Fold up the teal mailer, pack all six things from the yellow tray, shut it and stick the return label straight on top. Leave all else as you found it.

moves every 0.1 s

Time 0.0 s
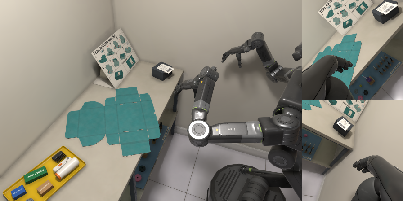C542 R634704569500600500421500561096t515488623i521606624m504606625r487607622l472604602e705713553 L552708491500600500579500439096t515512623i521394624m504394625r487393622l472396602e551685404

R500499499 L500499499
R500502499e504500502 L500503499e502514504
R500509499e510501506 L500510499e506537511
R500515499e514503509 L501516499e509553516
R500514499e514501509 L501514499e510552519
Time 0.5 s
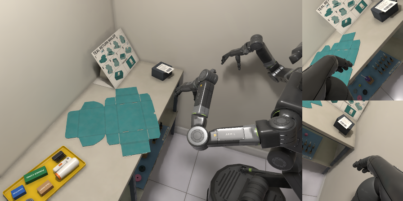C542 R633708569500600500421500561096t515488623i521606624m504606625r487607622l472604602e708714554 L552712491501600500579499439096t515512623i521394624m504394625r487393622l472396602e553698407

Re514494508 Le512540518
R501499498
R501500499 Le496493495
hold
hold
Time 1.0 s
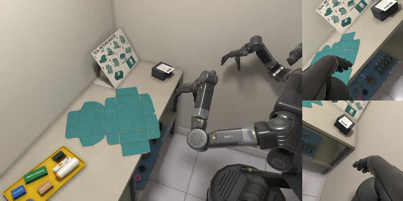C542 R633709568500600500421500561096t515488623i521606624m504606625r487607622l472604602e710714555 L552713491500600500579500439096t515512623i521394624m504394625r487393622l472396602e555704410

hold
hold
B502501501
B508504505
B519508512
B530513518
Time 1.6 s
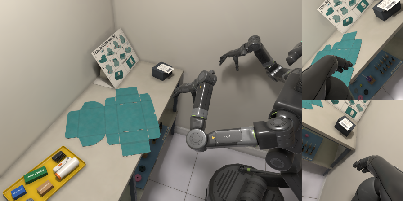C542 R628709569499600500420500560096t515488623i521606624m504606625r487607622l472604602e704714557 L548712490500600500580500440096t515512623i521394624m504394625r487393622l472396602e551704409

L495502500 B540518524
B547521529
B553524533
B557526535
B558527536
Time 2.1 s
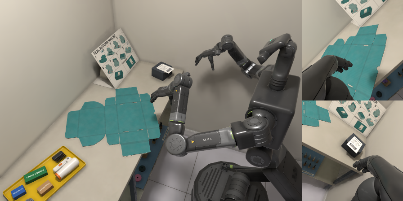C542 R585709569500600500414500550096t515488623i521606624m504606625r487607622l472604602e662714566 L514713482500600500586500450096t515512623i521394624m504394625r487393622l472396602e527704401

B557527535
B555526534
B549522530
B542519526
B532515520
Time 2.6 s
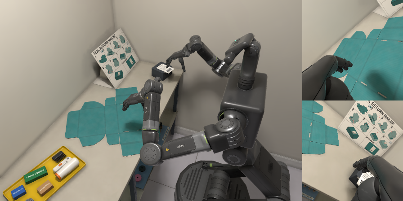C542 R538709563500600500408500540096t515488623i521606624m504606625r487607622l472604602e616714569 L478714469501600500592499460096t515512623i521394624m504394625r487393622l472396602e502704390

B522510514
B511505507
hold
hold
hold
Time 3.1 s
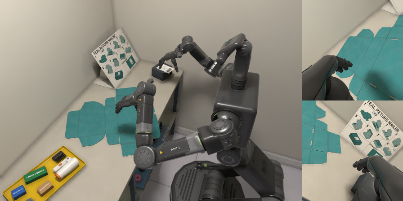C542 R530709561500600500407500537096t515488623i521606624m504606625r487607622l472604602e607714569 L472713465500600500593500463096t515512623i521394624m504394625r487393622l472396602e496704387

hold
hold
hold
hold
R499499498 L502499498
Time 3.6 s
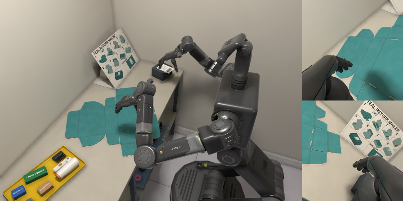C542 R529709561500600500407500537096t515488623i521606624m504606625r487607622l472604602e606714569 L472713465500600500593500463096t515512623i521394624m504394625r487393622l472396602e496704387

R489503497500499500500e498494503 L503500493500499499500e499495493
R477507495500497501500e492493503 L505502487499497497500e498490486
R464512493501496501500 L508504480499496495500e499488480
R454515490501495502500 L512506476499495493500e500489477
R448517489501494502500 L513506473498494493500e501488474
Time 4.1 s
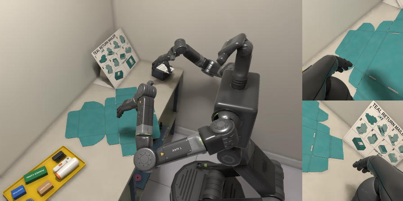C542 R516714559499600500405499533096t515488623i521606624m504606625r487607622l472604602e599714568 L475715459506600499594493468096t515512623i521394624m504394625r487393622l472396602e496700380

R448517489500494503500 L513506472498494493500e502487474
R448517490501494503500 L513506472498494493500e504487474
R449517490501494503500 L513506473498494493500e505487474
R448517490501493503500 L513506473498494492500e506486474
R448517490501494503500 L513506473498494492500e506485474
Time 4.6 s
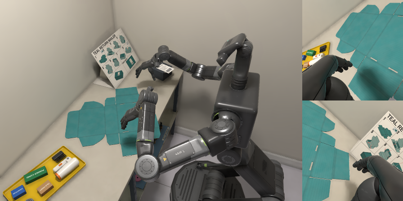C542 R489723555496600501403496522096t515488623i521606624m504606625r487607622l472604602e581716560 L482719445519598497596481478096t515512623i521394624m504394625r487393622l472396602e498693367

R448517490501494503500 L513506474499494493500e508486473
R450517491501494502500 L513506475499494493500e509488476
R457514492500495502500 L511504478499495494500e509492479
R468510494500497502500 L509503483498497495500
R483505497500498502500 L506501491499498497500
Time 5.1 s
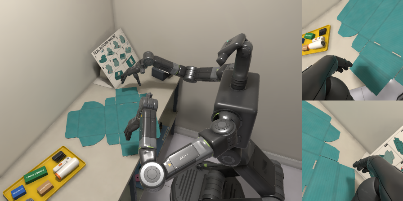C542 R466731551494600501401494513096t515488623i521606624m504606625r487607622l472604602e566714551 L487722433530595497595470487096t515512623i521394624m504394625r487393622l472396602e502688355

R494501499 L503500497
hold
hold
hold
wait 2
R502498500 L501498500
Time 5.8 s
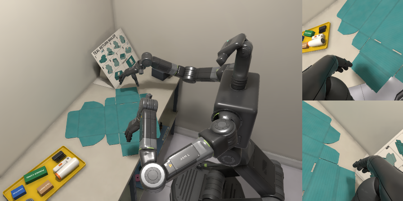C542 R464732551493600501401493512096t515488623i521606624m504606625r487607622l472604602e565714550 L488722432531595497594469488096t515512623i521394624m504394625r487393622l472396602e502689355

hold
L502498500
hold
hold
hold
Lt505497501i500497499m500499500
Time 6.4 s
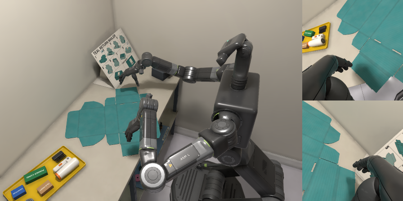C542 R465732551493600501401493512096t515488623i521606624m504606625r487607622l472604602e565714550 L488722432531595497594469488096t515512623i521394624m504394625r487393622l472396602e502688355

Lt534476501i501487494m500492499r500497499
Lt557446489i503478488m500478495r499488496l498496497
Lt553420469i505468477m500465486r497476488l494493495
Lt516412454i505474479m500468484r496472484l491487489
Lt485433461i503485486m500480486r497480487l490484486
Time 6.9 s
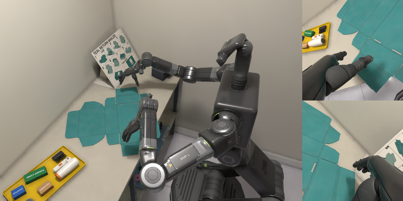C542 R465732551493600501401493512096t515488623i521606624m504606625r487607622l472604602e565714550 L488722432531595497594469488048t577420589i526360601m504356611r484366608l466388597e502688355

Lm500490491r498490492l493489489
Lt489488492i500497496m501493493r499495494
Lt493495498i500498497r499496495l499497496
Rt505503501i500503499 Lr499495494l499495494
Rt534524502i501513494m500508499r500503499 Lm500499499l499495494
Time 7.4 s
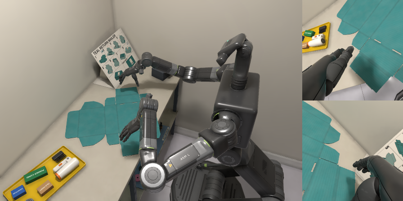C542 R465732551493600501401493512096t518490624i521607624m504607625r487607622l472604602e565714550 L488722432531595497594469488030t557397575i527357597m505347603r482356599l461380589e502688355

Rt557554489i503522488m500522495r499512496l498504497
Rt553580469i505532477m500535486r497525488l494507495
Rt516589453i504526479m500532484r496528484l491513489
Rt486567461i503515486m501520486r497520486l490516486
Rm501510491r498510491l494511489
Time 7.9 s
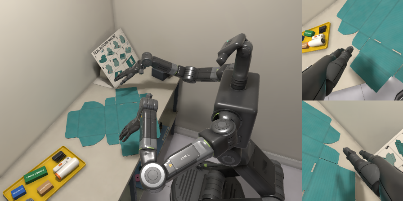C542 R465732551493600501401493512033t567596578i526641600m504647608r484638605l463617592e565714550 L488722432531595497594469488030t556396575i527356597m505347602r482355597l461379588e502688355

Rt484513494i501503496m500507493r499506493
Rt492504498i500502497r499506493l499503496
R500505500500500498500t496502499m500503497l498505494 L499505500500500499500
R498515499500500495500 L496517500499500497500
R495529498499500491500 L493532499499500493500
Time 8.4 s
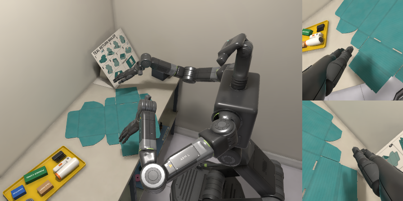C542 R464734551496600501401496512030t555604574i527643597m504653602r483645597l461621588e564713550 L487725432532595496594467489030t556396575i527356597m505347602r482355597l461379588e503690355

R493541498499500487500 L490546498499501490500
R492544498499500486500l500499500 L490548498499501490500
R494536498499500488500 L492540499499500493500
R497523499499500493500 L495526499499500495500
R500510500500500497500l499503496 L498512500500500498500
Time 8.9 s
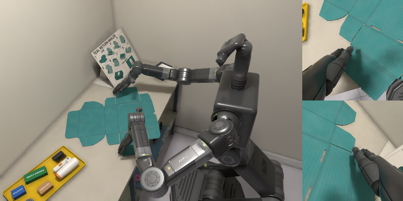C542 R462754550517598498402517512030t555604574i527644597m504653602r483645597l461619590e555710541 L483745432547588494587453489030t556396575i527356597m505347602r482355597l461379588e504698356

Rl499504495 L501502500
hold
hold
hold
R501501500 L500501500
R501504500 L501504500
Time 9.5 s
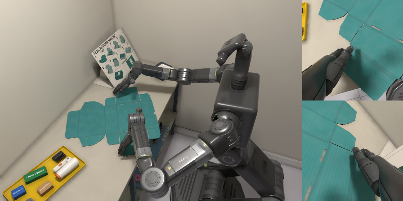C542 R462754550517598498402517512030t555604574i527644597m504653602r483645597l460620589e554710541 L483746432546588494588453489030t556396575i527356597m505347602r482355597l461379588e505698355

R501505500 L501505500
R501505500 L501505500
R501505500 L501505500
R501499500 L501499500
hold
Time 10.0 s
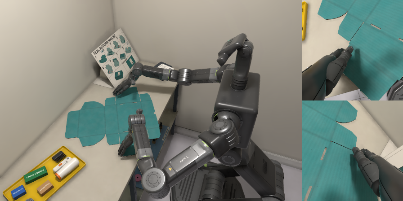C542 R462756550516599499402516512030t555604574i527644597m504654601r483645597l460620589e554711541 L483748432545589494588454488030t556396575i527356597m504346601r482355597l461379588e505699355

Rm500499502
hold
hold
hold
R504500500499500499500m500498502 L502500501
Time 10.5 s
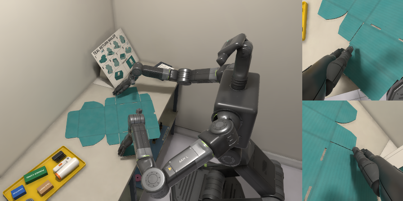C542 R461756550517599498402517512030t555604574i527644597m504654602r483645597l460620589e554711541 L483747432546589494588454488030t556396575i527356597m505346602r482355597l461379588e505699355

R508501501 L503500501
R515501501m500498501 L504501501500500499500
R521501502500501499500m500499501 L505501501m500501501
R526499501499502497500m500498503 L505501501m500502502
R530498499499503496500 L506500501
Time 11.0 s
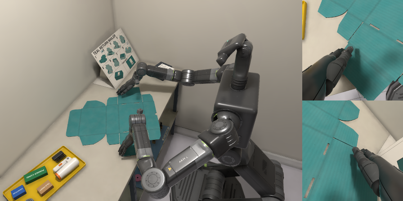C542 R470756550518598497403519514031t555604574i527644597m505656599r483645597l460620588e561716545 L484748432546589494588454489031t556396575i527356597m503344599r482355597l461379588e505699355

R532497496499504495500m499496504 L506500501m501504504
R532496495499505495500m499497503 L506500501m501504505
R531496494499505495500 L504500498
R532496494499504494500m500495505 L502500496500502499500
R532496494499504495500 L500500494500503499500m501505506
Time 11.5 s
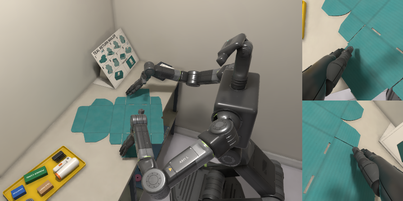C542 R484754547524597495405524520031t555604574i527644597m504655599r483645597l460620588e571721550 L486748432546589494588454488031t556396575i527356597m505344599r482355597l461379588e505699355

R532497494498504495500 L498500492500503498500m500506506
R531497494498503495500m500495505 L497500491500503498500m500506506
R530497494499503495500 L496500491499504499500m498506506
R531498493499503495500m500495506 L496501491499504499500m497506506
R531498492498504495500 L496501491499504499500m496506506
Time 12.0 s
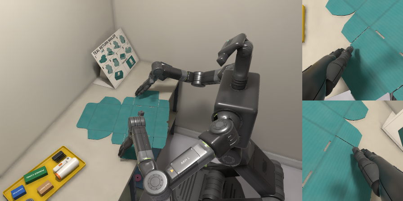C542 R501752544529595492408531526030t555604574i527644597m504654601r483645597l460620588e581725553 L483747428545589490587454481029t556396575i527356597m508349603r482355597l461379588e507698352

R531497492498504495500 L496501491499505498500
R531497491498504495500m500495506 L496501492499505498500m495504505
R531498491499503495500 L496502493499504498500m494503504
R530498490498503495500e516501507 L497502494499504498500m493502503
R529498490498504495500e516494512 L498502495499505498500m493500501
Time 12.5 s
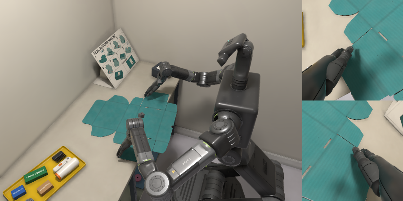C542 R516750539534593488412536531030t555604574i527644597m504654602r483645597l460620588e590727556 L482747425543589486585455472028t556396575i527356597m507351607r482355597l460379588e508697350

R528498490498504495500e517487517 L498503496499505498500m492499499
R525498491498503495500e514485517 L498503497499503497500m493498497
R520499493e511486514 L498502498499502497500m494497496l500501500
R511500496499501497500e505492508 L498502498m495498498
Re500496503 L498502498499500498500m496498498
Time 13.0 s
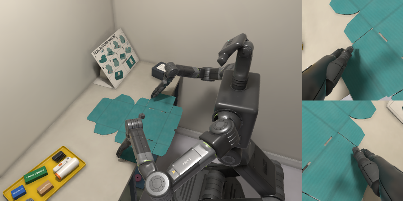C542 R526749536537592486415539534030t555604574i527644597m505654602r483645597l460620588e597722563 L481747424543589483582454467029t556396575i527356597m502349604r482355597l461381590e508697350

Lm497498498l499496495
L499502499m498498498
hold
R499498502499500498500m499495506 L499498500500499499500m499500499
R498492506 L500492502500499501500m500501501
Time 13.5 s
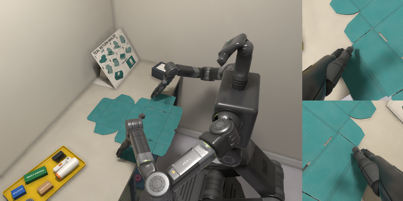C542 R526749536537592485415540534029t555604574i527644597m505653603r483645597l460620588e597721563 L481747424542589483583454467029t556396575i527356597m501348604r482355597l461379588e508697350

R498487505499498500500e499486509 L498488503502500505500m500500499
R501485499501496504500m499496504e503484511 L496488503504502510500m502498497
R505488486502494509500m500503497 L494492498506505512500m503498497
R508495471503492513500m500504495 L492496494506508512500
R510501459504490515500m500504495 L489498490506510511500
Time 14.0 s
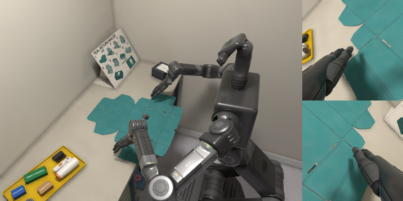C542 R527745530526596492408528526029t555604574i527644597m504651605r482645597l460621588e600718566 L477744424525596488586472457030t556396575i527356597m504347601r482355597l460379588e511695345

R512503453504490516500m500500499 L487499489505512510500
R513504449503490514500m501499500 L487499489505513510500
R514505447502490511500m501503495 L487499489506513509500
R514505446501491508500 L487499490506513508500
R515504446500492504500l500502497 L486499491506513508500
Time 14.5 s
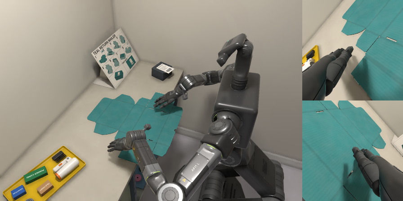C542 R531747507508600499401508512028t555604574i527644597m505649607r482645597l460621588e600727560 L470744419509599493578489439030t556396575i527356597m504347601r482355597l460379588e518692336

R515503447500493501500 L487500493507513508500
R515503446500493500500 L486500494508513508500
R515504447500494500500 L486502497508513507500
R515504447500494500500m500499500 L485504500508512507500
R517505448500495500500m500503496 L484507501509512507500
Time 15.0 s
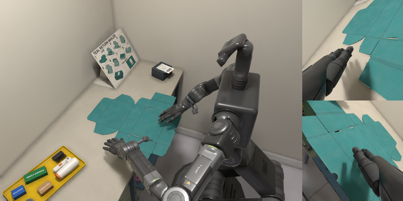C542 R539749479506600500400506501028t555604574i527644597m505650607r482645597l461620588e588738542 L462745418496600506562507422030t556396575i527356597m504347601r482355597l460379588e522690332

R519507449499495501500e482515461 L482510502509512507500
R520511455499496500500e490513467 L481513504509513507500
R519515468500497500500 L481515506509513507500
R515517481 L479518507510512506500
R509516492e514508495 L478520508510512506500
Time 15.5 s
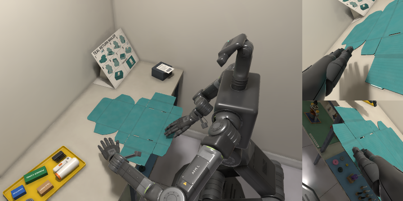C542 R547756459506600501400506495028t555604574i527644597m505650606r482645597l461621588e584745528 L451753420488596526541528413030t556396575i527356597m504347601r482355597l460379588e521696335

R504513498e515506499 L477523510510513505500
R502511501 L476525512510513505500
R501510501m500503496 L478524512509512504500
R500508501m500503496 L482520511508509503500
R500505500m499503495 L489513508505506501500
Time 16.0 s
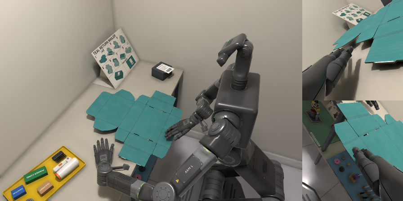C542 R548761459505600500400505495029t555604574i527644597m505651605r482645597l461621588e589746529 L440764426490590543522544413030t556396575i527356597m504347601r482355597l460379588e516713350

Rm500503495
Rm500503495 L499500501
Rm500503494
R501500501m500502494
Rm500499499 L501499502
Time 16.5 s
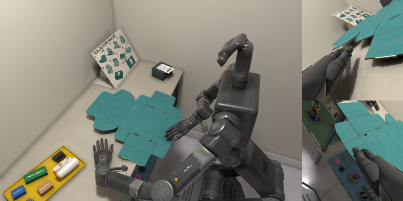C542 R548761459505600500400505495030t555604574i527644597m504654601r482645597l461621588e590746529 L440765427490589544521545413030t556396575i527356597m504347601r482355597l460379588e514715354

Rm500500497 L499502506501501501500
Rm500499498 L498505511502502501500
Rm500500498 L496508518503502501500
Rm500500499 L494508523503502501500e491507523
Rm500500501r500499501 L494506527503502501500e489505525
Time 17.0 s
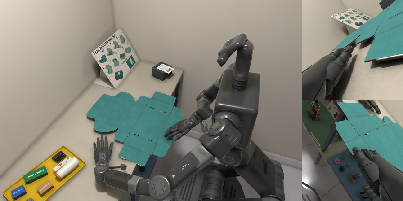C542 R548761459505600500400505495030t555604574i527644597m505655597r483645597l461621588e590746529 L438768435491587548517549414030t556396575i527356597m504347601r482355597l460379588e512718361

L494504529
Rm499499502r500499502 L495502529
R501499500m499499502r500500501 L496500528
R501496500m499499503 L497499523
R500493500m500499503r500500499 L498499519m500501501
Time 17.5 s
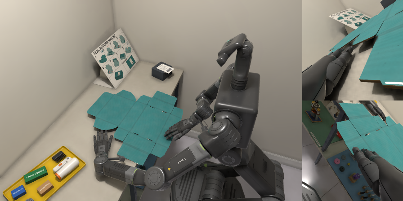C542 R548761459506600500400506495030t555604574i527644597m504655599r483645598l461621588e589746529 L435770448491587549517550415030t556396575i527356597m504347602r482355597l460379588e508719372

R500489501m500497505 L499499510
R497486501499501501500m500498503 L500498504m500501501
R484481503497504504500m500500501 Lm500500501
R468479505495507507500 Lm500500501
R455484508494510509500e487493504 Lm500499500
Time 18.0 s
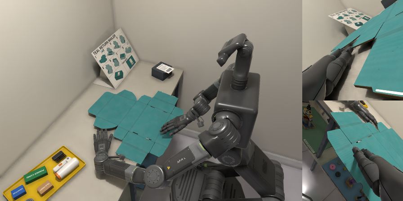C542 R539753460499600496400500501030t555604574i527644597m504654602r483644597l461621588e585745527 L435770449491587549517550415029t556396575i527357597m504348604r482355597l460379588e507719374

R449494510493511509500e491494507 Lm500499498
R448503512494510509500e495495508
R450509512495509508500e498497506 Lm500498497
R462516509497506506500 Lm500497497
R476523506498504504500
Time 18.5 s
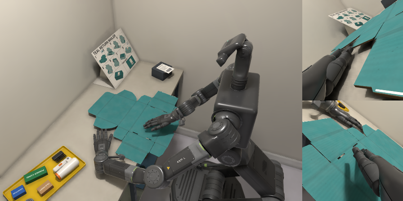C542 R515757465487598488402489516030t555604574i527644597m504654602r483645597l461621588e582743530 L435770449491587549517550415030t556396575i527357597m504347603r482355597l460379588e507719374

R490526503499502503500
R498524502 L501497501501500500500m500498497
R501520501r500499501 L499493504504500501500m500499499
R502516501r500499502 L498488507508500502500m500499498
R502513501r500497505 L501479508513501503500
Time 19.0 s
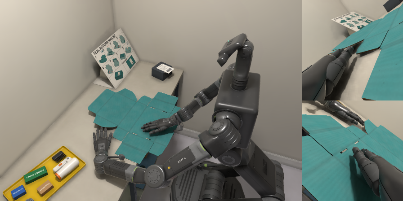C542 R513765465481598489403483518032t555604574i527644596m504657597r483648593l461623586e587745530 L435767451489583555516556418029t556396575i527359599m504347602r482355597l460379588e508720375

Rm500496505r499496506l499501498 L507470507515504503500m500500499
Rm500495506r499496505l499500499 L512463502513509502500
Rm500494507r499494507l499500499 L516462498510513501500i501496496l500501500e497491491
Ri500499501m500494508l499500499 L519463494506517500500i500499499m502496495e493486492
Rm500493508r499493508l499500498 L521468492502519500500
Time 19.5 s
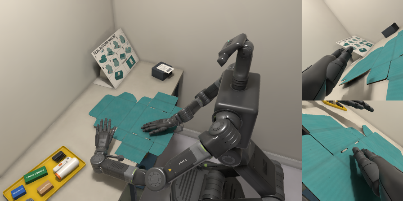C542 R512765465480597490403482518032t555604574i527644596m504657597r483648593l461623585e588745530 L441751451498572569502569428029t556396575i527356596m504349606r482355597l461381590e508719371

Rm500492509l498500498 L521472490498519500500m500497496l499496495
Rm500491510r499493509l498500498 L522475489495518500500
Rm500491510r499492509l498500497 L525478486492516500500
Rm500491510l498501496 L530481484491513501500m500497496
Rm500490511r498493508l499499498 L534485482491509502500e509487466
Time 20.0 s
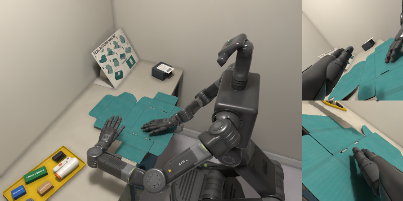C542 R512765465479597490403481518031t555604574i527643597m504656598r483648594l459623583e588745530 L455738443516579559478561424029t556396575i526356596m504350606r482355597l460379588e506712365

Rr498491510 L538490481491506502500
Rm500489511r498490511l501501500 L540497482492503502500
Rm500489512l501502500 L541503483494501501500
Rm500489512 L538508485496500501500
R504509500r498489511l501499503 L534511486497500501500
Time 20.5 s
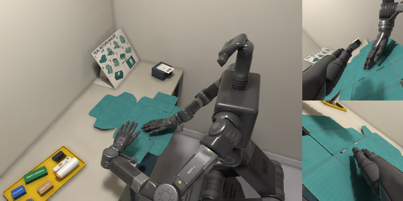C542 R512765465479597490403481517031t555604574i527643597m504656599r482647595l460625583e588745530 L475739434515586549474551418029t556396575i526356596m504350606r482355597l460379588e516707346

Rm500488513 L531515488497500501500e518492476
Rm500487513r498488512 L527517490497500500500e515492481
Rm500486514l500500499 L521517492
Rr499488512 L514513494499501500500
Rm501486514r499488512 L508507497
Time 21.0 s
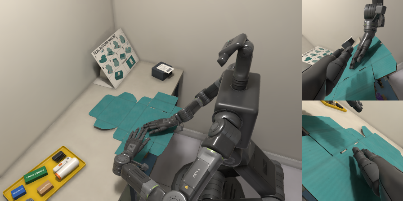C542 R512765465479597490403481517030t555604574i527643597m504655600r482646596l461622586e588745531 L486747429515588546473548417029t556396575i526356596m504350606r482355597l460379588e523705337

Rr499487513l500501499
Rm501486514 L500500501
Rm501486514l499502498
Rm500485514l499502497
Rr498487513
hold
L499499502
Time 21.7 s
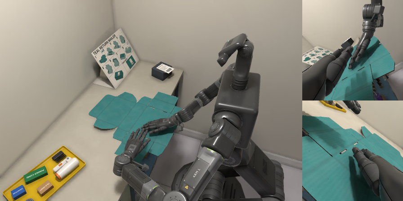C542 R512764466478597490404480517030t555604574i527643597m504654602r482645597l460623585e588745531 L486747429515588546473548417029t556396575i526356596m504350606r482355597l460379588e524705336

hold
hold
hold
Rm501486514 L491491504
L481482508
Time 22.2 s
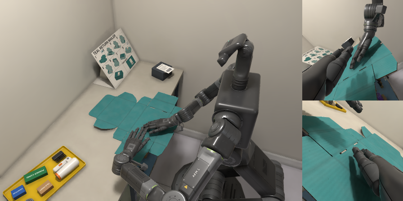C542 R512764466478597490404480517030t555604574i527643597m504654602r482645597l460623585e588745531 L484745430515588546473548417029t556396575i526356596m504350606r482355597l460379588e523705337

Rr499487512 L467475512500501500500
Rm501486513 L457474515
Rm501487513 L449479517499502500500e465500541
L446485515498502501500e464495546
Rm500486513 L448488502496502502500
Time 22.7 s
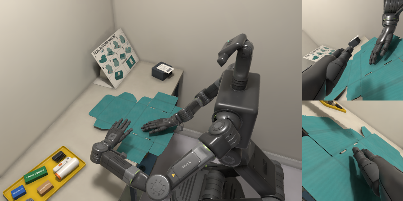C542 R512764466478597490404480517030t555604574i527643597m505654602r483645598l460623585e588745531 L460735436516588544470547417029t556396575i526356596m504350606r482355597l460379588e508706354

R505509499 L453488487494501502500
R505499499 L465490473491501503500
R507486500499500493500m500487512r498488511e488496500 L478494466489501504500
R514472505502500497500m500488510e489494503 L504506465488499505500
R521463511505501503500r499493506e493494506 L527516469490498505500
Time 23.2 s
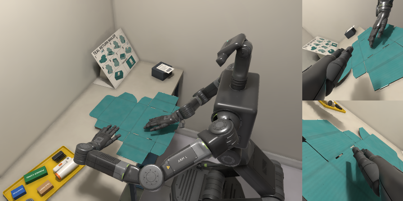C542 R515757467480598492403481517023t555604574i527643597m505640614r481633608l460623585e585744531 L450735422511595529467532411029t556396575i526356596m504350606r482355597l460379588e502699361

R525462516508501510500m500504496r501505495 L537520476492498503500
R526468519509501513500m500509492r502509492 L531516483495498502500
R523474522509501516500m500510491r502510491 L517509492
R519479520507501517500m500507494r501507494 L506503498
R514484516505500515500m500505496r500504496e516494519
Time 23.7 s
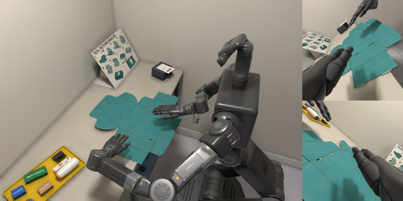C542 R525743476455589506412455515028t555604574i527643597m505651604r483644599l460624585e591742539 L460741416508597524468525409029t556396575i526356596m504350606r482355597l460379588e511700346

R509489511504500512500m500503497e512494515
R505494506502500507500
hold
hold
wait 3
R500500502
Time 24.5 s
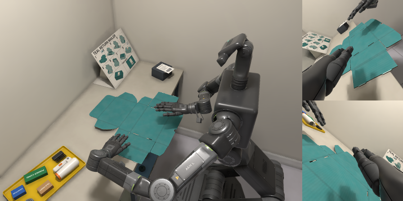C542 R526740478448585508416448513029t555604574i527643597m505653602r483645597l460624585e594740543 L460741415508597524468525409029t556396575i526356596m504350606r482355597l460379588e511700346

hold
hold
hold
Lt503502500i500502502l501500500
Lt518519511i498510511m500502501r501502502
Lt521547530i496522520m500518512r502510510l501501501
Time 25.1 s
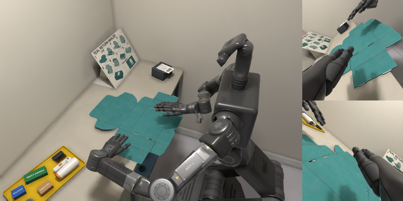C542 R526741479448585508416448513029t555604574i527643597m505653602r483645597l460624585e594740543 L460741415508597524468525409031t561400577i526359600m504351607r482356598l461381590e511700346

Lt500576544i496530522m500534517r504524519l504505505
Lt457591540i497528517m500537514r504531520l507508508
Lt445572523m500523507r503520512l508509508
Lt454543505i499508504m500512502r502516506
Lt479519497l503505504
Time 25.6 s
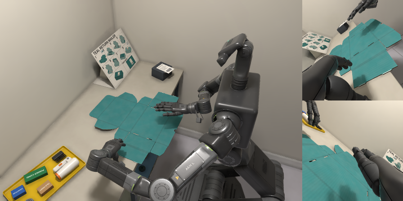C542 R526741479448585508416448513029t555604574i527643597m505653602r483645597l460624585e594740543 L460741415508597524468525409096t525505625i522393624m504391626r487387620l470392600e511700346

L502498501t490508498l502504503
hold
Rt504498501i500499502 Ll501501501
Rt519481511i498491510m500494506r500498502
Rt521452530i497483517m499483515r502490510l502498503
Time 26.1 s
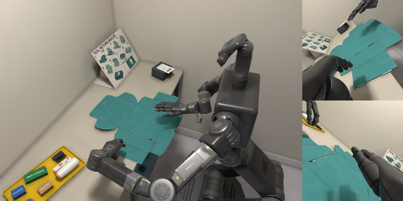C542 R526741479448585508416448513032t561600577i526641600m505652603r483645598l460624584e594740543 L460741416508597524468525409096t515512623i521396625m504394625r488393621l472396602e511700346

Rt500424544i495468523m499466520r503482516l506491510
Rt457410540i496475517m500465517r504470519l508488512
Rt441428522i498481510m500475509r503477513l509487512
Rt457460506i499491504m500485503r502484508
Rt482480497r501491503
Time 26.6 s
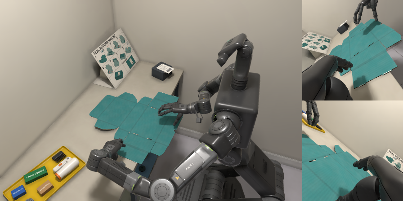C542 R526741479448585508416448513096t524496625i521606624m504611625r487613620l470609599e594740543 L460741416508597524468525409096t515512623i521396625m504394625r488393621l472396602e512700346

Rt491492497l501496503
hold
Rl502497502
Rt499500500l501499501
hold
hold
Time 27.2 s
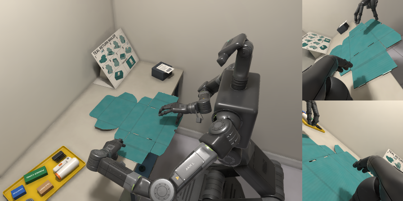C542 R526741479448585508416448513096t515488623i521606624m504607625r487607621l472605602e594740543 L460741416508597524468525409096t515512623i521396625m504394625r488393621l472396602e512700346

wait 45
Lt507496502i500495498m500499500
Lt534475501i501489495m500491498r499496499l500499499
Lt556445489i503473484m500478495r498486495l498496497
Lt552419468i505465475m500467488r497478490l494490493
Lt515412453i505470476m500465480r496470481l490482485
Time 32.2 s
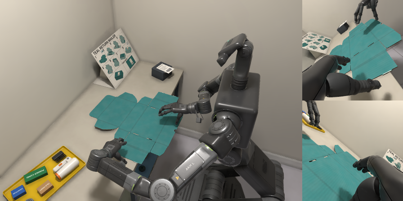C542 R526741479448585508416448513096t515488623i521606624m504607625r487607621l472604602e594740543 L460741416508597524468525409076t573463614i524374614m504372620r486380617l470394601e512700346

Lt487435462i503483484m500480486r497480486l490484485
Lt479465479m500490491r498489491l494492491
Lt489488492m500495495r499494493l497497496
Lt492495498l499497497
Rt506504502i501503499 Lm500497497
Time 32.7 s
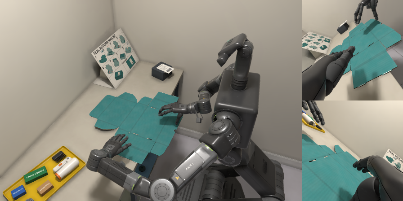C542 R526741479448585508416448513096t515488623i521606624m504607625r487607621l472604602e594740543 L460741415508597524469525409029t560398575i526360601m504348603r483357599l461380589e512700346

Rt537526501i501509496m500509498r500504499
Rt558557487i503525486m500523494r498514495l497504497 Lt498499500l499498497
Rt551583466i504530479m500537484r497522490l494509493
Rt511589453i505530475m501530484r496526484l490516487 Lt501500500
Rt484564462i503516485m501520487r497523482l491516485 Lt499500500
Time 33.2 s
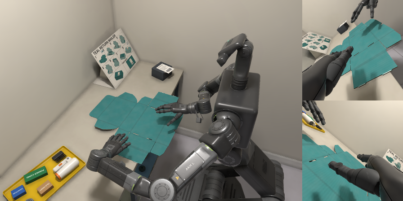C542 R526741479448585508416448513054t581570594i525635607m504642612r485629612l467611598e594740543 L460741416508597524468525409028t556396575i526360601m504347602r482356597l460377585e511700346

Rt476533481i502508491m500511490
Rt489510495m500507493r499508492 Lt497499500
Rt494504499i500503496l498504495 Lt498499500
R503500498500500498500i500503496l499503497 L498500501500499500500t498499500
R506501493499499494500t497502499 L493501501500497500500t501500500
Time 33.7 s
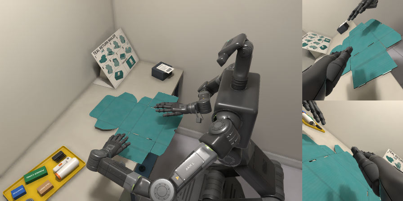C542 R526741479449586508415448513029t557603575i526641601m504653602r483645598l461621587e594740543 L460741416508597524469525408028t554396575i526360601m504347602r482356597l460377585e511700346

R509504486498499489500l499503497 L488503502501494500500
R512506481498498485500 L484505503502492499500
R515509479498497483500 L482508504502491499500t501500500
R518511479498497482500t501499500l500501498 L482509505502490500500e496502506
R520514479498496482500 L483510506502490500500t501500500i500497496
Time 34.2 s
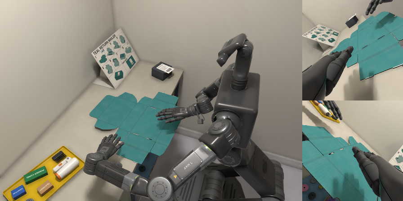C542 R532744470469595503406468512028t556604574i526641601m504653602r483645598l460623586e589745531 L452744417507596527480528406028t556396574i526360601m504347602r482356597l460377585e510702350

R522516479499496483500t500500501l500501499e495508477 L483510507502490500500t499500500
R523520480499495484500e500507483 L484511508503491500500
R523523482499493485500 L485512509503491501500
R519522487499494489500l500501498 L486514510503491501500
R512519493 L487515512504491501500
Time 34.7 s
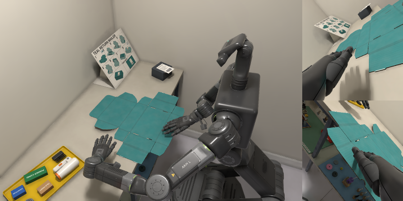C542 R545756459498600500400498502029t556604575i526641601m504653602r483645598l460623585e591748524 L443751421501594533497533406028t555396574i526360601m504347602r482356597l460377585e508705354

R505515497500499499500 L488517513505491501500
R502512499l500501499 L490518514505491501500
R501509500 L492520515505492500500
R501509501 L494520517505493501500
R501509501m500499502l499502498 L496519515505494501500
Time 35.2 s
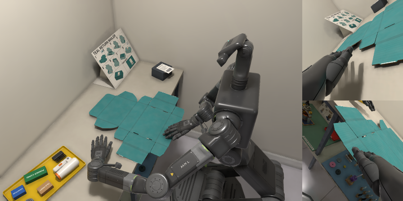C542 R546762458498600500400498501029t556604575i526641601m504654600r483645598l460623585e595749525 L438761429496591541511541410028t556396574i526360601m504347602r482356597l460377585e509712360

R501507501 L497515512504495501500
R501504501m500498503 L499508508502497501500
L500503504
hold
Rm499498502
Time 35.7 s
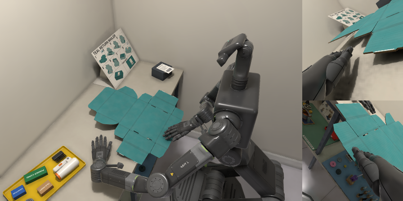C542 R546764458498600500400498501029t556604575i526641601m505655601r483645598l460623585e596749526 L437765432493589544515545412028t556396574i526360601m504347602r482356597l460377585e510716362

Rm499497502
Rm499498502 L500499502
L498501509500501500500
Rm500498502 L495503517500503500500
L494505526500504500500
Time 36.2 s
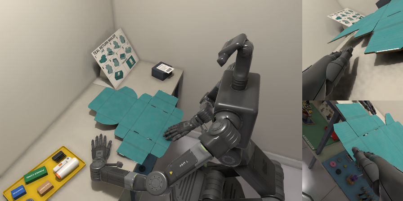C542 R546764458498600500400498501029t556604575i526641601m504654601r483645598l460623585e596749526 L436766435494589544513545412028t556396574i526360601m504347602r482356597l460377585e508716366

Rm500497503 L494505532500504500500
L497504536500504500500
R501500500m499497504 L499502537501503501500
Rm499497504 L503501537501502501500e494499524
R501499500 L505500534e496500518
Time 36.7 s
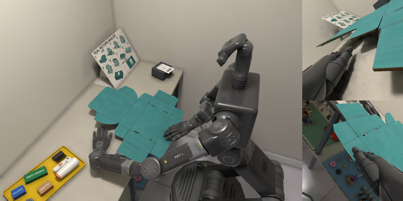C542 R546764459498600500400498501029t556604575i526641601m504654602r483645598l460623585e596749526 L434769453496589546508546412029t556396574i526360601m504347602r482356597l460377585e503716383

R501496500 L506499529500501500500e498501514
R501493501 L506499522501501500500e499502511
R500489501 L503499512
R497485501499501500500
R486479503498503501500m499499501
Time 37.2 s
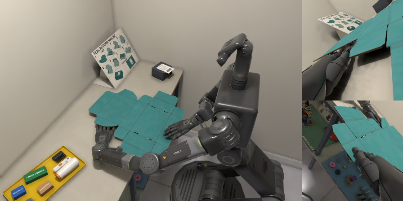C542 R545760459498600500400498502027t556604575i526641601m504651604r483645598l460623585e594749525 L436769462497588546507547412029t556396574i526359601m504347602r482356597l460377585e503717387

R474476506496506503500m500502498e481496495 L501498500
R460482509494509506500e482494500
R451491512494511507500e487494503
R448500514494511507500e491495505
R450506515495509506500
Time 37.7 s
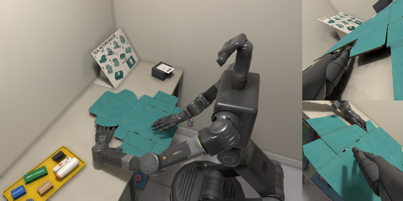C542 R527753462490599493402492515028t556604575i526641601m504653602r483645598l460623585e586747524 L436769462497588547507547412029t556396574i526359601m504347602r482356597l460377585e503717387

R462515512497506505500
R474521509498504503500
R488525505499502502500
R497523502
R502520500m500501499
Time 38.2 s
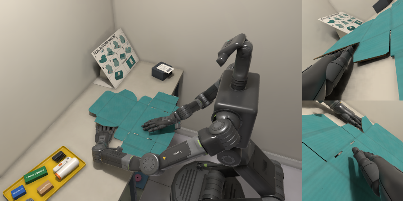C542 R512763467484598490404486524029t556604575i526641600m504655600r483646596l460624585e588747526 L436769462497588546507547412028t556396574i526359601m504347603r482356597l460377585e503717387

R502517500m500498502
R502514501 Lm501499499
Ri501501498l501500500
Ri500501498r499496505l500499500 Lm502498498
Ri500501498m500495506r499495506
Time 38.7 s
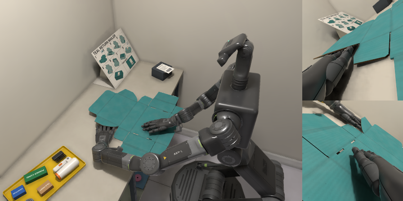C542 R512765467479597491405482524032t556604575i527643597m505657597r483649593l460624585e591748526 L436769462497588547507547412029t556396575i526359601m504347603r482356597l460377585e503717387

Ri500501498m500494507r498495507
Ri500501497r498494507 L500497503502500501500
Ri500501497m500494507r498493508 L500494508506501501500
Ri500501497m499493508r498492509 L502488512512501501500t499499500m501498498
Ri500501496 L505480513516501501500i501498497
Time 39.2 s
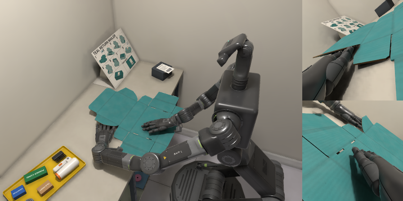C542 R512765467479597491405481524031t556604575i527643597m504657598r483648594l460623585e591748526 L436767463497586551506551414029t556397575i526359601m504347602r482356597l460377585e503718389

Ri500502495m500493508r499491510l500500498 L511471509516504501500t499499499
Ri500502495m500492509r499491510l500500498 L515463504513508501500i501496495m501501501
Ri500500501r499490511l499501497 L520460497509512500500t500499498m500501500
Ri500498504m501492510r499489511l499502496 L523460493505515500500t498498498i503495494m499501501
Ri500498504m501491510r500489512l499502495 L524464490501518500500i503495492
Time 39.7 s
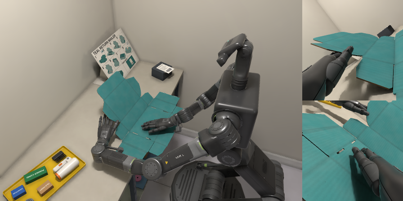C542 R512765467479597492405481524032t556604575i527645595m503657598r482648594l460623585e590748526 L444750465505572569495569428028t556396574i524361602m505346602r482356597l460377585e505719383

Rm501490511r500488512l500503494 L523469488498519500500t499500500i504494492e491482490
Rm501489512r500489512l500503493 L524474485495518501500t500500501i504495492
Rm502489512r500488513l500502496 L526477482492516502500i504495492
Rm502488513l500499500 L531483479491512503500i504495491
Rm502487513r500487513l500498503 L535487478491508503500i504494490
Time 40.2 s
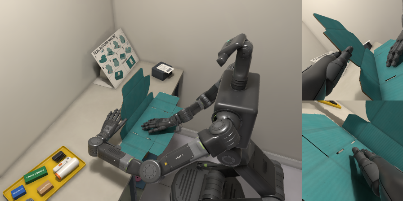C542 R511765467478597491405481524031t556604575i527644597m504656599r482647595l460626581e590748526 L457738457521579558473561426030t556396574i526357598m504346602r482356597l460377585e503712374

Rm501487513r500486514 L539494477492504503500i504495490
Rm501487514l500498503 L539499478494502502500i504497492e519496456
Rm501487513 L539506479495501502500i504498495
Rr500486513 L537510481496501501500i503499498
Rm502486513r500486513 L533514483497501501500t499500500i503500500
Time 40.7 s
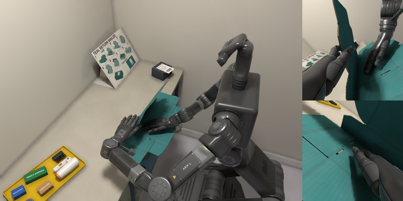C542 R511765467478597492405480524031t556604575i527644597m504655601r482646596l460623585e590748527 L476740445519586547468551420032t556396574i527352587m504346602r482356597l460377585e512711353

Rr500486514 L528517486498501501500i503500502
Rm501487513 L522517489498501501500i503501503
Rm501487513 L517515492t499499500i502502504
L510509496499500501500t498499500i502502504
L505504499t499499500i502502504
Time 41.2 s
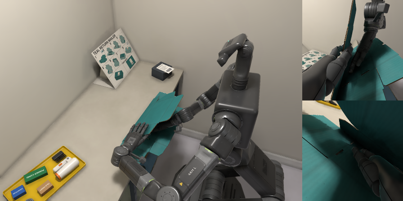C542 R511765467478597492405480524030t556604575i527644597m504654601r482645597l460623585e590748527 L486747439519587545467549419032t555396575i528352589m504346602r482356597l460377585e519711345

Li502503505
Rm501486513r499487512
Lt501500500
Li502503504
Rr499486512 L498499502i502503505
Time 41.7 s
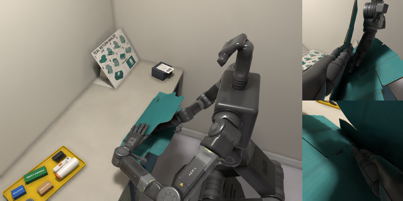C542 R511764467477597492405480524030t556604575i527644597m504653602r482645597l460623585e590747527 L486747439518587545467549419032t557396575i528353592m504346602r482356597l460377585e519711344

L490492503499501500500i502504505
L480485505499502501500i501505507e485495513
Rr500486513 L468478507499502501500t498499499i500507508e478493521
Rr499487512 L459476507499502500500e474493528
L453480508499502500500t498499499i499505506e472493536
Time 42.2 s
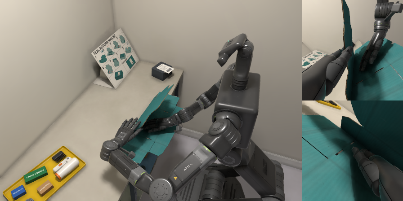C542 R511764467478597492405480524030t556604575i527644597m504653602r482645597l460623585e590748527 L473739441520587544465549420029t556396574i528359600m504346602r482356597l460377585e512709352

Rr500486513 L450485509499502501500t498499500i499503503
Rm502486513 L449489508498501501500
L451491503496501502500t500500501i500500499
Rr500486513 L456490488495501503500i500495494
R505509498 L464490475494502504500t501501500
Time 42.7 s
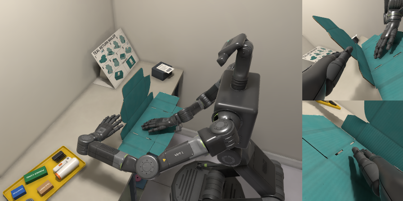C542 R511764467477597492405480524030t556604575i527644597m505653602r483644598l460623585e590748527 L449734440519590540462544419027t555396574i526362603m504346602r482356597l460377585e498702374

R504498498497500492500m501487513e492498499 L477493468491501504500t501501500i500494493
R505485499498501493500r499486513e487496498 L491500468489500505500t501500500
R513472503502501498500r499488511e489496499 L511510469489499505500
R522464508506501503500m500491507e494496503 L527518472491498504500e522510448
R527463514509502509500m499507493r500504497 L531518478494498503500
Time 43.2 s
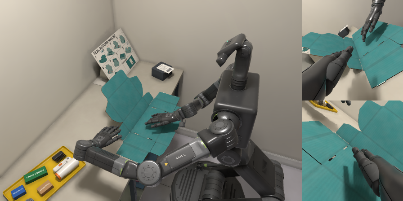C542 R515755469477597495405479525023t556604575i527644597m506640615r482631611l460623585e587746527 L448737426512596526460529413029t556396574i526359600m504346602r482356597l460377585e500699365

R527469519511502513500m499512488r501510492 L525513485497498502500
R524475520510501516500m499512488r501510491 L514507493
R520479518508500516500m499506493r501507493
R515484514506500514500r500505495
R510490510504500511500r500504496e509496514 L501499501
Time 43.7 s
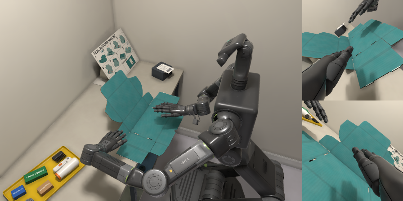C542 R525742478452587511415451521030t556604575i527644597m504653602r483644599l460623585e593744535 L455741421510597523461526412029t556396574i526359600m504346602r482356597l460377585e505700356

R506495505502500506500m500501500e504497509
R503498502501500502500r500502498
R501499501r500502498
hold
hold
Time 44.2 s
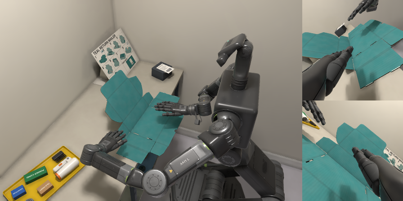C542 R526741479449585512417448520030t556604575i527644597m504654602r483646596l460623585e594744537 L455741421510597524461526412029t556396574i526359600m504346602r482356597l460377585e505701356

Rr500499500 Lt504503502i500499499m500501501
Rr500499501 Lt519521513i498508508m500508507r500502503l501501501
Rr500499501 Lt520550531i497518515m500519515r502512511l503504505
Rr500499501 Lt497578544i496529520m500530518r503519516l505506508
Lt453591538i497522514m500536515r504525517l509513513
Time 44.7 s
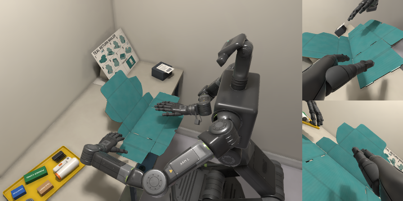C542 R526741479449585512417448520030t556604575i527644597m504654602r483645597l460623585e594744537 L455741421510597524461526412064t571456613i523382618m504371620r485370611l464381590e505701356

Lt443570520m500527509r503525513l509513512
Lt460538504i499509504m500515503r502518508l506509508
Lt485517497m500506501r501510504l503505503
Lt491507498l501504503
hold
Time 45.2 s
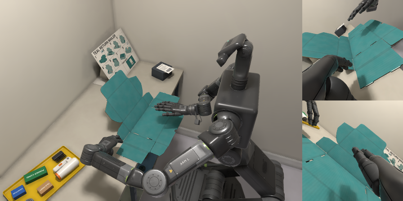C542 R526741479449585512417448520030t556604575i527644597m504654602r483645597l460623585e594744537 L455741421510597524461526412096t518512623i521394624m504393625r487392621l472396603e505701356

Rt501499500i500499501 Lr500501500
Rt516486508i499492509m500495505r500499501
Rt523459526i497483516m500484513r501492509l502498503
Rt507429543i495474521m500468520r503484514l505494508
Rt466411543i496475517m500465517r504468521l508488513
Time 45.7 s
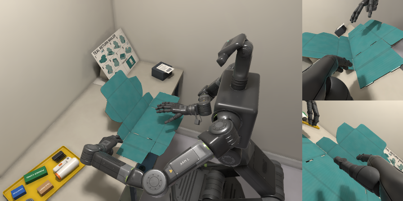C542 R526741479449585512417448520058t574553608i523623615m504630619r485633609l463619590e594744537 L455741421510597524461526412096t515512623i521394624m504393625r487393621l471396603e505701356

Rt445422526m500470510r503478514l509486513
Rt454451507i499487506r502483508l507491508
Rt476476497m500492501r501490503l504495504
Rt488491497l502496503
Rt492497499
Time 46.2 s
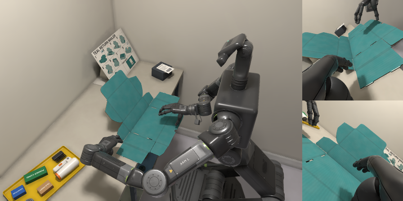C542 R526741479449585512417448520096t519488623i521606624m504606625r487607621l471605601e594744537 L455741421510597524461526412096t515512623i521394624m504393625r487393621l471396603e505701356

Rt495499500
hold
hold
hold
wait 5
B494503496
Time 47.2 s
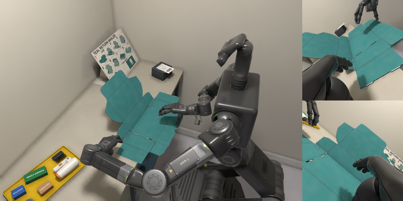C542 R526741479449585512417448521096t515488623i521606624m504606625r487607621l472605602e594744537 L455741421511597524461526412096t515512623i521394624m504393625r487393621l471396603e505701356

B482508488
B470513480
B466515478
B473512482
B487506491
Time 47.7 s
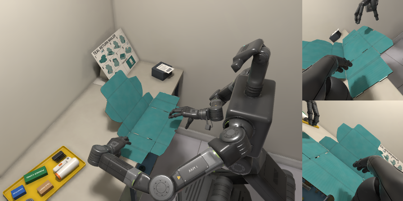C542 R540740472450585516419447525096t515488623i521606624m504606625r487607621l472605602e610744527 L465740419511597523455526414096t515512623i521394624m504393625r487393621l471396603e510700351

hold
hold
hold
hold
hold
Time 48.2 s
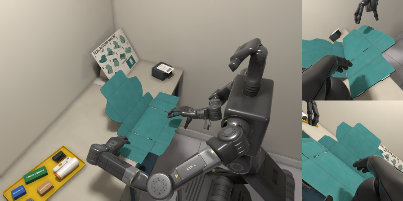C542 R539741473450585515419448526096t515488623i521606624m504606625r487607621l472605602e611744527 L464741420512597523455526414096t515512623i521394624m504393625r487393621l471396603e510701352

hold
hold
hold
hold
hold
hold
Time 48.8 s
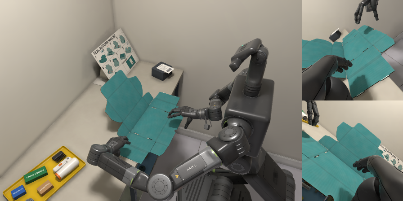C542 R539741473450585515419448526096t515488623i521606624m504606625r487607621l472605602e611744527 L464741420512597523455526414096t515512623i521394624m504393625r487393621l471396603e510701352

hold
hold
R502500502500499502500 L506496512499500501500
R504500504501498505500 L512492524497500501500t500499500i500501500m500501500r500501500
R506501507502497507500 L519488539495499502500
R506501509503497509500 L523486547495499503500m500501500
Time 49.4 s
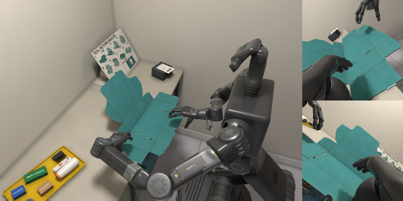C542 R540741474445582516421443523096t515488623i521606624m504606625r487607621l472605602e614742530 L468739428511598519455522413096t515511623i521395624m504394625r487394621l471396603e509701353

R506502509502497510500 L525486551495499503500
R506503509502496510500 L526488552494499503500t500499501i500501501m500502500r500501500l501501500e490495522
R506504509502496510500 L525488552494499503500e488493526
R505505510502496510500 L525489552494499503500t500498501i500502501r500502500l500501501
R505506510502496510500 L525491553495499503500r500501500l500502501
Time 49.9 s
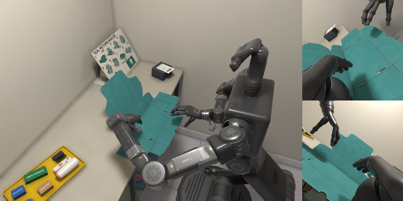C542 R542743478431571515431430516096t515488623i521606624m504606625r487607621l472605602e625737539 L480733454505599509456510411096t515510624i521396625m504396625r488396621l472397603e504699365

R505507510502496510500 L526492553495499503500t500498501i500503501m500502500r500502500l500500501
R505510510502496510500 L526493553495499504500t500494501m500501500l500501501
R504513509502496510500e512487512 L523498548495499503500t500498500i500501500m500502500r500502500l500499499
R503516509501496509500e508490509 L515516531496500502500t500497501l500501501
R501518508501497508500e506493506 L506536513t500492502i500502500m500503500e504512511
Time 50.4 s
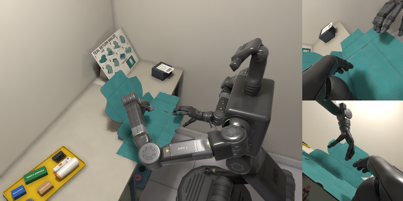C542 R543748483419558512443418509096t515488623i521606624m504606625r487607621l472605602e632731545 L491733477500600500457500410092t515506624i521401626m504398625r488398621l472398603e501697385

R495514508501498505500 L502550501t500486503i500503501m500504501e507521500
R488507507501499503500 L500549498t500487502i500503501e508522498
R483502508 L501538499t500508498i500493498m500499500e507518499
R483498507 L500523500i500494498
R489485504 L500511500
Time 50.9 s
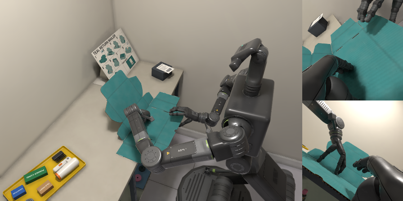C542 R537752487416553511447415507096t515488623i521606624m504606625r487607621l472605602e630729547 L491753478500600500456500410086t515502626i521402626m505401625r488398621l472399604e504706385

R495474501 L501511498t500507498m499497500
R495467500500501499500 L500511498
R491466501499502497500e489495504 Lt500504499i500495498m498495501
R484468504499502495500t499504501e482495504 Li500494497m498494501
R478471506499502493500i500496501r500498500l500498501e477494504 Lt500504499i501493497m498493501
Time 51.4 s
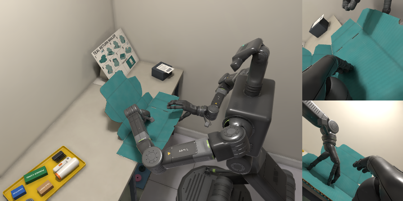C542 R534738488418556512444417509096t515481621i521606624m504606625r487607621l472605602e626727549 L491753478500600502457502410091t515508624i520402627m504402624r488398621l472399604e505707385

R478479506499502493500t500510504i500498501m500498500l500499501e478494503 Li501493496
R480486506499502493500t502508503i500497501m500497500r500497500l500499501 Li501493496m499492501
R482492507499502493500t502510504i500496501m500499500r500494500l500496502
R483495507499501494500t502516505i500492502m500498501r500494500l500495503 Li500500501m499491502
R484497507499501495500t501529506i499487503m500495501 Li500503502m499491501
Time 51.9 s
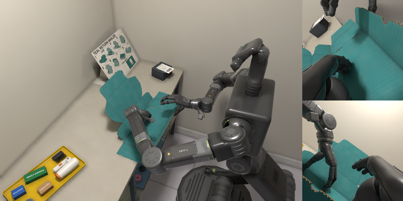C542 R525732492426566513435425512096t514485622i521599626m504604625r487600621l472600605e617724551 L491753478500600502457502410095t515508624i521395623m504401625r488398621l472399604e505707385

R485499507499501495500t501531506i499487502m500494501 L501510498t500502500i500504502m499491501
R485500507499501495500t503534504i499487502m500493501 Li500503501m499491500
R486501506499500495500t502519502i500496500m500498500 Lt500501500
R487502506499500496500t501508501i500501499m500499500r500497500l500498501
R487504507499500496500t500496499i501506498m500502499r500496500 Lt501500500m500490500
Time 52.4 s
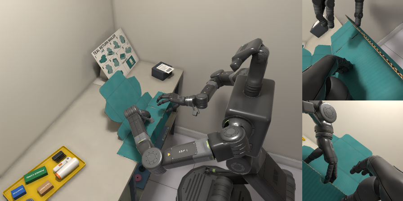C542 R519732494433573512428432513066t515511628i520586628m504597626r487598621l472598606e613721551 L491753478500600503457503410094t514508624i521399625m503400625r488398621l472399604e505707384

R486506507499500495500t500490498i501508498m500503499l500498501
R486509508499501494500e490493503
R486511508499501494500t500496499i500501499m500500499r500498500l500498501 Lm501490500
R487512509499500495500t499502500i500498500m500498500r500498500
R489512508500500496500t499505500i500496500m500497500r500498500l501498501
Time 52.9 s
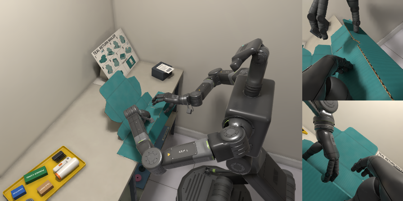C542 R513736497440579511422439515078t516503626i521591626m504599625r488594621l472595607e609719552 L491753478500600503457502410094t515508624i521399625m503399625r488398621l472399604e505707384

R492511507500500497500t499506500i500496500m500496500r500498500l501498501
R495507505500500498500t498507500i500496500r500498500
Rt499508500i500495500m500496500r500497500l500498501
Rt499510499i500495500m500496500r500497500l500497501 Lm501492501
Rt498512499i500495500m500496500 Lt501500500
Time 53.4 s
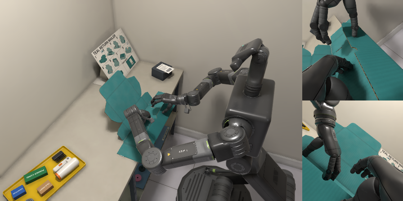C542 R512738498443581510420442515067t517507626i521585626m504593625r488590621l473592608e608718553 L491753478500600503457502410096t515508624i521399625m504395625r488398621l472399604e505707385

Rt499513499i500494500m500495500 Lm501496501
Rt499515498i500494499m500493500 Lt501498501i500501500m501496500
R500500501t498494499i500507499m499497500 Lt500493502i500503501m500501500
R506496497500498498500t498490499 Lt500488502i500505501m500503500
R510490495499496495500t498489499i500506500m500499500r500497500l500498500 Lt501485503i500507502m500504501
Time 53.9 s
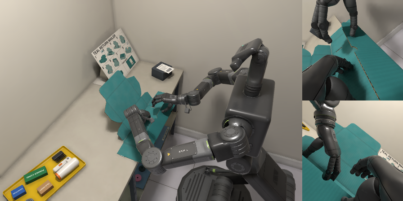C542 R513738498443582510420442514062t516510625i521586625m504587625r488589621l473590609e608718553 L491753478500600502457502410095t515507625i521401626m504394625r488398621l472399604e505707385

R508481497499493491500t498489499i500504500m500503500r500501500l500502499 Lt501485502
R503474502499491488500t498492499i500503500r500502500 Lt501486502i500504501
R498472507499490487500t498493499i500506500m500506500r500506500l500505499
R496475512500489487500t499496500l500504499 Lt501489502
R498484520500488488500t500496500i500505500m500505500r500505500l500504499 Lt500491502i500502500
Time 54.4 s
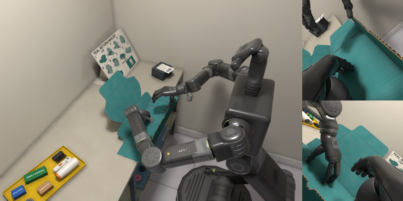C542 R515727499459591501409459502082t514495623i521592625m504592625r488593621l472594607e606704559 L491753478500600502457501410091t515504625i521403627m504394625r488398621l472399604e504706385

R502491528500487490500t501500501i500504500m500504500r500504500l500503499e522463518 Lt500492502m500503501
R509496541500486491500i500505500m500505500r500505500l500503498 Li500501500
R515497550500486493500t501501501m500504500r500504500l500504498 Li500502500
R518497556500487494500t500498501i500504500m500504500r500504500l500504498 Lt500491502i500502501m500503501
R518498556501487495500m500503500r500503500
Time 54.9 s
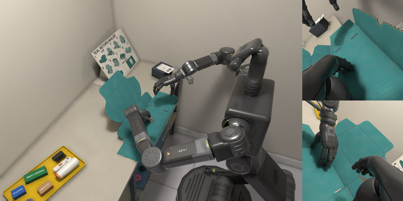C542 R520725516473596495406472482089t515495624i521598625m504598625r488599621l472599605e624687567 L491753478500600502457502410090t515504625i521403626m504395625r488398621l472399604e504707385

R513498554501487495500t500497500i500504500m500504500r500504500l500503499
R506500551501486495500t501497499i500503499m500504500r500504500l500503499 Lt501490501i500503500m500504501
R494502548502484495500i500503499m500504500r500504500 Lt501487501i500504500
R482506545503483495500t500497499m500503500r500503500l500502499 Lt501486502
R472511543503482495500i500504499 Lt501488502i500503501
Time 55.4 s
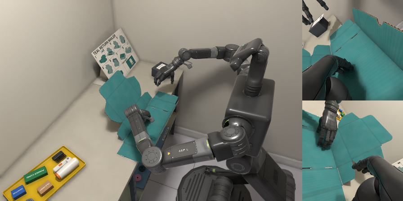C542 R522725545483598492412482456096t515490623i521600626m504604625r488605622l472603603e626684567 L491753478500600501457501410090t514504625i521404626m503395625r488398621l472399604e504706385

R468516541503482495500m500502500r500501500 Lt501492502i500501501
R466518538503484496500t500499500m500501500 Lt501495501i500499500m501502501
R466519534503486497500m501500500 Li500500499
R469517528503489497500t500499500i500502499m500501500r500501500l500501500 Lt500492501i500502500m500504501
R474514522503492498500 Lt500490501
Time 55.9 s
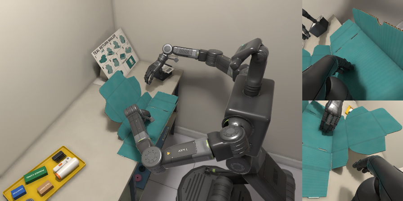C542 R506734563493599491426489434096t515488623i521604625m504606625r487606621l472604603e598689561 L491753478500600501457501410090t515504625i521404626m504395625r488398621l472399604e504706385

R484508513503495499500 Lt500492501i500501500m500503501
Ri500503499 Lt500495501i499500500m500502501
Lt500497501i500499500
Lt500498501i500498500m500501501
Lt500499500
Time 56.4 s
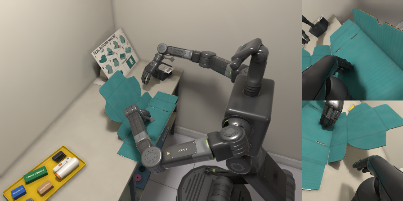C542 R502736567494600493429491430096t515488623i521604625m504607625r487607621l472603603e589689557 L491753478500600501457501410089t515504625i521403627m504395625r488398621l472399604e504706385

Lt500497501i500499500m500502501
Lt500492501i500502500m500503501
R499498498
Lt500493501
Lt500494501i500501500m500502501
Lt500496501i500499500
Lt500498501m500501501
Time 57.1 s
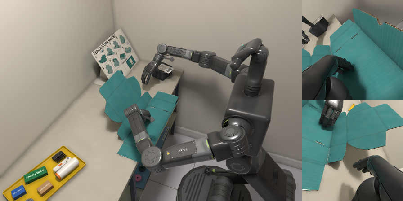C542 R502736567494600494429491430096t515488623i521604625m504607625r487607621l472603603e589689557 L491753478500600501457501410090t515504625i521403626m504396625r488398621l472399604e504706385

Lt500499500i500498500
Li500499500
Re500504499 Lt500495501i500501500m500502501
Re499509497 Lt500492501i500503500
Re498513496 Lm500503501
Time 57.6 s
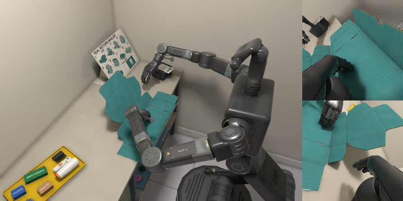C542 R502736567494600494429491430096t515488623i521604625m504607625r487607621l472603603e589690556 L491753478500600502457501410090t515504625i521402626m504396625r488398621l472399604e504707385

Re497513495
Re497513494 Lt500494501i500501500m500502501
R500499499e496512494 Lt500496501i500500501
Re495513493 Lt500498501i500499500
Re495512493 Lt500499500m500501501
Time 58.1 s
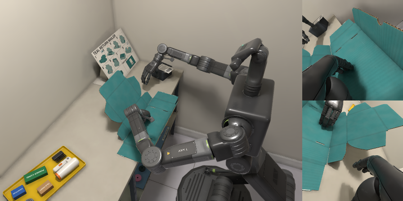C542 R502736567494600494429491430096t515488623i521604625m504607625r487607621l472603603e587697553 L491753478500600501457501410091t515504625i521402627m504396625r488398621l472399604e504707385

Re495511492 Lt500498500
Lt500494501i500500499m500502501
Lt500489502i500502500m500503501
Lt500491502i500501500
Lt500492502
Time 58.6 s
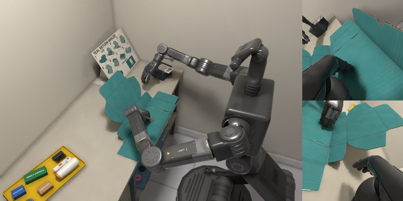C542 R502736567494600494429491430096t515488623i521604625m504607625r487607621l472603603e585700551 L491753478500600501457501410089t515505625i521405627m504396625r488398621l472399604e504707385

hold
Lt500490502
R498502496 Lt500487502i500502500m500504501
R493509490 Lt500486502i500503500
R488517482
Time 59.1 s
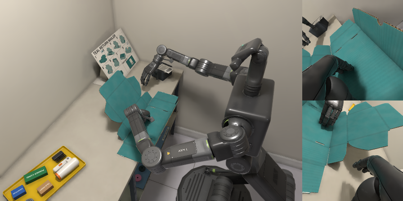C542 R500739564494600494429491430096t515488623i521604625m504607625r487607621l472603603e585700551 L491753478500600501457501410088t515503626i521406627m504396625r488398621l472399604e504707385

R483523475500499500500 Lt501485502m500505501
R487523472500498500500
R499519473501497500500 Lt501486502
R515510477501497500500
R528502479500496501500
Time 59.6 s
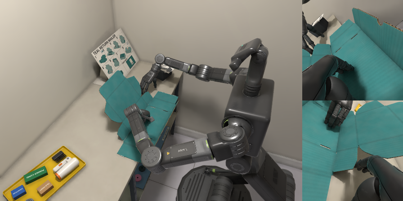C542 R500747552494600494431492428096t515488623i520605625m504607625r487607621l472603603e586708548 L491753478500600501456501410087t515503626i521406627m504396625r488398621l472399604e504706385

R534496480499495500500
R535494479499492500500
R527494475500491500500i501502499
R514495470500491500500
R501496466500492499500 Lt501488501
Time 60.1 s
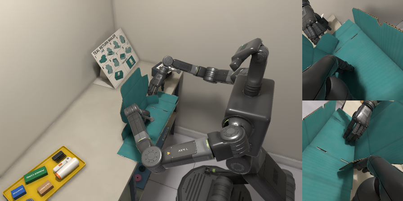C542 R512745540494600493441491419096t515488623i520602625m504607625r487607621l472603603e600715551 L491753478500600501457501410086t515502626i521407628m504396625r488398621l472399604e504706385

R494498466i502505499
R490499469i502506498
R490500474i500503499 Lt501489502i500501500m500504501
R494498488m501502499 Lt501491502i500499500m500503501
R503496507r500504499 Lt501493501i500498499
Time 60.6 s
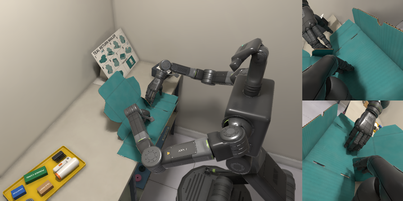C542 R509745529495600493444492418096t515488623i521607624m504607625r487605622l472603603e596717548 L491753478500600501456501410087t515502626i521406627m504396625r488398621l472399604e504706385

R514494526
R524493538 Lt501490501i500501500m500504501
R533493541499499500500
R540494538500498500500r500499500 Lt501491502
R545496529500497500500 Lt501493501i500499499m500503501
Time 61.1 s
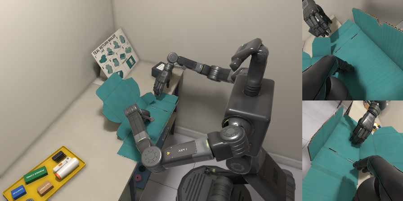C542 R524742547495600493445491417096t515488623i521606624m504607625r487607621l472603603e607714554 L491753478500600501456501410087t515502626i521406627m504396625r488398621l472399604e504706385

R549497521500497500500
R551499510500497500500e549493512 Lt501492501
R552501497500497499500m500499500
R552503486500497499500
R551505480500497499500 Lt501493501
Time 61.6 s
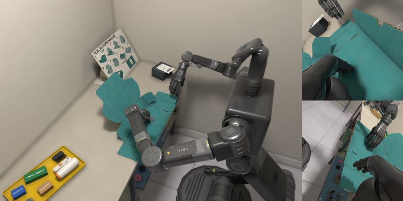C542 R550742548495600493449491414096t515488623i521606624m504606625r487607622l472603603e632711559 L491753478500600501456501410087t514503625i520406627m503396625r488398621l472399604e504706385

R550506476 Lt501494501
R547508473 Li500498499
R535510465499499499500 Lt501495501
R516511455 Lm501502501
R497510457
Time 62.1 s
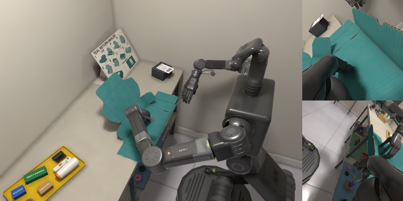C542 R567747530496600493451491413096t515488623i521606624m504606625r487607622l472603603e654702559 L491753478500600501457501410087t514503625i520406627m503396625r488398621l472399604e504707385

R481507470
R470503488
R465501504 Lt501494501
R462500512500499500500
R461500512500498500500l499502499
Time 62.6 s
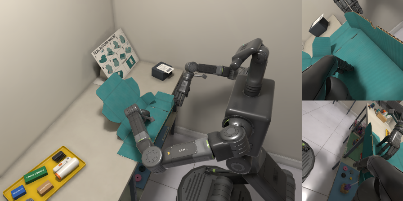C542 R554749528496600492451491413096t515488623i521606624m504606625r487607622l473603603e640714557 L491753478499600501457501410087t514503625i520406627m503396625r488398621l472399604e504706385

R461499506500496500500l498502499
R463499498500495500500
R467499488501495501500
R472499479501496501500l498501499
R480499476
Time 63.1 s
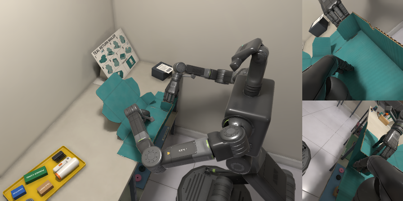C542 R536749524496600492459491409096t515488623i521606624m505604625r487607622l471604602e620720554 L491753478500600501457501410087t514503625i520406627m504396625r488398621l472399604e504706385

R487500478500499500500m499502500l500501500
R493500483l500501499
hold
R499499496i501505498
Rl501499501
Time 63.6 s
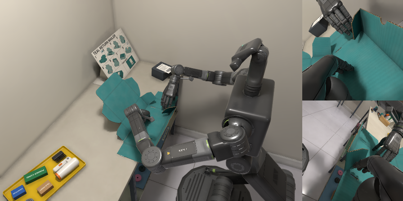C542 R533749519496600492459491409096t515488623i521604625m504606625r487607622l472604602e615722552 L491753478500600501457501410087t514503625i520406627m504396625r488398621l472399604e504706385

hold
Ri501505498
Ri501506498l500501500
hold
R505499505500501500500i501506498
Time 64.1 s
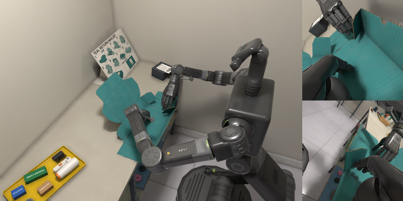C542 R533749519496600492459491409096t515488623i521607624m504606625r487607622l473603603e615722552 L491753478500600501457501410087t514503625i520406627m504396625r488398621l472399604e504706385

R512497515i501504498
R523496524498505501500
R532497530495509503500
R536500526492513505500i499500500
R534501517490514506500
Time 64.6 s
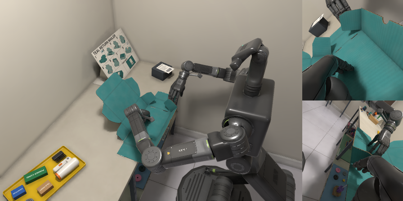C542 R547748531489598485447481417096t515488623i521605624m504606625r487607622l473603603e634718555 L491753478500600501457501410087t514503625i520406627m504396625r488398621l472399604e504706385

R529502509490515507500i499500500
R525502505490515508500
R522503502490515508500e549488490
R519505501490515508500i501500500
R515506501490515509500
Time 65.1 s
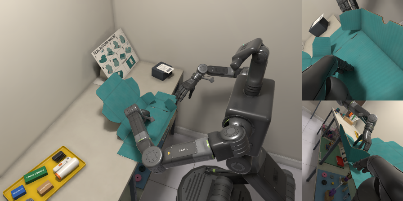C542 R558749532469591473432459439096t515488623i521605625m504606625r487607622l473603603e660713551 L491753478500600501457501410087t514503625i520406627m504396625r488398621l472399604e504706385

R512506502491515510500
R510506502492514511500
R508507502493514511500i500502499
R507508501493514512500
R506509500494514512500
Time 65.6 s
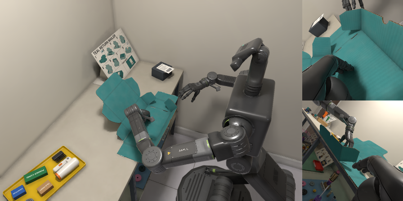C542 R562752533444579472431438463096t515488623i521602625m504606625r487607622l473603603e674724533 L491753478499600501457501410087t514503625i520406627m504396625r488398621l472399604e504706385

R506510500494514513500
R505510500495514513500
R505513499495514513500
R504517499495514513500
R502525499495511511500
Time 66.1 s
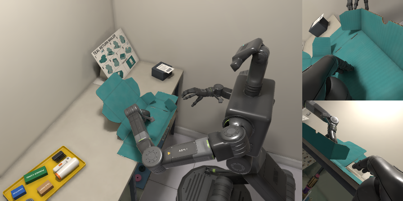C542 R564758534423561482441421486096t515488623i521602626m504606625r487607622l473603603e676738506 L491753478499600501457501410087t514503625i520406627m503396625r488398621l472399604e504706385

R499535500497507507500e484519470
R494539502
R489536504500501500500
R480524507
R472512510
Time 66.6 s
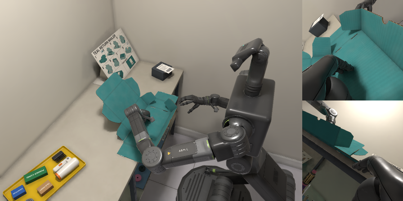C542 R560773535419557485444418490096t515488623i521602626m504606625r487607622l473603603e666746499 L491753478499600501457501410087t514502625i520406627m503396625r488398621l472399604e504706385

R472495512500498499500
R478479511500496499500
R486467508500493499500e499492531
R489461505501490499500e502487537
R491463504502487497500
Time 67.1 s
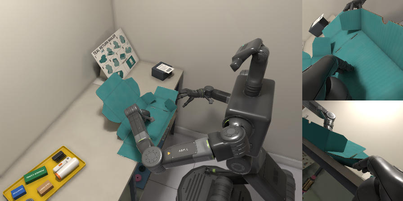C542 R550761540422558476445419483096t515488623i521602626m504606625r487607622l473603603e661745512 L491753478499600501457501410087t514503625i520406627m503396625r488398621l472399604e504706385

R492467503502484494500
R493472503503482492500
R492474502504481492500
R490475500505482492500
R489475498506483491500t500501500i500503499r500499500l499500500
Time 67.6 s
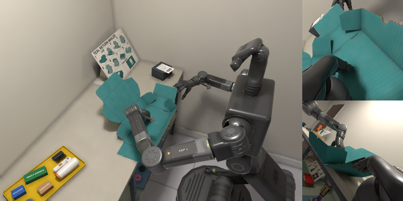C542 R547748540441569459443428460096t515488623i521602626m504605625r487606622l472603603e656735535 L491753478499600501457501410087t514503625i520406627m504396625r488398621l472399604e504706385

R488475497507483491500t500503501i500501500m500499500
R486476497507483491500t500510503i500497501m500496500r500497500l500499500
R484477496508484491500t500502501i500501500m500497500
R481478494509484492500t500501500i500502499m500500499r500499500l500499500
R479478493510484492500t500499500i500502499m500501500r500497500
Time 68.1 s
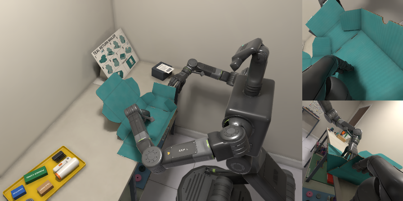C542 R541737538465583456449444435094t515492624i521601626m504601625r488604622l473598606e640724550 L491753478499600501457501410087t514503625i520406627m504396625r488398621l472399604e504706385

R477479492510484493500t500506501i500499500m500499500r500495500l499500500
R474479489510485494500t500517503i500495501m500495500
R471481484510487495500t501530502i500489502m500492500r500496500l499501500
R470482480509490495500t501529500i500490501m500493500r500497500l499501500
R470486477508494496500t502533495i500487500m500492500r500497500l499500500
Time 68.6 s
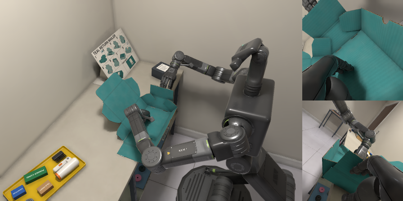C542 R528728532484592465460461417049t516523626i521583629m504591626r488597622l472597606e615717555 L491753478500600501457501410087t514503625i520406627m504396625r488398621l472399604e504706385

R474495477508497497500t501515496i500494499r500497500l500498501
R480507477509499497500t499482499i501506497m500494500r500488500l500493502
R486519480509500497500t498468501i501514497m500502500r500495500l500497501
R490528482508500496500t499469501i500516497m499508500r500501500l500501499
R492527484507500497500i500510497m499510499r500506500l500502500
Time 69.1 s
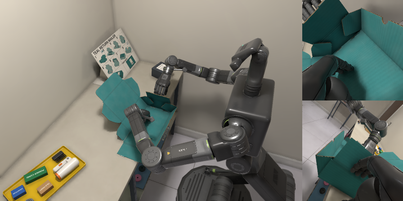C542 R520736522490597478460475412072t515504625i521591627m504590626r488592622l472593607e604717552 L491753478500600501457501410087t514503625i520406627m504396625r488398621l472399604e504706385

R493520484506500498500t500493499m499509499
R495514488505500498500i500500499m500503499
Rm501499501l500501499
R499508498i500496501m501498501l500502499
Ri500495501
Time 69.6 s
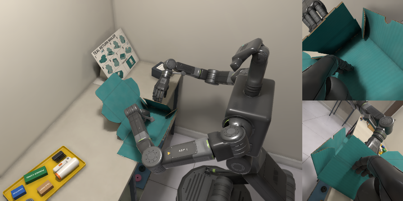C542 R518738519491598480460478411081t515500624i521598624m504594626r488594622l473595607e602718550 L491753478499600501457501410087t514503625i520406627m504396625r488398621l472399604e504706385

Ri500493502m500499500l500499501
Rl500499501
Ri500491502l499500500
Rl500501500
R501503503502500499500i499490502e503496504
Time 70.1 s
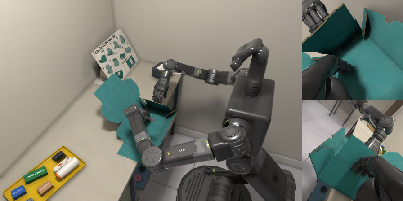C542 R518738519491598480460478411081t515500624i521598625m504594625r488594622l472594607e602719550 L491753478499600501457501410087t514502625i520406627m504396625r488398621l472399604e504706385

R505495511501500500500i499489502
R509482519499501501500t500499500i500490502m500501500r500501500l500502499
R512466524496503502500i500490501
R512457523494506503500t500496500i500501500m500504500r500504500l500503499
R513458519495509502500i500508499m500505500
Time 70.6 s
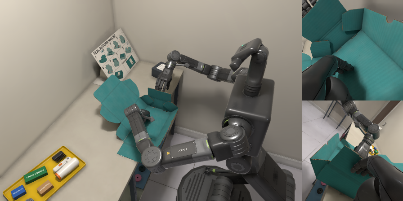C542 R523725528486596475456471415080t515497624i521590626m504595626r488597622l472598606e607714555 L491753478500600501457501410087t515503625i521405627m504396625r488398621l472399604e504706385

R512465511497512501500i500509499m500505500r500503500l500502499
R509471499500516500500t500497500i500508499m500505499r500503500l500502499
R507476490501519499500t500497500i500506499r500504500l499503498
R506484485502520498500t500497500i500505500m500503500l499504498
R506493483502520498500t500497500i500503500m500502500r500503500
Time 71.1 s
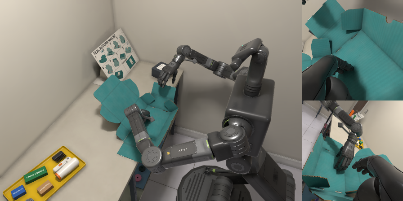C542 R527713526480596481432473432094t515493624i521602625m504602625r488602622l472599605e617710559 L491753478500600501457501410087t514503625i520405627m504396625r488398621l472399604e504706385

R505499480501520499500
R503502478501520500500t500498500i500501500m500502500r500502500l500503498
R501504475501520500500
R500504474500520499500t500499499i500502499m500502500r500502500l500503498
R499505472500520499500t500499500
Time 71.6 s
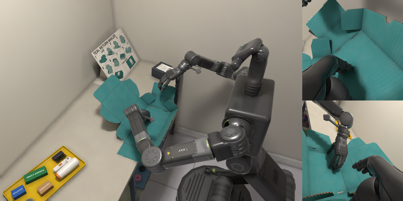C542 R528714516477597489414474456096t515490624i521602625m504604625r487604622l473599605e622710560 L491753478500600501457501410087t514503625i520405627m504396625r488398621l472399604e504706385

R499506472500520499500t500498500i500503499m500502500r500502500l499505498
R498507472500520500500
R498508473500520499500i500505498r500502500l499504498
R497508473499520498500m500501500r500501500
R497509475499520497500
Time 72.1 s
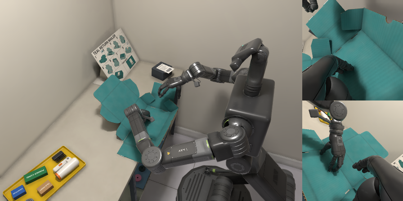C542 R527719502476597498403476492096t515488623i521602625m504606625r487607622l472605602e611717554 L491753478500600501457501410087t514502625i520405627m504396625r488398621l472399604e504706385

R497510476500520496500
R497511476500520496500
R496513476500520495500
R496520478500519495500
R496531481500516495500
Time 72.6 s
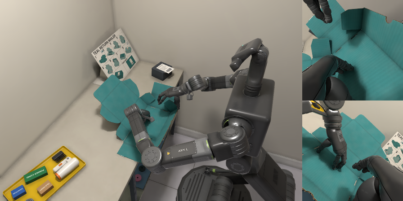C542 R526727490484599504405484526096t515488623i521602625m504606625r487607622l472605602e593725540 L491753478500600501457501410087t514502625i520405627m504396625r488398621l472399604e504706385

R496542487500511496500
R495551495500506498500
R495553500e526515500
R495549502
R496539502
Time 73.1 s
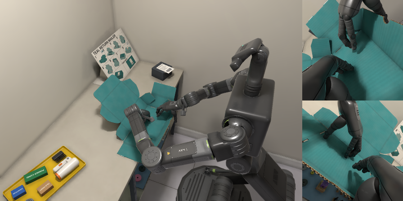C542 R524751488487599505407486533096t515487623i521602625m504606625r487607622l472605602e600733535 L491753478499600501457501410087t514502625i520405627m504396625r488398621l472399604e504706385

R498528502
R499518501t501501500 L501506497
R499513501 L501495499499499499500
R500512500i501505498 L499480497499498499500
R500511501i501506498 L495462493500497500500t501502500i501497499m500502500
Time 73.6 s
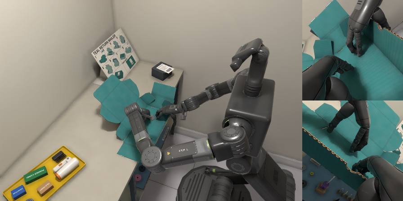C542 R523756489483598506407482533096t516488623i520602625m504607624r487607622l472605602e604736535 L491748477500600500458500409081t515497626i520406627m504398626r488398621l472399604e504705385

Ri501506498m500500502 L490457482500496500500t500509498i501493498m500499499r500498500l500499499
R500510501i501506498 L484465467501495499500t500512498i501491498l500498499e497483468
L479476455502495499500t500510498i500490498m500497500r500497500e501487459
Rt499499500m500496503 L476483449502495499500e504491457
Ri500499500m501495503 L474488449502495499500t500503499i500496499m500497500r500497500l500499499e506492461
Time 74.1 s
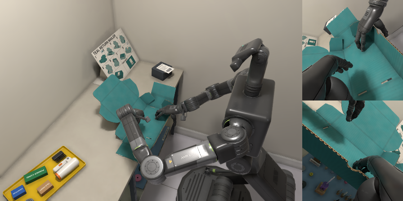C542 R523756488483598506407481533096t515488623i521609623m503610624r487607622l472605602e605736535 L482734458500600503466503406096t515510624i521397625m504395625r488395622l472397603e503698369

Ri500498501m501494503 L472491450501495498500
Ri500498501m501493503 L470494452502494499500
Rm501493503 L466497455502492499500
Rm501492503 L461500459502490499500
L455501465502489499500
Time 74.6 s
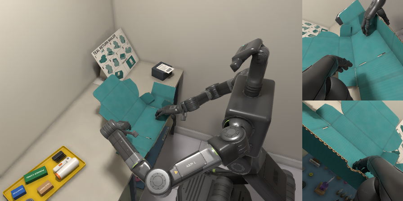C542 R523756489482598507408481533096t515487623i521606624m504609625r487607622l472605602e605736535 L465732435501600508479508402096t515512623i521394624m504394625r487393621l472399604e507696354

Rm501491503 L450503475502488500500
L447506490501490500500
Rm501490503 L449509504500493500500
Rm502490503 L460510513
Rm502490503 L473507514499498501500
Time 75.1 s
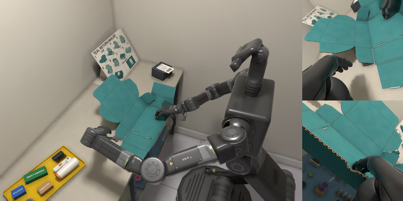C542 R523756489482598507408481533096t515487623i521606624m504608625r487607622l472605602e605736535 L442735433502600510492510401096t515512623i521394624m504394625r487393621l472399604e503695366

Rm502490503 L487504509
hold
Rm501489502
hold
hold
hold
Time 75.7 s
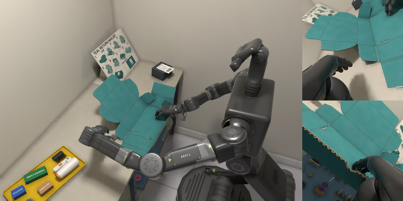C542 R523756489482598507408481533096t515487623i521606624m504608625r487607622l472605602e604736535 L440736434500600509493509401096t515512623i521394624m504394625r487393621l472399604e502694371

Rm501488503 L499500501
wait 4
Rm501487503
hold
hold
hold
Rm500486503
Rm500486504
hold
hold
Rm501486503
hold
hold
hold
Rm501485502
hold
hold
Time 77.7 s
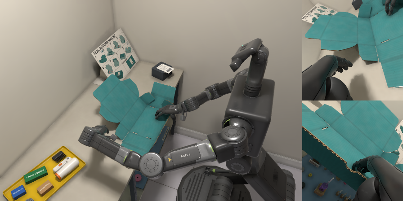C542 R522756489482598507408481533096t515487623i521606624m504607625r487607622l472605602e604736535 L439736434500600509493509401096t515512623i521394624m504394625r487393621l472399604e502694371

hold
L500499501
hold
Rt501501500
hold
hold
hold
Rt500499500m502485502
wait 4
Rt499501500m501485502
hold
hold
hold
Rm501485503
hold
Le501509505
Rt501501500 Le501514509
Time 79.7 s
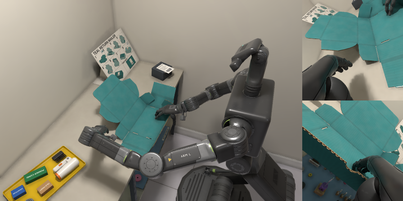C542 R522756489482598507408481533096t515488623i521606624m504607625r487607622l472605602e604736535 L439736434500600509493509401096t515512623i521394624m504394625r487393621l472399604e502695372

Rt501500500 Le502514510
Rm500484503 Le501511509
Rt500499500 Le502511510
Le502510510
hold
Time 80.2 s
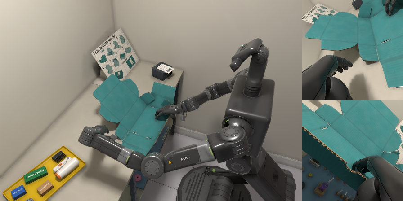C542 R522756489482598507408481533096t515488623i521606624m504607625r487607622l472605602e604736535 L439736434501600509493509401096t515512623i521394624m504394625r487393621l472399604e503701377

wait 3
Rm501484503
hold
L501503505
L502509512499501500500
L504517521
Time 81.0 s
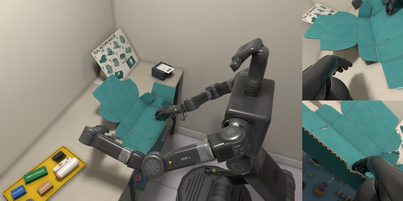C542 R522756489482598507408481533096t515488623i521606624m504607625r487607622l472605602e605736535 L440738436501600509492509401096t515512623i521394624m504394625r487393621l472399604e503702378

L507522528
L513524528
Rm501484503 L520519523500501500500
L527510512500502500500
L532502497500503500500
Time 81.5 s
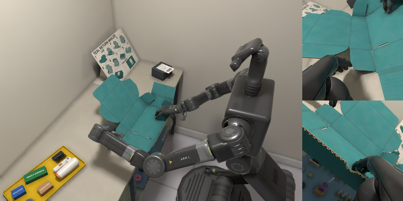C542 R522756489482598507408481533096t515488623i521606624m504606625r487607622l472605602e605736535 L447747447501600508491508401096t515512623i520394624m504394625r487393621l472399604e506710381

L535497489500505500500
L539498491500510499500i503500500
L536497501499512499500i503500500
L529495512499511500500i503500500
Rm502486502 L524497521499507500500i503499500
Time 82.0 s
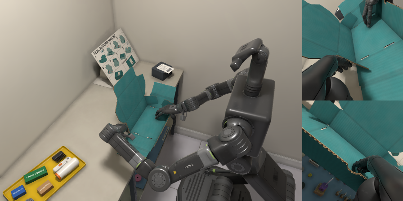C542 R523756489482598507408481533096t515488623i521606624m503605626r487607622l472605602e605736535 L464745445501600508477508403096t515512623i521395624m504394625r487393621l472399604e511716371

L520499527500504499500
Rm502487502 L516499528i502498499
L512498526i500499500
L506497511i499499500m501497500
Rm503486503 L501496491i498500500r500496499
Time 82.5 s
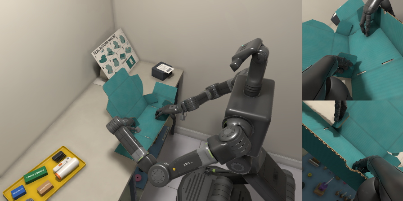C542 R522756489482598507408481534096t515488623i521606624m503607625r487607622l472605602e605736535 L471745456503600508474509404096t515512623i522393624m504394625r487395622l472399604e511718376

Rm503485503 L497495470r500496499
Rm503485503 L496494454r500499500
L497494447500501500500e507494459
L499494445m500501500r500501500
L505496447499502500500
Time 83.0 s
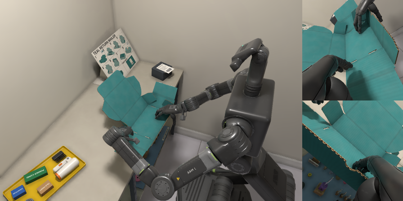C542 R523756489482598507408481534096t515488623i521606624m503607625r487607622l472605602e604736535 L470742435502600508473509404096t515512623i521397625m504393626r487393622l472399604e514716360

Rm503484503 L515497451499503500500
L527498457500503500500
L538500463500503499500
L544503469500503499500
Rm504483502 L547505472499503499500
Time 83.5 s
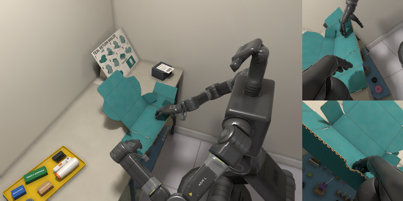C542 R523756489482598507408481534096t515488623i521606624m503607625r487607622l472605602e604736535 L484742413502600508469509405096t515512623i521397625m504394626r487393621l472399604e526714337

L549507477499503499500
L550509483500502499500
L549511497
L544511517500501499500
L530510530
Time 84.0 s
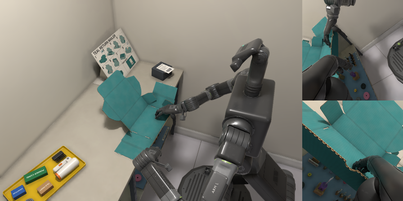C542 R523756489482598507408481534096t515488623i521606624m504607625r487607622l472605602e604736535 L508747408502600508466508406096t515512623i521397625m504394626r487393621l472399604e540707322

L511508532
Rm503482503 L490504528
L475501524
L468500522500501500500
L466500523500502500500l499498499
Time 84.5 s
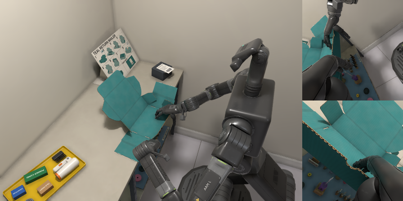C542 R523756489482598507408481534096t515488623i521606624m504607625r487607622l472605602e604736535 L506749420503600508466508406096t515512623i521397625m504394626r487393621l473399604e532717334

Rm503482503 L469500526500503500500l499497499
L475500528500505500500
L486500531500505501500l498496497
L497499533500504501500
Rm503482502 L505499530l498497499
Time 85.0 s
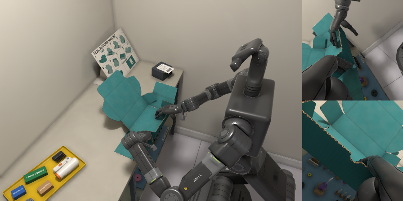C542 R523756489482598507408481534096t515488623i521606624m504607625r487607622l472605602e604736535 L494749436504600508458508409096t515512623i521397625m505395626r488393621l472395602e522722352

L508499525500501500500m499498499l500502501
L507500517l501503502
L505500509i501491497l501502501
Li501490497l501501501
Rm503482503 Li502490497
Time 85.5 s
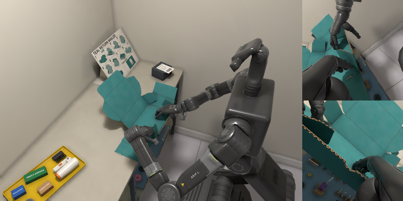C542 R522756489482598507408481534096t515488623i521606624m504606625r487607622l472605602e604736535 L497749443504600507458508410096t515512623i520398625m504393625r488393621l472397603e521724357

Li502491497l500499500
hold
hold
hold
Li501499500
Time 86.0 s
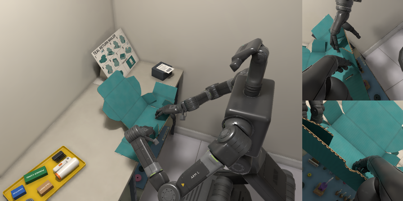C542 R523756489482598507408481534096t515488623i521606624m504606625r487607622l472605602e604736535 L497749443504600508458508410096t515512623i521391623m504393625r488393621l472397603e521724357

hold
Li501500500
Rt500501499 Li501501500
Rt500503500
Rt500504500 Li501500500
Rt500503501
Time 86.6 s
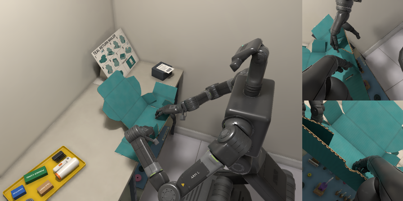C542 R523756489482598507408481534096t515491623i521606624m504606625r487607622l472605602e604736535 L497749443504600508458509410096t515512623i521395625m504393625r488393621l472397603e521724357

Rm502482502 Li502497499
hold
hold
hold
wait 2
Li501497499
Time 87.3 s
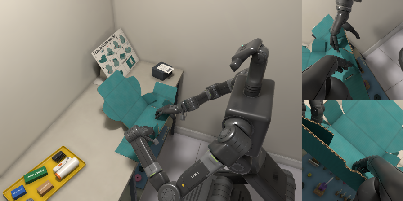C542 R522756489482598507408481534096t515492623i521606624m504606625r487607622l472605602e604736535 L497749443504600508458509410096t515512623i521395624m504393625r488393621l472397603e521724357

hold
Rm503483502
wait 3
Rt501500500
hold
Rm503483503 Li500499500
hold
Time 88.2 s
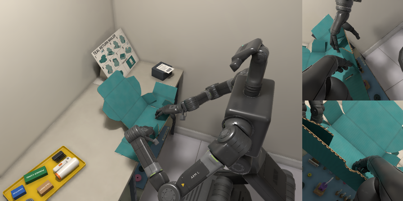C542 R523756489482598507408481534096t516492623i521606624m504606625r487607622l472605602e604736535 L497749443504600508458508410096t515512623i521394624m504393625r488393621l472397603e521724357

hold
hold
Rt499497500
Rt499496500
hold
Rt499498499
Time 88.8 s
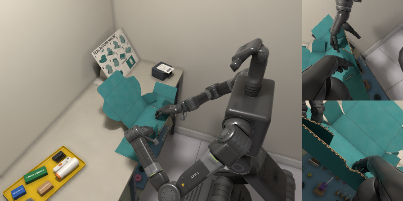C542 R523756489482598507408481534096t515488623i521606624m504607625r487607622l472605602e604736535 L497749443504600508458509410096t515512623i521394624m504393625r488393621l472397603e521724357

hold
Li501500500
hold
Rm503482502
Rt501500501
hold
L498499493
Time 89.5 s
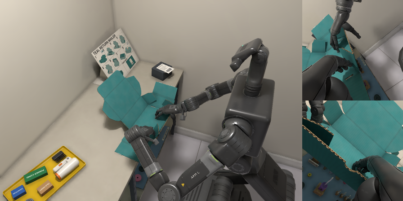C542 R523756489482598507408481534096t515487623i521606624m504606625r487607622l472605602e604736535 L497749443504600508458509410096t515512623i521394624m504393625r488393621l472397603e521724357

Rt500501500 L494497482500500500500
Rt500501500 L487495470502498499500
L480492462505494498500
Rt500501500 L479492463507490497500i499500500
L481493470509486497500
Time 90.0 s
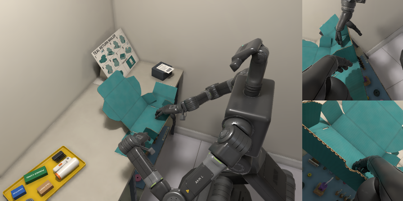C542 R522756489482598507408481534096t516488623i521606624m504606625r487607622l472605602e604736535 L490746429505599514465515408096t515512623i522394624m504393625r488393621l472397603e525720345

Rt499500500 L486494478509484498500
L488495482508482498500
L491495486508482499500
L492495489508482499500
L493495493508483499500
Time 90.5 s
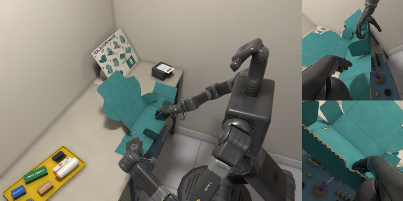C542 R522756489482598507408481534096t515488623i521606624m504606625r487607622l472605602e604736535 L484743420501595530494530405096t515512623i521394624m504393625r487393621l472397603e535719333

Rt500499500m503483503 L493495497508483500500
L491495502508483501500
L487495506507482502500
L482495511507482503500
Rt500501500 L478495514507482503500
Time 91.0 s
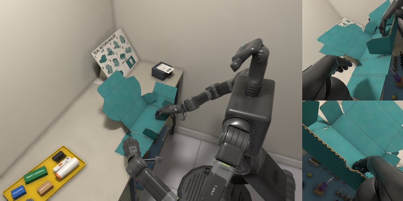C542 R523756489482598507408481534096t515487623i521606624m504607625r487607622l472605602e604736535 L478741421488590541522543412096t515512623i521394624m504393625r487393621l472397603e542722330

L475495517508482503500
L472495520508482504500
Rm503482502 L470495522507483504500
L467495525507483504500
L463495528507482505500
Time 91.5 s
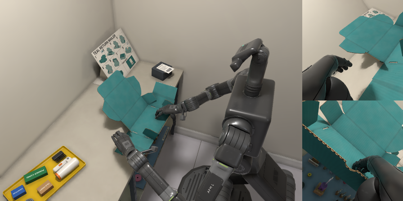C542 R523756489482598507408481534096t515488623i521606624m504607625r487607622l472605602e604736535 L463738431470583547544555429096t515512623i521394624m504393625r487393621l472397603e541730340

L460495530507482505500
L460497531506485504500
L462502532504489503500
L471511526502494502500
L484521518500497501500
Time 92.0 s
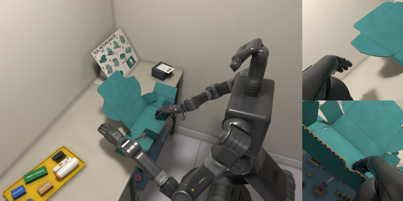C542 R522756489482598507408481534096t515488623i521606624m504606625r487607622l472605602e604736535 L445738446456577546554564446096t515512623i521394624m504393625r487393621l472397603e535739363

Rm502483502 L495524509
L500519503
L504512499
L508505498
L512503497t501502499
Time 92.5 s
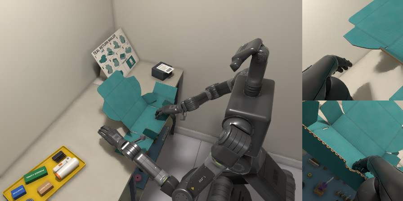C542 R523756489482598507408481534096t515488623i521606624m504606625r487607622l472605602e604736535 L445745448454577545554564446096t514509624i521394624m504393625r487393621l472397603e537741365

L514503496t502504499
L514502496t502506498
Rm502483503 L515502495t503507498
L513502496t504509497
Rm502485503 L511503497t505509497
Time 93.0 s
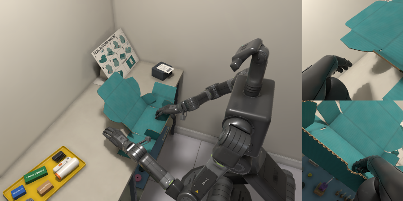C542 R523756489482598507408481534096t515488623i521606624m504604625r487607622l472605602e604736535 L451745445454577545554564446096t512508624i521394624m504393625r487393621l472397603e543743361

Rt501500500m502486503 L508503499t506510497
Rm502488503 Lt505509497
L501503500t503508497
Rm502490502 Lt503508497
Rm502491502 Lt502508497
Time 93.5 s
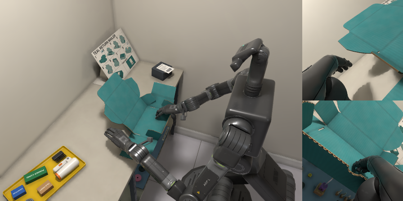C542 R523756489482598507408480533096t516488623i521606624m505602626r487607622l472605602e604736535 L453745445454577545554564446096t514510623i521394624m504393625r487393621l472397603e544744360

Rm502492502 Lt507509497
Rt500501499 Lt502509496
Rt500503500m501493502 Lt505509496
Rt500504500m501494502 Lt500508496
Rt500503501m501495502 Lt502508497
Rm501496502 Lt503508497
Lt502508497
Rm501497502 Lt503508497
Lt504508497
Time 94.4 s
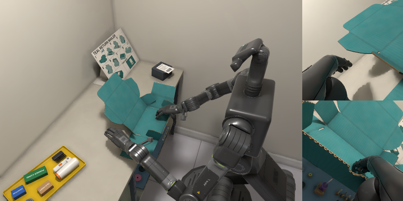C542 R523756489482598507408481533096t516492623i521606624m504604625r487607622l472605602e605736535 L453745444454577545554564446096t514512622i521394624m504393625r487393621l472397603e544744361

Rt499498500m501498502 Lt499508497
Rt499496500 Lt502508497
Rm501499503 Lt503508497
Rt500498500
Rt500499500m501499502 Lt500508497
Lt504508497
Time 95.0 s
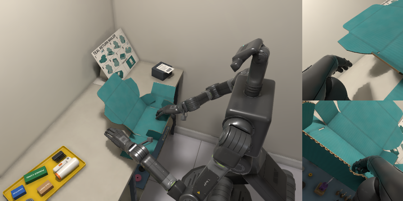C542 R523756489482598507408481533096t515488623i521606624m504605626r487607622l472605602e605736535 L453745444454577545554564446096t513512622i521394624m504393625r487393621l472397603e544744361

Rm502499502 L500503501t503508497
Rm502499502 Lt501507497
Rm502500502
Lt504507497
Rm501499501 Lt504506498
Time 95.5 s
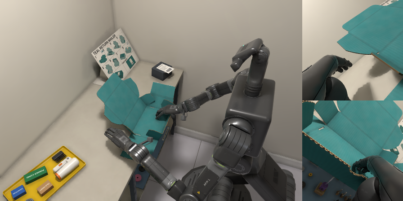C542 R523756489482598507408481533096t515487623i521606624m504607626r487607622l472605602e605736535 L453745444454577545554564446096t513513622i521394624m504393625r487393621l472397603e544744361

Lt501506498
Lt504506498
Lt504505498
Lt502505498
hold
Lt502504498
Lt504504498
Lt502504498
Lt501504499
L499502500500499499500t504504499
L497498497500495499500t502504499
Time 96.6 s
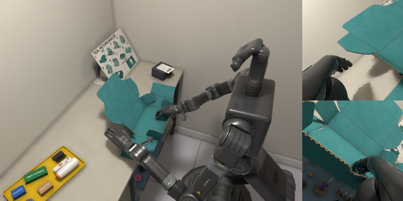C542 R523756489482598507408481533096t515487623i521606624m504607625r487607622l472605602e605736535 L453745444454577545555564446096t513513622i521394624m504393625r487393621l472397603e544744361

Rm502497502 L496494493499492499500t505504499
L500491489498495498500t502504499
L506491484497501497500t503501500
L514493481497509497500t501497501e496484463
Rm501496502 L522497481497516496500t501496502e494473449
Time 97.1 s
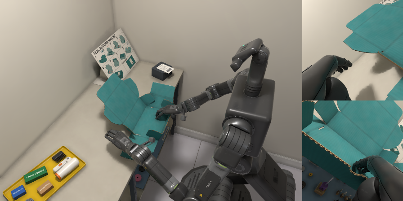C542 R523756489482598507408481533096t515487623i521606624m504607625r487607622l472605602e605736535 L457741436457580542556560443096t518515622i521394624m504393625r487393621l472397603e546743357

L527500481497520496500e494465443
L530500479497521497500e498461445
L536501476498520498500t497499500
L541501473499518500500
Rm501496502 L545503471501515501500e533481464
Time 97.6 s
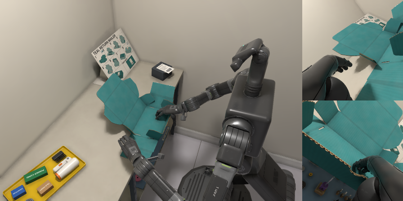C542 R523756489482598507408481533096t515487623i521606624m504607625r487607622l472605602e605736535 L476741424474583550535556425096t516512623i521394624m504393625r487393621l472397603e548726330

L547505470504512501500e546495475
Rm502495502 L548508470506510501500e557507486
L547510471507509502500
L547515473508506502500
L545519478510502503500
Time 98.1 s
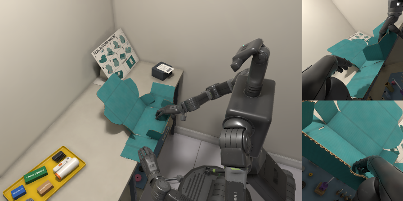C542 R523756489482598507408481533096t515487623i521606624m504607625r487607622l472605602e605736535 L500746409479575563523566429096t515512623i521394624m504393625r487393621l472397603e576729324

L536521488511494504500
Rt500501500m501494502 L526521497511488504500
L519523503511484504500
Rm501494503 L515527504510484504500
L510536504507487503500e535513541
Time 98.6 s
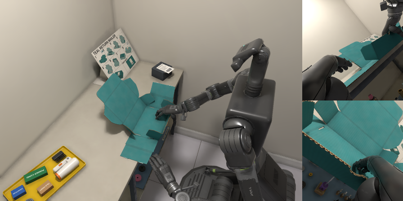C542 R523756489482598507408481533096t515488623i521606624m504607625r487607622l472605602e604736535 L511757408459560569530580448096t515512623i521394624m504393625r487393621l472397603e607739343

L504542503504492502500e515508525
L497543504e497508512
Rm501493502 L489537505e486510508
L479524510500500500500e478512505
L471507513
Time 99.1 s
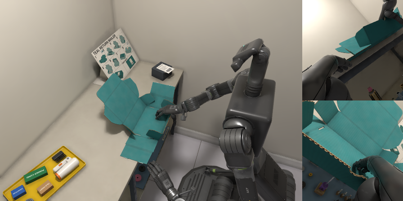C542 R523756489482598507408481533096t515488623i521606624m504607625r487607622l472605602e604736535 L506774411455557569531582452096t515512623i521394624m504393625r487393621l472397603e606745351

Rt500499500 L472490511499502500500
L479477507499505499500
L485467504499508499500
L488461504498511499500
L491464503496514498500e464483465
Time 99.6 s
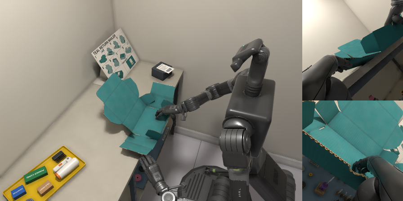C542 R523756489482598507408481533096t515487623i521606624m504608625r487607622l472605602e604736535 L498760414464559572526581447096t515512623i521394624m504394625r487393621l472397603e592744343

Rm501492503 L492469503494517497500e457479464
L492472504492518497500m500499500e453476467
L493474506491518497500e451475473
Rm501491503 L493474508490518498500e450474478
L493475509490518498500t500499501i500502501m501501501r500501500l499500500
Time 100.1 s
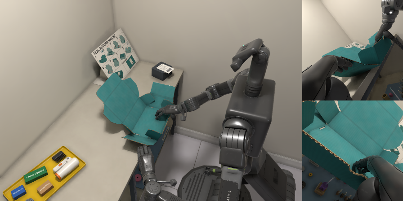C542 R523756489482598507408481533096t515487623i521606624m504608625r487607622l472605602e604736535 L496747416490571570509571430096t515512623i521395624m504394625r487393621l472397603e568732328

L492476511489517499500
Rm501490502 L492477513488517499500t500497501i501503501m501504500r500503500l500501500
L491477516487516500500
L490478519487516501500t500496501i500503500m499501499r500503500l500501500
L489478521488516502500t500496501i500501500r500503500
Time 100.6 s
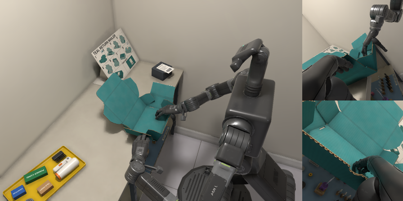C542 R523756489482598507408481533096t515487623i521606624m504607625r487607622l472605602e604736535 L493737423508584553487554417095t515509624i521400626m504399626r488397621l473402606e542721329

Rt500501500m501490503 L489479524488515502500t500489502i499504501m499501500r500505500l499500500
L489480529488514502500t500478503i499510502m500504500
Rm501489503 L489481534489512503500t500475502i499513502m500506500r500504500l499500500
L492484537491509503500t501467499i500518502m500508500r500503500
L495489538493505503500t501475497i500513500m500506500r500503500l499500500
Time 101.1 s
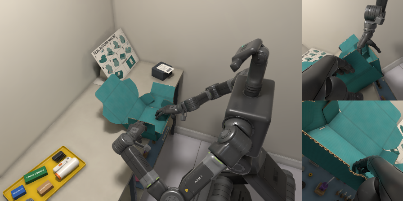C542 R523756489482598507408481533096t515488623i521606624m504607625r487607622l472605602e604736535 L489728437514593535467537413048t515474627i520416628m504408626r488403621l473405607e521717346

L499500534492502503500t501481495i500512499m500506500r500503500l499500500
L502513529491501504500t499517498i501501497m500511499r500515500l500509502
L504524522491500504500t499527500i501492498m500505500r500509500l500505502
Rm501488502 L505529518492500503500t499532501i501485499m499496500r500499500l500498499
L505524516494500503500t500520500i500486500m499488501r500492500
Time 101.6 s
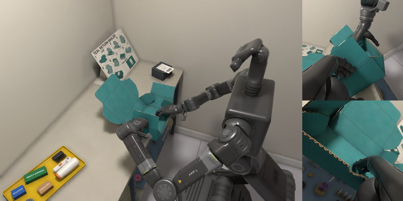C542 R523756489482598507408481533096t515488623i521606624m504607625r487607622l472605602e604736535 L490737449509597521464523410065t515493625i521412626m504415625r488411622l473411609e516717358

Rm501488503 L505515514495500502500m499487500r500493500l499493497
L501500502498500501500m500490500
L497488490501500499500t500503500i500493499m500489499r500497500l499494498
Rm503486503 L494470482505498498500i500492499m501489499
L493458478507496497500t500501500i500497499m501492499
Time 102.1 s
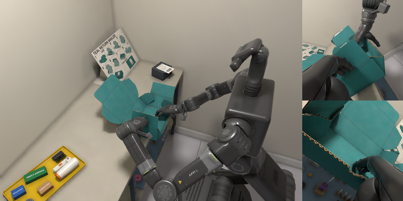C542 R523756489482598507408481533096t515488623i521606624m504608625r487607622l472605602e605736535 L489730445508597524466525409084t515501625i521404625m504402625r488405622l472405607e516716356

Rt501500500m502486503 L493463477506495498500i500501500
L493473480504495498500t500498500i500504500m500502500r500503500l500502501
L496482489502496499500t500497500m500506501l500502501
Rm502485502 L497486497500496499500t500496500i500505500r500505500l500504501e498491494
Rt500501499 L498488502499497500500t500496499m500506500r500503500
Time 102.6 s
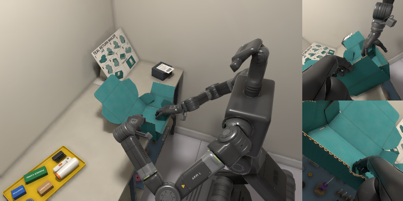C542 R523756489482598507408481533096t516488623i521606624m504607625r487607622l472605602e605736535 L487719439509595529474530408076t515498625i521409625m504406625r488409622l473408608e516712349

Rt500501500 L498488503498497500500t500496500i500505500m500505500r500504500l500504501
Rt500502500 L497486504498497500500t500496500m500505500r500503500l500502501
Rt500503501 L496486505498497500500t500495500i500505500m500505500r500505500l500504501
Rt500503501 L495486506498497501500m500505500
Rm502485503 L495486506497497501500t500496500i500504500m500505500r500504500l500504500
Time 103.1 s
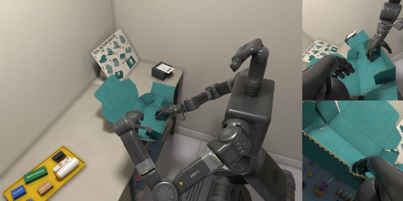C542 R523756489482598507408481533096t516491623i521606624m504607625r487607622l472605602e604736535 L485713440507596527478527406063t515492624i521415625m504413625r488414622l473413609e513708351

L496487505497498501500t500497500m500501500
Rt500501500 L497490504497498501500t501488500i500507500m500503500
L498495503t500497500i500502500m500501500
Lt500502500i500499500m500502500
L499500501
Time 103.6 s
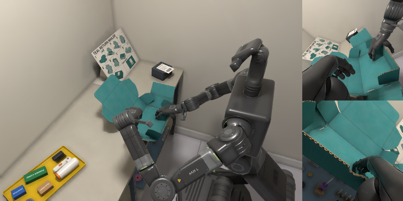C542 R523756489482598507408481533096t516492623i521606624m504607625r487607622l472605602e604736535 L484709442505597523480524405055t515487624i521418625m504416625r488416622l473415609e511706353

Rm503485503
hold
hold
Rm502484503
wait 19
Rm502484503
hold
hold
hold
Rm501483503
hold
hold
hold
L495500504500504500500t500499500i500501500m500501500r500501500
Rm502484502 L490500507500509500500t500498500i500502500m500503500r500502500l500502500
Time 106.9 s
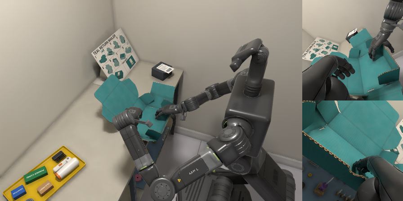C542 R523756489482598507408481533096t516492623i521606624m504607626r487607622l472605602e604736535 L483709442505597523479524405057t515489624i521417625m504417625r488417622l473415609e511706354

Rt500499500 L484500510501515500500t500495500i500503500m500501500r500502500
Rt500496500m502483502 L481501512501518501500t500498500m500502500r500502500l500503500
L479502514501520501500t500495500i500503500m500502500r500503500
Rt500497499 L479503514500520501500t501488499i500507500m500505500r500504500l500504500
L479505514500520501500t500497500i500503500r500504500
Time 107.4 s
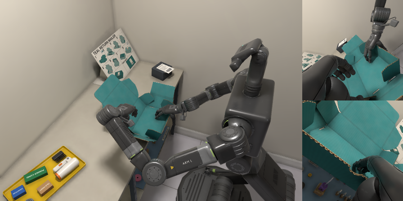C542 R522756489482598507408481533096t516488623i521606624m504606625r487607622l472605602e604736535 L474710448512597522451525417046t515482624i521422625m504421625r488421622l473419609e504702372

Rt499499499m502484502 L480507514501520501500t500491499i500505500m500504500r500505500l500505500
Rt499499500 L481510513501519501500t499502500i500501500r500502500l500503500
L484512512501517501500t500497500i500502500r500505500l500505500
L489515508500512501500t501486497i500508499m500505499
Rt501501501 L494518506500507501500t500498500i500504500m500505500r500504500l500503500
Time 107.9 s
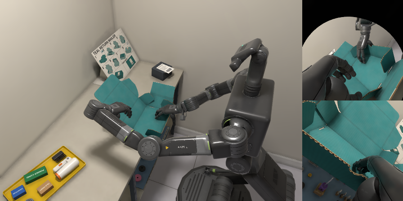C542 R522756489482598507408481533096t515487623i521606624m504606625r487607622l472605602e604736535 L466716454517596520428526436033t515475624i521428625m504426625r488427622l473426609e500691393

Rm502485503 L499527505500503501500t500496500i500503500m500503500
Rt501502501 L504534507t499506502r500502500l500502500
L506536507t500502501
L506531507t500495499i500503499m500502499r500503500l500503500
Rt500499500 L505527506t500499500i500499500m499500500
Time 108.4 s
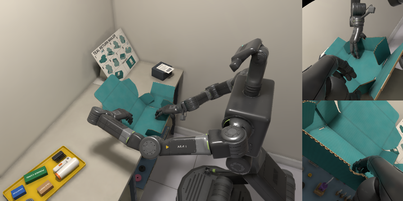C542 R523756489482598507408481534096t516489623i521606624m504606625r487607622l472605602e604736535 L467731457517597519426526438028t515473624i521431625m504429625r488430622l473428609e502698396

L504524505t500494499i500502500m500502500
L503519503t500503501i500499501
L503514502t500498500m500501500
Rt499500500m501485503 L501507502t501492498i500504499m500503499
Lt500502500i500501500m500502500
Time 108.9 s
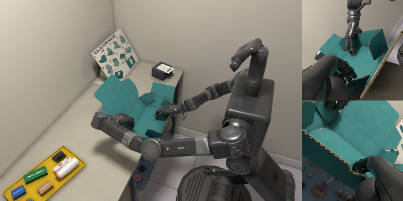C542 R523756489482598507408481534096t515488623i521606624m504606625r487607622l472605602e604736535 L469740458517597519426525438023t515469624i521432625m504431625r488432622l473430609e503702397

Li500501500
Lt499503502i500500501m500501501r500503500l499502500
Lt500498500i500504500m500504500r500505500l499504500
Lt500496500i500505500m500505500l500505500
Lt500495500i500505500m500505500r500505500l500505500
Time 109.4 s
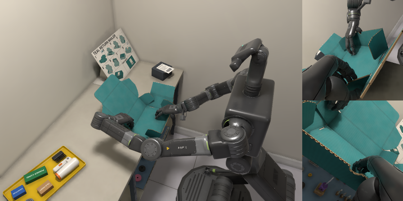C542 R523756489482598507408481533096t515488623i521606624m504606625r487607622l472605602e604736535 L469740459517597519426525438018t515469624i521436625m504436625r488436622l472433609e503702397

Li500505500m500505500r500505500l500505500
Lt500497500i500505500m500505500r500505500l500505500
Lt500496500i500505500m500505500r500505500l500505500
Lt500495500i500505500m500505500r500505500l500505500
Li500505500m500505500r500505500l500505500
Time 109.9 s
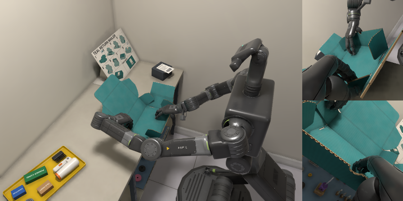C542 R523756489482598507408481533096t515488623i521606624m504606625r487607622l472605602e604736535 L469740459517597519426525438005t515463624i521443626m504443625r488443622l472441609e503702397

Lt500495500i500506500m500505500r500505500l500505500
Rm502485502 Lt500498500i500503500m500503500r500505500l500505500
Lt501484494i500508496m500503498r500504500l500505500
Lt504470485i499515492m500506496
Lt506460476i498521489m500509494r501506497
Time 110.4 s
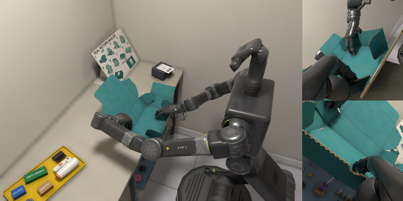C542 R522756489482598507408481533096t515488623i521606624m504606625r487607622l472605602e604736535 L469740459517597519426525438000t516459624i521446625m504447625r488449622l472448609e503702397

Lt505463478i498522489r501507496
Li498523488m501510494l500501500
Rt501500500 Lm502510495r501506497
Rm501486503 L501499500498498500500i498524488
L502498502496495501500
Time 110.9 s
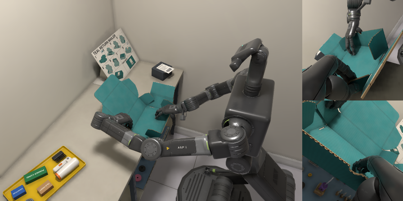C542 R522756489482598507408481533096t515488623i521606624m504606625r487607622l472605602e604736535 L469740459517597519426525437000t516458624i521446625m505447625r488449622l472450609e503702397

L504498503494491502500e501506484
L506497505492487502500
L509497506491484503500
L510498507491483503500
L511499506492482504500
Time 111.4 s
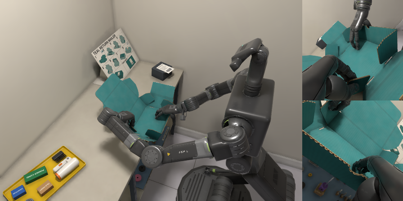C542 R523756489482598507408481533096t516488623i521606624m504606625r487607622l472605602e604736535 L472739461510599509441513421000t516458624i521446625m505447625r488449622l472450609e504706388

L511500506492482504500
L512501505493483506500
L513502505494484508500
Rt499500500 L514504504496484510500
L515506503498485511500
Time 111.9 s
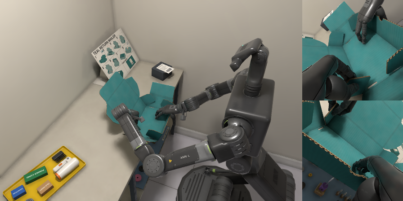C542 R523756489482598507408481533096t515488623i521606624m504606625r487607622l472605602e604736535 L477739464495600499465498406000t516458624i521446626m505447625r488449622l472450609e506710380

L515506503499488511500
L512505501500491510500
Rm501487503 L509504501500494507500
hold
hold
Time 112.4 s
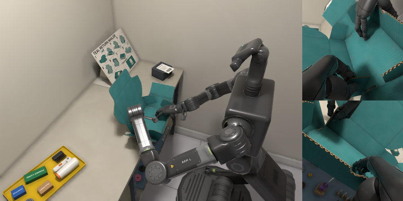C542 R523756489482598507408481533096t515488623i521606624m504606625r487607622l472605602e605736535 L481741465480598497478493403000t516458623i521446626m505447624r488449621l472450609e508713374

hold
R504499501498497494500t501501500
R506485502498494494500i500499500m500493501r500498500l500499501 L501501500500499499500
R507466505498490496500m500494500r500499500e494481518
R508450509499487500500t500501501i500498501m499502499r500498500e494474525 L501501499500499499500t504465479
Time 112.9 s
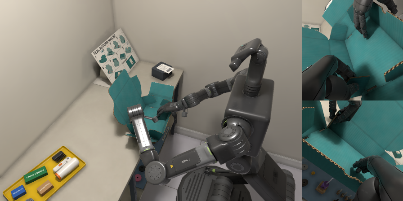C542 R524750490485599504405484526096t515489623i521605624m505598627r487606622l472604603e604733538 L481741465480598497479493403000t516458623i521446626m505447624r488450621l472450609e508713374

R509445513500485503500m499505499e501471529
R509448516501483505500t500503501i500498501m499503499r500498500l500498501e510470530
R509455523501482504500
R509463529500481503500t500503501i500497501m500499500r500498500l500499500
R509470535500480501500t500505502m501500500r500498500l500499501
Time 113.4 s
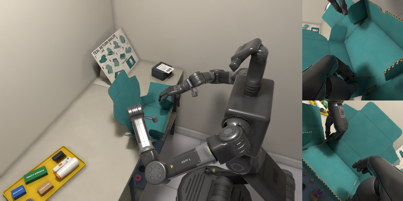C542 R528727499478598500402478498096t515491624i521603625m504602625r488603622l472601604e611717554 L481741465481598497479493402000t516458623i521446626m505447624r488450621l472450609e508713374

R509473540499480501500t500502500i500499500m500498500l500502499
R508477543499480501500t500502501i500501500m500499500r500498500l500499501
R507482544499481501500t500510502i500496501m500497500r500497500l500497502
R506488543499481501500t499500500i500500499l500499501 Lt503466480i498525487m499509496
R505492541498481501500t500501499m500496500r500496500l500497501 L501502499
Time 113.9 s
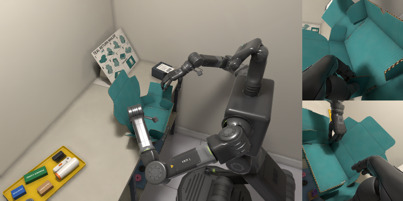C542 R532717518478597493408477468085t515499626i521597627m504600626r488600622l472600605e631700564 L481741465481598497479493402000t516458623i521446626m505447624r488450621l472450609e508713374

R504497537498481503500i500503498l500497501
R503501535497481504500t500501499i500501498m500496500r500496500l500496502
R502504532496481505500t500503501i500504499m500499500
R501505530496481506500t500515501i500498500m500495500r500497500
R500507528495481506500t500503500i500501499m500497500r500497500l500499500
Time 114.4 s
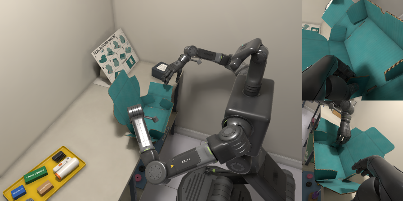C542 R533717538476595479427468439080t515502625i521598626m504595626r488595622l472595607e635700564 L481741465481598497479493402000t516458623i521446626m503448624r488450621l472450609e508713374

R499510525494482507500i500499499m500497500l500498501
R498517520493484507500t500495499i500500499
R497525517492485507500i500497499r500499500
R497533513491487507500i500496500
R497536508492490506500i500499500
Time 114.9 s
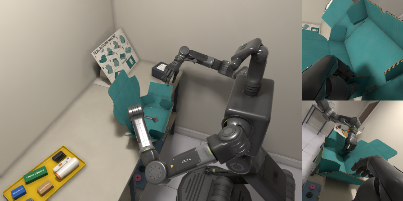C542 R532727548472587459451451428076t515502625i521593625m504592626r488592622l473593608e625709560 L481741465481598497479493402000t516458623i521446626m503448624r488450621l472450609e508713374

R496531497495494503500t500507500i500499500m500497499
R495520487498497501500t500508500i500498500
R495506481502500499500t500504500i500498500m500499500r500501500l500501500 Lt502466480i498526486m502508496
R496495480505503497500t500496500i500501500m500502500
R499490481505508495500t500489500i500505500m500507501r500505500l500504498e515492506 L503502498501498503500
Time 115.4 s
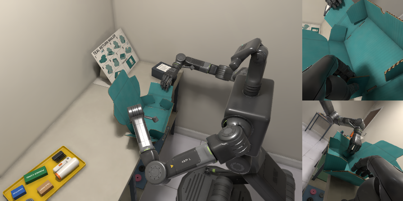C542 R530735543473586456455448427069t515507625i521592625m504590625r488593622l473593608e622714557 L481741465481598497479493402000t516458623i521446626m504448624r488450621l472450609e508713374

R501489481503512493500t500494500i500501500m500502500r499500500l500501500 L506502498502496507500
R503490482501515492500t500492500i500504500m500505500r500504500l499505498 L510503497503494511500
R504491483499517492500r500503500 L512504496504493513500e508507483
R505494484497518493500t500493500i500506500m500507500r500507500l499506497 L513506496505492515500e510509483
R505496484497518493500 L513507497505492515500
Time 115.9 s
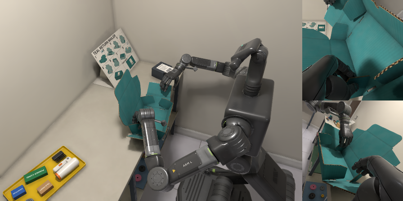C542 R531732535475590464431457441088t515495625i521598626m504598625r487598622l472598606e633709560 L485742464462593500490496401000t516458623i521446626m504447625r488450622l472450609e512716367

R504498484497518494500m500503500r500503500 L511510498504494512500
R504499484496519495500 L508512499503495509500
R505499484496519496500 L504512498502497505500
R504499484496519496500 L501512498
R503500484496519496500 L499511498
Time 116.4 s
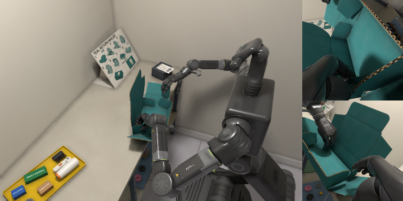C542 R533731528471590467413461470093t515493625i521600626m504601625r487601622l472598606e643702562 L488746464449586502497500400000t516458623i521446626m504448624r488450621l472450609e516721364

R503501484495518496500 L498511498
R503500487496515497500
R502500490497512498500
hold
R499499498499503499500
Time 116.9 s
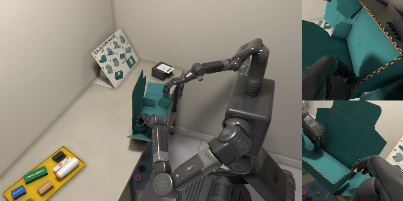C542 R535731522467589469407464493093t515493625i521600626m504601625r487601622l472598606e647699562 L488746464448586502497501400000t515458623i521446626m504448624r488450621l472450609e516722364

hold
hold
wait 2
R498500500
R497500500 Lt502466481i498527485
hold
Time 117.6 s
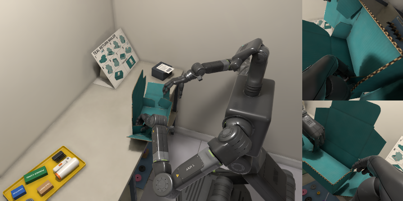C542 R534731522468589469407464494093t515493625i521600626m504601625r487601622l472599605e647699562 L488746464448586502497501400000t515458623i521446626m504448624r488450621l472450609e516722364

R498500499
Rl500502499
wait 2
R497496502503497499500t500502500i500499500m500499500r500499500
R495493505507494499500t500507502i500496501m500498500r500497500l500499501
R492488510511490499500t500501500i500499500m500499500
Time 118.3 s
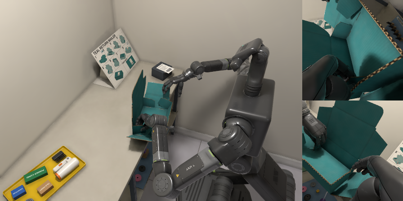C542 R534730524470591472407466487087t515496625i521598626m504599625r487600622l472599605e645699562 L488746464448586502497501400000t515458623i521446626m504448624r488450621l472450609e516722364

R491486514513488499500t500509502i500495501m500497501r500496500l500497501
R491485518513486499500t500498499i500500499m500498500r500498500l499500500
R491486521512485500500t500501499i500498499m500495500r500496500l500499500
R491488525510484501500t500498498i500498499l500497501
R491491528508484501500t500501499i500496500m500495500r500495500l500495502 Lt502467481m500507497
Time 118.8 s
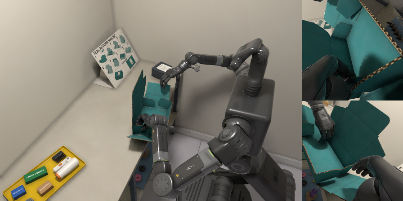C542 R530724535476596485414471457081t515498624i521595625m504594625r487595622l472596606e637699564 L488746464448586502497501400000t515458623i521446626m504448624r488450621l472450609e516722364

R492495530505485502500t500504500i500496500m500496500l500496502
R494498531501486503500t500506501m500499500r500495500l500496502
R495500532498487504500t500520501i500490501m500496500
R496501533496487505500t500503500i500496500m500495500r500496500l500495502
R496502530495488506500t500500499i500496500r500496500
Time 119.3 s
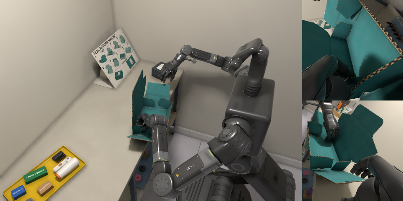C542 R528723551473594477429465439062t515510625i521586626m504588625r487588622l472590609e629703563 L488746464448586502498501400000t515458623i521446626m504448624r488450621l472450609e516722364

R496505524494489506500t500498499m500499500r500497500
R495514518493490507500t500511499i500495500m500498500l500499500e482511495
R494526513492490508500t499500500i500499500e480515492
R495536509491491508500t500498500i500501500e479518489
R496539505491492507500 Li498528484
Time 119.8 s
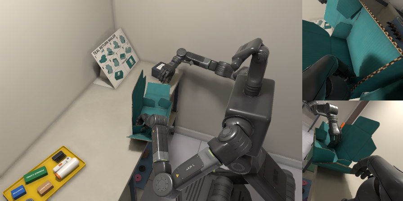C542 R526734558467585459446447434061t515509625i521585626m504586625r487586622l472588609e620709560 L488746464449586502497501400000t515458623i521446626m504448624r488450621l472450609e516721364

R495531495494494505500i500501500
R494520485496495503500t500497500i500502500m500502500r500502500l500502500
R494506478
R495496477t500497500i500503500m500503500r500503500
R496490480503500499500t500497500i500503500m500503500r500503500l500502499
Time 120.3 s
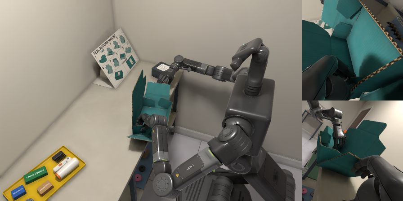C542 R524740550466581453452442434067t515506625i521588626m504588625r487589622l472590609e616715556 L488746464449586502497501400000t515458623i521446626m504448624r488450621l472450609e516721364

R498489484504501498500t500497500i500503500m500503500r500503500l500502499
R499489488505502496500t500495500i500504500m500504500r500504500l500504498
R500490489505503496500t500497500l500502499
R499491489505504496500t500495500i500505500m500505500r500505500l500505498
R499491488503505495500i500503500l500503499
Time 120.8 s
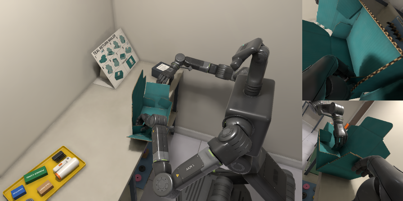C542 R524735544469587462445451432079t515500625i521594626m504594626r487594622l472595607e620713558 L488746464449586502497501400000t515458623i521446626m504448624r488450621l472450609e516721364

R498490487501505492500t500495500i500505500m500505500r500505500l500505498
R497489485499505490500
R498491484497507490500t500496500i500504500m500505500r500504500l500503499e505491505
R500494483496510491500t500497500i500504500l500502499
R502498481496514493500i501505499
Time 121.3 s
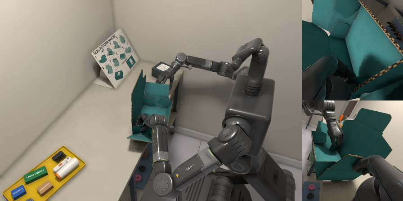C542 R524731537478590462430458442089t515494625i520597627m504599626r487600622l472600605e623709560 L488746464448586502498501400000t515458623i520446626m504448624r488451621l472450609e516721364

R503499480496517494500i501506499m500502500r500501500 Lt506463478i499523488m501509495r500503499
R505501480496518494500i501506498m500502499
R505500482496518495500i502507498
R506501484497518495500m500500499
R506500486497518496500m500499500r500501500
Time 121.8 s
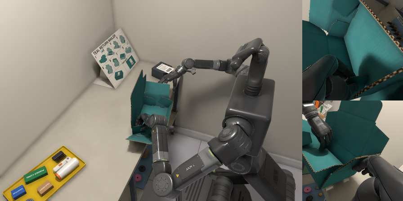C542 R527731530474590464412463471091t515493625i519597627m504601625r487601622l473598605e635705562 L488746464449586502498501400000t516457623i520445626m504448624r487452621l472450609e516721364

R505500488497515497500i502507498
R504500490498511498500
R502501494499506499500i503508497
Ri504508497
R498500498i504508496
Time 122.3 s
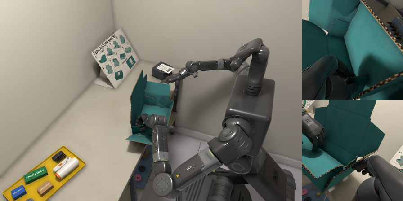C542 R528732527471589466408464485091t515493625i520599626m504600625r487601622l473599605e640701563 L488746464449586502498501400000t516457623i520445626m504448624r487452621l472450609e516721364

Ri504509496
Ri504508495
Lr501503499
R498500501501499500500t500501500i501499500m500499500r500499500l499501500
R499501506502498500500i500498502
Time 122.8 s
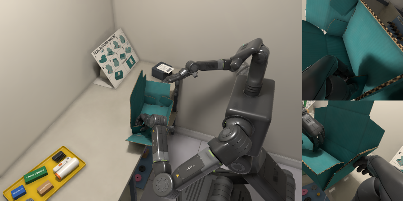C542 R528732527471589466408464484092t515494625i522603623m504600625r487601622l472599605e640701563 L488746464448586502498501400000t516457623i520445626m504448624r488452621l472450609e516721364

R501501511503496500500t500502500i499493502r500496500l500499501 L500510499
R502501516504494500500t500504501i499492502m500498501 L499509499498500497500
R503500518504494501500t500512502i500488502m500496501r500496500l500497501 L498507499498500496500
R502501515503495501500t501523502i500486502m500493501 L497504499498500495500
R501500509502497501500t501526501i500486501m500492500 L496502498498500495500
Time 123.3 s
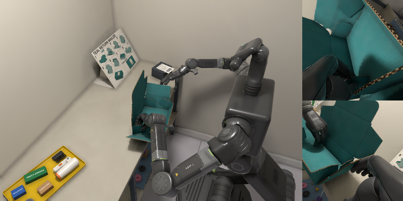C542 R530732535473591468410464475064t515511627i521586627m504594626r487596622l473593608e641701563 L488746464452588500497499400000t516457623i520445626m504448624r488451621l472450609e515721365

R500500503i500491500 L495500498498500495500t505465479r501505497
Rt499483497i500512498m500503499 L496499498499500495500
L497499499499499496500
Ri500513499 L498499499499499497500
Rt500492499
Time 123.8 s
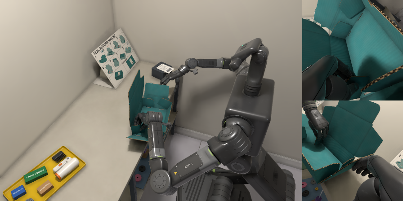C542 R530733536473591468410464474081t515500624i521595625m504595625r487596622l473593608e641701563 L486745464457590498498497400000t516457623i520445626m504448624r488451621l472450609e514719366

hold
hold
hold
R500499499
hold
R501499499
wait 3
R498498495t500499500i500501500m500501500r500501500l499505498
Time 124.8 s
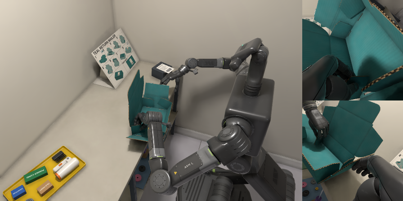C542 R530733536473591468410464474083t515498624i521596625m504596625r487596622l473593608e641700563 L486745464457590498498497400000t516457623i520445626m504448624r488451621l472450609e514719367

R496498492499500501500t500497500i500503500m500503500r500503500l499506497
R494498488t500497500
R494498486498500501500t500497500r500503500
R496497483497503500500t500498500i500502500m500502500r500502500l500504498
R499498481495505498500t500498500i501503500m500502500r500502500l499505498e499496502
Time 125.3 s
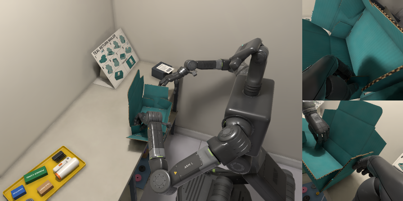C542 R528732529471589466410463478090t515494624i521599626m504599625r487600622l473597606e639702562 L486745464457590498498497400000t516457623i520445626m504448624r488451621l472450609e514719367

R502498483495506496500
R503498487496506496500
R503498493497504498500 L500502498501500500500
L501503498501500501500
L502505498501500502500
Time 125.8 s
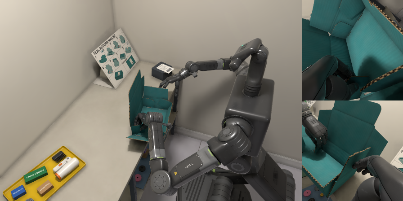C542 R529732525473589463407465486093t515493624i521601626m504600625r487601622l472601604e640700563 L487745464456590499497498400000t516457623i520445626m504448624r488451621l472450609e514719366

L502506498501500503500
L502507498501500503500
L502508498501500503500t504465479r500503498
L502508498500500502500
L502509497500500501500
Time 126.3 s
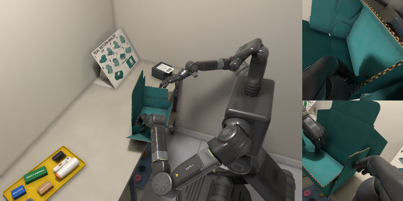C542 R529732525473589463407465486093t515493624i521601626m504600625r487601622l472601604e640700563 L487746464450586501497500400000t515457623i520445626m504448624r487451621l472450609e516721364

Ri500499499
L501508498
hold
Ri500501500
hold
Ri500500501
hold
R499500499
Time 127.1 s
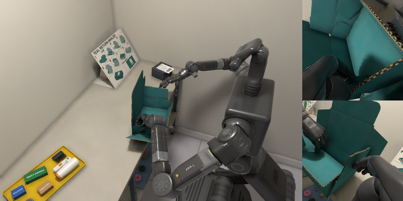C542 R529732525472589463407465486093t515493624i521600626m504600625r487601622l472601604e640700563 L487746464449586502497500400000t515457623i520445626m504448624r487450621l472450609e516721364

hold
hold
R500500496499504500500
R501501493498509500500i500501500m500501500r500501500
R502502488496514500500
R502503485495517501500t500499500i500501500l500501500
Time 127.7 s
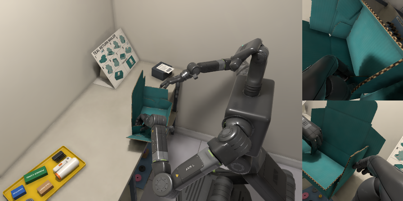C542 R529732523468587463406465497093t515493624i521601626m504601625r487601622l472601604e642700563 L487746464449586502497500400000t515457623i520445626m504448624r487450621l472450609e516721364

R502503483494517503500
R500503483493518504500m500501500
R498504485493518505500
R496504487494518505500i502499500
R495505488496518506500
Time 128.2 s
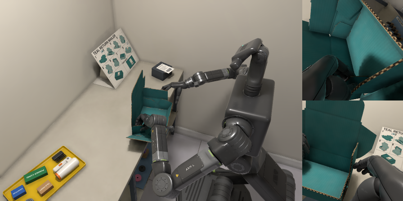C542 R529734516451580466413460529095t515492624i520602625m504602625r487602622l472600605e645714556 L487746464449586502497500400000t515457623i520445626m504448624r487450621l472450609e516721364

R495506489498518507500t500501500m500499500r500499500l500501500
R494505490498514508500t500503501i501499501m500498501
R493503492498509507500t500509502i500495501m500496500r500497500l500498501
R491502496497503506500t501519503i500490503m500494501l500498501
R490500499497498504500t501525502i500487502m500493500r500496500l500497501
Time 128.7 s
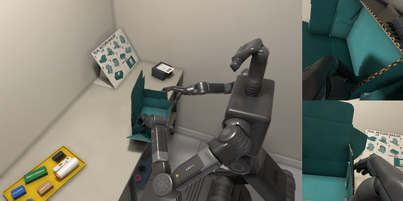C542 R525735513435572474427451548083t515500626i520598626m504598625r487599622l472599605e646734540 L487746464449586502497500400000t515457623i520445626m504448624r487450621l472450609e516721364

R487498499499492504500t502536499i500481502m500490500r500496500l500497501
R485496498501487505500t502535496i500481501m500491500
R488497496504484504500t501522496i501488499r500497500l500498501
R491497492507483502500t502517495i502485497m500490500r500495500l500496502
R493497490510482500500t503517492i502479494m500483498r500490500l500492503
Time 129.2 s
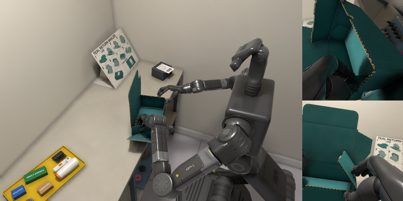C542 R521733512437569464423445531044t513526626i519584628m504585626r487594622l472595607e642726549 L487746464449586501498500400000t515457623i520444626m504448624r487452620l472450609e516721364

R494498489510481498500t503508496i502484496m500487499r500486500l500487502
R495501491509482495500t501498499i501495498m500494499r500484500l500484501
R495503494507483493500t500489502i501503500m500501500r500487500l499489500
R495504496506484490500t499484503i501509502m500507501r500497500l500498501e473454522
R495505495506486487500t499490502i500504501m500502501r500499500l500499500e471462515
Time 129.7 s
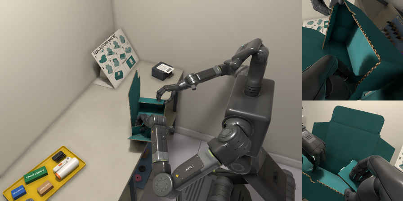C542 R519733507454578458414449499030t516530623i521574625m504574624r487574622l472578609e631704563 L487746463449586501498500400000t515457623i520444626m504448624r487452620l472450609e516721364

R494507492507491484500t499484501i500507500m500506501r500507500l501506500e470478507
R493508489509496483500t499490501i500500499m500501502r500502500l500501499e469493501
R493511487512502484500t500483500i500506500m500507501r500508500l500506500e467503496
R493512487513505485500t501486501i500500501m500502501r500502500l500500499
R495514489514505486500t502479500i500506500m500506499r500508500l500504500 Li500525488m501510495r501502500
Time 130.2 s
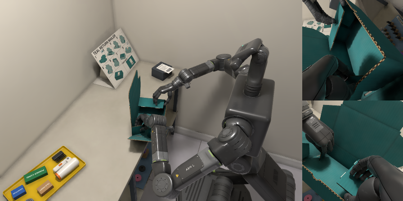C542 R516735504476593471405472489045t512521623i521581626m504581626r488581621l473583609e617699564 L487746463449586501498500400000t515457623i520444626m504448624r487452620l472450609e516721364

R498517492515502487500t504473500i500509500m500509500r500513500l501506500
R501521496516498488500t505465498i500514500m500513500r500519500l500511499
R502524500517496490500t505467496r499518500 Lt505466480m502511494r501504498
R501523503517498490500t502476495r499513499l499506498
R502521503517502490500m500502500r499506500
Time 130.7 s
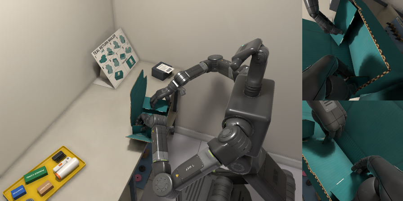C542 R515740503492600498402492482083t518496624i521594626m505594625r488602620l473593608e602698560 L488746464449586502497501400000t516457623i520445626m506447624r488449622l472450609e516721364

R504522504514506490500t499490497m499500500r500497501l500502499
R506523506510507491500t498504501i500498500m499498501r500487501l500496501 Lm498513493l501502499
R506522508t499512501i500496500m499496501r500485501
Rt500514502i500495501
R505521509500503494500t500512501i500497500
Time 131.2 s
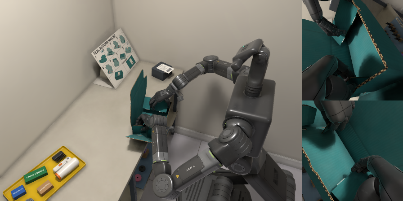C542 R515742503498599513401500486081t515498624i521591626m506596623r489604619l472591608e596698558 L488746463449586502497501400000t515457623i520445626m505447625r488449622l472450609e516721364

Rt500508501i500501500m498495502
R504520508t500507501
Rt500505501i500503500
R504518508t500503501i500503500m498496503
R503515506500503495500t500502501
R502510505500502496500t500503501i500501500
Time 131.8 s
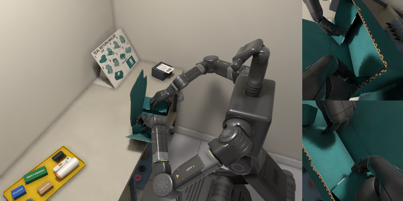C542 R516742503496599514401498485082t515498625i521594626m505596624r489601620l472591608e596698558 L488746464449586502497501400000t515457623i520445626m504447624r488449622l472450609e516721364

R501504503500501497500t501507501i500498500m499495502
R500498503498502498500t501512501i500495500m499493501
R500490503496503499500t500516501i500493501m499492501
R501484504492506500500t501518500i500494500m499491500
R502481504488509499500t501512500i500497500m499495500
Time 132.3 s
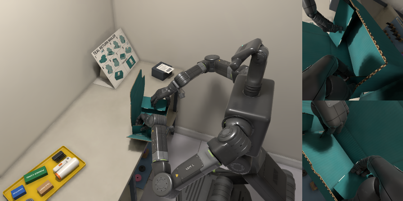C542 R516737504494600507401495489062t515511626i521586626m504590625r488591621l472591608e598697559 L488746464449586502497500400000t515457623i520445626m504447624r488450621l473451609e516721364

R503484504486511499500t501505500i500500499m500498500l500501500e512494506
R504488504486510500500t500495500i500504500m500502500r500502500l500503500
R505493503489507500500t500488499i500507499m500504500r500504500l500504499
R504497501494504500500t500484499i500510499m500507500r500508500l500506498
R504499499497502500500t500490499i500506499m500504500r500504500l500503499 Lt506465480r501506497l501500500
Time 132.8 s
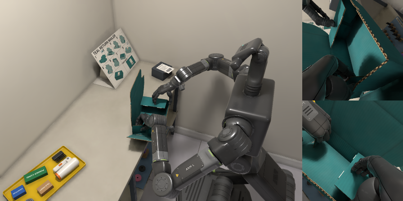C542 R518733505494599490400494502079t515501625i521595625m504595625r488596621l472595607e604696561 L488746464449586502497500400000t515457623i520445626m504447624r488450621l473451609e516721364

R504499499t500491499i500507500m500508500r500506500l500505498
R505500499499501500500i500503500
R505500499499501501500t500494499i500504500m500509500r500506500l500505498
R506500499498501501500t500496500i500503500
R506499499t500495499i500505499m500505500r500505500l499504498
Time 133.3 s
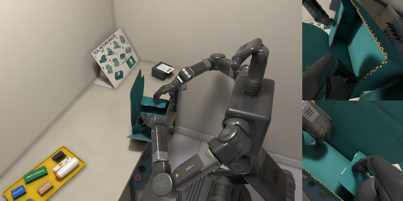C542 R521733505493599488400493504096t515492624i521602625m504605625r488602621l472601604e607696562 L488746464449586502497500400000t515457623i520445626m504447624r488450621l473450609e516721364

R505500499499501500500m500501500
R504500498t500497499i500503499r500503500l500503498
R503500498r500502500
Rl500501499
hold
hold
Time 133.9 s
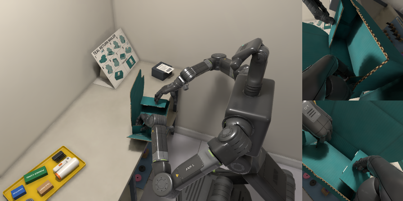C542 R523732504492599487400493505096t515488623i521605624m504606625r488607621l473601604e609696563 L488746464449586502497500400000t515457623i520445626m504447624r488450621l473450609e516721364

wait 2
R500500500499500500500
hold
R500500500500500500500m500500501 Lt507465480l499500500
hold
R499500499
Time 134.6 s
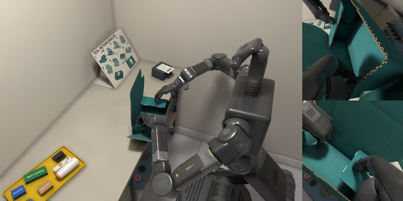C542 R523733504492599487400493505096t515488623i521605624m504606626r488607621l473601604e609696563 L488746464449586502497500400000t516457623i520445626m504447624r488450621l472450609e516721364

Ll501501500
hold
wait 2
Rm499500499
hold
hold
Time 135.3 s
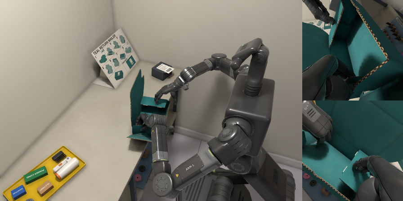C542 R523733504492599487400493505096t515488623i521605624m504606625r488607621l473601604e609697563 L488746464449586502497500400000t516457623i520445626m504447624r488450621l473450609e516721364

hold
hold
hold
Rm500499500
hold
hold
hold
Rm501500501
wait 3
Lt508465480i500523489r501507497l499500500
hold
hold
R499500500
R498503502498498503500
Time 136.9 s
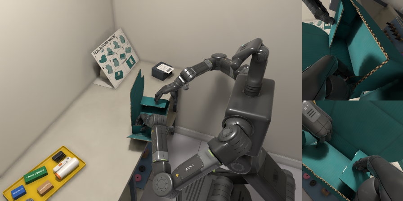C542 R523733504492599487400492505096t515488623i521605624m504606626r488607621l472602604e609696563 L488746464449586502497500400000t516457623i519445626m504447624r488450621l472450609e516721364

R496505505497497506500t500501501i500499501m500499500r500498500l499502499
R495508507495495510500t500499500i500501500m500501499r500501500l499503498
R495510507494494514500t500501500i500499500m499499499r500499500l500501499
R496511505495495516500t500499500i499500500m499501499r500501500l500501499
R497510503497497516500t500502501i500498501m499498500r500498500l500501500
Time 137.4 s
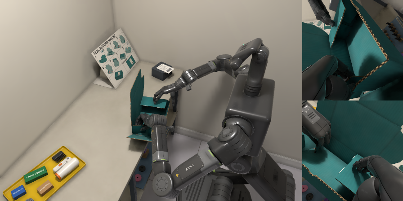C542 R521736507475594478404474498096t515489623i521605624m504605625r488606621l473600604e620700564 L488746464449586502497500400000t516457623i519445626m504447624r488450621l472450609e516721364

R497507501498497512500r500498500
R497505500499497508500t500504501i500496501m500495501r500496500l499500500
R496502500500497503500m500495501r500495500
R495501500500498500500t500504501m500495501l500501500
R494500500500498498500t500503500i500500499m500496500r500497500l500499500
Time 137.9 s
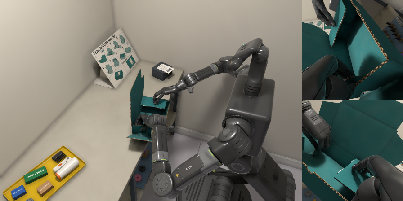C542 R519738507464590476408462494092t515492624i521597627m504601625r488601621l472602604e624702563 L488746464449586502497500400000t516457623i519445626m504447624r488450621l472450609e516721364

R495501499500497498500t500501500i500502499m500497500r500497500l500498501
R495501499500497498500l500497502
R496501500500498498500
R497500500
Rt499508501i500506498m500498500r499497501l500499501
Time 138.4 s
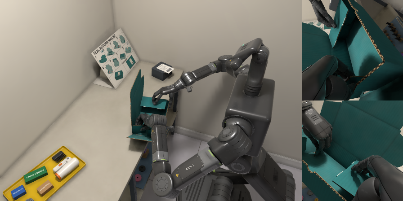C542 R517738507467591475407464490089t516492624i520595627m504598625r488599621l472598606e622700564 L488746464449586502497500400000t516457623i519445626m504447624r488450621l472450609e516721364

Rt500522502i500499500m500495500
Rt500533501i500492501m500492500
Rt501526501i500494501
Rt501513499m500495500r500495500l500499500
Rt500501499i500504498m500496500r500492500l500497501
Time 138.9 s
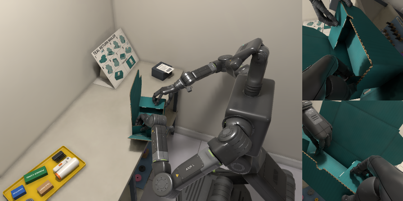C542 R517738508467591474407464490057t515517626i520585629m504592625r487597622l473594607e622700564 L488746464449586502497500400000t516457623i519445626m504448624r488451621l472450609e516721364

Rt500496499i501507498m500498500
R498500499500500499500i501509498m500498500r500493500l499499500
R496501498500500497500t500493500i501510497m500502500r500497500l499504499 Lt507466480m501513492l501500500
R493502497501499494500t500490500i500506497m500503500r500499500l499505498
R489503495503499492500t499483499i500512497m500510500r500505500l499510496 Lm502511493
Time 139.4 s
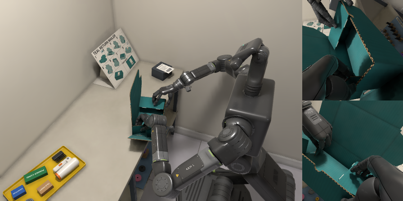C542 R516738507470592475406467490068t516508625i521592628m504591625r488593621l473591609e620700564 L488746464449586502497500400000t515457623i519445626m501448624r488451621l472450609e516721364

R487504494506498490500t499488499i500506497m500506500r499504501l499506497 Lm503509495l500501500
R490506496509496489500t499488499i500505499m500506500r499507501l499507497
R494507499512495489500t500493499r499505501l499505498e473488497 Lm501513492
R498510500515495490500i500501500 Lm502511493
R499511500516496491500r499502500
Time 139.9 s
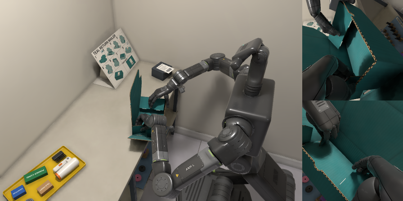C542 R513741506488599490403486480094t515490624i521599626m504599625r488603622l472599605e606696562 L488746464449586502497500400000t516457623i519445626m502448624r488451621l472451609e516721364

R501512501516499491500t500506502i500499500m500499500r500494500l500497502
R502511502515502491500t500512503i500496501m500497500r500490500
R501510503512504492500t500512503
R500508503508505494500l500498501
Rl500497501
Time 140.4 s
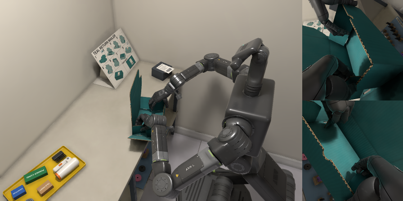C542 R514746508501599512402504481081t516499626i521595627m504596625r488595621l473598606e597695559 L488746464449586502497500400000t516457623i519445626m502448624r488451621l472451609e516721364

Rt500501500
R500502502i500501500
hold
Rt499499500r500498500
Rt499498499i500501499
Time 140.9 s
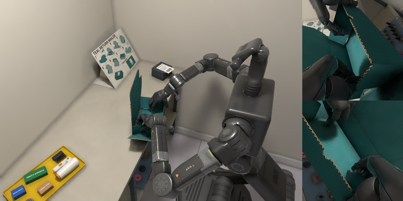C542 R514746508502599514402505482083t515498626i521596627m504596625r488594621l474597606e596695559 L488746464449586502497500400000t516457623i519445626m502448624r488451621l472451609e516721364

R502502502499498501500
R503503504499494502500t500501500
R505505507498489503500t500499500
R506505510497485504500t500501500i500499500m500499500r499498500l499496502
R506505512497483504500t500500499i500499500r499499500l499497502
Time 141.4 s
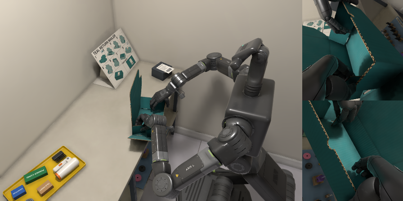C542 R516748511495599512406499465083t515498625i521596626m504596625r488593621l474597606e602695561 L488746464449586502497500400000t516457623i519445626m502448624r488451621l472451609e516721364

R504504513497482503500t500496499i500501500m500502500r500505500l499501500
R502503512497482502500t499500500i500499500m500499500r500499500l499497502
R499501511497483501500t500504501i500497500m500498500l499499500
R497500509496485501500r500498500l498500500
R495500507496487501500t500505501i500497500m500498500r500498500l498503499e499495501
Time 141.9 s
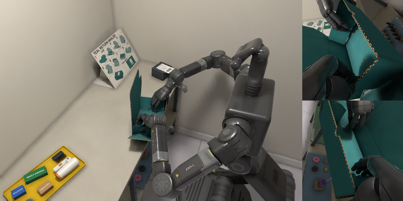C542 R516749515489599505421494439079t516500626i521593626m504594625r488594621l474598605e608692563 L488746464449586502497500400000t516457623i519445626m502448624r488451621l472451609e516721364

R494500505497489501500t500504500m500498500l499494503
R494499505498489500500i500498500m500498500l499503499
R493499505497489500500m500498500r499498501l499500500 Lt506466480i500524488m503511494r501506496l500499500
R493499505497490500500t500502500i500498500m500498500l499499500
R495499503i500498500m500498500l499499501
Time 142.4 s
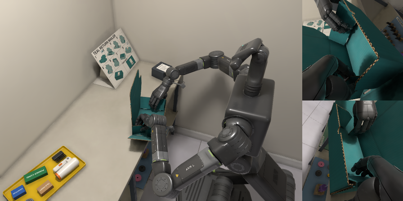C542 R514749517488599499435492425072t516504626i521591626m504591625r488593622l473596607e605693563 L487746464449586502497500400000t516457623i520445626m506447624r489451621l473450609e516721364

Rt500502500i500498500m500498500r500499500l499499501 Lm500513493r500505497
Rt500502500i500498500m500498500l499498501
R500499500500500500500i500498500m500498500l499499500 L500499500500500500500
Rt500502500i500498500m500498500l500501500
Rl500499500 Lm502511493l500501500
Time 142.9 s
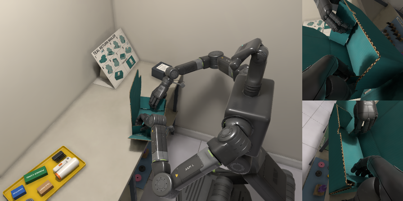C542 R513749517488599499435492424066t516507626i521588626m504588625r488593622l473594607e605693562 L487746464449586502497500400000t516457623i521445626m503448624r488450620l473450609e516721364

Rt500502499i500498500l500498501
Rt500502499
Rt499496499i500503500m500502500r499497500 Lm500513492
Rt499498500i500501500m500499500r499500500 L500501499
R498501502499496499500r499494500l499497501 L501505498
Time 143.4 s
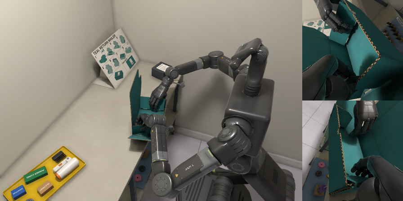C542 R513749517488599499436492424068t515506625i521588626m504588625r488592621l473593608e605693562 L487746464449586502497501400000t517457623i521445626m505448624r488450620l473451609e516721364

R496501505498491499500t500501500m500498500r500499500l499499500 L501510496499499499500
R494500505497489499500l499500500 L501510496
R494499505498489499500t501512499i500494500m500497499r500498500l499497501
R493499503498490499500t501525497i500487499m500493499r500496500l500495502
R494499502499491500500t502531495i500484499m500491499r500495500 Lt505464479m500510496r501503499l500499500
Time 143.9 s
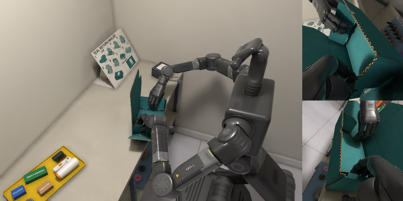C542 R511749519490599493449489414051t516517624i521582625m504585625r488590621l473590609e600695560 L487746464449586502497501400000t516457623i521445626m504447624r488450620l472451609e516721364

R494499502499492500500i500488499r500495500l500498501
R494499503499492499500t499492502i500501501m500500501r500498500l499501500
R494498502499492499500t498481503i500502501m500496501r500491500l500490499 Lt505465479l501501499
R494498501499491499500t498481502i500499500m500492500r500489500l499490499 L500510498499500498500
R494499501499491499500t499493501m499490500r499492500l499494499
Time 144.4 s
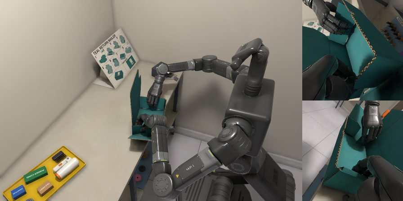C542 R508748519493599490464488407046t515516624i521576626m504577626r488579622l473579609e593697557 L488746464449586502497501400000t515457623i521445626m503447625r488449621l473450609e516721364

R494499502499492499500t500502500i500496500m499498500r499501500l499504500
R494498502499492499500t500505500i500497500m500502500
R494498501499492499500t500505500i500495500m500503499
R494498500499492499500t500505500i500499500
R494498500500492499500t500505500
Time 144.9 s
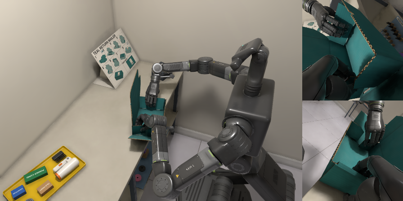C542 R506748520496599487478486403039t515522625i521574626m504578625r487581622l472584609e586697553 L488746464449586502497501400000t515457623i521445626m503447625r488449621l473451609e516721364

R494498500500493499500t500501500i500498500l500501500
R496499500500495499500t501508498i500492498m500497499r501499500l501500500
R498499500500497500500t502521494i499484497m500493499r501497500l500499500
R499499500t504534487i499478494m500490498r501495499
Rt503531486i499479493m500491498r500494499l500499500
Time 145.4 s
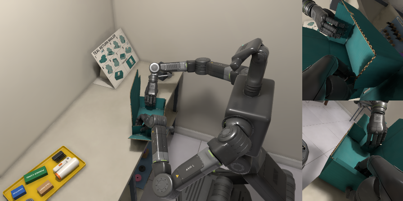C542 R505748520498599487484487402016t516537621i521565625m504570624r488578621l472583609e582696550 L488746464449586502497501400000t515457623i521445626m503447625r488450621l473451608e516721364

Rt502524490i499482495m500492499l500499500
Rt501512495i500487496m500497500
Rt501506498i500491498m500501501r500499500
R497499494502499499500t500504499i500495499m500501500
R494500492507498499500t500502499i499500499r500501500e490491496
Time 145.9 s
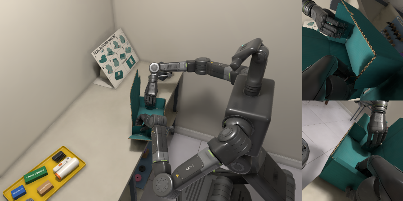C542 R505748520498599488484488402014t516536622i521564625m504567623r488574621l473583609e581696550 L488746464449586502497501400000t515457623i520445626m503447625r488450621l473451608e516721364

R492501490512498498500t500503499i499501500l500501500
R494504490515499498500t500504499i500502500m500501500r500502500l500502500
R497507491516499498500t499506498i501500500r500501500l500501500
R498510493515499498500t499506498i500501500r500501500l500501500
R499509495512500499500t498495502i500502501m500498502r500496501l500495500
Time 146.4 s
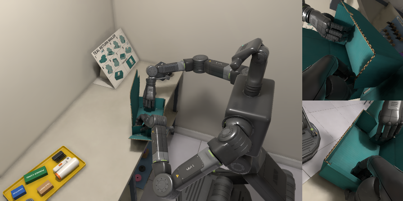C542 R503750519502599514486514402022t516530623i521567625m504568623r488576621l473584609e576691547 L487746464449586502498501400000t515457623i520445626m503448625r488450621l473451608e516721364

R500506497t498495502m500492502r500490501l500490500
R500503500502500500500t499501500i500499500m500502501r500489501l500487500
R501502503t501520494i500489497m500500499l500488500
R501501504t504534486i500482494m501497497
Rt505535483i499481493m501493497
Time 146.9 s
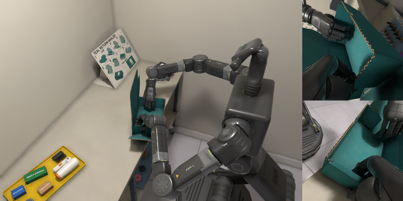C542 R503752520502598517486518403010t516538622i521561624m504564623r488565622l473568610e576691547 L487746464449586502497501400000t515457623i520445626m503448625r488450621l473451608e516721364

Rt504532484i499481493m500492497l500498500
Rt503527487i499481493m500494498r500497500l500496500
R498498494m500494499r500496500l500495500
Rt504527486i499480492m500494498r500495500l500495500
Rt504529485m500493498r500496500l500496500
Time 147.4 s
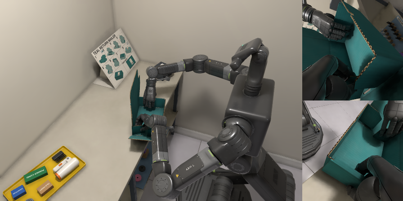C542 R503752521502598517486518403005t515540621i520559624m504560623r488561622l473563610e576691548 L487746464449586502498501400000t515457623i520445626m503448625r488450621l473451608e516721364

Rr500497500
Rt505530485i502481492r500493497
hold
Rt505531484
Lt504471484i499520491m501508496
Rr501496499 L501509498t501488495i500508497m501503498r500501500
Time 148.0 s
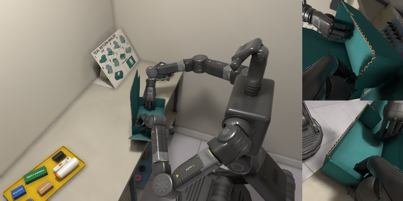C542 R503752520502598517486517403004t516539622i523557624m504559623r487558621l473560610e576691547 L487746464449586502498501400000t515457623i521445626m503448625r488450621l473451608e516721364

L501508498t500501500i500499500m500499500r500499500
L501507498t500501500l500498500
L500503498t500499500l500499500
L500497499t501499500i500500499m500499500r500499500l500498500
L501494500t501500500i500498500m500498500r500497500l500498500
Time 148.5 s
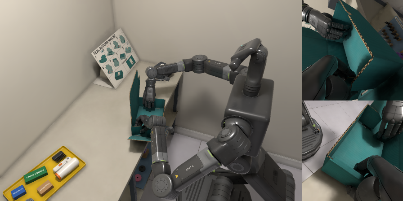C542 R502752519502599517486517402004t517539622i524558624m504559623r488559622l473560610e576691547 L487748463450587501498500400001t515460624i521443626m503446625r488449621l473449608e516721363

L503490500t500508500i500492499m500491500r500489500l499490500
Rt502530484m501494497r500495498 L505486500t500504500i500498500m501497501r500494500l499494500
L507484500t500510500i500495500m501493501r500491501l500489501
L509483500t500507500i500499500m501498500r500496501l500493501
L509478500t500513500i500494500m500492500r500491500l500490501
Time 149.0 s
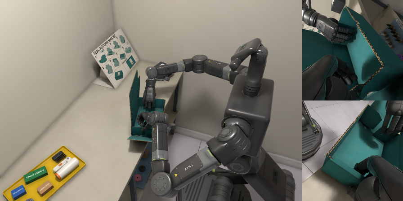C542 R502752519502599517486517402004t517539622i524558624m505559623r487559622l473560610e576691547 L490741463450587501497500400019t515472624i521437626m504438625r488437622l472437609e515720364

L508473499t499506500i500499500m500498500r499498500l500496500
L508469500t500505500i500494500m500493500r499494500l500493500
L508469501t500499500i500497500m500497500r500497500l500496500
L510472507504497498500t500502500i500493500m500493500r500493500l500492500
Rt501529485i496480491r501494498 L513476514508493495500
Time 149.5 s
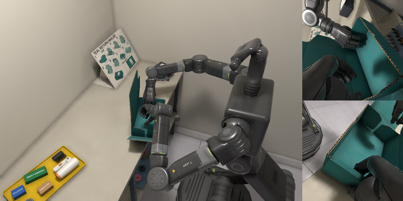C542 R502752519502599517486517402004t517539622i523558624m505559623r487558622l473560610e576691547 L494726465452588503500503400033t515477624i521429626m504430625r487429622l472427609e511716368

L515482519511490493500
L515487520512488492500
L515491518513488491500
Rt504529485i503481491m500493497 L515492518514487491500
L514494518513487492500
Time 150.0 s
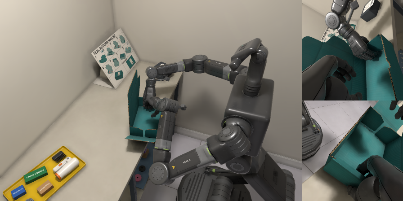C542 R502752519502599517486517402004t514540622i519558624m505559623r488558622l473560610e576691547 L502721475464592514523523405036t515479624i521427626m504428625r487427622l472425609e513721378

L514495518513487492500
L515496518513487492500
L516496519513486492500
L516497520512486493500
L517497522511485493500t500501500m500499500r500499500
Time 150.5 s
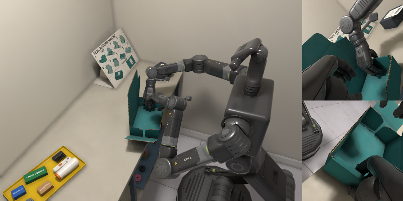C542 R502752519502599517486517402004t515540622i520558624m505559623r488558622l473560610e576691547 L510720485472592526548537421037t515479624i521427626m504428625r487427622l472425609e520730390

L519498524510484494500
L521499526508484496500t500502500i500498500m500498500r500498500l500498500
L518503526505485498500t500503501i500497500m500497500r500497500l500497500
L514507525502487501500i500498500m500498500r500498500l500498500e515502533
L511512524501488503500t500504500i500496500m500496500r500496500l500496500e514501527
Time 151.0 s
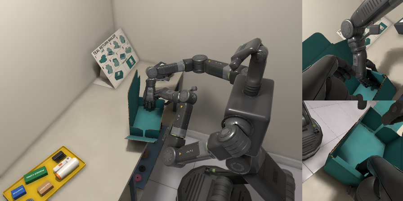C542 R503752519502599517486517402004t515540622i520558624m505559623r488558622l473560610e576691547 L518721498469591528568542440043t515482625i521425626m504424625r487424622l472422609e529735408

L510517524501488505500t500501500i500499500m500499500r500499500l500499500e514501524
Rt503528486m500493496 L509522525500488506500t500505500i500495500m500495500r500495500l500495500e508496523
L507524525499488507500t500501500i500499500m500499500r500499500l500499500e500488523
L505520522498490507500t500505500i500495500m500495500r500495500l500495500e495484522
L504516516498493506500e496485518
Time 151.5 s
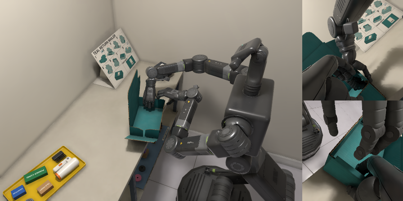C542 R503752520502599517486517402004t515540622i521558624m505558622r488558621l473560610e576691547 L521732510454587519573549453052t514486625i521420626m504419626r487419622l472417609e532731420

L502508508499496503500e497491511
L501503502
hold
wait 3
L501499498
L501499497
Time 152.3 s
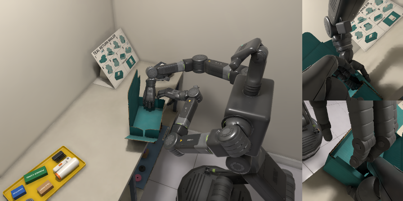C542 R503752520502599517486517402004t515539622i521558624m505558622r488557621l473560610e576691547 L521734512453586518574550454056t514488625i521418626m504418626r487417622l472415609e532729423

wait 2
Rr501494497
hold
Rt503526488i499483493 Lm500501500l501501500
Rt501519493i500487495m500496498r500496498 L499501498500502500500
Rt500512496i500491497m500497499r500497499 L497504496500505500500t501499500i500501500r500501500e490497490
Rt500508497i501493497m500499499r500498499 L496508496500505500500e489497488
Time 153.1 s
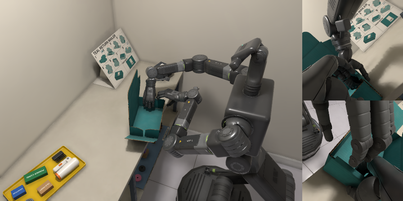C542 R503752520502599517486517402005t515539623i521559625m505559622r488558621l473560610e576691547 L520735511453586519572550451055t515488625i521418626m504418626r487418622l473416609e530729421

Rt500506498i500495498 L497510497m500501500l500501500e494500490
Rt500505499m500499500r500498499 L500511499t500497500i500501500m500502500e500503494
Rt500504499m500500501r500499499 L500510499500501500500t500499500m500501500r500501500
Rt500505499l500499500 L500510499t500497500i500503500m500501500r500506500l500505500
Ri500495499r500500499l500498500 L499512499t500500499i501500500r500501500l500501500
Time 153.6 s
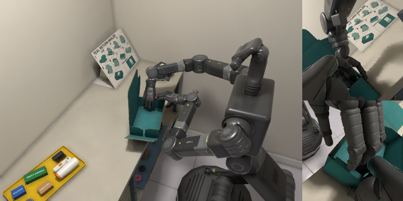C542 R503752519502599517486517402007t515537623i521559624m505559623r488558621l473560610e576691547 L520738511453585522570551451054t515486625i520415625m504420626r487421622l473419609e529730418

Rt500505499r500501500 L498513499t500496500i501503500m500502500r500504500l500504500
Rt501505499 L497514499t500494499i501506500m500502499
Rm499501501r500502501l500499500 L497515499498499498500
L496516498t500503500i501508501m500499500r500497500l500497500
L495517498i501509501
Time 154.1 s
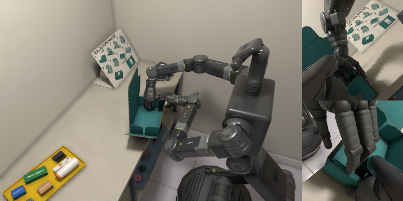C542 R503752519502599517486517402008t514536624i521558625m504560624r488560621l473558610e576691547 L521740511452584524569554452053t515483624i521409625m504421625r487422622l473420609e530731417

Rl500499500 L495517498i501511501
Rt502506498 Li500514501
L494515497i500516501
Li500519500
Li500521500
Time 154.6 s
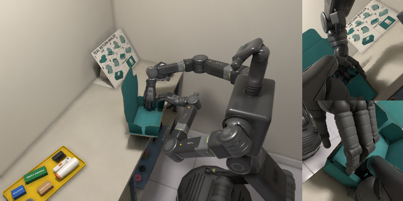C542 R503752519502599517486517402008t514536624i521558625m504560624r488560621l473557609e576691547 L521740511451584525569555452057t515486624i522408624m504420625r487420622l473418609e530731416

Li499522500
L495515498i499524500
Li499525500
Li500518501
L496517498t500496500i501508501m500501500r500502500l500502500
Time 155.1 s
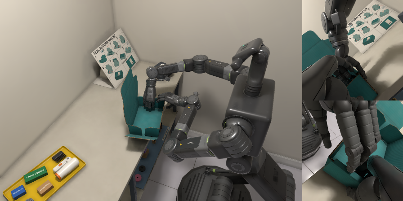C542 R503752519502598517486517403008t514537624i521558625m504560624r488560621l473557609e576691547 L521740511451583525569555452056t515486624i520411625m504420625r487420622l473418609e530731416

L495519498t500493500i501507501m500502500
L495520498i501507501
Rt503506498 L493520497i500510501
hold
hold
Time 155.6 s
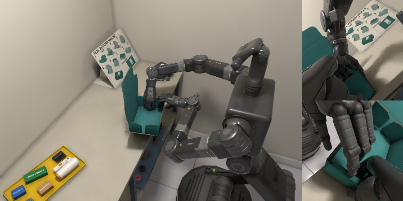C542 R503752520502599517486517402008t515536624i521558625m504560624r488560621l473557609e576691547 L521742511451583525568555452053t515479624i521401624m504422625r487422622l473420609e530732415

Lt500506500i501515502m500498500r500499500l500498500
Li501518502
Li501521502
L494514498i500524501
L494511498i500527501
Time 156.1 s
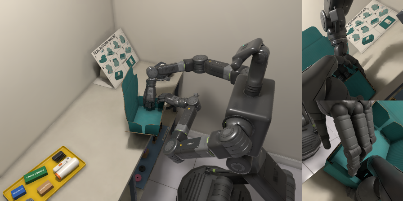C542 R503752520502599517486517402008t515536624i521558625m504560624r488560621l473557609e576691547 L521742511450583525568555452059t515485624i521402624m504420625r487421622l473418609e530732415

L495506498t500498500i500514503m500501500r500499500l500499500
L496500498t500493499i500511502m500502499
L497494499i500508502m500502500
L498487500496499496500e494490509
L500481500498498494500e490483513
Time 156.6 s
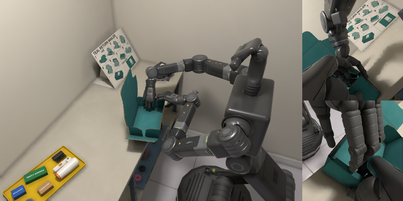C542 R502752520502599517486517402007t516537623i521558625m504560624r488560621l473557609e576691547 L520738510454586521571550451047t515479623i521411626m504422625r487420622l472417609e529730417

Rt502506499 L500477501499495489500t500507501i500505500m500498500e487476517
R501499499 L500478501500493486500t500505501i500502499m500501500r500503500l500503500e489475518
L500484501500493488500i500506500e492480514
L500491500500495493500t500498500i500510500m500504500r500505500l500504500e495487509
L499496500t500495500i500503500m500501500r500502500e495490505
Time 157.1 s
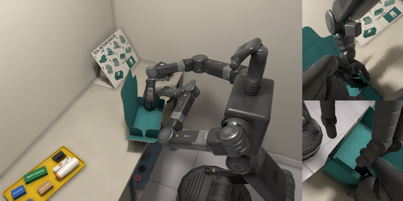C542 R502752520502599517486517402007t516537624i521558625m504560624r488560621l473557609e576691547 L520731511467593517583537458045t515482624i521421626m504424625r487424622l472421609e524720424

L498498500499499499500t500501500i500501500l500499500e495491503
L497498500499499499500t500496500i500503500m500504500r500504500l500504500e495491502
L498498500i500510500m500505500r500505500e495491502
L497498500500499499500i500511500m500505500r500505500l500504500e495491502
L497499501500499499500t500496500i500506500m500505500r500505500l500504500e495491502
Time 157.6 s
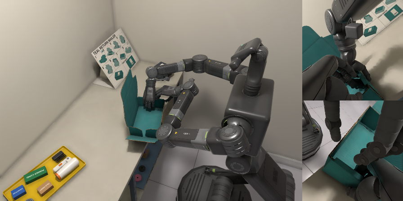C542 R503752520502599517486517402007t516537624i521558625m504560624r488560621l473557609e576691547 L519730512468594515584535459034t515478624i521429626m504429625r487429622l472425609e521716425

L497498501500499499500t500496500i500506500m500505500r500504500l500504500e495491502
L497498501500499499500i500506500m500505500r500505500l500504500e495490502
L497499501t500496500m500505500r500504500l500505500e495491502
L497499501t500496500i500506500m500505500r500505500l500505500e495491501
L498499500t500496500m500504500r500504500l500505500e496492501
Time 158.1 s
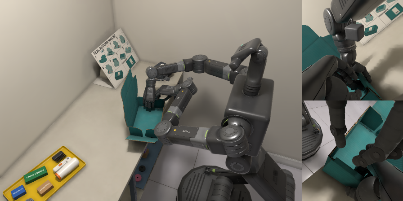C542 R503752520502599517486517402007t516537624i521558625m504560624r488560621l473557609e576691547 L517730513469594515585534460020t516472624i521437626m504437625r487436622l472433610e519711426

L498499500t499496500i500505500m500505500r500505500l500506500e496491501
L498500500500500500500t499496500r500504500l500506500e496492501
L498501501t500495500i500505500m500505500r500505500l500506500e496491501
L497500501t500495500m500504500l500505500e496491501
L498501500t500495500i500507500m500505500r500506500l500506500e496492500
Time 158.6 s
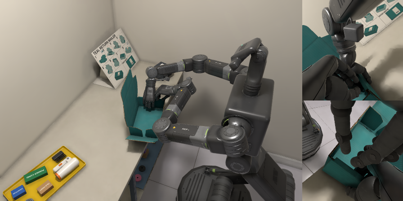C542 R503752520502599517486517402007t516537624i521558625m504560624r488560621l473557609e576691547 L516731514469594515585534460007t515466624i521444626m504444625r487443622l472441610e517707427

L498501500t500495500i500507500m500505500r500506500l501506500e496492500
L499501500t500495500m500505500r500505500l501505500e497493501
Lt500495500
Lt500495500
Lt501491497i500504498m500503499
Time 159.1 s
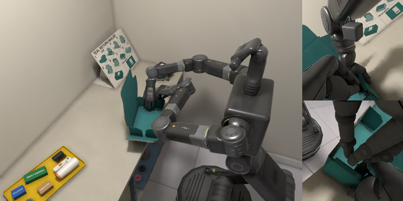C542 R503752520502599517486517402007t516537624i521558625m504560624r488560621l473557609e576691547 L515731514469594515585534460000t515461625i521450625m504449625r487449622l473447610e516704427

Lt501493498i500503499
Lt501497499i500501500m500501500
Lt501497499
hold
Lt501496499
Rt500505498
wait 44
L499501501500499500500
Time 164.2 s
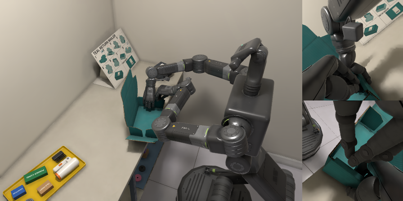C542 R503752520502599517486517402007t516537623i521558625m504560624r488560621l473557609e576691547 L515731514469594515585534460000t515459624i522449626m504450625r487449622l473447610e516704427

L497503503e500494504
L498505503500499500500e499492504
L499505500e498493502
L501505499e499498500
L500505498
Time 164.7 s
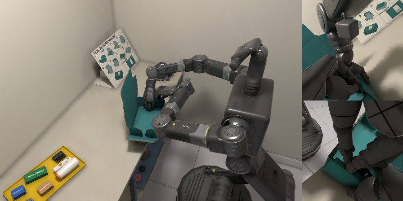C542 R503752520502599517486517402007t516537623i521558625m504560624r488560621l473557609e576691547 L514734516469594514586534461000t515459624i522449626m504450625r487449622l473447610e515702428

L500507498t501488495i499507497m501503498
L500510498t503478490i498513494m501505497
L500512498t505469483i498519491m501508495
L500515497t506464478i498523488m501510494
L499516497
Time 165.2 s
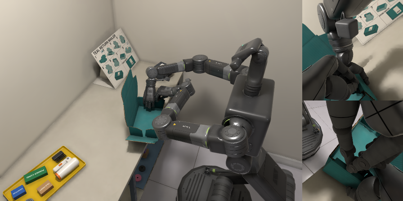C542 R503752520502599517486517402007t515537623i521558625m504560624r488560621l473557609e576691547 L515734516468593516585536462000t514454622i520448626m505451625r487449622l473447610e515702428

L499516497
Rt502505499
Rt502506499 L499517498
hold
hold
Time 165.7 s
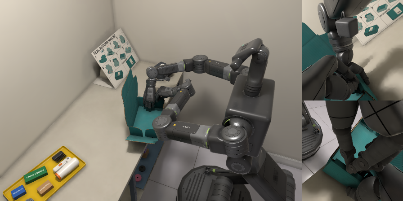C542 R503752519502599517486517402008t515536624i521558625m504560624r488560621l473557609e576691547 L515734515467593517585537462000t516453622i521447626m508450625r487449622l473447610e515703427

hold
Rm500499500
Rt503516494i499491497m501497499r500499500 L498513497
Rt504528487i499485494m501493498r500497499 L498508497
Rt506536480i499480491m501492496r500496498 L498501498
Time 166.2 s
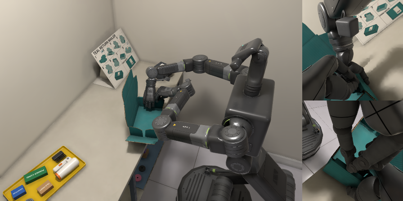C542 R503752520502599517486517402005t515538623i521558625m504558624r488558621l473557609e576691547 L515734515468593516585536461000t516453622i521447626m508450625r487449622l473447610e515703427

Ri499479491r500496499 L499492498
Ri497479490m500492496 L499483496t504471483i498522489m497509495e495486501
Ri496478490m500492497 L501476494500502500500t502485493i499512495m497504497r500498500l500497500e491476498
Rr500496499 L502477489501505501500t500504501i500496500m498496500r500494500l500495500e487476490
Ri498478490 L502479483501509501500t500513503i500493500m499491501r500492500l500495500e484483480
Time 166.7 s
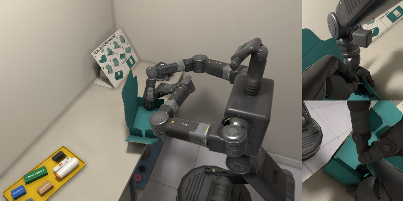C542 R503752520502599517486517402004t515539623i519558625m505558624r487558621l473557609e576691547 L515726513469594516583535458000t515454622i522445626m505449625r487445622l473444610e512695426

L502482477501513501500t500511502i500496499r500495500l500495500e482490470
L502484472501515501500t500512502i500495500m500492501r500494500l500494500e481493462
L502487469501516501500t500505500i500498500m500496500r500498500l500496500e482494457
L501488469500516501500t500506500i499494500m500494500r500495500l500494500e484493455
L498488467500516500500i499496500m500497500e486492451
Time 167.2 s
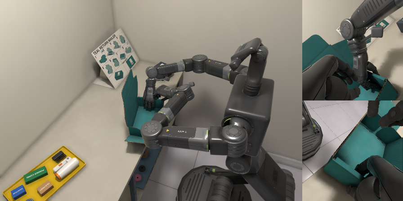C542 R503752520502599517486517402004t515539623i521558625m505558624r487557621l473557609e576691547 L515719499472593525569537438015t515468624i521438626m504438625r487438622l473436610e503691407

L495487463499515500500t500506500i500494500m500494500r500494500l500494500e488490445
L492486457498515499500t500504500i500497500m500497500r500497500e490487435
L488485453498516498500t500505500i500495500m500495500r500495500l500495500e497484429
Rt505534482r501495498 L485486449497516497500e503483421
L483488447497515497500t500505500i500495500m500495500r500495500l500495500e511483419
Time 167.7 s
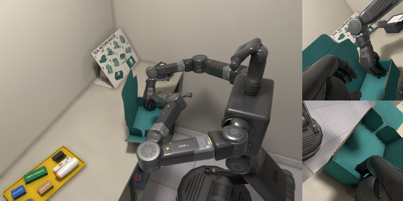C542 R503752519502599517486517402004t515539623i521558625m505558624r487557621l473557609e576691547 L510713477482594528550534420028t515474624i521432626m504432625r487431622l473429610e499684375

L482490447498515498500e520484422
L481494447498515498500t500506500i500495500m500495500r500495500l500495500
L482496447499515500500t500504500
L481499447501515501500t500505500i500495500m500495500r500495500l500495500
L482500450504515501500
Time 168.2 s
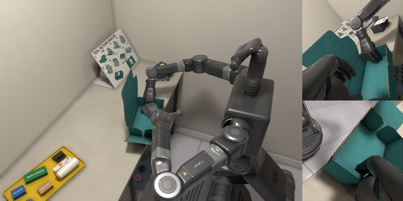C542 R502752519502599517486517402004t515539623i521557625m505558624r488557621l473557609e576691547 L500711450490594531528533410042t515481624i521425626m504425626r487424622l473422610e513678338

L483500456506514501500t500505500i500495500m500495500r500495500l500495500
L485500460507513501500t500501500i500499500m500499500r500499500l500500499
L487501465506512501500t500504500i500496500m500496500r500496500l500497499
L489500470506510501500
L493500482504507500500l500497500
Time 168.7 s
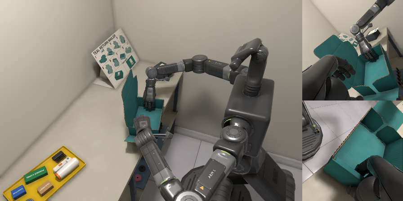C542 R502752519502599517486517402004t515539623i521557625m505558624r488557621l473557609e576691547 L493711432496590543509543410051t514486624i521420626m504420626r487419622l473418609e529677321

L498499493
hold
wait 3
L502499501
R503499501 L503499502
hold
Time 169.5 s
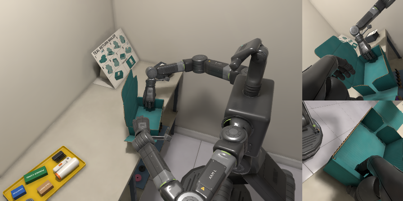C542 R503752519502599517486517402004t515539623i521558625m505558624r488557621l473557609e576691547 L493711432497590544508544410052t514487624i521419626m504419626r487419622l473417609e530677321

L502499502
hold
hold
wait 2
Le500503500
Le500509501
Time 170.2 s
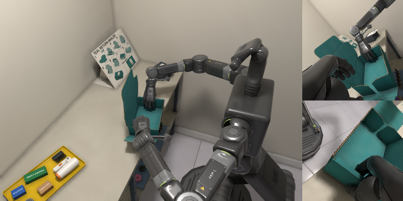C542 R503752519502599517486517402004t515539623i521558625m505558624r488557621l473557609e577691548 L493711432497590544508544410052t514487624i521419626m504419626r487419622l473417609e530678321

hold
Le501512500
hold
Le500514502
Le500514502
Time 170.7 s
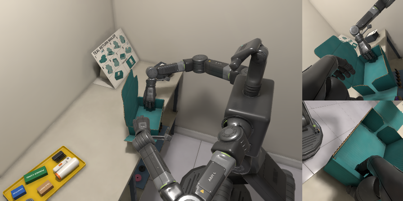C542 R503752519502599517486517402004t515539623i521558625m505558624r488557621l473557609e577691548 L493711432497590544508544410052t514487624i521419626m504419626r487419622l473417609e530683321

Le501517502
Le501516502
Le501519503
Le500523506
Le501524506
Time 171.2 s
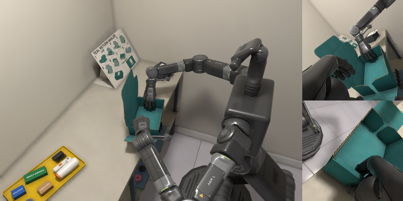C542 R503752519502599517486517402004t515539623i521558625m505558624r488557621l473557609e577691548 L493711432497590544508544410052t514487624i521419626m504419626r487419622l473417609e530692323

Le501527509
Rt505533482m500491496 L502498501e501532512
Le501535515
Le501533516
L501499500
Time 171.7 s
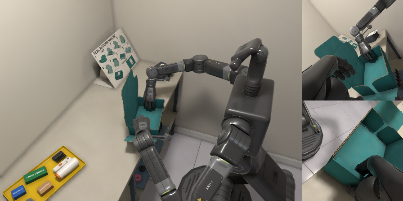C542 R503752519502599517486517402004t515539623i521558625m504557624r488557621l473557609e577691548 L493711432497590544508544410053t514487624i521419626m504419626r487419622l473417609e531708328

hold
hold
hold
L499500492503502501500t501500500i500501500m500501500r500501500
L496503482505505501500t501498500i500502500m500502500r500502500l500502500
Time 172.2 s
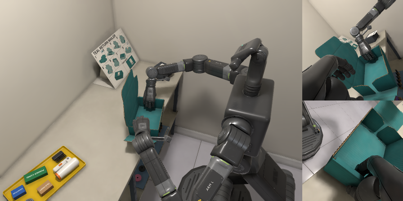C542 R503752519502599517486517402004t515539623i521558625m504557624r488557621l473557609e577691548 L493711430497589546506546411052t515487624i521420626m504420626r487419622l473417609e532709329

L492509471508507500500t501494500e520515494
L490514466510509500500t500498500i500502500m500502500r500502500l500503500e521522499
L490522467512509500500t500495500i500503500m500502500r500503500e520527504
L490527472511509500500t500488498i500508499m500505499r500504500l500504500
L492533479509508500500t499500500i500501500m500501500
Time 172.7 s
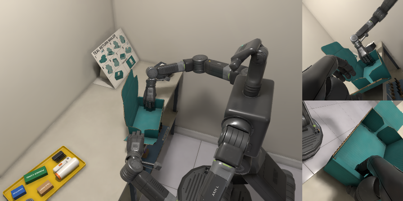C542 R503752519502599517486517402004t515539623i521557625m504557624r488557621l473557609e577691548 L487721415505579561494561421037t515477624i521426625m504424625r487424622l473422609e542719328

L495537486507507500500t500493499i500505499m500504499r500503500l500503500
L499538495t500504501i500500501m500502500
L500534502501502500500t500498500i500502500m500501500
L502528509t500504500i500499500m500501500
L503522514t500503500m500500501
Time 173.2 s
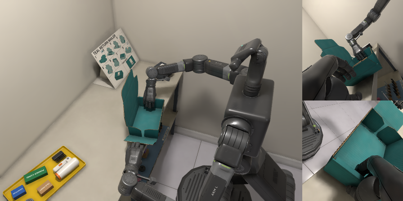C542 R503752519502599517486517402004t515539623i521557625m504557624r488557621l473557609e577691548 L486737414508576565490565425036t515478624i521427625m504426625r487426622l472424609e545729334

L505512518
L504503520t500504500i500497500m500497500r500497500l500497500
L504497519499500501500i500497500e495500505
Rt504533483r501495498 L503493517498501501500i500497500e492497503
L503491514497501501500t500504500i500496500m500496500r500496500l500497500
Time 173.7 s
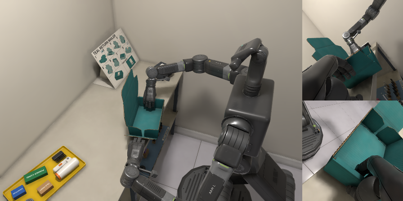C542 R503752519502599517486517402004t515539623i521557625m504557624r488556621l473557609e577691548 L488739424508577563489564424045t515483624i521423625m504423625r487423622l472421609e544730338

L502490512496501500500i500497500m500497500r500497500l500497500
L502489512496502500500t500505500i500495500m500495500r500495500l500496500
L501489513495502501500t500502500i500498500m500498500r500498500
L501489512494502501500t500505500i500495500m500495500r500495500l501498500
L501489511493502502500t500502500i500498500m500498500r500498500l500498500
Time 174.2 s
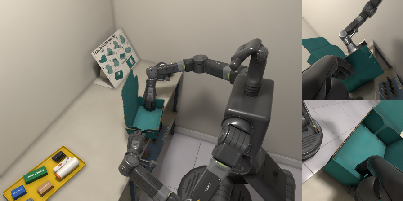C542 R503752519502599517486517402004t515539623i521557625m504557624r488556621l473557609e577691548 L488735430509583556486556419056t515489624i521418625m504418625r487417622l473416609e537727339

L501491508494501501500t500505500i500496500m500495500r500495500l501498501
L501493505495501501500i500497500
L501495503l500498500
Lm500498500l499497499
hold
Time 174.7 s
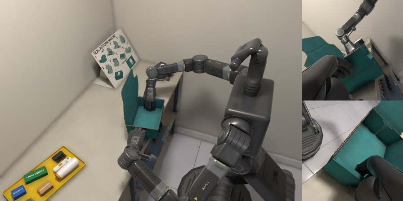C542 R503752519502599517486517402004t515539623i521557625m504557624r488556621l473557609e577691548 L488733432509586550484551416064t515492624i521414625m504414625r487413622l472412609e533725340

hold
L501498501499500500500t500501500i500499500m500498500r500499500l500499500
L501496503498500501500
L501495505497500501500t500502500i500498500m500497500r500498500l500499500
L501495506497500501500l500499500
L502495506496500500500m500497500
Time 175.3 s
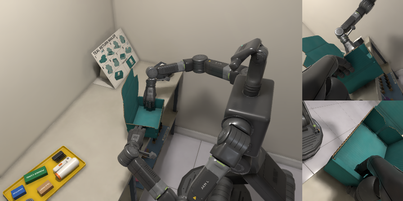C542 R503752520502599517486517402004t515538624i521557625m504557624r488556621l473557609e577691548 L488731433508587548484548414067t515494624i521412625m504412625r487412622l472410609e532724341

L502495506496500501500t500502500i500498500m500497500r500498500l500498499
L502495506497501501500m500497500
R501499500 L501500500501500500500
L501502498501500499500l500498499
hold
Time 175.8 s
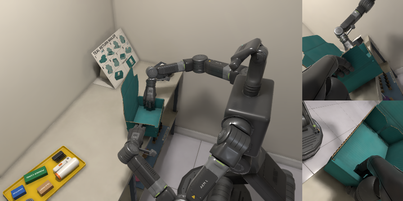C542 R503752520502599517486517402004t515538624i520557625m504556624r488555620l473557609e577691548 L488731434508588546484547413071t515496624i521411625m504410625r487410622l473411609e531723342

hold
Lm501499500
hold
L501500500t500499500i500501500m500502500r501502500l499498499
L500502498501501501500
L499504496502501500500t500496500i500504500m500504500r500504500l499500500
L498505493504500500500t501493500m500501500
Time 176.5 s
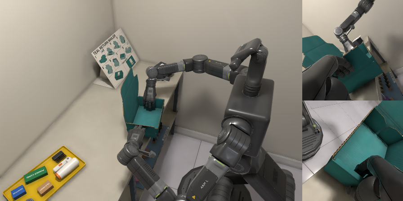C542 R503752520502599517486517402004t515538624i520557625m504556624r488555620l473557609e577691548 L488732433509588547483548414068t515495624i521412625m504412625r488412622l473414610e531724342

L498505492505500499500t501483500i500508500m500503500r500505500l499501499
L499503491506499499500t502471496i500515499m500507499l500500499
L500502491506498499500t502472495i499516499m500510499r500505500l500502499
L502501491507497499500t499508501i500499500m500505500l500503499
L503500491506496499500t499516503i500496501r500504500l499495498
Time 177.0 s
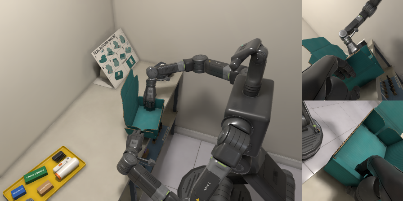C542 R503752520502599517486517402004t515538624i520557625m504557624r488555620l473557609e577691548 L487734429509582556486557419027t517467621i521428625m504422625r487418622l474419611e536727340

L503499489505496500500t498515503i500497501m500503501r500505500l500507498
L503495486502494500500t500502500i500503500m500505500r500506500l499501499
L501488481499492500500m500504500l499503500
L499481481497490499500t500498500i500502500m500503500r500503500l499498499
L498478488498487496500t500496500i500502500m500501500l500502499
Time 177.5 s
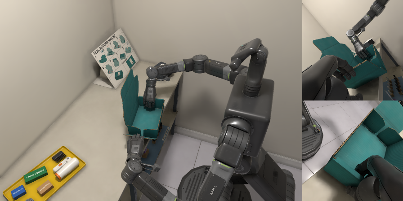C542 R503752520502599517486517402004t515538624i520557625m504557624r488555620l473557609e577691548 L487730421502581559496559419040t515481624i521426625m504426625r487425622l472421610e543725332

L497480497500485493500t500500501i500501500r500501500l500499500
L495483503502484490500t500497500i500502500m500501500l500503500
L493485506503485488500t499500500i500501500r500501500e501491492
L491487506504485487500t500499500e499491493
L491489507505485486500m500501500
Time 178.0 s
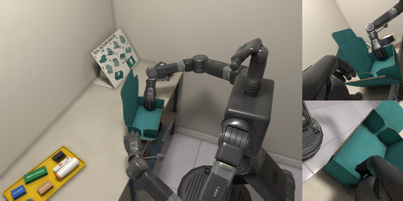C542 R503752520502599517486517402004t515538624i520557625m504557624r488555620l473557609e577691548 L483722422501579561528559424036t515478624i521428625m504427625r488426622l472425609e545720327

L491491507505486486500
L491490508505486486500r500501500l500501500
L490490508504486486500
L491491508504486486500i500501500
L490491508504486486500
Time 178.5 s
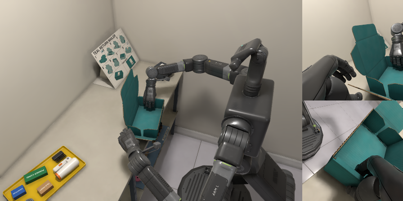C542 R503752520502599517486517402004t515538624i520557625m504557624r488555620l473557609e577691548 L478717426504573568560553439036t515478625i521428625m504428625r488427622l472425609e542715325

L490492508504486486500t500499500m500501500r500501500l500501500
L490492508504485486500
L491492508504485486500
L492492508503485486500
L493492509503485486500
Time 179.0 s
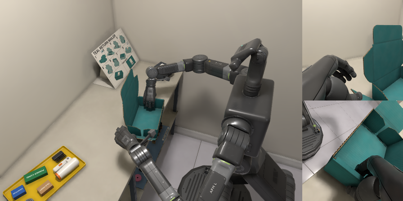C542 R503752520502599517486517402004t515538624i520557625m504557624r488555620l473557609e577691548 L473714430504568573584538460034t515478625i521429625m504429625r488428622l472426609e538709324

L493493510503485486500
L494493512503485486500
L495493512503484486500
Rt504534482i499480491m500492496r500497499 L496493513504484487500
L497494514504485487500
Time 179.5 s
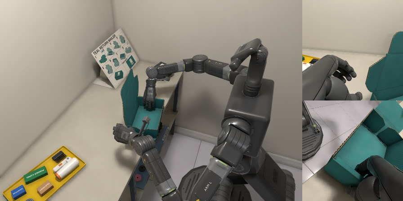C542 R503752520502599517486517402004t516538624i522557625m504557624r488555620l473557609e577691548 L469711435500563577598517486034t515478625i521429625m504429625r488428622l472426609e533718334

L497495514504485487500
L498496514504485486500
L498496513503486487500
L499497512502489490500
L499497508502492493500
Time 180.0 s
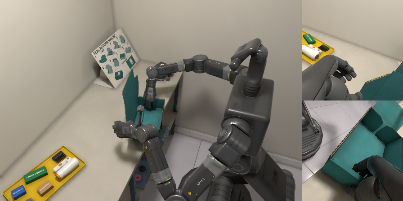C542 R503752520502599517486517402004t517538624i527556625m504556623r488555621l473557609e577691548 L467709442494559580599495511034t515478625i521429625m504429625r488428622l472426609e526724348

hold
L501499501
hold
hold
L502501507501499500500t500499500i500501500m500501500r500501500l500501500
Rt501535481i493480490 L502503514502498501500t500495499i500502500r500504500l500504500
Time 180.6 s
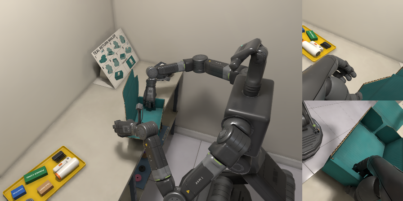C542 R503752520502599517486517402004t517538624i527556625m504556623r488555621l473557609e577691548 L467709443493558581599492514034t515478625i521429625m504429625r488428622l472426609e525725351

L503506523503498501500t500497500m500502500r500503500l500503500
L504507526504498502500t500495499i500502500m500501500r500504500l500504500
L504507525504498501500t501488497i500507498m500503499
L503505519503498501500t500497500i500505500m500504500r500504500l501504500
L502502511502500501500t500499501m500504500
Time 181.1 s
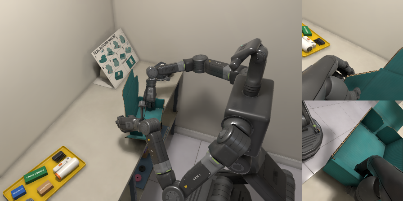C542 R503752520502599517486517402004t516538624i522557625m503557623r488556621l473557609e577691548 L468713455489553584598492517019t516467623i521435624m504432625r488434622l472432609e526731361

L500500503501502501500t499502502i500502501m500504501r500505500l500505500
L500499500501503500500t500498500i500504500m500504500
L500499499t500496500i500505500m500505500r500505500l500505500
L500499499500502500500t500495500i500504500m500505500
L500499499500503500500t500496499i500502499m500501499r500504500l500504500
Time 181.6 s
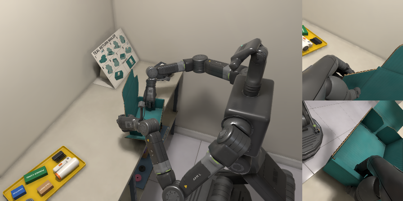C542 R503752520502599517486517402004t516538624i522557625m503557623r488556621l473557609e577691548 L468713456492552585599492514012t515466624i521440625m504439625r488440622l472438609e526731360

L500498500500503500500t501488496i500507498m500503499r500503500l500503500
L499499500500503500500t500497500i500504500m500504500r500505500l500504500
Rt502534482r501495498 L499499500500506500500i500502501m500503501r500506500l500505500
L497499500501509500500t499507502i500496501m500504501r500506500l500505500
L496499500501513500500m500505500r500501499l500504500
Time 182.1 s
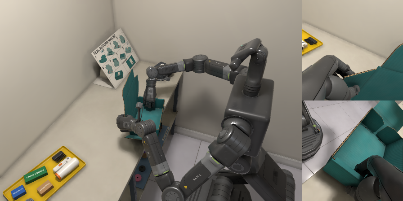C542 R503752520502599517486517402004t516538624i522557625m503557623r488556621l473557609e577691548 L467713456500552586600492505005t515463624i521444625m504443625r487447622l472445609e525729358

L494500500501517500500m500505500
L494500500502519500500t500495499i500503499m500501499r500501499
L493499500502519500500t502483495i500509497m500502498r500501500
L493499501502519500500t503474490i500514495m500504497r500502499
L494498501502519500500t503475488i499512495m500506496r501503499
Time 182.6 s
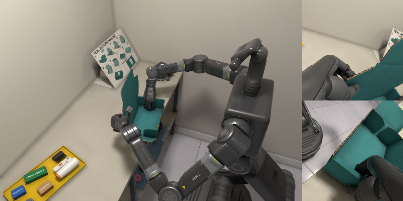C542 R503752520502599517486517402004t516538624i522557625m503556623r488555620l473557609e577691548 L465714457527550582596492473000t516460623i521445624m504447625r487448621l472447609e521723355

L496498501502516500500t502477489i499512495m500507496
L497498501501511500500t502483493i499510497m500506498r500501500
L500498501500503500500t500494498i500503499m500502499
L503498500499495500500t500501500i501500500m500499500r499499500
L505499499499491500500t500501500i501499500m500498500r500498500l500499500
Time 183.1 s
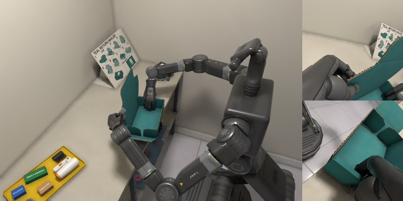C542 R503752520502599517486517402004t516538624i522557625m503556623r488555620l473557609e577691548 L464714457538548579592492461000t516460623i521444625m504447625r488449621l472447609e518721358

L505498499499491500500t500499500i501501500m501500500r500499500l500501500
L504499499499492500500i500500499m501500500r500499500l500499500e503499493
L504498500499492500500t500501499i500498499m500498500r500497500l500497500e503499493
L504498499500493500500t500507500i500492500m500491501r500491500l500490500
L504499498500493500500t500504500i500495501m500495501r500493501l499492500
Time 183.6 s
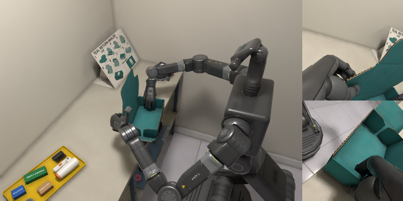C542 R503752520502599517486517402004t516538624i522557625m503556623r488555620l473557609e577691548 L465713457526549583596492475006t516463623i522441624m504443625r488445621l472443609e521721354

L504499496499493500500t500508501i500492501m500492500r500490501l500493500
L504497494499492501500t500504501i500497501m500497500r500494501l501494500
L503495490500492501500t500508501i500494501m500492500r500491500l500491500
L502494485500492500500t500503500i499499500m500497500r500497500l501495500
L501493479499492500500t500507500i499496500m500494500r500494500l500493500
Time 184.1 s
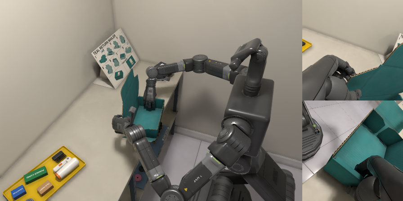C542 R503752520502599517486517402004t516538624i522557625m503556623r488555620l473557609e577691548 L465712453514550585599492488025t515472625i521433626m504433625r487433622l472431609e523722350

L500492475497491500500t500502500i500500499m500499500r500499500l500499500
L499492476496492500500t500505500i500496500m500496500r500496500l500496500
L499493480497494500500
Rt501534482i498478489m501492496r500497499 L499496488498497500500
L500498495
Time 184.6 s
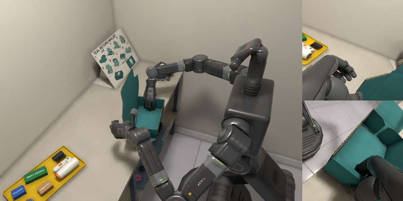C542 R503752520502599517486517402004t516538624i521557625m503556623r488555620l473557609e577691548 L464710442504554584600492500034t515477624i521429625m504429625r487428622l472427609e526719343

hold
hold
hold
L502499498499503504500
L503499494499506507500
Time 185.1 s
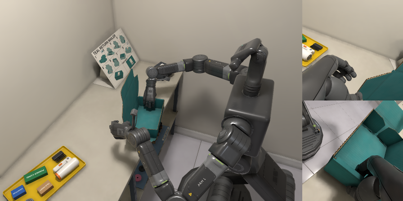C542 R503752520502599517486517402004t515538624i520557625m504556623r488555621l473557609e577691548 L464710441505555583600495498034t515478624i521429625m504429625r487428622l472426609e526719343

L505500491499510510500
L505500489498512512500
L505501488498514514500
L505501487498514514500i500499500r500499500l500499500
L506502487499514514500
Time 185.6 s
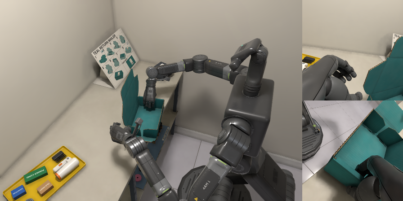C542 R503752520502599517486517402004t515538624i520557625m504556623r488555621l473557609e577691548 L466711435510559580596516476035t515478624i521429625m504429625r487428622l472426609e531714333

L507503488499513515500
L507504488499513515500
L507504488499513514500t500501500m500499500
L507504488499514514500
L508504488500514515500
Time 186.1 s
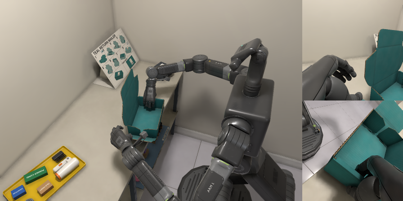C542 R503752520502599517486517402004t515538624i520557625m504556623r488555621l473557609e577691548 L469713429513562577583536457036t515478624i521428625m504428625r487427622l472426609e535713328

L509505489500514515500
L509506489500513515500i500499500l500499500
L509506490500513515500
Ri500479490r501496498 L510506490500513515500
L511505490500514516500
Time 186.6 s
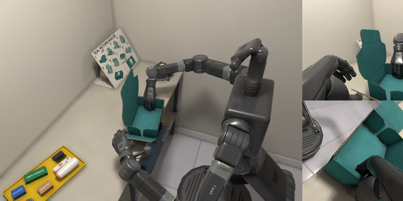C542 R503752520502599517486517402004t515538624i520557625m504556623r488555621l473557609e577691548 L473717424514565574559555441037t515479624i521427625m504428625r487427622l472425609e540721331

L511505490499514515500
L510506490499514515500
L510506491498513515500m500499500r500499500
L510507491498513515500
L511508491498513514500
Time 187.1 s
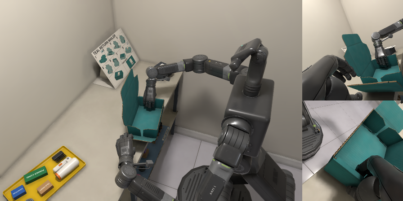C542 R503752520502599517486517402004t515538624i519557625m504556623r488555620l473557609e577691548 L478721418512571570524566429037t515479624i521427625m504427625r487427622l472425609e541726334

L511509490498514514500e498500502
L511511491498514514500t500501500e498499501
L510516491498514514500
Rr500497499 L510522493498512513500
L507527497499508509500
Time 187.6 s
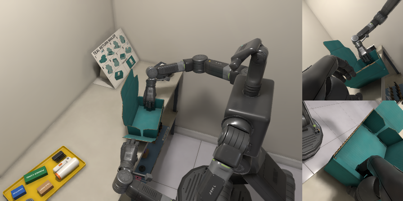C542 R503752520502599517486517402004t515538624i519557625m504556623r488555620l473557609e577691548 L483730413510575565492566425038t515479624i521427625m504427625r487426622l472425609e541727336

L505529503499504505500
L504526509
L505520515i500499500l500499500
L505511519
L505503522t500503500i500497500m500497500r500497500l500497500
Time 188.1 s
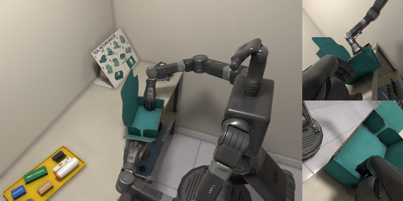C542 R503752520502599517486517402004t514538624i519557625m504556623r488555621l473557609e577691548 L484740419510576565489565425038t515480624i521426625m504427625r487426622l472424609e543732340

L504497520499500500500l500497500
L504494516498501500500
L503491514497502501500t500504500i500497500m500496500r500496500l500496500
L502490512496502501500t500502500i500498500m500498500r500498500l500498500
L502489512495502501500t500505500i500495500m500495500r500495500l500495500
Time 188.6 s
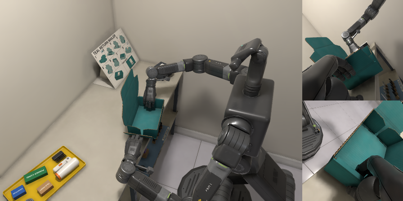C542 R503752520502599517486517402004t514538624i519557625m504556623r488555621l473557609e577691548 L485738427511579560487561422047t515484624i521422625m504422625r487422622l472419609e539732343

L502489511495502501500t500502500i500498500m500498500r500498500l500499500
L501489511494502501500t500506500i500494500m500494500r500494500l501496500
L501489511493502501500t500502500i500498500m500498500r500498500l500499500
L501488512493502502500t500506500i500494500m500494500r500494500l501496500
L502488512493501502500t500502500i500498500m500498500r500499500l500498500e485489502
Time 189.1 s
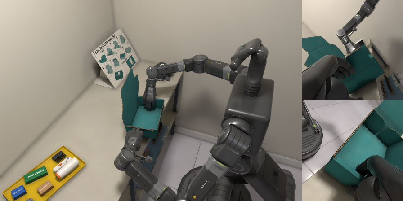C542 R503752520502599517486517402004t514538624i519557625m504556623r488555621l473557609e577691548 L486733432511585551482552416060t515490624i521416626m504416625r487415622l473414609e533728345

L503488514492500502500t500507500i500494500m500493500r500494500l501496500
L504488515492500502500t500502500i500498500m500497500r500498500l500497500
L504489513493500502500t500506500i500495500m500493500r500495500l500497499
L504491510495500501500m500494500l499496499
L503495506497499501500m500494500r500497500
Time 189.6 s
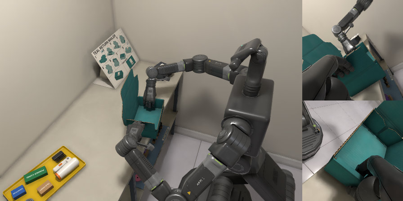C542 R503752520502599517486517402004t514538624i519557625m504556623r488555621l473557609e577691548 L487729437509591541481542411071t515496624i521410626m504409625r487410622l473411609e526723347

hold
Ll500498499
hold
Lm500500499
L502498503499500500500t500501500i500498500m500499499r500498500l499496499
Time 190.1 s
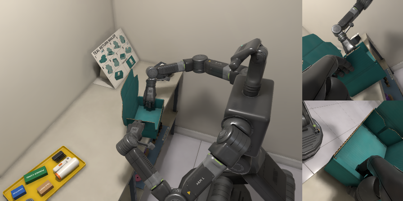C542 R503752520502599517486517402004t514538624i519557625m504556623r488555621l473557609e577691548 L487729438508591540482541411074t515498624i521410626m504407625r487409622l473411609e526723347

L503496507498500500500
L504495513496501501500t500503500i500496500m500496500r500497500l499494498
L505493519495500501500
L505493524494500501500t501500500i500501500m500500501r500501500l500499500
L504492529494500502500r500501500
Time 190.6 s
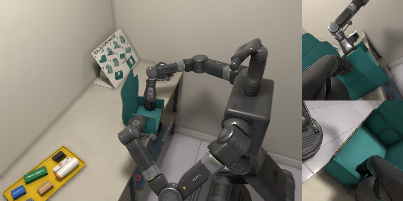C542 R503752520502599517486517402004t514538624i519557625m504556623r488555621l473557609e577691548 L488726446507594532481533408079t515500624i521407626m504406625r487407622l472406607e521721353

L503494530495500502500t500496500i500504500m500505500r500504500l500503501
L502498529495500501500t500496500i500501500m500501500
L503503526495500501500t500484500i500506500m500503500r500505500l500504501
L503507524495500501500t501469497i499512499m500508499
L504511521496500501500t502469496i499514499m500509499r500505500l500505501
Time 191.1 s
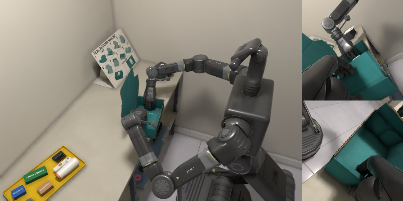C542 R503752520502599517486517402004t514538624i519557625m504556623r488555620l473557609e577691548 L489728459505597524480524405044t516477624i521420625m504415624r487412622l472411609e515720365

L504516517496500501500t502472493i499517498m500512499
L503514511497500501500t499519501i501492500m500499501
L502508505t498526504i501486501
Li501482501m500493502
Li501488500m500498501
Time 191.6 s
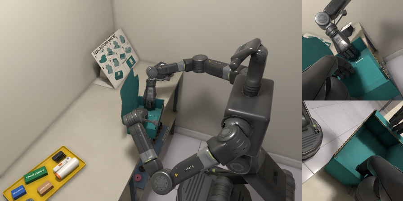C542 R503752520502599517486517402004t514538624i519557625m504556623r488555620l473557609e577691548 L490732463505598521480521404059t515489625i521413626m504417625r487415622l472414609e514721369

Li500495499m500499500
L500500500t500499500i500502500m500502500r500503500l500503500
L498505501498501501500i499506500
L496511502497501501500t500497499i500507500r500503500
L497517502496501501500t500498500i500506500
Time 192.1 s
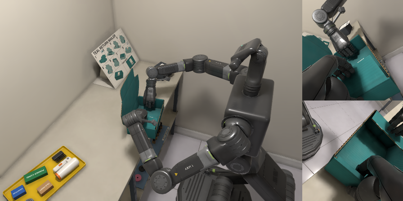C542 R503752520502599517486517402004t514538624i519557625m504556623r488555620l473557609e577691548 L489735464504598518479519404056t515487624i521416625m504418625r487418622l472417609e514721370

L499520502496501501500t500496500i500502500m500502500r500503500l500503500
L500519500t501484498i500508500m500506499
Rt503534482m501493497 L500516498t502475495i500512499m500508499r500505500l500505500
L500511497501499500500t502470492i499515498m500509498
L500508498t502477495i499510499
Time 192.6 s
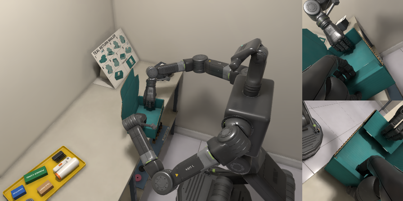C542 R503752520502598517486517403004t514538624i519557625m504556623r488555620l473557609e577691548 L488742462503599516478516404034t515475622i521427625m505425624r487423622l472422609e516723370

L501507499503500499500t502477494i499513497m500510498r500506500l500505500
L501507500t502478494i500514497m500509499r500507500l500506500
Lt502478494i500514497m500509500r500507500l500506500
L502505502t502478493i500512497m500506499l500504500
Lt502479493
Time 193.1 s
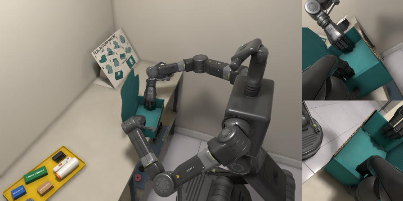C542 R503752520502598517486518403004t514538624i519557625m504556623r488554620l473557609e577691548 L487744461504598518478518404017t516467621i521436623m505435623r487431622l472429609e517724369

L503504503t502479493m500503499
L503503503t502480493i500508498m500503499
L503503502t501482494i500507498
Lt501486496i500505499m500501500
Lt501490498i500504499
Lt500493499i500503499m499500500
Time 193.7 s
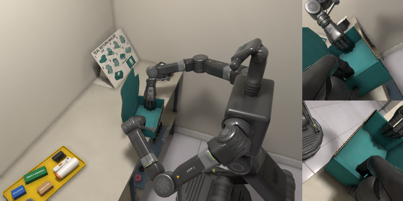C542 R503752521502598517486518403004t514538624i519557625m504556623r488554620l473557609e577691548 L487744461504598518479518404015t515466621i521436624m504435623r487432622l472430609e517724368

Lt500495499i500502499
Lt500497499i500501500m500499500
L502505503497500500500t500498499i500500501
L502508504491501502500t500499500m501500500
L502509504486501503500t500499500i500500499m501500500r500499500l500499500
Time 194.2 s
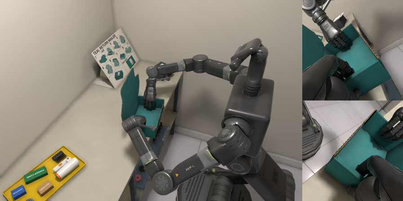C542 R503752521502598517486517403004t514538624i519557625m504556623r488554620l473557609e577691548 L488746462502599510478511403022t515470622i521434625m504434624r487432622l472430609e516724370

L502510503483500504500i500501499m500501500
L502510503483500504500t501498499i500500499m500499500r500498500l500498500
L501510503483500504500t501497499
L501509501486500503500t502489498i500502500m500501500r500504500l501504500
L500505498t503473492i500511498m500506499
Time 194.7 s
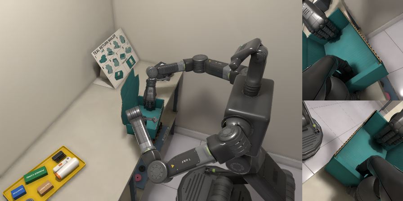C542 R503752520502599517486517402004t514538624i519557625m504556623r488554620l473557609e577691548 L488750462496599484478484404027t515473623i521432624m505431624r487432622l472430609e511719379

L500503495t505461483i499518495m500510497
L500504494t504462483m500511497r501507498
L500504495i499518494m500512496r501508497l500502500
Lt504468485m500510497
Lt504470486i500516495m500509498r500505499l500503500
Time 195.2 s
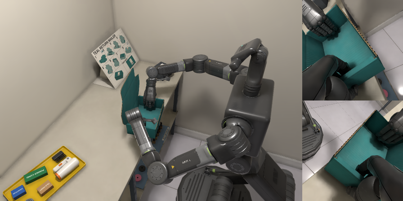C542 R503752520502598517486517403004t514538624i519557625m504556623r488554620l473557609e577691548 L487751460496599483478483404005t515460620i520441622m504440622r488440620l473434609e511719378

Lt504473487i500513495r500501500l500503500
Li500514496r500501500l500503500
Lt504471486i500514495m500506498r500502500l500503500
hold
L502501502501500500500
L502501501506500499500r500503499
Rt504535481m500495497r500499500 L502501500511500498500
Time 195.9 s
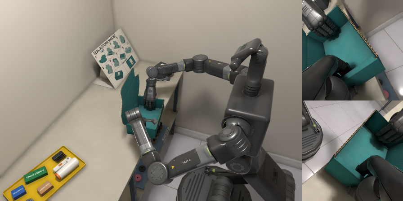C542 R503752520502598517486517403004t514538624i519557625m504556623r488554620l473557609e577691548 L487751460497599486478486403004t515461621i521442623m504441623r488441621l473438609e512719377

L502501500514500497500t503471485m500506497
L502501500515500497500
L502501500515500496500
L502501500514500497500t503473486m501507497r501504499
L502501501510500498500i499515494
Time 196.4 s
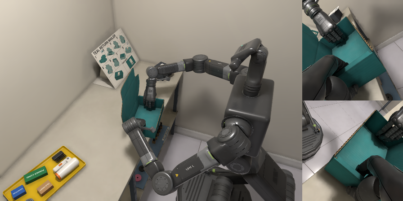C542 R503752520502598517486517403004t514538624i519557625m504556623r488555621l473557609e577691548 L487751459502600507478507403004t515460621i521442623m504441623r488440621l473438609e517724369

L502500502t503474487m501508496l500502499
Li499516493r500506498
hold
hold
R501495499 L502496501
R501491501500501500500 L500491501
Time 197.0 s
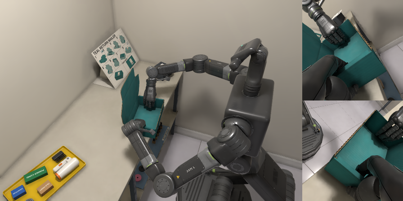C542 R503752520502598517486517403004t514538624i519557625m504556623r488555621l473557609e577691548 L487751459503599513478513403004t515459621i522441624m505441623r488440621l473438609e517725368

R499488501500503500500 L494487502501502500500
R498488501500505500500r500497499 L487485504501504501500t502475488m500509495r501507497l501501500
R496490501500507500500 L480488506500507501500
R495492502500509500500 L475491508500508500500
R493495501500510500500 L473494509500509500500
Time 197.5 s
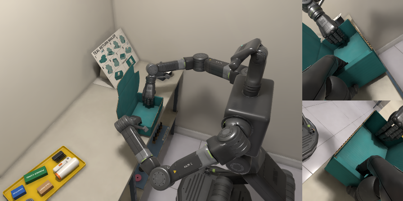C542 R501747521504599516477517404004t514538624i519557625m504557623r488555621l473557609e577689549 L479746462504599512469513406004t515459621i522441624m505440623r488440621l473438609e512720375

R493497501500509500500 L475496509501509500500
R495498500501508500500 L479497507501507501500
R497498500501506501500 L485498505501505501500
R499499499 L493498502
R501499500500501500500 L498498501t502476489m500510495
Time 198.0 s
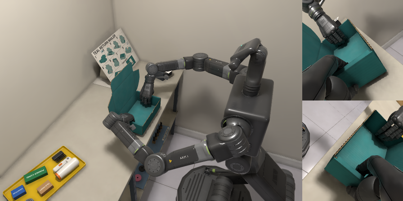C542 R499746521505599516465517408004t514538624i519557625m504557623r488555621l473557609e577688549 L470745465505599512458514410004t515459621i522441624m505440623r488440621l473438609e508714386

hold
hold
hold
hold
R501500499
L500498498
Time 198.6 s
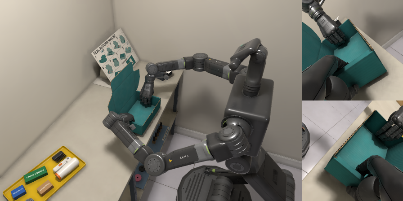C542 R499746521506599516465517408004t514538624i519557625m504557623r488555621l473557609e577688549 L470745465505599512458513410004t515459621i522441624m505441624r488440621l473438609e508714386

hold
hold
hold
Lt501477489m500511494r501508496 B501503498
B503511491
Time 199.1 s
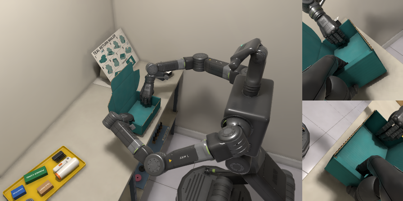C542 R499746521506599516465517408004t514539623i519557625m504557623r488555621l473557609e577689548 L469745465505599512458513410004t515459621i522441624m504440624r488440621l473438609e508714386

R501499499 B507522482
B511534472
B515545464
B517552458
B519557454
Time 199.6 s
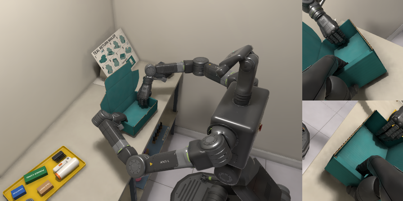C542 R494746518508599515454517413004t514539623i519557625m504557623r488555621l473557609e575689537 L458745466507599512447513416004t515459621i522441624m504440624r488440621l473438609e489714383

B520560452
R502499501 Lt501478490m500511493l500501500 B521562450
Rt504534482i500478489m500495498 B520559452
B519555455
B516548461
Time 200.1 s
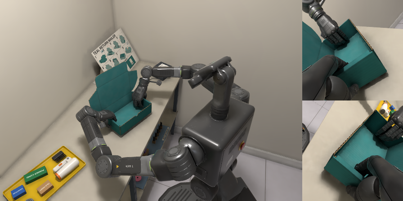C542 R486746515510598514439517423004t516538624i523557625m504557623r488555621l473557609e570689519 L442745470509599510433514427004t515459621i522441624m503441623r488440621l473438609e457714383

Ri497481491 B513540467
B510530476
B506519485
hold
L502498500
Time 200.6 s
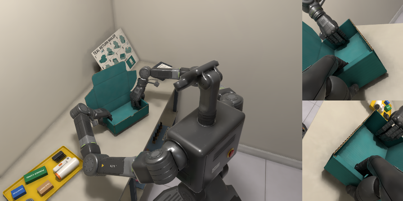C542 R484746514511599513434517427004t516539624i523558625m504557623r488555621l473557609e568689512 L436745472509599510428513431004t515459621i522442624m503441623r488440621l473438609e444714385

Li497517492m501512493l500502500
Rt502533482i497480491r500496498
hold
Li501515493m502512493
Rt499534482i492483493r501497499
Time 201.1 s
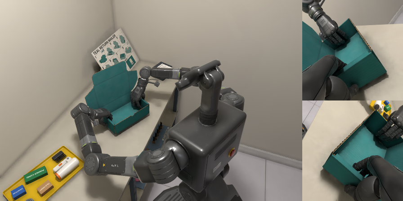C542 R484746514511599513434517427004t520538624i529557625m504556623r487554620l473557609e567689512 L437745472509599510428513432004t514459621i518442624m504441623r488440621l472438610e444714385

hold
Rt498534482i492482492
Rt499532483i496478490
Ri498476489
R500500499 L501500499
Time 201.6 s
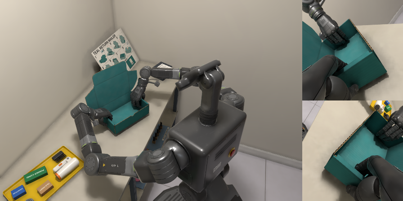C542 R484746514511599513434517427004t516539623i522559625m503557623r488555621l473557609e567689512 L437745472509599510429513431004t514460622i520442624m505441623r488440621l473438610e444714385

R500505499 L501504500
R500509500 L501509500
R500510500 L501510501
R500508499 L501508500
R501506499 L501505500
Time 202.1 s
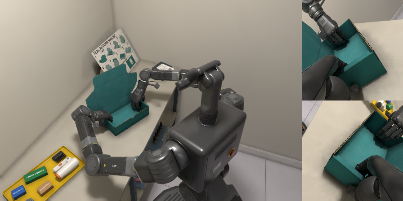C542 R484751515511599513434517427004t516539624i521558625m503557623r488555621l473557609e567691511 L437750473509599510429513431004t514460622i520442624m505441623r488440621l473438610e445715385

R501504499t500524489i499484493m501496499r500497499 L501503499
Rt500507498i500495499m500499500r500499500 L501501500
R500499499t500499500i500501500m500501500r500501500l500501500
Rt500499500i499502500m500502500r500502500l500502500
Rt500499500i499502500m500502500r500503500l500503500
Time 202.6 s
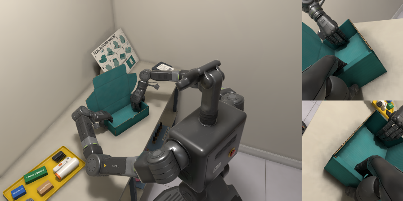C542 R484752515511599513434517427008t516536624i522560625m504559624r488556621l473558609e566691511 L437751473509599510429513431004t515460622i520442624m505441623r488440621l473438610e445716385

Rt500499499i500503500m500503500r500503500l500503500
Rt500493499i500506499m500507500r500507500l500507500
Rt500491500i500507500m500507501r500508500l500508500
Ri500504500l500507500 L501499499r500508496l499500500
Rt499497500m500501501
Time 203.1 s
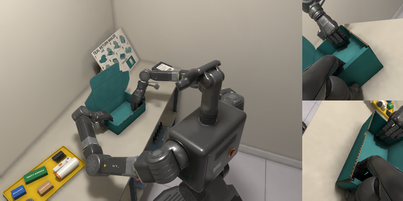C542 R484752515511598513434517427024t516527624i521567625m503566625r488566621l473568610e566691511 L437751473509599510429513431003t516459621i519440624m505442622r488444619l472439609e445716385

R501497499t499498500i500501500m500501501r500503500l499503500
R501492499
R501484500t500497500i500503500m500503500r500504500l499503500
R501474500
R501465499l500502500
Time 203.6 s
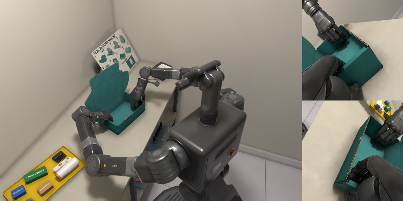C542 R484745515511598513434517427030t515525624i521570625m503569625r487570621l472571610e567689511 L437751473509599510429513431003t516459621i519440624m505442622r488444619l472439610e445716385

R501454499e499478503
R500450498500501500500t500502500i500498500m501498500r500498500l500498500e499475503
R497459494498505503500t500505500i499497500m501499500e503482503 Li501518492r501504498l501500500
R494474489496510505500t500501500m500498500
R491484487494514508500t500504500i500497500r500498500l500498500
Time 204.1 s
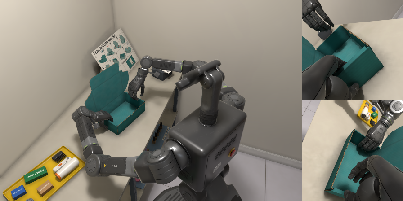C542 R482726512508599509427512433025t515527624i521567625m504568625r488568621l472570610e569680513 L437751473509599510429513431003t517459622i522440624m505442622r489444619l473439610e445716385

R490489485494517509500t501512497i500493498m500496499r500497500l500497500
R490492483494517509500t500500501i500499500m501500500 Lt498478489i498517492r500503498
R490493482494517509500t501507498i500495499m500497499r500497500l500497500
R489494482494518509500t499496502i500501501m500499501
R489496482495518508500t500503499i500499500m500499500r500497501l500497500
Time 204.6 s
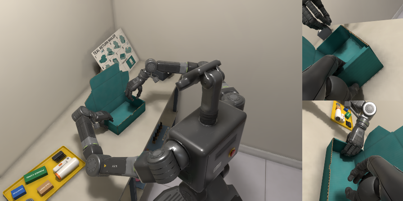C542 R476723503493600499410493458016t515533624i521562625m504565625r488564621l472566610e576683515 L437751473509599510429513431003t517459621i521440624m505442622r488443619l473439609e445716385

R488497480495518508500t501513496i500494498m500497499e508499502
R487497479496518507500t500501500i500497500m500496500r500497500l500497500
R487498477497519506500t500502500i500499500m500499500
R486499475498520505500t501508498i500496499m500497500r500497500l500497500 Lt498478490r500502499l500501499
R485499473499520505500t500497502i500499501m500497501r500498500
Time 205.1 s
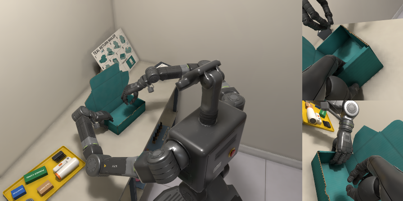C542 R468722492482598498402482490002t516542621i521557624m504561625r488560622l472562610e577681515 L437751473509599510429513431003t516459621i521440624m505442622r488443619l473439609e445716385

R484499472500520505500t500501500i500499500m500498500r500497500l500498500
R484501471500520504500t501511495i499493497m500495498
R484502471500520504500t499498501i500498500m500497500r500497500l500498500
R483501471501520504500t500501500m500499500
R483502471501520504500t499492503i501503502m500501501r500498500l500497500
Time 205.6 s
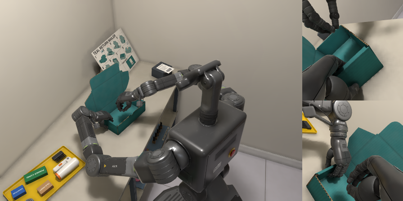C542 R459723478476597506406475523000t515541622i521556625m504557625r488557622l472559610e564685511 L437751473509599510429513431003t516459621i521440624m505442622r488443619l473440609e445716385

R482503471502520505500t500499502i500498501m500496501r500495500l500494500
R482506471502519505500i500497501m500496501r500495500
R483511474502517504500t500503501i500495500m500495500e462512475
R485515479502513504500t500502500m500499500r500498500
R489515486502509503500t501512496i499493497m500496498
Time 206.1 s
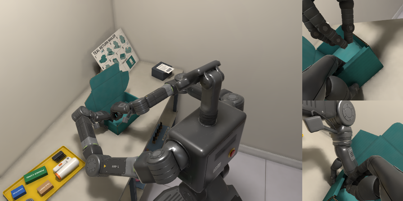C542 R451727467472595515417468546000t515541625i521553626m504553625r488551622l473553610e546692500 L437751473509599510429514431003t516459621i521440624m505442622r488443619l473440609e445716385

R493513491501506502500t503525488i499486494m500492496
R498507496t505537479i498479490m501489495
Rt504527486i498483493m501493497
Rt503516492i498489495m500496498
R501499500t501506497i497493497m499498499
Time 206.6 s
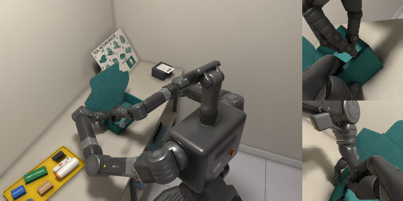C542 R449731465471594518420466550000t514549621i524550625m504551625r487551622l473553610e542695497 L437751472509599510429514431003t516459621i521440624m505442622r488443619l473440609e445716385

Rt500496500i497501500m499500500 Lt497478489i499518492m499511493r500501500
R501499502500497500500t500495501i499500500 Lt495485494i500512495m499509494
R502500504500493500500 Lt496491497i500508497m500506497r500500501
R503501507500489501500i500499500 Lt497495498i501506498m501504498
R503501507500488501500 Lt497497499i501505498m501502499r500499500l500499501
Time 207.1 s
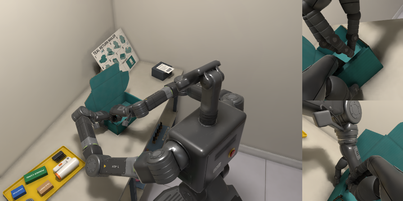C542 R449732467469594515415466541000t514546622i522552626m503551625r487551622l473553610e546695499 L437751472509599510429514431005t515460622i520439624m504441623r488442620l473440609e445716385

R502501505500491500500i500499500 Lt498499500i501504499m500501500r500499500
Rt500498500 Lt498500500i500505498r499498501
R501499500m500501501 Lt498498500i500506499m500502500r499497501l500501500
Lt499498500i500505499
Lm500501500r500499501
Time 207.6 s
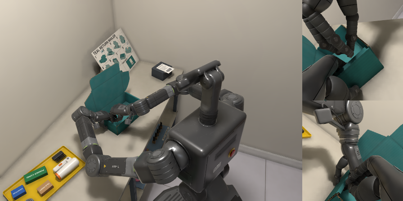C542 R449732467469594513413466536000t513545621i522552626m503551626r487551622l473553610e549695501 L437751473509599510429514431007t514462623i521440624m504441623r487439621l473440609e445716385

Lm500501500r500499501l500501500
hold
R501501500 Lr500501500
R501504499m500499500e499500499 Ll500501500
R501507499e499501499 Lt500497499
R501506500500501501500
R501507500 Lr500501500l500501500
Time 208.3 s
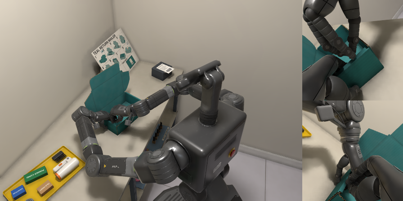C542 R449734467468594513414466537000t513544622i522551626m503551626r487551622l473553610e549695501 L437751472509599510429514431007t514462623i521440624m504441624r487440621l473441609e445716385

R501509500m500500499
R501512500
R502514501i500501500
R502516501m500499500
R502517501
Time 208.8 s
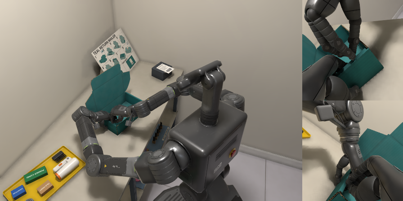C542 R449734467466593513414463537000t513544622i522551625m503551625r487551622l473553610e549696501 L437751472509599510429514431007t514463623i521440624m504442623r487441621l473442609e445716385

hold
hold
R502510502500500496500 L500499500t501498499i500503499
R502501502m501499499 L500498499t500499500i500501500
R503487504500499497500 Lt500501500i500499500m500499500r500499500l500499500
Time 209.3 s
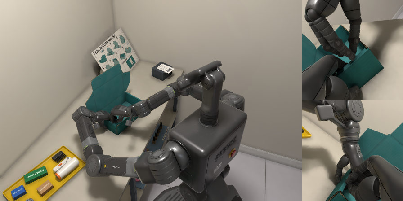C542 R449734467467594513414465536000t513544622i522552626m503551625r487551622l473553610e549696501 L437751472509599510429514431007t514463623i521440625m504442623r487441621l473442609e445716385

R507473508500497498500i500499500e507478510 L501497499
R516465519500493498500t500497501i500501500m500501500r500501500l500501500 L502492499t500501500i500499500m500498500r500498500l500498500
R527470531499489497500t500493501i501504500m500504500r500504500l500504500 L502486499i500501500m500499500r500499500l500499500
R533480540499488496500t500489502i500509501m500508500r500508500l500506500 L502476500t500503500i500497500m500496500r500496500l500496500
R534487544499488496500t500493501i499505500m500505500r500506500 L501467500t500504500m500497500r500496500
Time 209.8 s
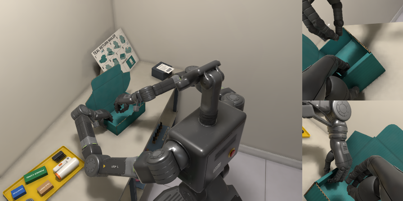C542 R458722479471595508408469525002t514538623i523556626m504554625r487555622l473557610e563686510 L437746472509599510429514431011t514465623i521439625m504439624r487438621l473440609e444715385

R534492545499489496500t500493501i499506500m500507500r500507500l500506500e552481518 L500456500t501510500i500491500m500491501r500491500l499489500
R533494545499490497500l500505500e549482513 L500452498500498500500t501505501i500496501m500497502r500497500l500493500
R534496544499490497500t501495501i500505500m500506500r500505500l500506500e546485509 L497459491499492501500t501509501i500492501m500492501r500493500l500490500
R534497544499490497500e544488506 L494472484497485502500t501504501i500497501m500497501r500497500l501496500
R533497544500490498500t501496501i499504500m500505501r500505500l500505500 L491484480496481502500t501507500i500494500m500493500r500493500l500493500
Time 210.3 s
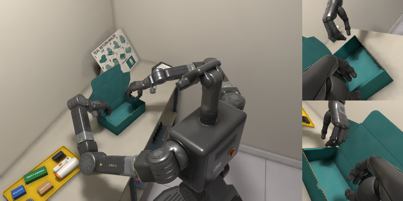C542 R475720501475597502403475508018t514530624i522563626m504563625r487563622l473565610e587678517 L435727469506599509436511424031t515476624i522429626m504430625r487429621l472427610e440709382

R532498543500489499500t501498500i499502499m500502500r500503500l500503500 L490489479497480501500t500502500i499500500m500499500r500499500l500499500
R532499541500489499500t500496500i499504499m500504500r500505500l500505500 L489492478497480501500t500506500i499495500m500495500r500495500l500495500
R531500540500489499500t500499500i500501500m500501500r500502500l500502500 L489492477497481501500t500502500i500499500m500499500r500499500l500499500
R531499540500488500500t500495500i500505500m500505500r500505500l500505500 L489493476497481501500t500507500i500494500m500494500r500494500l500494500
R530500538500488500500t500497500i500502500m500503500r500502500l500502500 L489494475498482501500t500502500i500499500m500498500r500499500l500499500
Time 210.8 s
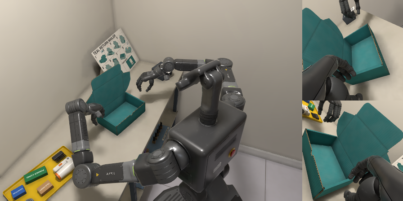C542 R491719522476597497403476490026t515526624i521568625m504567625r487569622l473571610e602679516 L430722458502600505466506406042t515481624i521425626m504425625r487424622l472422610e437709368

R526499532500490500500t500495500i500505500m500505500r500505500l500505500 L488494473498482500500t500507500i500494500m500493500r500494500l500494500
R519499523500492500500r500503500 L488494473497482500500t500501500i500498500m500498500r500499500l500499500
R511499513 L487495473497481500500t500507500i500493500m500494500r500493500l500493500
L486496473498482500500t500502500i500498500m500499500r500498500l500498499
L485497472498482500500t500507500i500494500m500494500r500493500l500494499
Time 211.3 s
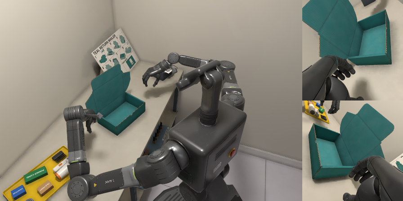C542 R500720533477597494405476479036t515522624i521572625m504572625r487573622l473575610e605682515 L423720445500600502497502400056t515488624i521418626m504418625r487417622l472415610e436708354

L485497473498482500500t500502500i500499500m500498500r500498500l500499499e500492473
L483498473499482500500t500507500i500493500m500493500r500493500l500494499
L482499473500482500500t500502500i500498500m500498500r500498500l500498500
L480501471500481500500t500506500i500494500m500494500r500494500l501496500
L479501471500481501500t500503500i500497500m500497500r500497500l501500500
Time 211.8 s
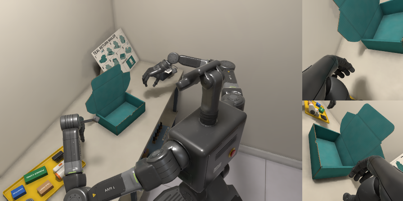C542 R499720532477597495405476480036t515522624i521572625m504572625r487573622l473575610e605682515 L414720432500600501529500404067t515494625i521412626m504412625r487412622l472410609e437704340

L478502470499480501500t500506500i500494500m500494500r500495500l500496499
L478503470500480500500t500503500i500497500m500497500
L478505470500480500500t500505500i500496500m500495500r500496500l499495498
L478506470500480500500i500497500r500496500l500497499
L477507470500480500500t501504500i500496500m500496500r500496500l500496498
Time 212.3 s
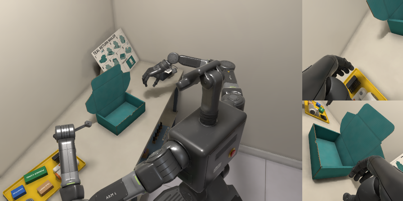C542 R499719532477597495405476480036t515522624i521572625m504572625r487573622l473575610e605682515 L402722417500600500560500420081t514501625i521406626m504405625r487405622l472406607e440701327

L477507471500481500500t501503500i500496500m500497500r500497500l500495498
L480508475499484500500t500503500m500497500r500497500
L486506481499488500500
L493503490500493500500
L497500496500497501500
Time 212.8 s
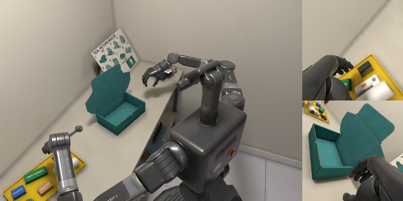C542 R499720532477597495405476480036t515522624i521572625m504572625r487573622l473575610e605682515 L393726406500600500578500438089t515505624i521402626m504402625r487401622l472401605e442698321

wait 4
L502499500
hold
hold
hold
L502511499t500501500i500499500m500499500l500499499
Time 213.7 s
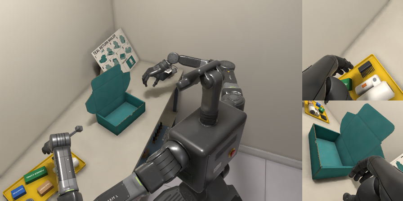C542 R499719532477597495405476480036t515522624i521572625m504572625r487573622l473575610e605682515 L393726406500600500578500438089t515505624i521402626m504402625r487401622l472401605e442698321

L503525499t500502500i500498500m500498500r501498500l500498499
L503540499
L502546500
L502540500
L502529500
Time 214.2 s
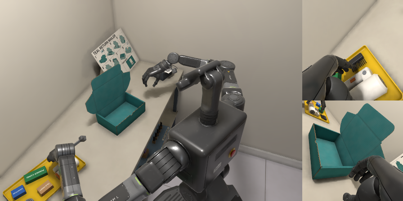C542 R499720532477597495405476480036t515522624i521572625m504572625r487573622l473575610e605682515 L394743406500600500578500438093t515507624i521399626m504400625r488399622l472400604e445702319

L501518500
L501512499
L501505499
hold
hold
Lt500498500i500501500m500502500r500502500l500501501
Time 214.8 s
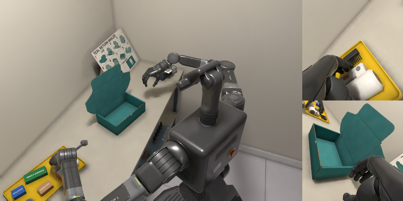C542 R499720532477597495405476480036t515522624i521572625m504572625r487573622l473575610e605682515 L394750406500600500578500438092t515507625i521400626m504400625r488399622l472400605e446705319

Lt500497501m500501500
Lt500488502i500505501m500503500
Lt501478502i499510502m500506500
Lt501476502i499511502m500506500
Lt501484500m500505500r500504500l500503502
L500499500t500513497i500496498m500496500r499500500l499500500
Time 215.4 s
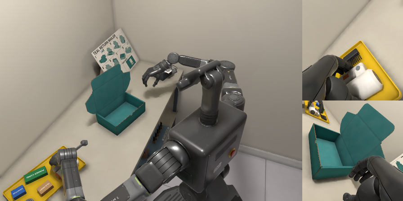C542 R499720532477597495405476480036t515522624i521572625m504572625r487573622l473575610e605682515 L394750406500600500578500438073t515493627i521405627m504405625r488402622l472401605e446705319

Lt500506499i500497499m500502500r500504500l500501501
Lt500496500i500501500m500504500r500504500l500503501
Lt501480501i500509502m500508500r500502500l500501500
L501500499t501476500i500512502m500508500r500504500l500503502
Lt500481499m500508499
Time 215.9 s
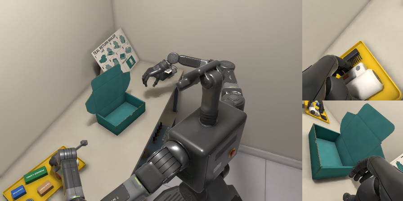C542 R499719532477597495405476480036t515522624i521572625m504572625r487573622l473575610e605682515 L394750406500600500578500438072t515493626i521406627m504407625r488406622l472405607e446705319

Lt500479499i500511501m500510500
L501500500t500479498i500512500m500511499r500504500l500501501
Lt500478498l500501501
Ll500502501
Lt501476497i500512500m501511499r500504500l500502501
hold
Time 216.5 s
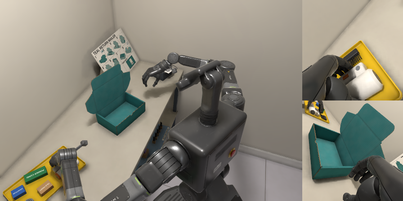C542 R499720532477597495405476480036t515522624i521572625m504572625r487573622l473575610e605682515 L394751406499600500578500438071t516493625i521408626m504408625r488408621l472408608e446705319

L501498499
L501491500
L502482501500501500500
L507469509500504500500
L514462519500509500500
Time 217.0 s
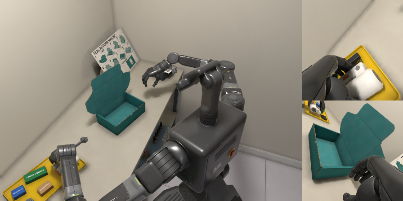C542 R499719532477597495405476480036t515522624i521572625m504572625r487573622l473575610e605682515 L395743408500600500576500435071t516493625i521408626m504408625r488408621l472409609e445703319

L522464532500514500500
L527472540500517500500t499476498
L530477545500519500500
L531479546500520500500
L531481545500520500500
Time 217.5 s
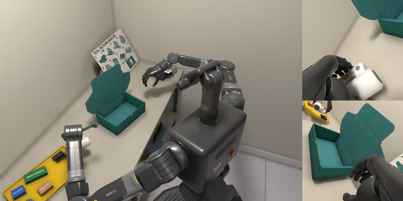C542 R499720532477597495405476480036t515522624i521572625m504572625r487573622l473575610e605682515 L409731429500600499552500415071t516493625i521408626m504408625r488408621l472409609e440707334

L532483544501520500500
L532486545501520500500
L531489545500520500500
L530493545500520500500
L531496545501520500500
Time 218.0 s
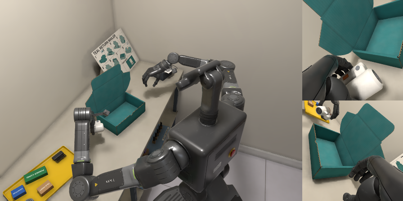C542 R499720532477597495405476480036t515522624i521572625m504572625r487573622l473575610e605682515 L423726449500600499523499403071t516493625i521408626m504408625r488408621l472409609e437710356

L531497545501520500500
L531497544501520500500
L531498545500520500500
L531499544500520500500
L531498544501520500500
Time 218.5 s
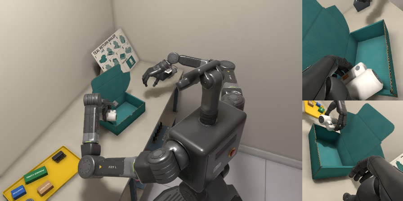C542 R499720533477597495405476480036t515522624i521572625m504572625r487573622l473575610e605682515 L440726475500600499484499401071t516493625i521408626m504408625r488408621l472409609e440710379

L531498544501520500500
L532499544501519500500t498476498r501504500
L532501543501519500500
L532503543501520500500
L531507541500520500500
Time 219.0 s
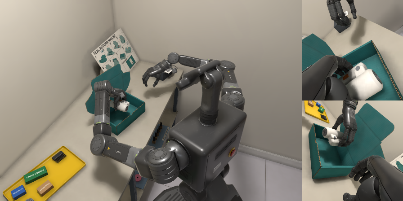C542 R500720533477597495405476480036t515522624i521572625m504572625r487573622l473575610e605682515 L456728497500600500451500413071t515494625i521408626m504408625r488408621l472409609e449705403

L526515536500517500500
L519524528501513500500
L509533516501507500500
L502536506
L498534500
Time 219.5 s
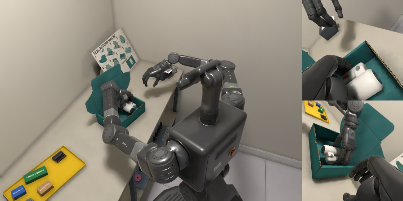C542 R500720533477597495405476480036t515522624i521572625m504572625r487573622l473575610e605682515 L463741508500600499438500421071t515494625i521408626m504408625r488408621l472409609e460703416

L499526499
L500518498
L500510498
L500504498
Lt500476498
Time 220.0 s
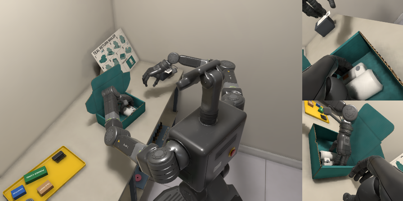C542 R500720533477597495405476480036t515522624i521572625m504572625r487573622l473575610e605682515 L463751508500600500439500421071t515494625i521408626m504408625r488408621l472409609e461707415

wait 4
L499498498
L499498497
hold
Lt501475498r500504500
hold
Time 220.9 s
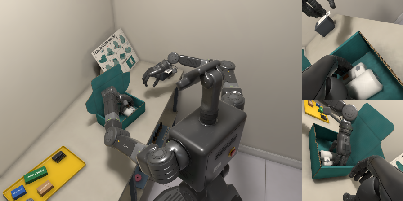C542 R500720533477597495405476480036t515522624i521572625m504572625r487573622l473575610e605682515 L462751508500600500439500421071t515494625i521408626m504408625r488408621l472409609e461707415

hold
L500498499t500488500i500506501m500505500r500502500
Lt499500500i500501500m500500501r500499500
Lt499501500i500499500m500499500l500499500
Lt499501500i500498500m500498500r500498500l500498499
Lt500501500i500498500m500498499r500497500l500497499
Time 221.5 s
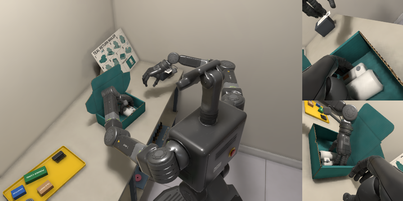C542 R500720533477597495405476480036t515522624i521572625m504572625r487573622l473575610e605682515 L462751508500600500439500421075t515496625i521406626m504406625r488407621l472409609e461707415

Lt500502500i500497500m500497500r500497500l500496498
Lt500503500m500497500r500496500l499495498
Li499500500m500497500
Lt500504500i500501500l499494497
Lt500504500i500500499m500499500r500499500l500495498
L500495498
L500488498i500498500
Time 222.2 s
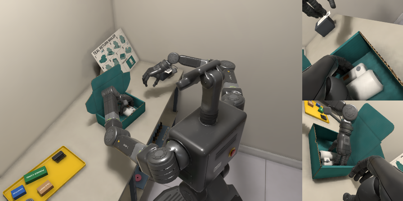C542 R500720533477597495405476480036t515522624i521572625m504572625r487573622l473575610e605682515 L462750508500600500439500421085t515503625i521404625m504402625r488402621l472403606e461707415

L500475498t500501499
L502462497i500499500e491484500
L499457491500499501500
L491460480500496501500t500501500
L481470468500492501500
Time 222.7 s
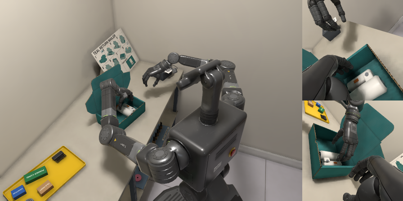C542 R500720533477597495405476480036t515522624i521572625m504572625r487573622l473575610e605682515 L461734504499600500440500420087t515504624i521402625m504402625r488402621l472402606e455702412

L473480460500489501500
L469489455500488501500
L468494454500487501500
L468496455500487502500
L467498455500487502500
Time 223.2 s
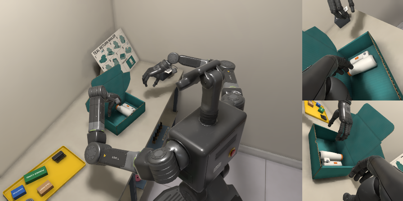C542 R499720532477597495405476480036t515522624i521572625m504572625r487573622l473575610e605682515 L446728484496600501458499409087t515504624i521402625m504402625r488402621l472402605e443707391

L466499455500488502500
L465500455500487502500
L465499456499487502500
L465499456499487502500
L465499457500488502500t500499500i500501500m500501500r500501500l500501500
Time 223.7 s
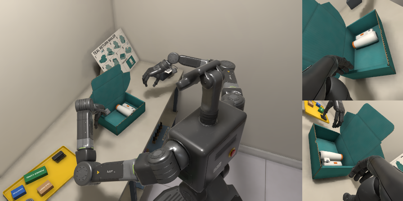C542 R499720532477597495405476480036t515522624i521572625m504572625r487573622l473575610e605682515 L428728462492600499480498402087t515504624i521402625m504402625r488402621l472402605e437709369

L465499457500488502500
L464499458500488502500t500498500i500501500r500503500l500502501
L464499458500487501500t500492501i500504501m500503500e498491463
L463500459500487501500t500498500i500503500r500503500l500503502
L462500459500488502500t500496500i500503500m500502500r500503500
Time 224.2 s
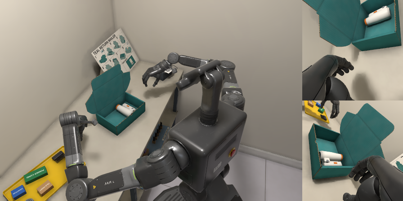C542 R499719532477597495405476480036t515522624i521572625m504572625r487573622l473575610e605682515 L409728441490599498502498400079t515499625i521406626m504405625r488405621l472404607e436706349

L463501460500488503500t500490500i500506500m500503500r500504500l500503501
L462501460500488502500t500498500i500503500m500504500
L461501461500487502500t500498500i500504500m500505501r500504500l500503501
L461501461500487502500t500498500m500502500
L461501462500487503500t500489500i500505500m500502500r499504500l500503501
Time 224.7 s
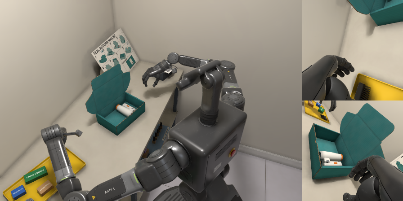C542 R499720532477597495405476480036t515522624i521572625m504572625r487573622l473575610e605682515 L389729421488599495524499403069t515494625i521411626m504410626r488410621l472409608e437703336

L460501463500488503500t500499500i500502500m500504500
L460502463499488502500t500496500i500504500r500504500l500504501
L460501464500487502500t500503499i500501500m500502500
L464501467500488502500r500503500l500503500
L471501474500491502500t500493500i500504500m500503500
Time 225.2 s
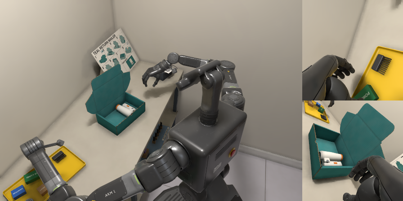C542 R499720532477597495405476480036t515522624i521572625m504572625r487573622l473575610e605682515 L369730403486599493544500410061t515490624i521415626m504413625r488415621l472413609e438700331

L481500483500494502500t500499500i500501500m500502500
L491499492t500495500i500502500
Lt500503500i500499500m500502500
hold
hold
hold
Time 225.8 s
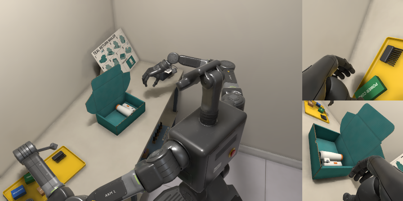C542 R499719532477597495405476480036t515522624i521572625m504572625r487573622l473575610e605682515 L363731398485598492549500413058t515489625i521417626m504417625r487416621l472414609e438699331

Lt500501500
L503498501
L503498502
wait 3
Lt500501500i500499500
Lt500505501i501494501m500497501r500505499l500501500
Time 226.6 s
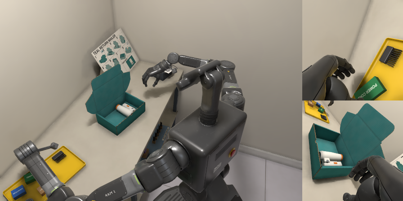C542 R499719532477597495405476480036t515522624i521572625m504572625r487573622l473575610e605682515 L364731399485598492549500413059t515490625i521416626m504417625r487416621l472414609e438699331

Lt500513501i501489501m500489501r501526490l502516500
Lt500518499i502482499m501482500r502539471l506538488
Lt500517498i502484498m502481499r502535455l507545464
Lm502487499r502518457l503529454
Ll501508466
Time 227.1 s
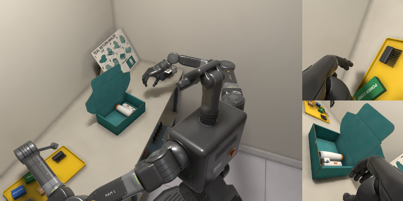C542 R499719532477597495405476480036t515522624i521572625m504572625r487573622l473575610e605682515 L364731399485598492549500413096t515511623i523394624m506395626r490459572l478462569e438699331

Ll500498487
Ll501500498
L501499500t500499500i500501500m500501499r500500498l501500498
L501500500500499500500r500500499
L502501500t500497501i500502501m500500499l500500497
L503502500500499500500i500502501m500503500
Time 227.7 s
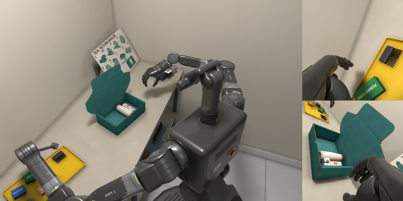C542 R499720532477597495405476480036t515522624i521572625m504572625r487573622l473575610e605682515 L364732399485598492549500413096t515510623i523396625m506395625r490460566l479461560e438699331

L503503500500498500500t500496501i500505501m500505501
L502503501t500492502m500504501r500500499
L502503501500498500500t500497500i501500500r501500500
L502504501t500498500i500501500r501500500
L503504501500499500500t500494501i500504501m500504500r500500499l500500499
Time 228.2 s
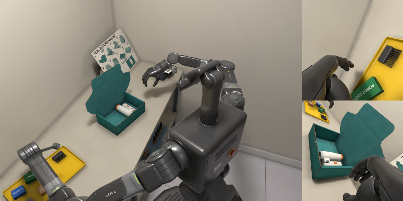C542 R499720532477597495405476480036t515522624i521572625m504572625r487573622l473575610e605682515 L365734400485598491552500415090t515504625i524400626m506399626r491460566l479461560e438700330

L503504501500499500500t500499500i500501500m500501500r499500500l501500500
L502503500500498500500t500497500i500503500m500504500
L502503500t500499499i500502499m500504500l500500501
L502504500t500498500i500507500
L502504501500499500500t500497500i500503500m500505500
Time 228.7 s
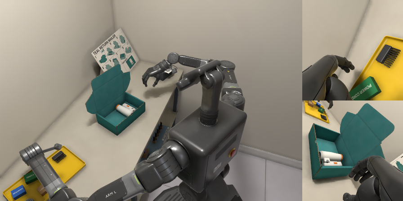C542 R499719532477597495405476480036t515522624i521572625m504572625r487573622l473575610e605682515 L365736400485599491554500416079t515500625i524407626m506405626r490460566l478461560e439701330

L502504500t500496500i500504500m500505500
L502504500i500503500m500505500
L501505500t500497500i500508500m500505500
L501504500500499501500t500497500i500503500m500505500
L501508500t500497500i500503500m500505500
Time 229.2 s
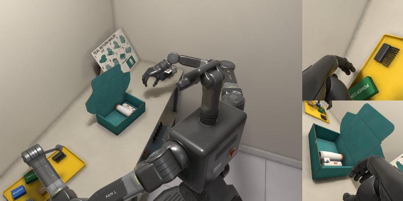C542 R499720532477597495405476480036t515522624i521572625m504572625r487573622l473575610e605682515 L365739400485598490555500417067t515495625i523413626m506413626r490460566l478461560e439702330

L501517499t500497500i500503500m500505500
L501524500t500497500m500503500
L501524500t500497500
L501518500t500498500i500500499m500502500
L502514499t500491500i500504500m500506499r500500498l501500498
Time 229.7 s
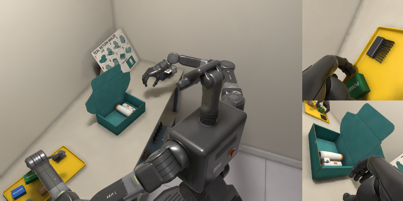C542 R499720532477597495405476480036t515522624i521572625m504572625r487573622l473575610e605682515 L365750400485598490555500417059t515491625i523416625m506417626r490460566l478461560e440706330

L501508499t499500500i500499500m500501500r501500500l501500500
L501504500t500500499i501500500m500498500
Lt500503500i500499500r500500501
L501498500t500501500
Lt500495500i500505500m500506500
Lt500489500i500510500m500512500
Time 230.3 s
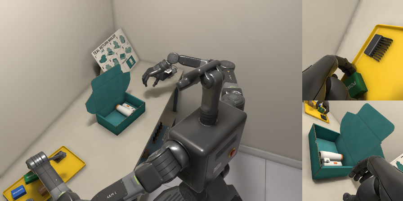C542 R499720532477597495405476480036t515522624i521572625m504572625r487573622l473575610e605682515 L365752400485598490555500417057t515489625i524418626m506418625r490460566l479461560e441707330

Lt500488500i500512500m500512500
Lt500498500i500501500m500501500
Lt501490498i500503499m500504498r500500498l500500498
Lt502479495i499508498m500509496r500500497l500500497
Lt502472493i499513497m500513496
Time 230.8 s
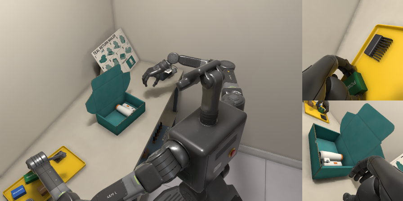C542 R499720532477597495405476480036t515522624i521572625m504572625r487573622l473575610e605682515 L365752400485598490555500417041t516481624i524425625m506425625r490460564l479461558e441707330

Lt501474493r500500497l501500497
Lt501473493i498515497m499516496r500500497
Ll501499498
Lr500500497l500499498
Lt502472492i499514497l500500498
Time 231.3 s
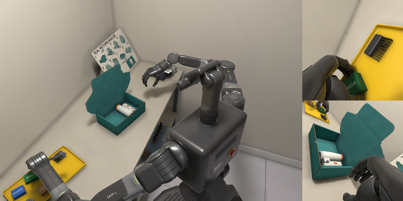C542 R499719532477597495405476480036t515522624i521572625m504572625r487573622l473575610e605682515 L365752400485598490555500417039t515481624i523426625m506426625r490460561l479460555e441707330

Lm500514495r500499497l500500498
L501497500
L501491500
L502483501r499499498l500499499
L508472508e495490499
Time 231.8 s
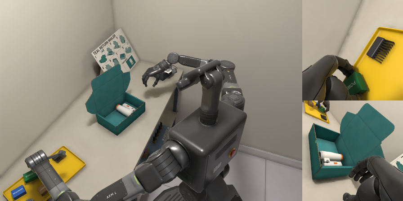C542 R499720532477597495405476480036t515522624i521572625m504572625r487573622l473575610e605682515 L366748400485598490555500417039t515481624i524426625m506426625r490459557l479460552e441706330

L516465518500499500500e494489502
L526466529500497500500r500498499l500499499
L534472537500496500500
L539480541500496500500
L541483541500496500500
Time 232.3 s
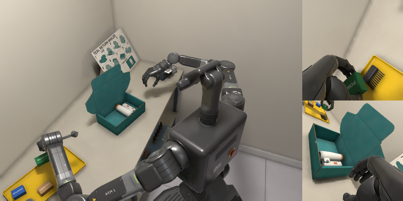C542 R499720532477597495405476480036t515522624i521572625m504572625r487573622l473575610e605682515 L381735417485598490560500420039t515480624i524426625m506426625r490457556l478458551e438704334

L543486539500496500500
L544487537500496500500
L545489536500496500500
L546490536500496500500
L546491537500496499500
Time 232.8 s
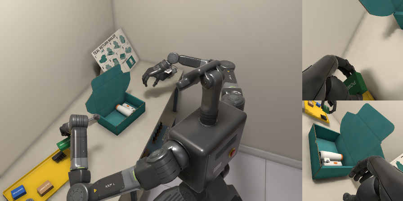C542 R499720532477597495405476480036t515522624i521572625m504572625r487573622l473575610e605682515 L403730435486598489565501424039t515480624i524426625m506426625r490457556l478458551e437709347

L544492538500496499500
L543494539500496500500
L543495541500496500500
L541496542500496500500
L539498543499496500500e509501552
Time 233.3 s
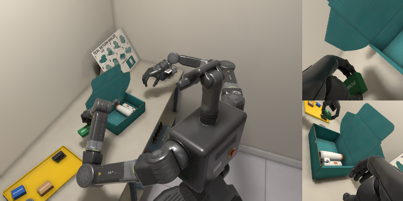C542 R499720533477597495405476480036t515522624i521572625m504572625r487573622l473575610e605682515 L424727456488599488571500429039t515480624i524426625m506426625r490457556l478458551e439713371

L537499544499496500500e512498552
L536498545500496500500
L536498546501496500500
L535499545501496501500
L533501546500496501500e522488547
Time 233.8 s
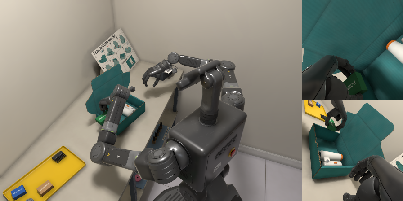C542 R500720533477597495405476480036t515522624i521572625m504572625r487573622l473575610e605682515 L443728479488598487576500435039t515480624i524426625m506426625r490457556l478458551e448712397

L530505546500496500500e520482543
L520515542500497500500e521487535
L511527534501498500500e521498525
L503536521501498500500
L499539508
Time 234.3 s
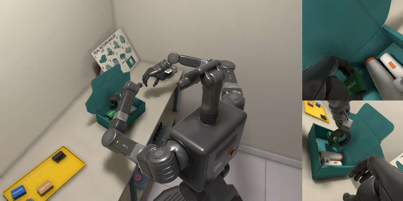C542 R500720533477597495405476480036t515522624i521572625m504572625r487573622l473575610e605682515 L450739497489598485579500439039t515480624i524426625m506426625r490457556l478458551e459708412

L498537501
L499530499
L500520498
L500513498
hold
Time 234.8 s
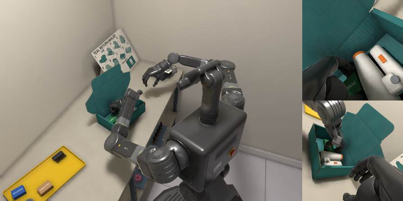C542 R500720533477597495405476480036t515522624i521572625m504572625r487573622l473575610e605682515 L450752497489598486579500439039t515480624i524426625m506426625r490457556l478458551e461714410

hold
L500499499
hold
hold
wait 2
L499498498
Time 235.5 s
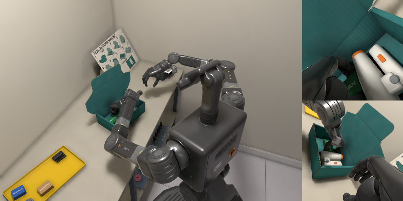C542 R500720533477597495405476480036t515522624i521572625m504572625r487573622l473575610e605682515 L450752497489598486579500439039t515480624i524426625m506426625r490457556l478458551e461715410

hold
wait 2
L500499498t500484497i499508499m500508498
Lt500499500i500501500m500501500
Lt500501500i500499500m500499500
Lt500501500i500498500m500499500
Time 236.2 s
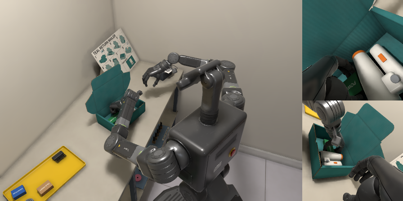C542 R500720533477597495405476480036t515522624i521572625m504572625r487573622l473575610e605682515 L450752497489598486579500439043t515483625i524425625m506425626r490457556l478458551e461715410

Lt500501500i500498500m500498500
Lt500502500i500497500m500498500
Lt500506500i500494500m500494500r500501502l500501501
Lt500505500i500496500m500496500r500502506l500501503
Lt500503500r500501504l501503504
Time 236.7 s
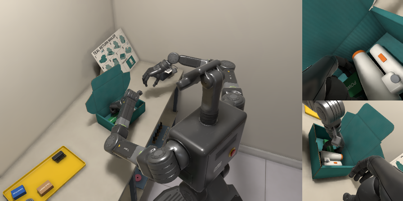C542 R500720533477597495405476480036t515522624i521572625m504572625r487573622l473575610e605682515 L450752497489598486579500439054t515488625i524419625m506419626r490459559l478459553e461715410

Lr500503504l501501505
L500495499t500499500r500502504
L500488499l500500503
L500476499
L501462498r500500502l500500502
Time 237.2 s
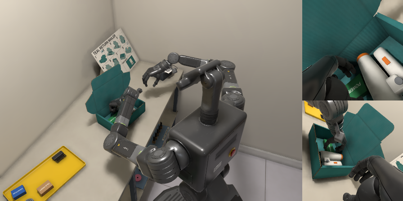C542 R500720533477597495405476480036t515522624i521572625m504572625r487573622l473575610e605682515 L450746497489598486579500439053t515487625i524419625m506419626r490461564l478461558e460713410

L501454492e489481502
L498455481r500499501
L491464468r500499501e476487482
L482476458e470491469
L474486452e468495459
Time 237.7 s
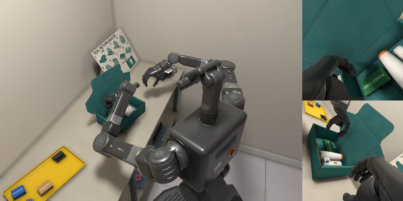C542 R500720533477597495405476480036t515522624i521572625m504572625r487573622l473575610e605682515 L445728484489598487579501438053t515487625i524419625m506419626r490460566l478461559e451706404

L469495450
L467499451499501499500
L467500453
L466499453
L466499453500500500500
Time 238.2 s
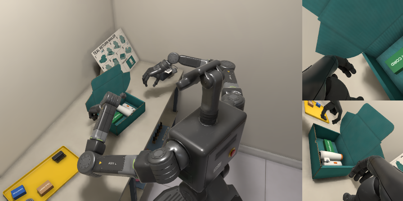C542 R500720533477597495405476480036t515522624i521572625m504572625r487573622l473575610e605682515 L428728460489598486578500438053t515487625i524419625m506419626r490460566l478461559e439708381

L467500453e488496450
L467500453e490493449
L467499453m500499500
L468500452
L469500452
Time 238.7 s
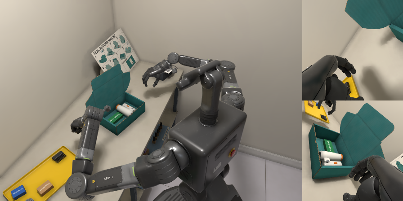C542 R499720532477597495405476480036t515522624i521572625m504572625r487573622l473575610e605682515 L411728437489598486578500438053t515487625i524419625m506419626r490460566l478461559e435705355

L470500452500501500500
L470500452t500501500i500499500
L470501452
L471501451
L471501451
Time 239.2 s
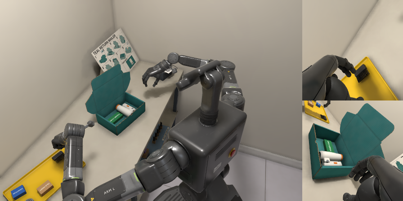C542 R499720532477597495405476480036t515522624i521572625m504572625r487573622l473575610e605682515 L396729413489598487578500437055t515488625i524419625m506419626r490460566l478461559e437698330

L472501451
L472501450
L472501450
L473501451500501500500
L475501454
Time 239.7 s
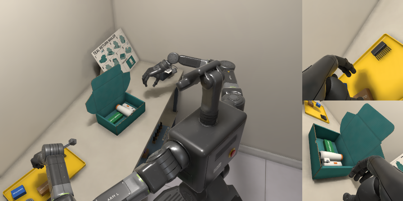C542 R499719532477597495405476480036t515522624i521572625m504572625r487573622l473575610e605682515 L381730388489598487577500436055t515488625i524419625m506419626r490460566l478461559e444684312

L480500462
L487500474
L494499487
hold
hold
hold
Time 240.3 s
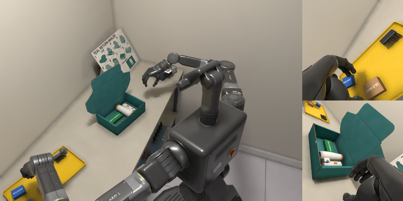C542 R499720532477597495405476480036t515522624i521572625m504572625r487573622l473575610e605682515 L376731379489598487577500436055t515488625i524419625m506419626r490460566l478461559e447677307

hold
L502499501
L503499501
hold
hold
hold
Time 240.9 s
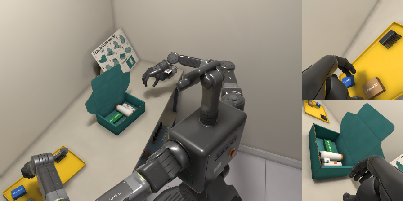C542 R499719532477597495405476480036t515522624i521572625m504572625r487573622l473575610e605682515 L377731379489598487577500436055t515488625i524419625m506419626r490460566l478461559e447677307

L501510500
L501522500500501500500
L501536500
L501540500
L501534500
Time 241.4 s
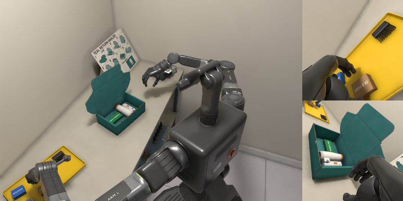C542 R499719532477597495405476480036t515522624i521572625m504572625r487573622l473575610e605682515 L377743380489599487576500436055t515488625i524419625m506419626r490460566l478461559e446680308

L501524500
L501514499
L501509500
L501504500
hold
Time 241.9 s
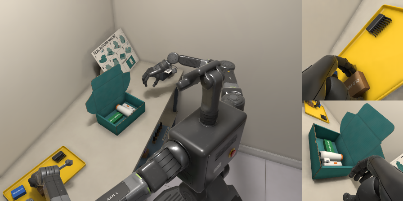C542 R499719532477597495405476480036t515522624i521572625m504572625r487573622l473575610e605682515 L377752380489599487576500436055t515488625i524419625m506419626r490460566l478461559e446684309

hold
Lt500497500i500503500m500503500
Lt500492500i500508500m500509500
Lt500488500i500512500m500512500
Lt500496500i500504500m500501500
Lt500495499i500502500m500502499r500500499l501500500
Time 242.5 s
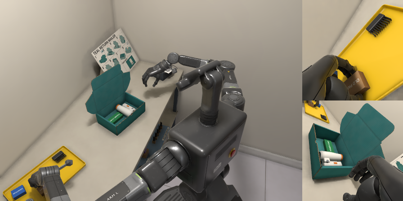C542 R499719532477597495405476480036t515522624i521572625m504572625r487573622l473575610e605682515 L377752380489598487576500436040t515481625i524427626m506427626r490460566l478461559e446684309

Lt501489498i499503499m500505498r500500497l501500498
Lt501483496i499508498m500509497
Lr500500497l501500497
Lt501483496i499510498m499509497r500500497
Lm499509498l500500498
Lr500500497l500500498
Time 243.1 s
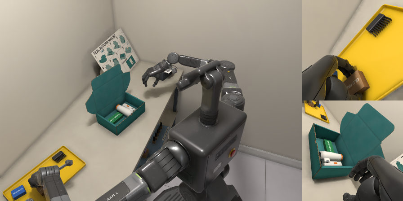C542 R499719532477597495405476480036t515522624i521572625m504572625r487573622l473575610e605682515 L377752380489598487576500436037t515479624i523427625m506427625r490460561l479460555e446684309

Lm500509498l500500498
Lr500499497l500499498
hold
L501494500i500509499r500499498l500499498
L501487500
L505476505500503501500r500499498l500499498
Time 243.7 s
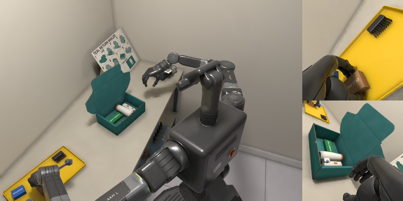C542 R499720532477597495405476480036t515522624i521572625m504572625r487573622l473575610e605682515 L376750380489598487576500436037t515479624i524427626m506427625r490459558l478459552e446683309

L513467514500506500500
L521464525500511500500
L528470535500515500500r499498499
L533479541500518500500
L536483545500519500500e493512511
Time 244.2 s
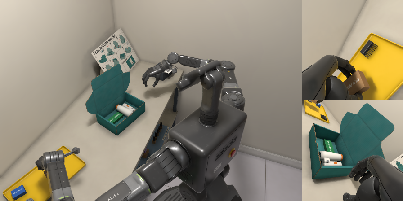C542 R499719532477597495405476480036t515522624i521572625m504572625r487573622l473575610e605682515 L387736393486598489562500421037t515479624i524427626m506427625r490457556l478458551e445682310

L536486545500520500500
L537487546500520500500
L537489545500520499500
L536489545500520500500
L536490545500520500500
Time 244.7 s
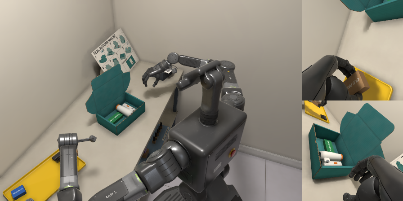C542 R499720532477597495405476480036t515522624i521572625m504572625r487573622l473575610e605682515 L405730416483598494531500405037t515479624i524427626m506427625r490457556l478458551e440692321

L536492545501520500500
L537493545501520499500
L536495544500519500500
L536496545500519500500
L536496545500520500500
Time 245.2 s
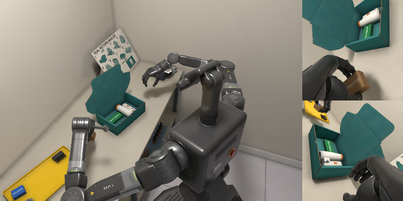C542 R499720532477597495405476480036t515522624i521572625m504572625r487573622l473575610e605682515 L423728439482598500497500400037t515479624i524427626m506427625r490457556l478458551e435701341

L536497545501520500500
L536498545501519500500e498506547
L536499545500519500500
L536499545500520500500
L537500545501521500500
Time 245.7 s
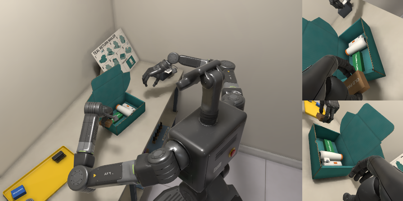C542 R499720532477597495405476480036t515522624i521572625m504572625r487573622l473575610e605682515 L441727462484598506463500407037t515479624i524427626m506427625r490457556l478458551e435705365

L537502544501520500500
L534510539501518500500
L528523531500514500500
L518534519500509500500
L506539509501504500500
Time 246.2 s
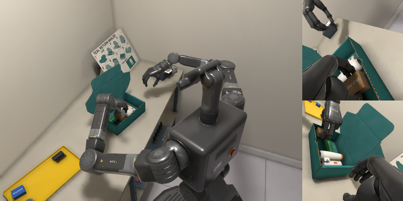C542 R500720533477597495405476480036t515522624i521572625m504572625r487573622l473575610e605682515 L457736481486599510439500421037t515479624i524427626m506427625r490457556l478458551e441709384

L499538502
L498532499
L500523499
L500515499
L500509499
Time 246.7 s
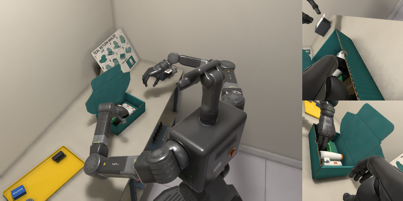C542 R500720533477597495405476480036t515522624i521572625m504572625r487573622l473575610e605682515 L456751481486598511438500421037t515479624i524427626m506427625r490457556l478458551e444715383

hold
hold
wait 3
L499499498
L498499497
hold
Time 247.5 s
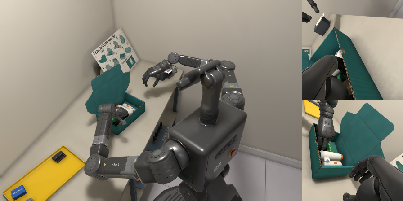C542 R500720533477597495405476480036t515522624i521572625m504572625r487573622l473575610e605682515 L456752481486598511439500421037t515479624i524427626m506427625r490457556l478458551e444716382

hold
hold
Lt501491499i499505499m500505499
Lt500499500i500501500m500501500
Lt500501500i500499500m500499500
Lt500501500i500498500m500498500
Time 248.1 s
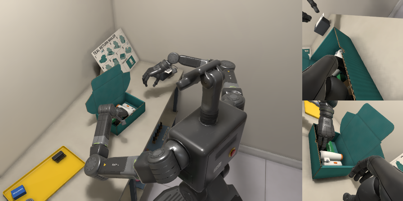C542 R500720533477597495405476480036t515522624i521572625m504572625r487573622l473575610e605682515 L456752481486598511439500421041t515481624i524426626m507426626r490457556l478458551e444716382

Lt500501500i500497500m500498500
Lt500502500i500497500m500497500
Lt500505500i500495500m500496500r500501502l500501501
Lt500504500r500502506l501502505
Lr500501504l500501504
Lr500503504l500501503
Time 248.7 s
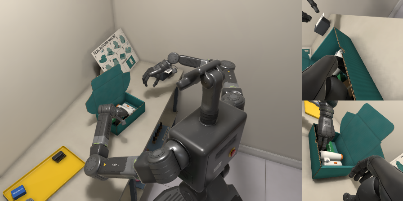C542 R500720533477597495405476480036t515522624i521572625m504572625r487573622l473575610e605682515 L456752481486598511439500421050t515486624i524420626m507421626r490459560l478460555e444716382

L500495499r500502504l501502503
L500488499
L501476498l501501503
L502462497r500500502
L499454493500498500500
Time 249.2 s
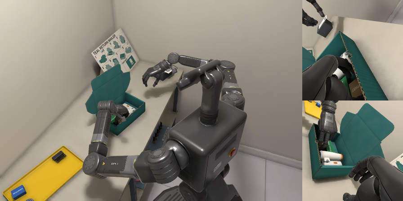C542 R499720533477597495405476480036t515522624i521572625m504572625r487573622l473575610e605682515 L456743481486598511439500421051t515486624i524420626m507421626r490461564l479462558e443713383

L493455485499494500500r500499501l500499501e487480493
L485464476499489500500r500499501e486483481
L477476467500484500500
L472487462500482500500
L471495460500481499500
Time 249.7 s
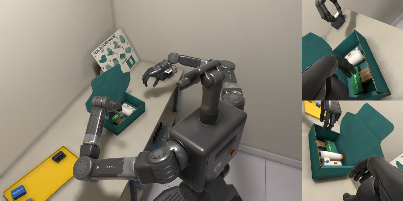C542 R500720533477597495405476480036t515522624i521572625m504572625r487573622l473575610e605682515 L448728469484598508456500410051t515486624i524420626m507421626r490460566l479461559e436706372

L470498460500480500500
L471500461500480500500
L470499461500481500500
L469499460500481500500
L469499459500481500500
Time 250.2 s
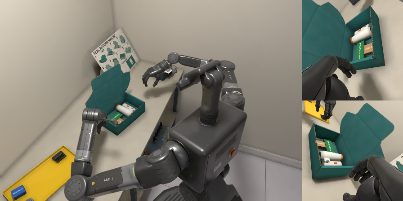C542 R499720532477597495405476480036t515522624i521572625m504572625r487573622l473575610e605682515 L432728449483598503489501401051t515486624i524420626m507421626r490460566l479461559e435704350

L469500458499480500500
L469499458499480500500m500499500
L469500459500480500500
L468499459500480500500
L469500459500481500500
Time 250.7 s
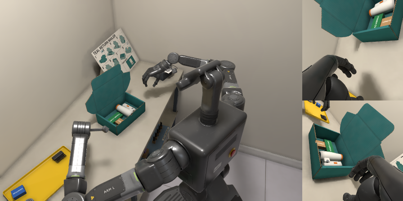C542 R499720532477597495405476480036t515522624i521572625m504572625r487573622l473575610e605682515 L416728428483599496524500403051t515486624i524420626m507420626r490460566l479461559e437698330

L469500459500481500500
L469500459500480500500
L469500460499480500500
L469500460499480501500
L470500460500481501500t500501500
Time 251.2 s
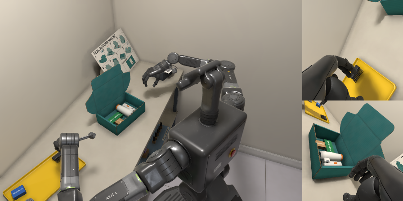C542 R499720532477597495405476480036t515522624i521572625m504572625r487573622l473575610e605682515 L400729407486599490555500417051t515486624i524420626m507420626r490460566l479461559e442689317

L471500461500481500500
L471500461500480500500
L471500462500480500500
L471500462500480500500i500499500m500499500
L472500462499481500500
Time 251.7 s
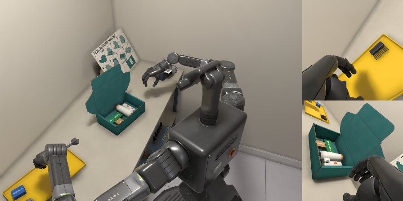C542 R499720532477597495405476480036t515522624i521572625m504572625r487573622l473575610e605682515 L384729388490599487580500440052t515487624i524420626m507420626r490460566l479461559e445681310

L472500462499481501500
L472500463499480501500
L472501463500480500500
L473501464500481500500
L475500466500482501500
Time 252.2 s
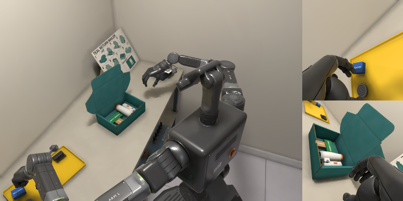C542 R499719532477597495405476480036t515522624i521572625m504572625r487573622l473575610e605682515 L370730369495599484596500471053t515487624i524419626m507419626r490460566l479461559e446679309

L480500473499485501500
L487499481499490500500
L495499492500495500500
L499498498
hold
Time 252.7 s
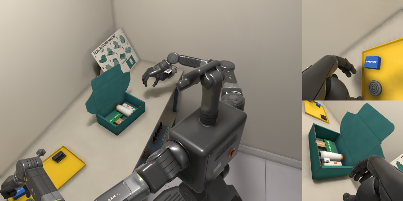C542 R499719532477597495405476480036t515522624i521572625m504572625r487573622l473575610e605682515 L363731361498599483599500486053t515487624i524419626m507419626r490460566l479461559e445681310

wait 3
L502498501
L503498502
hold
L501498500
hold
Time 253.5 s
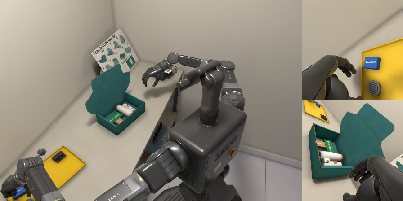C542 R499719532477597495405476480036t515522624i521572625m504572625r487573622l473575610e605682515 L364731362498599483599500486053t515487624i524419626m507419626r490460566l479461559e445681310

hold
L502510501t500502500i500499500m500499500
L502523502i500498500m500498500
L501536502t500502500
L501540501e497509505
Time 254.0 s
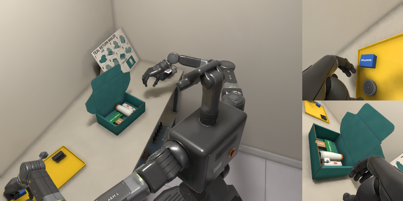C542 R499719532477597495405476480036t515522624i521572625m504572625r487573622l473575610e605682515 L364739362498599483599500486056t515488624i524418626m507418626r490460566l479461559e445684311

L501535501
L501524500
L502514500
L502510500
L501505500
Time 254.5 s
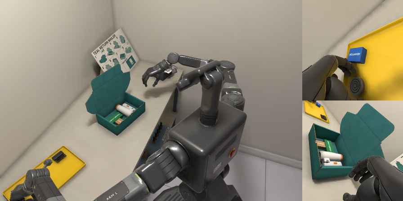C542 R499719532477597495405476480036t515522624i521572625m504572625r487573622l473575610e605682515 L364752362498599483599500486056t515489624i524418626m507417626r490460566l479461559e444687312

hold
hold
Lt500497500i500503500m500503500
Lt500491500i500508500m500509500
Lt500488500i500512500m500512500
Lt500498500i500501500m500501500
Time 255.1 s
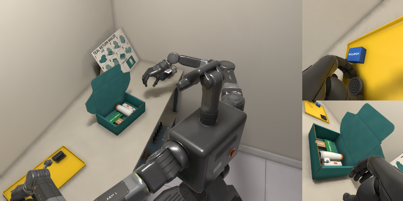C542 R499720532477597495405476480036t515522624i521572625m504572625r487573622l473575610e605682515 L363752362497599483599500486042t515482625i524424626m507425626r490460566l479461559e444687312

Lt501493499i499503499m500503499r500500499l500500499
Lt501487498i499504499m499506498r500500497l501500497
Lt501482496i499509498m499510497
Lr500500497
Lt500487497i500507499m500510498r500500497l501499498
Lt500490498i500505499m500508498l501500498
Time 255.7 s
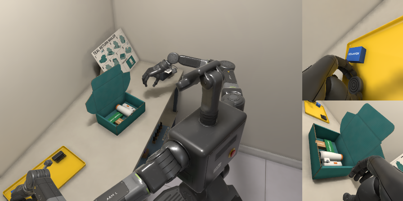C542 R499720532477597495405476480036t515522624i521572625m504572625r487573622l473575610e605682515 L364752362498599483599500486037t515478624i523427625m506426625r490460562l479461556e444687312

Lr500500497l500500498
Lt500489498r500500497l500500498
L501494500l500500498
L501487500
L505476505r500499498l500499498
L512467516500502500500
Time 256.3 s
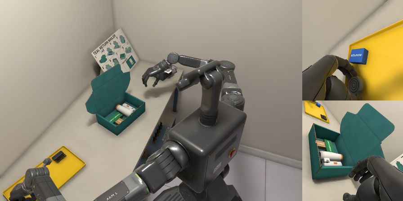C542 R499720532477597495405476480036t515522624i521572625m504572625r487573622l473575610e605682515 L364748363498599483599500486037t515479624i524428625m506426625r490460558l479460553e444686312

L519466529500504500500
L526473539499505500500r500499499l500499499
L530480546500505500500t500487497m500508498
L532485549500505500500t500485497i499506500m500509498r499499499
L531487549500505500500t501483496i499507499m500510497r499498499l500499500
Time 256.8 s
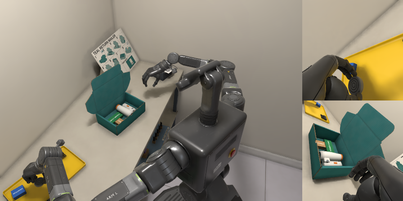C542 R499720532477597495405476480036t515522624i521572625m504572625r487573622l473575610e605682515 L376736382496598483598500479037t515479624i524427625m506426625r490458556l478459551e442688316

L531488550500505500500
L530489550500505500500
L531491549500506500500t501486497i500505499m500508498
L531491549500506500500t501488498i500504499e490515537
L531492549500505500500t500489498m500507498e491514539
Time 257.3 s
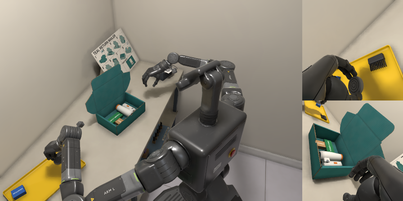C542 R499720532477597495405476480036t515522624i521572625m504572625r487573622l473575610e605682515 L392731407494598483595500469037t515479624i524428625m506426625r490457556l478458551e437698332

L531492550500505500500t500488498e492513543
L532494550500506499500t500488498e494513546
L532494550500506500500e496510546
L532495549500506500500
L533495549500506500500
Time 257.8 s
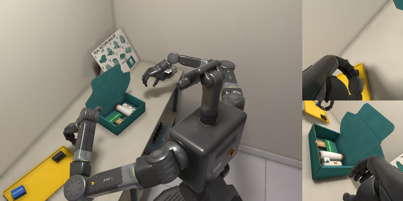C542 R499720532477597495405476480036t515522624i521572625m504572625r487573622l473575610e605682515 L407729432493598484592500460037t514479624i524428625m507426625r490457556l478458551e434704354

L533496547500505500500
L534497547501505500500
L536498547501506500500
L536499546500506500500e509501546
L536499546500506500500e511498546
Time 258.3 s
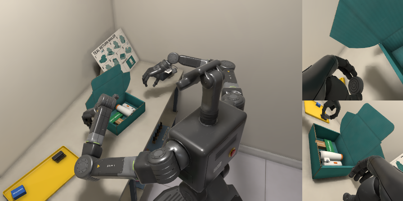C542 R499720532477597495405476480036t515522624i521572625m504572625r487573622l473575610e605682515 L425728456491598485587500451037t514479624i524428625m507426625r490457556l478458551e438707378

L535499545500505500500
L536498545501505500500
L536499545501505500500
L535500546501506500500
L532504547500506500500
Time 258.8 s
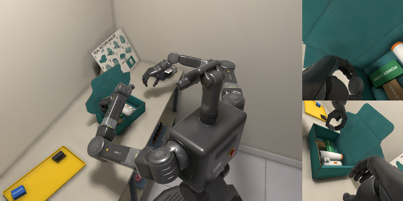C542 R500720533477597495405476480036t515522624i521572625m504572625r487573622l473575610e605682515 L443728480490598485583500444037t514479624i524428625m507426625r490457556l478458551e447705401

L527509548500506500500t501487497e526492539
L519518542501504500500t502485497i499505499m500508498
L509529530501503500500t502484496i499506499m500509497
L502534515t501483496i499507499
L498531505
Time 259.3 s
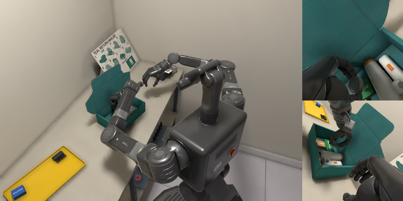C542 R500720533477597495405476480036t515522624i521572625m504572625r487573622l473575610e605682515 L451739498489598485579499438037t515478624i524428625m507426625r490457556l478458551e458705413

L498525500
L499517498t500489498i499504499m499507498
L500509498
hold
L500500499
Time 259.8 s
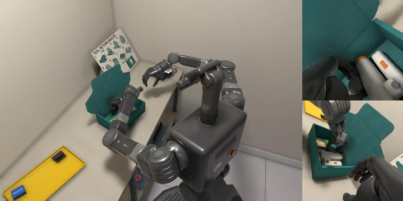C542 R500720533477597495405476480036t515522624i521572625m504572625r487573622l473575610e605682515 L451747499489598486579500438037t515479624i523427625m506426625r490457556l478458551e460709412

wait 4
L500499498
L499499497
hold
hold
hold
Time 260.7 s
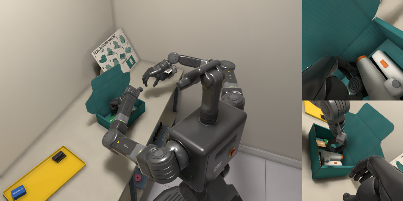C542 R500720533477597495405476480036t515522624i521572625m504572625r487573622l473575610e605682515 L451747498489598486579500438037t515479624i523427625m506426625r490457556l478458551e459710412

Lt500491499i500503500m500505499
Lt500497500i500501500m500502500
Lt500501500i500499500m500499500
Lt500501500i500499500m500499500
Lt500502500i500498500m500498500
Lt500502500i500497500m500498500
Lt500506500i500494500m500495500r500501501l500501501
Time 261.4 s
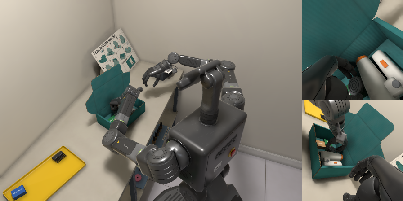C542 R500720533477597495405476480036t515522624i521572625m504572625r487573622l473575610e605682515 L451747498489598486579500438042t515481625i523425625m506424626r490457556l478458551e459709412

Li500496500r500501502l500500503
Li500497500r500502506l500501504
Lr500501504l501502506
L500498499r500501507l501502503
L500491499r500501505l500500502
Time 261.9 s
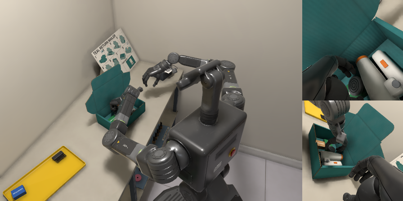C542 R500720533477597495405476480036t515522624i521572625m504572625r487573622l473575610e605682515 L451747498489598486579500438052t515487625i523420625m506420626r490459561l478460556e459709412

L500482498r500501503l500500502
L502468496r500500502e494485503
L502459492
L496461477500501500500
L487473461500502500500
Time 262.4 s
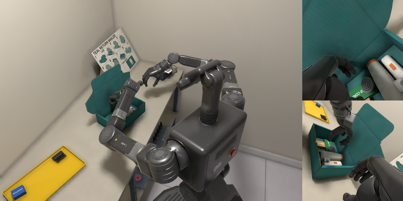C542 R500720533477597495405476480036t515522624i521572625m504572625r487573622l473575610e605682515 L451732495489598486578500438052t515487625i523420625m506420626r490460566l478460559e455704411

L477484452500502500500l501501501
L472491451500502500500
L468496452499503500500e474503454
L466499453499503499500e476501452
L464499455500503499500e479499451
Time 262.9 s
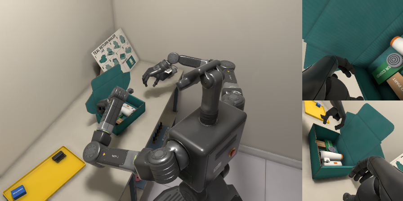C542 R499720533477597495405476480036t515522624i521572625m504572625r487573622l473575610e605682515 L437728472488598487575500434052t515487625i523420625m506420626r490460566l479461560e441706389

L464499455500502500500
L464499456500502500500
L464499456500503500500
L463500456499503500500
L464499456499502500500i500499500
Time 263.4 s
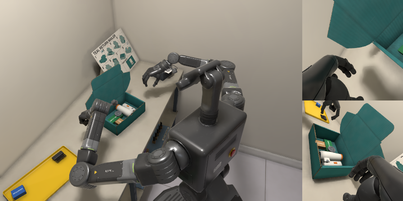C542 R500720533477597495405476480036t515522624i521572625m504572625r487573622l473575610e605682515 L420728452488598488572501431052t515487625i523420625m506420626r490460566l479461560e435705364

L464499457500502500500
L464499457500503500500e499488453
L463500457500503500500e501486455
L463500457500502500500e503486459
L463500458500502500500
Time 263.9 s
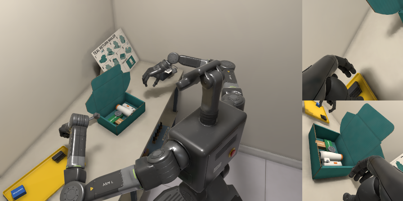C542 R499719532477597495405476480036t515522624i521572625m504572625r487573622l473575610e605682515 L399728429487598488569500428053t515487625i523420625m506420626r490460566l479461560e435699341

L463500458500503500500
L464500458500503500500
L464500458501503500500t500501500i500499500m500499500
L463500458
L462500458500502500500
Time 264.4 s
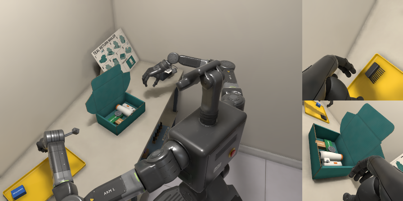C542 R499719532477597495405476480036t515522624i521572625m504572625r487573622l473575610e605682515 L380729408487599489566500425054t515487625i523419625m506419626r490460566l479461560e438693326

L463501459500503500500
L462501458500503501500
L463501459500502501500
L463500459500502500500
L462500459500503500500
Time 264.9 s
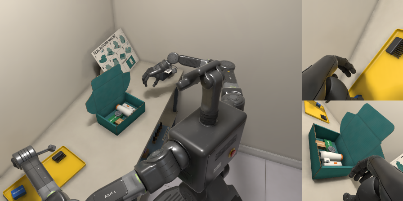C542 R499719532477597495405476480036t515522624i521572625m504572625r487573622l473575610e605682515 L360730387487599489562500422054t515488625i523419625m506419626r490460566l479461560e439690322

L463500461500503501500t500501500
L469501467
L477500475499502501500
L488499487
hold
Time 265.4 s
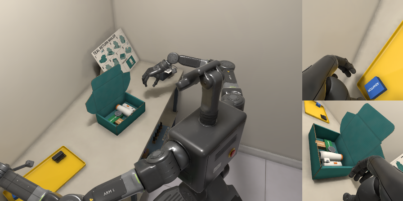C542 R499719532477597495405476480036t515522624i521572625m504572625r487573622l473575610e605682515 L346731373486599490559500419055t515488625i523419625m506419626r490460566l479461560e436691329

L501498499
hold
hold
hold
hold
L503498501
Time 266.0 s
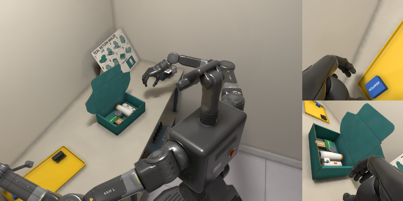C542 R499719532477597495405476480036t515522624i521572625m504572625r487573622l473575610e605682515 L346731373486598489559500419055t515488625i523419625m506419626r490460566l479461560e436691329

hold
L502498501
hold
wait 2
L504509502500498500500
L507521503500497500500e505504492
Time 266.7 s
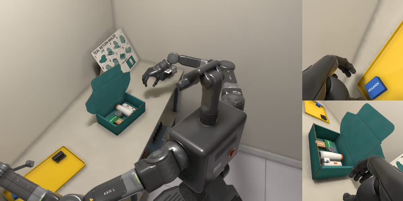C542 R499719532477597495405476480036t515522624i521572625m504572625r487573622l473575610e605682515 L346731373486598490559500419055t515488625i523419625m506419626r490460566l479461560e436692328

L507534503e504508494
Re500497500 L504540501500498500500
L503535501
L502524500
L501515500
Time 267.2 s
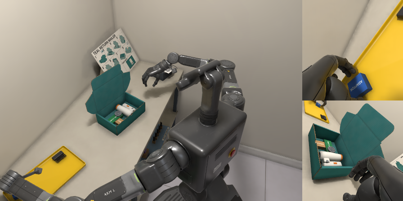C542 R499719532477597495405476480036t515522624i521572625m504572625r487573622l473575610e605681515 L348748374487598489562500422055t515488625i523419625m506419626r490460566l479461560e438696327

L501509500
L501504500
hold
hold
Lt500497500i500503500m500503500
Lt500491500i500508500m500509500
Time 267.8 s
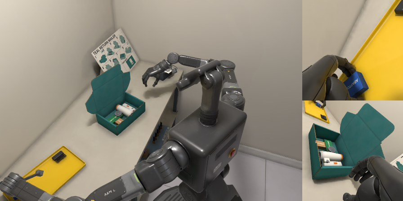C542 R499719532477597495405476480036t515522624i521572625m504572625r487573622l473575610e605681515 L348752374486598489562500422054t515488625i523419625m506419626r490460566l479461560e438697328

Lt500488500i500512500m500512500
Lt500493500i500507500m500504500
Lt500496499i500501500m500502499r500500499l500500499
Lt501489498i500503499m500504498r500500497l500500498
Lt502483496i499506498m500508497l501500497
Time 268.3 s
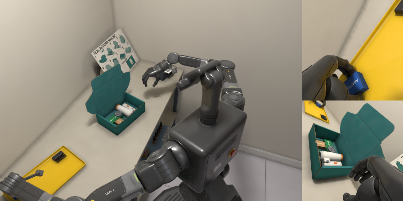C542 R499719532477597495405476480036t515522624i521572625m504572625r487573622l473575610e605681515 L348752374486598489562500422039t515480624i524426625m506427625r490460565l479461559e438697328

Li499507499r500500497
Lt501483497i499509499m500509498r500500497l501499497
Lr500500497
Lr500500497l500500498
Lr500500497l500500498
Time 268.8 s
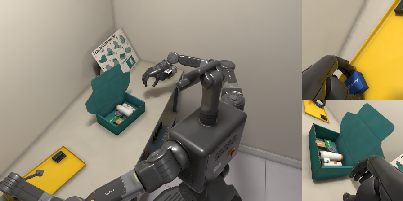C542 R499719532477597495405476480036t515522624i521572625m504572625r487573622l473575610e605681515 L348752374486598489562500422037t515479625i523427625m506427625r490460560l479460554e438697328

hold
Lr500499497l500499498
L501494500
L501486500
L505476505r500499499l500499499
L513467515
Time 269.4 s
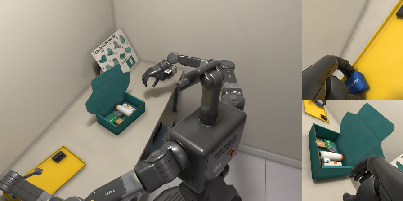C542 R499719532477597495405476480036t515522624i521572625m504572625r487573622l473575610e605681515 L348748375486598489562500422037t515479625i523427625m506427625r490459557l478459552e438696327

L523465526500499500500
L531471536500498500500r500499499
L536480541500497500500
L538486543500497500500
L539487542501497500500
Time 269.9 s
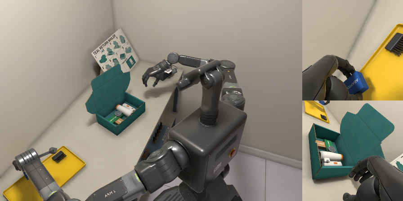C542 R499720532477597495405476480036t515522624i521572625m504572625r487573622l473575610e605681515 L363735392486598488565500424037t515479625i523427625m506427625r490458556l478459551e439692323

L540488543501498500500
L541489541500498500500
L542490541500497499500
L542491541500497499500
L542492541500497500500e493509524
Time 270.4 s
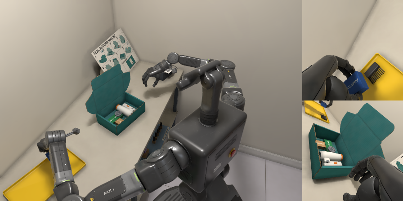C542 R499720532477597495405476480036t515522624i521572625m504572625r487573622l473575610e605681515 L381731411487598488568500427037t515479625i523427625m506427625r490458556l478459551e437696330

L543493541500498500500e493509528
L543493541500498500500e493511532
L542494541500498500500
L541495541500497500500
L540495542500497500500
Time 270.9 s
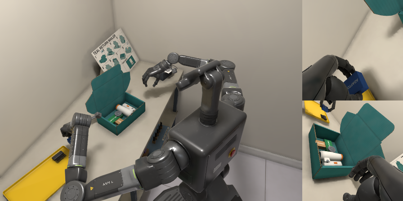C542 R499720532477597495405476480036t515522624i521572625m504572625r487573622l473575610e605681515 L403728432487598487571500430037t515479625i524427625m506427625r490458556l478459551e434701346

L540496542500497500500
L540497543500498500500
L539498544500498499500
L537498545500497499500e508503553
L536499545500497500500e511500553
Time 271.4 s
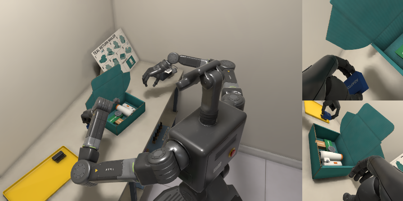C542 R499720533477597495405476480036t515522624i521572625m504572625r487573622l473575610e605681515 L424727456489599487575500434037t515479625i524427625m506427625r490458556l478459551e436706372

L535499545500498501500e514499552
L535500545500498500500e518500552
L533502547501497500500e521499551
L528508548501497500500
L518518542
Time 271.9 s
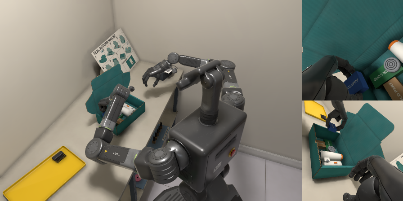C542 R500720533477597495405476480036t515522624i521572625m504572625r487573622l473575610e605681515 L441729480489598486578500438037t515479625i524427625m506427625r490458556l478459551e446705398

L507530529500499500500
L500535515
L498532504
L498524499
L499517498
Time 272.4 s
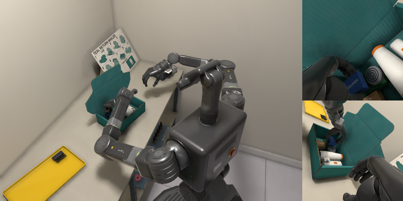C542 R499720533477597495405476480036t515522624i521572625m504572625r487573622l473575610e605681515 L443744489490598486579499438037t515479625i523427625m506427625r490458556l478459551e452710403

L499509499
hold
hold
hold
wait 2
L500499498t500483496r499499499
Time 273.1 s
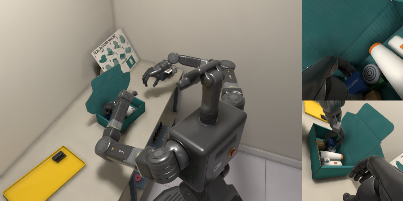C542 R500720533477597495405476480036t515522624i521572625m504572625r487573622l473575610e605681515 L443746489489598486579500438037t515479625i523427625m506427625r490458556l478459551e452712403

L499499497
hold
hold
hold
Lt501488497i500507498m500506498
Lt500496500i500502500m500502500
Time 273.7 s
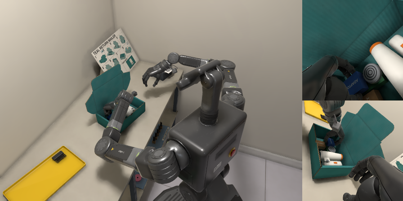C542 R500720533477597495405476480036t515522624i521572625m504572625r487573622l473575610e605681515 L443747488489598486579500438037t514479624i524427625m506427625r490457556l478459551e452712402

Lt500501500i500499500m500499500
Lt500501500i500498500m500498500
Lt500501500i500498500m500498500
Lt500502500i500497500m500498500
Lt500505500i500495500m500495500r500501501l500501501
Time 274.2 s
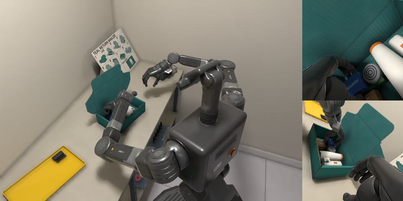C542 R500720533477597495405476480036t515522624i521572625m504572625r487573622l473575610e605681515 L443746488489598486579500438043t514482625i524425625m506425626r490457556l478459551e452712402

Lr500501502l500501504
Lt501503500r500502506l500501503
Lr500501504l501501506
L500498499r500501507
L500492499l501501504
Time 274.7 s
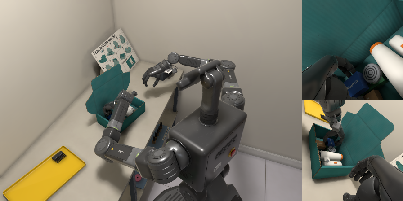C542 R500720533477597495405476480036t515522624i521572625m504572625r487573622l473575610e605681515 L443746488489598486579500438051t515486625i524420625m507420626r490459563l478461558e452712402

L500483498r500501503
L502470497r500500502e494486503
L503461492t500499500e492482502
L499461479
L492470464
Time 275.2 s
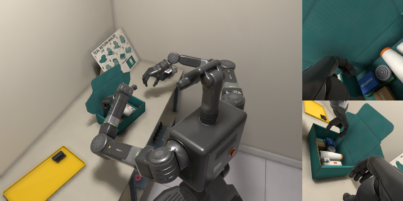C542 R500720533477597495405476480036t515522624i521572625m504572625r487573622l473575610e605681515 L443731483489598486579500438051t515486625i524420625m507420626r490460566l478461559e449706402

L481483455500501500500
L472492454
L467498456
L466499457499501500500e483498455
L466499458e485496455
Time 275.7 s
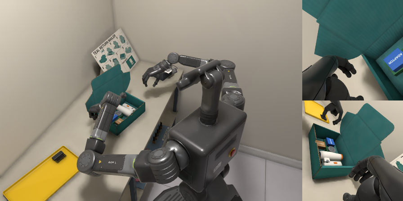C542 R499720533477597495405476480036t515522624i521572625m504572625r487573622l473575610e605681515 L428728462488598486578500437051t515486625i524420625m507420626r490460566l478461559e439706381

L465499458500501500500t500501500e487496454
L464500460e491496455
L462500460500501500500i500499500m500499500
L461500462500501500500t500501500
L460502463500501500500t500501500i500498500m500499500
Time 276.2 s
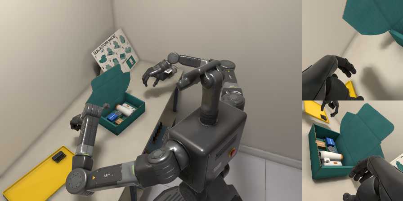C542 R499719532477597495405476480036t515522624i521572625m504572625r487573622l473575610e605681515 L409728442488598487576500435052t515487625i524420625m507419626r490460566l478461559e434704359

L459502466500501500500i500499500
L458502468500501500500t500502500i500499500m500499500
L457502469500501500500i500499500
L457503470500501500500m500499500
L463503475
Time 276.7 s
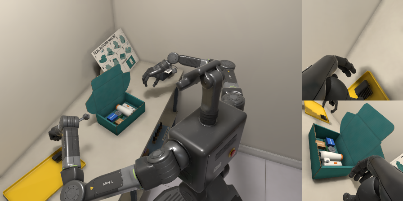C542 R499720532477597495405476480036t515522624i521572625m504572625r487573622l473575610e605681515 L387730427489598487575500434055t515488625i524418625m507418626r490460566l478461559e434700345

L472502481
L486500490
L495499496
hold
hold
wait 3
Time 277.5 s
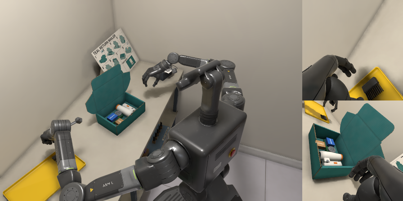C542 R499720532477597495405476480036t515522624i521572625m504572625r487573622l473575610e605681515 L381731423488598487575500434055t515488625i524418625m507418626r490460566l478461559e434699342

L502499501500501500500
hold
hold
L501498500
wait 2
L501499499500504500500m500499500
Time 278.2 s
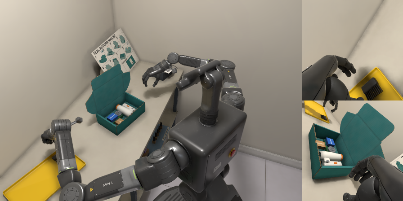C542 R499720532477597495405476480036t515522624i521572625m504572625r487573622l473575610e605681515 L382731424488598487575500433055t515488625i524418625m507418626r490460566l478461559e434699342

L501499499500509500500t500501500i500499500
L500499498500514500500
L500499499501517500500t500501500i500499500m500499500e500494491
L499499498501518500500
L499499498500519500500t500501500i500499500m500499500
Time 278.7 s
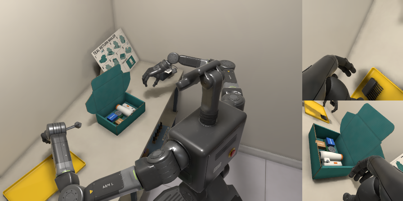C542 R499720532477597495405476480036t515522624i521572625m504572625r487573622l473575610e605681515 L381731424486598490557500418057t515489625i524417625m507417626r490460566l478461559e434698339

L500499499500520500500
L500500499500520500500t500501500i500499500m500499500
L500500499500519500500t500501500
L500500499501519500500t500502500i500499500m500499500
L500499499501519500500
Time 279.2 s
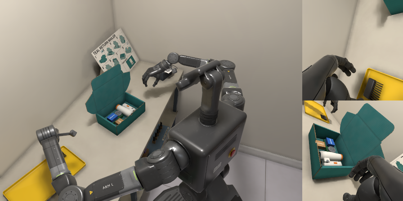C542 R499719532477597495405476480036t515522624i521572625m504572625r487573622l473575610e605681515 L381731424483599496526500403060t515490625i524416625m507416626r490460566l478461559e435697338

L500500498500519500500i500498500m500498500
L500501499500520501500
L500501499500520500500t500501500
L500501499500520500500
L500501498500519500500t500502500i500499500m500499500
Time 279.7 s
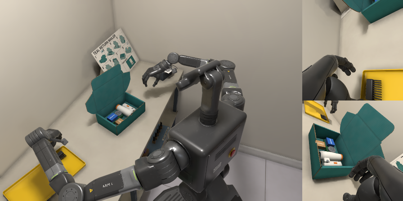C542 R499720532477597495405476480036t515522624i521572625m504572625r487573622l473575610e605681515 L380732423483598502492500400063t515492625i524414625m507414626r490460566l478461559e434698342

L500503499500520500500
L500504498499519500500t500502500i500498500m500498500
L500504499500519500500
L499506498500519501500t500502500i500497500m500497500
L499509499500520500500t500502500
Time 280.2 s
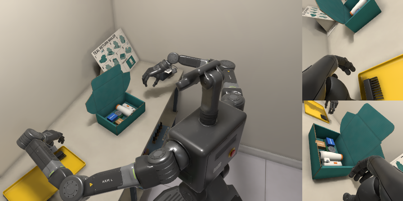C542 R499720532477597495405476480036t515522624i521572625m504572625r487573622l473575610e605681515 L380735423484598508459501409067t515494625i524412625m507412625r490460566l478461559e432698350

L499513499499519500500t500503500i500497500m500497500
L500522500500514500500
L501530499500509501500
L501530499
L501523499
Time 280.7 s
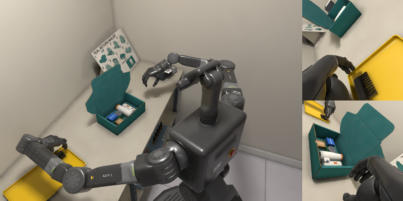C542 R499720532477597495405476480036t515522624i521572625m504572625r487573622l473575610e605681515 L379745423486598511441500420073t515497625i524409625m507409625r490460566l478461559e433700359

L501516499500500500500
L501510499
L501505500
hold
hold
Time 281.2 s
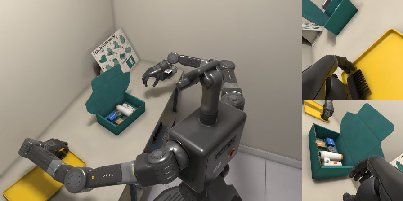C542 R499719532477597495405476480036t515522624i521572625m504572625r487573622l473575610e605681515 L379752423486598511440500420073t515497625i524409625m507409625r490460566l478461559e433702360

Lt500498500i500503500m500503500
Lt500493500i500508500m500508500
Lt500489500i500512500m500512500
Lt500489500i500511500m500510500
Lt500497500i500505500
Li499500500m500502499
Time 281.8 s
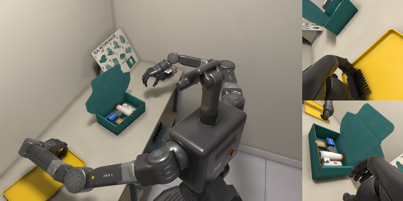C542 R499720532477597495405476480036t515522624i521572625m504572625r487573622l473575610e605681515 L379752423486598511440500420056t515490625i524420626m507418626r490460566l478461559e433702360

Lt501491500i499503500m499504499r500500498l500500499
Lt501483498i499506499m499507498r500500497l501500497
Lt501482498i499508499m500508498
Lt500482498i499509499m500510498r500500497l501499497
Lm500511498r500500497l501499498
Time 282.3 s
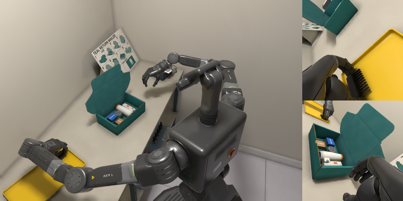C542 R499720532477597495405476480036t515522624i521572625m504572625r487573622l473575610e605681515 L379752423486598511440500420054t515488625i524420625m506418625r490460562l479460556e433702360

Ll501499498
Lr500500497l500500498
hold
L501495500r500499497l500500498
L501488500
L505476503
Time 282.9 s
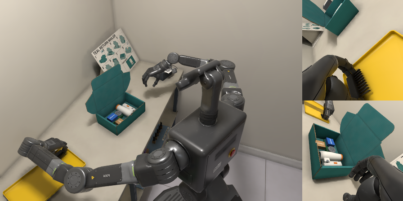C542 R499720532477597495405476480036t515522624i521572625m504572625r487573622l473575610e605681515 L379750423486598511441500420054t515489625i523420625m506419625r490459558l479460552e433701360

L513466509i500509499r500499498l500499499e497490490
L524462518
L534467525
L541474529
L544479530t499482497i499508499r500499499l500499499
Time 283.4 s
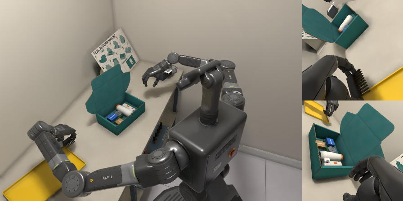C542 R499720532477597495405476480036t515522624i521572625m504572625r487573622l473575610e605681515 L394734434485598510441500420054t515489625i524421625m506419625r490458556l478459551e433699355

L546482529500501499500
L548485529
L548487530
L547490531e500503511
L546493533500501500500e500502517
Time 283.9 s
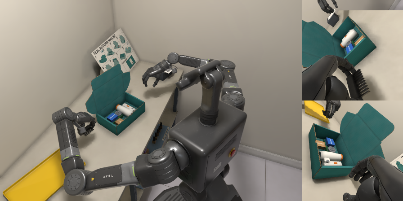C542 R499720532477597495405476480036t515522624i521572625m504572625r487573622l473575610e605681515 L417728449486598510440500420054t514489624i524421625m506419625r490457556l478458551e433701357

L544496536
L543498537t502482498
L541499538
L541498539
L541498539501501500500
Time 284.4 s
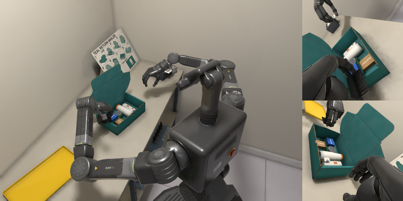C542 R499720533477597495405476480036t515522624i521572625m504572625r487573622l473575610e605681515 L436728467486599510439499421054t514489624i524421625m506419625r490457556l478458551e435704372

L542502537
L542508533
L535519525
L521530516
L508535507
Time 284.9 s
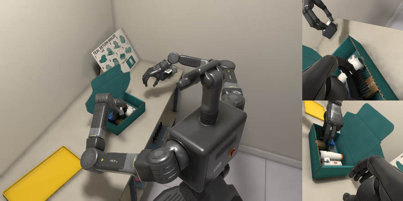C542 R500720533477597495405476480036t515522624i521572625m504572625r487573622l473575610e605681515 L455737482486598510439500421054t515489624i524421625m506419625r490457556l478458551e441708385

L502531502
L500523499
L500515499
L500508499e500501498
hold
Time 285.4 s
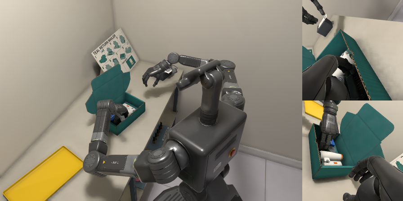C542 R500720533477597495405476480036t515522624i521572625m504572625r487573622l473575610e605681515 L455747483486598511438500421054t515489624i524421625m506419625r490457556l478458551e443713384

hold
L500499498
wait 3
L499499498
hold
L499499498
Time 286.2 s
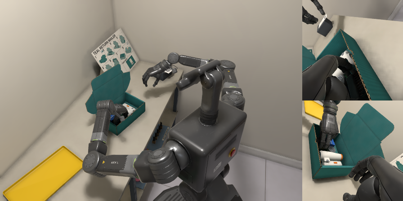C542 R500720533477597495405476480036t515522624i521572625m504572625r487573622l473575610e605681515 L455747482486598511438500421054t515489624i524421625m506419625r490457556l478458551e443713384

hold
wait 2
R501496496500501501500t500498500i500502500m500502500r500501500l500501500 Lt500491500i499504500m500505500
R502494493500502503500r500502500l500502500 L500498499t500501500i500501500m500501500
R504490489500504504500t500496500i500504500m500504500r500504500l500504500 L500492499i500499500m500499500
R505489487499505505500t501498500i500502500m500502500r500502500l500502500 L501483498t500501500i500498500m500498500
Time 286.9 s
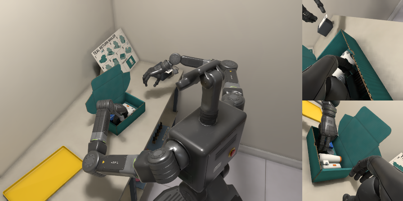C542 R500718530473596495405473482040t514520624i521575625m504575625r487575622l473577610e609681515 L454746482486598511439500421057t514491624i524420625m506418626r490457556l478458551e442712384

R504488486499505505500t501495500i500505500m500505500r500505500l500505500 L502471497t500501500i500497500m500497500
R503488486499505505500t500498500i500502500m500502500r500502500l500502500 L502463494500500499500t500502500i500497500m500497500
R503488486499505505500t500494500i500506500m500506500r500506500l500505500 L493461486500498495500t500505500i500493500m500495500r500500503l500501503
R502489486499505505500t500498500i500502500m500501500r500502500l500501500 L483466476499496490500t500503500r500501503
R501489487500505505500t500493500i500506500m500506500r500506500l500504500 L474473468499495486500r500502507l501502506
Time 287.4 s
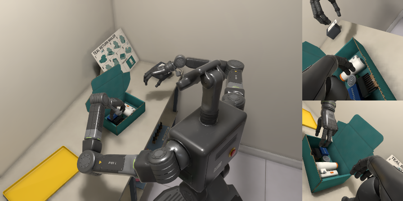C542 R501712524464593497407464492052t515514624i521581625m504580626r487581622l473583610e616680513 L451728476495599510441505419068t514495624i524412625m506412626r490458558l478459553e439707381

R500488487500505505500t500498500i500501500m500501500r500501500l500501500 L470478463501495485500t501500500r500501504l501501503
R500488488500505505500t500493500i500506500m500507500r500506500l500507499 L468481462504497487500
R500489487500504505500t500498500i500502500m500502500r500502500l500502500 L467479463507499490500r500500502l500500502
R500490488500504505500t500493500i500507500m500507500r500507500l500504499 L464478467509500492500
R499490489500505505500t500498500i500502500m500502500r500502500 L461478472510499493500
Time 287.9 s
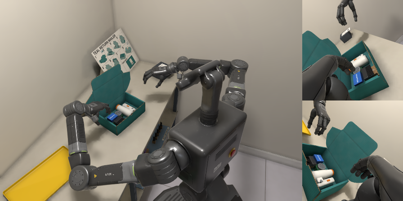C542 R501707518456590500410456500066t515507624i521588625m504588626r487588622l473589609e621678512 L435718459513597520447524419068t515495624i524412625m506412626r490459563l478460558e435706365

R497490490500505505500t500493500i500507500m500507500r500507500l500505498e504494499 L459480477510500493500r500500502l500500502
R495489490500505506500t500497500i500502500m500502500r500502500l500501500 L458480480510500493500
R492486487500507508500t500493500i500507500m500507500r500507500l500504499 L463484485509500494500e497492496
R487482483501509511500t500497500i500502500m500502500r500502500l500501500e495512501 L472487489508500496500r500501501l501501501e498493499
R481478480502510513500t500493500i500507500m500507500r500507500l499507497e486526503 L485493493505500498500
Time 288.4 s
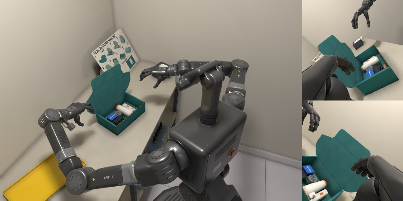C542 R496700512444583507418444510080t515500625i521594626m504594626r487594622l473593608e621678511 L417710451523591535451542424068t515495624i524412625m506412626r490460566l479461560e434703360

R476476481502512514500t500497500i500502500m500503500r500503500l499504498e478535505 L495497497
R472475484503513515500t500494500i500506500m500507500r500507500l499507497
R470475486504513516500t500497500i500503500m500503500r500503499l500504498
R468478488504513516500t500494499i500506499m500506499r500506499l500507497
R466482488505513516500t500497500i500503500m500503500r500503500
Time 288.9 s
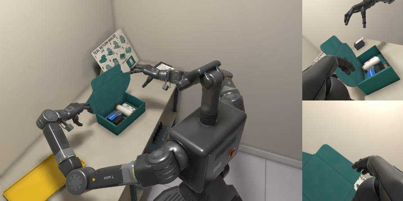C542 R480688505428565525439424522095t515492624i521602625m504602625r487602621l472601604e604695513 L416710451523590536451543424068t515495624i524412625m506412626r490460566l479461560e434703361

R466488491505513514500t500495499i500505499m500506500r500506500l500504498
R466493493506513513500
R463498496506513512500
R461502499507513512500e449529477
R459506503507512511500
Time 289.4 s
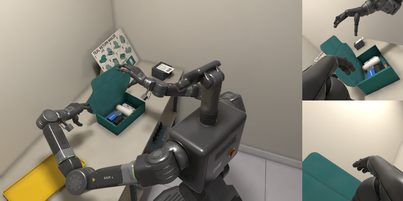C542 R461686504424545547462411524096t515488623i521606624m504607626r487607621l472604602e578713506 L416710451523590536451543424068t515495624i524412625m506412626r490460566l479461560e434703361

R461508505507511509500
R468510506505509507500 L501499500
R476507505504506505500
R487504503503503503500
hold
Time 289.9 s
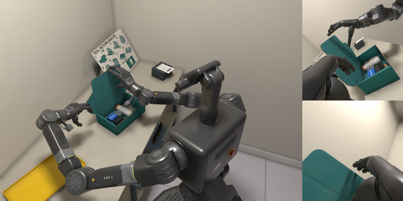C542 R447689507427535559473406521096t515488623i521606624m504607626r487607621l472604602e562720496 L416710451523590536451543424068t515495624i524412625m506412626r490460566l479461560e434703361

R501499501500501501500
L502498500
R502499500
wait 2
L502498501
hold
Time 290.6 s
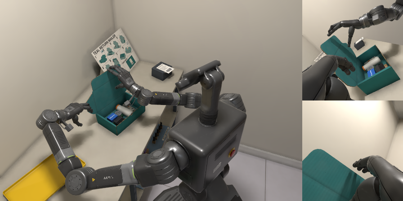C542 R447689507427534559473406522096t515488623i521606624m504607626r487607621l472604602e562720496 L416710451523590536451543424068t515495624i524412625m506412626r490460566l479461560e434703361

hold
L502499500
hold
hold
B501497504
B505486516
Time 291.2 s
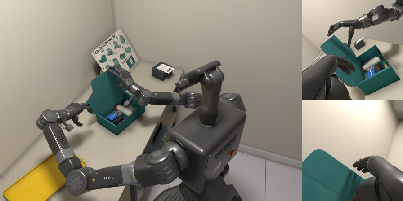C542 R447689507427534558473406521096t515488623i521606624m504607626r487607621l472604602e562720496 L416710451523590536452543424068t515495624i524412625m506412626r490460566l479461560e434703361

B511471532
B515460543
B516458545
B513465537
B507479523
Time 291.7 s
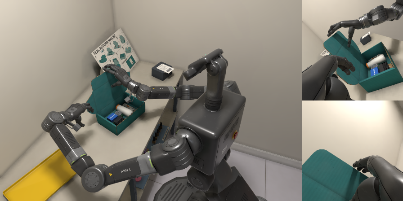C542 R440690511419535547471406518096t515488623i521606624m504607626r487607621l472604602e555720514 L418709451517591538463542417068t515495624i524412625m506412626r490460566l479461560e447703362

hold
hold
hold
hold
hold
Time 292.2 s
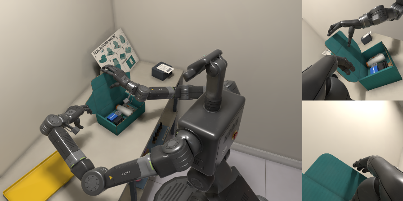C542 R439689508419534547470406517096t515488623i521606624m504607626r487607621l472604602e554720515 L417710448517590539463543417068t515495624i524412625m506412626r490460566l479461560e449703361

hold
hold
hold
hold
R502499501 Lt500502501i499497501m500499500r500500501
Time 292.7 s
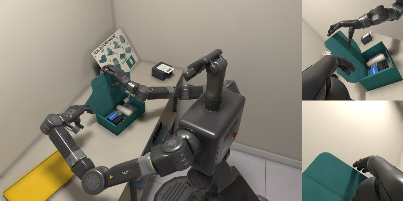C542 R439689508419534547470406517096t515488623i521606624m504607626r487607621l472604602e554720515 L417710448517590539463543417069t515495624i524412625m506412626r490460566l479461560e449703361

Lt500507501i499492501m500494500r499501514l500501504
Lt500513499i498490500m499488500r498489539l500499525
Lt500514498i498487498m498485500r496456553l497476546
Lm498488499r498439541l492442539
Li499494499r499449517l492437517
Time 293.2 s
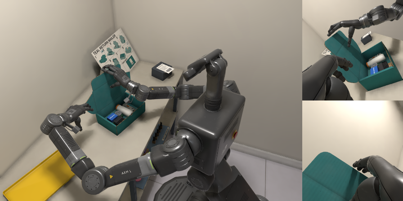C542 R439689509419534547470406517096t515488623i521606624m504607626r487607621l472604602e554720515 L417710448517590539463543417096t515511623i521395624m504395625r487413624l474424609e449703361

Lr501471500
Lt500501500m500499500r500487498l500484494
Ll501495497
Re499510491
R501498500e499520481
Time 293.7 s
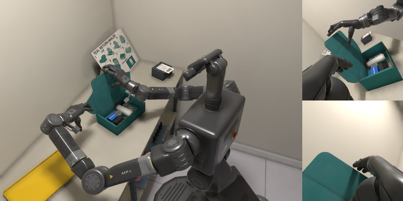C542 R439689509419535547470406518096t515488623i521606624m504607626r487607621l472604602e554721514 L417710449517590539463543417096t515512623i521396625m504394625r487393622l472397603e449703361

Re499525475
Re498524473
Re498521474
hold
hold
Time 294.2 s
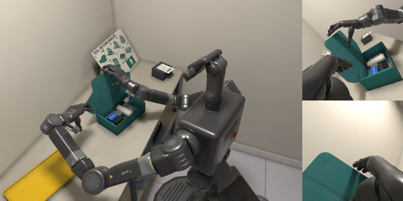C542 R439689509419535547470406517096t515488623i521606624m504607626r487607621l472604602e554732503 L417710448517590539463543417096t515512623i521396625m504394625r487393622l472397603e449703361

hold
R502500500
R503502500
R505505501
R507508500
R509509499
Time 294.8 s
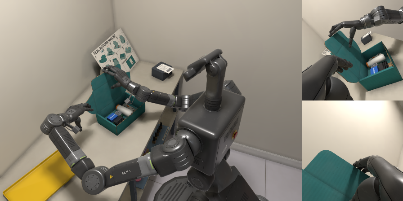C542 R441691509419535547470406518096t515488623i521606624m504607626r487607621l472604602e555733502 L417710448517590539463543417096t515512623i521396625m504394625r487393622l472397603e449703362

R512508496
R514507493
R515506491i499495502
R515506491i498492503
R516507490i498491504r501498501
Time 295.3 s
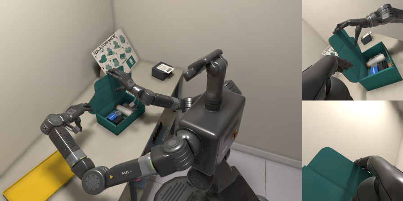C542 R447693504418534547471406517096t515488623i522612622m504607625r487608621l472604602e560737501 L417710448517590539463543417096t515512623i521396625m504394625r487393622l472397603e449703362

R516508490i498489504
R516511490i498488505m501499500
R516514490i498487505r500497501
R516518491499500498500i498485505 L501499501
R515521491498500497500i498484506
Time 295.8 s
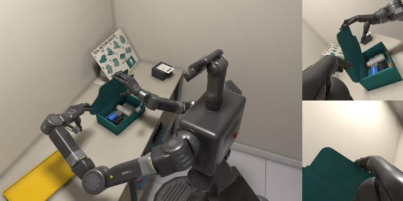C542 R455696498418532547472405516096t515488623i522613621m504607625r488609621l472604602e567742498 L418709448517590539463543417096t515512623i521396625m504394625r487393622l472397603e449703362

R512526494497501495500i498482506m500499500r500496501l499500500e515508496
R509531496496501493500i498480507r500495501
R506533501493501488500i498478507
R505527502491500485500i498483505r500499500
R505521502490500482500r500502500
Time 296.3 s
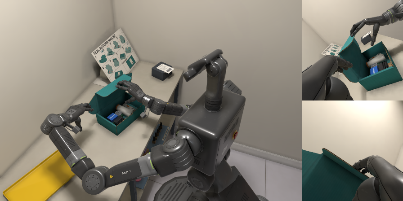C542 R460708495423546544460411523096t515488623i521600626m504606625r488604622l472603603e572744497 L417710449517590539463543417096t515512623i521396625m504394625r487393622l472397603e449703362

R503519501490500482500i499492502 Lt500499500i500499500m500501500r500502500l499500500
R500515503491501484500i499496501 L501498501501500500500
R499511503493501487500i499499500 L499498502t500496501i500502500m500503500r500502500l500501501
R502499501496500492500i499501500e489493505 L498498504502499499500t500497501i500502501m500503500r500503500
R507485497497500496500t500501501m499496501r500498500l500501500 L497497504503499499500t500495501i500504500m500503500r500502500l500502501
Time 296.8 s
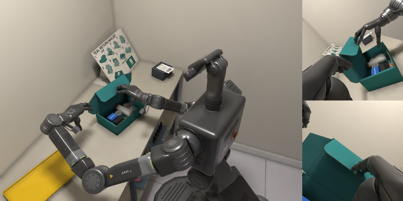C542 R461715495436568537441426534096t515488623i520595627m504608625r488607622l472603603e568742498 L417709449518590541464544418096t515509624i521397625m504396625r487396622l472398604e449703363

R513473495498498496500i500504499 L497498504503499499500t500495501i500503501m500501500r500504500
R519468497497496495500t500504501m500497500l500498501 L497497504503499499500t500491502i500505501m500502501r500506500l500503502
R525470505497492493500i501503499m501500500r500497500 L497497504503499499500t500497500i500503500m500505500r500503500l500501500
R530475513496488491500t500506502i501501500m500499500r500495500l500496502e509479534 L498497504503499499500t500497500i500501500m500502500r500504500l500503502
R531480520497485491500t500507502i501499500m500497500r500493500l500495503e522476541 L498498505503499499500t500494501i500502501m500502500r500503500l500502501
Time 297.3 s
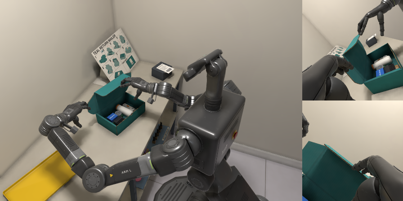C542 R471702496440575527431434530094t515492624i521598627m504604626r488602622l472601604e566735507 L414708451519587546466549420085t515502625i521403626m504401625r487402622l472403606e449704364

R530485524497483492500i500499500 L498498505503499499500t500499500i500503500m500503500r500504500l500503502
R526491525497484494500t500505501m500497500l500498501 L497498504504499499500t500498499i500503499m500505500r500504500
R522495526498486496500t500505501i500498500m500498500r500498500l500499501 L496498503504499499500t500501499i500503499m500507500r500504500
R519499529499488498500t500498499i500500499m500496500r500497500l500498501 L496497504503500499500t500499499i500502499r500504500l500503501
R518500532499488499500t500500499i500500499m500496500r500496500 L497497504503500499500t500496500i500505500m500505500r500504500l500505502
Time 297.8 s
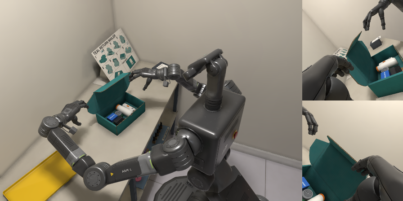C542 R483698508443582510419442513082t515500626i521595627m504599626r488596622l472597606e584725523 L412708454520584551469555423077t515499625i521407625m504407625r488408622l472407608e449704367

R517500534499488500500t500502498i500500499m500496500r500496500l500497501 L498497505503499499500i500505500m500505500r500504500
R515501535499488500500t500502499i500496500m500495500r500496500l500496502 L497498504503499499500t500495500i500506500m500505500r500504500l500505501
R513501536500488500500t500501499i500497500r500496500 L497498504503499499500t500496500i500505500m500505500r500504500l500504500
R511501535500488501500t500503500i500494500m500495500r500496500l500495502e522487507 L496498503503499499500t500496500i500505500m500505500r500505500l500503500
R509501533500488501500t500504500i500497500m500495500r500496500e512491504 L496498504504499499500t500496500i500505500m500505500r500505500l500503500
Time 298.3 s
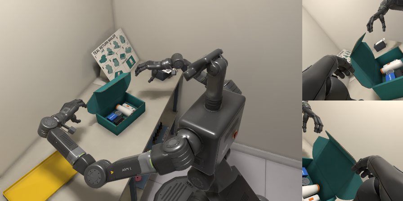C542 R490699525443582497418443496076t515502624i521592626m504592626r488590622l472591609e601717529 L411707456521580555471559425063t515493624i521415625m504415625r488414622l472415609e449705369

R506502530499487501500t500505500i500495500m500495500r500496500l500495501 L497497504504499499500t500496500i500505500m500505500r500505500l500505500
R503502527499487502500t500504500m500495500r500496500 L497497503503499498500t500496500i500505500m500505500r500505500
R500502525499488502500t500504500i500495500m500495500r500496500l500497500 L497498503503499498500t500496500i500505500m500505500r500505500l500504500
R496503524500488502500t500504500m500495500r500495500l500497499 L496498503503499499500t500496500i500505500m500505500r500505500l500503500
R494504524500487502500t500504500i500495500m500495500r500495500l500497500 L497498503503499499500t500496500i500505500m500505500r500505500l500504500
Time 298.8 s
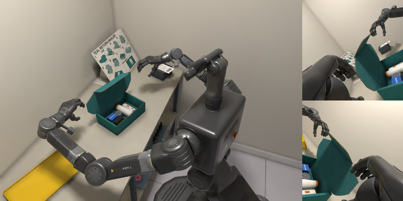C542 R491701539442580484423440479062t515508625i521585626m504584626r488583622l472584610e598716530 L408706459522576561474565428049t515487624i521423625m504422625r488422622l472421609e449705372

R491506524499486503500t500504500m500495500r500495500l500496500 L497498503503500499500t500496500
R489507525499486503500t500504500i500495500m500495500r500495500l500495500 L498498502t500496500
R486508525499486504500t500504500i500496500m500495500r500496500 L499498501501500500500t500499500
R485508524499487504500t500504500i500495500m500495500r500496500l500496500 Lt500494499i500504499m500502499
R486507519498489503500t500504500i500494500m500496500 Lt500498500i501500500m499500500
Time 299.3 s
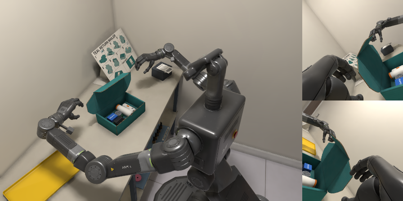C542 R485704550443576469433435464050t515513624i521579626m504578626r488577622l473578609e579711531 L407706460523575563474567430042t515483624i521426625m504426625r488426622l472424609e449705374

R489505514499491502500t500504500m500497500 Lt500496500i500502500m500501500
R494503507500495501500t500504500 Lt500501500i500498500m500499500
Rt500506499i500496499m500498499 Li500499500
Rt500502500i500500499m500500499
hold
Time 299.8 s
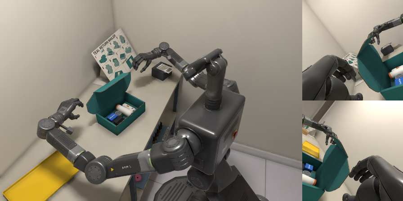C542 R481706555445574462439433458037t515520624i521572625m504573625r488575622l473577609e571706531 L407706460523574563475567430040t515481624i521427625m504426625r488426622l472424609e449705373

Ri500502500m500501500
R500499500498502499500m500500501 L501499499500498498500
R500499500496504498500 L501499499499496495500
R500499500493507496500t500501500i500499500 L501499499498493492500t500498500
R500499500490510494500 L501498500497490489500t500493499i500503500m500501500
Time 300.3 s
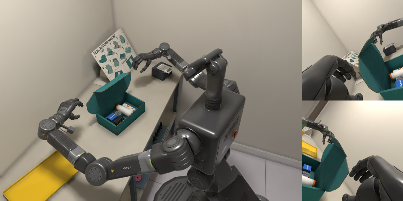C542 R481706555445574461435433465039t515520624i521574625m504574626r488575622l473577609e572707531 L407706460524574563482567428040t515481624i521427625m504426625r488426622l472424609e450706372

R500499500487512493500 L501499500496487487500t500498500i500501500m500500501
R499499500487513492500 L501499500496487486500t500501500i500499500
R499499500487513492500r500499500l500499500 L501500499497487485500i500498500m500501500
R498499500487513493500 L501500500497487485500i500499500
R499500500487513493500 L501500500497487486500
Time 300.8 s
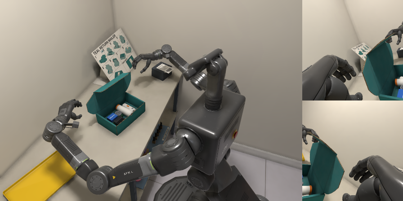C542 R480706556446572457422437492038t515520624i521573625m504574626r488574622l473576609e578712531 L408706460528572564512563423038t515479624i521426625m504426625r488426622l472424609e452710364

R499500500487513493500 L501500501496487486500e501500485
R499500500487512493500m500499500e513502502 L501500501497488486500t500499500r500501500l500501500
R498500499487512493500 L502500500497488485500t500494500i500503500m500502500
R498499499487513493500 L502500500497487485500t500499500i500501500m500501500
R498500499487513493500 L502500501497487486500t500501500m500499500
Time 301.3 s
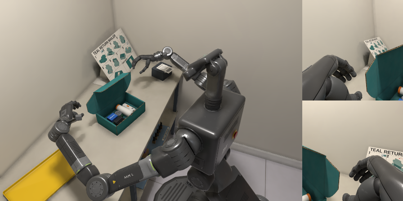C542 R479707556445568453417451527038t515520624i521573625m504573626r488574622l473576609e585713531 L408707461532568566547549426033t515476624i521428625m504428625r488426622l472424609e452710357

R498500498487512493500t500501500i500499500r500499500l500499500 L502500502497487486500m500499500
R498501498487513493500 L503500502497487485500
R497501498487513493500t500502499i501500500m500499499 L503500502497488485500r500501500l500501500
R497501497487513494500t500501500i500500501 L503501502497488486500
R496500496487513494500 L503501503497487486500
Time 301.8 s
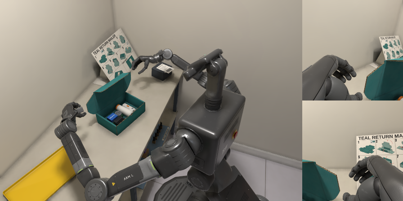C542 R477707555441564450421470554036t515522624i521573625m504572625r488573622l473575609e589712532 L409707462534564569572530437037t515479624i521428625m504427625r488427622l472425609e452707352

R496501495487513494500i500499500 L504501504498487486500
R494502494487513495500m500500501r500499500l500499500 L505502506499487485500t500499500e498493496
R493503493486513496500 L507504508499487485500t500493500i500503500m500502500
R491504490487512497500t500501500i500499500m500501501r500498500l500497500 L509505511500487487500t500500501i500500501m500501500r500502500l500502500
R489505486489510499500t500507499i500496500m500499500 L511506514502489490500t500492499i500504500m500503500
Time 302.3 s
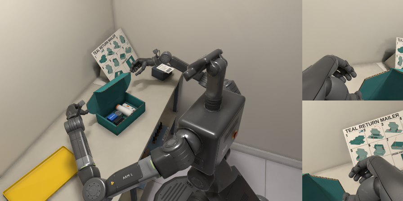C542 R473709552435557450434492575035t515522624i521572625m504572626r488572622l473574609e590712532 L411709466532557575589509455032t515475624i521429625m504428625r488428622l472426609e452705350

R486507481492508501500t500502500i500498500m500497500r500497500l500499500 L513507519504491493500t500499500i500502500r500503500
R483509477495507503500t500503500i500498500m500498500r500497500l500497500 L514508524505493495500t500497499i500503499m500501500r500503500l500503500
R483508476497505504500t501509498i500495499m500496499r500496500l500496500 L514507525505495498500t501491498i500506499m500502499r500504500l500504500
R486507480498503504500t500502500i500497500m500496500 L512506521503497499500t500499500i500503500m500504500
R492504485499503502500t500505499i500497499m500497499r500496500l500496500 L510503514502497500500t500497500i500502500m500502500r500504500l501504500
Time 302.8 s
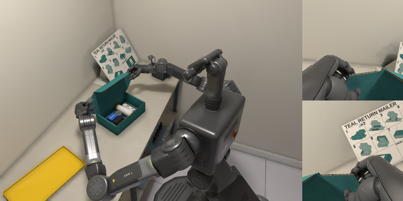C542 R465713542427549452443496582021t516530623i521566625m504568625r488567622l473569609e586719528 L417713477528550582594504466020t516468623i521435625m504432625r488433622l472430609e453712357

R498501491500504501500t499497501i500500501m500499500l500498500 L506501506501496500500t499504502
R503500495500505500500t499501501i500497500m500495500r500495500l500495500e503503498 L504500500501495500500t499499501i500504500m500504500r500505500l500505500
R504499495500505500500t499501501m500496501 L503499498501495500500t500498500
R504499496500505500500t500504500i500495500m500496500r500495500l500495500 L504499499500495500500t500495500m500504500r500505500l500505500
R503499496500505501500t500505500i500496500m500495500r500499499l500499500 L503499499500495500500t500496500i500504500m500504500
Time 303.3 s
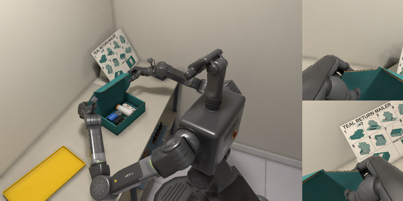C542 R465714539424549458450496586017t515531624i521563625m504563626r488562622l473564610e587722526 L419713479521549585596504473016t515468624i521438625m504437625r488439622l472436609e455716359

R503499496500505501500t500505500i500496500m500495500 L503499499500495500500t500497500i500504500m500504500r500505500l500505500
R503499495499505500500t500504500i500495500m500495500 L504500498500495500500t500496500i500504500m500504500
R503499495499506500500t500505500i500496500m500495500 L505499499500494500500t500496500i500504500m500504500r500506500l500506500
R503499495500508500500t500505500i500495500m500494500 L505499499501492500500t500496500i500504500m500504500r500506500l500506500
R503499493500511500500i500495500m500499500r499500500 L506499499501489499500t500499500i500504500m500505500r500503499l501501500
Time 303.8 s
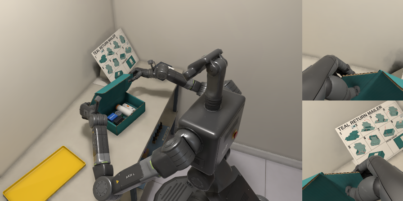C542 R466714538419548466459496591004t515538625i521556625m504557626r488562621l472564610e587726523 L420713478512548587599505484006t515464625i521444625m504443625r488445622l472443610e458720361

R503499492499515500500t500500499i500495500 L507499499501485499500t500501500i500505500m500505500r500500499e510515513
R502500491499518501500t501506498i500498499m500495498l500499499 L508499499501482499500i500505500m500505500
R502500491499519501500t502516494i499494497m500492497r501498499l501498499 L509499500501481500500t500494498i500501499m500500499r500501499l500502499
R502500491499519501500t503526489i499490495m500490496r501496499 L510500501501481500500t502483494i499505497m500502498r500502499l500502499
R501499491499519500500t504528487i499488494m500490495e477514479 L510500501501481499500t503474490i499510495m500505497r500503499l500502499
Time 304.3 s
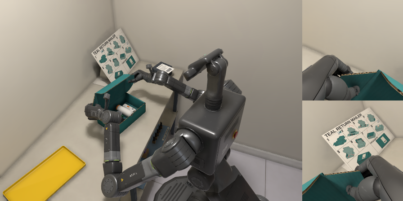C542 R467714535412547490488497599000t514540624i521552625m504556626r488563621l472564609e580735513 L423713478487547587599504513000t515462624i521448625m504446625r487445622l472443609e464729370

R500499491499519500500t504526488m501489495e476511479 L510499502501481499500t503473488i499513494m500507497r501504498l501502499
R500499490499519501500r500496499e474509478 L509499502500481499500t503475489r501505498
R499500490499520501500e473508477 L509499503500481499500i498514493m501508496
R499499489500520501500r500496499 L510499504501481499500r500504498l500501500
R497499489499519500500e471501481 L511499505501481499500e512503535
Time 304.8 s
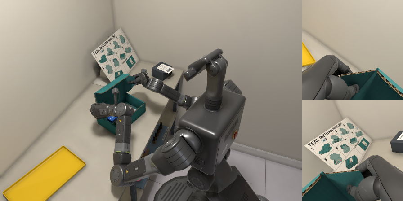C542 R467714533413546516518498598000t514541624i521553624m505556626r487562621l471564609e568739503 L425713478462547580591503542000t515460624i520448625m504447625r488446621l473444609e470734385

R496499488499519500500e472494488 L511500506501480499500e512500536
R496499489500515502500t502513495i499494497m500494497r500498499l501499500e479493494 L511500506501485500500t502487495i501508497m500504498r501502500
R498499491501506503500t500499500i500499500m500499500r500501500l500501500e492497498 L509500505502494501500t500501500i501500500m499500500r500500501
R499499493501499504500t500498500i500500499m500501500e502501501 L508500504503501502500m500499500r500498501l500498500
R499499493501497503500t500498500i500501500m500501500r500503500l501503500e506500505 L507500503503504502500t500502500i500500499m500498500r500497500l500497500
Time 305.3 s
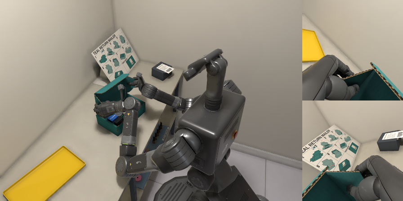C542 R467714529417544535539499592001t514540623i521555625m504558627r487562621l471564609e561738500 L428713480444543571579501561001t515461624i519444626m504445625r487446621l473444609e474734394

R499500493501496502500i500498499r500501500l501501500e506499506 L506501503502505502500t500501500i500502499m501500500r500499500l500499500
R499499493501495502500t500499500i500498499r500502500l500501500 L506500503501505501500t500502500i500503499m500500499r500498500l500499500
R498500493500494501500t500494500i500502499m500504498r500506500l500506500 L507500504500506500500t500506500i499499499m500496499r500494500l500495500
R498499492500493500500t500491501i500506499m500507498l501507500 L508500505499507500500t500508500i500495498m500492499r500492500l500492500
R498499491500492499500t500494501i500503499m500505498r500504500l501504500 L508500504499508500500t500505500i501498498m500494499r500494500l500494500
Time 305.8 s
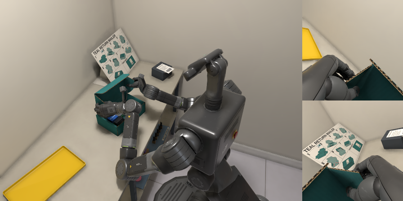C542 R466714527414541529532499595013t514535624i521563625m504564626r487568621l471570609e564738502 L431713481450541576584502555014t515466624i518437626m504438625r487439621l473438609e474735392

R498499492501492499500t500493500i500505499m500505498r500504500l501504500 L508500504499508500500t500507501i501496498m500492500r500494500l500494500
R498499492501492500500t501494500i499504499m500503498r500504500l500504500 L508500504500508500500t500506501i502499499m500494500r500495500l500495500
R498499492500492500500t501493500i499504499m500504499 L508500505500509500500t500506501i502499499m500494500r500494500l500494500
R498498492500491500500t501494500i500503499m500503499r500504500l500504500 L507499505499509500500t501506500i502500499m500494500r500494500l500494500
R497499492500491499500t500495500m500502499r500502500l500502500 L507499505499509501500i502502499
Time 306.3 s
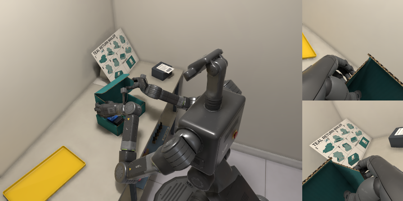C542 R465714523411541518520498598034t515525624i520575625m504574625r487573621l472576609e567738503 L434714482459542581590502544034t515475625i521424625m504427625r487431621l473429609e473736388

R497499493501491499500t500494501i500501500m500503500r500503500l501503500 L507499505500509501500t500506500i501503499m499496500r500495500l500495500
R498499493501491500500t500496500r501500500l501500500e507497508 L508499505500509500500t500504500m499500500
R498499494500492500500t500496500i500499500m500502500r500501500l500501500e508497508 L507498505500509500500t500504500r500496500l500496500
R498500495500493500500 L506499505499508501500i500509499m500501500r500498500
R498500496500495500500i501495500m500499501 L505499504i500510499
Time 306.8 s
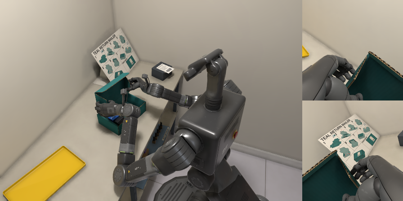C542 R465714521410542509509498600045t515519624i520581625m504577624r487575621l473578609e571737506 L436714484469542585594502534044t515480624i522419625m503424625r487425621l473423609e472735384

Ri501492500 Li500511499
Ri501490500m500498501 L504499503500503500500i500513499
Ri500488500 Li500514499
Ri500487500 Li500515499
Ri500486499 Li500516499
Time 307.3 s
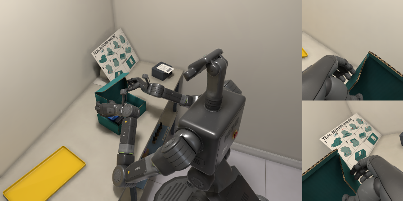C542 R464714521409541507506498600044t515519624i521581626m504575625r487576621l472578609e571737507 L436714484470542586595503531044t515481624i521420625m504425625r487424621l473422609e472735383

Ri500487499 Li500516498
Ri500491499 Li500511498
R501499500500497499500i501495499 L502500500500503500500i500506499
R503499502501493499500 L500500497500506500500i499503500e492496487
R506499505501489499500t500499500i500499500m500501500r500501500l500501500 L497500492499510500500t500501500i499500500m500499500r500499500l500499500
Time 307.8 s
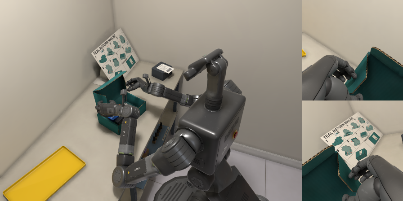C542 R465714521409542503502498600039t515519624i521570625m504575625r487576621l472578609e573737508 L437714484474542587596503528038t515481624i521433624m504425625r487424621l473422609e471735381

R509500508501485500500i500502500 L495499489499515501500i499497501
R510500510500483500500t500499500i500503500 L493499488499518501500t500501500i500495501
R510499511500482500500t500499500i500504500m500501500 L492500488499518501500t500501500i500494501r500499500
R508499511500482499500i500504500e531477527 L490499489500518500500t500501500i501494500l500499500
R506499512501482500500i500504500e528473526 L490499491500518500500i501495500
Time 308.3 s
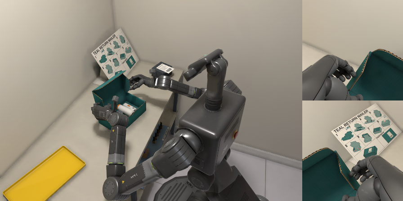C542 R469714524412543478474497596043t515517624i521574625m504576625r487577621l472579609e588730519 L434714479499543590600504499043t515483624i521426625m503424625r487423621l473421609e464729364

R505499512501482500500t500499500i500504500m500501500r500501500l500501500 L489498492500518500500t500501500i501496500m501499500r500499500
R505499512501482500500 L490499492499518501500i500497500
R505497513502482498500 L489497491498518501500m500499500
R506496514503483496500i500501501 L489496490496518502500
R508494514504484495500 L488494489494517503500l500499500
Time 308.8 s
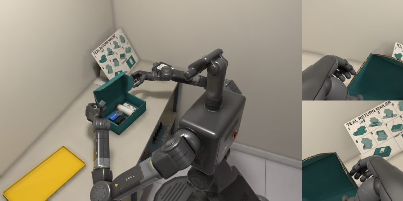C542 R471714530424546453445495584046t515517624i521578625m504577626r487578621l472580609e598714531 L429714475526546585595505468046t515483624i521422625m504423625r487422621l473421609e456713351

R509492514504484494500i500499500 L488493488492516503500i500501500
R508491513504486493500 L489491488492513503500
R506491511504489494500 L492492490493511502500e491475498
R505494506503492495500 L496494493494508501500
hold
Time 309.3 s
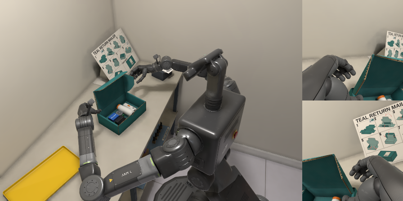C542 R475711536441556442428497570046t515516624i521577625m504577626r487578621l472580609e598702536 L424711470541556572586504448046t515483624i521423625m504423625r487422621l473420609e450699348

R502498500501499499500 L501498499
hold
hold
R501498505500496499500 L497498500499503500500
R500496511499492499500 L493496501499507499500
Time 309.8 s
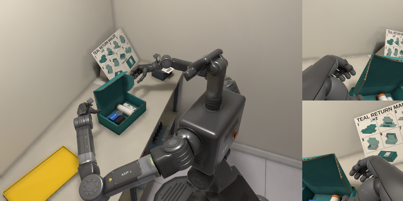C542 R476711536443558441427497568046t515516624i521577625m504577626r487578621l472580609e597702536 L424711470543557570584503446046t515483624i521423625m504423625r487422621l473420609e450698349

R496493517499488499500e479496502 L487494504499512498500
R490492519499485498500t500498500i500502500m500502500r500502500l500502500 L484493509499515498500t500502500i500498500m500498500r500498500l500499500
R477492515499484499500 L483492521499515499500
R466493506499486500500 L486494531500514500500
R470495493500489500500 L498495530500511501500
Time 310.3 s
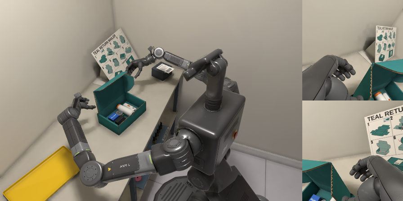C542 R468708543460557428412500548049t515515624i521579625m504579626r487579621l472581609e578700536 L417708477559557557570500428049t515485624i521421625m504421625r487421621l473419609e447699367

R482496484501493500500 L511497521500507501500
R493497477502493501500 L520497513500507501500
R498498475502492502500t500502500i500497500m500497500r500498500l501498500 L523498509501508502500t501498500i500503500m500503500r500502500l500502500e501500510
R499500476502492502500t501505500i500498500m500498500 L523499508502508503500t501494500m500501500e501501506
R501502478503494503500t502512499i500495500m500497499r500498500l500498500 L522502505503506504500t502487499i500506500m500503500r500502500
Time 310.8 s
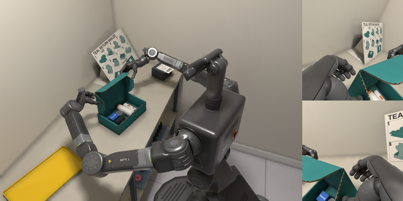C542 R463708534470558424406498535046t514516624i521577625m504577626r487578621l473580609e571700534 L425707484565558549559502419046t514484624i521423625m504422625r487422621l473420609e447698375

R509507480506496508500t502517497i500492499m500496499 L522508497506503508500t502481497i500509499m500504499
R518512482509499513500t501498500i500499500m500499500l500499500 L522512488509501513500t501503500i500499500m500501500r500501500
R522515483511500516500t500492501i500501500 L523515484512500515500t500508501
R522517484512501516500t500488502e538522497 L522516484512499516500t500512501
R520518485512500516500t500492501 L519518486512499516500t501508500
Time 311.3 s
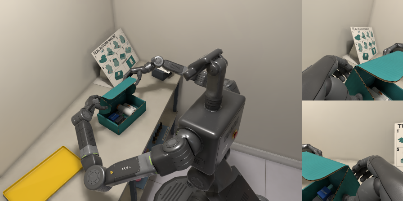C542 R470713525460562433409473530045t515517624i521577625m504576625r487577621l472579609e585710533 L435714480554562557554526420044t514482624i521423625m504424625r487423621l473421609e450707362

R518520486512500516500t501495500i499500500m500501500l500501500 L518519487512500516500t501506500i500499500m500499500r500499500
R517521487512500517500t501497500 L517521488513500516500
R515522488511500516500m500501500r500501500 L515521489512500515500l500499500
R512520490510500514500 L512519491510500513500t501500500r500501500l500501500
R508516493507500510500t501504500i500498500m500499500r500496500l500496500 L509514494508500510500t501492500i500503500m500502500r500505500l500505500
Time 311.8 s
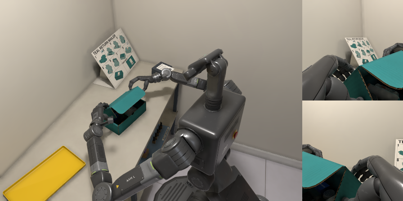C542 R476722520444562445419447523051t514513625i521578625m504578625r487578621l472580609e598722526 L442723475538562569544553428051t514488624i521422625m504422625r487422621l473420609e459719352

R504510497504500505500t501511499i500495500m500497499r500495500l500495500 L505508497t501486499i500507500m500504500
R502505498t502517498i500492499m500495499 L502503499502500502500t502480497i499510499m500506499r500502500
Rt501512498i500495499r501499500 Lt502486498i499506499m500504499r500502500
R501500499500500500500t501505500i500496500m500496500r501499500l500498500 Lt501495499i500505499m500504499l500503500
Ri500496500m500496500l500496500 Lt501500501m500504500l500505500
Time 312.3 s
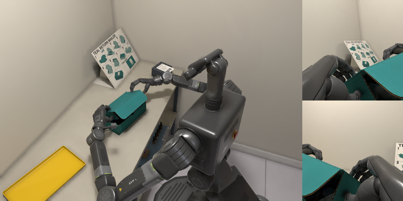C542 R477726519440561448423440520036t515525623i521574625m504576625r488574621l472574609e599725524 L443726475533560572540561431033t515474623i521427625m504426625r487426622l473426609e462723351

Ri500497500 L501499499t500501501i500503500
Rt501500500m500496500l500496500 Lt500501500i500502500l500503500
Rt501499500l500498500 Lt501501500i500501500m500502500
Ri500499500 L502500499t501501500
Rt501499500m500498499 L502500499500501500500t502501501
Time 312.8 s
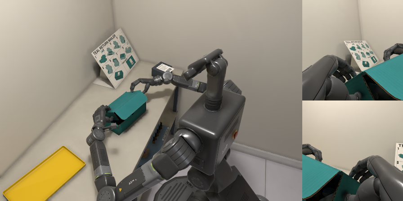C542 R477726519440561448423440520036t514522624i521573625m504574626r488573621l472570609e599725524 L443726474533560572540560431035t514477624i521429625m504427625r487426622l473431609e462723351

Rt501499500 Li500499500
Rt501499500 Lt502501500
Rm500499500 Lm500501500
Rt501499500 Lt502501500
R501499500500499500500i500501500 L498496498499497499500t501500500
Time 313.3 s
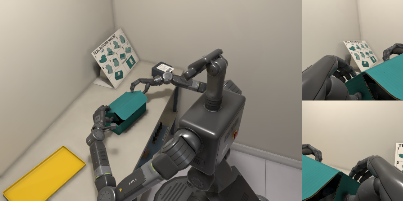C542 R477726519440561448423440520037t514521624i521572625m504574625r488573621l472570609e599725524 L443726474534560572539560431036t514479624i521428625m504427626r487426622l473431609e462723351

R502499501501498499500 L493491495499494498500t500499500m500501500e491483490
R502499502502497499500 L489486493498490497500t500501500i500498500m500498500r500498500l500498500e484468484
R503499502502497499500 L489482492496489496500t500502500i500497500m500497500r500497500l500497500e483462484
R503499502501497499500 L491480492495489496500t501500500i500499500m500499500r500499500l500499500e489472487
L498478494493491497500t501503500i500497500m500497500r500497500l500494500
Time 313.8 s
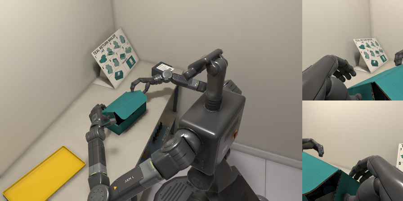C542 R478726520443563447421441515039t514520624i521574625m504575626r488573621l472570609e598724524 L438720471526563573552554434040t514480624i521425625m504425626r487424622l473429609e456710345

L504476496489493498500t501502500i500498500m500498500r500498500l500493500
R501499500 L510475497485496499500t501507500i500492500m500493499r500493500l500489500
L515477497482498499500t501502500i500498500m500499499r500499500
L518480498480500500500t500506500i500494500m500495500r500494500l500493500
L519484500479501500500t500502500i500499500m500499500r500499500l500497500
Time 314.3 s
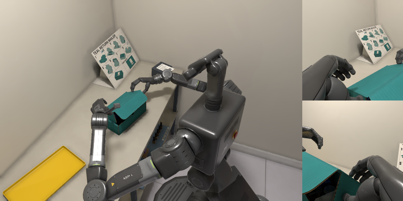C542 R478726520444563446421441514040t514520624i521574625m504575626r488573621l472570609e598724524 L443710469523579556558535426050t515485624i521420625m504421625r487420622l473417609e452704349

L518488504479500500500t500507500i500493500m500493500r500493500l500495500
L518493508480498500500t500501500i500499500m500499500r500499500l500499500
L518496515481495501500t500506500i500494500m500494500r500494500l500496500
L520498521481493502500t500501500i500499500m500499500r500499500l500499500
L522499527482491503500t500507500i500494500m500493500r500493500l500496499
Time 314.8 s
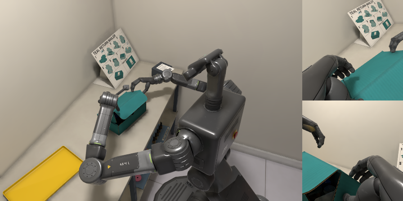C542 R478726520444563446421441514040t515520624i521574625m504575626r488573621l472570609e598724524 L452707474520594527562509422063t515492624i521414625m504415625r487413622l472411609e446696369

L525501530483489504500t500501500i500499500m500499500r500499500l500501500
L526503532484488505500t500506500i500494500m500494500r500494500l500496499
L527504533485488506500t500501500i500499500m500499500r500499500l500499500e511479566
L525505530486490506500t500507500i500494500m500494500r500494500l500495498
L522506525489491506500t500511500i500490500m500490500r500490500l500492496
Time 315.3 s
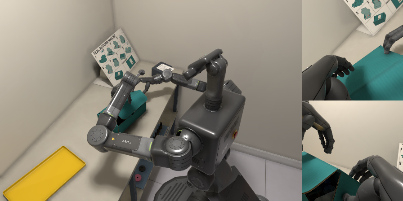C542 R478726520444563446421441515040t515520624i521574625m504575626r488573621l472570609e598724524 L464710489509600503576495435073t515497624i521409625m504409625r487408622l472408608e450686401

R501499499t500496500i500503500m500503499r500505500l500510500 L516507516493494504500i500491500r500491500
Ri500504500 L510507507496497503500t501501500i499500500m500499500r501500500l499496499e507492516
Ri500504500 L504507500t501498500i500502500m500501500r500502500l499497499e502495504
Rm500501500 L502506498i500501500r500501500l499500500
L502507498t500499500i501500500m500501500r500502500
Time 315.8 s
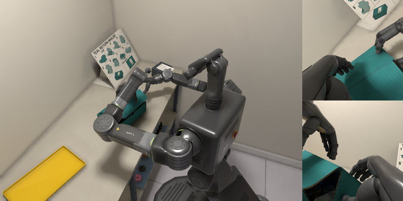C542 R479726521443563447421441515047t515517624i521579625m504579625r488578621l472579609e598724524 L469714493505600496580494440086t515503624i521403626m504403625r487402622l472403606e453684410

Ri500499500 L501507498t500492501i500504500m500503500r500505500l500503502
Rm499499500 L501507498t500496500i500503500m500504500r500503500l500501500
L501507498501500501500t500496500i500504500m500505500r500504500l500502501
Ri500498500 L501507498504499506500t500498500i500504500m500505500r500504500l500503501
L501508498508500511500t500496500m500505500l500503501
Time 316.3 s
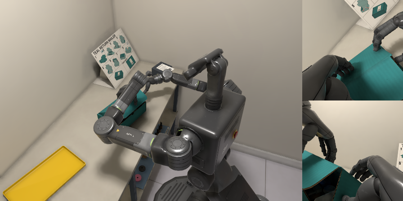C542 R479726521443563446421441515047t515516624i521578625m503579625r488578621l472580609e598724524 L469718493502600498580498440076t515498625i521408626m504408625r487408622l472407608e453686409

Rm500499500 L501508498510500514500t500501500i500504500m500499500r500504500l500504501
L500507498511500514500i500504500m500498500r500504500l500504501
Rm501499500 L500506499510500513500i500504500r500504500l500504500
L500506499509500512500i500504500r500504500l500504500e499504496
L499505499509500512500i500504500r500505500l500503500e499503497
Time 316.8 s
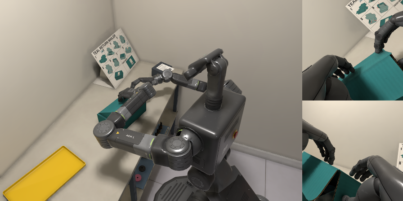C542 R479726521444563446421441515046t515516624i521577625m504577625r488578621l472580609e598724524 L469721493479597515577526442074t515499624i521414626m504408625r487414622l473414609e453690406

Rt500499500i500501500m500501500l500501500 L499505499509500511500i500504500r500505500l500504500
R500495501499503499500 L499506499508500511500i500505500r500505500l500504500
R499490503498507498500t500498500i500502500m500502500r500502500l500502500 L499506499508500512500i500505500r500505500l500504500
R499484507497513496500i500502500 L500508498508500511500i500505500r500505500l500504500
R500479511496516495500t500500501i500501500m500500501r499500500l501500500 L502511497506500509500i500505500r500505500l500504500
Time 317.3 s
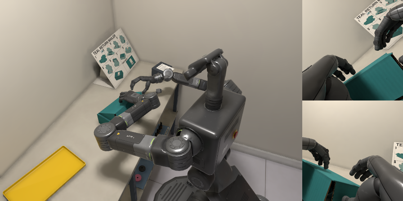C542 R478723522441563450420444523049t515515624i521579625m504579625r488580621l472581609e600721527 L468724494462588529570548447071t515500624i521421626m504408625r488422622l473420609e453693405

R506479515498513494500m500499500e517466518 L505513495i500502500r500500499l499500500
R513484517502508493500t500502500i500498500r500499500l500498500 L507514494500500500500t500491501i500503500m500502500r500497500l500496500
R518489518506502489500t501504500r500498500 L507511493497500495500
R519493517508498485500t500502500i500499500m500499500r500499500 L507510493492500490500t500494500i500507499r500501500e500501500
R520494518509496483500t500503500i500499500r500497500l500498500 L506510494489500486500r500502500e499498500
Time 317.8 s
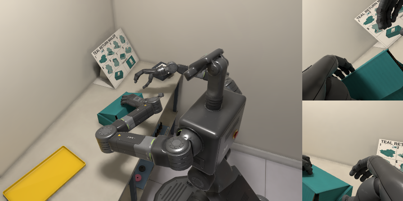C542 R484717530444572459417454532046t515517624i521577625m504578625r487578621l472580609e607706534 L470727492461587530570549448068t515495625i521414626m504409625r487416622l473418609e453695405

R521495518510496483500t501510498i500494499m500497499r500495500l500496500 L506511494487500484500t500498500i499512500r500501500
R525495520510496485500t500503500i500496500m500497500r500497500 L507512493488500484500t500498500i499513500m500502500l500501500
R530496523509498487500t500503500i500498500m500499500r500496500l500496500 L507506494491500487500t500496500i500509500m500503500r500501500l500503500
R537497528508501493500t500509499i500495500m500497500 L506508494493500490500t500496500i500501500m500504500r500501500l500497500
R542498532507504498500t500501500i500497500m500497500r500497500l500498500 L505509495494500491500t500494500m500504500
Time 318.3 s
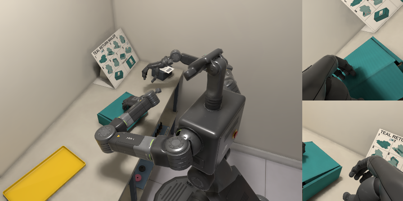C542 R499716544467590471406473522035t515524624i521573625m504575625r487573621l472574609e612696536 L474733489484598512579520441057t515490625i521424626m504412625r487418622l473419609e454696405

R545501534508506501500t500502500m500499500 L503508497495500493500t500500499i500493500m500505500r500498500
R544503534508508502500t500506499i500496500m500497500r500498500l500498500 L502508498496500495500i500495500
R544504534509510503500t500498500i500499500r500499500 L501507498i500496500
R543505535510512504500t500501500i500499500m500499500r500499500 Lt499500500i501499500m500502500r500501500l500501500
R542507534511514504500t499495501m500498500 L497500497498504498500t500497500i501501500m500501500
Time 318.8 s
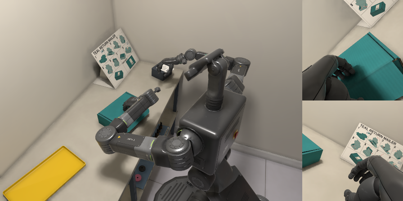C542 R522718562461591491412465531027t515527624i521568625m504571625r487570621l472572609e634684530 L476734488490599508580513441059t515489624i520417625m504414625r487416622l473415609e454697405

R541508532512515505500m500499500r500499500l500499500 L493491495497508498500t500491500i500504500m500503500r500503500l500502500
R540509530512515505500t500501500i500499500m500500501 L488482492498513498500t501484499i500509500m500505500l500502500e487484480
R538508528512516505500t501506499i500497500m500499500r500498500l501498500 L484475490499517498500t501479497i500512499m500506499r500503500l500503500
R532508524510515505500t500501500i500499500m500498500 L483478489499517498500t501481496i500512498m500508499
R527507520509513505500t500503500i500498500 L483484490499516499500t499510501i500497500m500503500r500502500
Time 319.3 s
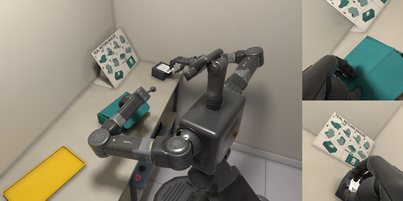C542 R541722578454587520426450545024t515529624i521567625m504569625r487568621l473570609e644664523 L470726485495600506565508424028t516468622i521429624m504421624r487420622l473419609e448691394

R523507518508512504500t500497501i500501500m500498500e496480499 L484488491500515499500t499515503m500503501r500503500l500502500
R521506516507511503500 L481489491500517499500t499517503i500493501m500501501
R517504512506509503500 L478488490500519499500i500500501m500503501r500503500l500503500
R510502506t500499500 L476489490500519500500t500502500i500502500m500502500
L475489490500519500500t500497500i500503500m500503500r500503500l500503500
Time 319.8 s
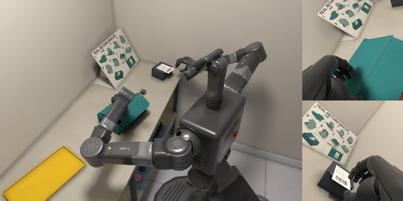C542 R551725586454581536436441550026t515527625i521567625m504567625r487568621l473570609e643658522 L461721481498600506542507409046t515484625i521423626m504424626r487424622l473421609e445687380

L475491490500519500500t500495500m500501500
L473492490500520500500t500488498i500504499m500502499r500503500l500503500
L472493491500520500500t500492499i500502500r500504500l500504500
L471494491500520500500t500493499i500503500m500503500r500503500l500503500
R500498499500501500500 L472494491500520500500t500495499i500503500m500503500
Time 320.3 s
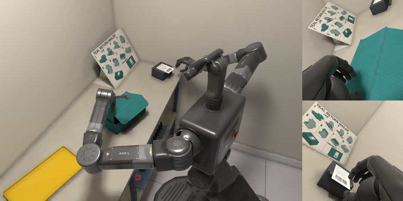C542 R551725586454581536436441550026t515527625i521568625m504567625r487568621l473570609e643658522 L447717476500600507506506400032t516474624i521428625m504427625r487429622l473427609e444685372

L471495491500520500500t499502501i500501500m500501501r500501500l500502500
L471496491500520500500t499501500i500501500
L473498492500518500500t500493499i500505500m500502500e500498507
L484498495501512501500t500499500i500501500m500501500
L494499497t501493499i500503499m500503499
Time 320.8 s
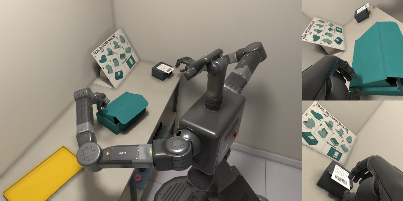C542 R551725587454581537437441551026t515527625i521568625m504567625r487568621l473570609e643657522 L434716473502600507476507403024t515470623i521433625m504430625r487430622l473428609e444685374

Lt500506501i500498500m500501500
hold
hold
hold
R499499499
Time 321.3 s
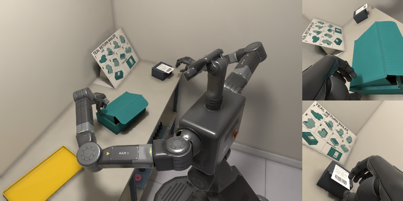C542 R551725586454581537437441551026t515527625i521568625m504567625r487568621l473570609e643657522 L434716473502600507475507404030t515475624i521431625m504431625r487430622l473428609e444685374

R498498498 L499499498
hold
L499499498
hold
hold
L499499499r500501500
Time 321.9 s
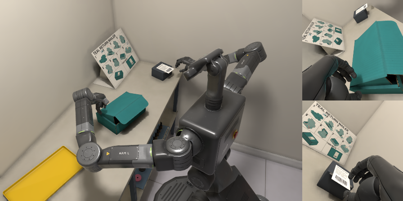C542 R550725586454581536437441551026t515527625i521568625m504567625r487568621l473570609e643657523 L433716473502600507475507403030t515475624i521431625m504431625r487430622l473428609e444685374

L493499497500504500500t500498500m500501500
L489499496500508500500t500494499i500502500m500502500
L491499497t500499500i500499500m500501500
Lt500502500i500501500m500499500
Lt500503501m500499500
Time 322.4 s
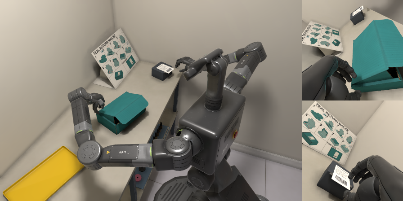C542 R550725586454581536437441551026t515527625i521568625m504567625r487568621l473570609e643657523 L430716472502600507468507405028t515474624i521431625m504432625r488431622l473428609e444685376

L500498498
hold
hold
R500497498t500501500i500498500m500499500r500499500l500498500 L504498498501497500500t500499500i500501500m500501500r500502500l500502500
R501495498t500506499r500496500l500496500 L509497498503493499500t500494499i500502500r500504500l500505500
R502492497t500503500i500499500m500498500r500499500l500498500 L515496497504489499500t500497500i500501500m500502500r500503500l500502500
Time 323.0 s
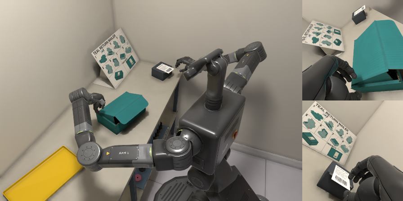C542 R550725586454581536437441551025t515527624i521567625m504567625r487567621l473569609e643657522 L431716472502600507471508405028t515474625i521432625m504432625r488432622l473429609e444685374

R502490497t500505500i500496500m500496500r500496500l500495500 L518495497505487499500t500495500i500504500m500505500r500505500l500505500
R503490497i500496500m500496500r500496500 L521495498506486499500m500505500
R503490497t500504500i500496500m500495500l500495500 L521496498506486499500t500496500i500504500m500505500r500506500l500505500
R502490497t500503500i500495500m500495500r500496500l500496500 L522497498506486499500t500496500i500504500m500505500l500504500
R502490497t499504500m500495500r500496500l500495500 L522498497506486500500t500496500i500504500m500505500r500505500l500505500
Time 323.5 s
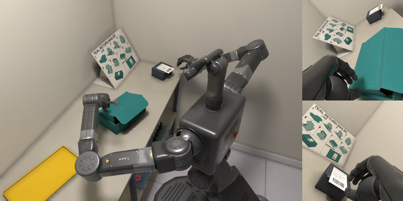C542 R552720585454581537437441551012t516534624i521561625m504561625r487561621l473562609e644653521 L441714472500598518496518402015t515467624i521438625m504439625r487440622l473437609e444686364

R502490497t499504500i500495500m500495500r500496500 L523499498506486500500t500496500i500504500m500504500
R502490497t500506498i500497499m500499499r500494500l500496500 L524499498506486500500t500496500i500504500m500503500r500503500l500503500
R502491497t502518493i499490497m500495498r500494500l500496500 L528501498507484500500t500497499i500501500
R501494497t500503500i500496500m500496500r500497500l500496500 L532503497508482501500t501489496i500505498m500504498l500502500
R500496498m500497501r500496500l500496500 L535504497508482502500t500499500i501500500m500501500e502513505
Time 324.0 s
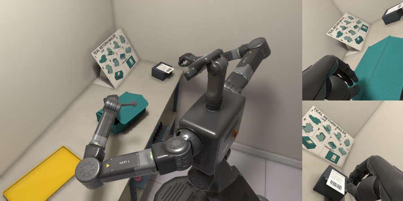C542 R553717584454581537437441551000t515544622i521555625m504554624r487553621l472555609e644649519 L454714471493596528522529407002t516461623i521443625m504444625r488444622l473441609e445689359

R500498499i500497500m500497501 L536505498508482503500t500494498i500503499m500502499r500504500l500505500
Rt500501501i500496500m500497500 L537507499508482503500t499505502i500498501m500500501r500503500l500502500
Rt502514495i499492497m500496498 L538509501508482504500t499500502i500502501m500504501r500505500l500504500
Rt504529486i499484493m500493496 L540511504508482504500t499501502i500502501m500504501
Rt505533482i498481491m500491496 L541513507507483504500t500497500i500504500m500504500
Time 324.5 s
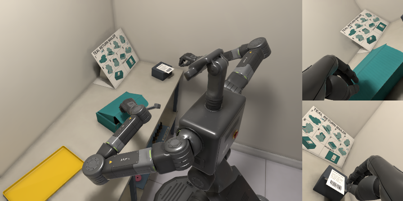C542 R553716584454581537437441551000t515545623i522552625m504550624r487551621l472553609e644649519 L473718472478590537546543423000t515460625i521445626m504448626r487448622l473446609e448702373

Rt504523489i498486494m500494498 L539516510506485504500t500496498i500504499e519530559
Rt502510496i496492497m501496499 L536519513504488504500t502485495i499507498m500504498
Rt501499500i498498500m501499500 L527523511503491503500t503473488i499513494m501507496
Rt501494501i499500500m501500500 L518526508502495502500t504470485i499515493m501508496
Rt500495501i500498500 L507523504t503480491i499512495m501506497
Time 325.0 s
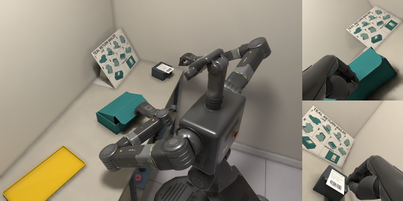C542 R553717584454581536437441551000t514549621i522552626m504550625r487551621l472553609e644649519 L489728477466586538557551436000t515452623i522446625m504450625r487449622l473447609e458716394

Rt500496500m499500500 L501517502t501491495i498507497m500503498
Rt500496501i500499500 L499508500t500500499i498502499m500501499
Ri500499500m499501501 L499503499t500502500i500501499m499500500
Rt500497501 Lt500501500i500501500e499497503
hold
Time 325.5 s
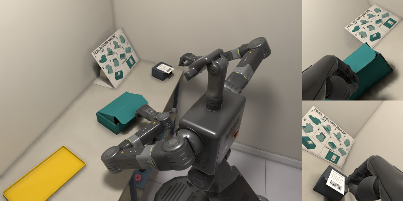C542 R553716584454581537437441551000t513547621i523551626m503550625r487551621l472553609e644649519 L489733478466586538557552436000t515455623i522445625m503450625r487449622l473447609e459718393

Rt499497500
Ri500501500 L500499499500499500500m501500500
Rt499496500 Li500502499
L499499500500500500500
R499499499500499500500i501502501 Lm500501500
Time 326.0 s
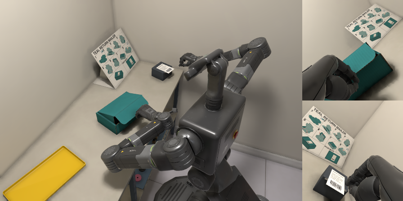C542 R553716584454581537437441551000t512544620i522549625m503551626r487551621l472553609e644649519 L489733478465586538558552437000t515456623i522446626m504450625r487449622l473447609e459718394

R496500497 L499499499
R492503495498497499500
R486507492496495499500e502517505 Lt500498500
R480509489495492499500t500506499i499496499m500498499e503527507
R473510485494490498500t502520491i498488495m501494497e501533509
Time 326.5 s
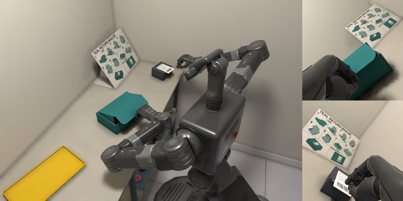C542 R548719581453583529433444549000t513544621i524551626m503551626r487551621l472553609e645655520 L489733478465586538558552436000t515455623i522445625m504450625r487449622l473447609e459717394

R468510482494488497500t504532481i497481490m501490494 Li499502499
R463509478494486497500t503524486i497486493m501492495
R459508475494484497500t501511493i499494497m502494496
R455505472495482496500t502501499i504498500m502496498
R453501469496481494500t501493502i505503502m502497499e475550515
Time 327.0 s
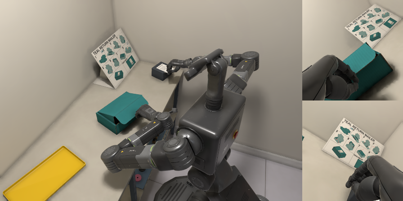C542 R529725570453588508419453535000t513554616i522545623m502551625r487551621l472553609e640676527 L489733478465586538558551436000t515455623i521445625m504450625r487449622l473447609e459717394

R453496468497481493500t498488504i502506502m502500500e466543516
R453491466499480493500i501505502m501500500e459538516
R456489466501479492500m501500500e455535514
R461485467502480492500e451529512
R464482468503481492500t496491503i501504501e449522510
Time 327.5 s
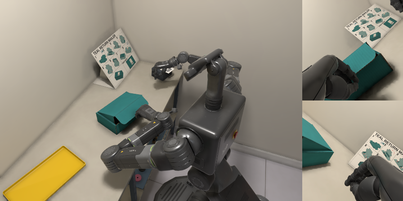C542 R507721554465593492406465505000t514551617i524548625m503551625r487551621l472553609e619695534 L489733478465586538558551436000t515455623i521445625m504450625r487449622l473447609e459718394

R468479469504483492500e448516508
R473479472505485492500t496491502i502504501e450511505
R478478474505486492500e453506503
R483479477505488492500e458502501
R487482481505490494500t496492503e465500500
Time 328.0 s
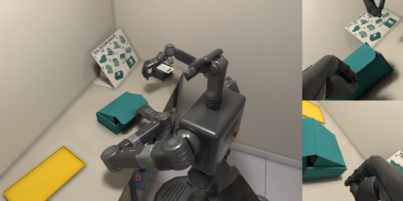C542 R494712541481598492405480478000t514550616i524547625m503550625r487551621l472553609e595700537 L489733478465586538558551436000t515455623i521445625m504450625r487449622l473447609e459717394

R491484485504492495500i502506502e472499500
R494488488503494496500e479500499
R496492493
hold
R500498498501500500500m500501500
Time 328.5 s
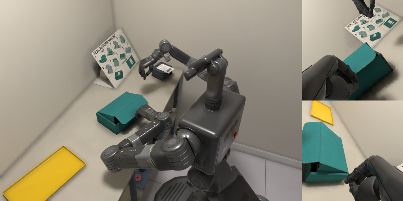C542 R492707536487599495406486469000t514549617i526553627m504549625r487551621l472553609e586700537 L489733478465586538558551436000t515455623i521445625m504450625r487449622l473447609e459717394

hold
Ri500499500m500501500
hold
R497500496 L499499500
R492501492500499500500 L497499502
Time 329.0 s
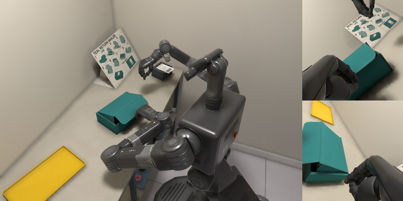C542 R491707536487599496406486469000t514548617i526553626m504549624r487551621l472553609e586700537 L489733478465586538558551436000t515455623i521445625m504450625r487449622l473447609e459717394

R485502486500497500500 L495499504
R478503481500496499500i499499500 L492499506
R475504478500496499500t495495503 L490499507
R474504477501496499500 L489498508
R474504478501496500500 L489498508
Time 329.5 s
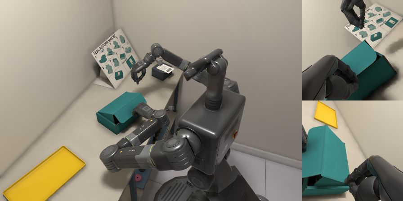C542 R479709526489599495408488462000t514548618i525552626m504549625r487551621l472553609e575701535 L484733482465586538558551436000t515455623i521445625m504451625r487449622l473447609e458716394

R474504478501496500500 L489498508
R474505477500496500500 L489498508e496494500
R474505477500496499500t494495502 L489498508i500503500e496493501
R474505477500496499500 L488498508
R475503478501497500500 L488497508i500503499
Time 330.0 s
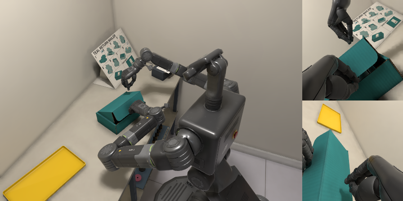C542 R466712516490599494411489456000t514549618i525552626m503549625r487551621l472553609e561701530 L478732487465586538558551436000t515456624i522446626m504451625r487449622l473447609e457714394

R477504480501497500500 L490497507
R481503483501497500500 L492497506
R488502489i499499500 L495498504
R495499495500499500500
hold
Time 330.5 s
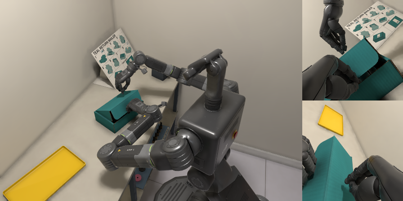C542 R459714510491599495413490453000t514549618i525553626m503549625r487551621l472553609e553700526 L475732489465586538558551436000t515456624i522446625m504451625r487449622l473447609e456713394

hold
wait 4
R502500500i500498499
hold
hold
Ri499499500
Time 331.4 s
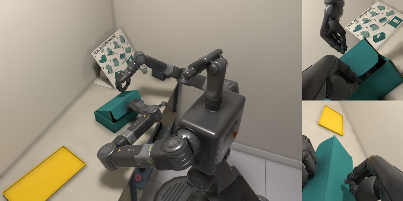C542 R459714510491599495413490453000t514549618i525552626m503550625r487551621l472553609e554700526 L476732489465586538558552437000t515456624i522446625m504451625r487449622l473447609e456713394

hold
R499499500500501500500i499498500
R491502506500504500500
R481507512500508500500
R472518519500509500500
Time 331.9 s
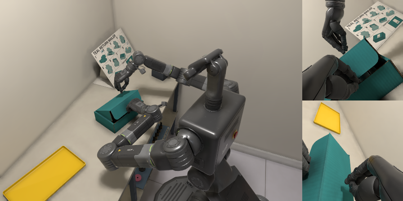C542 R456715513491599495410490458000t514549618i525552626m503550625r487551621l472553609e552700525 L476732489465586538558552437000t515456624i522446625m504451625r487449622l473447609e456713394

R468527522501508500500t495495502
R472529520501506501500
R480525515
R488521510
R493518506i499498499
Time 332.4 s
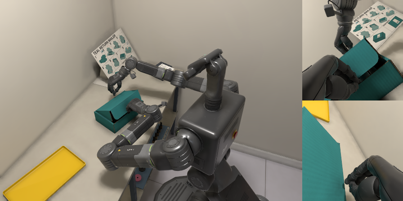C542 R444729522490599496407489465000t514549618i525552626m503550625r487551621l472553609e543700519 L476732489465586538558552437000t515456624i522446625m504451625r487449622l473447609e456713394

R498514501
R501509499500500500500
R503505498
R503504498
L498500501
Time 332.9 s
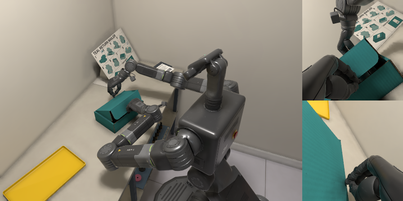C542 R443732522489599496407489465000t514549618i524552626m503550625r487551621l472553609e543701518 L476732489465586538558552436000t515456624i522446625m504451625r487449622l473447609e456713394

L495500503
L492500506500499500500
L490500507
L489499508
L489499508e497494501
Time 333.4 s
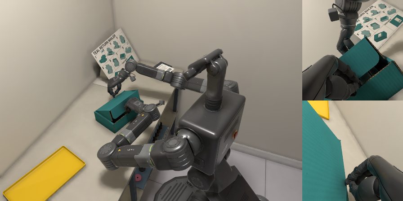C542 R443732522489599496407488465000t514549618i524552626m503550625r487551621l472553609e543702518 L472732492465586538558551437000t515456624i522446625m504452625r488449622l473447609e456712394

L491499507
L493499505
R502505498 L495501503
hold
hold
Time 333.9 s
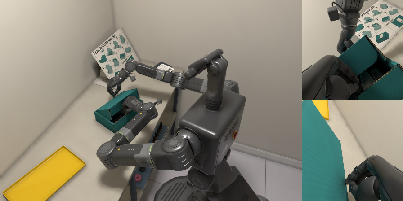C542 R443732523489599496407488466000t514549618i524552626m503550625r487551621l472553609e543701518 L469732494464585538558552437000t515456624i522446625m504452625r488449622l473447609e455711395

Ri500498500
hold
R504504497 L500501499
R506501494 L503501497
R508499492t495494502 L505501494m500499500
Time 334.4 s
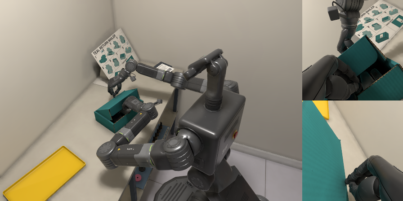C542 R443732523489599496407488466000t514549618i524553626m503550625r487551621l472553609e544702519 L469732494464585538558552437000t515456624i522446625m504452625r488449622l473447609e456711395

R509497490e508501505 L507501493
R510496489 L506500494
R511494490 L504500497
R512494490
R513495490
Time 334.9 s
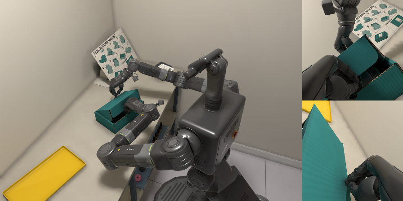C542 R447729519489599496407489466000t514548618i525553626m503550625r487551621l472553609e548703521 L471732492465586538558552437000t515456624i522446625m504451625r488449622l473447609e456712394

R513496489
R513497488 L501499499
R513498488
R513499489 Lt500498499
R513501489
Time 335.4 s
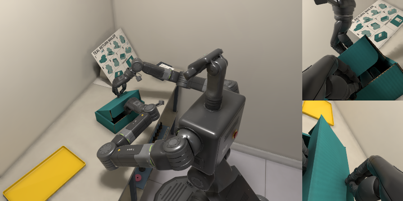C542 R452726515488599496407488466000t514548618i524554627m503550625r487551621l472553609e553704524 L472732492465586538558552437000t515456624i522446625m504452625r488449622l473447609e456712394

R514502489 L499499500
R514503488i499496499 L500499500
R513503488 L501499499
R512505488 L501498498
R512506488t495495502 L501497498
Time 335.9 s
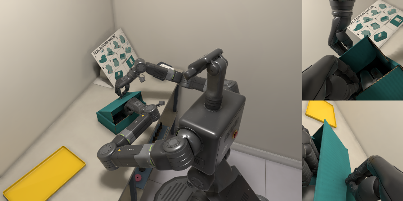C542 R457725511488599496407488466000t514548618i524554627m503550625r487551621l472553609e557706525 L472733491465586538558552437000t515456624i522446625m504453625r488449622l473447609e456712394

R511506490 L501498499
L500498500
Lt500498499
R504507494
hold
L499498500
R504506495500499498500 L501498498499502499500
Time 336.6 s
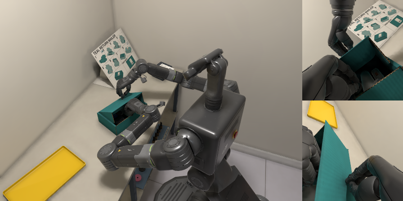C542 R459725510488599496407487466000t514549618i524554627m503550625r487551621l472553609e558707526 L473733491465585538558552438000t515457623i522446625m504453624r488449622l473447609e456713394

R503505496500501498500 L504498494499503499500
R502505497500502498500 L506497492499503500500
R502504498500502498500 L507497491500503500500
R503506498 L505498493
R504507497 L504499495
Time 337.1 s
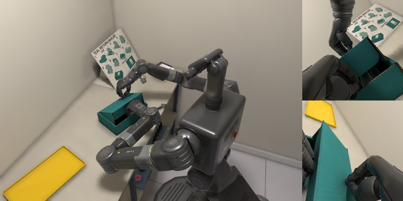C542 R459725510489599496406488469000t514549618i524553627m503550625r487551621l472553609e558707526 L476733487467585540555552435000t515457623i522446625m504452625r488449622l473447609e456713391

R504508497i499496499 L503499497
R504508496 L503498497
R505509496 L503498497e498497501
R505510496 L504498497
R505510496 L504497497
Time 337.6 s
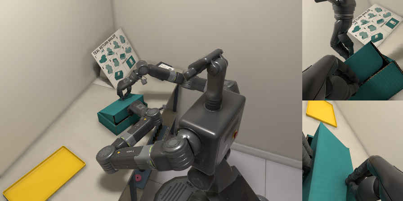C542 R459727509488599496406488469000t514549618i524554627m503550625r487551621l472553609e559708526 L478733486466585540555552435000t515457623i522446625m504453625r488449622l473447609e455713391

R504510496 L503497497
hold
L500498499r500499500
R503505498
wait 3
L502498498m499497501
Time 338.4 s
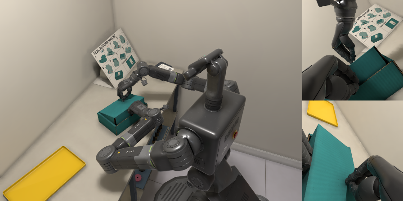C542 R460728509489599496406488469000t514549618i524554627m503550625r487551621l472553609e560709525 L478732485467586539555552435000t515457623i522446625m504453624r488450621l473447609e455713391

L505497496
R503505498 L508496493500501500500
R503504498501500499500 L508493490499502500500
R504505497 L498483483497505498500
R504506497500501499500 L485473477496509497500m501500500e480472466
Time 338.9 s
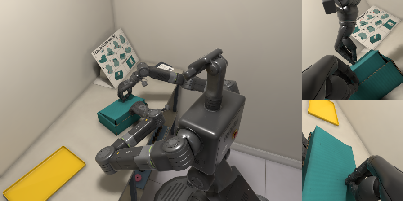C542 R460729508489599497406489469000t514549618i524553627m503550625r487551621l472553609e560710525 L481730482468586539554551433000t515456623i522446625m503450625r488449622l473447609e454712388

R503507497 L473470473494513496500
R502507497 L468473472492516495500
R503508497 L467479476491518495500t500500499i499502500m500499500r500499500l500499500
R503508498i500497499 L468485482492518495500t500504500i499500500m500496500r500496500l500497500
R503508498 L467489488493518496500t500508501i500497500m500494500r500494500l500494500
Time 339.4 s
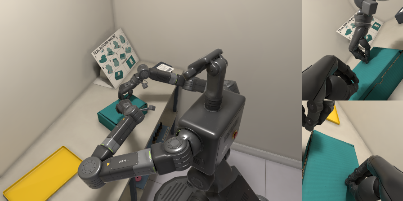C542 R461732507490599496405489470000t514548619i524552626m503550625r487551621l472553609e562711525 L465718469485593533536537414000t515457623i521446626m504449625r488448622l473446609e446693362

R502508499 L467491493493519497500i500498500
R502508499t495495501 L467492497493519498500t500506501i500496500m500495500r500495500l500495500
R502507499 L467493499493518498500i500497500m500496500l500497500
Rt495495501 L468495501493518499500i500497500r500497500l500497500
R503503500i500499500 L469496503493519499500t500502500i500497500m500497500r500497500l500497500
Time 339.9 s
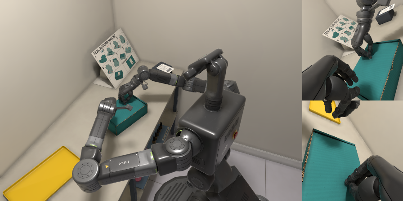C542 R461734507489599497405489470000t514547618i524551626m504549624r487551621l472553609e562712525 L448715467498597524508524403009t515465624i521442625m504441625r488441621l473439609e445682355

R504498500 L474498505494518500500t500503500i500496500m500497500r500497500l500497500
R505490501500501499500 L477499506495517500500i500497500m500497500
R507479503500502500500 L479500506495516501500t500504500i500496500m500496500r500496500l500496500
R509471506500503500500 L480500507494516501500r500497500l500497500e497497528
R512472507500503500500t495493502i500501500m500502500r500502500l500501500 L480500508494516502500t500505500i500495500m500495500r500495500l500495500
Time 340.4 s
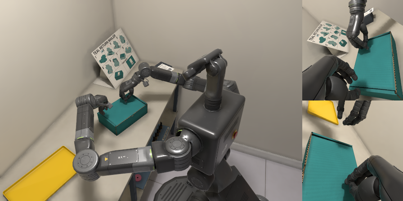C542 R463728508490599497405490472000t514547618i525551626m503549624r487551621l472553609e563710527 L436715470503599514479515403019t515470624i521437625m504436625r488436621l473434609e444682365

R513476509500504500500t494489503i500503501m500506501r500505500l500505500e508488509 L480500509494516502500t500503500i500497500m500497500r500497500l500498500
R515481511500506500500t494485503i499508502m500509501r500508500l499507500 L483501509495513502500t500504500i500496500m500496500r500496500l500496500
R517483512500506501500i499507501l500506500 L488501507497510502500
R519485513500507501500t500492501i499510501m500507500r500506500l500507500 L494500503498506501500
R521486515500508501500t502496501i499506500
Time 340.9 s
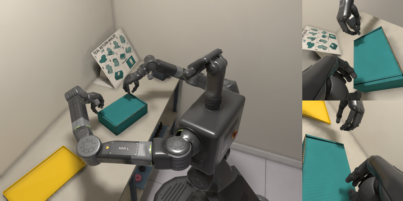C542 R471718514489599498402489481010t508533621i523557627m503558625r487559621l472561609e569706531 L428716473503600506459507409028t514474624i521432625m504432625r488431622l473429609e444680379

R523488517499509501500t503496502i499506499m500505500r500505500l500505500
R524492518499509501500t503499501i499506499m500502500r500502500l500502500
R522495516500508501500t503498501i499505498m501503500r500504500l500503500
R517497513500506501500
R510498507500504501500
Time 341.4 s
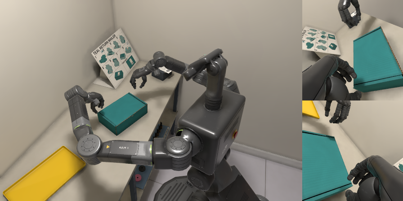C542 R481715522486599499401486495020t513529623i522565626m504564625r487565621l472566609e581705534 L428716473503600506459507409028t514475624i521432625m504431625r488431622l473429609e444680380

Rt501499501i500500499m500501500
Rt501500501
R500499499
L501499500
R501499500t501500500i499500500
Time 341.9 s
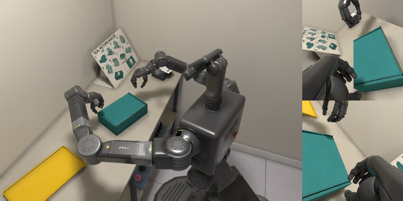C542 R482715523486599499401486497021t514529624i522565625m504565625r487565621l472567609e582705534 L428716474503600506459507409028t514475624i521432625m504431625r488431622l473429609e444680380

R501500501500500501500
R502501503498501502500 L501499499
R504502506497502503500e507509498
R506504510496504504500e511513496
R508506514495505506500e514517494
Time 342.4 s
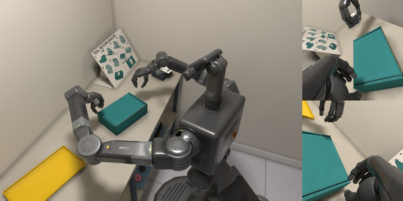C542 R483716525482598496402482500021t515528624i521565625m504565625r487565621l472567609e585708534 L428716474503600506459507409028t514475624i521432625m504431625r488431622l473429609e444680380

R510507518494506507500e519519492
R513509522494507508500e522521491
R517510527495509509500e526521489
R522512532496510509500e529522487
R527512535496512508500e532520486
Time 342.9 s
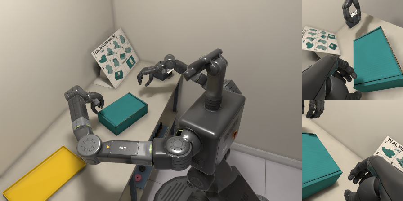C542 R490721538467594490406469516021t515528624i521565625m504565625r487565621l472567609e597718529 L428716474503600506459507409028t514475624i521432625m504431625r488431622l473429609e444680380

R532513538497513508500e534518484
R537513541499514507500e536515483
R543513543501514507500e538512482
R546511542503515506500e538509482
R550509541504515505500e538505482
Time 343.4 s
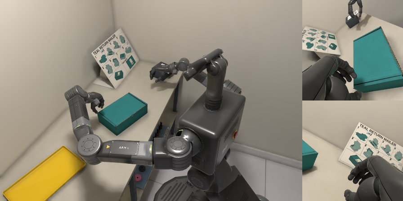C542 R509727559454589499418457538021t515528624i521565625m504565625r487565621l472567609e616725520 L428716474503600506459507409028t514475624i521432625m504431625r488431622l473429609e444680380

R551505538506514503500e536501483
R551503536507513502500e534498484
R550499533507513501500e531496485
R546497528507511501500e528494487
R542495524508510500500e525493488
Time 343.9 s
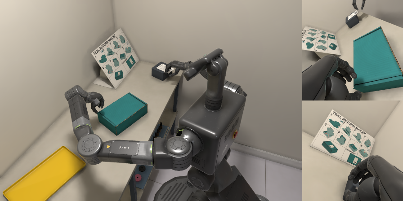C542 R532729576452586517429450549021t515528624i521565625m504565625r487565621l472567609e633724511 L429716474503600506459507409028t514475624i521432625m504431625r488431622l473429609e444680380

R537493520508508499500e522492490
R532492516507507499500e518492492
R526493512505505499500e514493494
R519494508504504499500e510495496
R512495505503503499500e506497497
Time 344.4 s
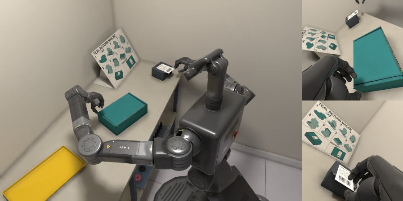C542 R548726586455583532435445552021t515528624i521565625m504565625r487565621l472567609e641721507 L429716474503600506459507409028t514475624i521432625m504431625r488431622l473429609e444680380

hold
hold
hold
R500498499
hold
Re495508498
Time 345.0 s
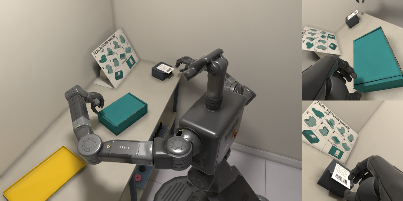C542 R551725587456583535435444552021t515528624i521565625m504565625r487565621l472567609e642721507 L429716474503600506459507409028t514475624i521432625m504431625r488431622l473429609e444680380

Re484521494
Re474531491
R500498498e468532491
Re465531491
Re463527492
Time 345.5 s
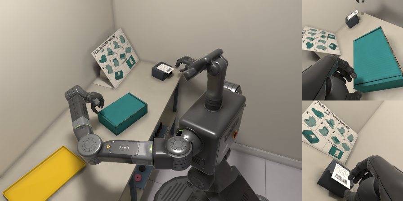C542 R551725587456583535435444552021t515528624i521565625m504565625r487565621l472567609e629734503 L429716474503600506459507409028t514475624i521432625m504431625r488431622l473429609e444680380

Re467521494
hold
hold
hold
R501503499503500503500l501501500
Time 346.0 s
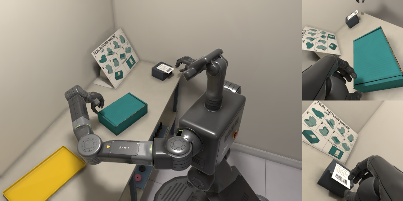C542 R551725587456583535435444552021t515528624i521565625m504565625r487565621l472567609e621739502 L429716474503600506459507409028t514475624i521432625m504431625r488431622l473429609e444680380

R500507499506500507500t500499500i500501500m500501500r500501500l501502500
R498514500509500511500
R497516502511500514500t500498500i500502500m500502500r500502500l500502500
R495518505512500515500e483517476
R492518507512500516500t501500500i501500500m499500500r500499500l500499500
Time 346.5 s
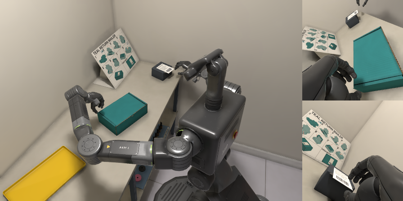C542 R548732589440565547449424540025t514527624i521566625m504567625r487567621l473569609e617746492 L429716474503600506459507409028t514475624i521432625m504431625r488431622l473429609e444680380

R488517509511500515500t501505499i500497499m500498499r500499500
R487516510510500512500t500502500i500498500m500498500r500498500l500498500
R486510511507501508500t500501500m501500500r500498500l500498500
R486505510504501505500t500505499i500498500m500499500r500497500l500497500
R487501509502500502500t500502500i500498500m500498500l500498500
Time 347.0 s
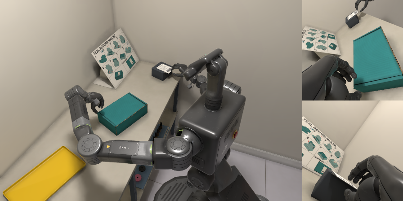C542 R541738595431548555463412530018t515531623i521564625m504565625r487564621l473566609e602750489 L428716474503600506459507409028t514475624i521432625m504431625r488431622l473429609e444680380

R489499507t500503500m500499500l500498500
R492499506501500500500t500498501m500499500
R494499504t500501500i500499500
R496499502t501507498i500496499m500498499
Rt500501500i500499500m499500500
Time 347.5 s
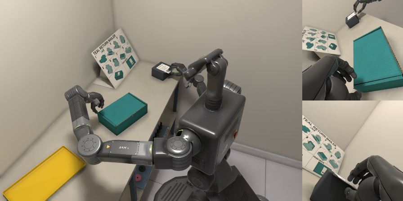C542 R538738597431547555463412529012t516535623i521560625m504563624r487563621l473564609e598749492 L428716474503600506459507409028t514475624i521432625m504431625r488431622l473429609e444680380

Rt500506499i500497499m500499500
Rt499497502i500500501r500498500l500498500
Rt499501501i500497501m500496501r500495500l500495500
Rt500501501l500495500
Rt500504500i500495500m500495500r500495500l500495500
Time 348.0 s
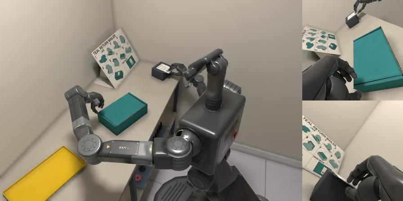C542 R538738597431547555463412529009t515535624i521558626m504560626r487559621l472560609e598749492 L428716474503600506459507409028t514475624i521432625m504431625r488431622l473429609e444680380

Rt500504500i500494500m500494500r500495500l500495500
Rt500504500m500494500r500495500l500495500
Rt500504500i500499499m500495500r500495500l500495500
Rt500505500m500500499r500496500
Rt500505498i500494498m500497498r500494500l500495500
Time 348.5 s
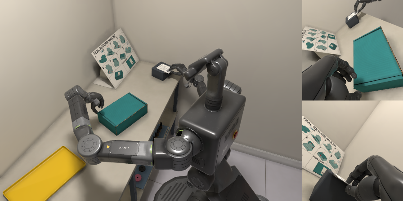C542 R538738597431547555463412529002t515539625i521556626m504556626r487553622l472553609e598749492 L428716474503600506459507409028t514475624i521432625m504431625r488431622l473429609e444680380

Rt501511496i499490498m501495498r501498499
Rt502517493i499487497m501493498r501496498
Rt502518493i499489496m501495498r501496498
Rr500497499
hold
hold
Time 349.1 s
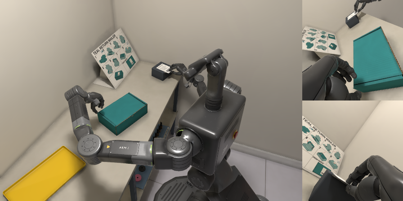C542 R538737597431547556463412529000t515540624i522553626m505554625r487551622l472550609e598749492 L428716474503600506459507409028t514475624i521432625m504431625r488431622l473429609e444680380

R501500498r501497499
R503499497
R504497496
R506495494
R510492491t502515494r501495498
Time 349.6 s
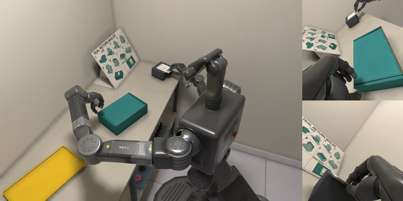C542 R538737597431547555463412529000t515541624i522553626m505554625r487552622l472550609e599750492 L428716474503600506459507409028t514475624i521432625m504431625r488431622l473429609e444680380

R514488488
R516483487r500497499
R515478488
R514466490496500496500
R512454489492500491500
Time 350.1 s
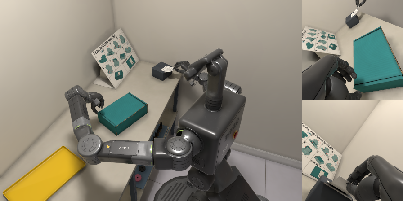C542 R545728592432550554461413531000t515543623i522553626m505554625r488548621l472549609e609749490 L429716474503600506459507409028t514475624i521432625m504431625r488431622l473429609e444680380

R504450487491499487500m500495498r500499500e540475529
R495455484490499485500e522476532
R482465475490499486500e504482528
R471474465492499487500e493488522
R465481458493499490500
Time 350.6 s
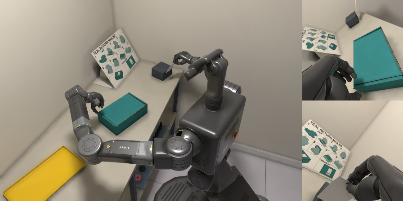C542 R542710583445570545444429542000t515543623i522553626m504553625r488548621l472549609e619739503 L429716474503600506459507409028t514475624i521432625m504431625r488431622l473429609e444680380

R464484456495499492500
R464488455496499493500
R464490455497499493500
R464492455497499495500e468499511
R463493455497499496500e463501508
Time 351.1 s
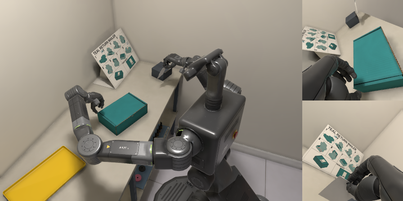C542 R523704559455581538433442547000t515543623i522553626m504553625r488547621l472549609e608738510 L428716474503600506459507409028t514475624i521432625m504431625r488431622l473429609e444680380

R463495454
R464496455500500499500
R465499454501500500500
R464500454502499501500
R464502454504499503500
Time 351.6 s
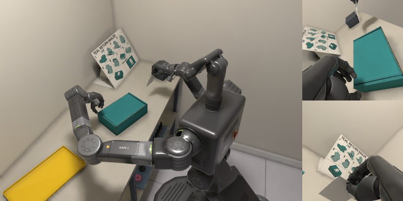C542 R506703539457582537432443547000t515543623i522553626m504553625r488547621l472549609e589740508 L428716474503600506459507409028t514475624i521432625m504431625r488431622l473429609e444680380

R465504453505499504500
R466506453507498505500t501513495m500495497r500499500
R466507454508498507500
R466510455509499508500e488515467
R467512456511499509500e495510477
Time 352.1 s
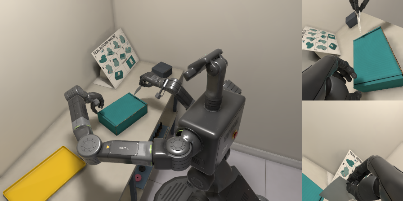C542 R485707514449572546438432538000t515542623i522553626m504553625r488547621l472549609e577747494 L428716473503600506459507409028t514475624i521432625m504431625r488431622l473429609e444680380

R467514456512499511500e499505488
R469516457512499512500e500503491
R474514464511499511500e498502494
R481511473509498509500e497500498
R490506486505499505500e498499502
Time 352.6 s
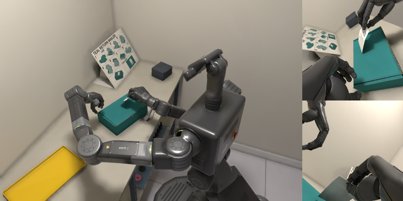C542 R470713495437552558450416522000t515542623i522553626m504553625r488547621l472549609e576749489 L428716473503600506459507409028t514475624i521432625m504431625r488431622l473429609e444680380

hold
hold
hold
R502499500
hold
hold
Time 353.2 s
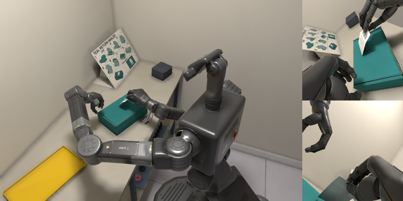C542 R469714494436550558452415521000t515542623i522553626m504553625r488547621l472549609e576749490 L428716473503600506459507409028t514475624i521432625m504431625r488431622l473429609e444680380

hold
R502499501
hold
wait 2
R502501500503500503500
R502505500506500507500
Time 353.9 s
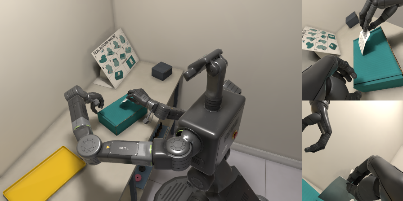C542 R469714494435549559453414520000t515542623i522553626m504553625r488547621l472549609e576749490 L428716473503600506459507409028t514475624i521432625m504431625r488431622l473429609e444680380

R502514500509500510500
R502521499510500511500
R503526497508500509500
R504526496e513502499
R504523496
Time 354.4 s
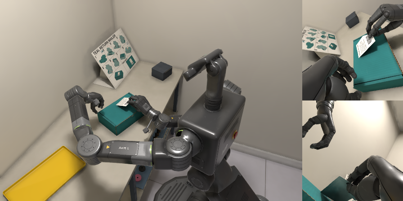C542 R470724494430531564466406508000t515542623i522553626m504553625r488547621l472549609e585751488 L428716473503600506459507409028t514475624i521432625m504431625r488431622l473429609e444680380

R505520497
R504516497500500500500
R504511498
hold
R501501500
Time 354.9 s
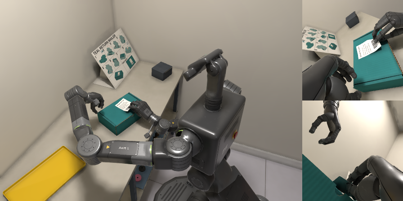C542 R471731492430531564466406508000t515542623i522553626m504553625r488547621l472549609e588751487 L428716473503600506459507409028t514475624i521432625m504431625r488431622l473429609e444680380

hold
hold
hold
Rt500513495i499489496m500496498r500499500
hold
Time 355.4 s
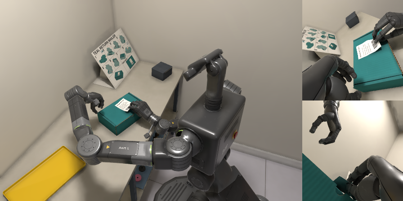C542 R471731492430531564466406508000t515542623i522553626m504553625r488546621l472549609e588751487 L428716473503600506459507409028t514475624i521432625m504431625r488431622l473429609e444680380

R501499501499501501500
R500499501497501503500
R498499501496502504500
R497499501495503505500
R497499501495503505500
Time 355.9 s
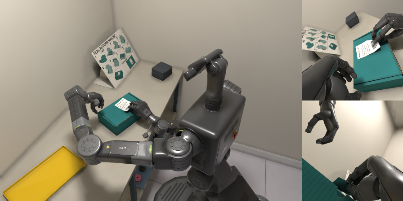C542 R470731493430531564471405513000t515542624i522552626m504554625r488546621l472549609e586752485 L428716473503600506459507409028t514475624i521432625m504431625r488431622l473429609e444680380

R498499501496502504500
hold
R501499500
hold
hold
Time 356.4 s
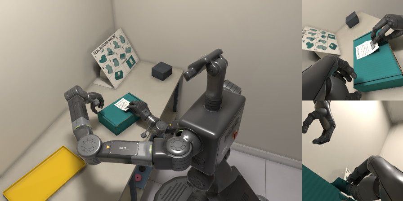C542 R470731493430531565474405517000t515542624i522552626m504554625r487546621l472549609e584752483 L428716473503600506459507409028t514475624i521432625m504431625r488431622l473429609e444680380

R501499499 L509499510498501502500
R501499499499501500500 L517499521495503503500
R501499499 L527500534492504505500
L533502541490505506500
R502499499 L537504545489506507500e516486554
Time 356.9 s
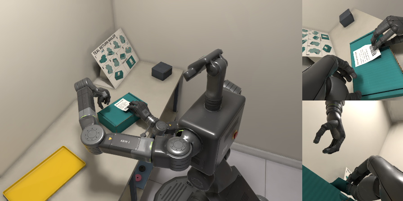C542 R469731493431531565474405518000t515542624i522552626m504554625r487546622l472549609e584752483 L437717485498600496454496411028t514475624i521432625m504431625r488431622l473429609e446677393

L537506544489506507500e521487557
L535513542490505506500e526492556
Rr501498499 L532520538491505505500
L521526525494503504500
L511529512
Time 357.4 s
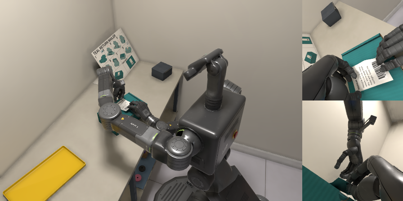C542 R470731493431531565474405518000t515542624i522552626m504554625r488546621l472549609e584752482 L453725504488597480448477418028t514475624i521432625m504431625r488431622l473429609e459675419

L502524502
L500517499
L500509499
L501506500
hold
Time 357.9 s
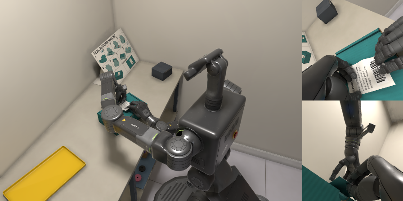C542 R470731492431531565474405518000t515542624i522552626m504553625r488546621l472549609e584752482 L453733504487597481448477418027t514475624i521434625m504432625r488431622l473429609e460680420

Li500497501
hold
Li500496501m500498501
Li500495501
Li500494501
Lm500497501
R499499499 Li500493502
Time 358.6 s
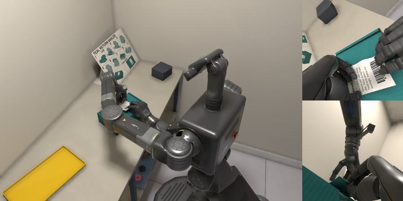C542 R470731492431531565474405518000t515542624i522552626m504553625r488546621l472549609e584752482 L453733505487597481448477418027t514475624i521434624m504432625r488431622l473429609e460680420

Lm500497502
R499499499501500500500t501514494i498489495m501498499 Li500492502
hold
hold
Li500491501m500497501
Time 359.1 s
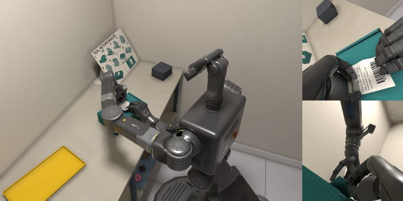C542 R470731492431531565474405517000t515542623i522553626m505553625r488546621l472549609e583752482 L453733505487597481448477418027t514475624i521434625m504432625r488431622l473429609e460680420

R500499500t501507498i499494498m500499500r499500500
R500498500t500500501i500499500m499500500r500500501
R500497500t500499500i500501500m500501500r500501500l500501500 Li500491501
R500495500t500498500i500502500m500502500r501502500l500502500 Li500491501
R500494500t500500499i500500499m500500499r500500499l500501500 Li500491502
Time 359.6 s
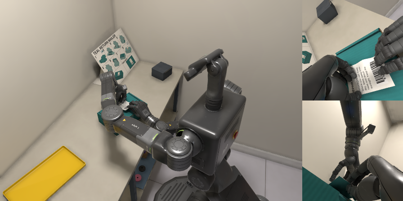C542 R469731492431531565474405517000t515541624i522554626m504554625r488546621l472550609e583752482 L453733504487597481448477418028t514475624i521432625m504431625r488431622l473429609e460680420

R500493500m500501500r500501500l500501500
R501494500t500494500i500507500m500506500r500508500l500506500
Rt500487500i500513500m500512501r500516501l500518500 Lm499497501
Rt500486499r500514500
R501499499t500488499i499506500r500509500l501511500
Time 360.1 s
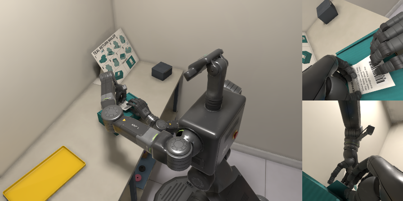C542 R469728493431531565474405517021t516528624i522564625m504564625r488560622l472565610e583752483 L453732504487597481448477418029t514475624i521432625m504431626r488431622l473429609e460680420

R502499498t499493499r500507500 L500504499
R504499496 Lm500498501
R508499493
R511500490t499501500
R515500486t499502500 L500504498499500501500i500491501m500498501
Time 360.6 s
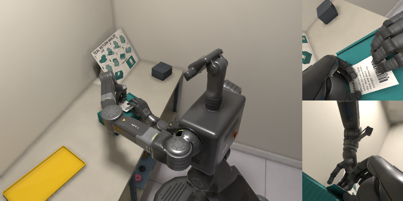C542 R470728492431530566475405517029t515522624i521566625m504566625r488567622l473568609e584753482 L453732505488597481448477418029t514475624i521431626m504431626r488431622l473429609e460679420

R517500484t499502500 Lm500499500
R520500481499500499500t500502500
R523500478498500498500t500504500 Li500494501m501500500
R520502480494500495500e514505487 Lm500501500
R514505485490501491500 Li500495501
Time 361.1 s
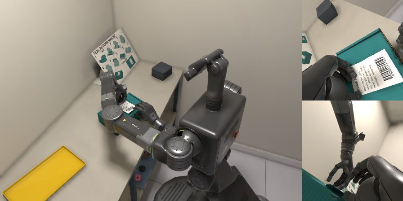C542 R480729483431533565473406519025t515526624i521566625m504566625r488567622l473568609e592755477 L453732505487597481448477418030t514475624i521430626m504430626r488431622l473429609e460680420

R507508491487501489500 Li500495501
R504510493486500487500 Li500495501
R502514495486500487500 Li500496501
R502520495487500488500
R499525499490500491500
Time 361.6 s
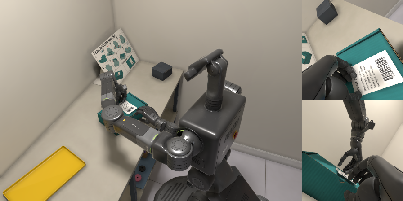C542 R483737478442562553454421541024t515527624i521566625m504566625r488567622l473568609e592756467 L454732505487597481448477418030t514475624i521430626m504431626r488431622l473429609e460680420

R494525505495500495500
R492520508 Li500497501
R493511507
R495505504e496499506
R496502503 Li500497501
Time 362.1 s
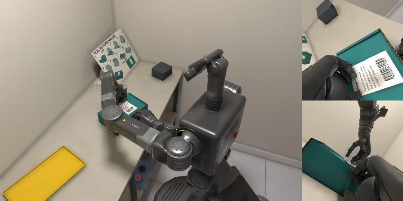C542 R481745480445567550450425545024t515527624i521566625m504566625r488567622l473568609e592756468 L454732505487597481448477418029t514475624i521431626m504431626r488431622l473429609e460680420

R497500502
hold
Li500498500
Rm499503501
Rm499504501
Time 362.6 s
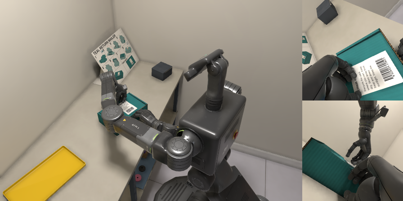C542 R480745481445566550451425544023t515527624i521566625m504564625r488567622l473568609e591756469 L454732505487597481448477418029t514475624i521430626m504431626r488431622l473429609e460680420

hold
Rm500505501 Li500499501
L500504497
Rm500505502 L503504495
Rm500506502 L506504491
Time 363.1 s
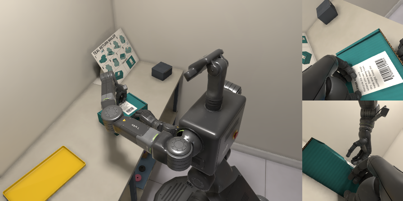C542 R480746480445566550451425544023t515527624i521566625m504564624r488567622l473568609e591756469 L454732504487597481448477418029t514475624i520431626m504431626r488431622l473429609e459680420

L510504489
L512503487i501498500e491498486
Rm500506502 L513503487
L512503487i501497500
Rm500507502 L513503488
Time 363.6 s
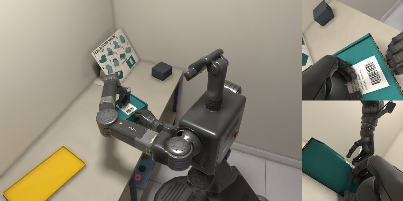C542 R480746480445566550451425544024t515527624i521566625m504565625r488567622l473568609e591756469 L459733499487597481448477418028t514475624i521433625m504431626r488431622l473429609e455679413

L513502488i501496501
L514502488
L513502487
L513502487
L511502489
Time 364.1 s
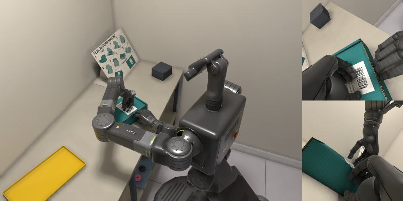C542 R480746480445567550451425545024t515527624i521566625m504566625r488567622l473568609e591756469 L465733493487597481448477418029t514475624i521431625m504431626r488431622l473429609e452680407

L509502492
L505502495i500497501
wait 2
Rm499506501
L501502499
L501498499
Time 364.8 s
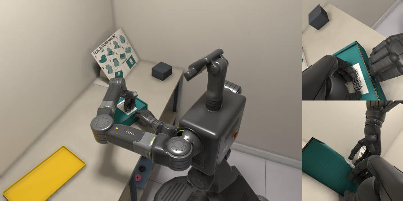C542 R480746480445567550450425544024t515527624i521566625m504566625r488567622l473568609e591756469 L467733491487597481448477418029t514475624i521431626m504431626r488431622l473429609e451680406

L501490499e499492500
R502495499 L501481499t501502500i500496500m500499499r500498500l500498500e499487499
R508487494m500503501 L499472498i500500499e499484498
R510479494499500500500t500498500i500503500m501505500r499503500l500503500 L496469495501500500500t500504500i500499499m500496500r500496500l500496500
R509475500498500498500m501499499 L491470491502499499500
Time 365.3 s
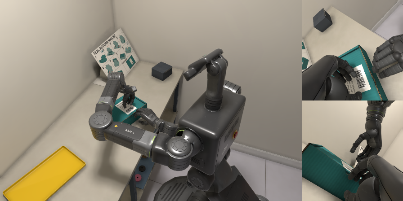C542 R482741479445567550450426545029t515526624i521567625m504573626r488568622l473570610e592756467 L466722490487597481448477418034t515478624i521428625m504429625r488428622l473426609e450674405

R507473509497501497500t500496501i500505500m501500499r500505500l500505500 L484474485504498498500t500505500i500496500m500495500r500495500l500495500
R507472516497501496500m500499499r500503500e485497517 L476477480505497497500
R508473521496500495500t500495500i500505500m500502500r500504500l500505500e481494534 L469480474506496497500t500505500i500495500m500495500r500495500l500495500
R509474524495500494500r500503500e480489545 L464483470507495496500
R511477526495500494500t500496500i500504500m500503500r500504500l500504500e483488541 L460487466508495495500t500505500i500496500m500495500r500496500l500496500
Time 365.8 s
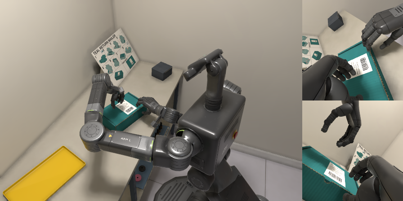C542 R486728489451575545445434551038t514521624i521573626m504573626r487574622l473576610e584754478 L452712479493599491453489413046t515484624i521422625m504422625r488422622l473420609e445673390

R511479527496500495500t500496500i500503500m500503500r500503500l500503500e490489531 L457489464509495495500
R512482531496499495500t501496500i500504500m500504500r500504500l500504500e498491526 L457492463509495496500t500504500i500496500m500496500r500496500l500496500
R515481540495497496500t501496500m500504500r500503500e505488531 L456493462509494496500
R516483547496495496500t500496500i500504500m500504500r500504500l500503500e513486538 L461497466508495496500t500503500i500497500m500498500r500497500
R516485550497494496500m500503500r500503500l500503500e519482540 L468498473506496496500l500499500
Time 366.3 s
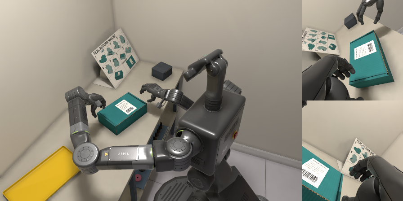C542 R493719507456582537437442552049t515515624i521579626m504579626r487579622l473581610e585748495 L430709461501600506461506408056t515488624i521418625m504418625r487417622l473415609e443677368

R516487552497493497500t500496500i500504500m500504500r500504500l500504500e526479540 L479499483504498498500
R516489553497493497500e533476538 L491498492502499499500
R515493548498493498500t500497500i500503500r500503500l500502500e534477531
R512495538499494499500m500501500
R508498525500495499500
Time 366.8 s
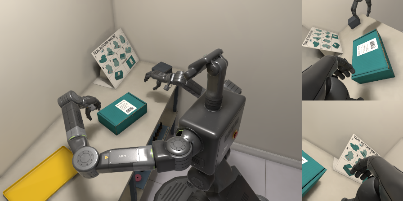C542 R500716530456585529429447546057t515511624i521583626m504582625r487583622l472585610e599737512 L426709459503600509462509408057t515489624i521417625m504417625r487417622l473414609e443678364

hold
R501499502
hold
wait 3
L501499500
L502499501
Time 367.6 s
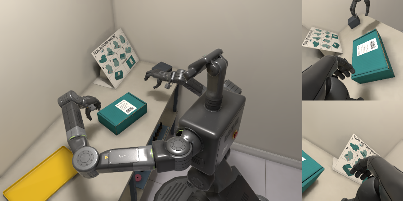C542 R500716532455585529428447545057t515511624i521583626m504582625r487584622l472585610e602735514 L426709459503600509462509408057t515489624i521417625m504417625r487417622l473414609e443678364

hold
hold
hold
hold
hold
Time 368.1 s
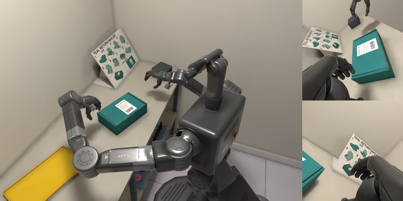C542 R500716532455585528428447545057t515511624i521583626m504582625r487584622l472585610e602735514 L427709459503600509462509408057t515489624i521417625m504417625r487417622l473414609e443678365

hold
hold
hold
hold
hold
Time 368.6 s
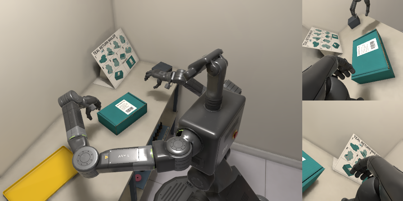C542 R500716532455585528428447545057t515511624i521583626m504582625r487584622l472585610e602735514 L427709459503600509462509408057t515489624i521417625m504417625r487417622l473414609e443678365

done
